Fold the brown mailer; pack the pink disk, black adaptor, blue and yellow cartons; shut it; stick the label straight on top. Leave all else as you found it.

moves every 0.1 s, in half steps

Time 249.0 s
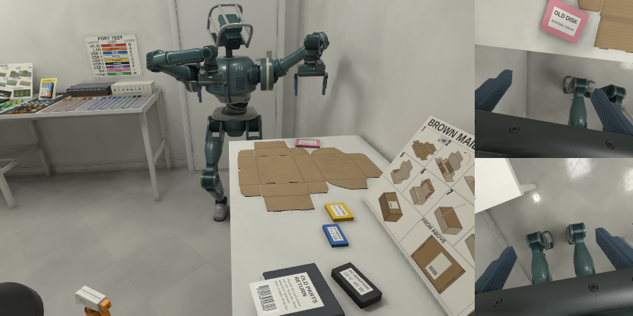C526 R466586590501600499400501508110e397542619 L575579574500600500400500508110e599530645

hold
R500496500 L500496500
R500486500e500486500 L500486500e500486500
R500474500e500472500 L500474500e500472500
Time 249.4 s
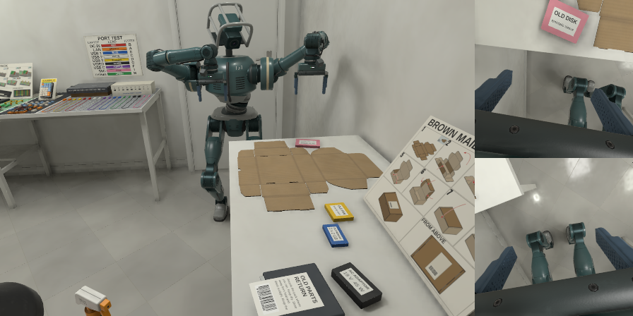C526 R466584589501600499400501508110e397541619 L575577574500600500400500508110e599529645

R500462500e500462500 L500460500e500460500
R500452500e500456500 L500452500e498456501
R500444500e501452502 L500444500e497452500
R500450500e501454502 L500450500e498456501
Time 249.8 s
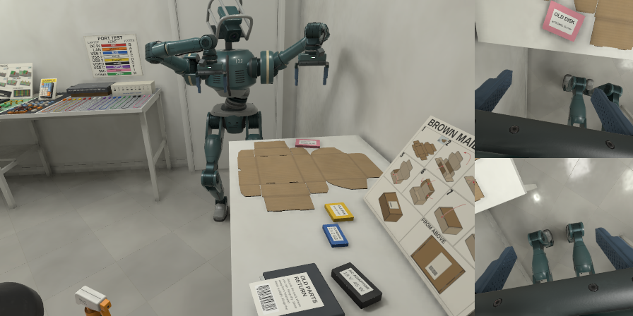C526 R466573590501600499400501508110e397532619 L575566574500600500400500508110e599520645

R500460500e500460500 L500460500e500460500
R500462500e500462500 L500462500e500460500
R500460500e500460500 L500460500e500460500
R500460500e500460500 L500460500e500460500
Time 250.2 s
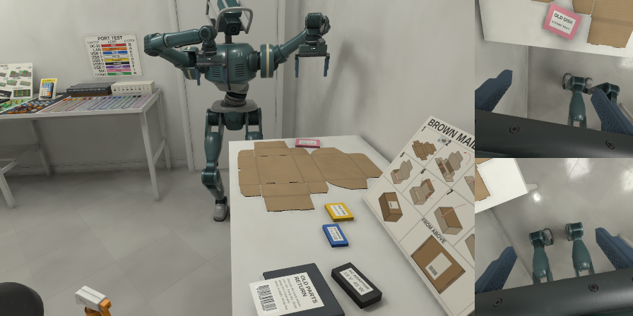C526 R466565590501600499400501508110e397524619 L575558574500600500400500508110e599512645

R500462500e500460500 L500462500e502460499
R500458500e500458500 L500460500e500458500
R500458500e500458500 L500458500e500458500
R500460500e500458500 L500460500e500458500
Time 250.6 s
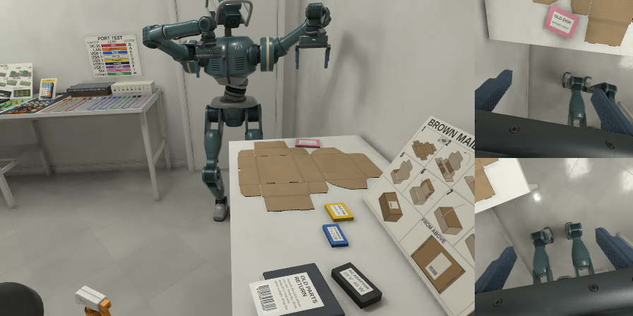C526 R466556590501600499400501508110e397515619 L575549574500600499400500508110e599503645

R500460500e500458500 L500460500e500458500
R500460500e500458500 L500460500e500458500
R500466500e499462498 L500464500e502462499
R500478500e499470498 L500476500e504470499
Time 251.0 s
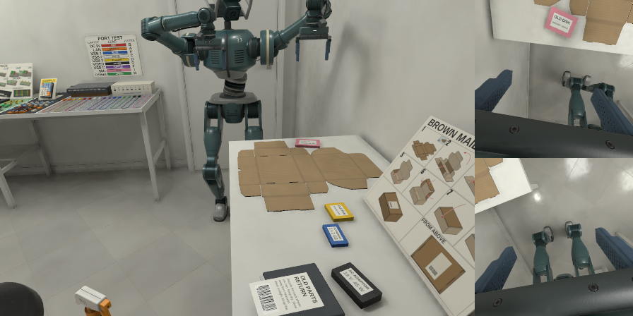C526 R466548590501600499400501508110e397506619 L575541574500600499400500508110e599494645

hold
hold
R500500500
hold
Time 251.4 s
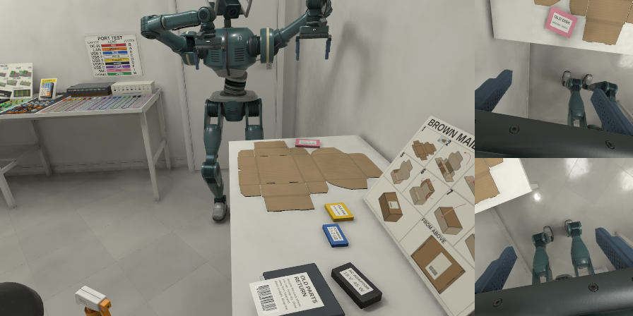C526 R466548590501600499400501508110e397504619 L575541574500600500400500508110e599493645

hold
hold
B500499501
B501498502
B502496504
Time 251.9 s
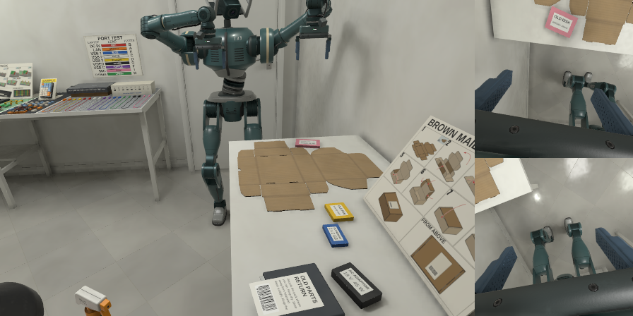C526 R466548589501600499400501508110e397504618 L575541575500600499400500508110e599492645

B503494506
B503493508
B504491509
B505490510
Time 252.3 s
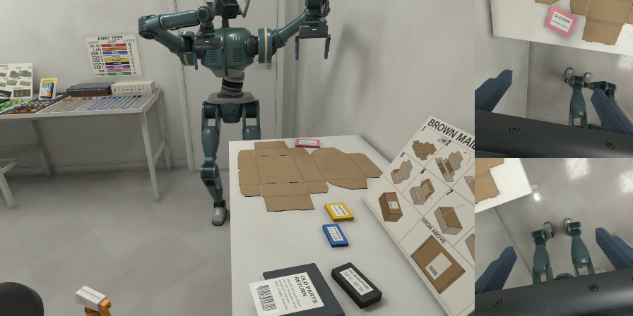C526 R465548588500600499400501505110e395504615 L574541575500600499400500505110e597492647

B506488512
B506487514
B507485515
B508483517
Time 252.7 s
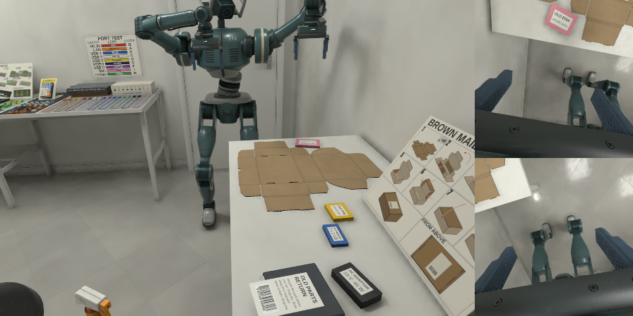C526 R463548585500600499400501501110e393504610 L573541577500600499400500501110e593492649

B508482519
B509481520
B510480521
B511478523
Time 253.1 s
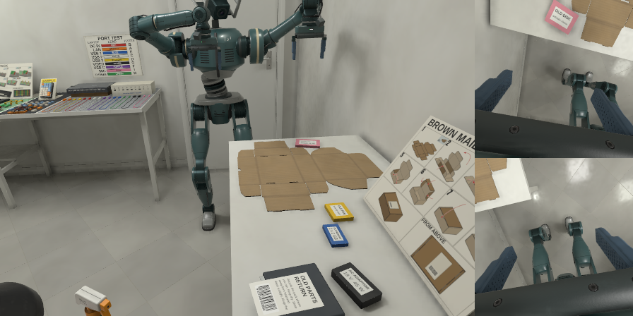C526 R461548580501600499400501495110e389504601 L571541579500600499400500495110e587492652

B511476524
B511475525
B512474527
B513473528
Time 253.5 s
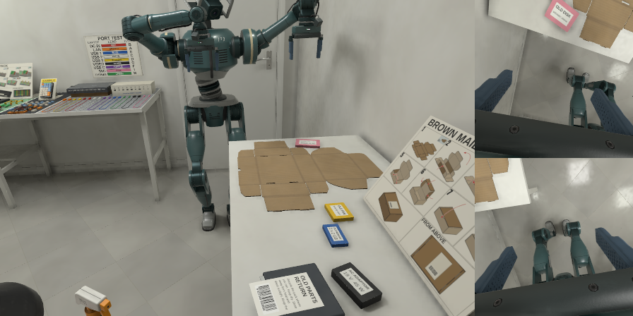C526 R459548574501600499401501488110e386504590 L568541582500600499401500487110e579492656

B514472530
B515470531
B515469532
B515468533
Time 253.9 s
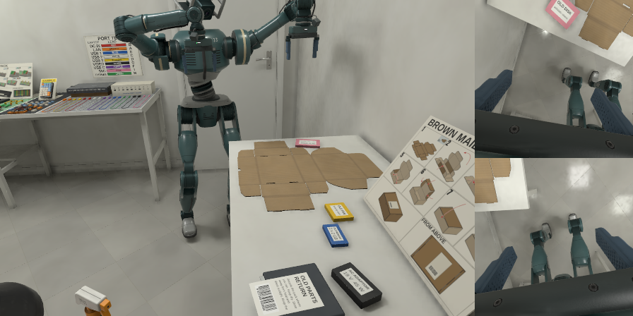C526 R456548567501600499402501478110e382504576 L565541584500600500402500478110e569492659

B516468534
B517467535
B517465536
B517464537
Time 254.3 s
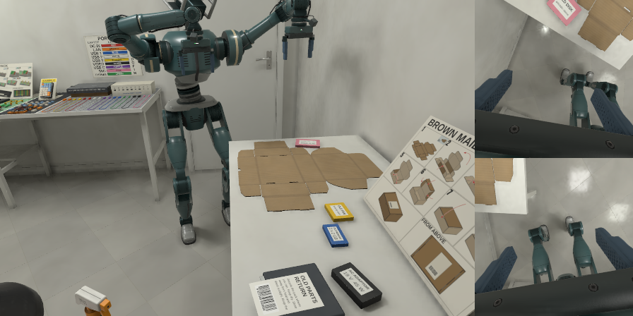C526 R455548559501600500405500468110e380504561 L561541587500600500405500468110e558492662

B517464537
B518463538
B519462539
B519462540
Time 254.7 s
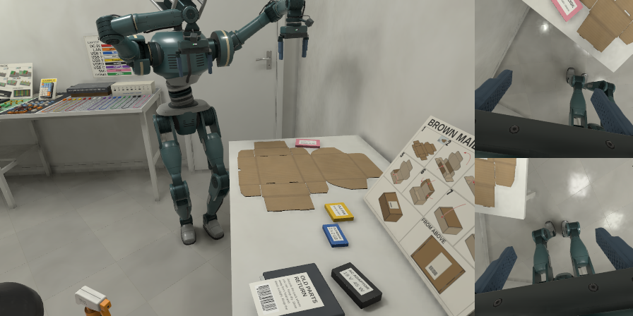C526 R454548549501600500409501458110e380504543 L556541590500600500409500458110e544492664

B519461541
B520460541
B520460542
B520460542
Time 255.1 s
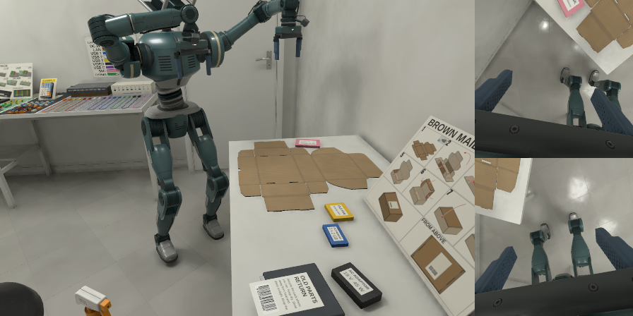C526 R454548539501600500415501447110e381504524 L551541592501600500415500447110e530492664

B520460542
B520459542
B521459543
B521459543
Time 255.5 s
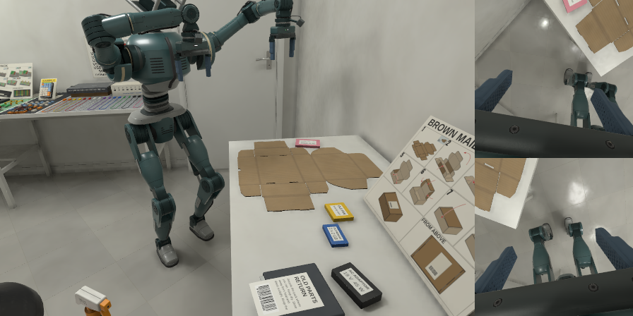C526 R456548529501600500422501437110e385504505 L545541593501600500423500437110e516492662

B521458544
B520458544
B521458544
B521458544
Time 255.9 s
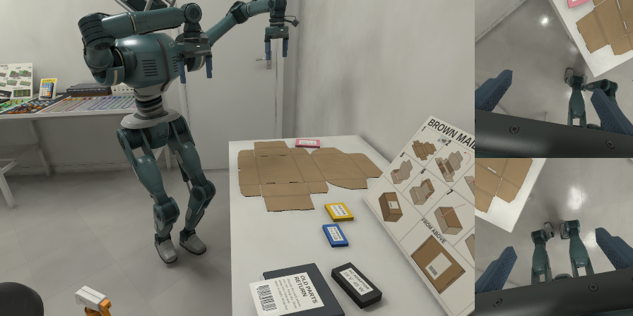C526 R459548519501600500431501427110e392504486 L539541594501600500431500427110e501492659

B521458543
B520459543
B520459543
B520459542
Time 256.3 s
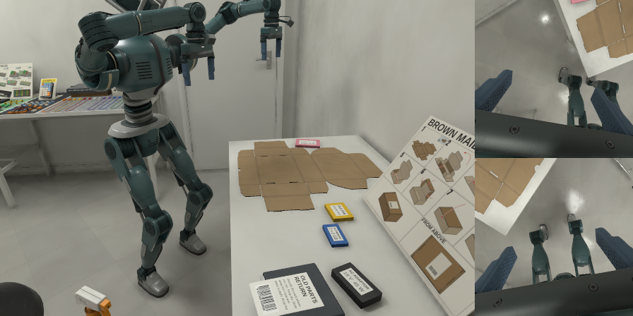C526 R463548510501600500441501419110e401504468 L533541594501600500441500419110e487492653

B520459542
B520460542
B520460542
B520461541
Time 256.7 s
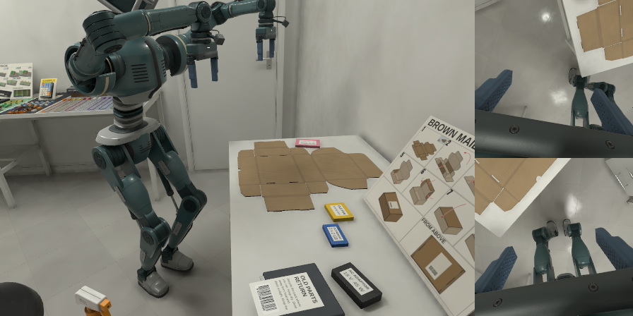C526 R469548501501600500451501413110e412504452 L527541594501600500452500413110e474492646

B519462540
B519462539
B518462539
B518463538
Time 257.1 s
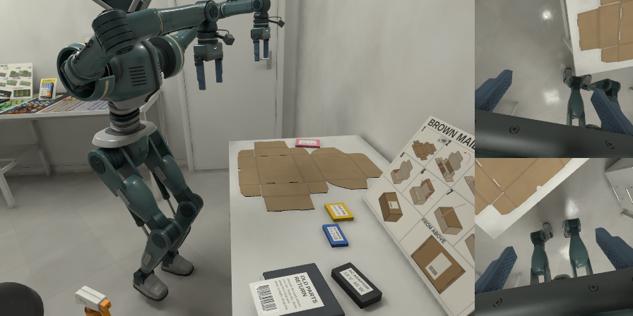C526 R474548493501600500462501408110e424504438 L522541592501600500462500408110e463492638

B518464537
B517465536
B517466536
B516467535
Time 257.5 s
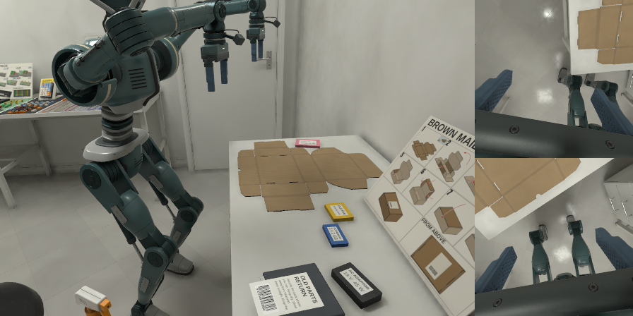C526 R481548487501600500472501404110e436504426 L517541590501600500472500404110e454492630

B516468533
B515469532
B514470531
B514472530
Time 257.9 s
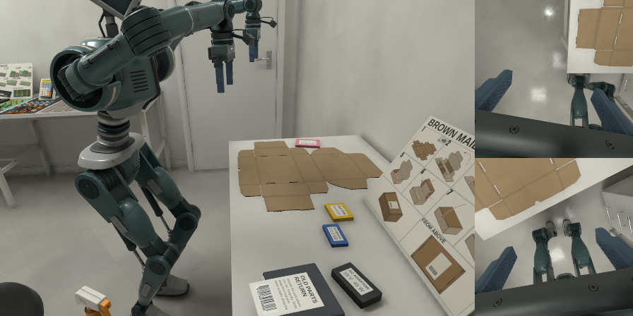C526 R486548482501600500481501402110e448504417 L514541588501600500481500402110e446492622

B513473529
B513473528
B512474526
B511476524
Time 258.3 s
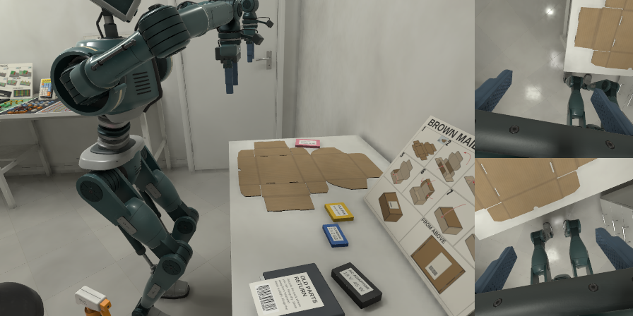C526 R492548478501600501489501401110e459504411 L510541586501600500489500401110e441492614

B511478523
B510479522
B509480521
B509481519
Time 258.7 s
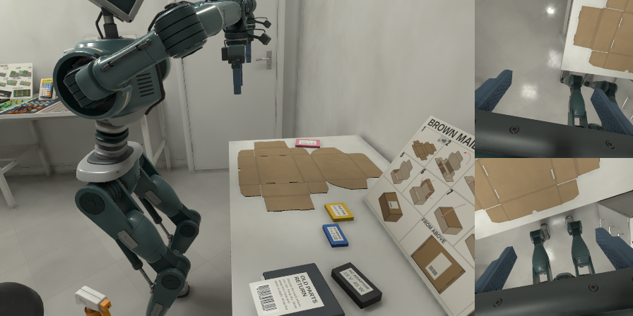C526 R496548475501600501495501400110e468504406 L508541585501600500495500400110e436492608

B508483517
B507485516
B506486515
B506487513
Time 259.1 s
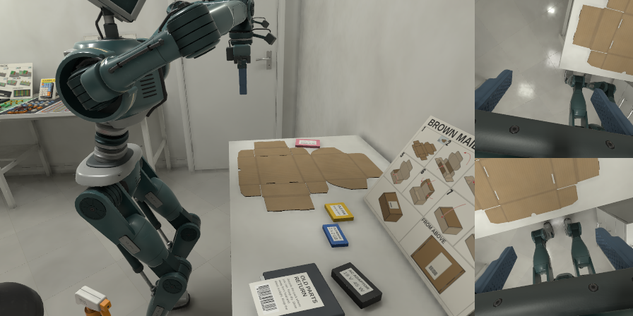C526 R500548474501600501500501400110e475504403 L506541584501600500500500400110e434492603

B505489511
B505491509
B504493508
B503494507
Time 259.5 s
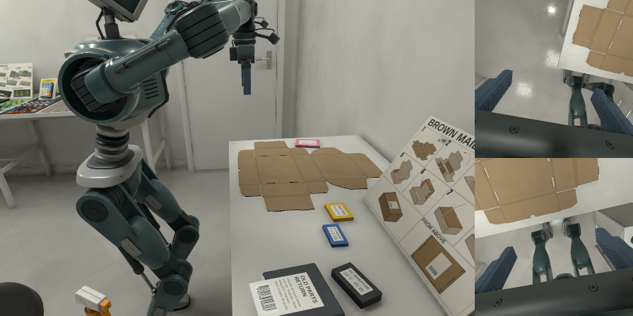C526 R502548473501600501503501400110e480504401 L505541583500600500503500400110e432492600

B502495505
hold
B500499501
hold
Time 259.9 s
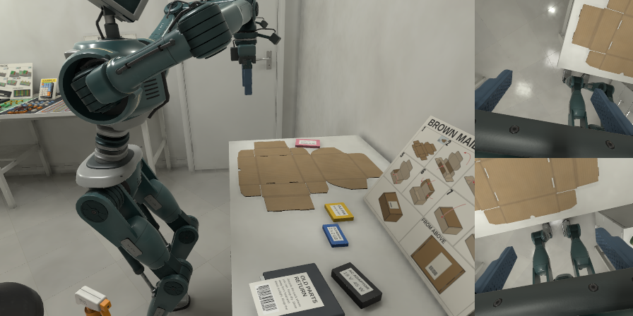C526 R502548473501600501503501400110e481504401 L505541582500600500503500400110e432492599

hold
hold
hold
L498500501
L496500505500498500500
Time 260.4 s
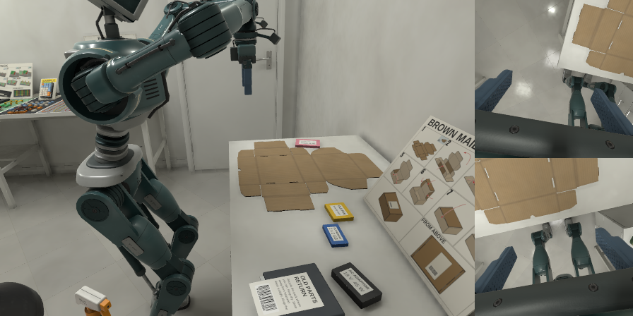C526 R502548473501600501503501400110e481504401 L505541583500600500504500400110e432492599

L493502513500494500500
L489502521502492499500
L484504528502490499500e477504510
L479506534500488497500e470502511
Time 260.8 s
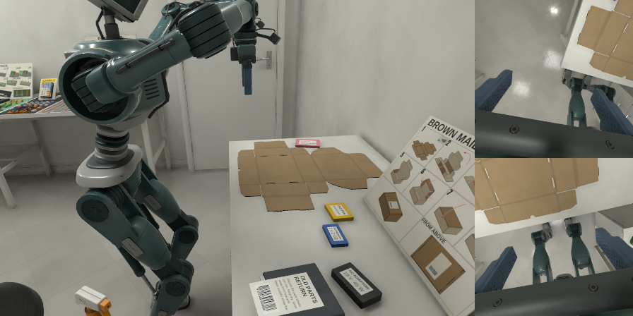C526 R502548473501600501503501400110e481504401 L502541587501600501510501401110e429493601

L475508540500484497500e465508514
L470512543499482498500e464516518
L468518543499480498500e462520519
L465522543499480498500e458524520
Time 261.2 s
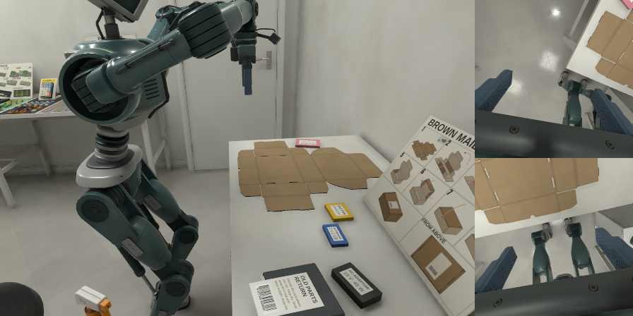C526 R502548473501600501503501400110e481504401 L496544596503600500523500403110e421496604

L464528541496480498500e458528520
L463536537494480499500e459536522
L464544528493480501500e462542522
L466550521493480501500e463546521
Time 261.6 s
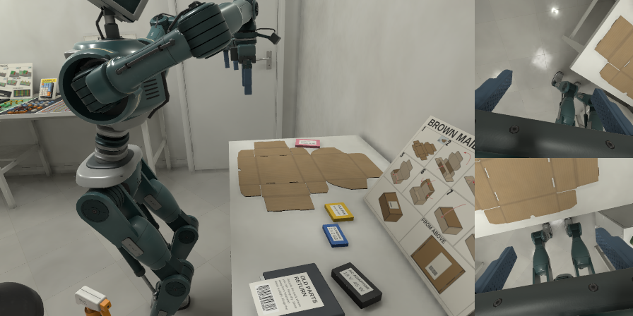C526 R502548473501600501503501400110e481504401 L488552604504600496537495407110e412504609

L470556511490484500500e469550519
L476560498490486500500e476558518
L485562487488488501500e485562517
L493564472488492501500e494566515
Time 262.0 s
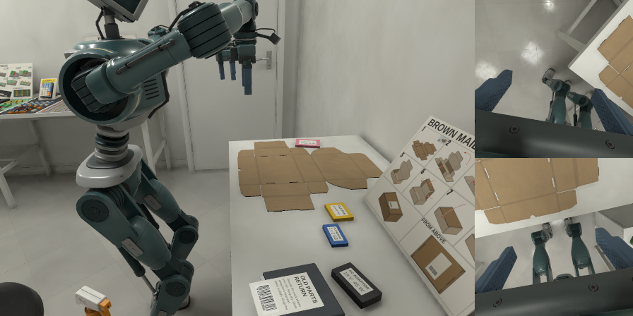C526 R502548473501600501503501400110e481504401 L483565603505599489547488412110e406516613

L500564457488496501500e504566512
L507558447490500500500e513566510
L514552436490504500500e523560507
L519546427492508499500
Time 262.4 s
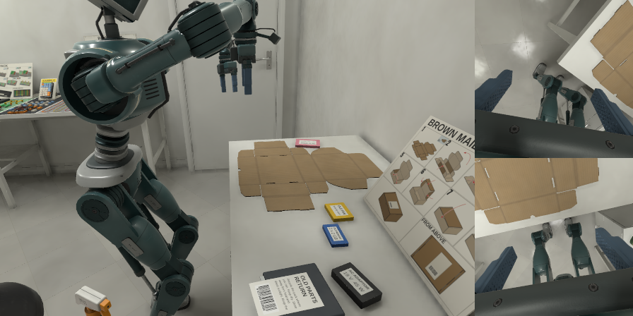C526 R502548473501600501503501400110e481504401 L485577591505598481546481413110e409530615

Re500502500 L523542419494510499500e540550499
L525532415496512498500e550546496
L527520411499514496500e553538494
L524518410502516496500e557528491
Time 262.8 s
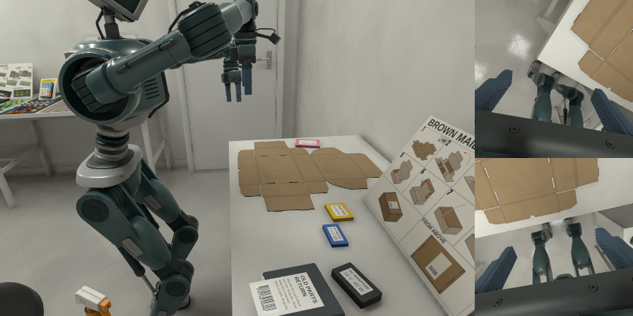C526 R502548473501600501503501400110e481504401 L491584573505598479537479410110e418539614

L522510414504518495500e561514488
L520504418505518494500e562506485
L515498425507518492500e555500485
L512496430509518493500e553494484
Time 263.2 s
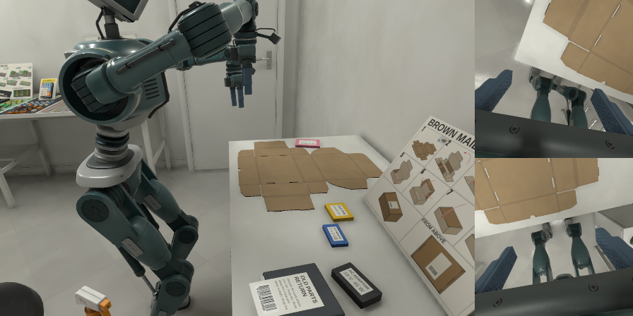C526 R502548473501600501503501400110e481504401 L495584556507598483524482405110e431541611

L509494437509516493500e554486481
L508494445511516491500e548480483
L504494454511514491500e544478481
L502492460511512491500e538476483
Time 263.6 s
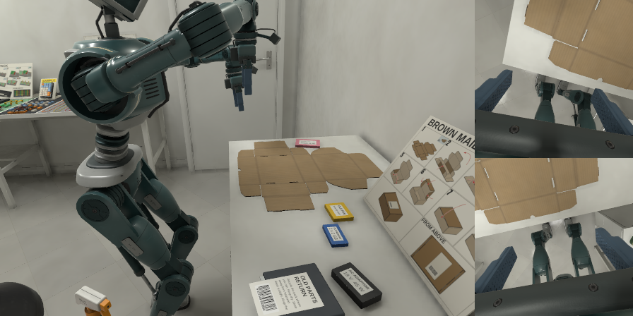C526 R502548473501600501503501400110e481504401 L496583545511599491513489401110e442538608

Re499502498 L503492468512510493500e533474484
L502494473511510494500e530478487
L501494479509508493500e522478486
L501496484508508494500e517482489
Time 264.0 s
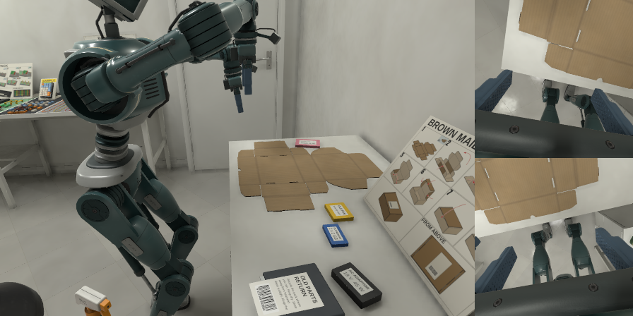C526 R502548473501600501503501400110e481504401 L497582540516599498506497400110e448533604

L500496490506506495500e513482490
L499496493506504498500
hold
L500500497
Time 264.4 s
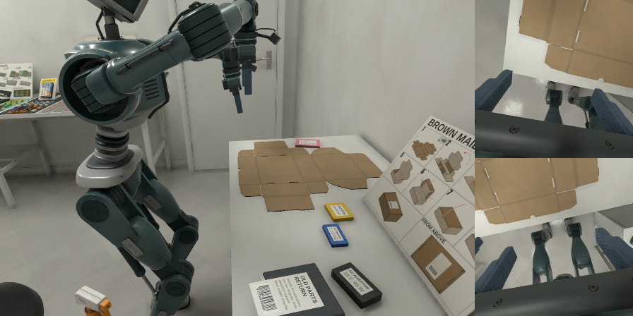C526 R502548473501600501503501400110e481505401 L497581538517599501504500400110e450530603

L502500499
hold
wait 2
R498500501
R496502505504502502500
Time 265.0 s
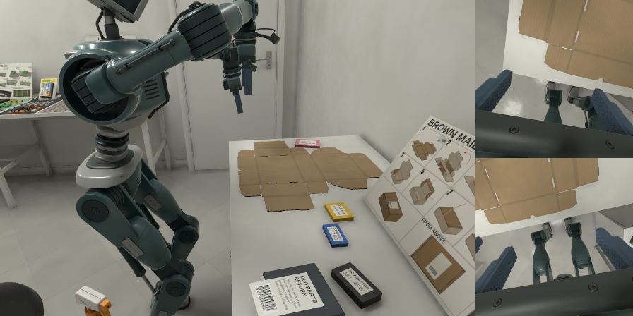C526 R502548473501600501503501400110e481505401 L497581538517599501504500400110e450530603

R491502512509506505500
R488502520515512509500e499502493
R481502528519516511500e497498492
R474500535522520516500e497502490
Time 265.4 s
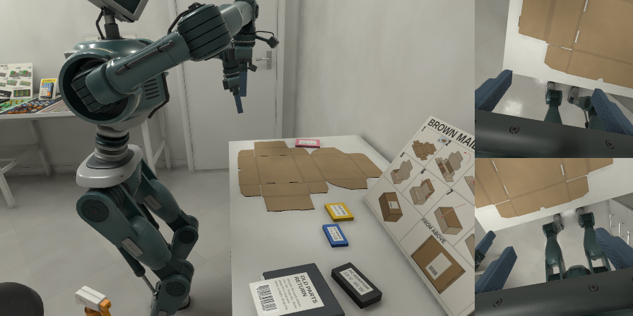C526 R499548477494599512494512401110e481505399 L497581538517599501504500400110e450530603

R470496543527524522500e498508484
R467490549532530528500e498508484
R463482554536536533500e498512481
R463472559538540539500e497512480
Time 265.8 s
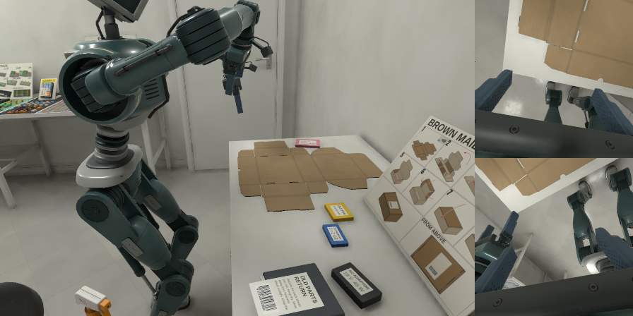C526 R491546488480590538467530411110e481507396 L497581538517599501504500400110e450530603

R465460563540546545500e496512478
R470450562539550553500e494514476
R477438558541554562500e495518474
R490424556540558570500e493518472
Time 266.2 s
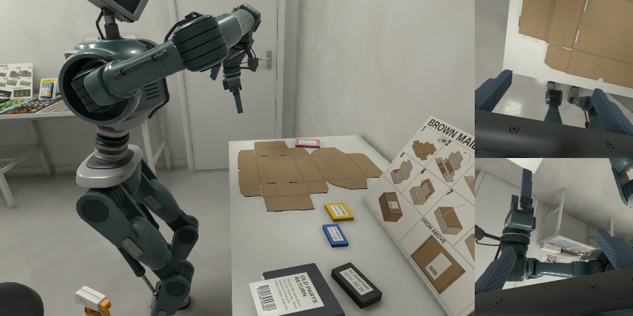C526 R485534501468563571425529440110e480509392 L497581538517599501504500400110e450530603

R504414548539560579500e493518472
R522410538539562589500e492522471
R541408526539564596500e489520470
R563412512537564603500e488520469
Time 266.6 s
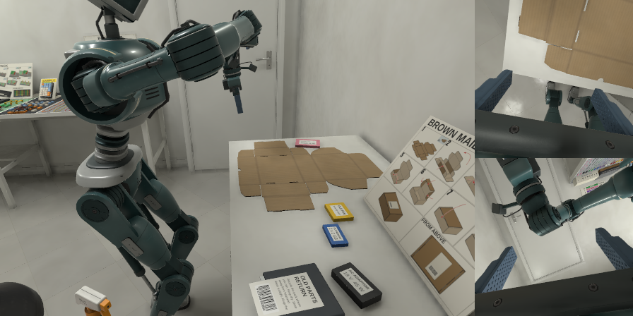C526 R491515508479521595404479483110e478513386 L497581538517599501504500400110e450530603

R582424495536562609500e487522467
R598442477539560612500e487522470
R612462461540560616500e485524468
R618488446538560617500
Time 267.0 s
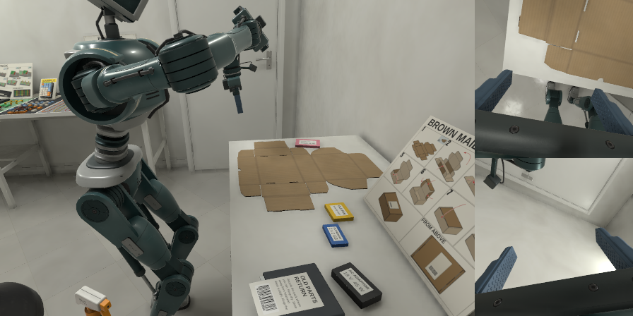C526 R512504502518492598449414503110e475517380 L497581538517599501504500400110e450530603

R617514432539558619500
R610544420541560618500
R597570409538560615500
R577592404536560611500e481516472
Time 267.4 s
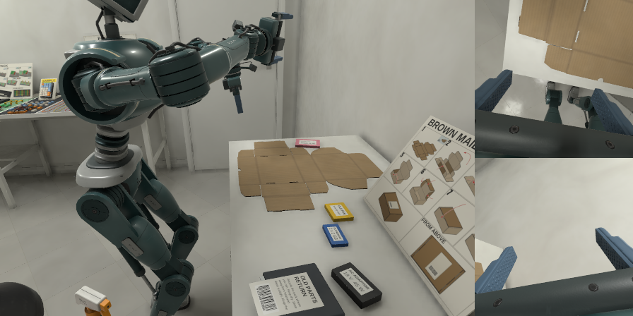C526 R535515485562502579529406480110e472521374 L497581538517599501504500400110e450530603

R557610397535562607500e479512473
R531622397531564602500e480514475
R507626398528564598500e481510479
R483626404524562590500
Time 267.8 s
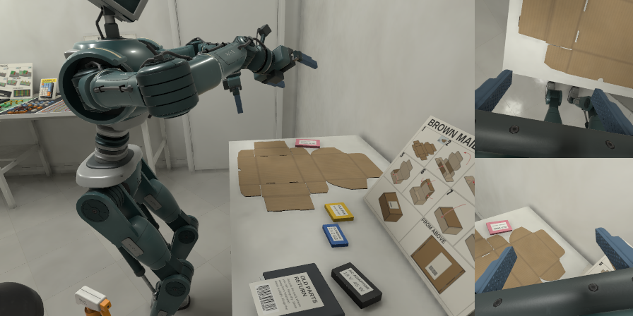C526 R540540464576541551565454440110e467524368 L497581538517599501504500400110e450530603

R463620410518562582500
R445612413513560579500
R433600420507556571500
R426586428502552564500
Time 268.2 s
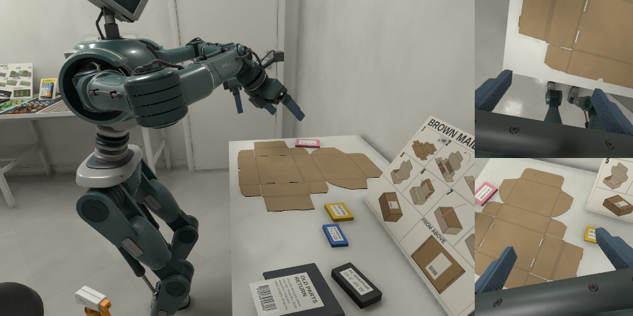C526 R528563446560576526547493412110e463527364 L497581538517599501504500400110e450530603

R421572435498548560500
R422558442497542551500
R428546450493538543500
R434534458492532539500
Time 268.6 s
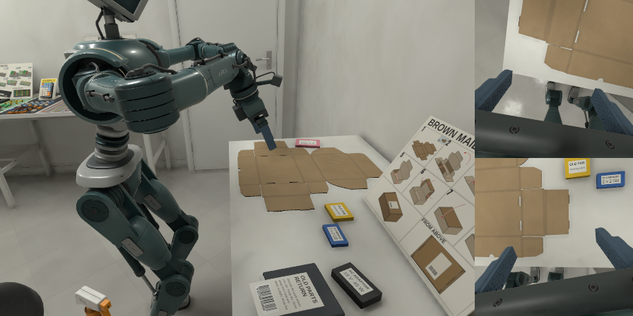C526 R512575434534593509519503402110e460528362 L497581538517599501504500400110e450530603

R443524466492526532500
R452518471494520525500
R466512479494514518500
R476508486497510512500
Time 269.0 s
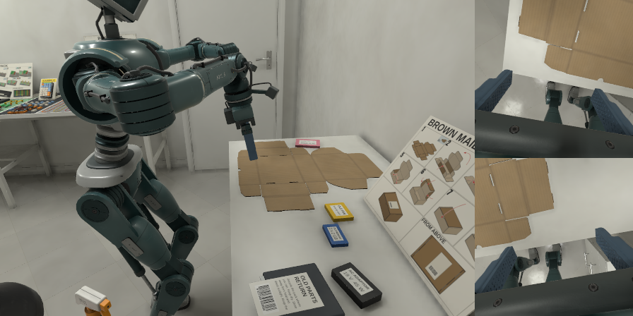C526 R503579428519598501505500400110e459529360 L497581538517599501504500400110e450530603

R488502494498504507500
R496500498
hold
hold
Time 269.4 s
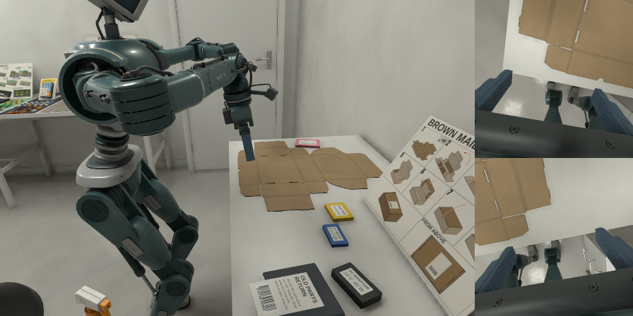C526 R502579428517599501504500400110e459529360 L497581538517599501504500400110e450530603

R541526514500502500478 L541524514499500498478
R583552529500502500460 L584548526499502498460
R602566537500500500460 L605564534500502500460
R601564535500500497460 L605562534502500499460e535520473
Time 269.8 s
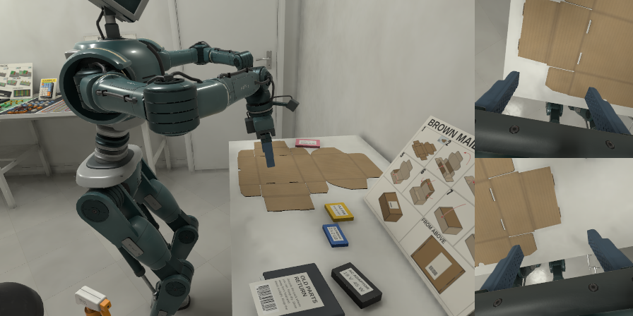C526 R518589434517599500503500400085e468532368 L513591544517599500503500400088e454534601

R600562534500500497460 L601560533502500499460e536516472
R603562534500500497460 L604560533500502497460
R604564536500502500460 L605562534500502497460
R603564534500502497460 L604560533500500497460
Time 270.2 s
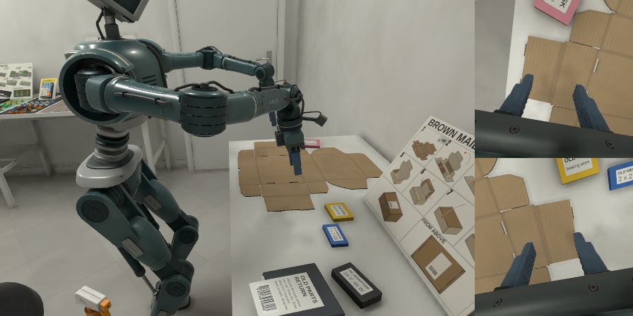C526 R539602441516599500502500400049e479539383 L535603551517598500502500400052e462538593

R597566533500500497460 L600562531499500498460
R588566528500500497460e534532590 L589564527499502498460
R560566519500500497464 L562564518502502499462
R532564508 L535564509
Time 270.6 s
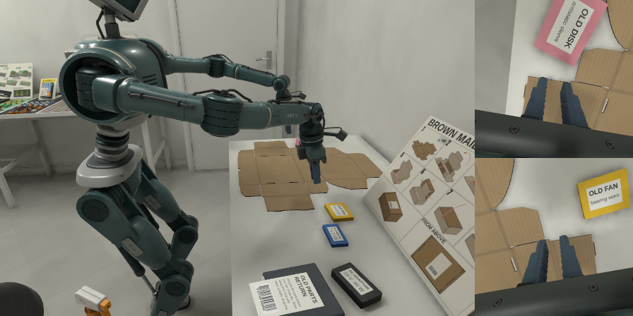C526 R555616446517599500502500400013e486546400 L551617556517599500501500400016e472545581

R517562502 L517562502
R511558501 L510560500
R506544501 L506546501
R502528499 L503528500
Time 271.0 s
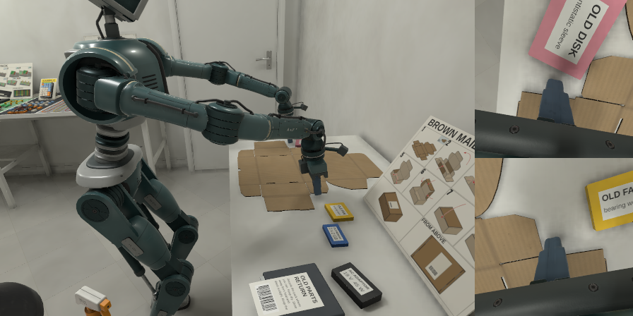C526 R556627446518598500502500400000e486553406 L552628556517598500501500400000e474552576

R502512499 L500510500
L499504498
R500500500
hold
R500500500
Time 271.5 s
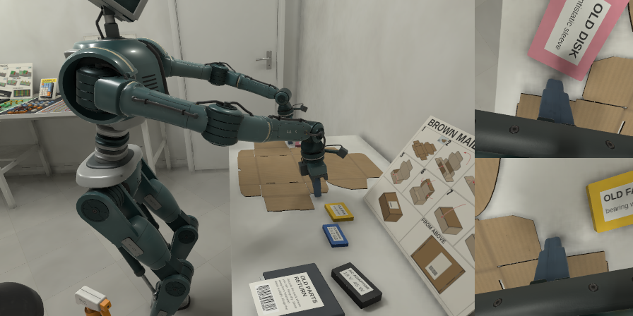C526 R556628446518598501502500400000e486554406 L552629556518598501502500400000e474553575

R500502500 L500502500
hold
R500504500 L500504500
R500504500 L500504500
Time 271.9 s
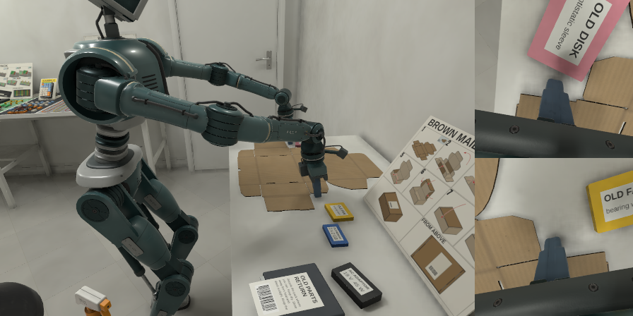C526 R556629446518598501502500400000e486554407 L552629556518598501502500400000e474553575

R500504500 L500504500
R500504500 L500504500
R500504500
R500504500
R500506500
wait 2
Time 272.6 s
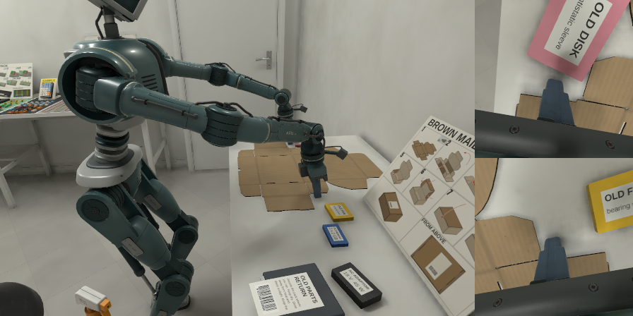C526 R556629446518598501502500400000e486554407 L552630556518598500502500400000e474553575

R494504495 L499506488
R485502487 L495506468
R473500475 L481504444
R465502464 L465504429
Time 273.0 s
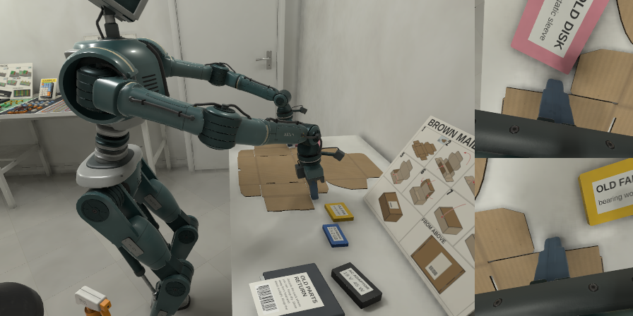C526 R553629443518598501502500400000e485554402 L550629549518598502502501400000e474553575

R462504461 L454502437
R459504464 L453502450
R458504462 L458504459
R456504460 L459504464
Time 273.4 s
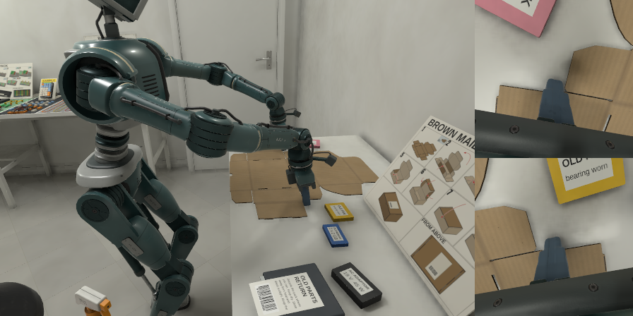C526 R545629435519598501502500400000e480553390 L542629539518598501502501400000e472553578

R460506465 L459504464498500501500
R465506469 L464504467
R471506472 L472502474
R480506480 L478502482
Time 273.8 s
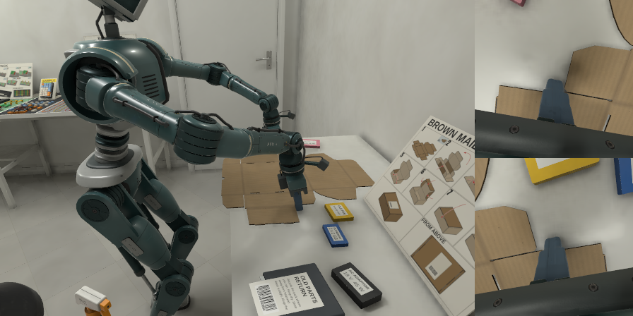C526 R539629430519598501502501400000e475552381 L535629533518598501502501400000e471553580

R487508487 L489504489
hold
L499504498
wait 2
R495470496 L501466494498500501510
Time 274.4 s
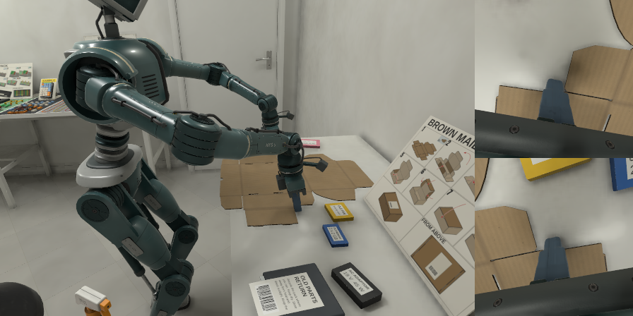C526 R538629429519598501502501400000e475552380 L534629532518598501502500400000e471553580

R484438499500500503500 L498436484500500503527
R462436519503500498500 L487436454499500506500
R431466538505500496500 L468468423500500513540
R413486550506500498500 L461488404501500514533e532496447
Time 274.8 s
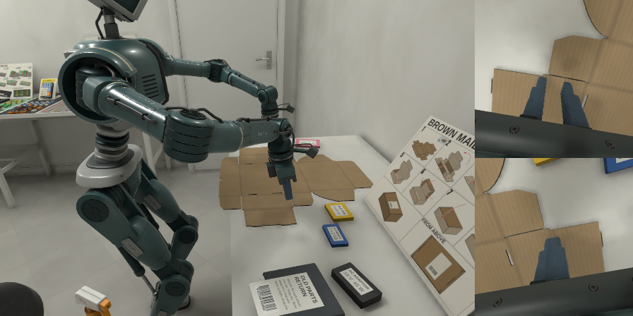C526 R529619432520598502502502400000e471548374 L531619523513599500502500400027e474550577

R407490553506500498500e486496483 L459492398501498514540e532498440
R402490553506500498500e490498487 L456494398500498513538e530504434
R404488552506500498500e492502493 L459500408500500513536e523508439
R402490553506500498500e497510500 L469516431500500510500
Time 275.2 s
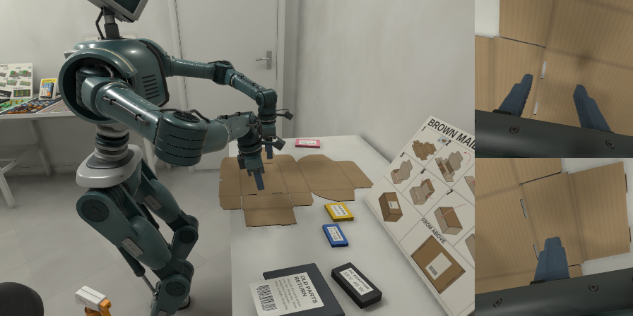C526 R509617443522597506502506400000e469548371 L522618502504600500502500400063e480551564

R403490555505500496500e505514509 L479532453499500506500
R403490555505500496500e508520514 L490546477
R410490550506500498500e512520521 L497548492498500501500
R442496530504500499500e508512514 L500538500
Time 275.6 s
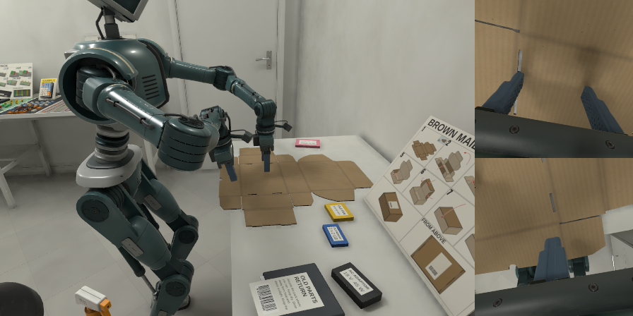C526 R489615454524596510502510401000e470552374 L519627496501600500502500400081e481555558

L500526500
hold
L500506500
hold
hold
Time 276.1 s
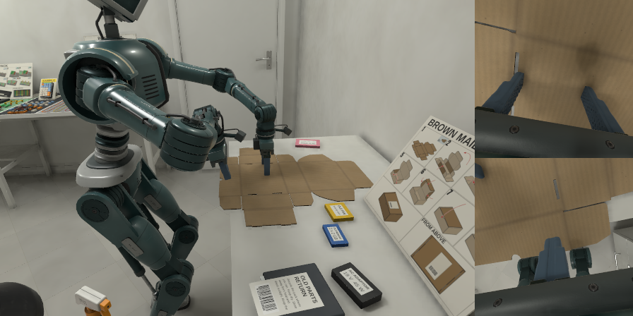C526 R486615455524596511502511401000e471552375 L519629496501600500502500400081e480557557

hold
L500508500
L498512501
L497518502
L495524504
L494526502
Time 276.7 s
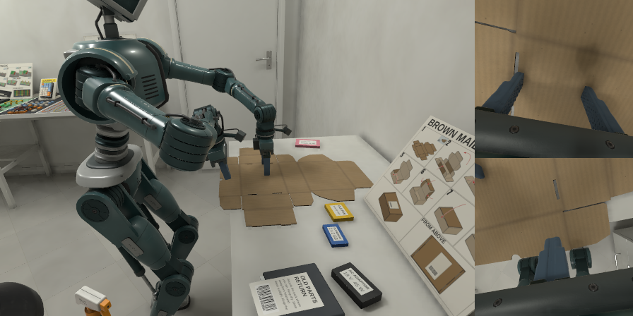C526 R486614455525596511502511401000e471552375 L519629496501600500502500400081e480557557

L492528503
L492530503
R501500502
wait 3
R470524501500500490500
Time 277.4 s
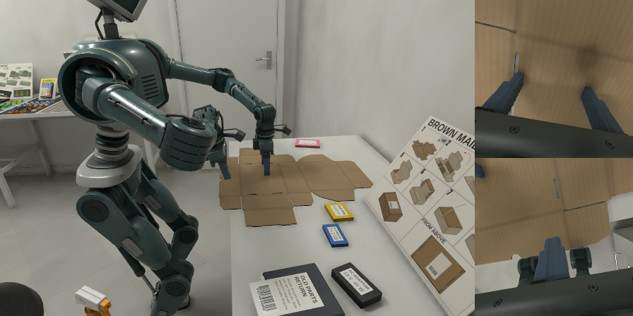C526 R485615455526596511502511401000e471552375 L519629496502600500502500400081e480557558

R440546501500502480500
R428556503502502476500 L492532503
R441552503502504476500
R464550503504504479500
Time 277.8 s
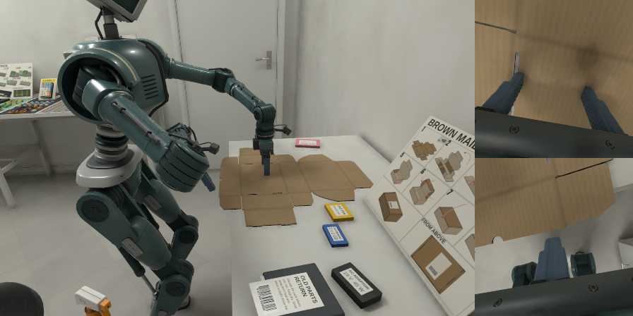C526 R471626456542590511501511401000e467565377 L519629496502600500502500400081e480557558

R488546504506502482500e482538506
R502546503506502482500e484528502
R507544502508502484500e483524501
R516528501504500489500
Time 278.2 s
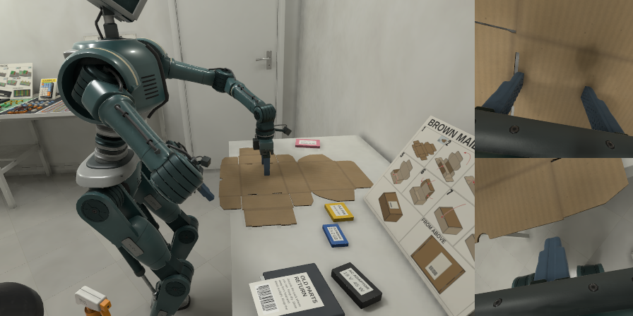C526 R472635456553584514502516401000e464572378 L519629496502600500502500400081e480557558

R527510499502500496500
R533500500
R530498499
R521486501
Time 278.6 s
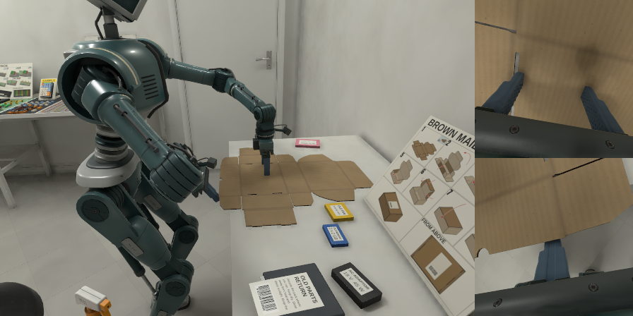C526 R477635456553583515502516401000e464570377 L519629496502600500502500400081e480557558

R516472501
R511458501502500506500e513468487
R516446501504498512500
R524442502507498515500
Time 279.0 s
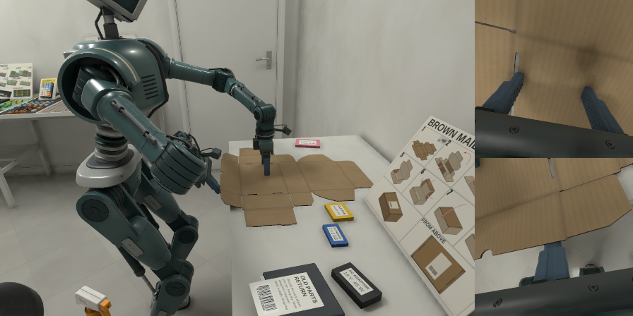C526 R479626456548586517502518402000e466565375 L519629496502600500503500400081e480557557

R532446503508498517500
R541454504508496517500
R549460505509496518500
R556470507512496519500
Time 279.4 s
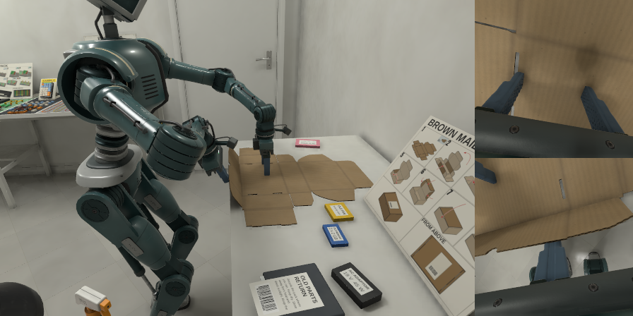C526 R486617457535591523501524403000e466554370 L519629496502600500503500400081e480557557

R560482509513494520500
R563494512513494520500e510470500
R564500514513494520500
R558508513513494520500
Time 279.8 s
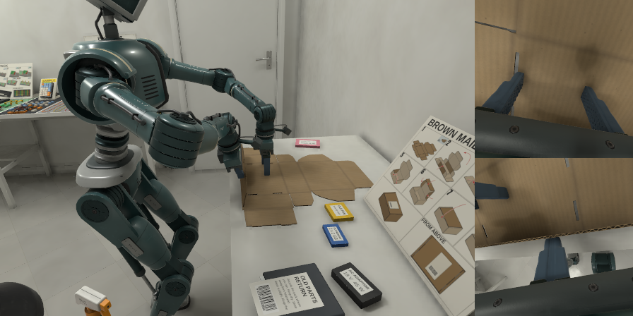C526 R498615459520592533502533406000e468548370 L519629496502600500503500400081e480557558

R549516510511494517500
R533514507507496509500
hold
hold
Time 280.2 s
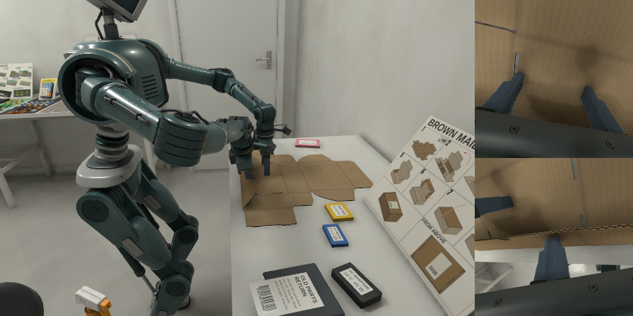C526 R503617461514592538502538407000e469549372 L519629496502600500503500400081e480557558

hold
R467502490489506486500
R432504477479510470500
R424520461480512465500
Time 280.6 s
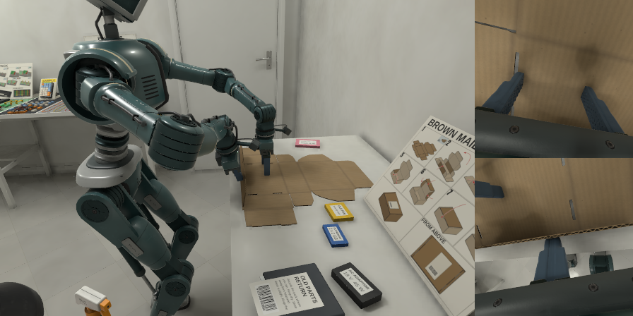C526 R493618457528592528502529404000e468549370 L519629496502600500503500400081e480557558

R442534449489512470500
R466534443511514489500
R489524443533516507500
R500518442545518516500
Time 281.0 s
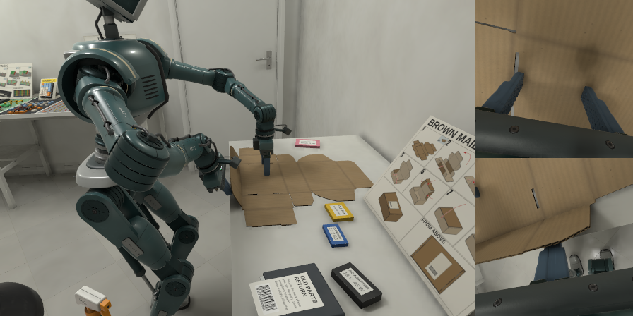C526 R487624445536586535493540409000e453552359 L519629496502600500503500400081e480557558

R507514444545516516500
R530500461525506513500e467462477
R556484484506496511500
R565476512493486513500
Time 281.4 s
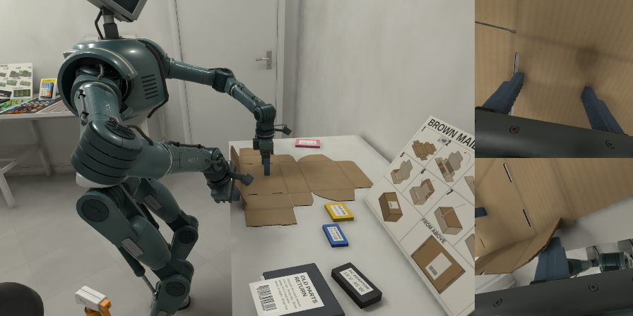C526 R494623438529583547486552416000e444545353 L519629496502600500503500400081e480557557

R559478527489482516500
R553480542489482516500
R549484550491484517500
R538492559494486518500
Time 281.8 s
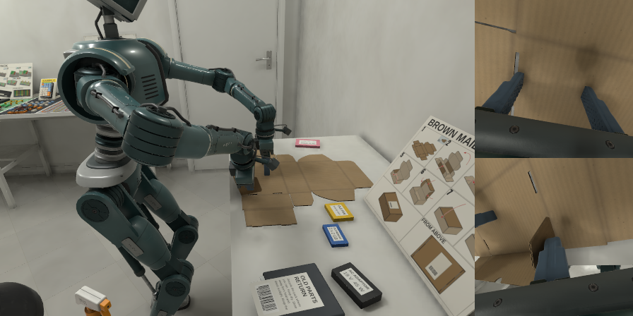C526 R505618448512589543491544411000e460543362 L519629496502600500503500400081e480557557

R522500564495486519500
R498508565498488520500
R475514562500490520500e542508548
R462516555501494517500
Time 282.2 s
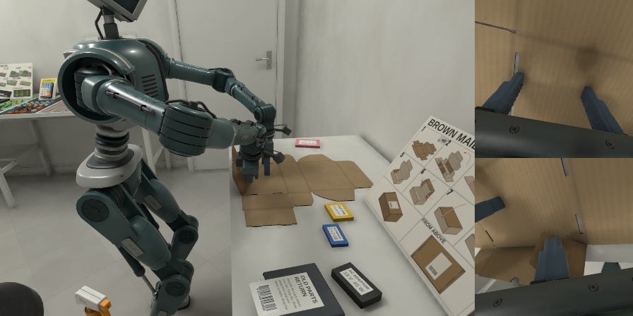C526 R502620461496590542493542410000e472544374 L519629496502600500503500400081e480557557

R463512547500494513500
R477510528
R496502505
R530494464500506490500
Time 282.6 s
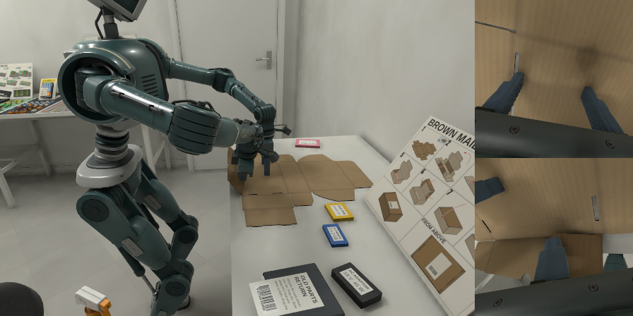C526 R499621465492590542493542409000e475546378 L519629496502600500503500400081e480557557

R555486427501512479500
R535484405503516472500
R505486402502516473500
R528496422491508482500e462482464
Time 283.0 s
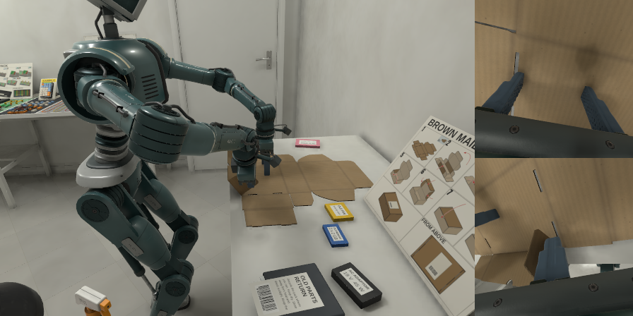C526 R504617446514590542491544411000e462543364 L519629496502600500503500400081e480557557

R577504445475498491500e522478516
R609508458466494499500
R615508462464492500500
R616506460464492500500
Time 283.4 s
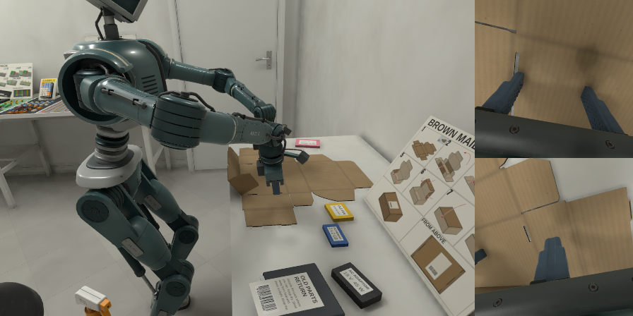C526 R526619437515597522496522403000e470540370 L519629496502600500503500400081e480557558

R613506463464492500500
R598514467467492500500
R579526474472494499500e541504569
R546542484484496499500
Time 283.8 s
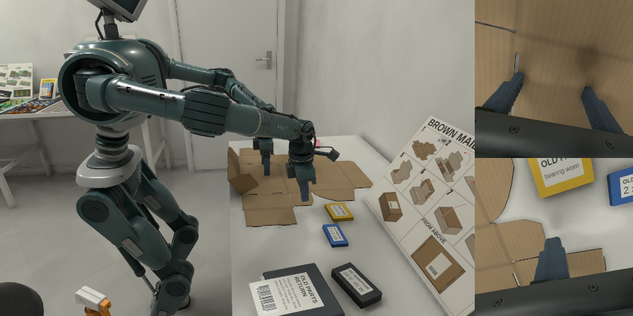C526 R544622430514599501501501400000e481540385 L519629496502600500503500400081e480557558

R521550494494498499500
R504546499
R501530502
R501516502
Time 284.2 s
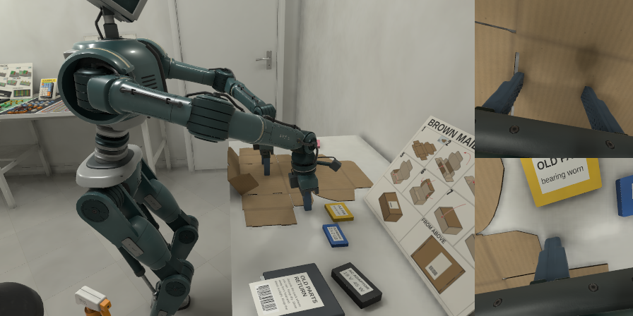C526 R545629430514599501502500400000e482545389 L519629496502600500503500400081e480557558

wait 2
R503506500
R504504502
R505504506
R504504512
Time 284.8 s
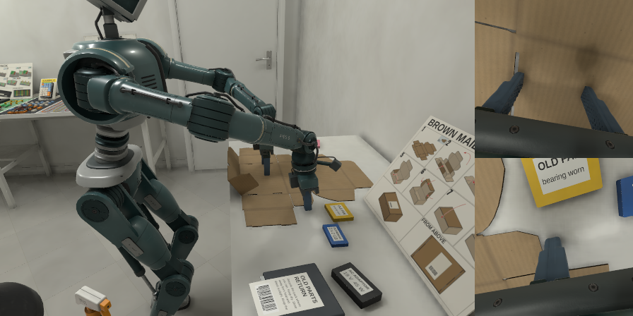C526 R545629430514599500501500400000e482545390 L519629496502600500503500400081e480557557

R505504516
R504504515
R503504510
hold
R501504504
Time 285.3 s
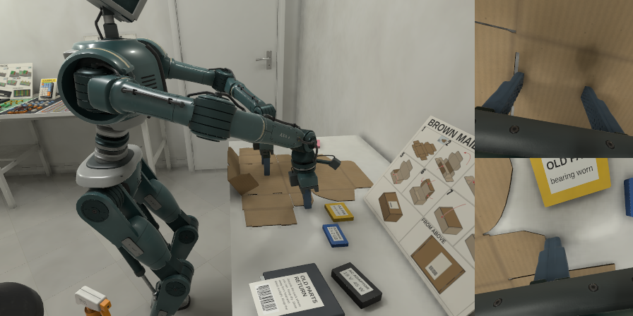C526 R546629432514599500502500400000e483545391 L519629496502600500503500400081e480557558

hold
R501504504504500499500
R499498506524502502500
R501492507545506503500
R499488508556512504500
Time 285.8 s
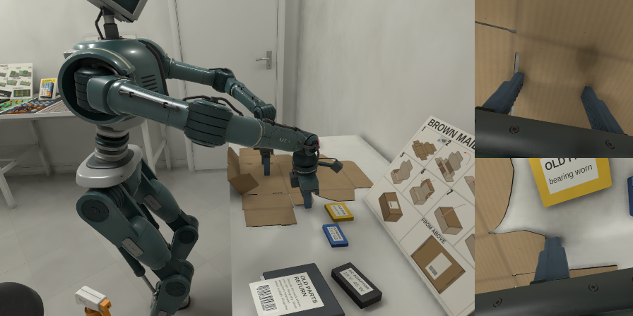C526 R546628433514598515500516401000e480547386 L519629496501600500503500400081e480557558

R499486511559518507500
R498484517557522511500e469528466
R497480525551524511500
R498472542536518510500
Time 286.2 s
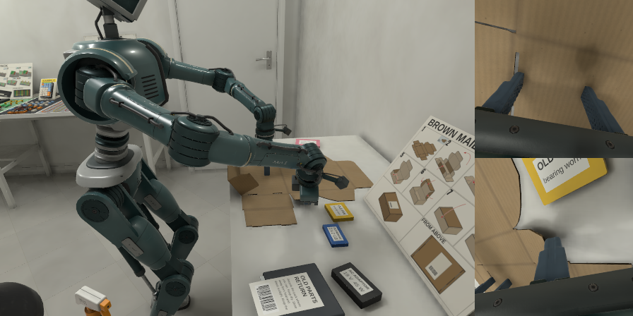C526 R545624434514586549484551416000e473553378 L519629496502600500503500400081e480557558

R497468558521510507500
R498474572511502504500
R500482566
R502492564
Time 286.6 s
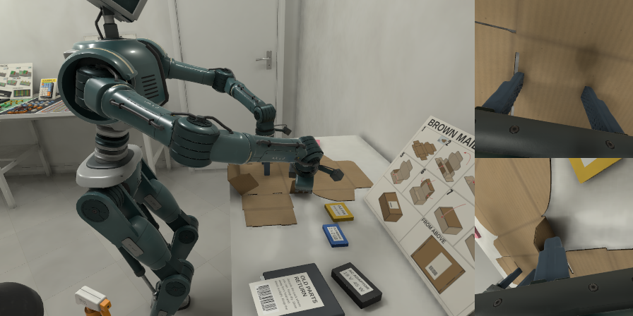C526 R545618446513581557479559422000e475553380 L519629496502600500503500400081e480557558

R502504567e523496533
R503518566
R501528560
R501538550
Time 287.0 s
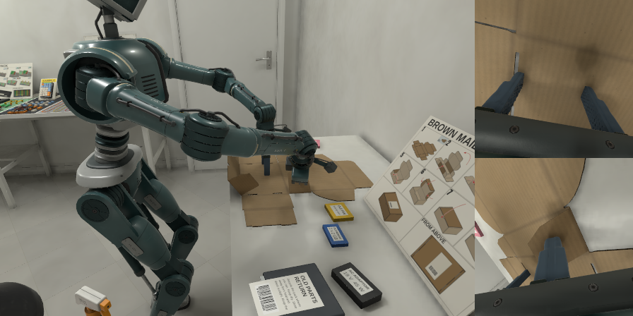C526 R544621460513581557479559422000e479554387 L519629496502600500503500400081e480557557

R501540537
R502528522
R502508503
R502474470497496500500
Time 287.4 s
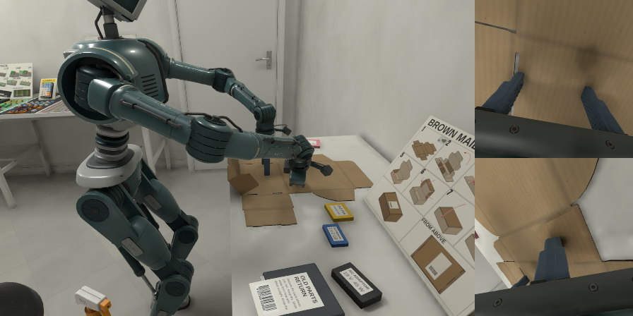C526 R544626465513581557479559422000e480557391 L519629496502600500503500400081e480557557

R503446442493488498500
R500440439485474494500
R497452454477458493500e508454494
R496460462471450492500
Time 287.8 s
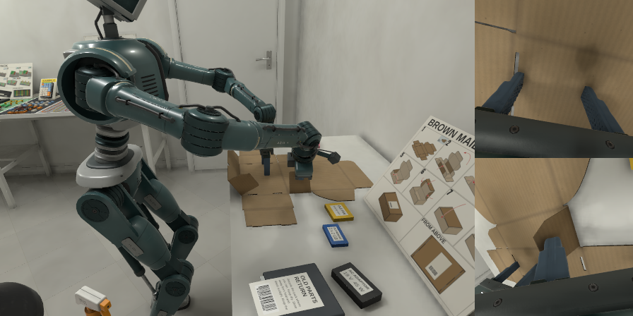C526 R544614454507586550496551414000e479549386 L519629496502600500503500400081e480557558

R499462466471448489510
R498470471474448490500
R498480481478448492524
R498492494483446491500
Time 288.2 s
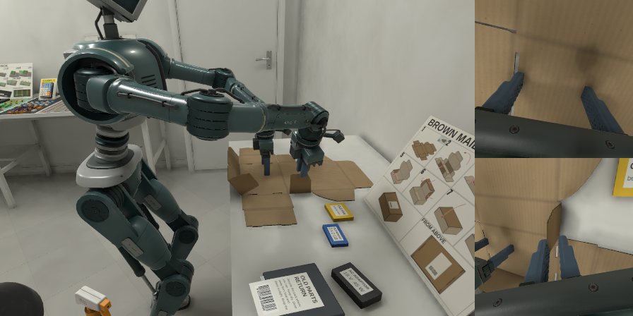C526 R543607448498594534533533411019e482542389 L519629496502600500503500400081e480557558

R500500503487446490524e517488528
R502502506488446491500
R501502507488446491525
R499504506487446490500
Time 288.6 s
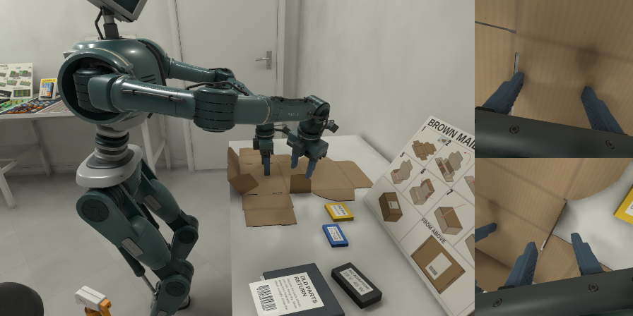C526 R542607449494597524567522429052e485541394 L519629496502600500503500400081e480557557

R501504504487446490525
R502504506488446491500
R504502505488446491524
R502502506487446490500e505484516
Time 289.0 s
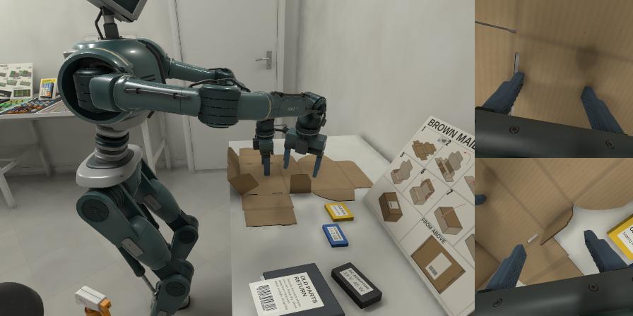C526 R542607450494599512591510459085e486540398 L519629496502600500503500400081e480557557

R502502506487446490524
R502502506488446491500
R504504505489450493500
R504504502494468495500
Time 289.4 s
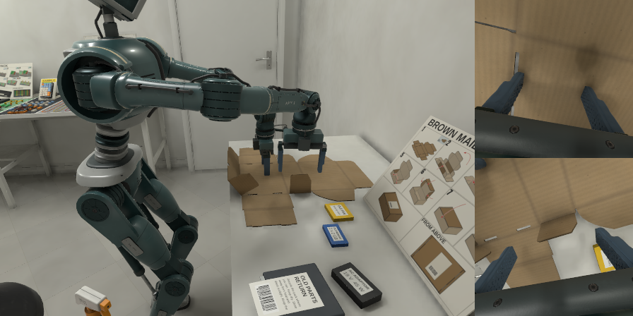C526 R542607451499600502600501496109e487538401 L519629496502600500503500400081e480556557

hold
R503502500
hold
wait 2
R504504502
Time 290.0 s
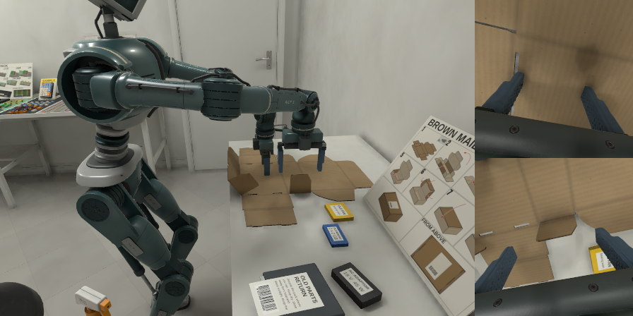C526 R542607451500600501600500501109e487538402 L519629496502600500503500400081e480556557

hold
hold
R503504500
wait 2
R500530500
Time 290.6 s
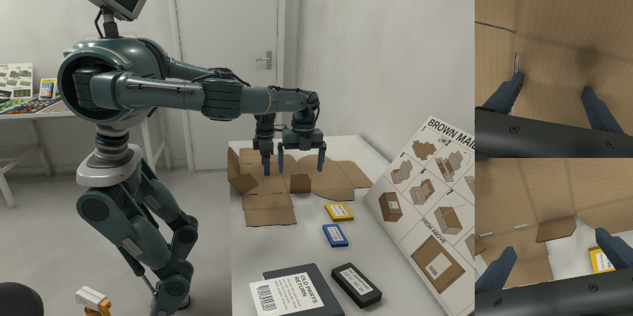C526 R542608451500600501600500501109e487538402 L519629496502600500503500400081e480556557

R500556500
R500570500
R497564500
R487538500e500510497
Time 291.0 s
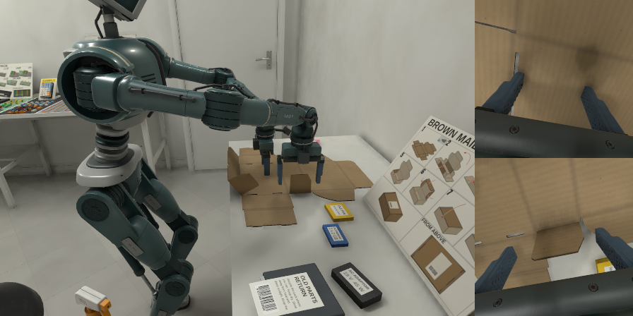C526 R541620451499600501600501501109e487545404 L519629496501600500503500400081e480556557

R477510500498500501500
R476482498499500506500
R476468498500500513500
R473462501499500516500
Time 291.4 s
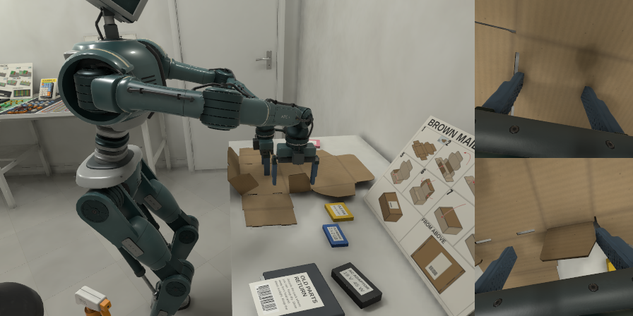C526 R537618451496600500600504501110e487542401 L519629496501600500503500400081e480557558

R468464502501500517500
R462468500499500518500
R456476499500500520500 L495532504
R450486501499498518500
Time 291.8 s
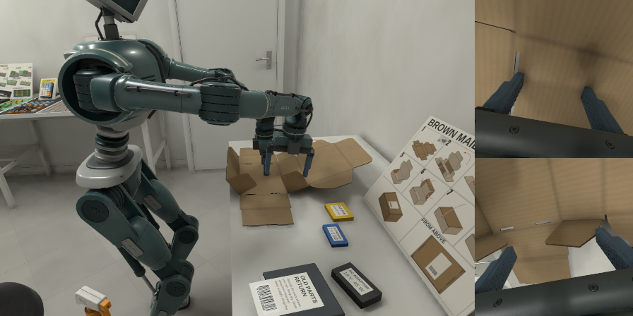C526 R530610451486599501599514501110e486539398 L519629496501600500502500400080e480557558

R447492501499498518500
R444500500e494494482
R443512499
R445522497
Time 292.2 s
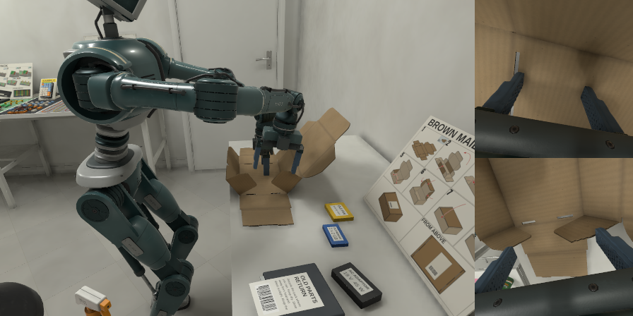C526 R521606451482598500598518501110e485536394 L519629496501600500502500400080e480557557

R448530498499500508500
R453532498499500506500
R459532496498500501500
R472532497499498496500
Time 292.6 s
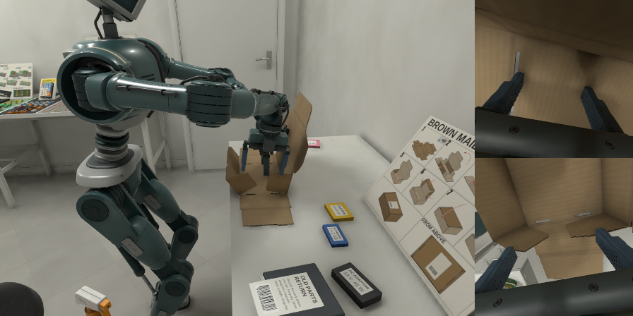C526 R512608451486599500599514501109e482537388 L519629496501600500502500400080e480557557

R488530497500500490491
R500524497501500494500
R506522498498500501484
R510522500
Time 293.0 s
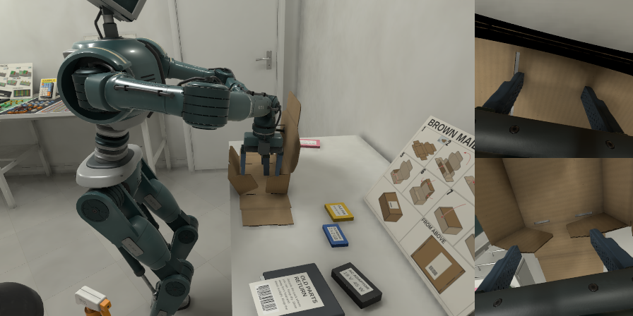C526 R511609451492600500600508501091e481537386 L519629496501600500502500400080e480557557

R510522500500500503481
R517522499502500496500
R520522500501500492483
R517520499499500493500
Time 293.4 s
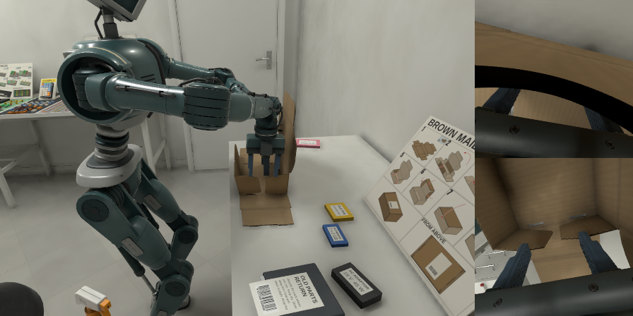C526 R514611451496600501600504501063e481537386 L519629496501600500502500400080e480557557

R512518499499500496491e501496502
R512520499499500496500e501496502
R510518500e501502502
R509518498500500500500e501508504
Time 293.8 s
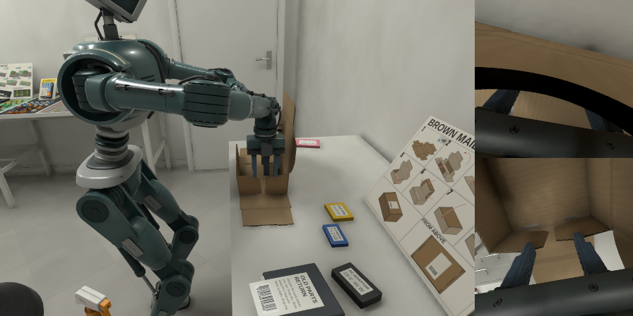C526 R515611451501600501600499501053e481536387 L519629496502600500502500400080e480557558

hold
hold
L495534504
hold
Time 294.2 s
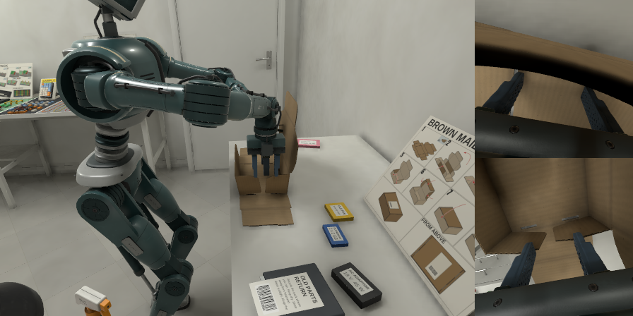C526 R516611451501600501600499501053e481536387 L519629496502600500502500400080e480556557

R505524496
R503526498500500503497
R503530498
hold
hold
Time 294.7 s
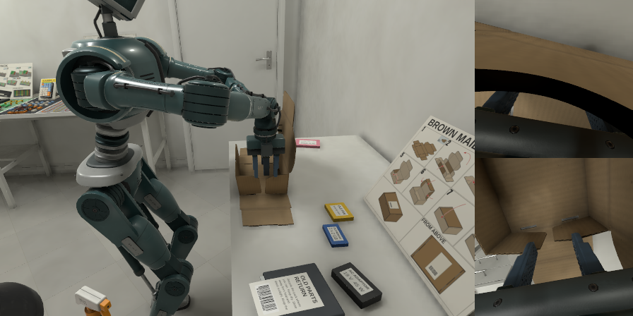C526 R515611451502600501600498501048e481536386 L519629496502600500502500400080e480556557

R503530498
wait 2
L481512538493498501486
L465490573486498498460
L463480599477498493500
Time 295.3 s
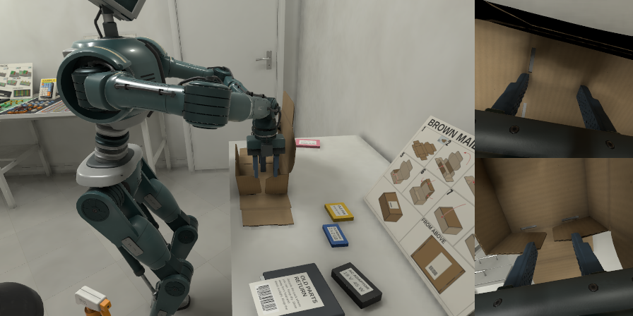C526 R516611451502600501600498501048e481536386 L515629503503600496502496400063e477556567

R502530496498500504500 L471476603470498491460
L474480609467500490460e400480636
L471482606469498489460e389476622
L458484589469492486464e382478602
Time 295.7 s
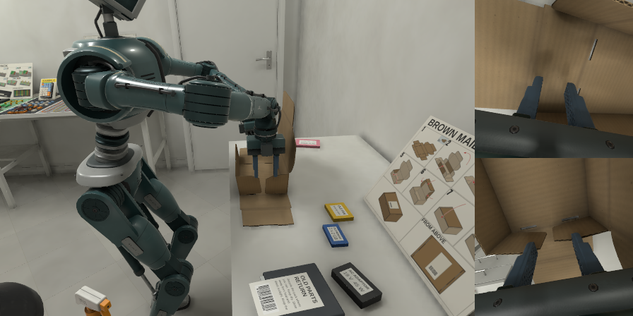C526 R516611451502600501600498501048e481536386 L508623525512596475501474403027e457552595

L442490565469486486500e378480585
L419496535469478486500e378480567
L403502509471470485500e384476553
L416504484476474488500
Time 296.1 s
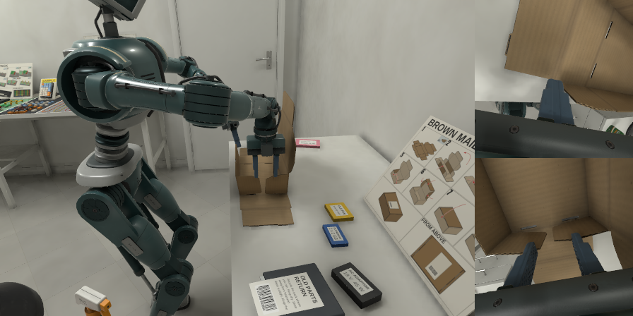C526 R516611451502600501600498501048e481536386 L492622534528586458511453412000e431548610

L446506463482482494500
L481512444490490497500
L508514435
L538512461501504504500
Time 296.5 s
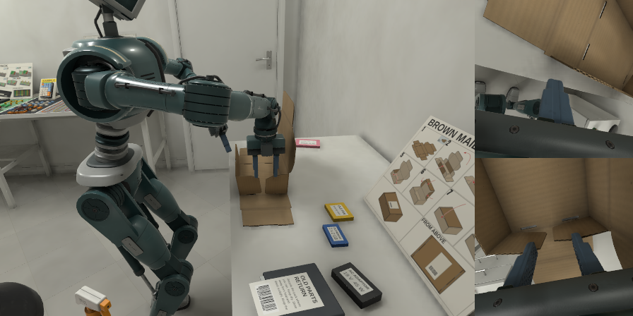C526 R516611451502600501600498501048e481536387 L485623524535581453516446418000e431552609

L558508493506510508500
L565502495510514513500
L561496478511516517500
L558494460509518518500
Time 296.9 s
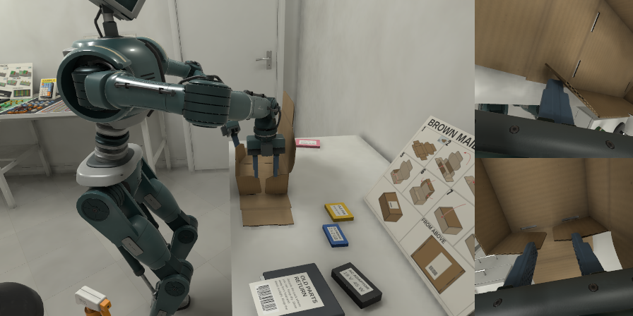C526 R516611451502600500600498501048e481536387 L497623521524586455513452414000e443554604

L552496449508518517500
L541498445507514515500
L527500441505512516500e567504443
L503502439503510520500
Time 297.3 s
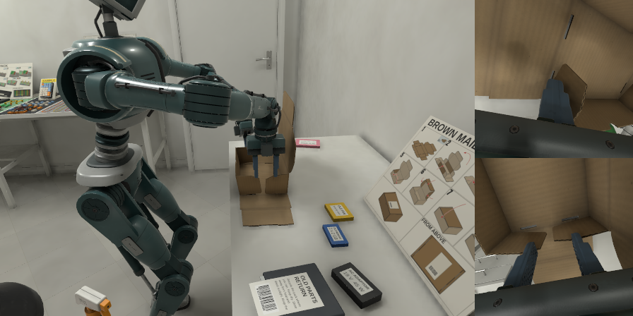C526 R516611451502600500600498501048e481536387 L505622509508590457509457410000e459556592

L479506438502510522500
L463506445499508518500
L460504455498506514500
L473502475499504508500
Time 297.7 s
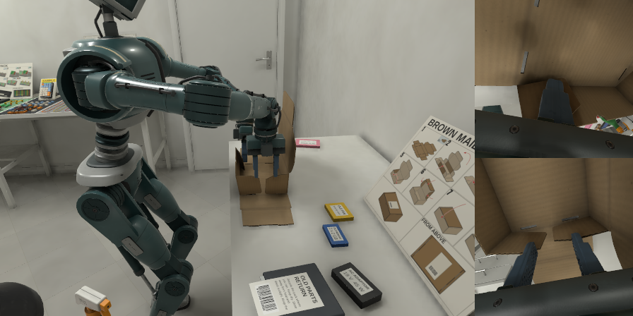C526 R516611451502600501600498501048e481536387 L498623498494590458509458410000e465558585

L495502496501502502500
L531502534500494490500
L558502569500488477500
L537498593498484471500
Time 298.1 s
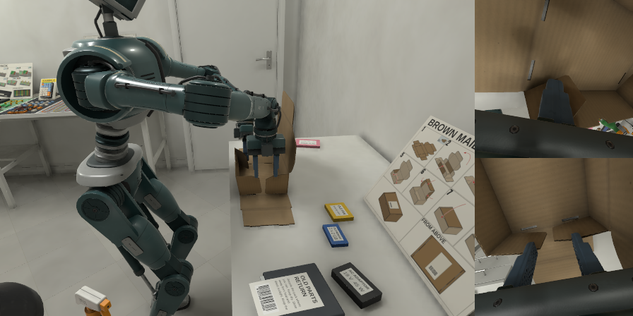C526 R516611451502600501600498502048e481536387 L503622504502591458509458410000e462557588

R502530496 L498494592495482474500
L485496559495488484500
L496500521
hold
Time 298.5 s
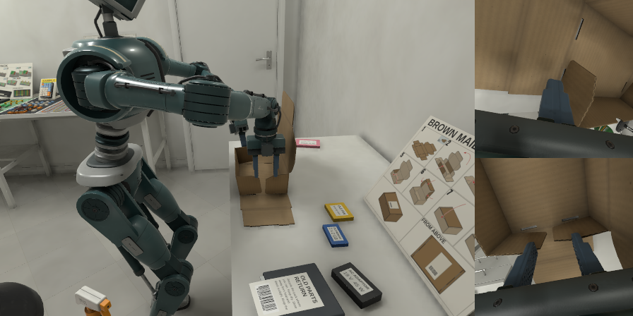C526 R516611451502600501600498501048e481536387 L501621517517588456510454412000e450554600

hold
hold
hold
L504504499
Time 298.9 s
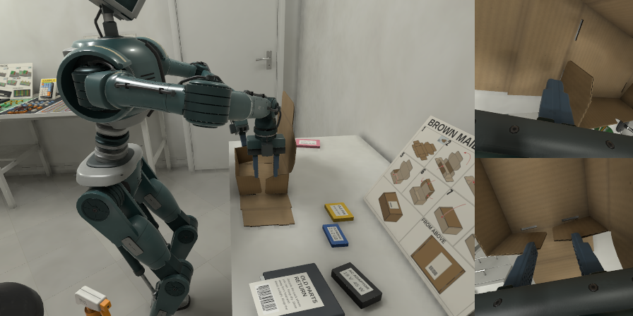C526 R516611451502600501600498501048e481536387 L502621517517588456511454412000e450554600

hold
L504504499
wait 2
L536502530493486513500
L571500559484472528500
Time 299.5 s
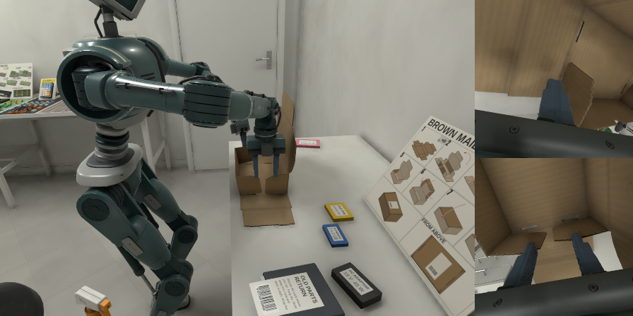C526 R516611451502600501600498501048e481536387 L504622519515588455515453413000e450554599

L591496574477466536500e511496494
L590496567477470533500e522506483
L597500549483478524500e540512466
L601506528489486516500
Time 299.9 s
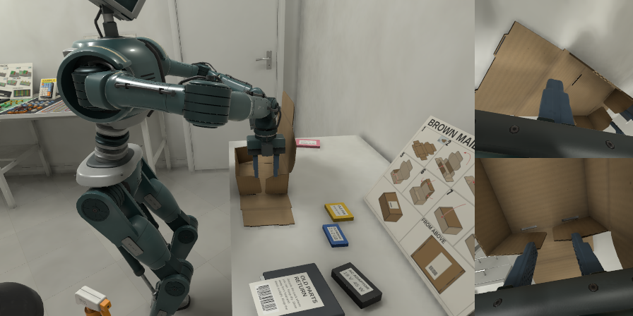C526 R516611451502600501600498501048e481536387 L522621533507583444543447427000e455555596

L592508497489490511500
L572510469483492511500
L545510444473490514500
L520508434468490515500
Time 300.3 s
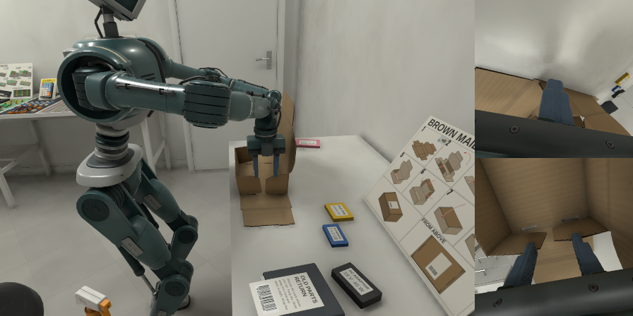C526 R516611451502600501600498501048e481536387 L537621528504574433553442438000e466561582

L482508454482494504500
L448506482503500490500e458496553
L432508494515504481500e450478569
L435512485520508477500e456480554
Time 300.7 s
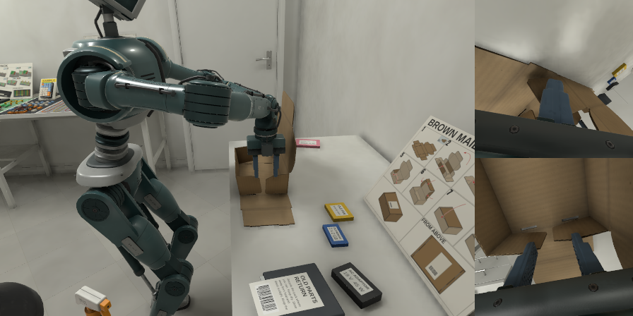C526 R516611451502600501600498501048e481536387 L529622521508572431550438440000e460561589

L446512466523510474500e476478534
L459506451523510472500e495480514
L472504441525512468500e512482499
L482502435526514465500
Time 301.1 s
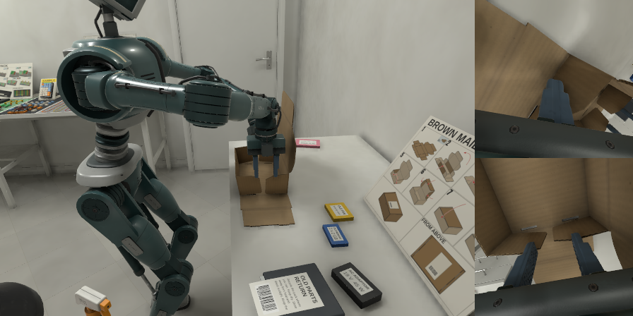C526 R516611451502600501600498501048e481536387 L519624513520581444533441426000e457557593

L500504434526516462500
L518504438528516461500
L538504451529516462500
L549502462525516468500
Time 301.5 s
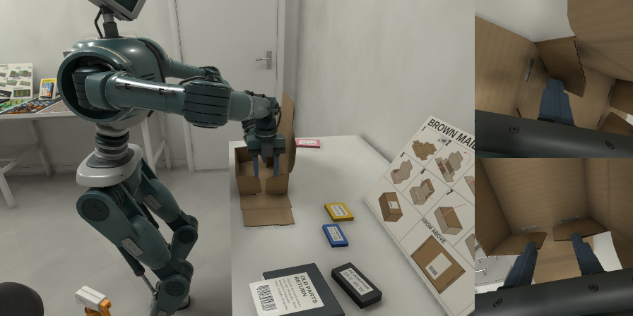C526 R516611451502600501600498501048e481536387 L522624500537583458508452413000e465558585

L538502481515510481500
L513502497504502495500
L479502522486490518500
L458502543471482538500
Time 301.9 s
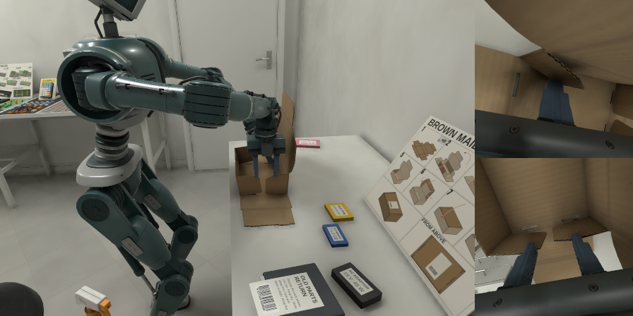C526 R516611451502600501600498501048e481536387 L524624499539582460505454411000e466559583

L462500565466480547500
L479498580468482547500
L494494591484490538500
L499496597504502525500e478472530
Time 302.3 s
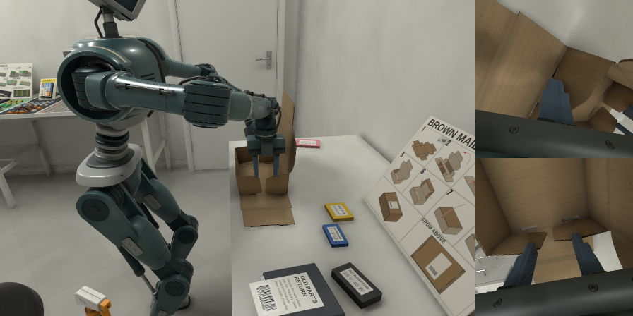C526 R516611451502600501600498501048e481536387 L518623515520582447531443424000e457556594

L498496598529516511500
L493498602547524499500
L491498603555530493500
L493496602555530490500
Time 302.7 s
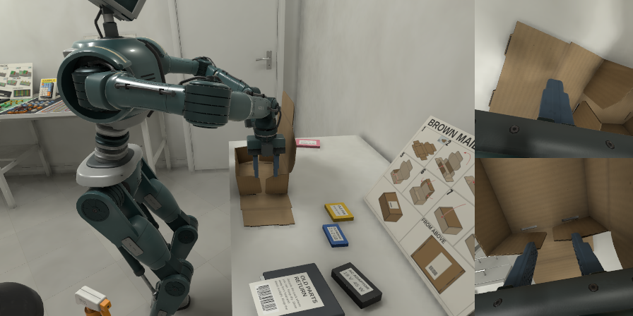C526 R516611451502600501600498501048e481536387 L516621536512594469519467407000e454548598

L497500596555530490500
L497510581549526492500
L499532554532516495500e503496498
L501550527e505510494
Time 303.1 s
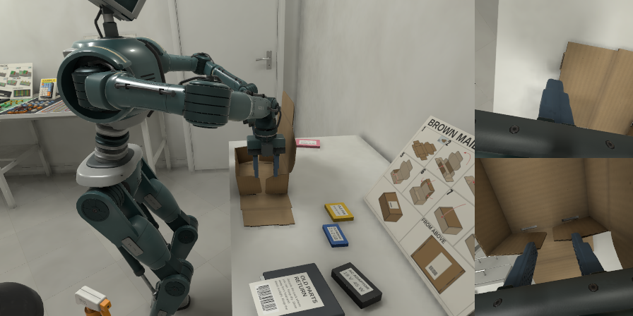C526 R516611451502600501600498501048e481536387 L514623552515599499501499400000e453545600

L502548509e507514492
L501534502501500502500
L504518499
hold
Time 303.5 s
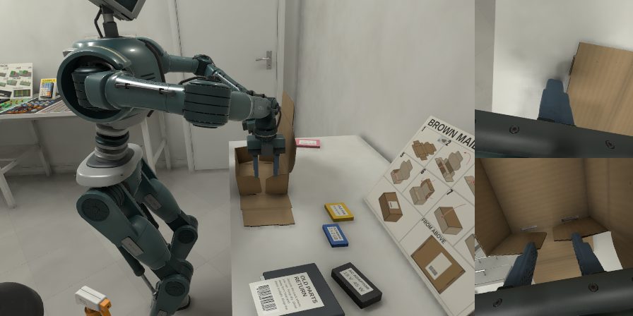C526 R516611451502600501600498501048e481536387 L514630554515599500500500400000e454547599

hold
L502506499
L502502496
L501502492
L502502486
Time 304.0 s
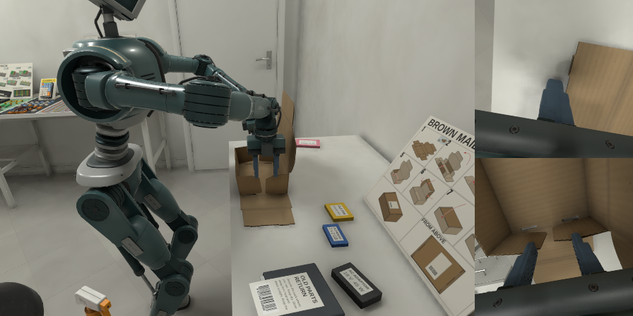C526 R516611451502600501600498501048e481536387 L514630553514599500500500400000e455547599

L503502485
L503502488
L502502493
hold
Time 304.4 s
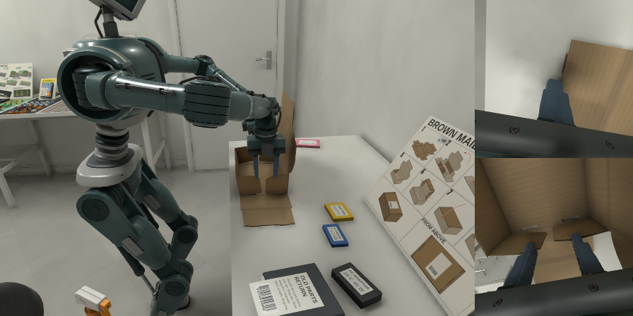C526 R516611451502600501600498501048e481536387 L514630551515599501501500400000e455547598

hold
L502502493473500501500
L502500493446498502500
L501500494437488504500
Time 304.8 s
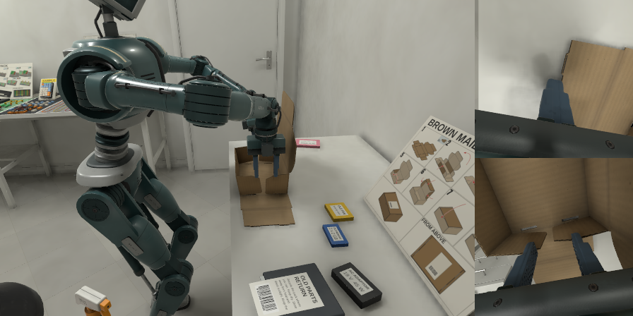C526 R516611451502600500600498501048e481536387 L514629551514596477502476403000e450548601

L501500494441478508500
L498500494444472513500
L499498496444472516500
L501498494445476517500
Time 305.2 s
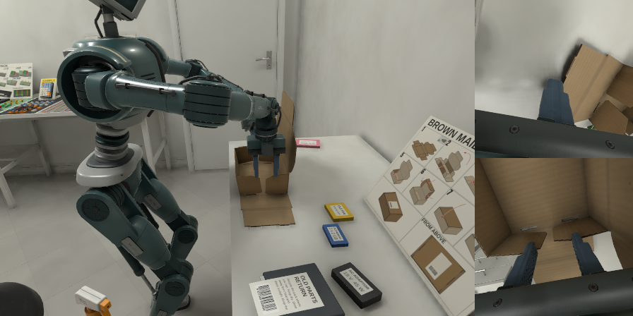C526 R516611451502600501600498501048e481536387 L513628551514581442523441423000e442552605

L501496492444478516500
L505496486450486511500
L505496481458492508500e501528489
L506488472471498505500
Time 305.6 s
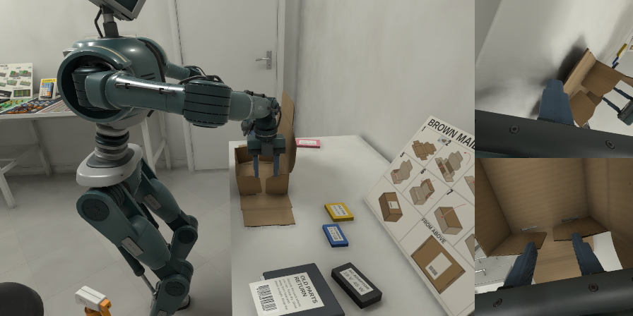C526 R516611451502600500600498501048e481536387 L513627549515558420534421449000e440559604

L506482462481500502500
L505470458486502501500
L501460459488502501510
L495458461493502501509
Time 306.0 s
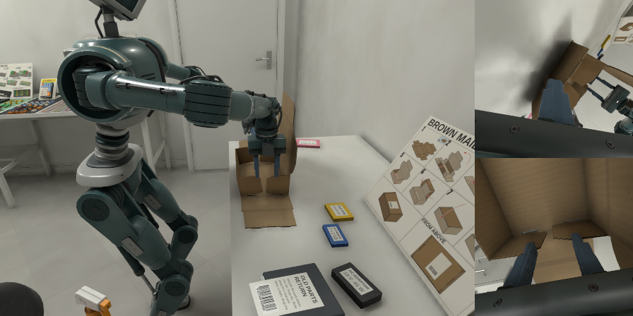C526 R516611451502600500600498501048e481536387 L514619543515550415534416457002e440559604

L489462463496500501521
L487470470
L487482477496502501524
L489496483493502501500
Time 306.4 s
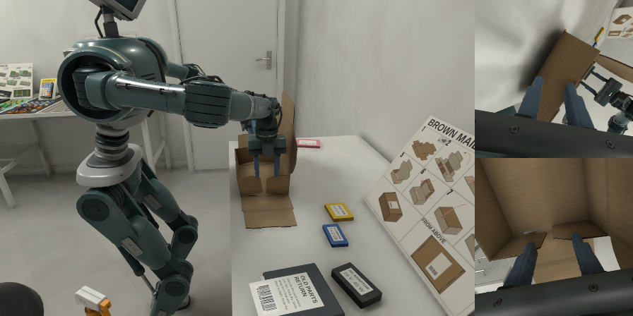C526 R516611451502600501600498502048e481536387 L512613538516547413534415460035e438556605

L492506486493502501522
L493508485493502501500
L494508482493502501520
L493510478494502502500
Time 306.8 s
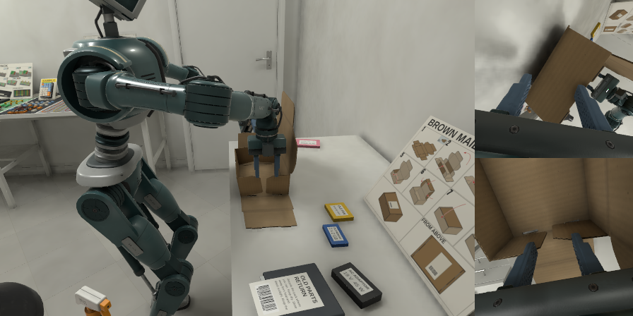C526 R516611451502600501600498502048e481536387 L510614536516542411534413465065e437558605

L492510476496502501519e498520494
L493510475496502501500e495522494
L493510475496502501506e497520492
L496510475496502501500e503518490
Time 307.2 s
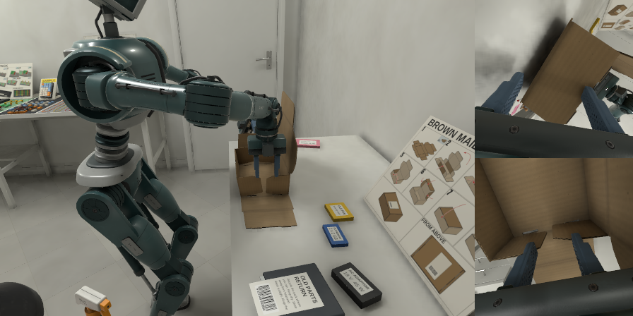C526 R516611451502600501600498502048e481536387 L509615531515538409534411468081e437562604

L501508472e503518490
L517500464e516516485
L536490452502500499496e530512479
L546480442510500500500e547494479
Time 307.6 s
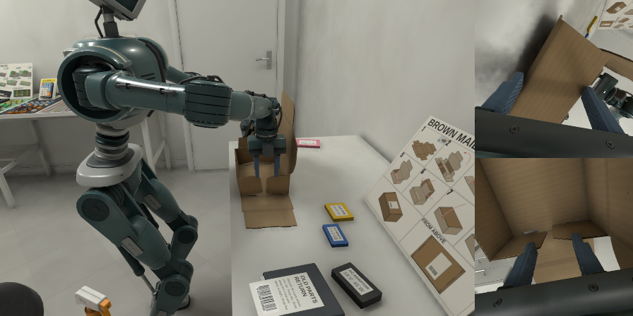C526 R516611451502600501600498501048e481536387 L513614523515538409534411468078e440566601

L539480436523500500489
L525480438531502501500
L509488443531500501488
R495528496 L497496454526500500500
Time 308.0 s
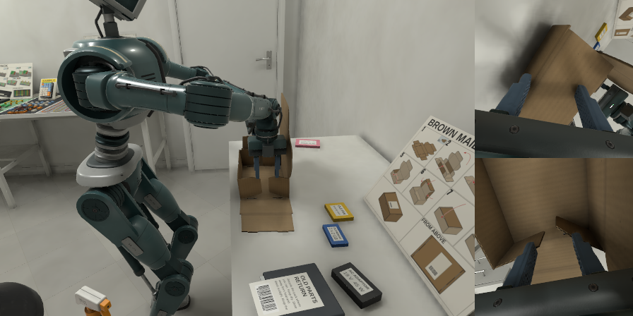C526 R517612451502600500600498501049e481537387 L517610513515557419534420450059e450559598

R495528496 L496502465517500499500
L496508478
R495530496
hold
hold
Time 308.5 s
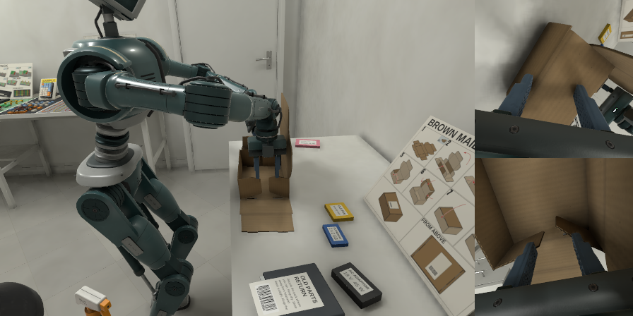C526 R517612451503600501600497501049e481537387 L517608510515561422533423446058e453556597

R494532495
R493532491
R492534483501500507500
R493534478499502508500
R493536472498504507500 L497516490501500502500
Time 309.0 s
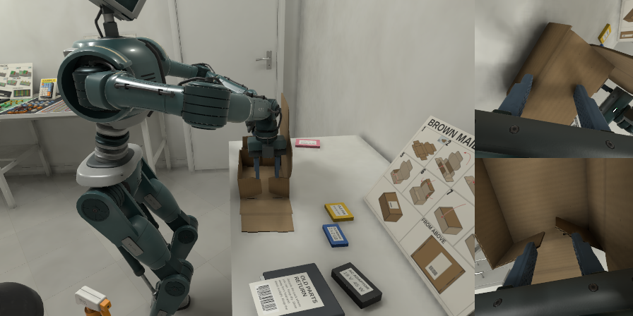C526 R517612450503600502600497501048e481537385 L517608510515561422533422446058e452556597

R495536468
R496538465495506506500
R495538464
R496540465495506506500
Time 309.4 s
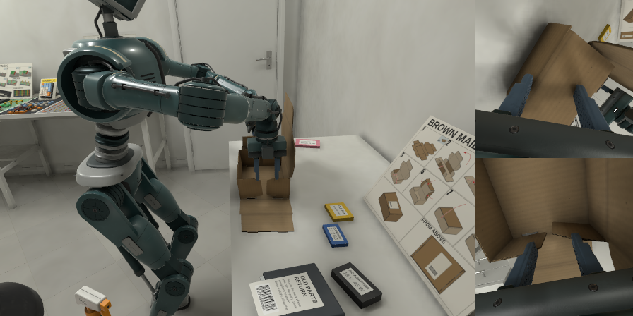C526 R516612447503600502600497499048e479537383 L517608510516561422533423446058e453555597

R496540472
hold
R497538487
L497516492
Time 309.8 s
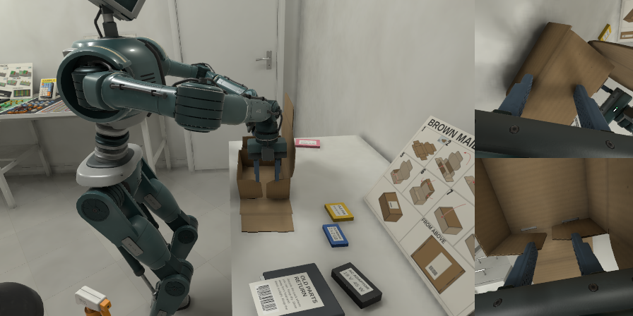C526 R516612445502600501600498498048e478537382 L517608510515561422533423446058e453555597

hold
hold
L499512496
R498538491499502506505 L500506500500500500500
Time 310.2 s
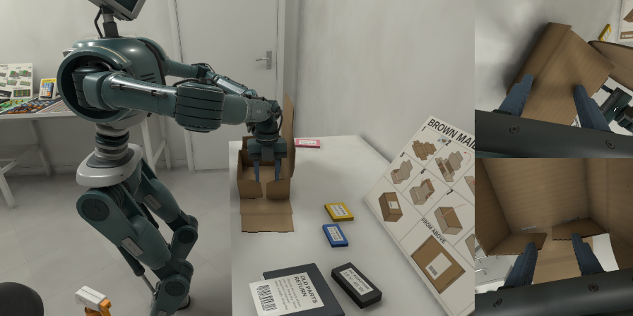C526 R516612444502600501600498498048e478537382 L517608510515561422533423446058e453555597

L502502503
R501538492498502504504 L504498505
R503538490 L505498506
R504538492
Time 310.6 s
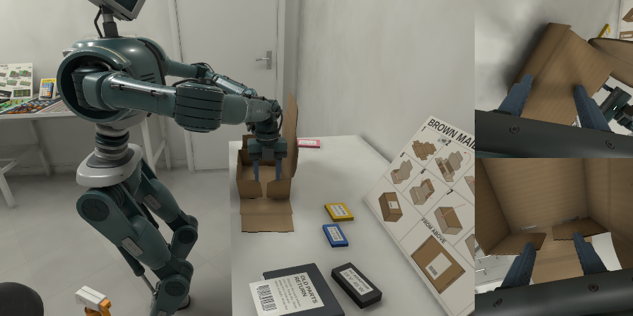C526 R516611444502600501600498498052e478537381 L517607511516561422533423446059e452555598

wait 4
L506504498
hold
L506504498
hold
hold
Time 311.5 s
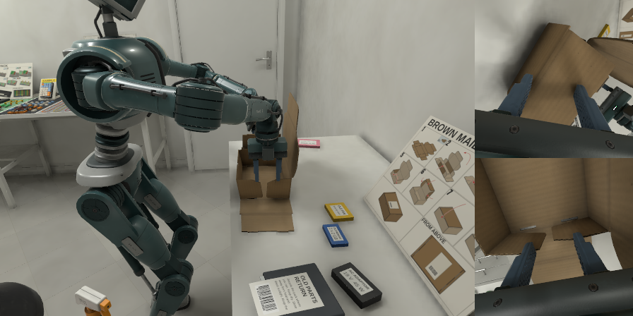C526 R516611444503600501600498498053e478536381 L517607511516561422533423446059e452555598

L506506495
L507506492
L507508489
L509508488
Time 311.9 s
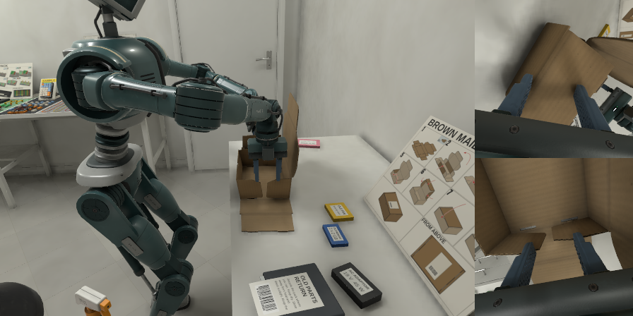C526 R516611444503600501600497498053e478536381 L518608510516561422533422446059e453556597

L509508485501502502500
L509508485
L509510485
R504504499501500502500 L504506502
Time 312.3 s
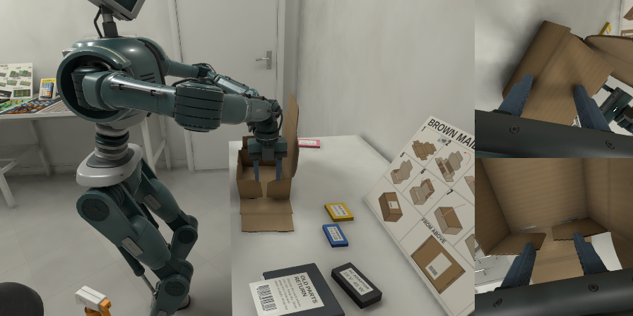C526 R516611444503600501600497498053e478537382 L518608508514561422533423445059e454556596

hold
hold
R499510498498500501500 L500500500
hold
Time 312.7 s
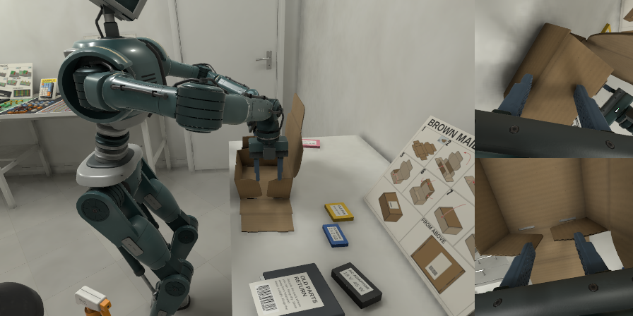C526 R517611444503600502600497498055e478536381 L518608509515561422533423445059e454556597

hold
R499512498500500503496 L500504500
R499518498
R499522498
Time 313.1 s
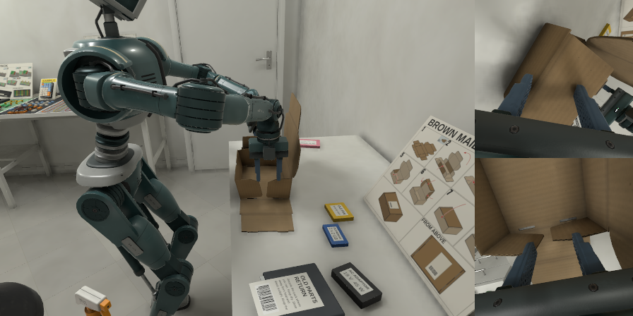C526 R517611444503600502600497498050e478536381 L518608509515561422533423446059e453556597

R499526498
R500528497498500501496
R499530496
R499530496
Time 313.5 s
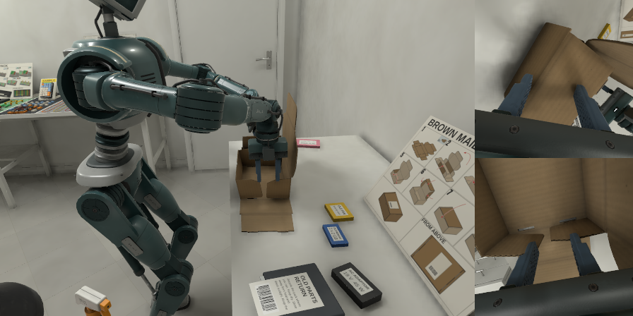C526 R517611444504600501600496498044e478537381 L518608509515561422533423446059e453556597

hold
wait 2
R499532496 L504506499500502500509
L504510499498504501518
L506512501498504501500
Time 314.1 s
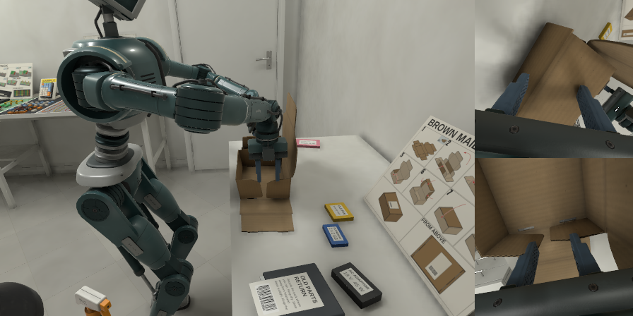C526 R517611444504600501600496498044e478537381 L518609509514561422532423446072e454557596

L507512499500504503514
L504512499501504502500
L505512496501504502496
L505510491
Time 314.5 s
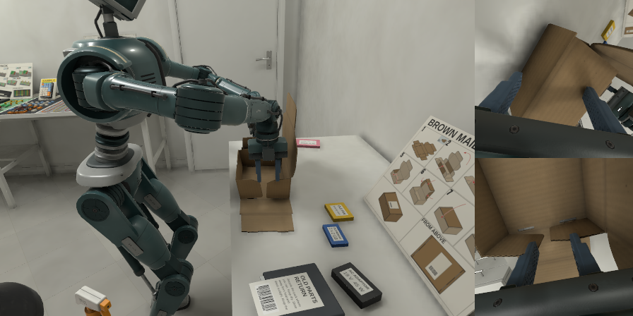C526 R517611444504600501600496498044e478537381 L518611509511561421531423445081e455558595

L506508482501500502496
L508506478500500500500
L507504477500500500490
L508502478
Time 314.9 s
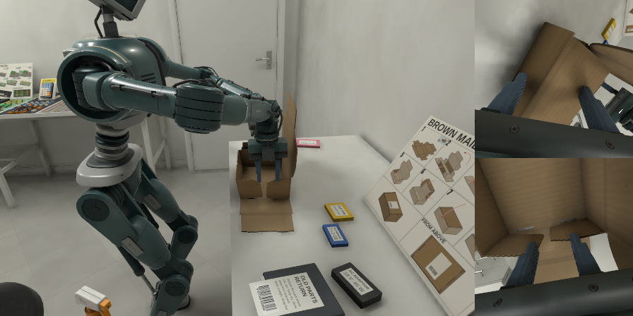C526 R517611444504600501600496498044e478537381 L519611505511560421531423445069e457559593

L511500481501500502489
L512500480
L511498481
L509500488
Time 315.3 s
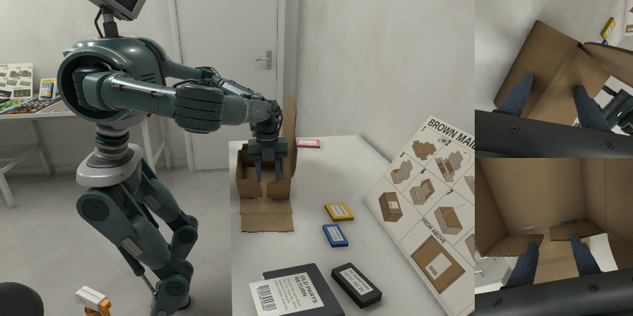C526 R517611444504600501600496498044e478537381 L520611501510561421531423444058e459559590

hold
hold
hold
R502532496501502504497 L500508497516504495496
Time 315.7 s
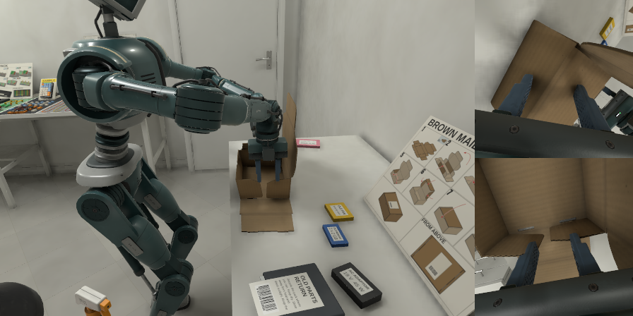C526 R517611444504600501600496498044e478537381 L521610501510562422531423444058e459559590

R502534496501502504493 L498512494534510489493
R505532496 L497512492543514487500e536446485
R506532495498500504497 L496514495544514488500
L496514495541516488497
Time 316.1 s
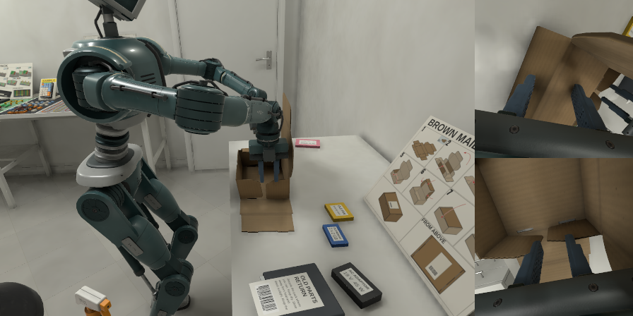C526 R518612445504600502600496497032e478537381 L520612500511581442518441421049e466550587

R504532495 L495516496541518488496
L495518496541520488500
L495520496543522490500
L495524496543520490500
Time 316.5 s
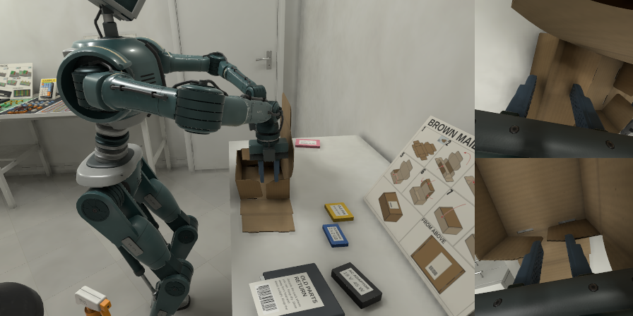C526 R518612445504600502600496498031e478537382 L519613499514593466501466406048e473543580

L498528497543514490500
L500534497544506488500e535480437
L506538498543502484496e534486430
L514546499533498474500e522500450
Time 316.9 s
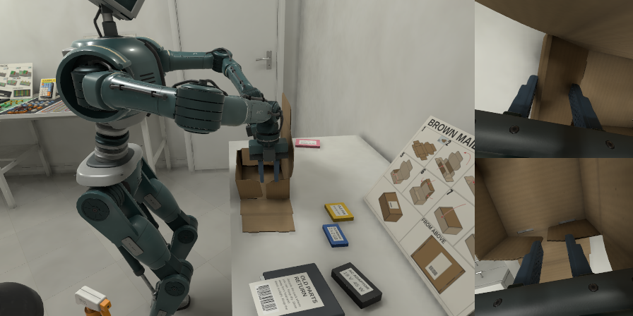C526 R518612445504600502600496498032e478537382 L519616498524597492495493400045e480538568

L522556506520496467496e511518469
L526566508510498467500
L525574506506500475492
L517568509505500486500
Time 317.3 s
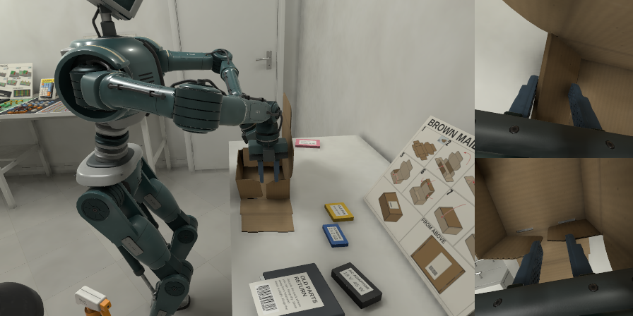C526 R518612445505600502600495497033e478537382 L522618498547588496495498400043e481539566

R510508500500500503500 L510508500500500503500
hold
hold
L497508500503500500504
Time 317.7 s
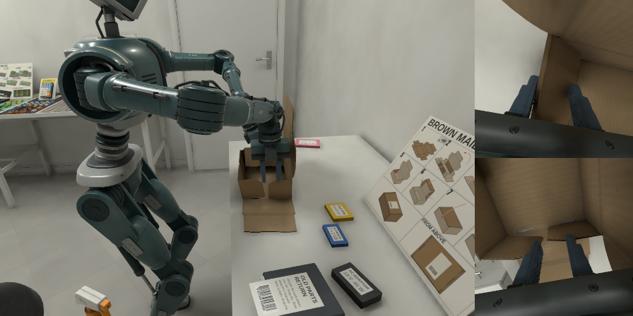C526 R519612444505600502600495497033e478537381 L523618498544589495496496400043e480540567

hold
L498506501506502501500
R499506498
R499498498
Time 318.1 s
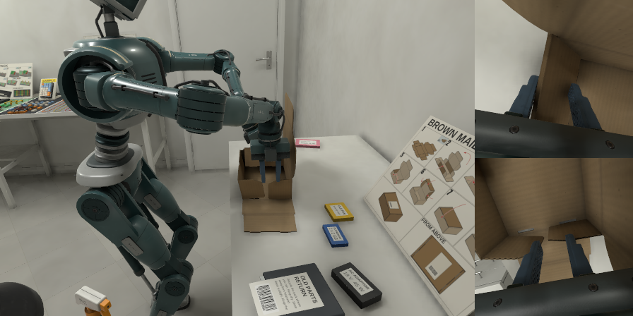C526 R519612444505600502600495497033e478537382 L523618498545589495496497400042e480540567

R499490498
R500482500
R497484500500500500513
R494490499500500503500 L498506501503500500504
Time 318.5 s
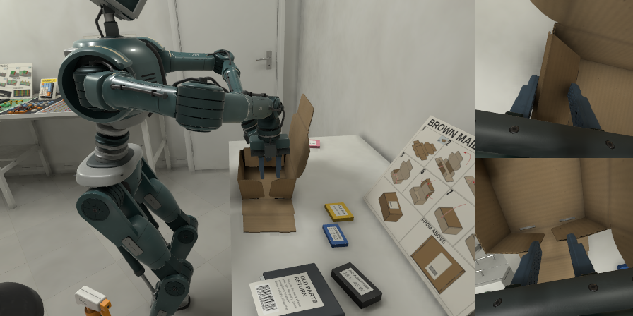C526 R518609444504600502600496498041e478536381 L523618498545589496496497400041e480539567

R490498497498502504523
R489502499498502504500
R488502497498500504518
R488502497499500506500
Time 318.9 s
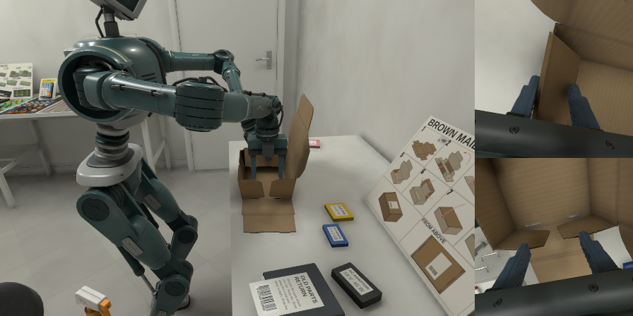C526 R516608444501600500600499497072e478536381 L523618498545589496496497400040e480539567

R489504499
R493510501
R497514500
R500516500
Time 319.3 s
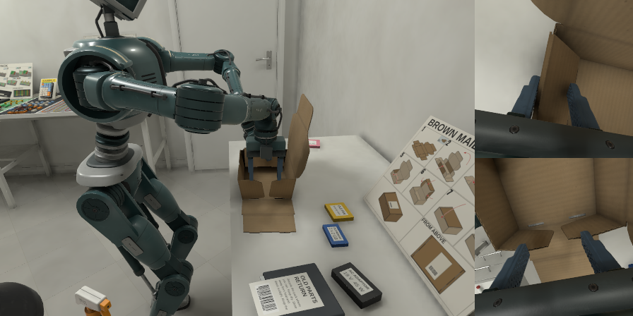C526 R514610444500600500600500497072e478536380 L523618498545589496496498400039e480539567

R502514499
R502514499
hold
R502514499498500501500
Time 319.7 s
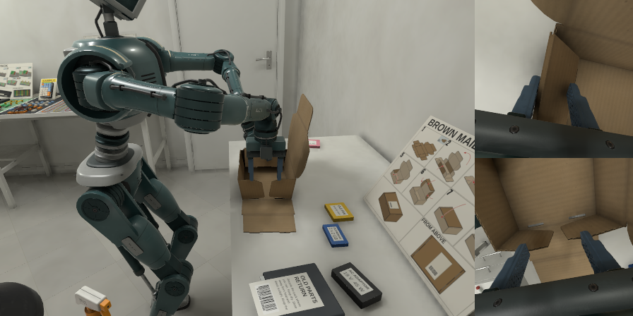C526 R515610444500600500600500497071e478537381 L523618498545589496496498400039e480539567

hold
hold
R499516498501500502495
R499520498
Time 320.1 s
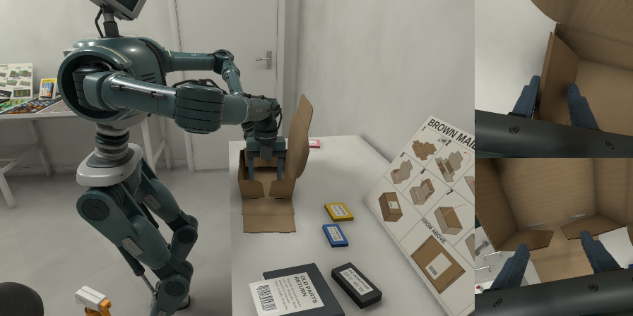C526 R515610444500600501600500496067e478537381 L523618498545589496496498400038e481540567

R496522498500500500489
R495522496498500501500
R495520496500500503495
R492522496
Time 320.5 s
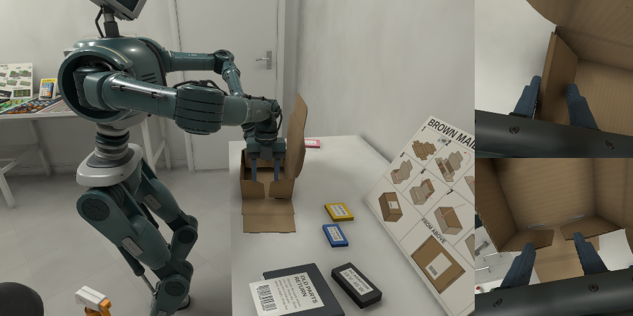C526 R515611444500600500600500496053e478537381 L523618498545589497496499400037e481540566

R492522496 L499504496500500503490
R490526497498500501500
hold
R502502499500500500500 L502502499500500500508
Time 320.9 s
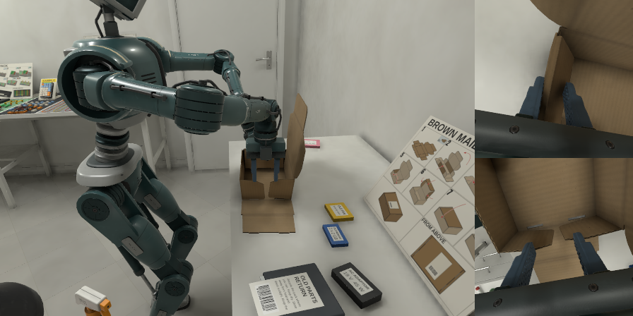C526 R514611444500600500600500496053e478537381 L523618499545589498496499400029e481539566

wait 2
R500504500
hold
R500506500
R497514500
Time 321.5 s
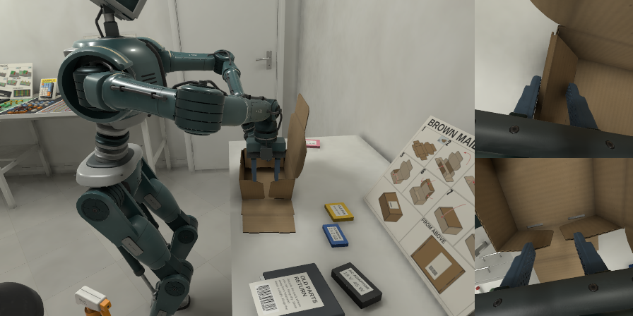C526 R515611444500600500600500496054e478537380 L523618498545589498496499400036e481540566

R494520499
R493522501
R493522501500500503500
hold
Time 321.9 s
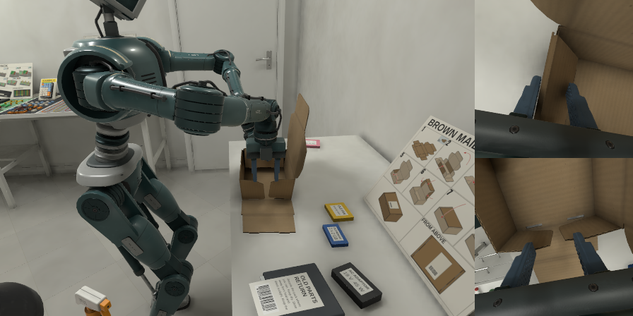C526 R515611444501600500600499496053e478537380 L523618499545589498496499400036e481540566

hold
R492522499
R492526499
R490526497500500503496
R489528499
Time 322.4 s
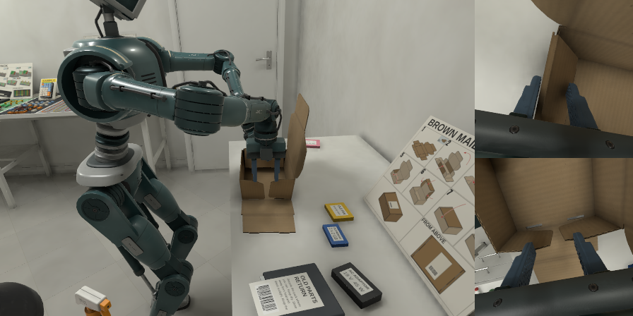C526 R515611444501600500600499496048e478537380 L523618499545589498496499400036e481540566

R488528497500500503494
hold
R488526497
R488528497
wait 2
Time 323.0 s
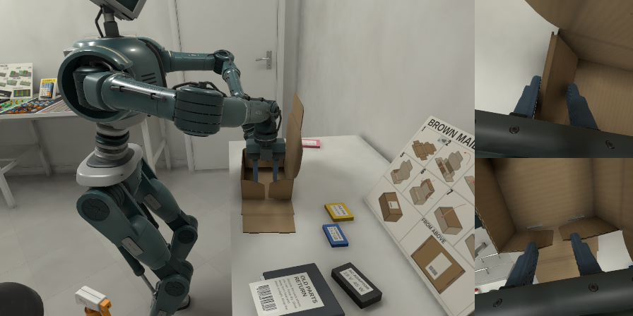C526 R515611444501600501600499496045e477538380 L523618499545589498496499400036e481540566

R488530497 L506510498502500499490
L509518495502502499506
L511524494502502499500
L510526497502502499504
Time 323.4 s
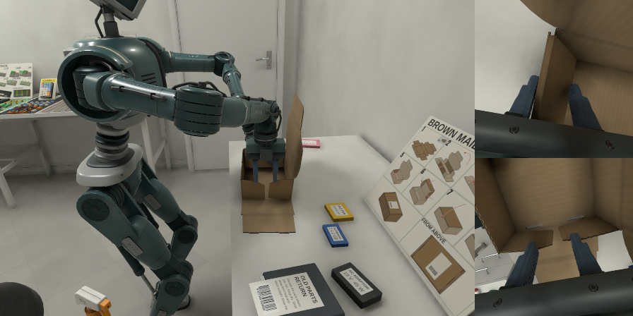C526 R515612444501600501600499496045e477538380 L525622498546589498495500400042e481541565

L507526499
L503522500500500500496
L501512502
L501504504500500500488
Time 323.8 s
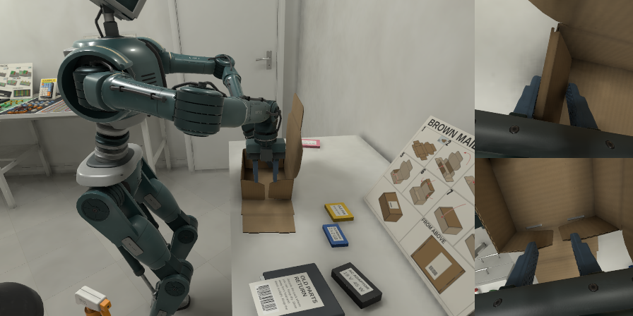C526 R515612444501600501600499496045e477538380 L525625498546589498495500400032e481544564

L502500506
L502496506500500500490
L502494506500500500490
L501494504500500500491
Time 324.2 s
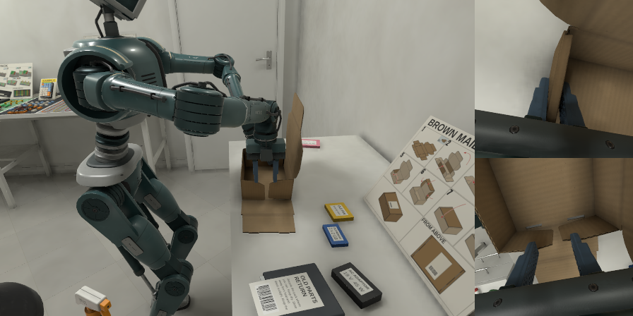C526 R515612443501600500600499496045e477538380 L525624501546589499496501400012e480543566

L502494506500500500492
L501494504500500500495
L501494504500500500495
hold
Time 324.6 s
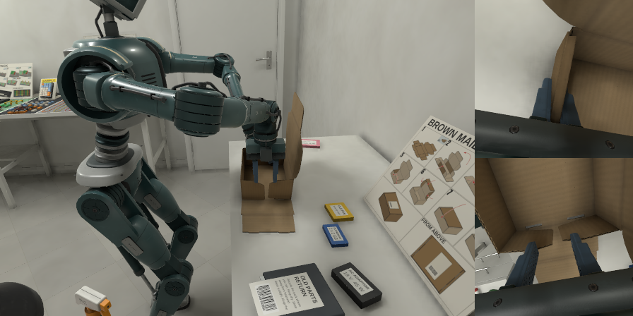C526 R515612443501600501600499496045e477538380 L525624501546589500496502400008e480543566

hold
hold
L504500502496502501508
L504506502
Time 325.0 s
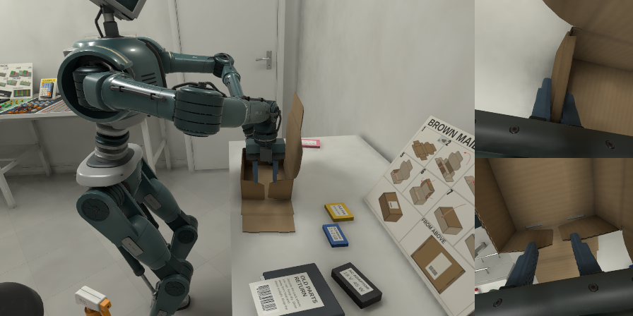C526 R515612443501600501600499496045e477538380 L525624501546589499495501400009e480543566

L502514503500500500500
L502522506504500499500
L501526507509500498500
L500534510513500500508
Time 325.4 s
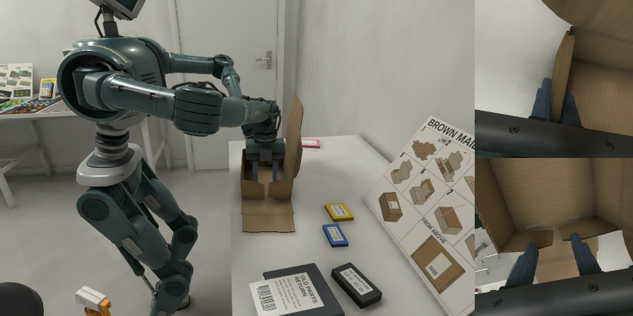C526 R515612444502600501600498496045e478538380 L525626502547588499495502400010e480544566

L499536511
R489532496 L497532510511498501508
hold
L499532508
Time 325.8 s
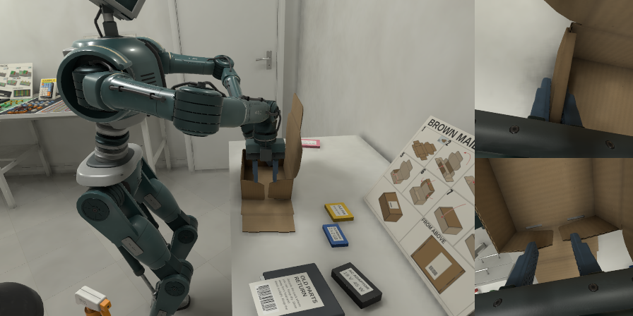C526 R515612444502600501600498496045e477538380 L525627502547588501495504400011e480545565

L499532508
L499532508507498502508
L499534508
L499534508507498499500
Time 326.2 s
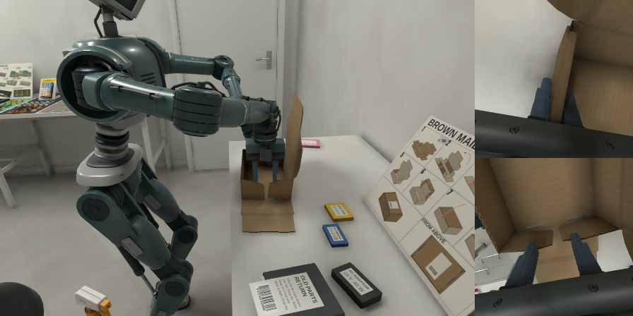C526 R515612444502600501600498496045e477538380 L525627502546589501494504400011e480545565

hold
hold
hold
hold
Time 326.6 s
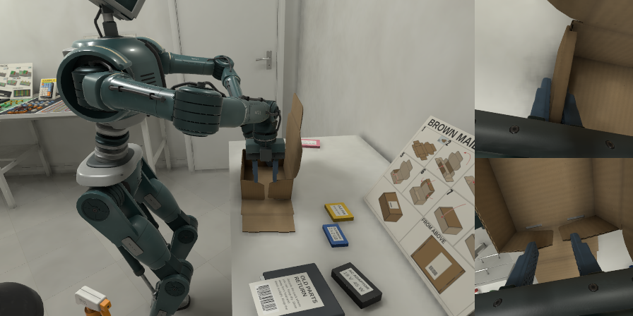C526 R515612444502600501600498496045e477538380 L525627502546589501494504400011e480545565

R485500481500508503500 L501534507
R482474464501518504492
R485474451503536500500
R486490443504552499487
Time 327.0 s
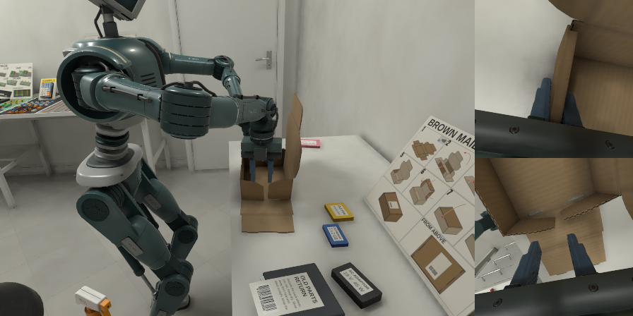C526 R511608436501600502597500478033e473536374 L525627502545589501494504400011e480545565

R484508437506560498500
R488512439506560498494
R499518443503560498500e459502464
R511522449502560496494e470498475
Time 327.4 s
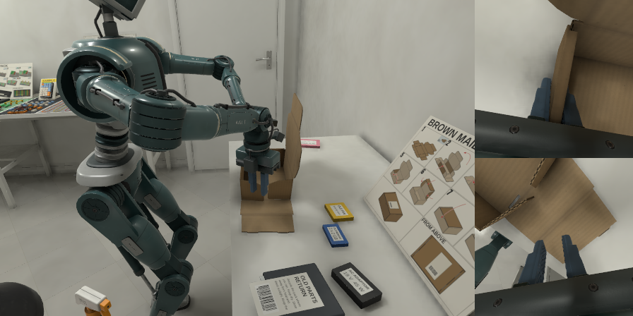C526 R509610423505600505578499438019e463537364 L525627502545589501494504400011e480545565

R516524449502560496500
R518524451502560496494
R518524451502560496500
R515524451502560496496
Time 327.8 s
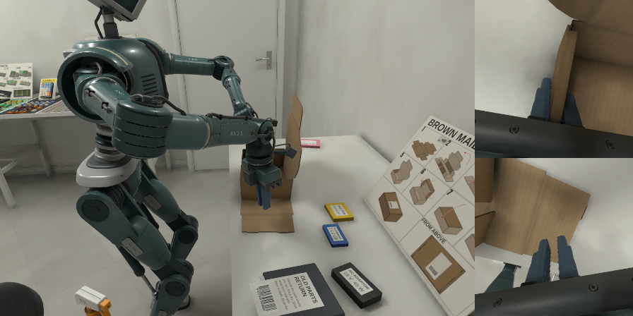C526 R512615412510599504544499410007e457538359 L525627502545589501494504400011e480546565

R516524449502560496500
R516524452502560496495
R515528458502556496500
R513534465500548497500
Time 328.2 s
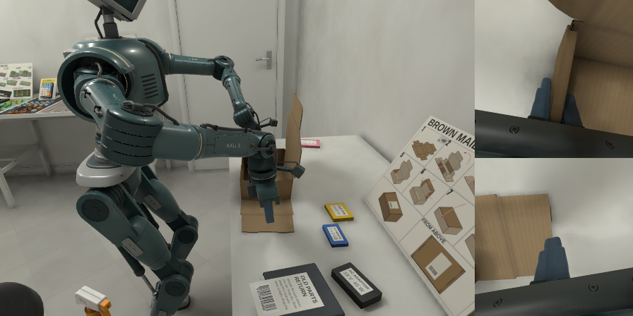C526 R515620403514599501503500400000e453540357 L525627502545589501494504400011e480546565

R509546475499528498500e502508503
R505556486500510500500
R504550495
R502534499
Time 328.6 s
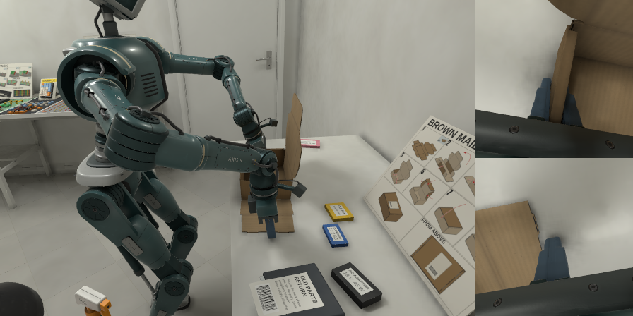C526 R515629400514599500495500400000e454543358 L525627502545589501494504400011e480545565

R503516500
hold
L502534509
hold
R503512500500500500500
R504508502
R504506502
R505506506
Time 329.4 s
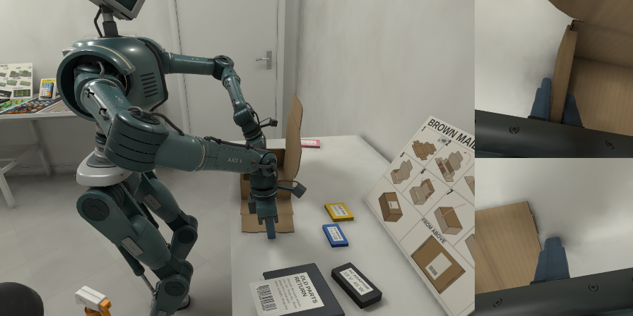C526 R515629400514599499494500400000e455543358 L525627502545589501494504400011e480545565

R505506514
R506506518
R505506519
hold
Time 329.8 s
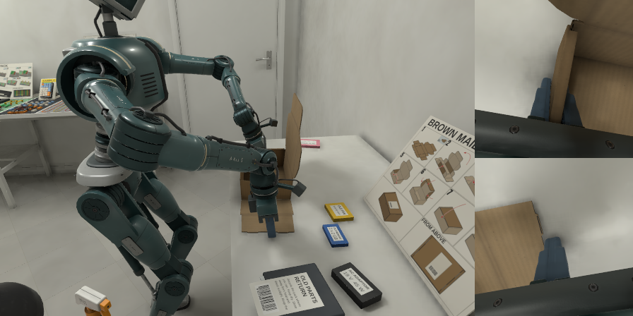C526 R516629402514599499494499400000e456544359 L525627502545589501494504400011e480545565

R503506510
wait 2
R503506508
R503506510
hold
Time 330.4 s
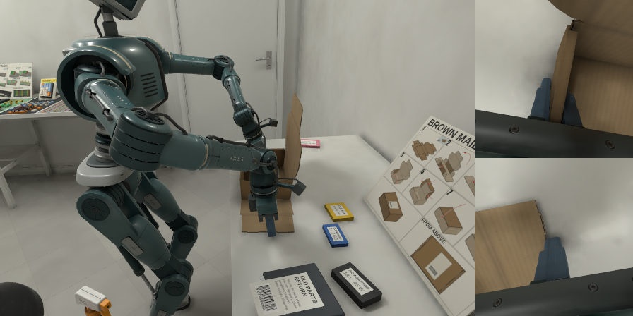C526 R516629402514599498494499400000e456544359 L525627502545589501494504400011e480545565

hold
R503506510527498499500
R501504512553500499500
R500502513561510500500
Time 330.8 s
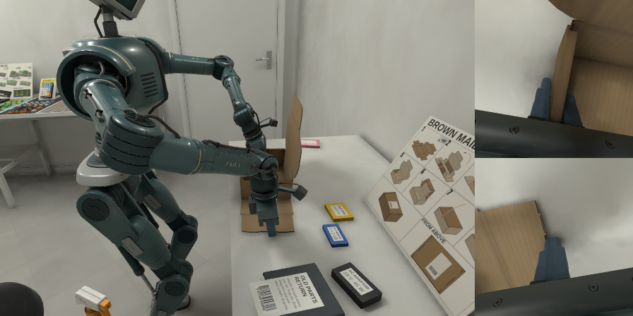C526 R516629402515598515494516402000e451544356 L525627502545589501494504400011e480545565

R499504511559520505500
R497504512557526509500
R496502511555528513500
R495502514555526515500
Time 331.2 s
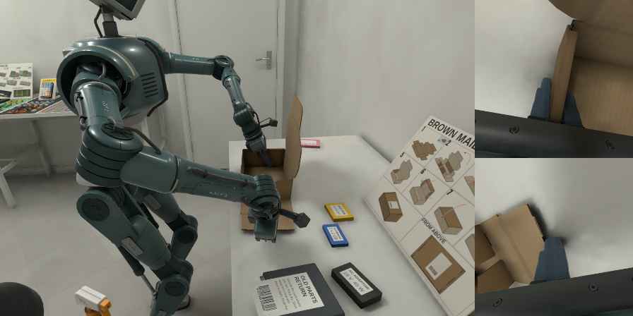C526 R516628403517585551477553419000e444547353 L525627502545589501494504400011e480545565

R497500515555522513500
R499498518553514509500 L502534509
R500498523548508506500
R503492530535502503500
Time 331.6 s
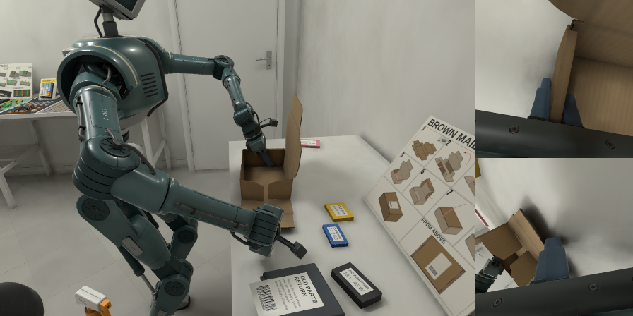C526 R515627403519562576464576446000e442553354 L525627502545589501494505400011e480545565

R505486539524498502500
R508474539516498501500
R508464529513500500510e490506497
R502458526510500500507
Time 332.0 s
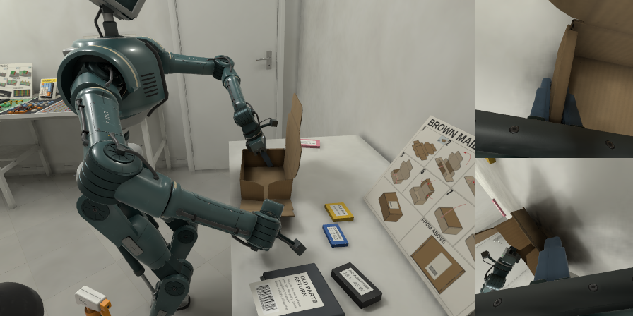C526 R516622410519552584464583457000e442556355 L525627502545589501494504400011e480545565

R498458527506500501515
R495460526503500500500
R490470526503500500523
R492484519 L502534509
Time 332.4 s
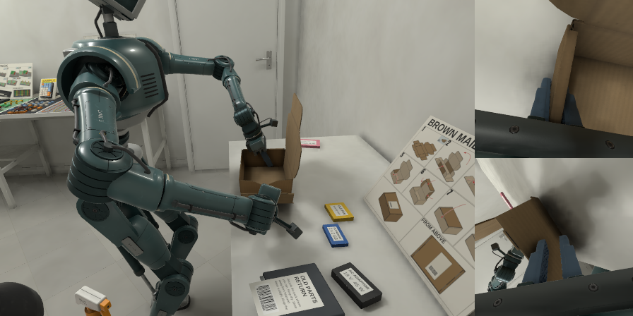C526 R514614416519549585464584459021e439553353 L525627502545590501494504400011e480545565

R495496514503498500518
R499502511506498501500
R499502511506500501517
R498504514504500499500
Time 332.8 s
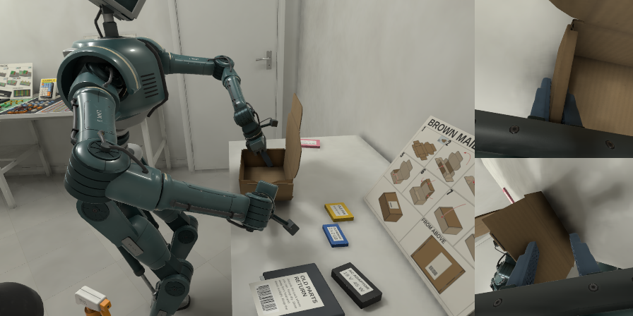C526 R513613418519547586464585462048e438553352 L525627502544590501494504400011e480545565

R499504516504500499517
R498504517
R499504518503500500517
R498504520504500502500
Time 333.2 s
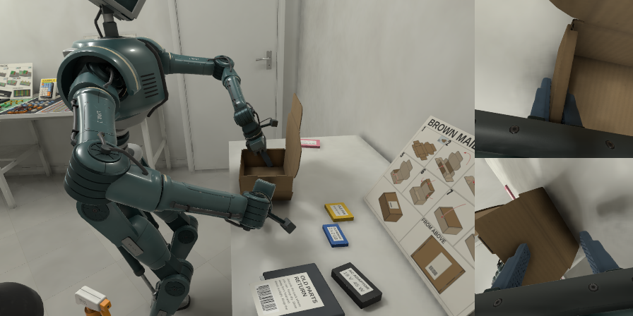C526 R512613421519544588465586464074e438554353 L525627502544590501494504400011e480545565

R499504521506500501516e499516506
R500506523506500501500e498520507
R500506523506500501500e499518506
R502506516e501512504
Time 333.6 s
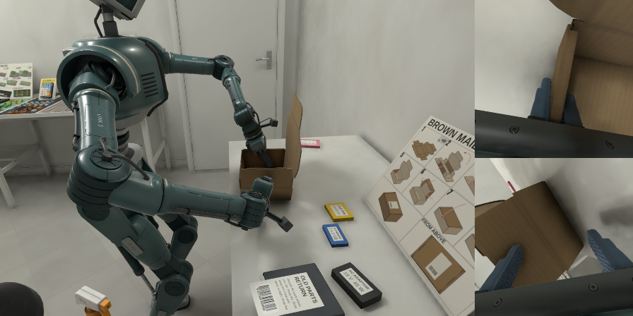C526 R511613426520540589464588468090e438557354 L525627502544590501494504400011e480545565

hold
R503504500
hold
hold
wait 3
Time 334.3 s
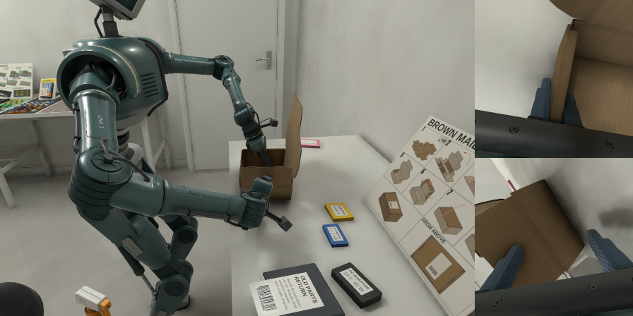C526 R511614426519540590464588469090e438558354 L525627502544590501494504400011e480545565

R506504501
hold
hold
hold
R524496522497500500500
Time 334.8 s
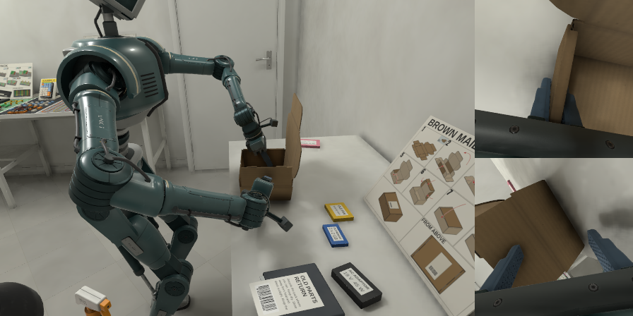C526 R511614426519540590465588468090e438558354 L525627502544590501494504400011e480545565

R545492541496500501497e532522521
R555490551493500501500
R547490547491500502491
R530492542484500502500
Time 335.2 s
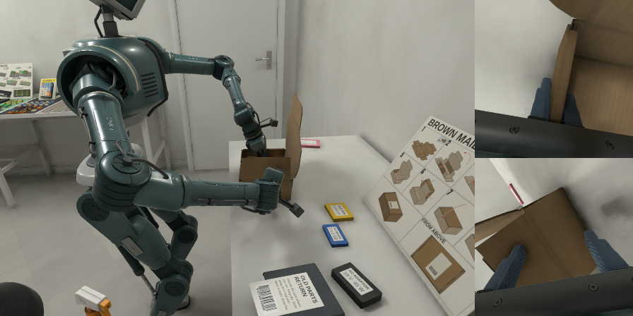C526 R520611436519544588465587465078e446561359 L525627502544590501494504400011e480545565

R513496536477500503490
R503498530477500503500
R498500527481500502488
R498498527486500501500
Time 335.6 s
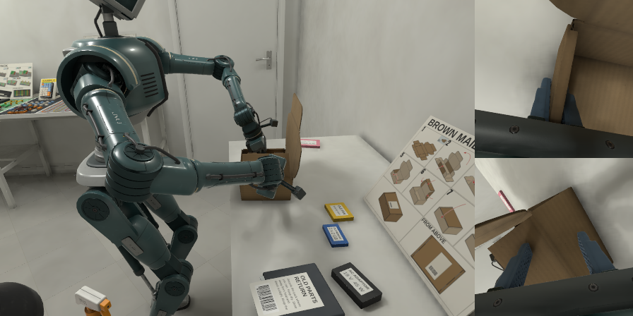C526 R522610442519557580463580452059e451557360 L525627502544590501494504400011e480545565

R496502524490498500500
R498502517496498501500
R499504508498498501500
R501504504
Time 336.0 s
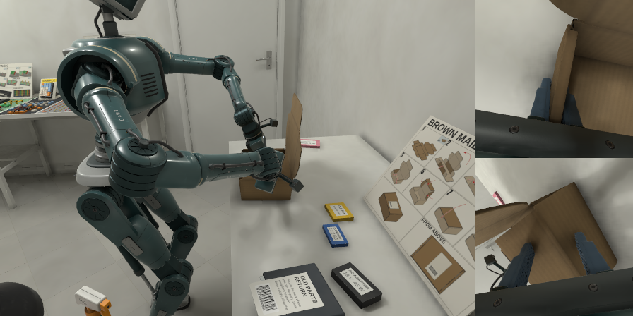C526 R521609445519561577463577448057e452556360 L525627502544590501494504400011e480545565

hold
R499504506497498500497
R497508510483494498500
R493514511466490496496
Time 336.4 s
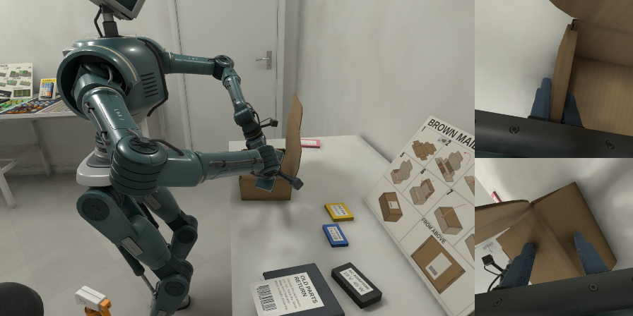C526 R521609445519564574465575444054e453555360 L525627502544590501494504400011e480545565

R493514511457486493500
R493516508454486493500e540468519
R493516508454484493500e541474524
R495516506457480493496e542478528
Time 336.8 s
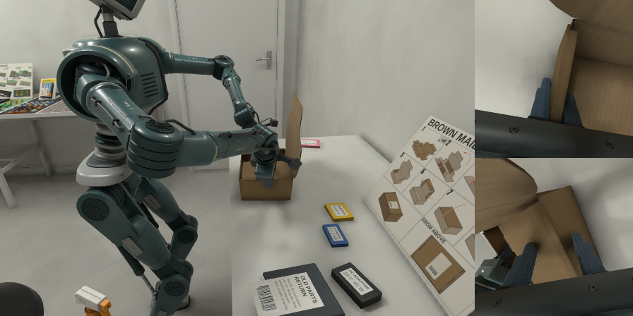C526 R520611447518583553476556421050e461549364 L525627502544590501494504400011e480545565

R495516504458478495500
R497516502458478495500
R497518502458482495500
R500522503457486493500
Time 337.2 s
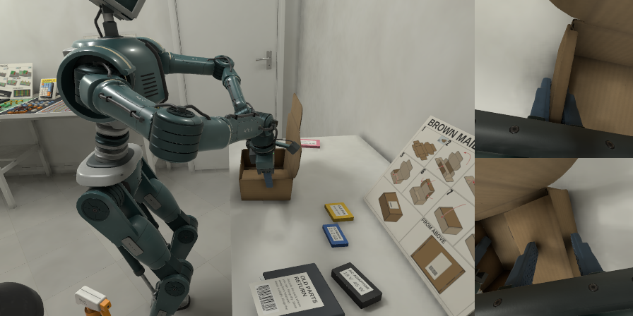C526 R519613448517594529490531405047e469545371 L525627502544590501494504400011e480545565

R504526502454492490500
R508530501456498486497
R516536501469502476500
R522542498481502469496
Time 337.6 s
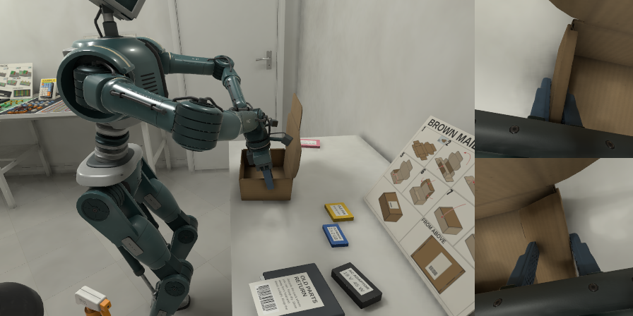C526 R520618449528596502494503400044e477545381 L525627502544590501494504400011e480545565

R522542496490502467500e504518512
R520538497495500471495
R513522497499500483500
R504512499501500494490
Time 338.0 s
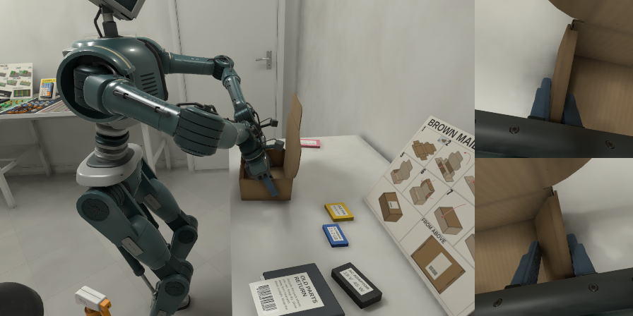C526 R523623448546589497494500400036e477549382 L525628502544590501494504400011e480545565

R502504496500500500487
R502502499501498502490
R502500496500500503490
R501498494498500501490
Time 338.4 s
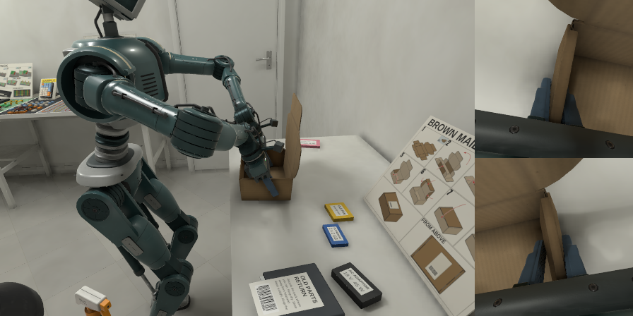C526 R523623446547588498494501400022e476549380 L525628502544590501494504400011e480545565

R502496493498500501490
R502496493497500502490
R502496496497500502492
R501498502498500501495
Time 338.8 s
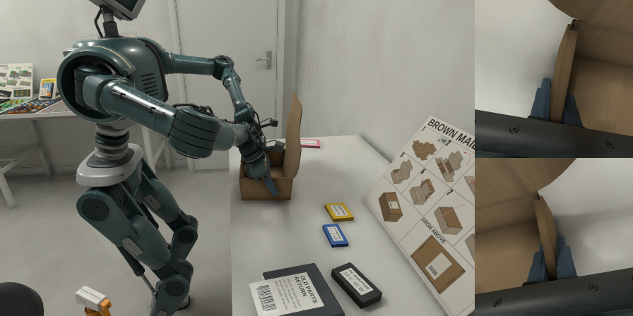C526 R523623444547588497494500400009e475548379 L525628502544590501494504400011e480545565

R501498502500500500495
hold
hold
R501500502500500500508
R501506502
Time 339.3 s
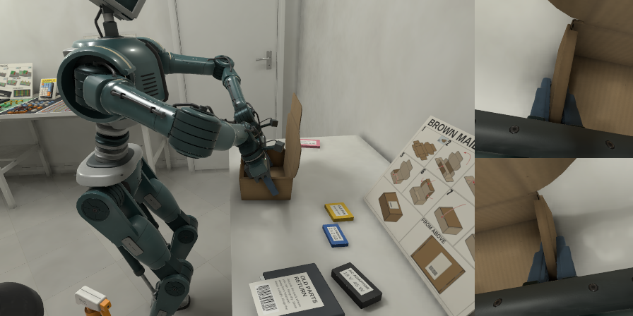C526 R523623444547588497494500400008e475548379 L525628502544590501494504400011e480545565

R501512502498500501500
R499524498491500502500
R498534494486500501500
R496538495487500503508
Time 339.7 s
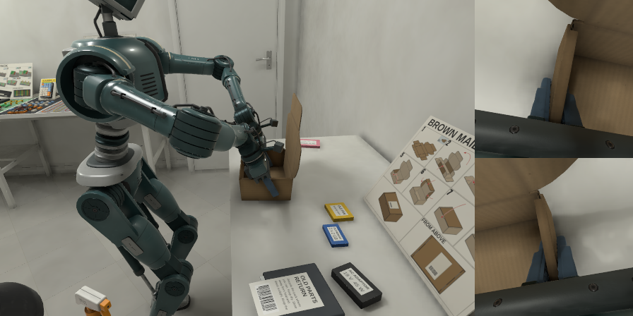C526 R523624444548588495494498400011e475549380 L525628502544590501494505400011e480545565

R495534494491502505508
R496530495494502505508
R498528497
R499528496
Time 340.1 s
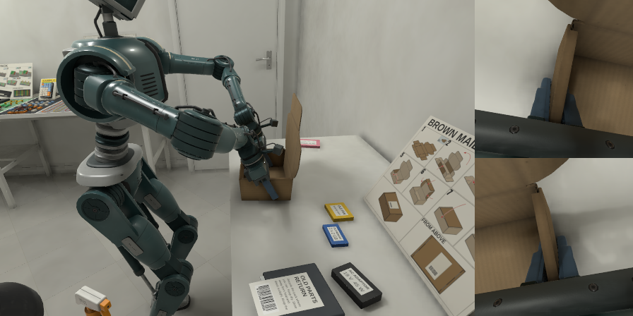C526 R523626444547588494494496400012e476550381 L525628502544590501494505400011e480545565

R499532496
R499532496
R499534496
hold
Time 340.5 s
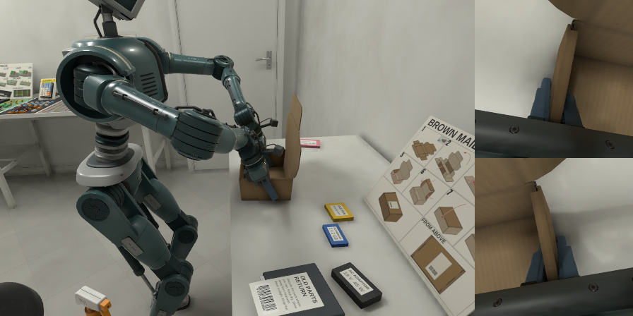C526 R523627444546588494494496400012e476550381 L525628502544590501494505400011e480545565

hold
hold
R500528497 L502526506505498496500
R502520499496500498500 L501518504503498498500
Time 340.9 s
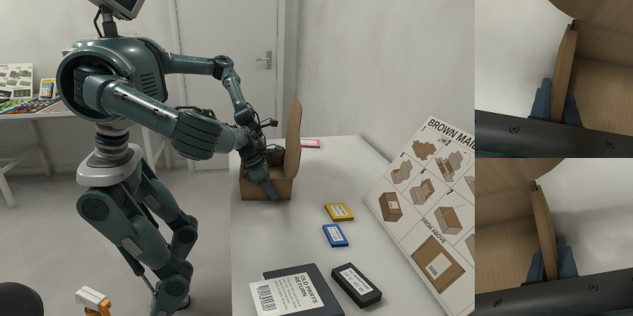C526 R522627444546589494494496400011e476550381 L525628502544590501494504400011e480545565

R501512502499500498500 L501510502503500498500
R502506503 L500502500502500499500
R502506506499498498500 L500502503
R503506510 L498502507503498498500
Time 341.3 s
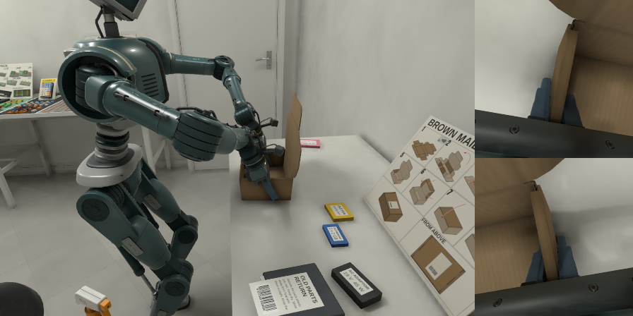C526 R523627444545589495495497400011e476550381 L524627502543590501495504400011e480545566

R499506516498496497500 L491502512503496498500
R499506518498494497500 L488502514503494498500
R498506520498494497500 L485502517503494498500
R497506522498494497500 L486504518502494499500
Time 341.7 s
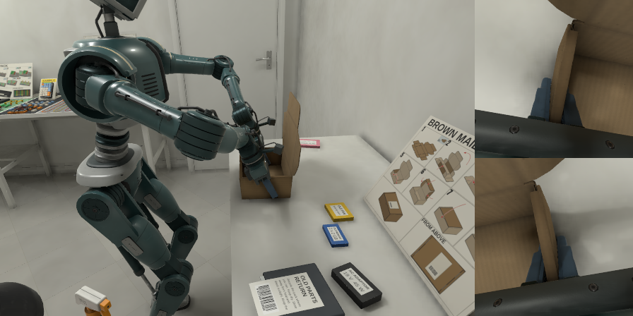C526 R523626447546589496499497400011e477551382 L522627505543590503498504400011e479545568

R496508521499494498500 L486504518502494499500
R498508520499494498500 L487504515502494499500
R498508517 L490504513503496498500
R497508512498496497500 L493504508503498498500
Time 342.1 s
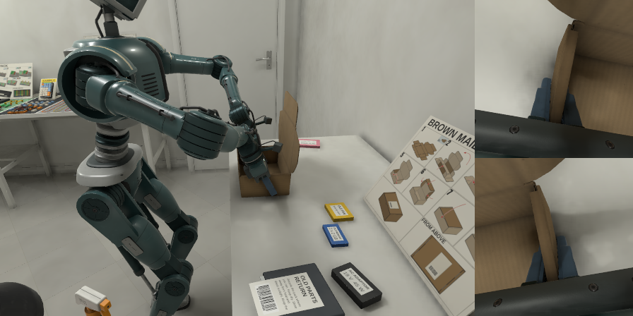C526 R522626451546589498502497400011e477551384 L520627508543590504502504400011e478545571

L495504504
R498508504 L498504501e504498492
hold
hold
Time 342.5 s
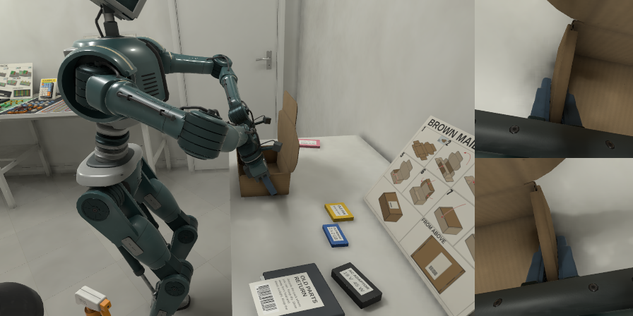C526 R522626451546589499503497400011e478551384 L519627509543590505503504400011e478545571

R500500500500500500500 L500500500500500500500
hold
hold
R500502500497500500508 L500502500502500499508
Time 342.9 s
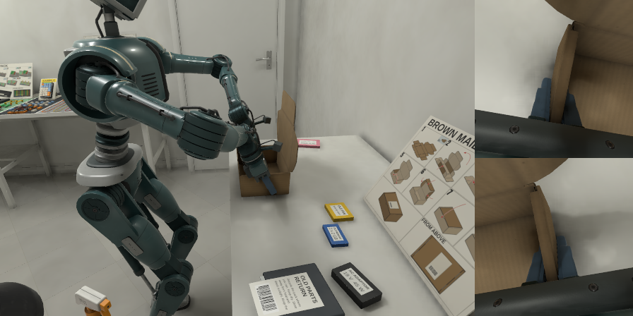C526 R522626452546589500504498400010e477551384 L519627509543590504503503400010e477545572

R500502500497500500520 L500502500503500500520
hold
L501502502502500499500
hold
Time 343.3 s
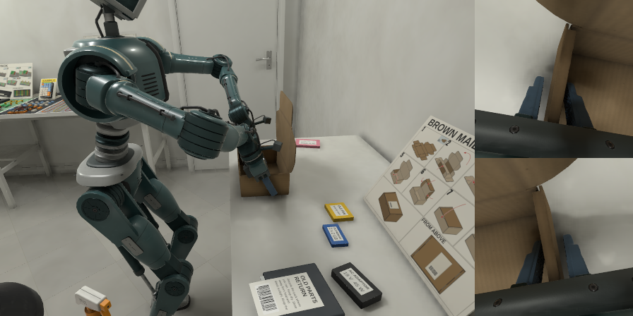C526 R522626452546589499504497400030e478551384 L519627509543590504503503400030e478545572

R502500499 L501498502
R500464500499502498500 L501462502503500498500
R500420500 L502412499
R498390497e501442482 L496382505e493432521
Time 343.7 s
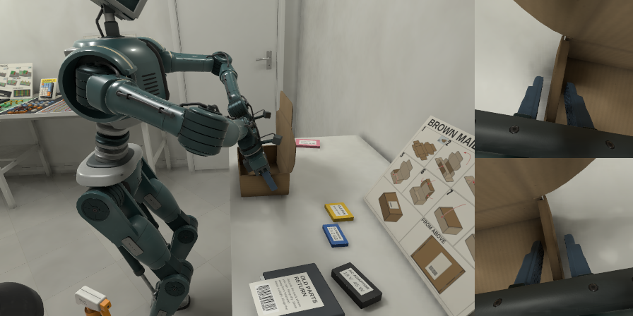C526 R522618452546589498503496400030e478548383 L519618509544590505503504400030e477540573

R494386489500500500507 L489384519501500502520
R482410461503500508500 L479418552500502500500
R468446426511500517519 L474460586499504498540
R462476403518498524500 L470494612499506498535e418488600
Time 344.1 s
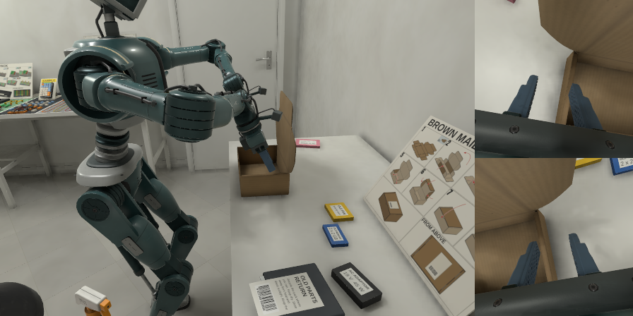C526 R518600443542591501504500400046e471537372 L515601519545589504501504400049e470530586

R460490394522498528516 L473506618499508498540
R461496391525498532500 L485512611499510498540
R462496393525498532500 L500514601499510498535
R475498426517498522500 L530516578499508498500
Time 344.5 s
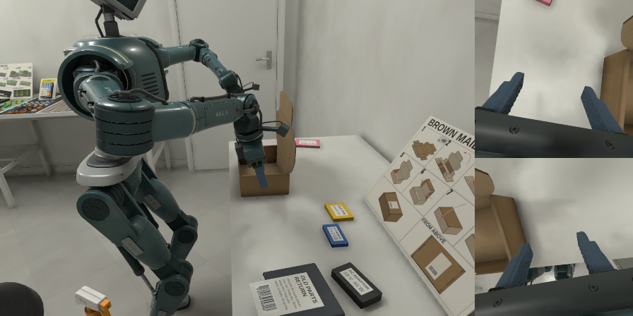C526 R510598420521596518504518402062e449535354 L512603543546589500494503400085e450530603

R489500470507500509500 L560518555499508498500
L591522533499508498500e526498485
L612522517499508498500e553500467
L622520507498508497500e566506454
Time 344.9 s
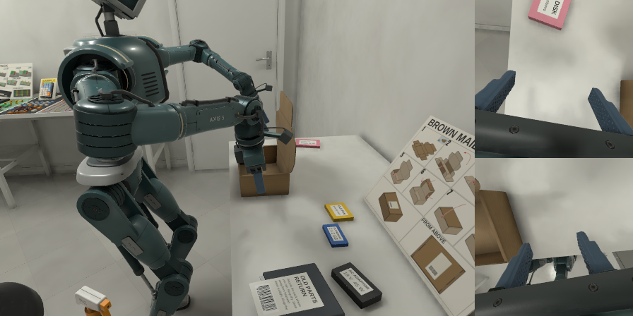C526 R509597417517596521503521402062e446535353 L529607551547588496488502401102e453531601

L625522504498508497500e569514446
L628520504499508496500e570516438
Re499500498 L626522503499510496500
L615518501498508497500
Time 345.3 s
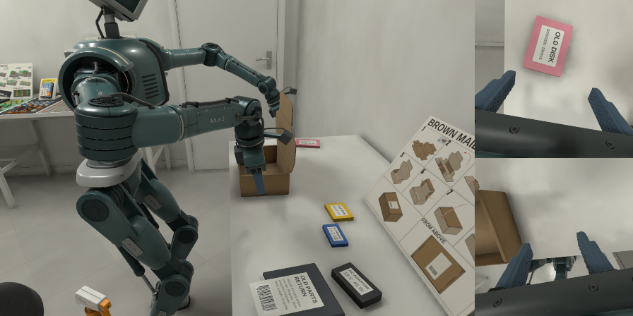C526 R509598417517596521503521402062e446536353 L555611553548587492482501402102e467535589

L604516503499506498500
L588516502500506497500
L551510501
L517504499
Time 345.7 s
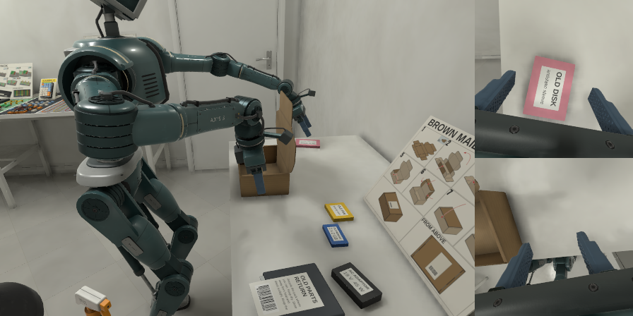C526 R509598417517596521503521402062e446535353 L573614553548587489478501403102e476543575

hold
hold
hold
hold
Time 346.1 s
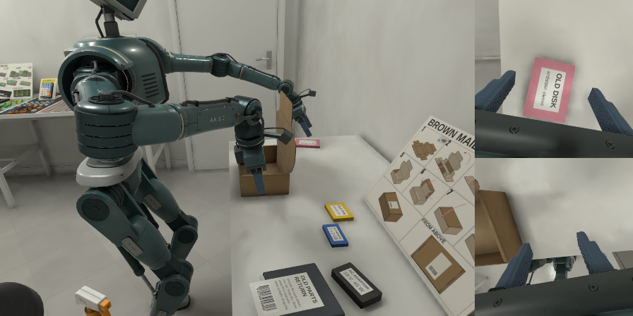C526 R509598417517596521503521402062e446535353 L573614553549587490478501403102e476543574

R499500498 L497498500
R496498498 L494496499
hold
hold
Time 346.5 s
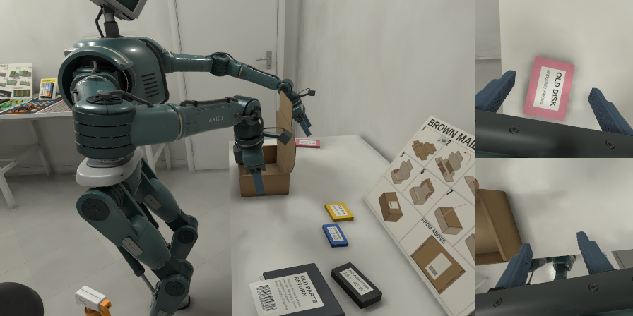C526 R508597416517596521503521402062e445535352 L572614553549587490478501402102e476543575

hold
L498528501
L495554504
L494560505498502501500
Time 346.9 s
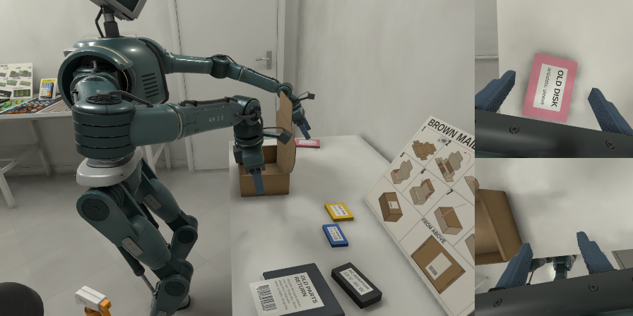C526 R508597416517596521503521402062e445535352 L572619554549587490478501403102e476546574

L497546502
L498538501
L499532498
L500518500
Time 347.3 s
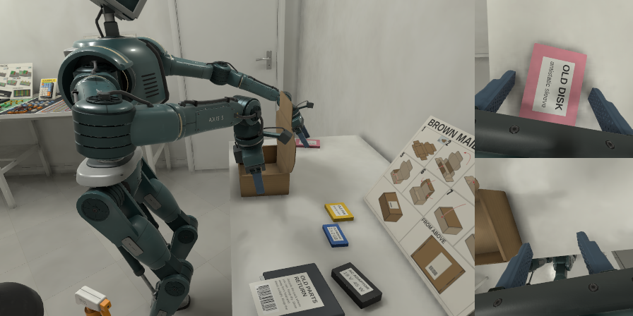C526 R508597416517596521503521402062e445535352 L571628554548587488477500403102e476552571

L500508500
hold
hold
L500500500500500500460
L500500500500500500460
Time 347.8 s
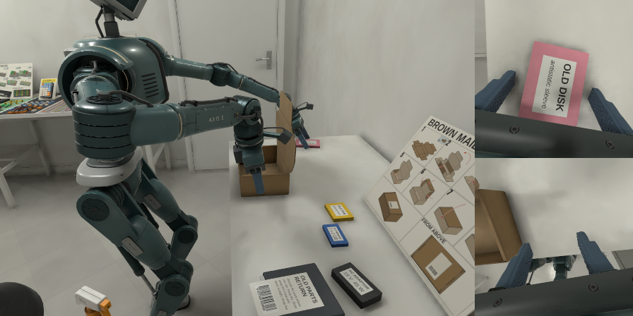C526 R508597416517596521503521402062e445535352 L571629554548587488477500403101e476552571

L500500500502500499461
hold
hold
hold
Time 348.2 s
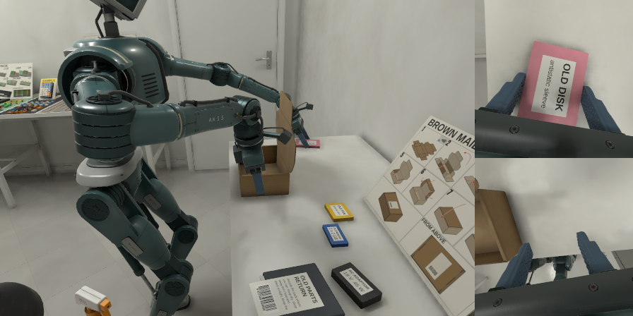C526 R508597416517596521503521402062e445535352 L571629554549587489477501403076e476552571

hold
hold
hold
R532504463494522499503 L489460499500498500500e495462529
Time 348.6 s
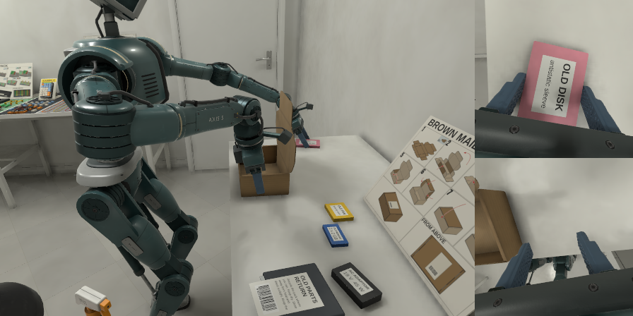C526 R509597416518596521502521402062e445535352 L571628554549587489477500403075e476552571

R562506426489544499505 L470424498e483430559
R571506412486552498500 L438426498500496500500
R567506417485550497503 L407456494498494501500
R569506416485552497500 L388472493498494501500
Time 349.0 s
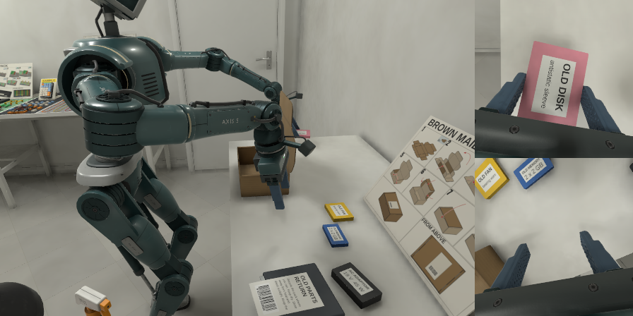C526 R524599398523597504466512407070e448535354 L557615553550586491481501402075e469539586

R572506411485554497500 L380472492500494503500
R573506408485556497500e537498522 L377472492500492503500e435472566
R573506408485556497505e545496528 L376472490498492501500e430478560
R573504408484556495500 L381472487498492501500e433486550
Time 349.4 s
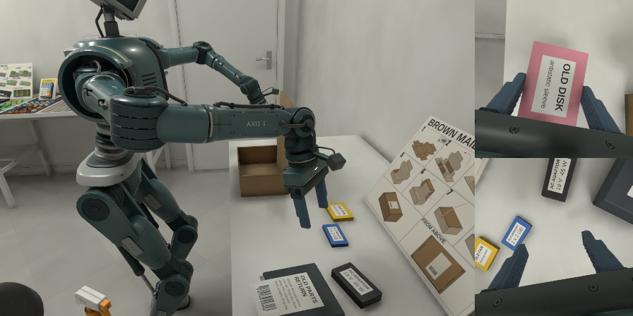C526 R539600379523596485432504427075e456535359 L531610551550587494486501401075e455533600

R571506409484556495503 L386472484498492501500e438492541
R568506412485554497500 L409476472500494500500e461496525
R566504416485550497500 L436480456500494500500e494500502
R551504435488540497500 L464482434501492502500e532498483
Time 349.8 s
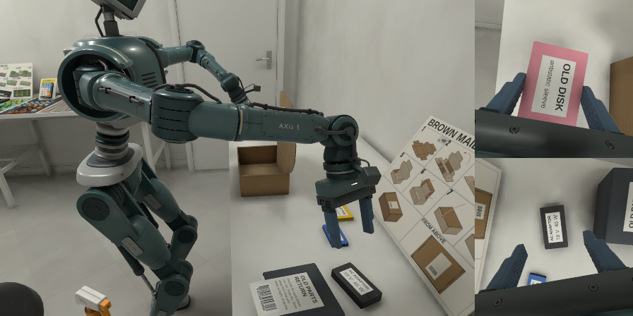C526 R553601361515593468410500457078e469536370 L514605544550587496491501400075e447531605

R525504468493520498500 L494486408501492502500e573494453
R507500489 L511488387500494500500e596496428
R500500497499500498500 L512494379500494500500e598502414
L505498377500492500500e590510407
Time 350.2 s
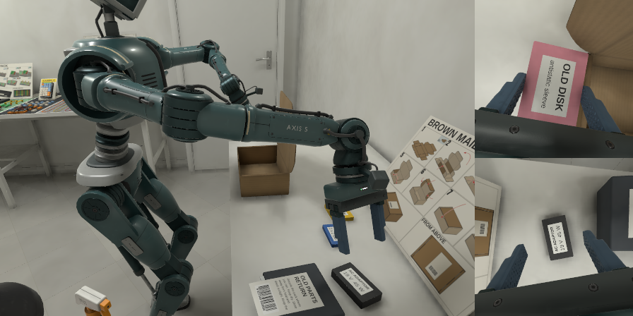C526 R555601359514593465407500462078e473537374 L516603521550587499497501400075e464531592

L503502376499492498500e583512395
L499502374499494498500e571512389
L496502374500494500500e560518382
L495502400500494500500e542514401
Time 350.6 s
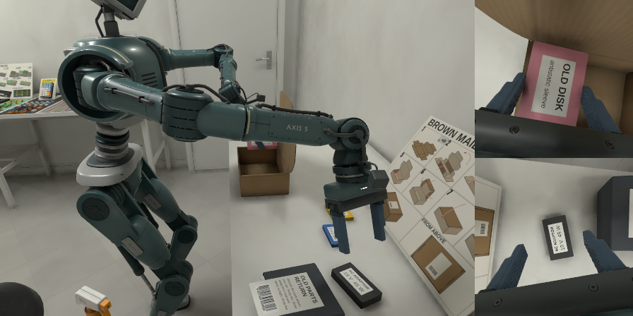C526 R555601359514593465407500462078e473537374 L516604494550587502502501400075e480534568

L497502447
hold
hold
hold
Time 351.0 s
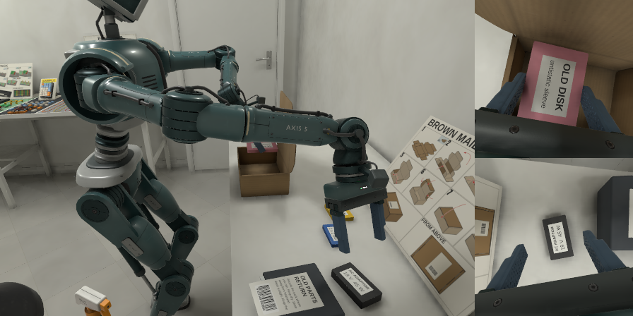C526 R555601359514593465407500462078e473538374 L515604491550587502503500400075e483535561

hold
L500528500
L497558500
L494572499
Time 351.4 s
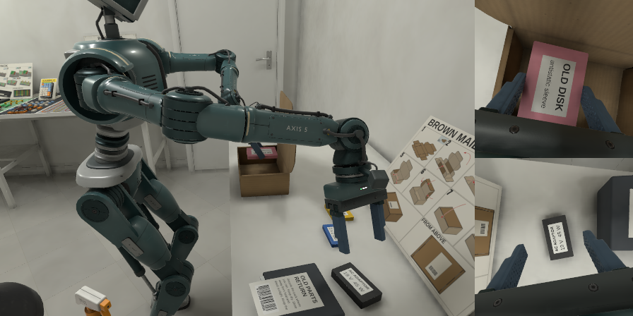C526 R555601359514593465407500462078e473538374 L515612491550587502503501400075e483539561

L496568501500498500500e500536490
L496562501e500530487
L497554500
L497544500
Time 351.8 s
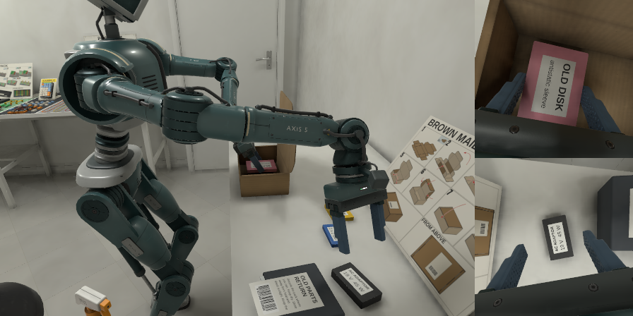C526 R555601359514593465407500462078e473538374 L515624491550587503504501400075e483546558

L498532501
L497518500
L500506500500500500512
hold
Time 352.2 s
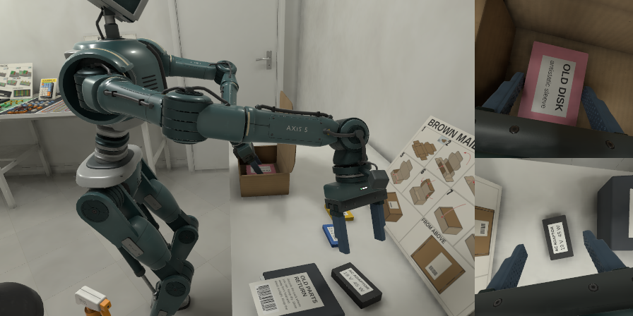C526 R555601359514593465407500462078e473538374 L514628491550587503504501400085e482549558

hold
hold
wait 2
L502446499
L501394502e505434519
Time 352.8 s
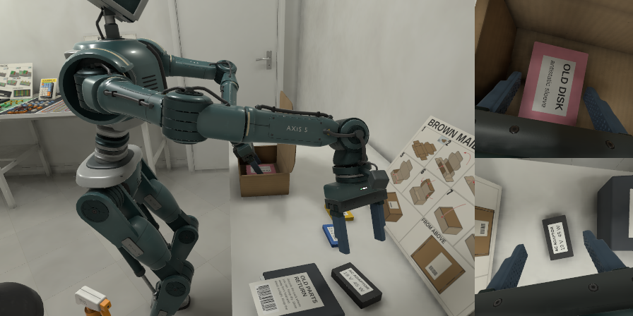C526 R555602359514593465407500462078e473538374 L514624491550587503504501400087e482548558

L495372509e501420527
L487384523498500501495e492428542
L481420560495500509500
L477460597491502517493
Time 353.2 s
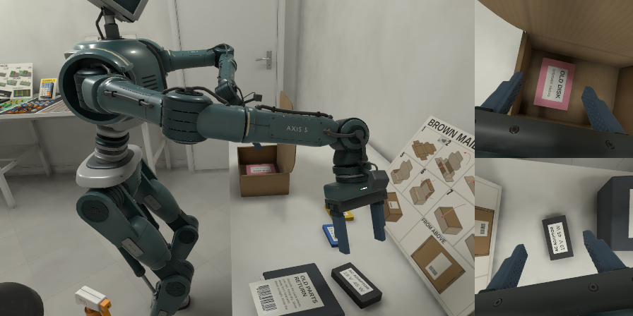C526 R555601359514593465407500462078e473538374 L512601496548588501504499400082e480533568

L477484620486502521500
L477494624486502524493e404492631
L480496624486502524500e394488615
L480496624484502525494
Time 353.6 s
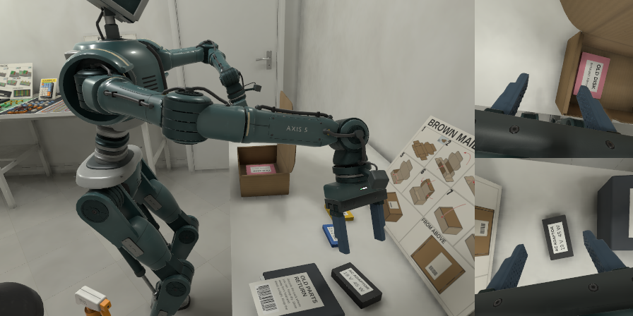C526 R555601359514593465407500462078e473538374 L507599522533594490503489401068e461531595

L479498626484502525500
L481498616486502524500
L488498573491502515500
L495498526
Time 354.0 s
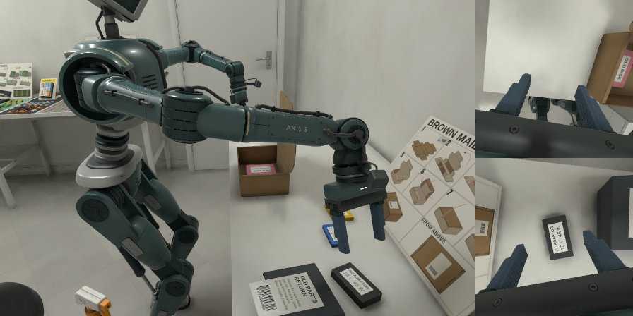C526 R555601359514593465407500462078e473538374 L503598545518596480504479402062e441532608

hold
hold
R500530500
R500562500
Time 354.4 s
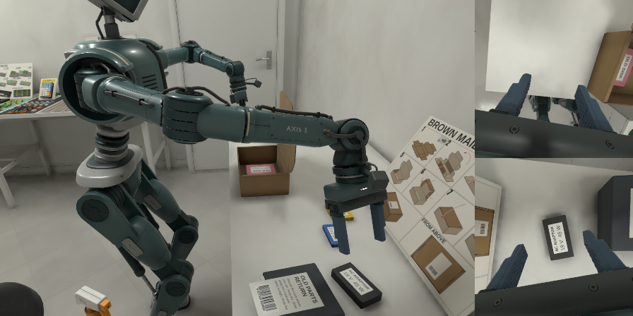C526 R555603359514593465407500462078e473539374 L503598545518596480503479402062e441532608

R500580500
R500576500
R501568502
R500558500
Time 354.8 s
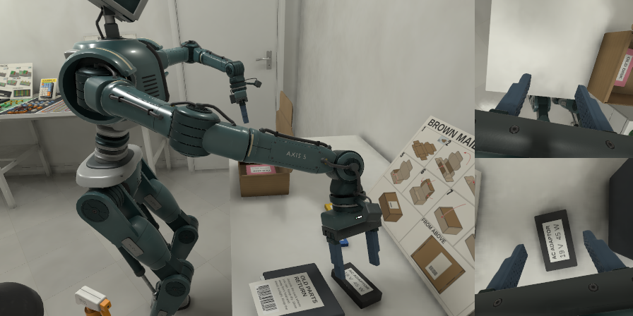C526 R555620359514593465407500462078e475547378 L503598545518596480504479402062e441532608

R500548500
R500538500
R501522502
hold
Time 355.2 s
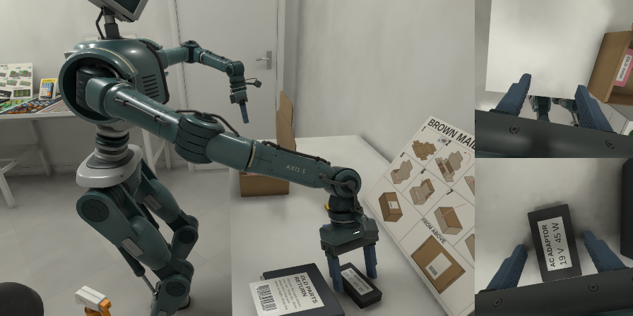C526 R555628359514593465407500462078e476552382 L503598545518596480504479402062e441532608

hold
R499500498500500500460
R499500498500500500460
R500500500500500500465
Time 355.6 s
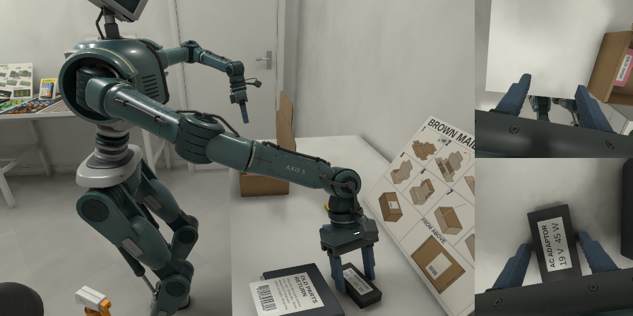C526 R555628359514593465407500462063e476552382 L503598545518596480503479402062e441532608

hold
hold
hold
hold
hold
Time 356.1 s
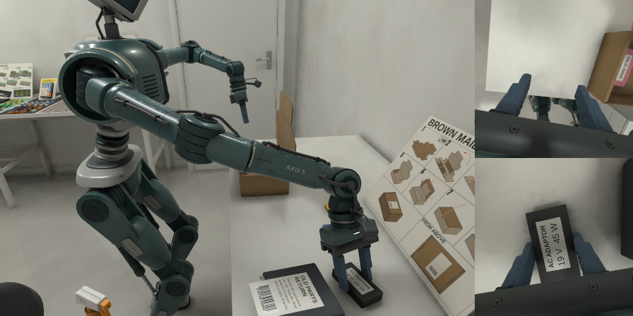C526 R555628359514593465407500462051e476552382 L503598545518596480503479402062e441532608

R500448500
R500396503e485438458
R495374506e477426454
R482394519500494500500
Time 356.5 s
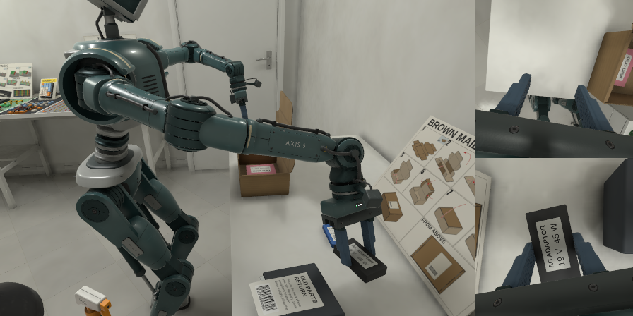C526 R554608360515593465408500461051e473543375 L503598545518596480504479402062e441532608

R463436544500484500500
R443476570501474502500
R429496588501468502500
R423500596501466502500
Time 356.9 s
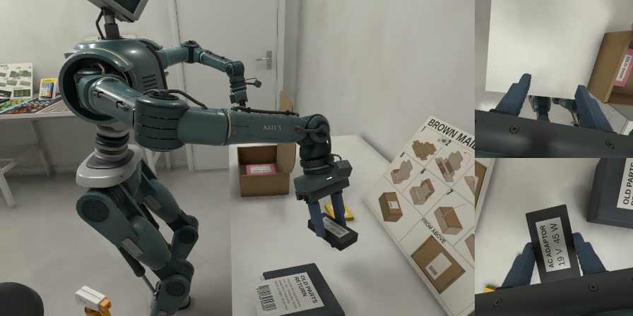C526 R542603375521593469417500444051e464537364 L503598545518596480503479402062e441532608

R419502601501464502500e460492468
R417502602501464502500e469490476
R420502603500464500500
R421502604501464502500
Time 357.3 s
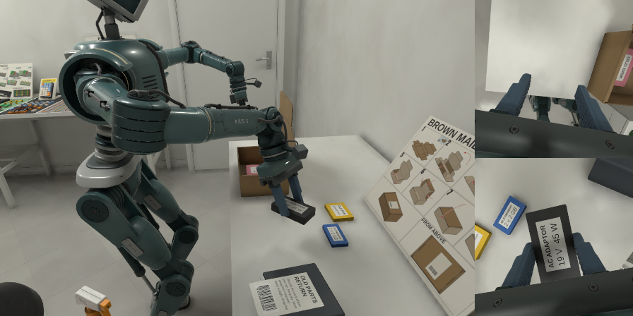C526 R525603396529592475434500424051e457536359 L503598545518596480504479402062e441532608

R436500606501464502500
R452496611501462502500
R477494620501462502500e549498538
R500490624500464500500e567496557
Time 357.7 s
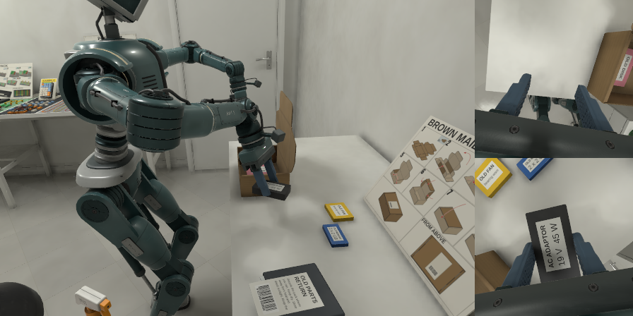C526 R516603420534593484457500410051e461537362 L503598545518596480504479402062e441532608

R511490631500464500500e574498569
R509496632502464499500e569498573
R504500632502464499500 Le500500500
R498500631500464500500
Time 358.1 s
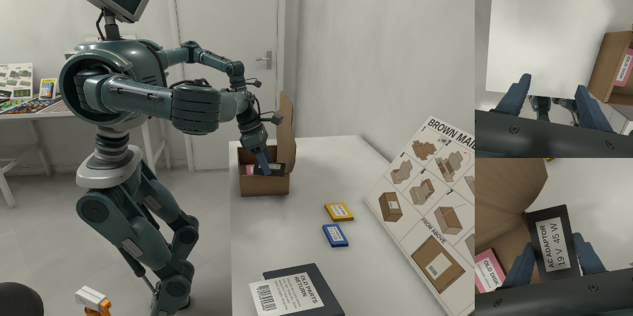C526 R518602448537593493482500402051e476536378 L503598545518596480504479402062e441533608

R494502632500462500500
R494504629503464500500
R497502594503474500500
R498500540
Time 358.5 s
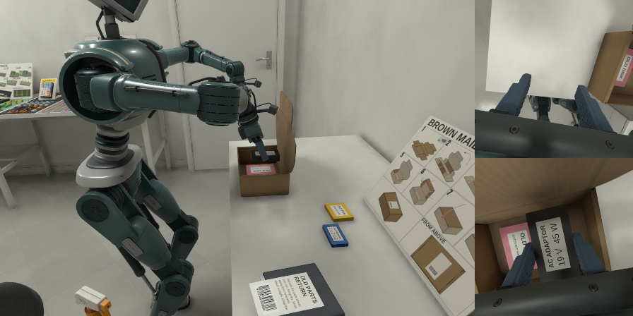C526 R516603471537593501504500400051e485538396 L503598545518596480504479402062e441532608

R499500506
hold
hold
R499520498
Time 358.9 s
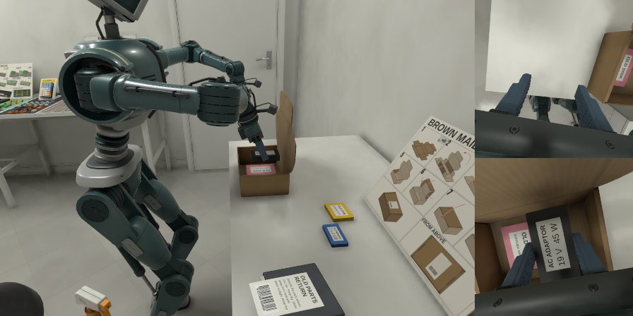C526 R516603471537593502504500400051e486539396 L503598545518596480503479402062e441532608

R499548498
R499568498e500532510
R499570498e499532508
R499564498e498532507
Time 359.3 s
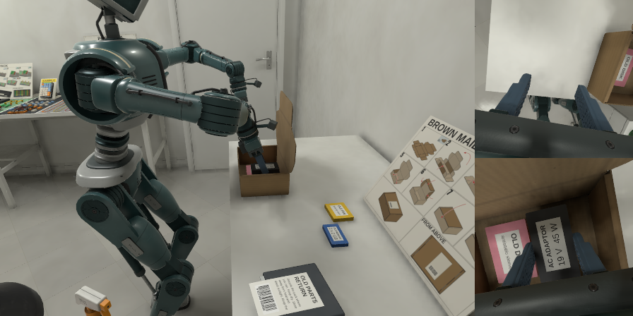C526 R516617470537593501503500400051e485545398 L503598545518596480504479402062e441532608

R497558500e497532510
R499548498e496526505
R499536498e498520507
R499522498
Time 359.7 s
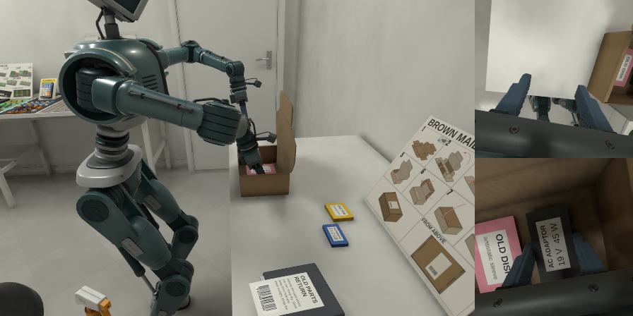C526 R516627470537593501503500400051e485550399 L503598545518596480504479402062e441532608

R501508502500500500512
R498502501500500500500
hold
hold
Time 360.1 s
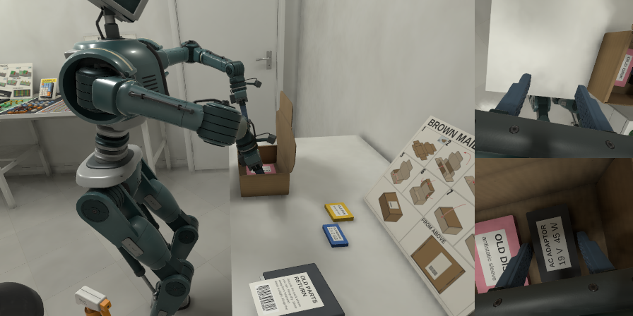C526 R516627470538593501503500400063e485551399 L503598545518596480504479402062e441532608

hold
hold
R502448499
R502396499
R498372494e503428478
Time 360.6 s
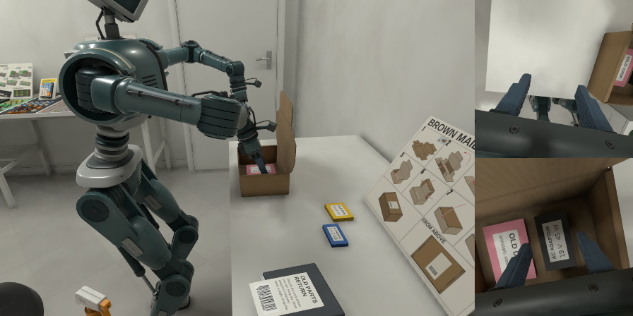C526 R516613470538593502503500400063e485546397 L503598545518596480503479402062e441532608

R491384479498500501507e495430468
R487422444500500503500e476452437
R485462405501500504516e456474410
R486492381499500506500e439486395
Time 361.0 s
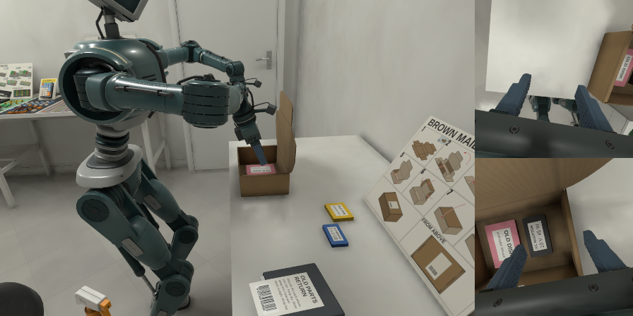C526 R513599456536593502504501400081e480535385 L503598545518596480503479402062e441532608

R489504375499500506511
R492508372499500506500
R492508372499500508511
R497510378499500508500
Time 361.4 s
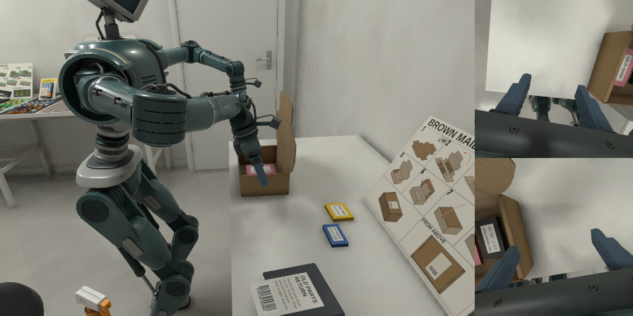C526 R512600429532595502504500400100e463535364 L503598545518596480503479402062e441532608

R507512385499502506505
R529516401499502506500e453496468
R554518420499500506500
R584524442499500506500
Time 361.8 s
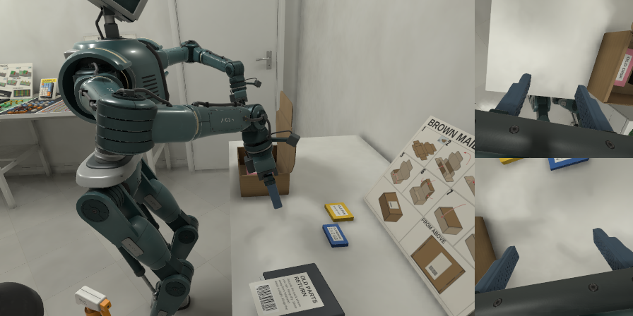C526 R520604409528596501504500400104e452535356 L503598545518596480504479402062e441532608

R602528459498500507500
R614530467498500507500
R618528472499500506500
R613528473501500504500e573516567
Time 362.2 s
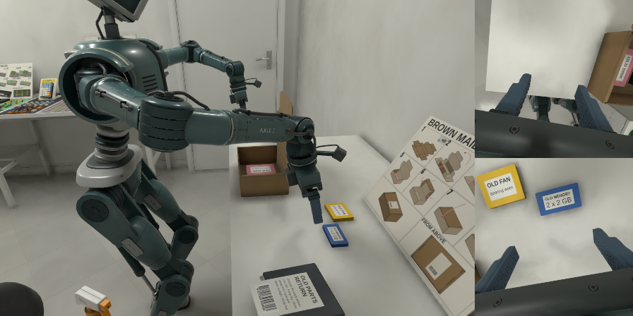C526 R544610402523597501504501400104e465538365 L503598545518596480504479402062e441532608

R606526476500500503500
R578516483498500501500
R536508495
hold
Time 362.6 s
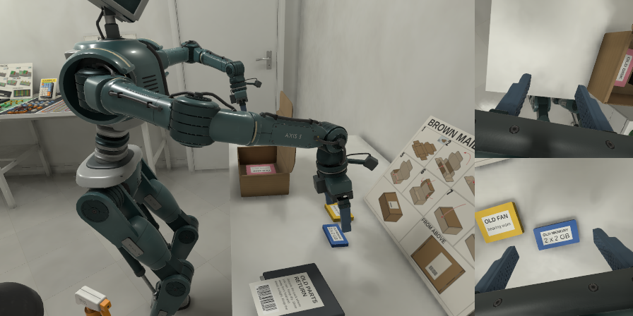C526 R556613399521598501504501400104e475541377 L503598545518596480503479402062e441532608

hold
hold
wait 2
R501498502
hold
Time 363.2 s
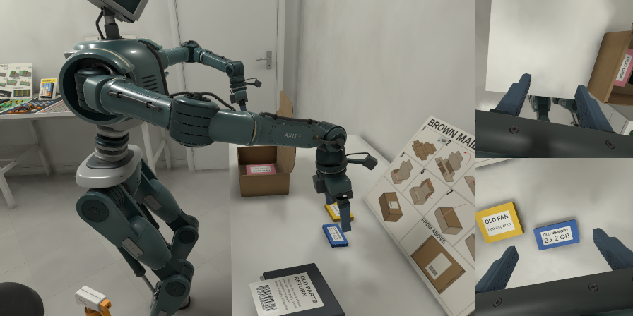C526 R557613400521598501504500400104e475541377 L503598545518596480503479402062e441532608

hold
R498500501
hold
R499506498
R500530497
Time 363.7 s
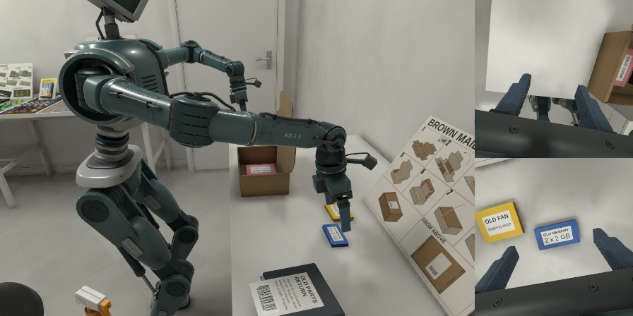C526 R556614400521598501504500400104e475542377 L503598545518596480504479402062e441532608

R502552496500498500500
R502556499
R502544499
R500536500500500500500
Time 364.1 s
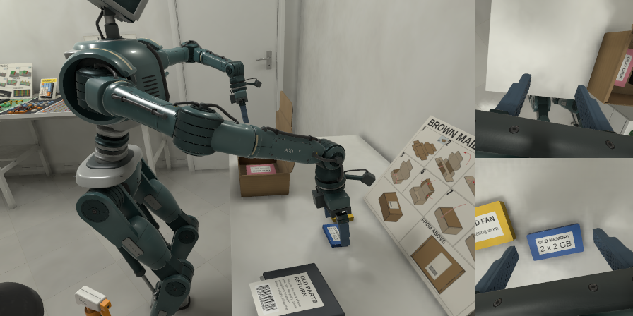C526 R557625399521598501505500400104e476547380 L503598545518596480504479402062e441532608

R500532500
R500520500
hold
hold
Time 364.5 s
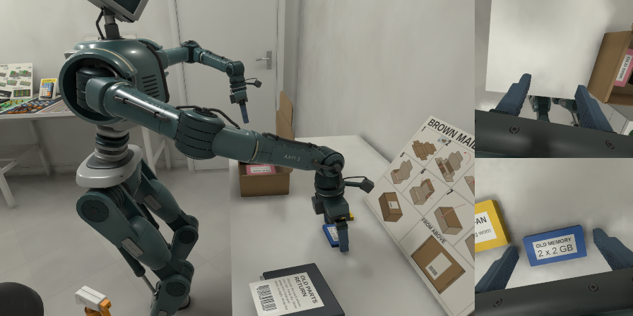C526 R557628399521598501505500400104e476550381 L503598545518596480504479402062e441532608

R500498500500500500460
R500498500500500500460
R500500500500500500464
hold
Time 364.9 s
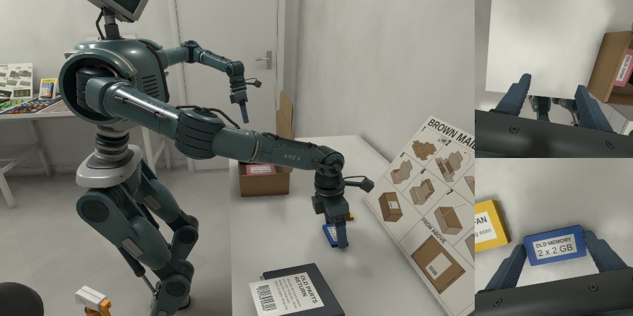C526 R557628399521598501505500400077e476549381 L503598545518596480503479402062e441532608

hold
hold
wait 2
R488458504e490470477
R472422509e478448456
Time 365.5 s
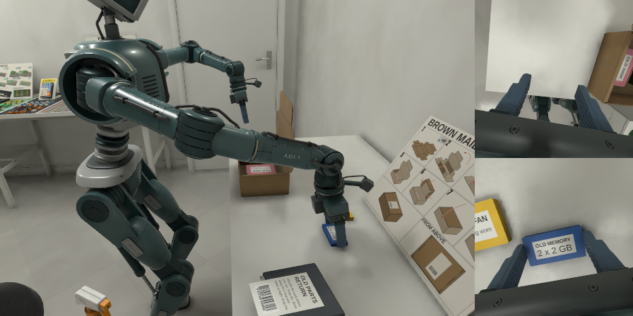C526 R556626400521598501505500400077e476547379 L503598545518596480504479402062e441532608

R437420516e458446436
R403448525e443460430
R388462529
R385464531
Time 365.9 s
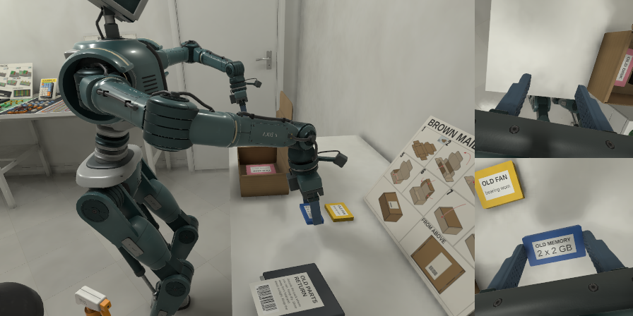C526 R538612404522598501505500400077e465538365 L503598545518596480504479402062e441532608

R392464534501502502500
R400466540
R423470555
R448474573e515488509
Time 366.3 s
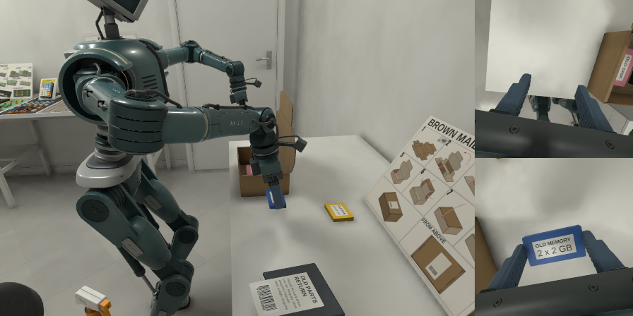C526 R518605413522598501504500400077e456536358 L503598545518596480503479402062e441532608

R480480594e552488538
R505486610e575492561
R515492620e583498577
R515498623500500500500e581500584
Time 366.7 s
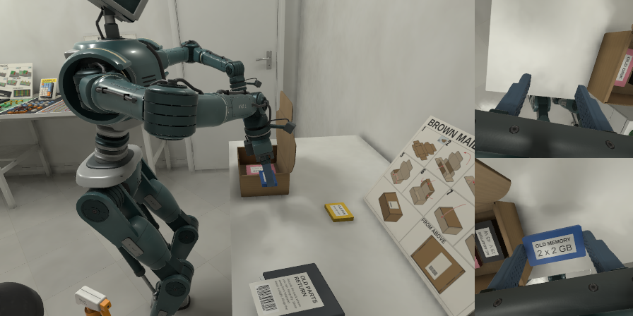C526 R517602435521598501504500400077e469534370 L503598545518596480504479402062e441532608

R512502623
R510502624
R509504622
R507504616e546508601
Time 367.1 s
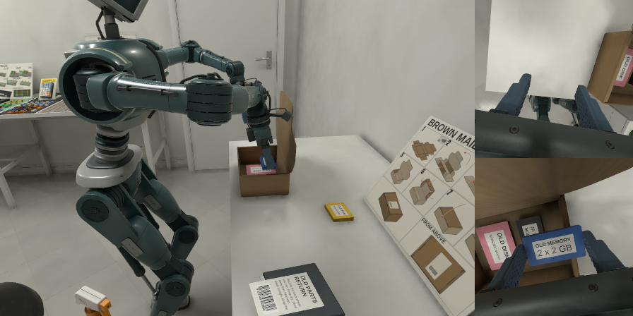C526 R518603461520598501504500400077e483536390 L503598545518596480504479402062e441532608

R504502573e527498568
Re508496524
R502500499502500499500
hold
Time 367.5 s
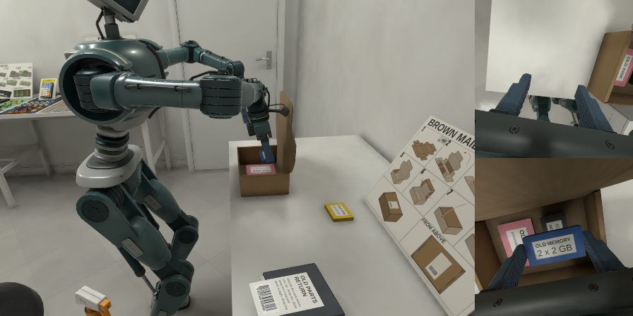C526 R519603470521598501503500400077e487535399 L503598545518596480503479402062e441532608

R500506500
R499532498
R498562497
R495574496
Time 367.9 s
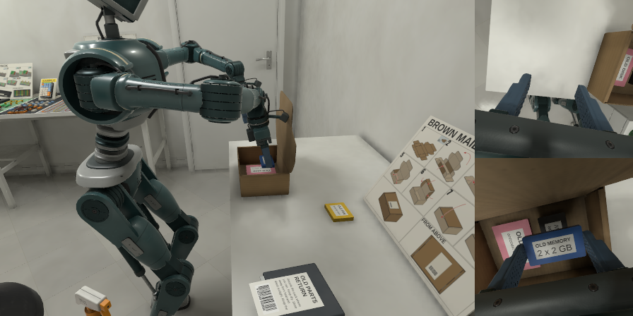C526 R519610470521598501504500400077e487539399 L503598545518596480504479402062e441532608

R496568498
R497554500
R500540500
R502522499
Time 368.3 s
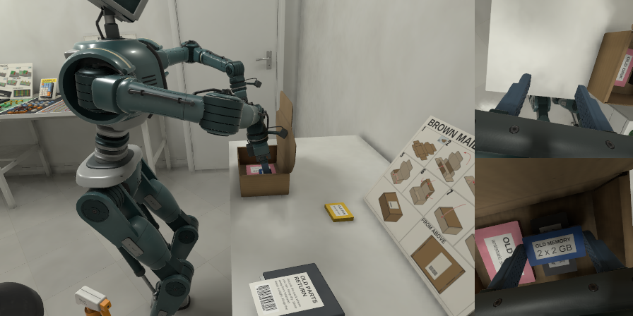C526 R518622470521598501503500400077e486546400 L503598545518596480504479402062e441532608

R500508500500500500512
hold
hold
hold
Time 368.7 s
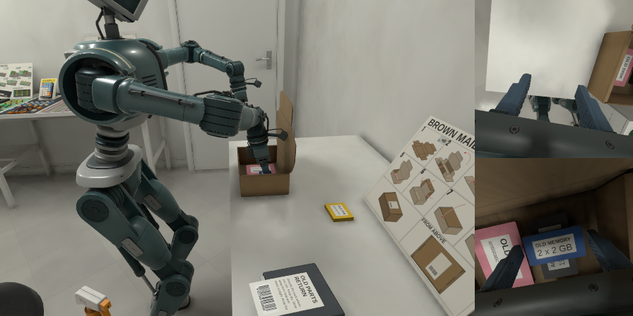C526 R518623470521598501503500400089e486547401 L503598545518596480504479402062e441532608

hold
hold
R502446499e504464495
R499394496
R493378478
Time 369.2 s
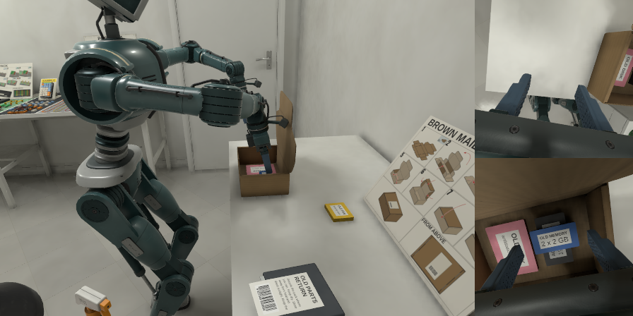C526 R518609469521598501504500400089e486540399 L503598545518596480503479402062e441532608

R482404451500500500503
R482446415
R484484385498500501506e447486402
R488506370500498503500e432496393
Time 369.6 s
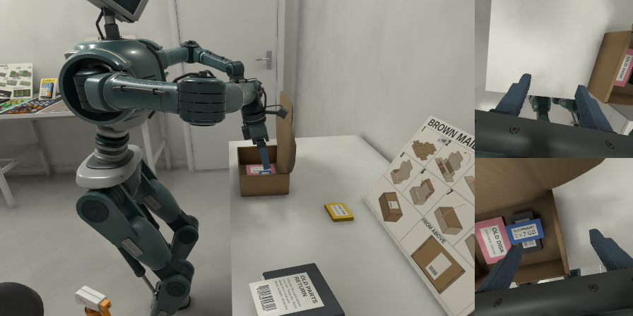C526 R515599450521598501504500400095e479533382 L503598545518596480503479402062e441532608

R489508369501498502503e420498397
R489510372500498500500e416502408
R493510374498498501500e417504423
R510512393498498501500e437504445 L500500500
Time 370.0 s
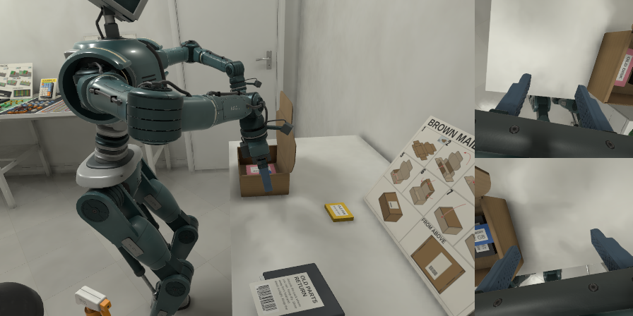C526 R514601423521598502505500400098e462534363 L503598545518596480503479402062e441532608

R530514418e463502473
R561518455500498500500e506504505
R589522484500498500503e543506532
R611524510
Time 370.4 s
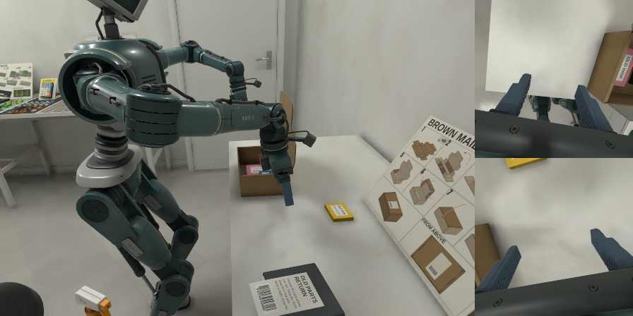C526 R528605415521598502507501400101e461535362 L503598545518596480504479402062e441532608

R624526523499498498500
R629526532
R626526531499498498500
R611520528499498498500
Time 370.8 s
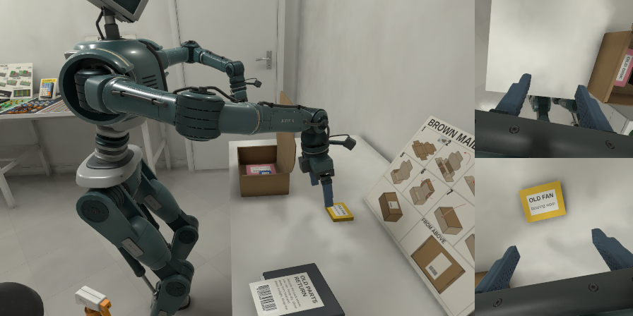C526 R554611421520598502508500400101e477540380 L503598545518596480504479402062e441532608

R594516523499498498500
R582514520
R552510515
hold
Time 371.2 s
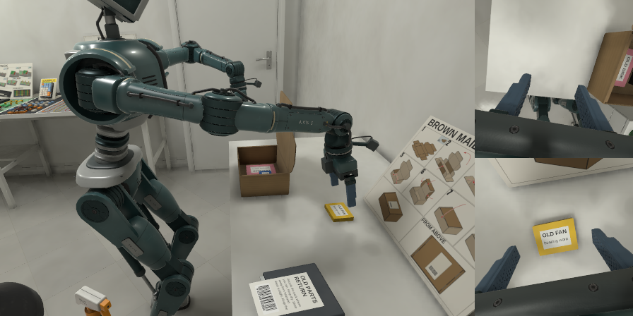C526 R568613424520598502509500400101e486545399 L503598545518596480504479402062e441532608

R504500502
hold
hold
R497526502
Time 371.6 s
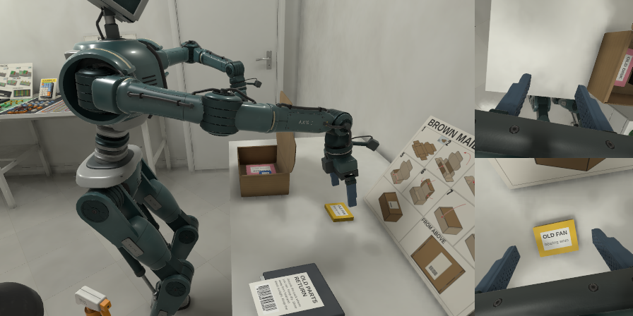C526 R568614424521598502509500400101e486545400 L503598545518596480503479402062e441532608

R493552501500502500500
R493558501
R496546501
R498538501
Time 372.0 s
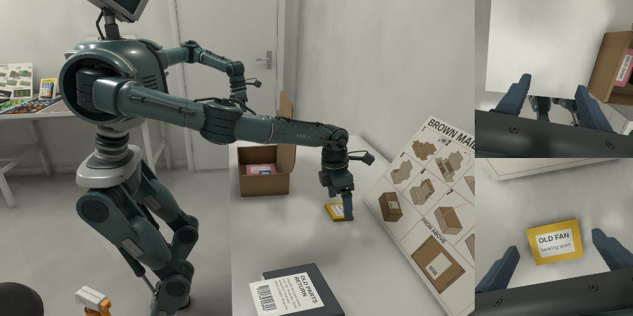C526 R567625424521598502508500400101e486551402 L503598545518596480504479402062e441532608

R498532501
R500520500
hold
hold
hold
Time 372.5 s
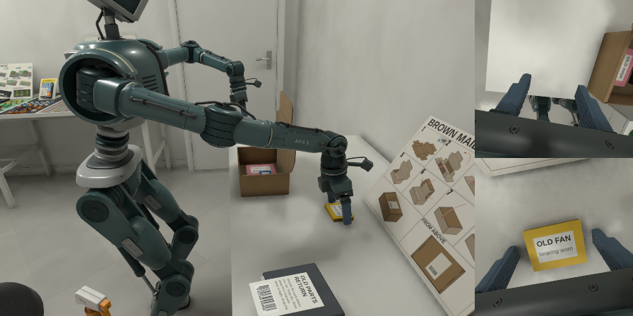C526 R566628424521598502508500400101e486553404 L503598545518596480504479402062e441532608

R500500500500500500460
R500500500500500500460
R500500500500500500460
hold
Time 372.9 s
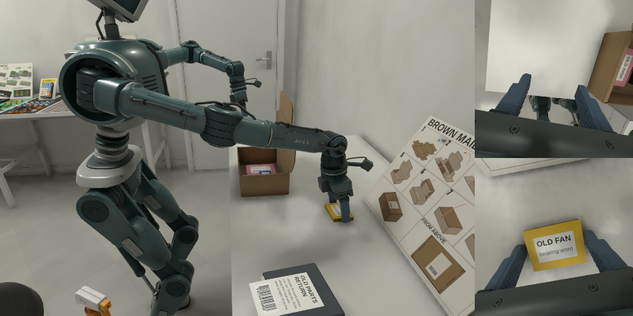C526 R567628424521598502508500400076e486553404 L503598545518596480504479402062e441532608

hold
hold
hold
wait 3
R488458497
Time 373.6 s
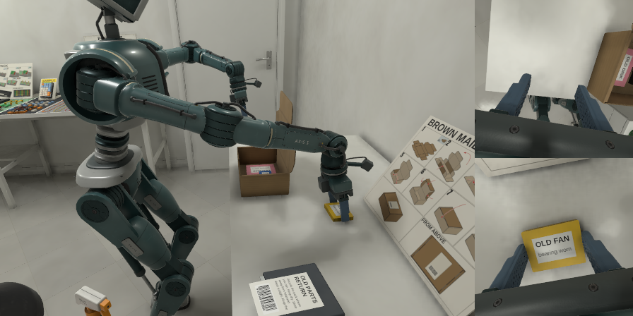C526 R566628424521598502508500400073e486553404 L503598545518596480504479402062e441532608

R471422492
R441424483500502500500
R413456479e454464396
R395470476501502502500e440468394
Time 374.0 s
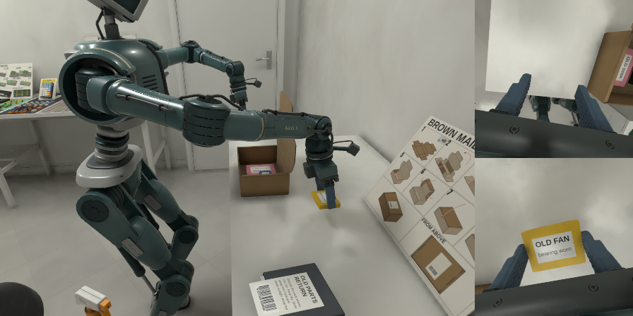C526 R553614421522598501507500400073e480545385 L503598545518596480503479402062e441532608

R385470473e434470402
R379468472e427474410
R381468474e426474421
R391470484501502502500
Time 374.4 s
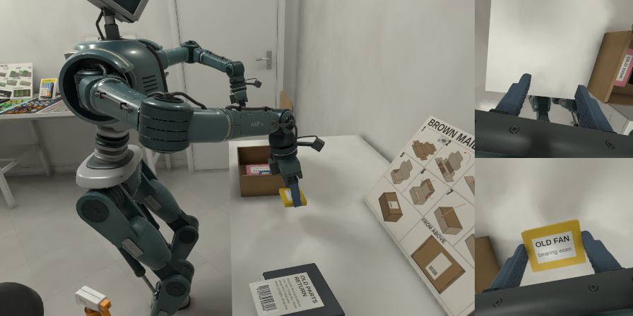C526 R528608415522598502507500400073e465539365 L503598545518596480504479402062e441532608

R407472501
R437474534
R469480567498502501500
R495486598
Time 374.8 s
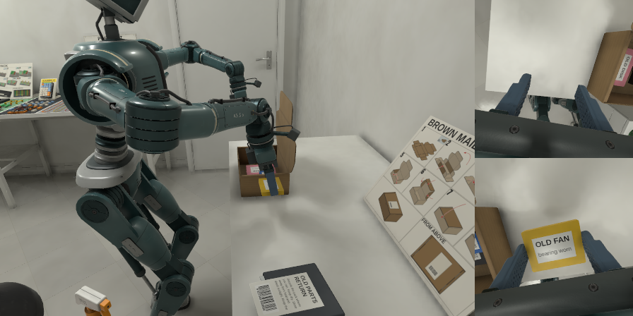C526 R517603424521598501505500400073e461537362 L503598545518596480504479402062e441532608

R509490615
R506494622e577502582
R499498625e570502587
R491500626e563502590
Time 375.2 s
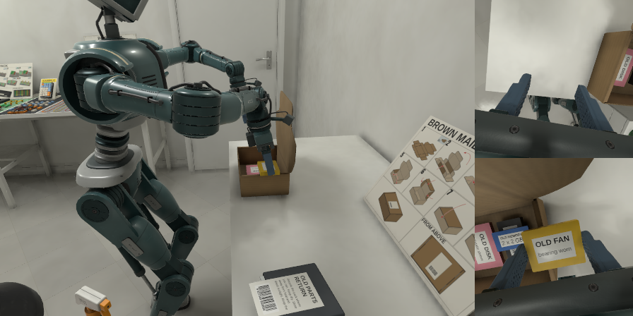C526 R517602450521598501505500400073e476538378 L503598545518596480504479402062e441532608

R489502625502502499500e556508598
R489502625e549506602
R489502625e543506614
R489504625500500500500
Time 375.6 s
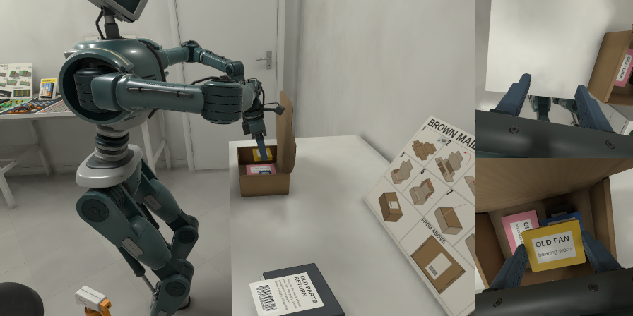C526 R515603477521598501504500400073e487539401 L503598545518596480504479402062e441532608

R490502624
R491502593
R496500544502500499500
R501498507
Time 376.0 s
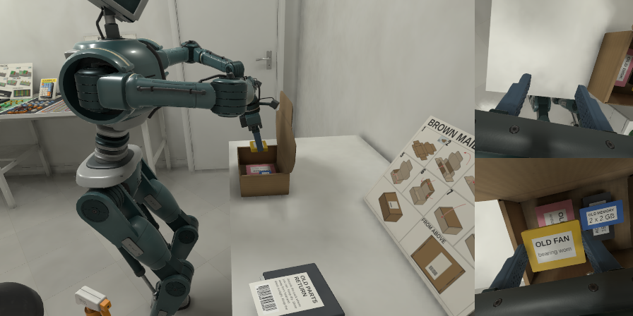C526 R513603493521598501504500400073e490541418 L503598545518596480503479402062e441532608

hold
hold
R500500500
R500506500
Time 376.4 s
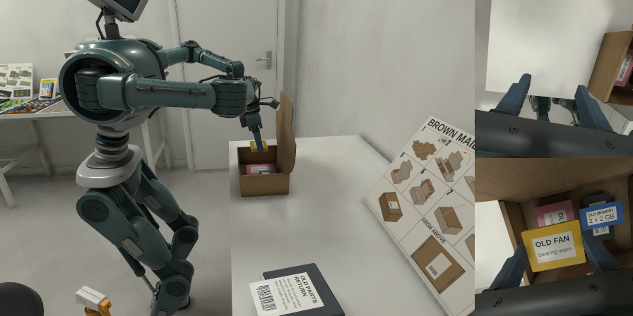C526 R513603493521598501504500400073e490541418 L503598545518596480503479402062e441532608

R500530497
R502554496
R502566496e496530505
R502564496e496526505
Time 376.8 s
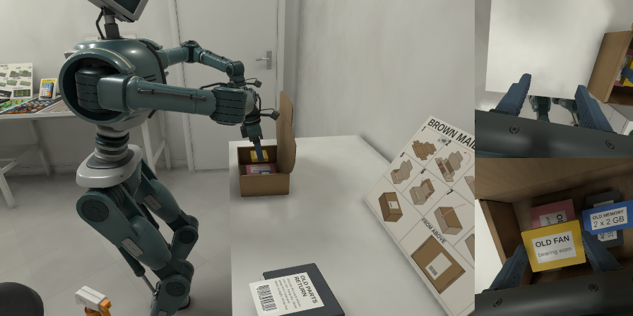C526 R514614492521598501504500400073e489546418 L503598545518596480504479402062e441532608

R500554497
R500548497500502500500
R500538500
R500528500
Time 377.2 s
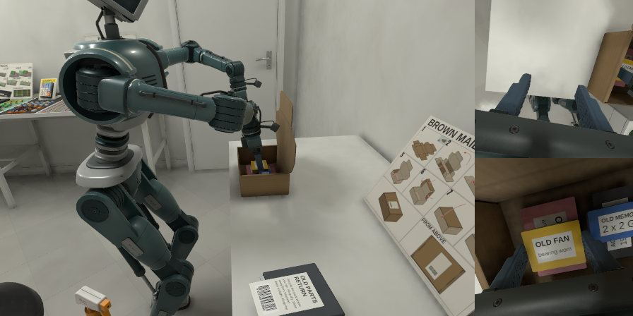C526 R514624492521598501503500400073e489551420 L503598545518596480504479402062e441532608

R500514500
R500506500500500500512
hold
hold
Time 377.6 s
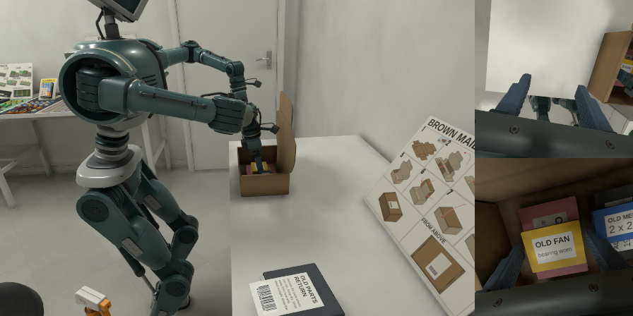C526 R514625492521598501503500400085e488552420 L503598545518596480504479402062e441532608

hold
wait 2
R500448500 L519498495495522491500
R500396497e509444483 L539496488491546479500
R495374486e509428473 L546494484488556474500
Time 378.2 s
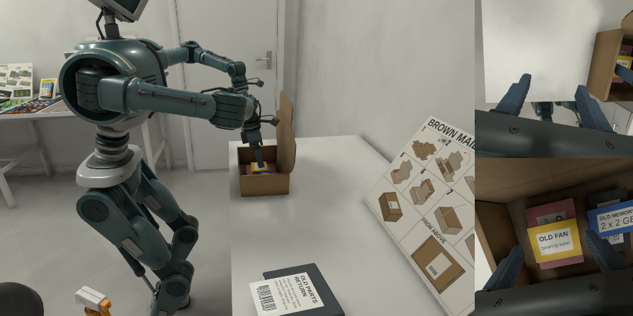C526 R514615491521598501503500400085e489547418 L507598544521594474487477404062e441533608

R488386471502496499494e503436455 L545494486488556474500
R491414446506478495500e491454421 L545492486489556476500
R498438426513458490492e476468384 L543492484490556475500
R504452414516446485500 L543492484489558473500
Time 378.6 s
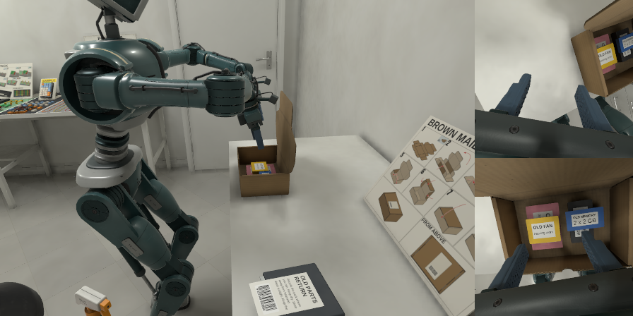C526 R512595481525597509518504402071e488536402 L516596541523587457445475420062e443535607

R504458411516444485493 L542494485488556474500e521514488
R506456414516444485500 L540492486488556474500e528514483
R504458414519442485493 L540494486488556474500e534520479
R502460412519442485500 L540496486489556473500e540522474
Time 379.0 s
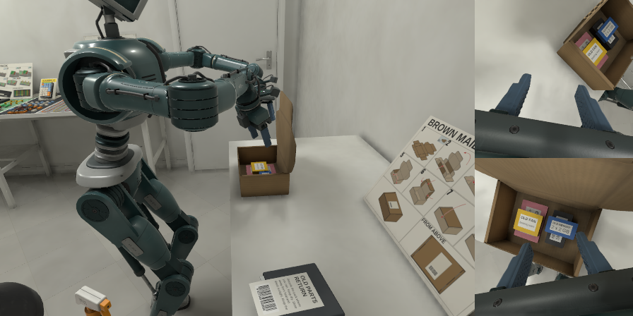C526 R513586463527591532557511419057e473534374 L525595538517579441414483451062e449539603

R505458415518442484493 L540494486489556473500
R513454426518442484500 L539492488490558475500
R523452439518442484500 L540494489489554476500
R536456459516448485500 L561498488486534483500
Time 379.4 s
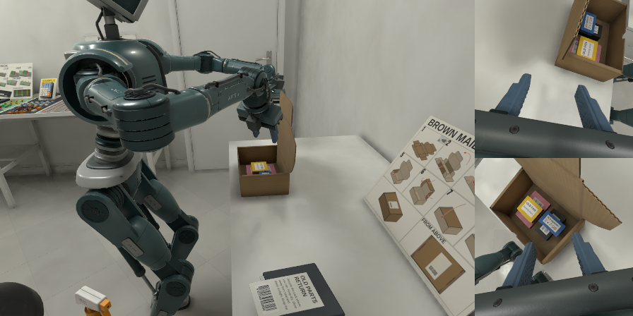C526 R516576447520582553586511451050e457536359 L533593535505572430400497491062e460544595

R546460477515452486500 L584500488484512492500
R557458491513450487500 L580500466478502497500
R571454500515448486500 L549502426466498499500e546534432
R574464516513452485500 L520502416464498500500e523532454
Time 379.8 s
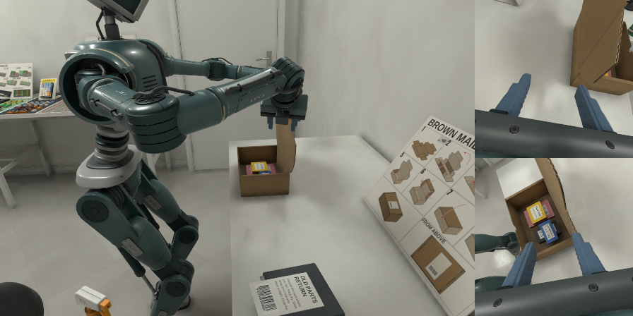C526 R528567443505574567599506486050e464537364 L547593527503558418400500497062e472550580

R562500540510464487500 L508500451479498499500e507520479
R543522545507480492500 Le498510497
R521518527503492498500
hold
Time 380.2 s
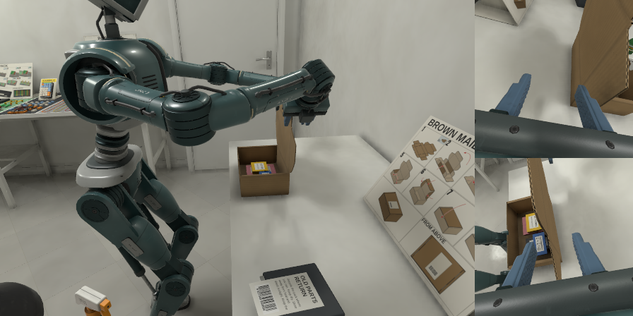C526 R537568451497570571600501504050e474539375 L548593521504550413400500496062e473553577

hold
R500502500
hold
hold
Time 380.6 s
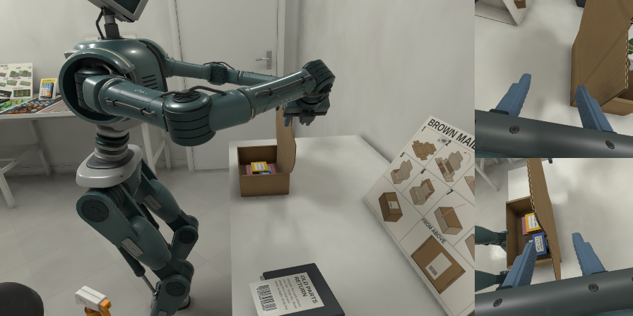C526 R537568451497570571600500504050e474540375 L548593521504550413400500496062e473553577

hold
hold
R489530531500500500487
R480556562500500500475
R483560566
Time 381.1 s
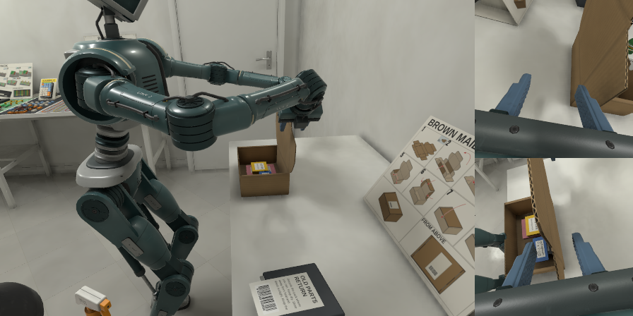C526 R535576459497570571600500504050e474542376 L548593521504550413400500496062e473553577

R494544548
R498526524
R499510508
hold
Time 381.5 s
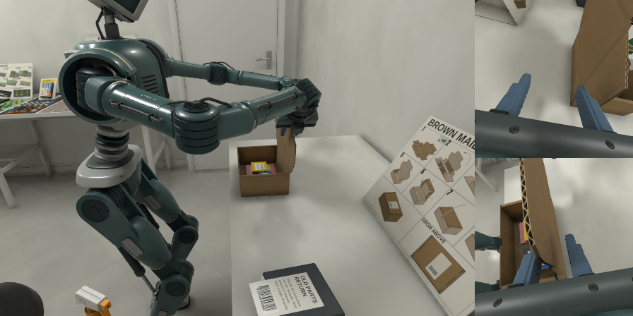C526 R534580463497570571600500504028e476545379 L548593521504550413400500496062e473553577

R500498500500500500480
hold
hold
hold
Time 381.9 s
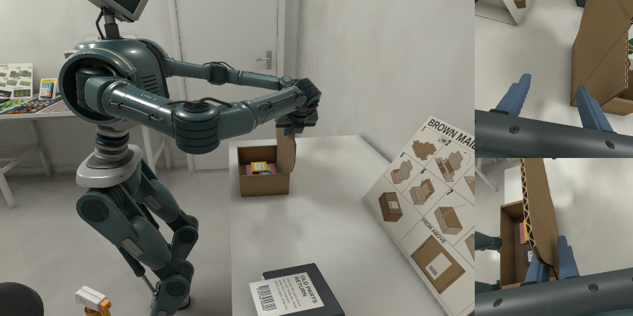C526 R534580463497570571600500504012e476545379 L548593521504550413400500496062e473553577

R500500500499500498488
Re502490499
hold
hold
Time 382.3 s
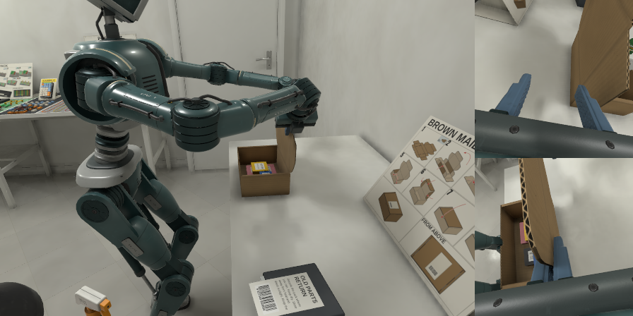C526 R534580463497571571600500504002e476544379 L548593521504550413400500496062e473553577

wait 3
R502500499
hold
hold
L477502500
L454502500
L444500496
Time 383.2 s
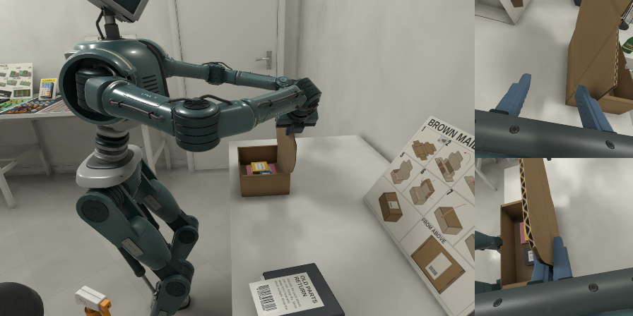C526 R535580463497571571600500504002e476544379 L544593521504550414400500496062e469554582

L446498489e463496547
L449498477e471494535
R502500499 L455500464e480496523
L464500454
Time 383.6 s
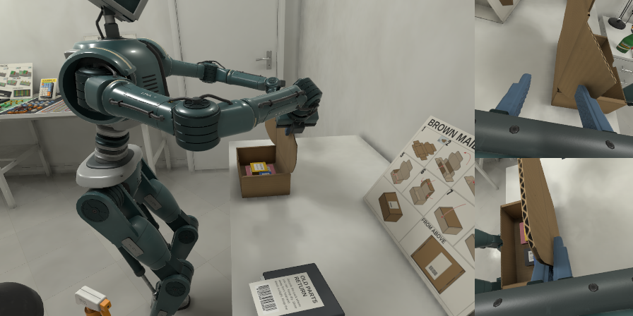C526 R534580463496571571600500505002e476544379 L533593516504550414400501496062e462553590

L473500450
R502500503500504500500 L484500444
L494500444
L505500445
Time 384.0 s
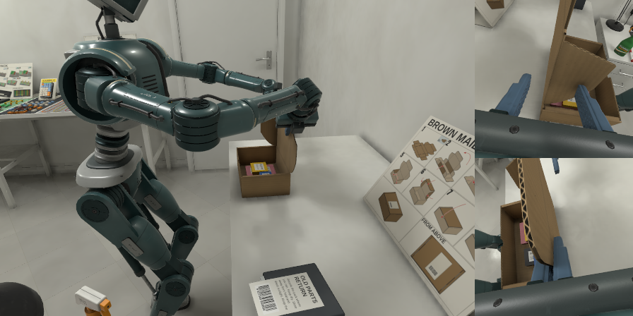C526 R534580463496571571600501505002e476544379 L530593506503550414400501496062e463554589

L515500451
L514500469500500500500
hold
L502500499
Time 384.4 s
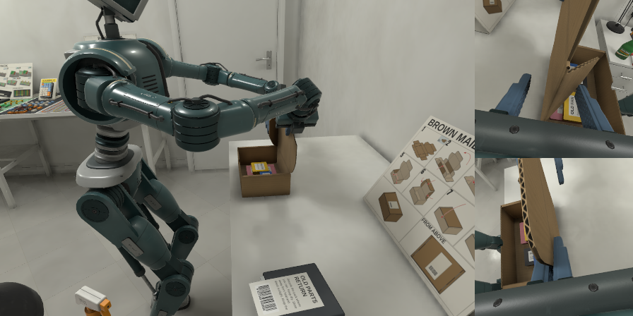C526 R535580463497571571600500504002e476544379 L532593499503550414400500497062e467555585

L500500500500500500479
hold
L503500500
hold
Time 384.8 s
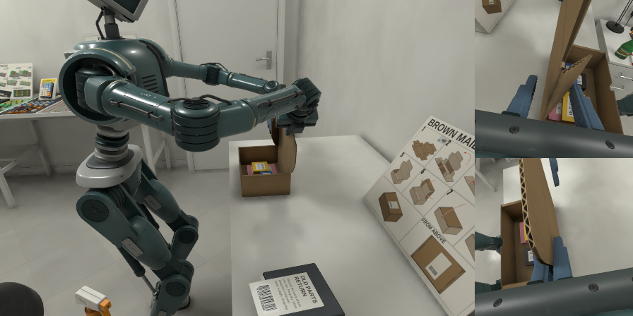C526 R535580463498571571600500503002e476544379 L532593499503550414400500497042e467555585

hold
hold
L501500502500498500479
hold
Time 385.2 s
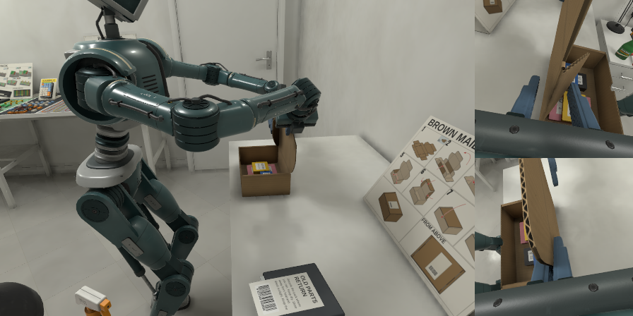C526 R535580463498571571600500503002e476544379 L532593499503550414400500497035e467555585

hold
L503500500
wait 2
L500500500
L500500500500500500479
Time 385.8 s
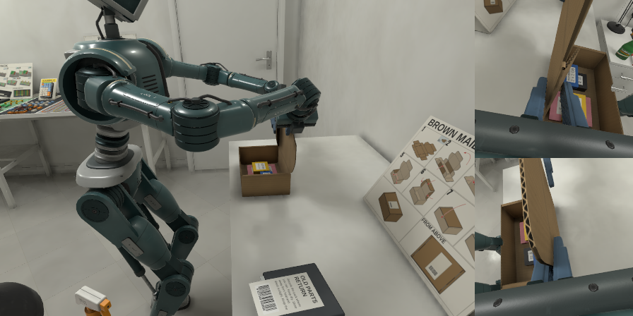C526 R535580463498571571600500503002e476544379 L532593499503550414400500496021e467555585

Le503492500
hold
hold
L500500500
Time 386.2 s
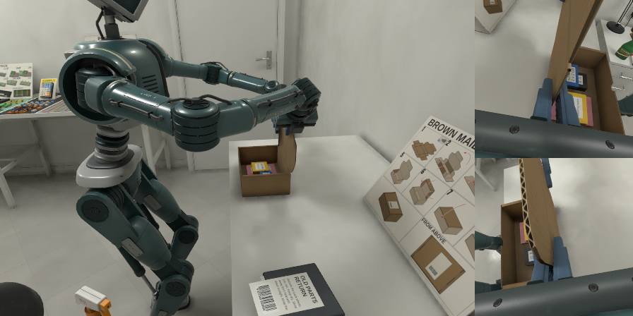C526 R534580463497571571600500504002e476544379 L532593499503550414400500497007e467554585

hold
hold
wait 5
R502500499500500500528
hold
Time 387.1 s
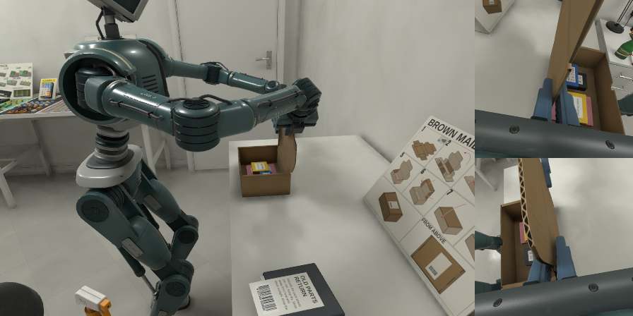C526 R535580463497571571600500504013e476544379 L532593499502550414400500497007e467554585

hold
hold
hold
hold
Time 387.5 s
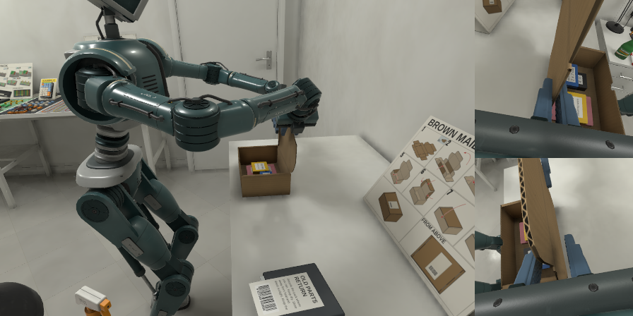C526 R535580463497571571600500504030e476544379 L532593499502550414400500497007e467554585

R499482483500500500510
R501450449
R505426425500500500520
R511422423
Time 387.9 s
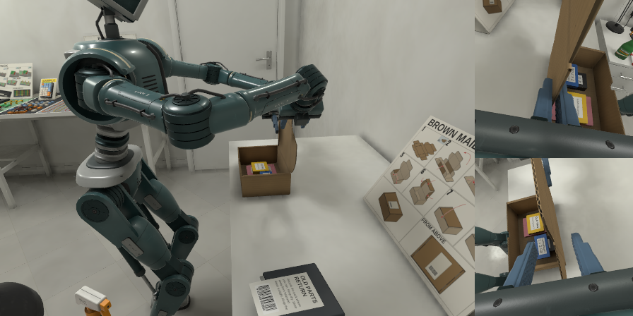C526 R535569452497571571600500504050e473541375 L532593499503550414400500497007e467554585

R535438440500500500511
R573462463
R582500485504500502503e548490564
R562540495511500501500
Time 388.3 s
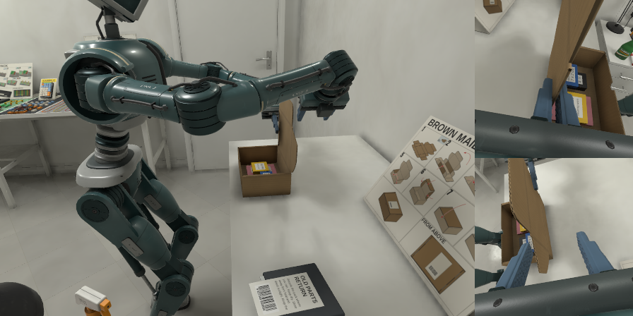C526 R548564445497569572600501504062e478537381 L532593499503550413400500497007e467554585

R533576494517500499500
R514600495523502500500
R502608496526502500500
R499610496527502499500
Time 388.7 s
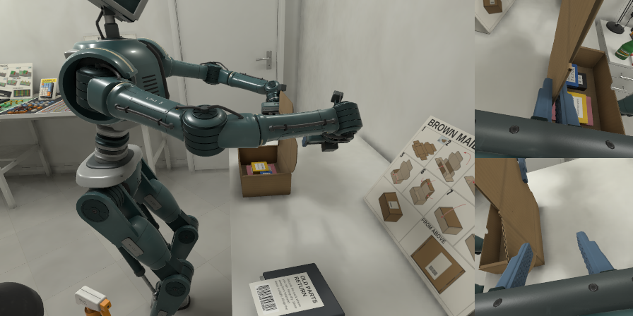C526 R551584444497556583600500503062e479549385 L532593499503550413400500497007e467554585

R499584496520500500500
R499544498510500500500e501520512
hold
hold
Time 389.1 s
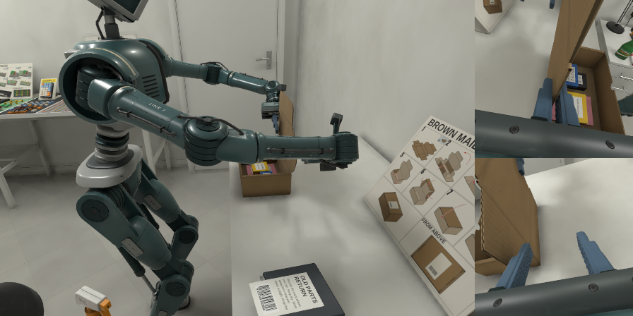C526 R551593444497550587600500504062e478556388 L532593499503550413400500497007e467554585

hold
hold
R478500502
R456500502
R444500503
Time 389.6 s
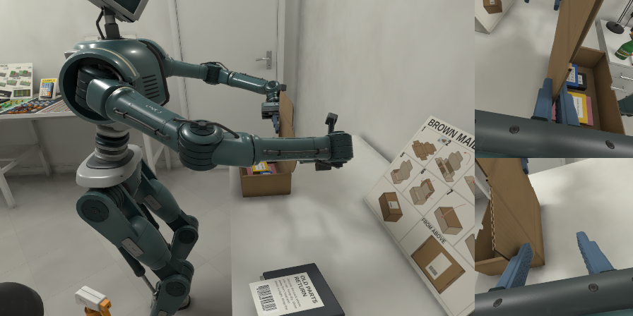C526 R547593444497550587600500503062e475557382 L532593499503550413400500497007e467554585

R445500510
R447500523
R453500534
R463500544
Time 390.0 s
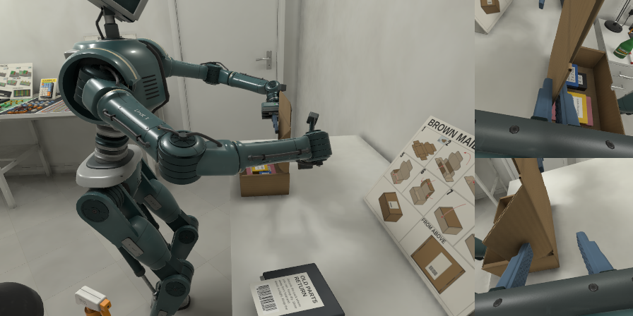C526 R536593448498550587600499503061e467558373 L532593499501550414400500499007e467554584

R471500548e498500497
R479500554e506498505
R490500556
R503500556
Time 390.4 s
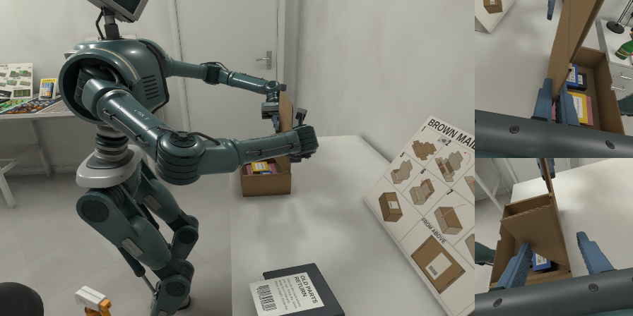C526 R532593458497550587600500503062e468558374 L532593499503550414400500497007e467554585

R514500550
R512500531
hold
hold
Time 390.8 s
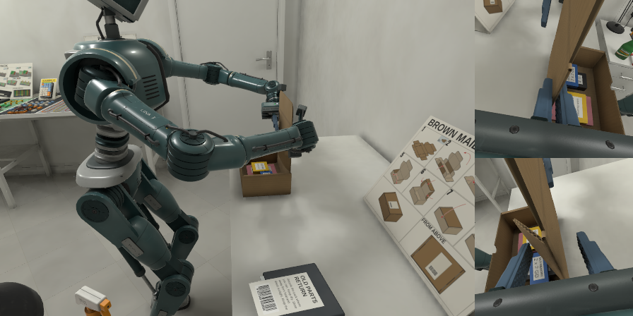C526 R534593465497550587600500504062e471559378 L532593499503550414400500497007e467554585

R500500500500500500479
hold
R503500500
hold
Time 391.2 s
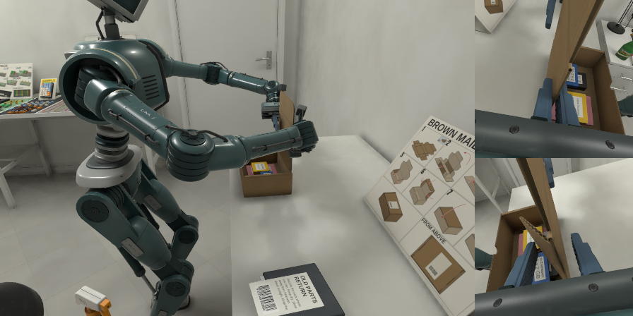C526 R534593465497550587600500504042e471559378 L532593499503550414400500496007e467554585

hold
hold
R502500499500502500479
hold
R500500500500500500500
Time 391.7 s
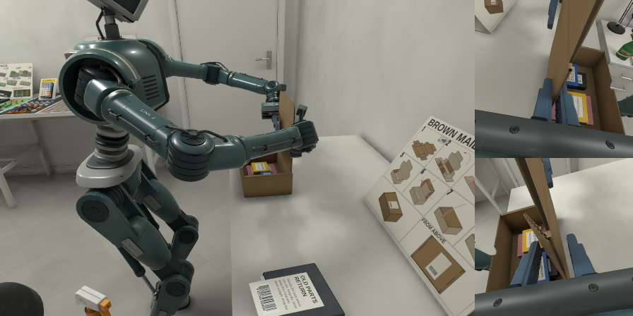C526 R534593465497550587600500503031e471559378 L532593499503550414400500496007e467554585

hold
R502500499
hold
hold
R500500500500500500479
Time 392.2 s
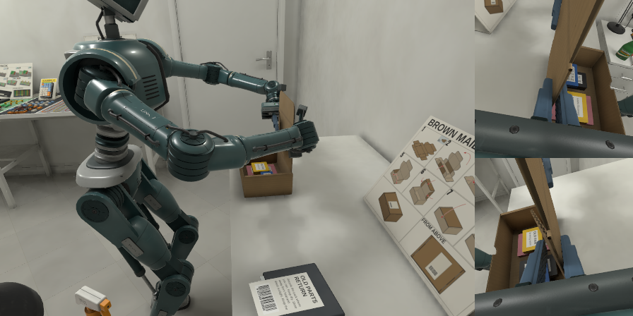C526 R534593465497550587600500504020e471559378 L532593499503550414400500496007e467554585

hold
hold
hold
R501500502
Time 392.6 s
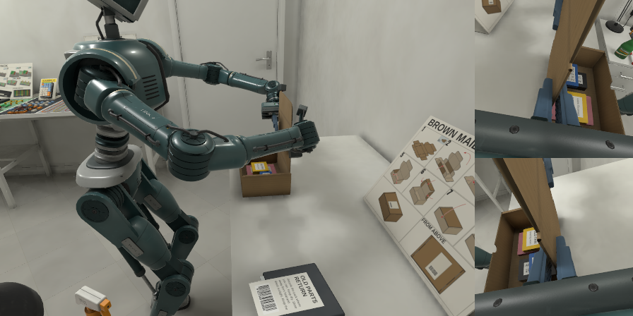C526 R534593465496550587600500505008e471559379 L532593499502550414400500498007e467554585

hold
hold
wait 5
R503500500500504500513 L502500499500498500514
R503500500500506500533 L502500499500498500535
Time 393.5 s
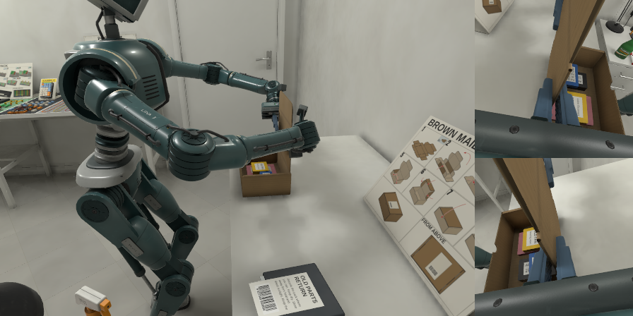C526 R534593465496550587600500505008e472559379 L532593499502550414400500497009e467554584

hold
R500500500500504500540 L500500500500498500540
R500500500500502500540 L501500502500498500535
R501502494500502500540 L501500504
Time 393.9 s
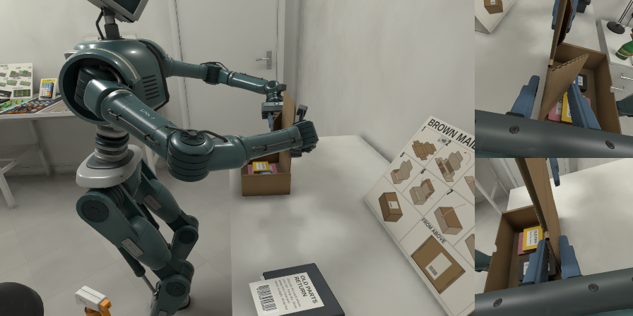C526 R534592465498550587600500502020e471559378 L532593499503550414400500496045e467554585

R499502473500502500540 L497500525
R497500444500502500533 L493500553
R495498422e476488466 L491500573
R495496418497500500500 L491502576500500503496
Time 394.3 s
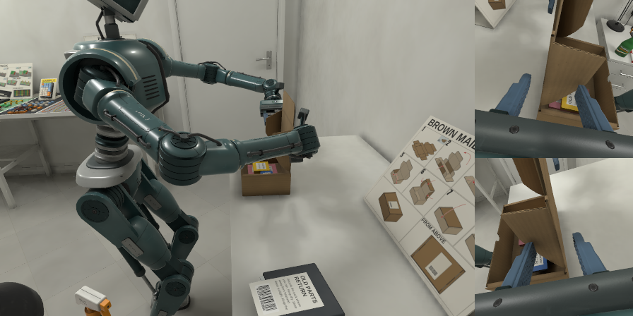C526 R534593455499550587600500501056e467558373 L531593508504550414400500496062e463554589

R497482428484500499500 L497506568501494512500
R501464446469500499500 L504512558504488522489
R505442474453498498500 L507512535507480535500e502484503
R506430495440498498500 L509512515507474545493e514478495
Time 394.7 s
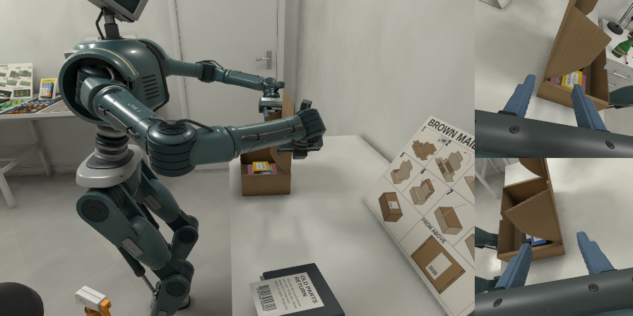C526 R534586443499566575600500501062e466549369 L531595520503553415402485487051e460552593

R508422504435500498500 L511512504508470549500
R508424507438500498497 L511516501509468551493
R507440525449500499500 L513516500511468553500
R505462542462500500500e545446564 L513516500509470554493
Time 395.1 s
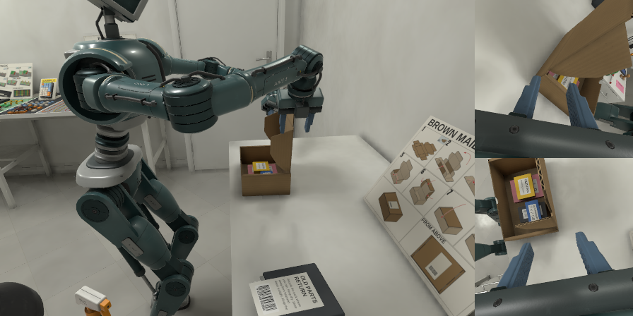C526 R535570446501591540600499502059e476532378 L534598521501559419419452465037e464549590

R501484534477500500500e525462542 L514514499508470552500
Re508482517 L512516499509470551493
L510514497509468551500
L513512497509468551493
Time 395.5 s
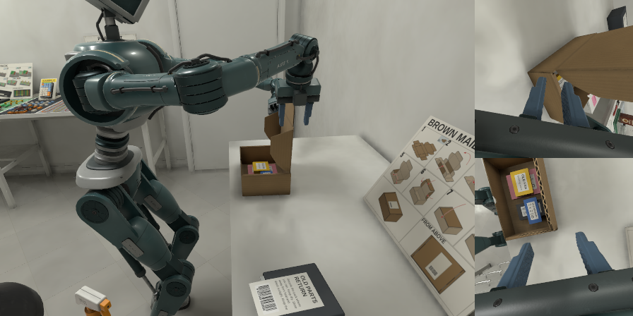C526 R535569450501595531600499501059e479528383 L536601521495562422452430447023e469548585

L513514497509470551500
L510514497509470551494
L509514495509468551500e517516464
Re503504500 L508512494509468551491
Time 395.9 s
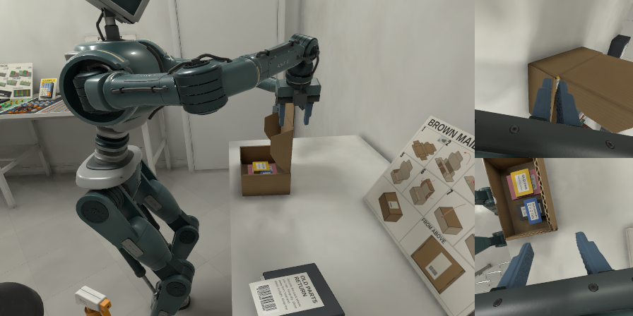C526 R535568450501595531600499502059e479527383 L539603520489564424494423436009e474549577

L505514494508470552500
L509516488508472549500e518520451
L511532466507478535500
L513548439505488519500
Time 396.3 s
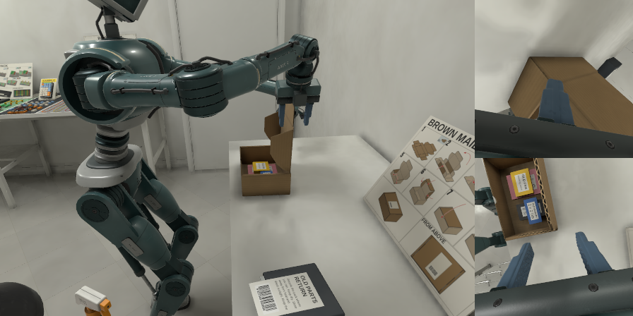C526 R535569450501595531600499502059e479529383 L540608517482563425532431435000e478553566

L509558414
L505562405
L502540438
hold
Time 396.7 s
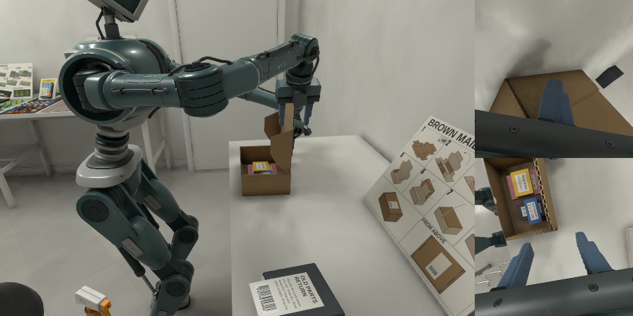C526 R535568450501595531600499502059e479529383 L541619500481563425535433435000e481560548

hold
hold
hold
hold
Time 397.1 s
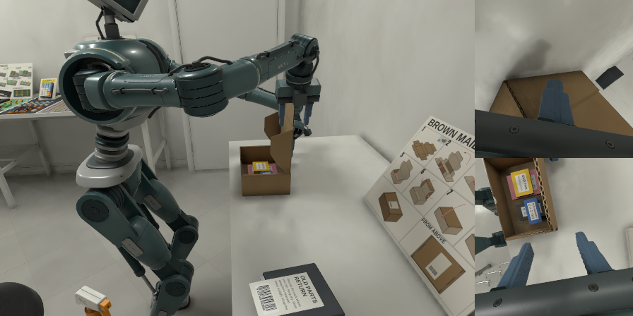C526 R535568450501595531600499502059e479529383 L542619500481563425535433435000e481560548

R507504548500500503483e522496538 L492502499
R511506593499502506468e537492573 L482502496500502500500e497500535
R509506602499502506500e536494579 L476504496498504501500e495502539
R504504580500502503463e524496563 L479504496500504500500
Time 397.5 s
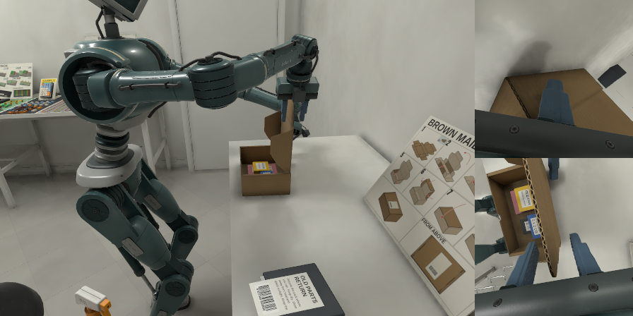C526 R536570465498595531600502501040e485528395 L539620499480563425535433435000e480560554

R502500564 L486498495
R500500558 L494498499500502500500
R501500540
hold
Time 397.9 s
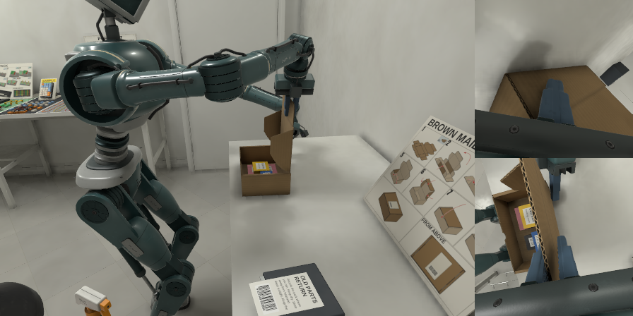C526 R536570477497595531600502501012e488527404 L537619499479563425533433434000e480560557

hold
hold
R497502500499500476500 L500502500
R494504499499500453500
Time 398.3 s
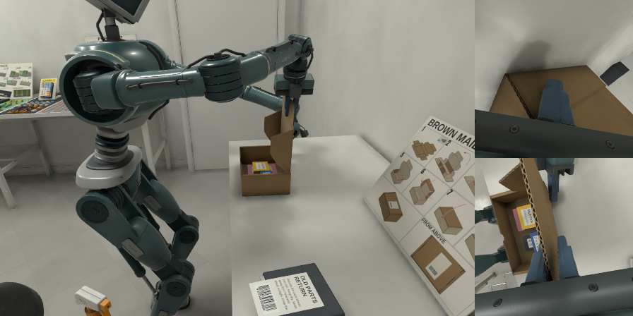C526 R537570477504595530600496500012e487527402 L537620499479563425533433434000e480560557

R490502497500500442500
R492502499500500442500
R492504499500498442500
R492508499500498442500 L500500500
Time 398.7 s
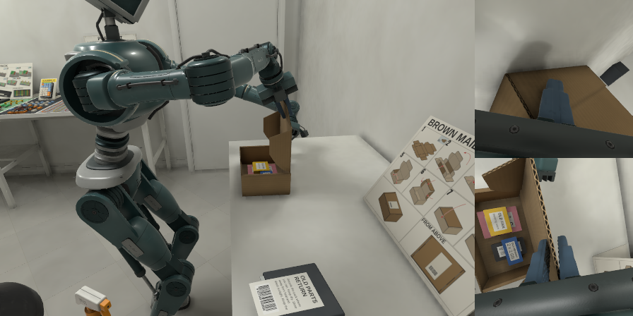C526 R534570476543585531589455501013e482526390 L537620499479563425533433434000e480560557

R494510499500500442500
R497514500499500443500
R497514500499500443500e497530490
R497514500500500442500
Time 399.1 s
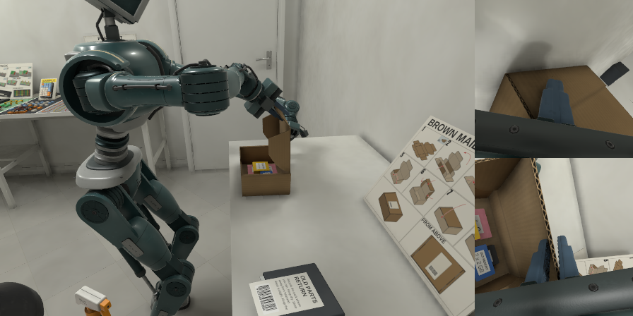C526 R533571476573560531563423501012e481530385 L537620499479563425533433434000e480560557

R499514498499500440500
R502514499499502440500
R502514499499502440500
R502514499499500440500e499566516
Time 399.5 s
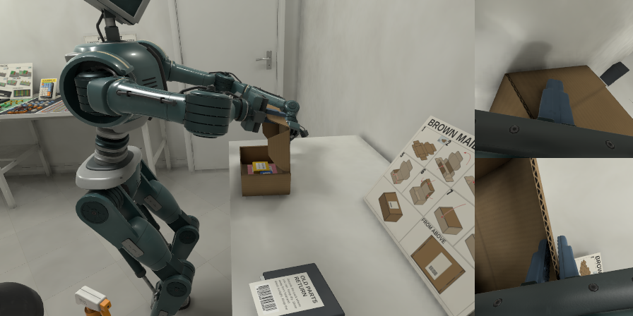C526 R532573476592524531525403501012e481542386 L537620499479563425533433434000e480560557

R503514500499500440500e500560520
R503516500500502442500e501556524
R503516500499502447500
R504514499499500453500
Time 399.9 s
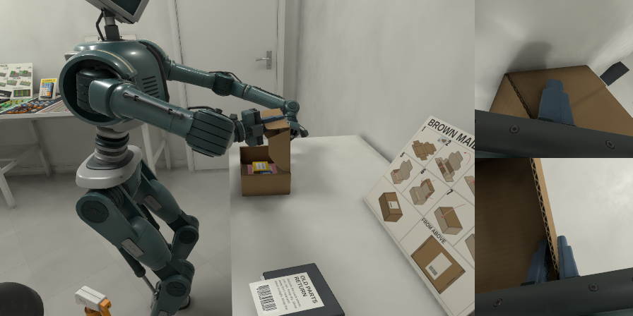C526 R532574477594485531485401500012e481553390 L537619499479563425533433434000e480560557

R504514499498500458500
R504514499498502468504
R503508498500502503500e501500502
R505502496498502540507e501470482
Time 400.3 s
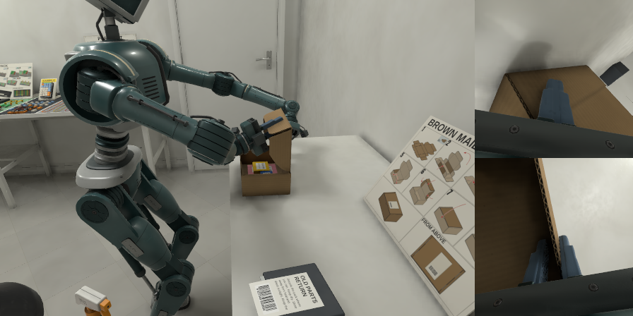C526 R532575477589468532467406499016e480558393 L537620499479563425533433434000e480560557

R505494496499504557500
R502492499500502561510
R502492499500500561500e501442479
R502492499498500560510e503434485
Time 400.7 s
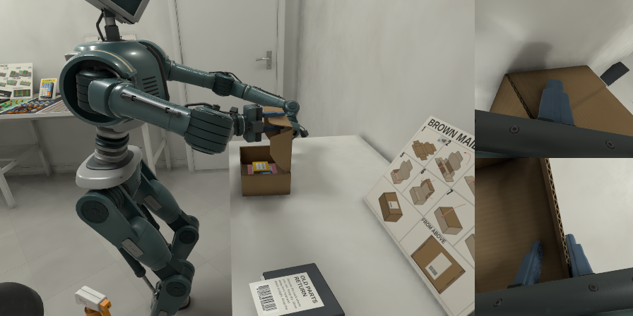C526 R532574476595508531509400500032e480548387 L537620499479563425533433434000e480560557

R502492499498500560500e501436489
R502492499500500561509e500434490
R502492499501502563500
R496486501501502557500
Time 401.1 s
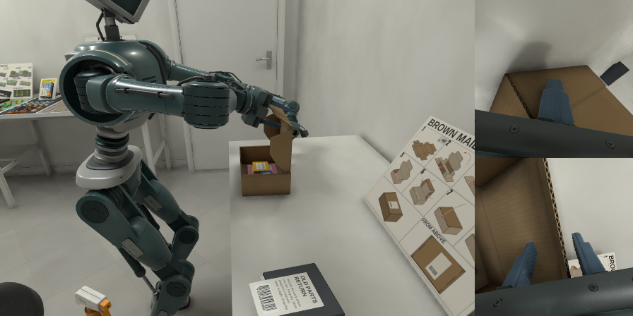C526 R532572476582548531550413501050e481534385 L537619499479563425533433434000e480560557

R461460508501500540500
R431432516499502521489
R447428529489510519500
R485438539478520524479e527424593
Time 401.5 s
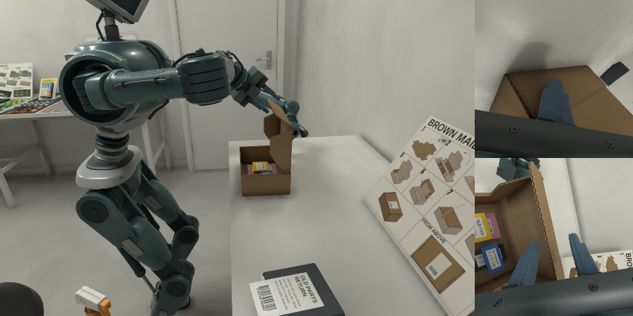C526 R523560479571565528567426501039e482523389 L537619499479563425533433434000e480560557

R520448548469528532500
R532456548466530534500
R524472534477520523500
R508490514492508509500
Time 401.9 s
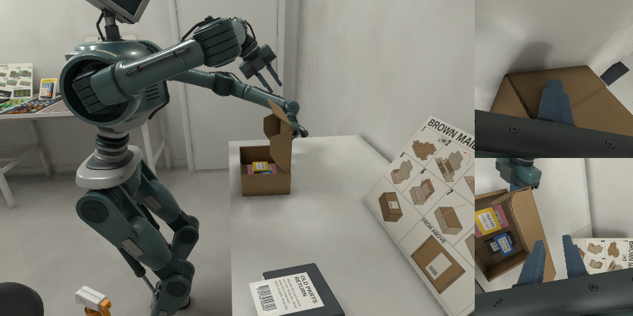C526 R527551489558582501582442501025e486510414 L537620499479563425533433434000e480560557

hold
hold
R505516496501498512488
R508534494501498524475
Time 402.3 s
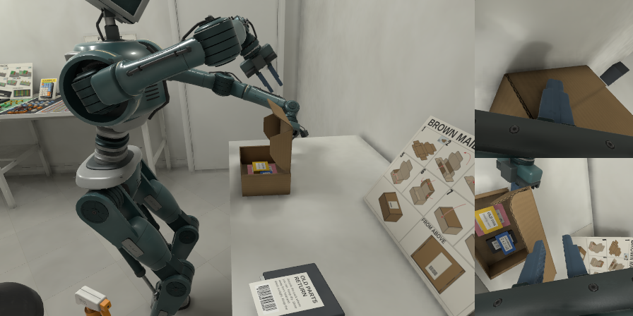C526 R527552489555584500584445501022e486511414 L537620499479563425533433434000e480560557

R511542491501498530500
R506540495499498528500
R495540496498498524500
R482540499499500518500
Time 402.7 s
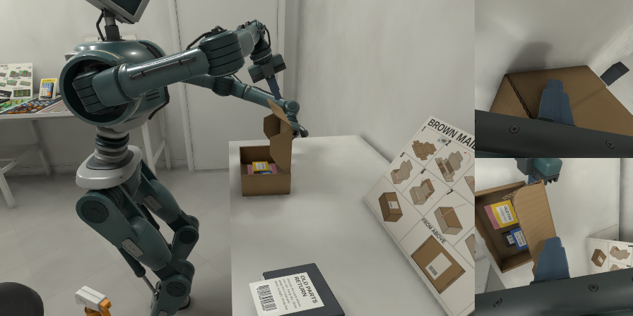C526 R528560488537593501593463502000e488517415 L537620499479563425533433434000e480560557

R473536498500500510500
R467532500
R466528499e499502488
R463526498500500497500
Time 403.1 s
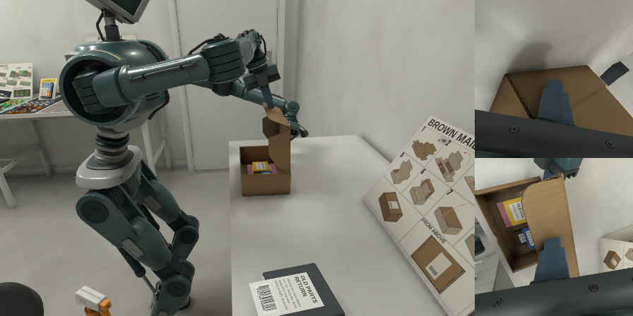C526 R522567487533595501595467502000e488520413 L537620499479563425533433434000e480560557

R462524500501500494500
R462524500501500494500
R463526498499500496500
R464528500499500496500
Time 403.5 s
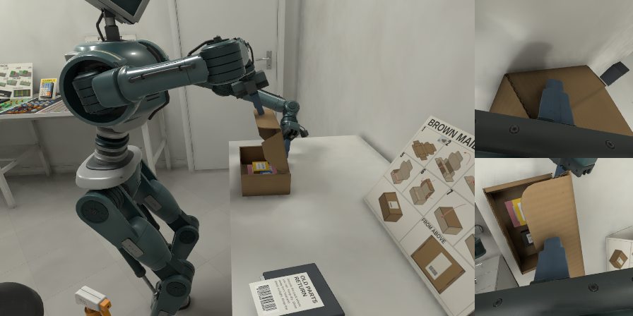C526 R514572487536593501593464502000e488521411 L537620499479563425533433434000e480560557

R466530499499500496500
R469534499499500496500
R469534499499500496500
R472534499499500496500
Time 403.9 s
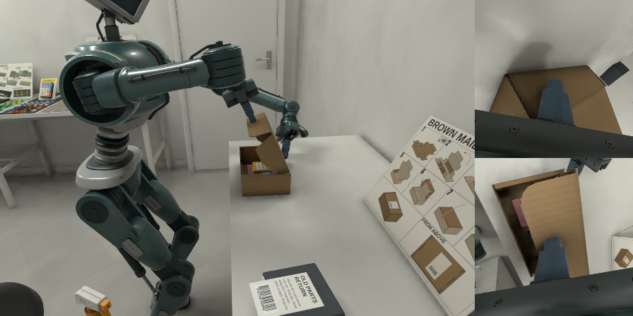C526 R507579487540592501592460502000e489523412 L537620499479563425533433434000e480560557

R472536499499500496500
R472538499500500497500
R477540500500500497500
R483542498499500496500
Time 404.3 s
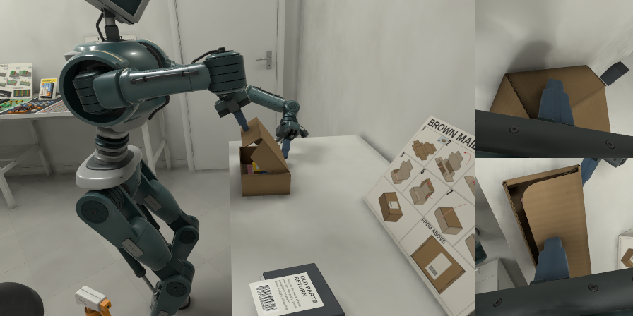C526 R501586487543590501590457502000e489527413 L537620499479563425533433434000e480560557

R484544499499500496500
R487544500501500494500
R497546500499500493500e503516510
R507546499500500490500
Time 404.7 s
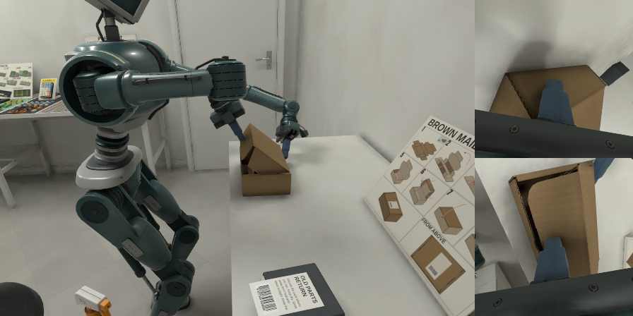C526 R498595487547588501588453502000e490531415 L537619499479563425533433434000e480560557

R510546500
R510546500500500497500
R506544501
R500544500
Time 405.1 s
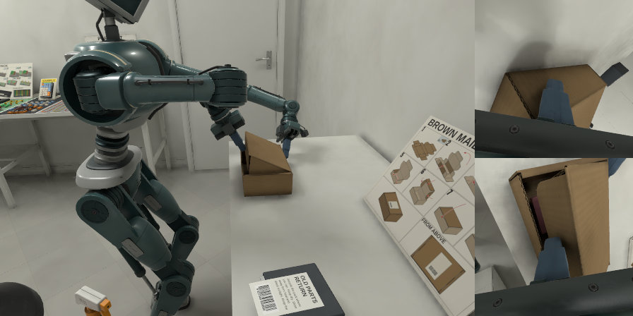C526 R499605487549587501587451502000e490536416 L537619499480563425533433434000e480560557

R496538501
R496532501
R498518501
hold
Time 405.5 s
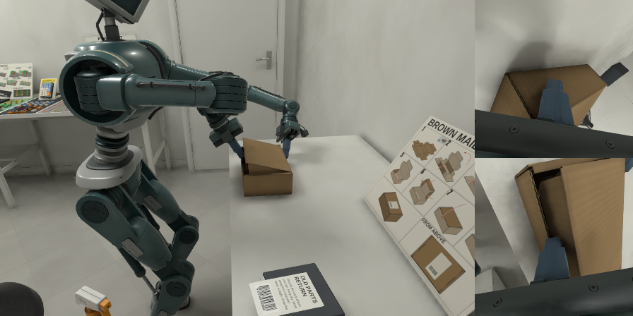C526 R497610487550587501587450501000e490540417 L537619499480563425533433434000e480560557

hold
hold
R492494496
R482478494
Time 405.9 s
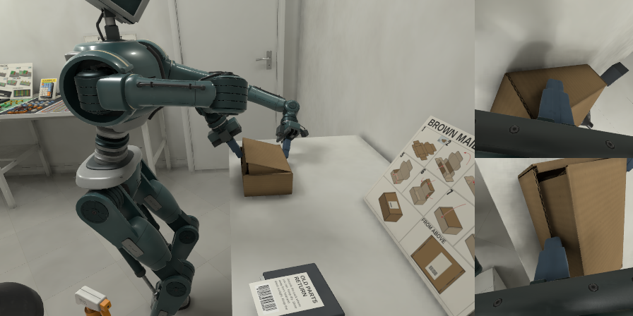C526 R496609486549587501587451502000e490540417 L537620499480563425533433434000e480560557

R485456491499500506500
R491438495498500514500
R512428496500500526500e495454471
R533430500499500534500
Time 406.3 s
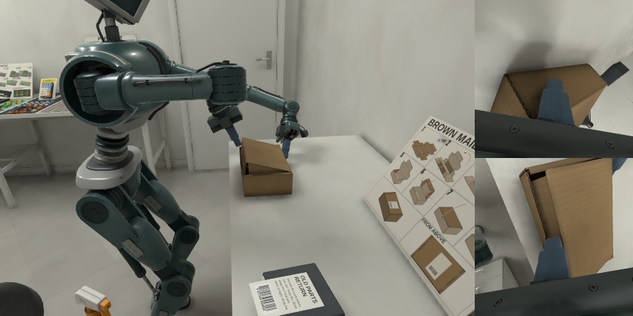C526 R496596485538593500593462502000e490533413 L537620499479563425533433434000e480560557

R551460501500500536500
R555498503500500533500
R536532500500500520500
R513546500500500510500
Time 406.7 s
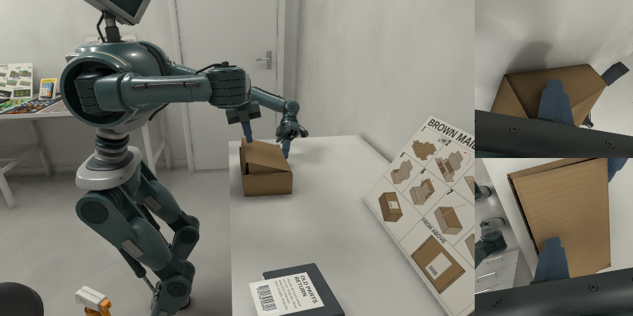C526 R505597485519598500598481502000e489533410 L537620499479563425533433434000e480561558

R497552500
R496552501500500503500
R497546500
R499540498
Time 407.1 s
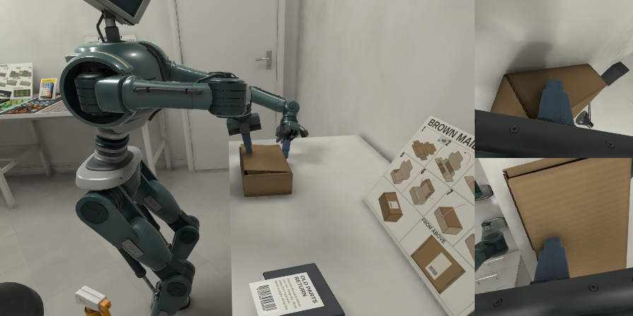C526 R504607485517599500599483502000e489539411 L537620499479563425533433434000e480561558

R500532500e500510503
R500526500
R500516500
hold
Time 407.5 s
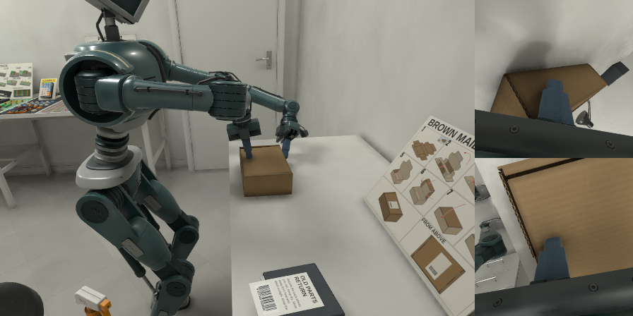C526 R504611485517598500598483502000e489541412 L537619499479563425533433434000e480560557

hold
R503468485500500490500 L520462525
R510434467500500477510 L534422547
R518426445502498460508 L524392547
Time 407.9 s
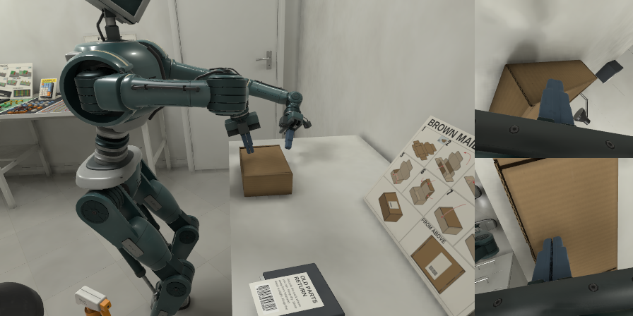C526 R506602481529596501596471502005e489537408 L541609505479563425533433434000e481556557

R522442427501498449510 L499392531504500499510e497438561
R525454415501498443500 L483424521521504491508
R528460409501498443508 L474462512539510485515
R533472399501500449500 L471488508551514481500
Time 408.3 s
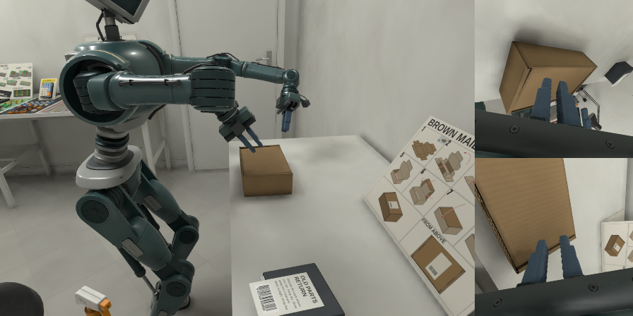C526 R511593463564577502577436503018e484531391 L537595509482578440525445421014e479543569

R537480388500500452507e444498402 L469496506557516479513
R536486383502500453500 L467500506558516477500
R535486382501500456505 L465498504557514476508e503426488
R525490382502500460500 L467496506557514476500
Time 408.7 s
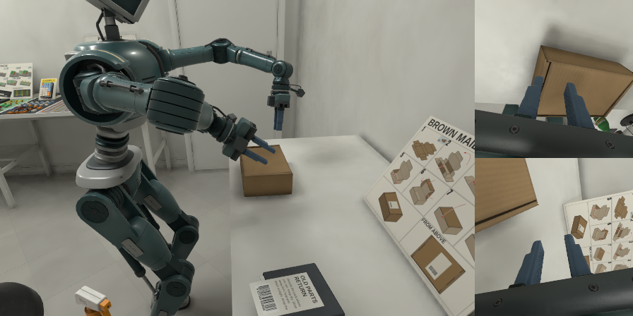C526 R519590438585552503552415502030e469532369 L531595510493598479510480403031e479529570

R513494383501500466500e377538401 L469494506554514478500e502460480
R496500384500500477500e360540411 L481496505536510487500e505466474
R483504381499502488500
R473506381499500493500 L500498500
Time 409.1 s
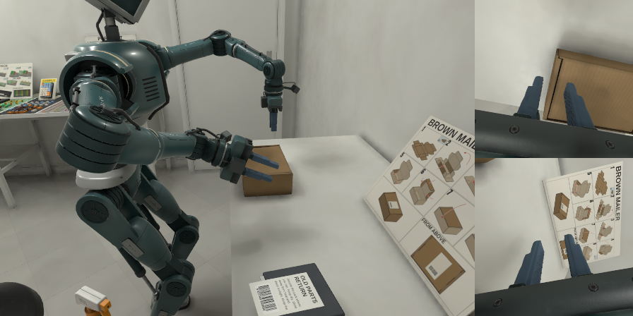C526 R518590413592539503539408502030e441539351 L527594510500600501503501400031e480521565

R468508381501500494500
R465510380
R466508382500502497500
R466508382501502494500
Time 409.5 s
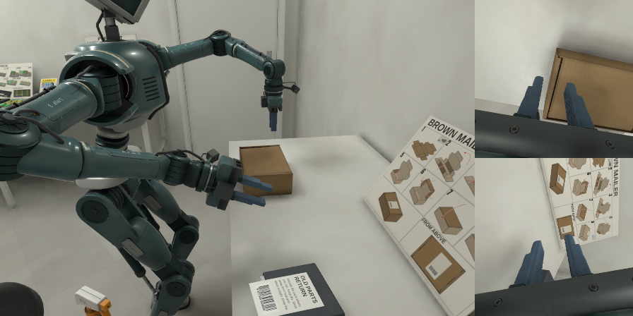C526 R511592387593537502537407501030e409538345 L527594510500600500503500400031e480521565

R466510382e390502518
R467510383500500497500
R467508383499500496500
R466510385499500496500
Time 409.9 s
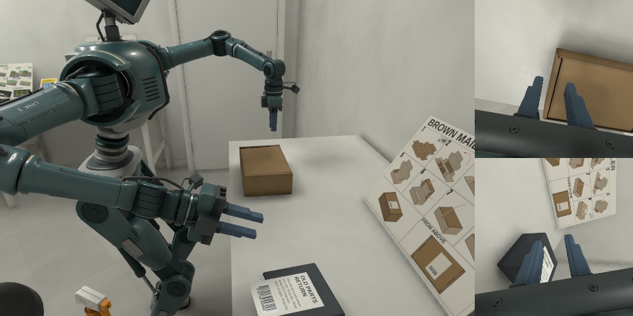C526 R504594362594534502534406502030e387540350 L527594510500600500503500400031e480521565

R466510385502500496500
R465512383502500496500e442600553
R469512392e470584543
R481506434500500497500e490548523
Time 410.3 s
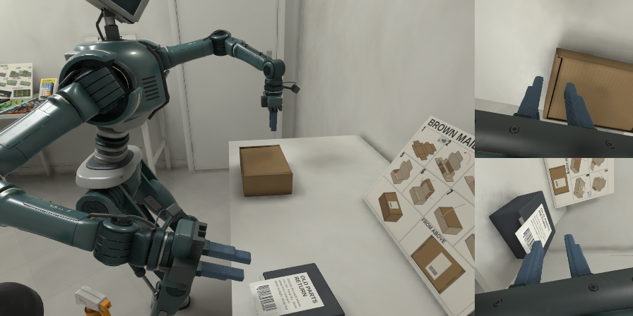C526 R497596339595531502531405501030e375559360 L527594510500600500503500400031e480521565

R493502475e498516507
Re500500500
hold
hold
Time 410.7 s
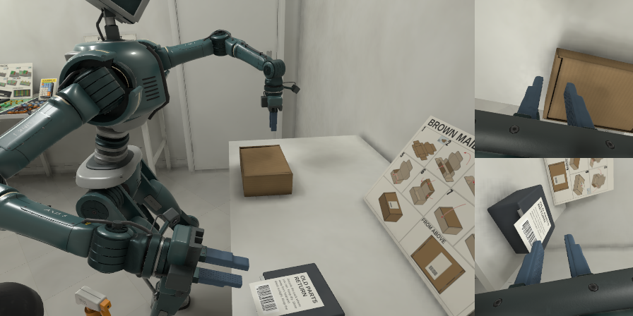C526 R496596338595531502531405501030e375562361 L527594510500600500503500400031e480521565

R502522496500500490500
R505544494500500480500
R508558494500500474500
R510556497500498474495
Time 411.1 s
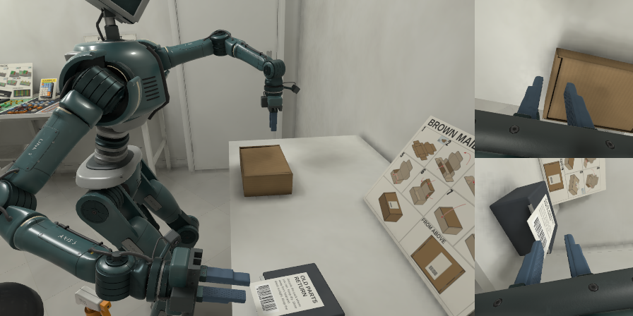C526 R497605336598517502517402501030e377579370 L527594510500600500503500400031e480521565

R517544502501498479500e540574545
R524528504500500487488e532534515
R531514504e527508492
R534506504e522496483
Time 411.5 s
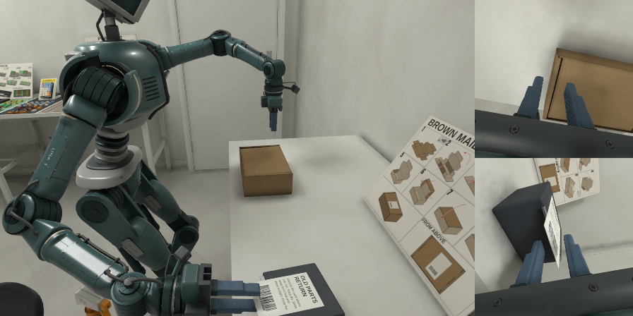C526 R503610337600509502509400501024e385590375 L527594510500600500503500400031e480521565

R522502503500500500500e513494485
R508502501e505496494
Re500498497
R500498500500500500482
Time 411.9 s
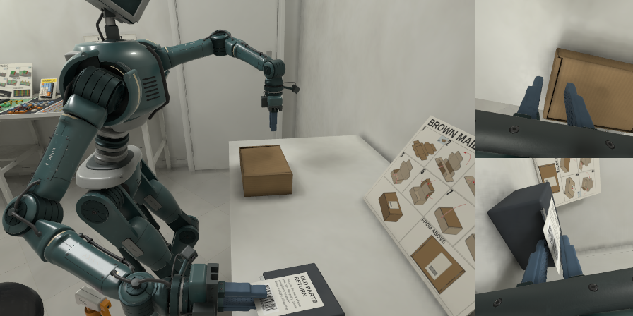C526 R505611337600509502509400501014e387589373 L527594510500600500503500400031e480521565

hold
hold
hold
hold
hold
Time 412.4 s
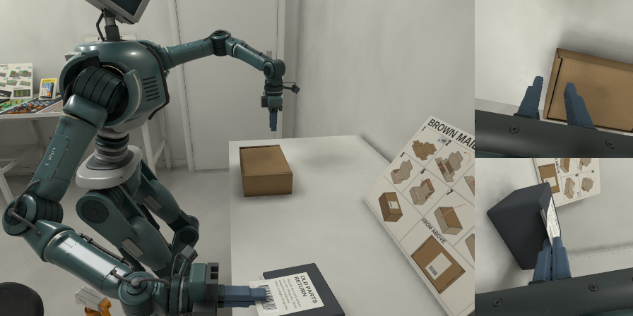C526 R505610337600509502509400501000e387589373 L527594510500600500503500400031e480521565

hold
hold
hold
hold
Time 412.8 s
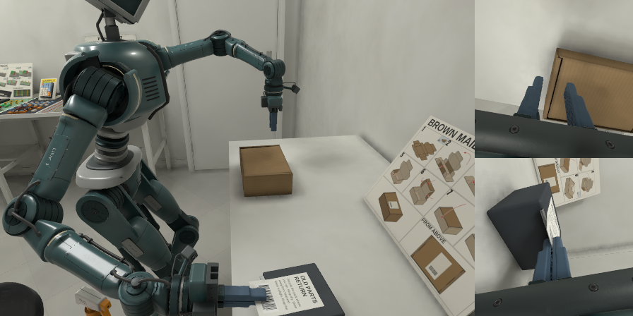C526 R505610337600509502509400501000e387589373 L527594510500600500503500400031e480521565

hold
hold
R498502501
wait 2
R489494499
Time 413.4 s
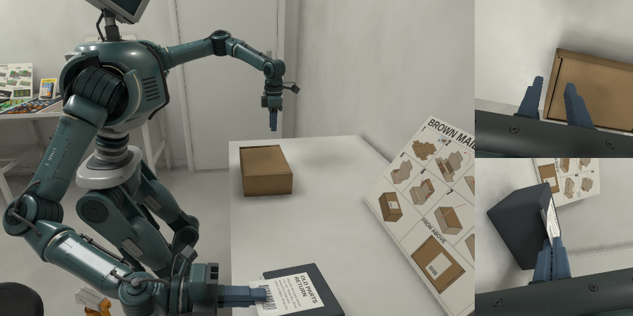C526 R505610337600509502509400501000e387589373 L527594510500600500503500400031e480521565

R480486498
R474476495
R479466496
R482458496
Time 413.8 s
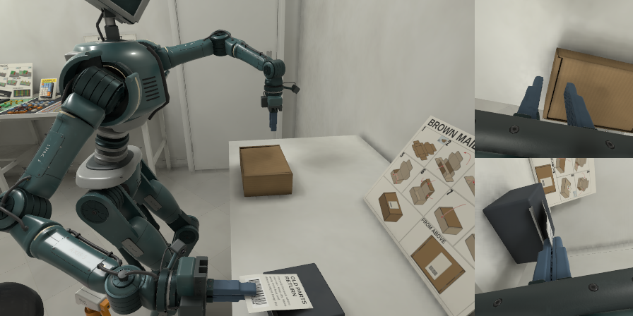C526 R500605337600509502509400501000e382586373 L527594510500600500503500400031e480521565

R483452498
R485450497
R488452497
R492472499
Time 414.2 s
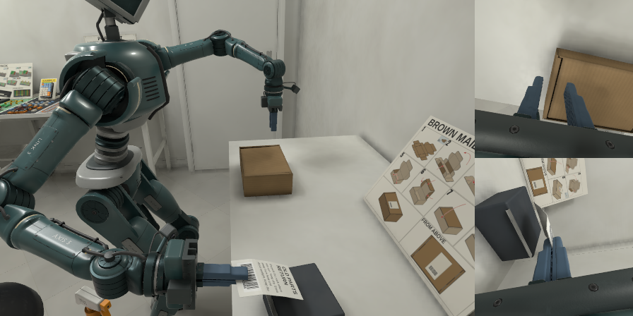C526 R497595336600509503509400501000e377579370 L527594510500600500503500400031e480521565

R497490500
hold
hold
hold
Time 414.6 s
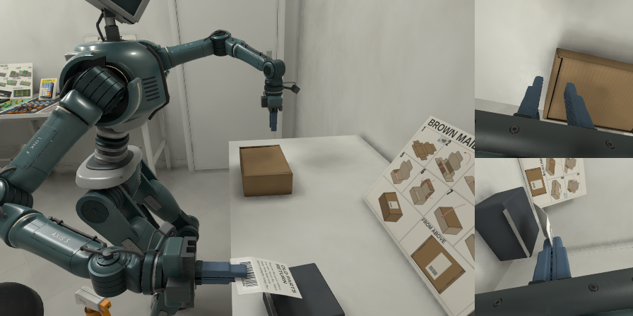C526 R497594336600509503509400501000e376578369 L527594510500600500503500400031e480521565

R530486525500500503500 L500496500
R559472550499500506500 L500494500
R573464565499498506500 L500492500
R571466562501498507500 L498492501
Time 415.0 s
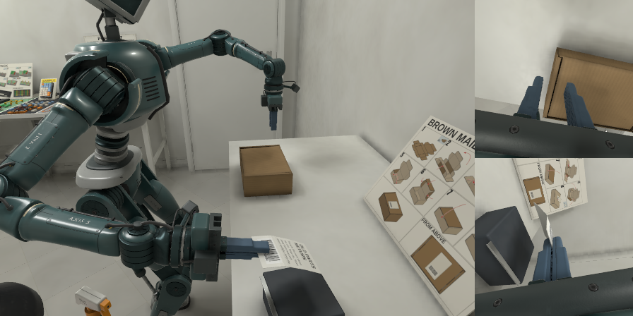C526 R509589346599512503512401501000e380572363 L527593510500600500503500400031e480520565

R571466562 L500490500
R569468566499500506500 L500490500
R564470569501498507500 L500492500500498500500
R558476574499498508500e582414452 L498492501
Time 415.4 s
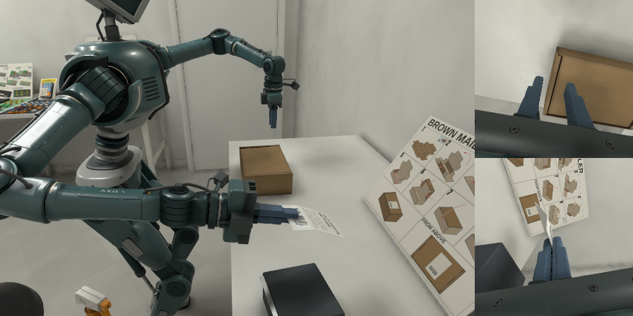C526 R523582360598517504517401501000e393559352 L527591511500600500504500400031e479519566

R552482583499500506500e595406459 L500492500
R547488600499500506500e611402470 L500490500
R541494608e619414486 L500492500
R536498611499500506500e622432501 L498492501
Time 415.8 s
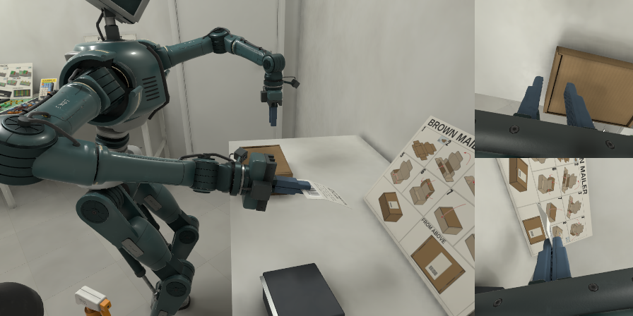C526 R532580382598520504520402501000e416540345 L527589511500600500504500400031e479518566

R534498613e619460513 L498492501e500500503
R534500615499500506500e612486524 L498492501e498494501
R533504627499500506500e617506533 L500492500e500494497
R527506626499500506500e612512542 L500492500e499494498
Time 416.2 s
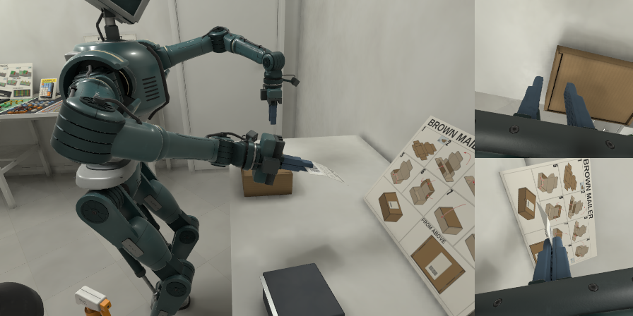C526 R539580407597524504524403502000e440535350 L527588511499600500504500400031e479518566

R512504613 L500490500
R496506609500502503500 L497490500
R478510608498504501500 L498492501
R462512608499508498500e593518574 L500492500
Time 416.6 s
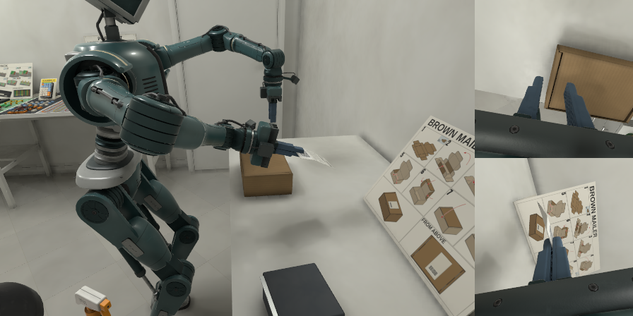C526 R537582430597525502525403501000e460538361 L526586511500600500504500400031e478517566

R446516603501510494500e589530585 L500492500
R433518603499510493500e583546597 L499492498
R427518602498510494500e573562610 L498502491
R429518598499510496500e561564617 L499510483
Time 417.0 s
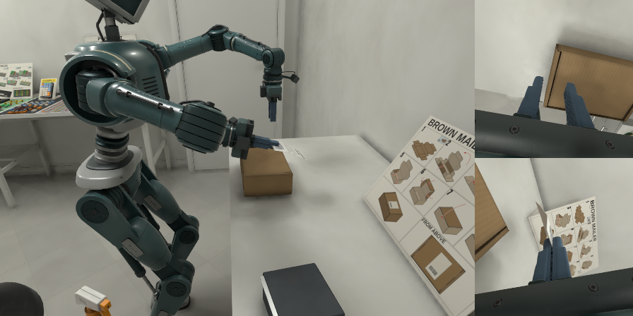C526 R522585452598522495522402500000e478547382 L526585509500600500504500400031e479516566

R443514577499508496500e541552602 L501512482
R459510555499506496500e524538580 L502510486
R466508547500506497500e508548559 L501508489
R468508550500504497500e478598540 L501508489
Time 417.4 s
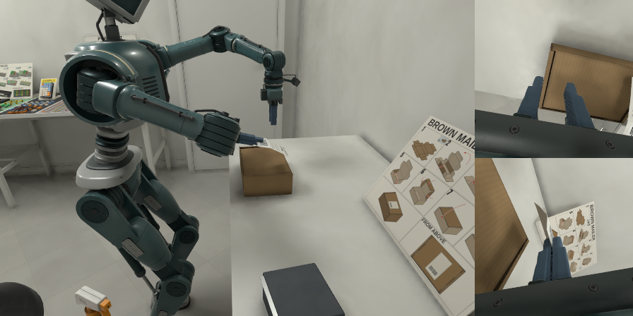C526 R513588465598519490519402498000e484557400 L527587507499600500504500400031e480517563

R465518555500504497500e446642535 L500510487
R462530562501506494500e431646551 L500512480
R470540562499504493500e436612558 L500514477
R483550556498500491500e444580549 L500516477
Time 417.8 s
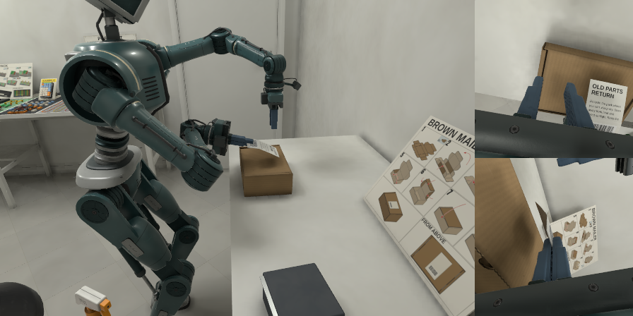C526 R507595477598516487516401498000e471584410 L527590503499600500504500400031e481518560

R494550538e451558528 L503516478
R499546521e456544512 L502516476
R499542508e460534501 L500516477
R500538503e462530497 L499516476
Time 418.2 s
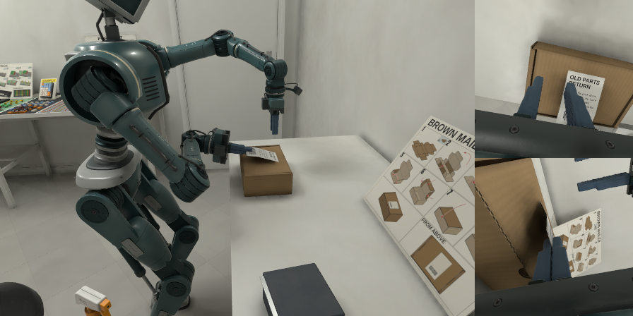C526 R506604481598514487514401498000e462595414 L527593498499600500504500400031e483520556

R500528500e472522497 L501512482
R500514500
hold
hold
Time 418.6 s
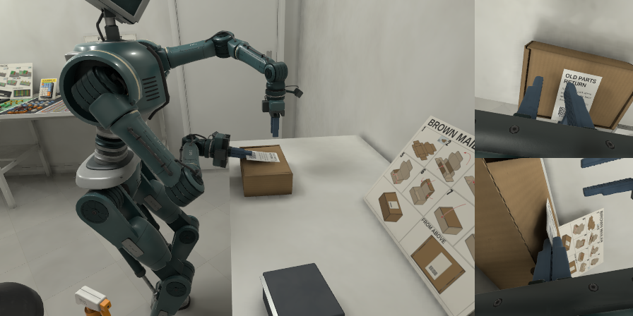C526 R506607481598514487514401498000e458598413 L527594496499600500504500400031e484521554

L499504493
L496528460
L493554427
L493564429
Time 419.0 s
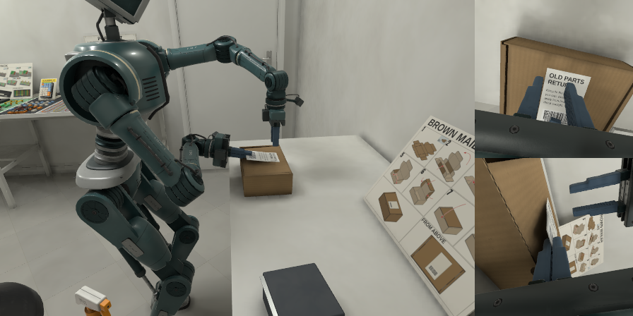C526 R506607481598515487514401498000e458597413 L526602486499600500504500400031e485525547

L496556455
L498550481e503524475
L499542493
L500526497
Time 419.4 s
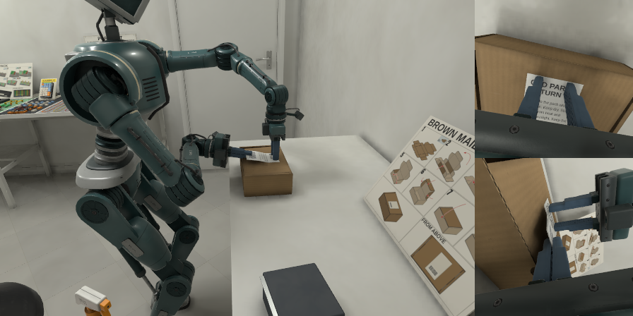C526 R506607481598514487514401499000e458598413 L526610482499600500504501400031e486531540

L500514500499500498500
hold
hold
hold
L500512500
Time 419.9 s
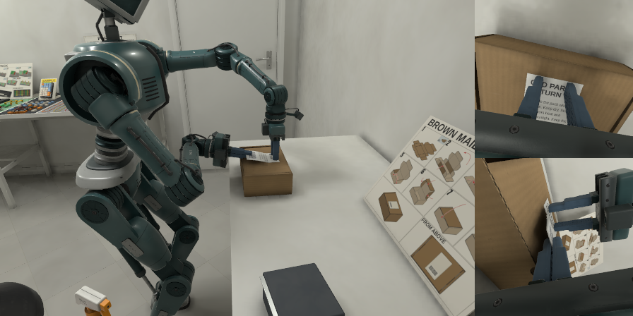C526 R506607481598514487514401499000e458597413 L526610482500600500504500400031e486531541

L500510500
hold
L500508500
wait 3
R500498500500500500510
R500496500500500500512e489506499
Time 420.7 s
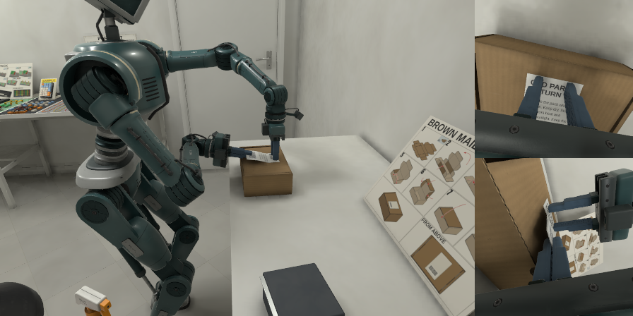C526 R506607481598514487514401499004e458597413 L526610482500600500504500400031e486531541

R500494500e482510499
R496494498500498500500e481510495
R479496499501486504500e478510474
R458498498502474509500 L500510500
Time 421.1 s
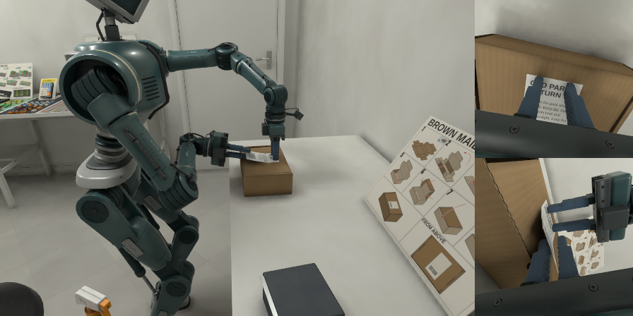C526 R503606481598516494516401499012e454599411 L526610482500600500504500400031e486531541

R448500492500466513500
R453500486498462517500
R457502480498458520503 L500508500
R460506478497458522495
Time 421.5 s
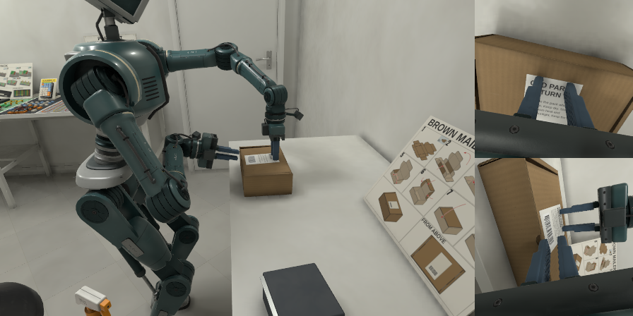C526 R493606478593529521528404507012e452596395 L526610482500600500504500400031e486531541

R473522478498466517500 L500510500
R490538480499476511488
R501548482498482507500
R505546484498486507500e499472463
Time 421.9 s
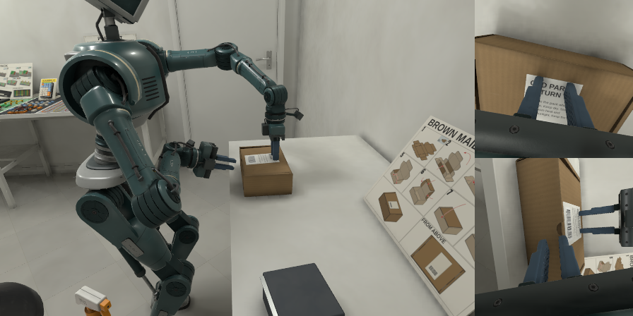C526 R491613474586536536533407514014e450588380 L526611482500600500504500400031e486531541

R511530489498490504500
R520512497
R524504502
R524502502
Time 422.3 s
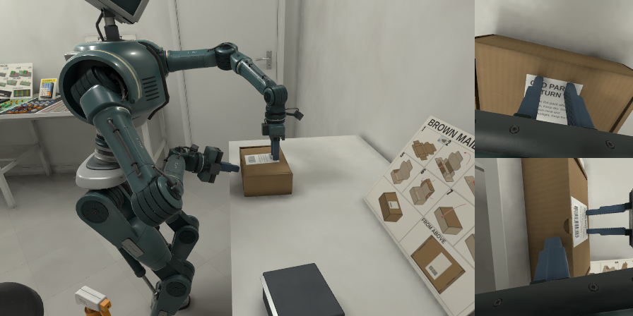C526 R494616473584537539534407516000e451585377 L526611482500600500504500400031e486531541

R514502499
hold
hold
L493508501
L480510500
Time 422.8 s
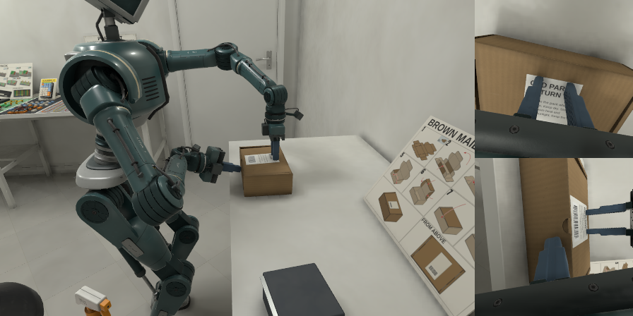C526 R495616473584537539534407516000e452585377 L526610482501600500504500400031e486531541

L466510499
L459510499
L459510499
L459510499501500504500
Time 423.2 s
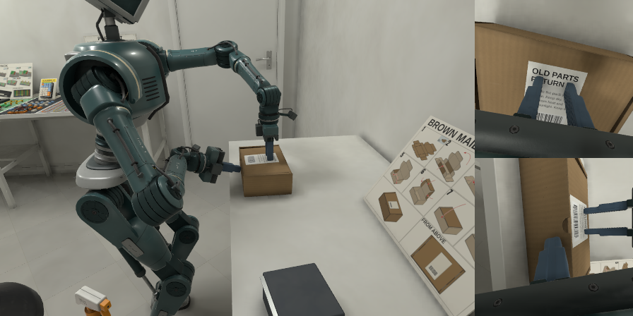C526 R495616473584538539534407516000e452585377 L520611482502600500505500400031e486529544

L458510498
L459510499
L460510501
L457510500
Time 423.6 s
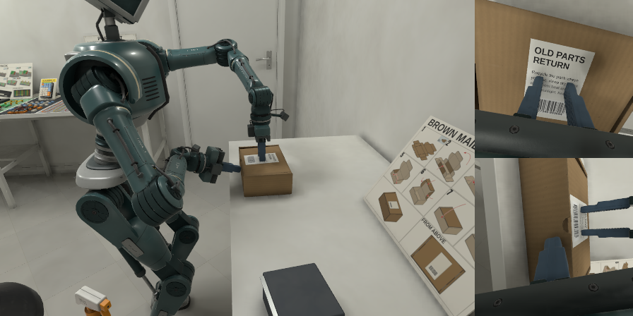C526 R495616473584538539534407516000e452585377 L514611481502600500505500400031e486528546

L457510500
L459510499
L459510499
L457510500
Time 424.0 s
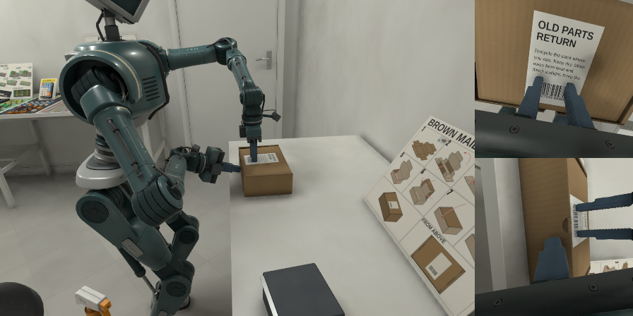C526 R495616473584538539534407516000e451585377 L507611481502600500505500400031e486527547

L466510501
L478508502
hold
hold
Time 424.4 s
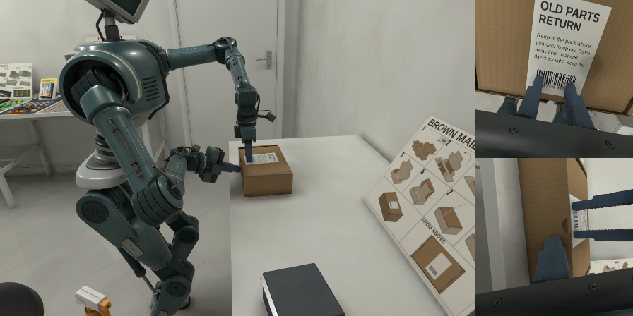C526 R495616473584538538534407516000e452585377 L503611481502600500505500400031e485527547

R485500494 L494468512
R468498482500500500512 L495432529500500503511
R463492450502496496500 L504424558495500496500
R473484417505492494525 L506446586492500493518e467460597
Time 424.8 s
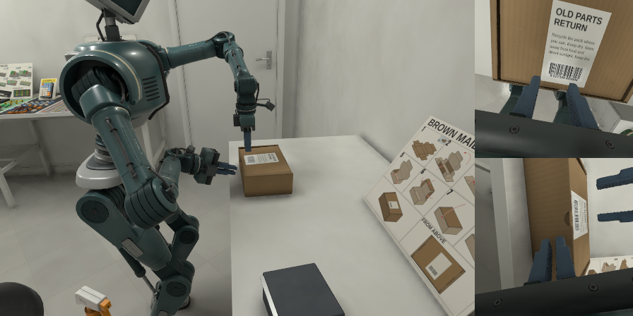C526 R490615468584536539533407516012e447583372 L502601487502600499505499400042e483521556

R484478398505490494500 L509460602491500492500
R489474397504490492533 L507464606491498492510
R494474401502492496500 L505464608493498491500
R500472399502494499540 L508464608493500491511
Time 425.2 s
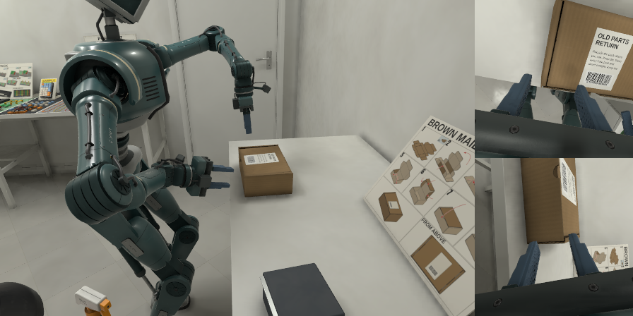C526 R488610447583532546527405516046e433562353 L504593509509599492505492400061e471517580

R504470398502496499534 L508464608491500492500e418498597
R505472402 L508464608491498492511e412502589
R503482439500498500500 L508462605493498491500e409510581
R503494478 L509466599494500492500e416516565
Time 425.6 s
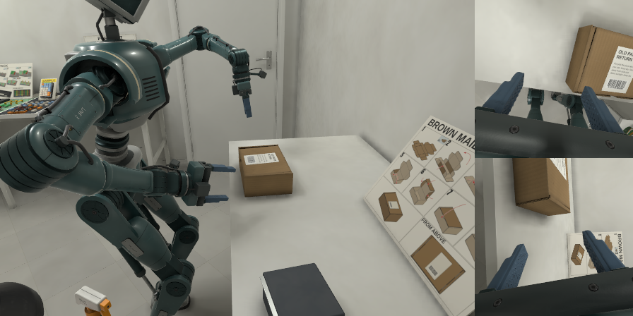C526 R488605428582531548527405516080e420543346 L505585532516598486505485401080e453518599

L506480563496500495500
R500500500 L501494524
hold
hold
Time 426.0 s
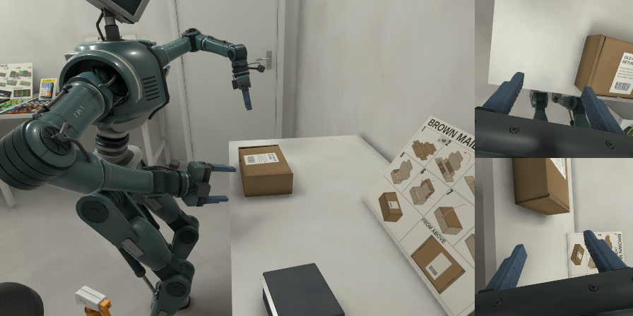C526 R489605428582531549527405516080e420542346 L506582540518597484504483402080e446519604

hold
hold
hold
hold
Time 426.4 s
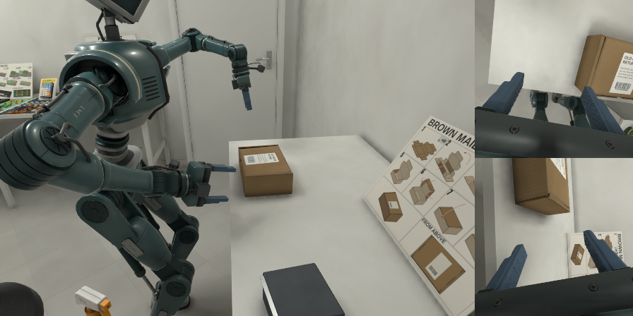C526 R489605428582531548527405516080e420542346 L506582540518597484504483402080e446519604

hold
hold
hold
hold
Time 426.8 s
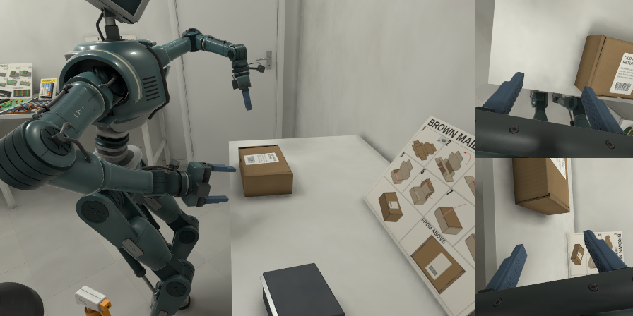C526 R489605428582531548527405516080e420542346 L506582540518597484504483402080e446519604

done
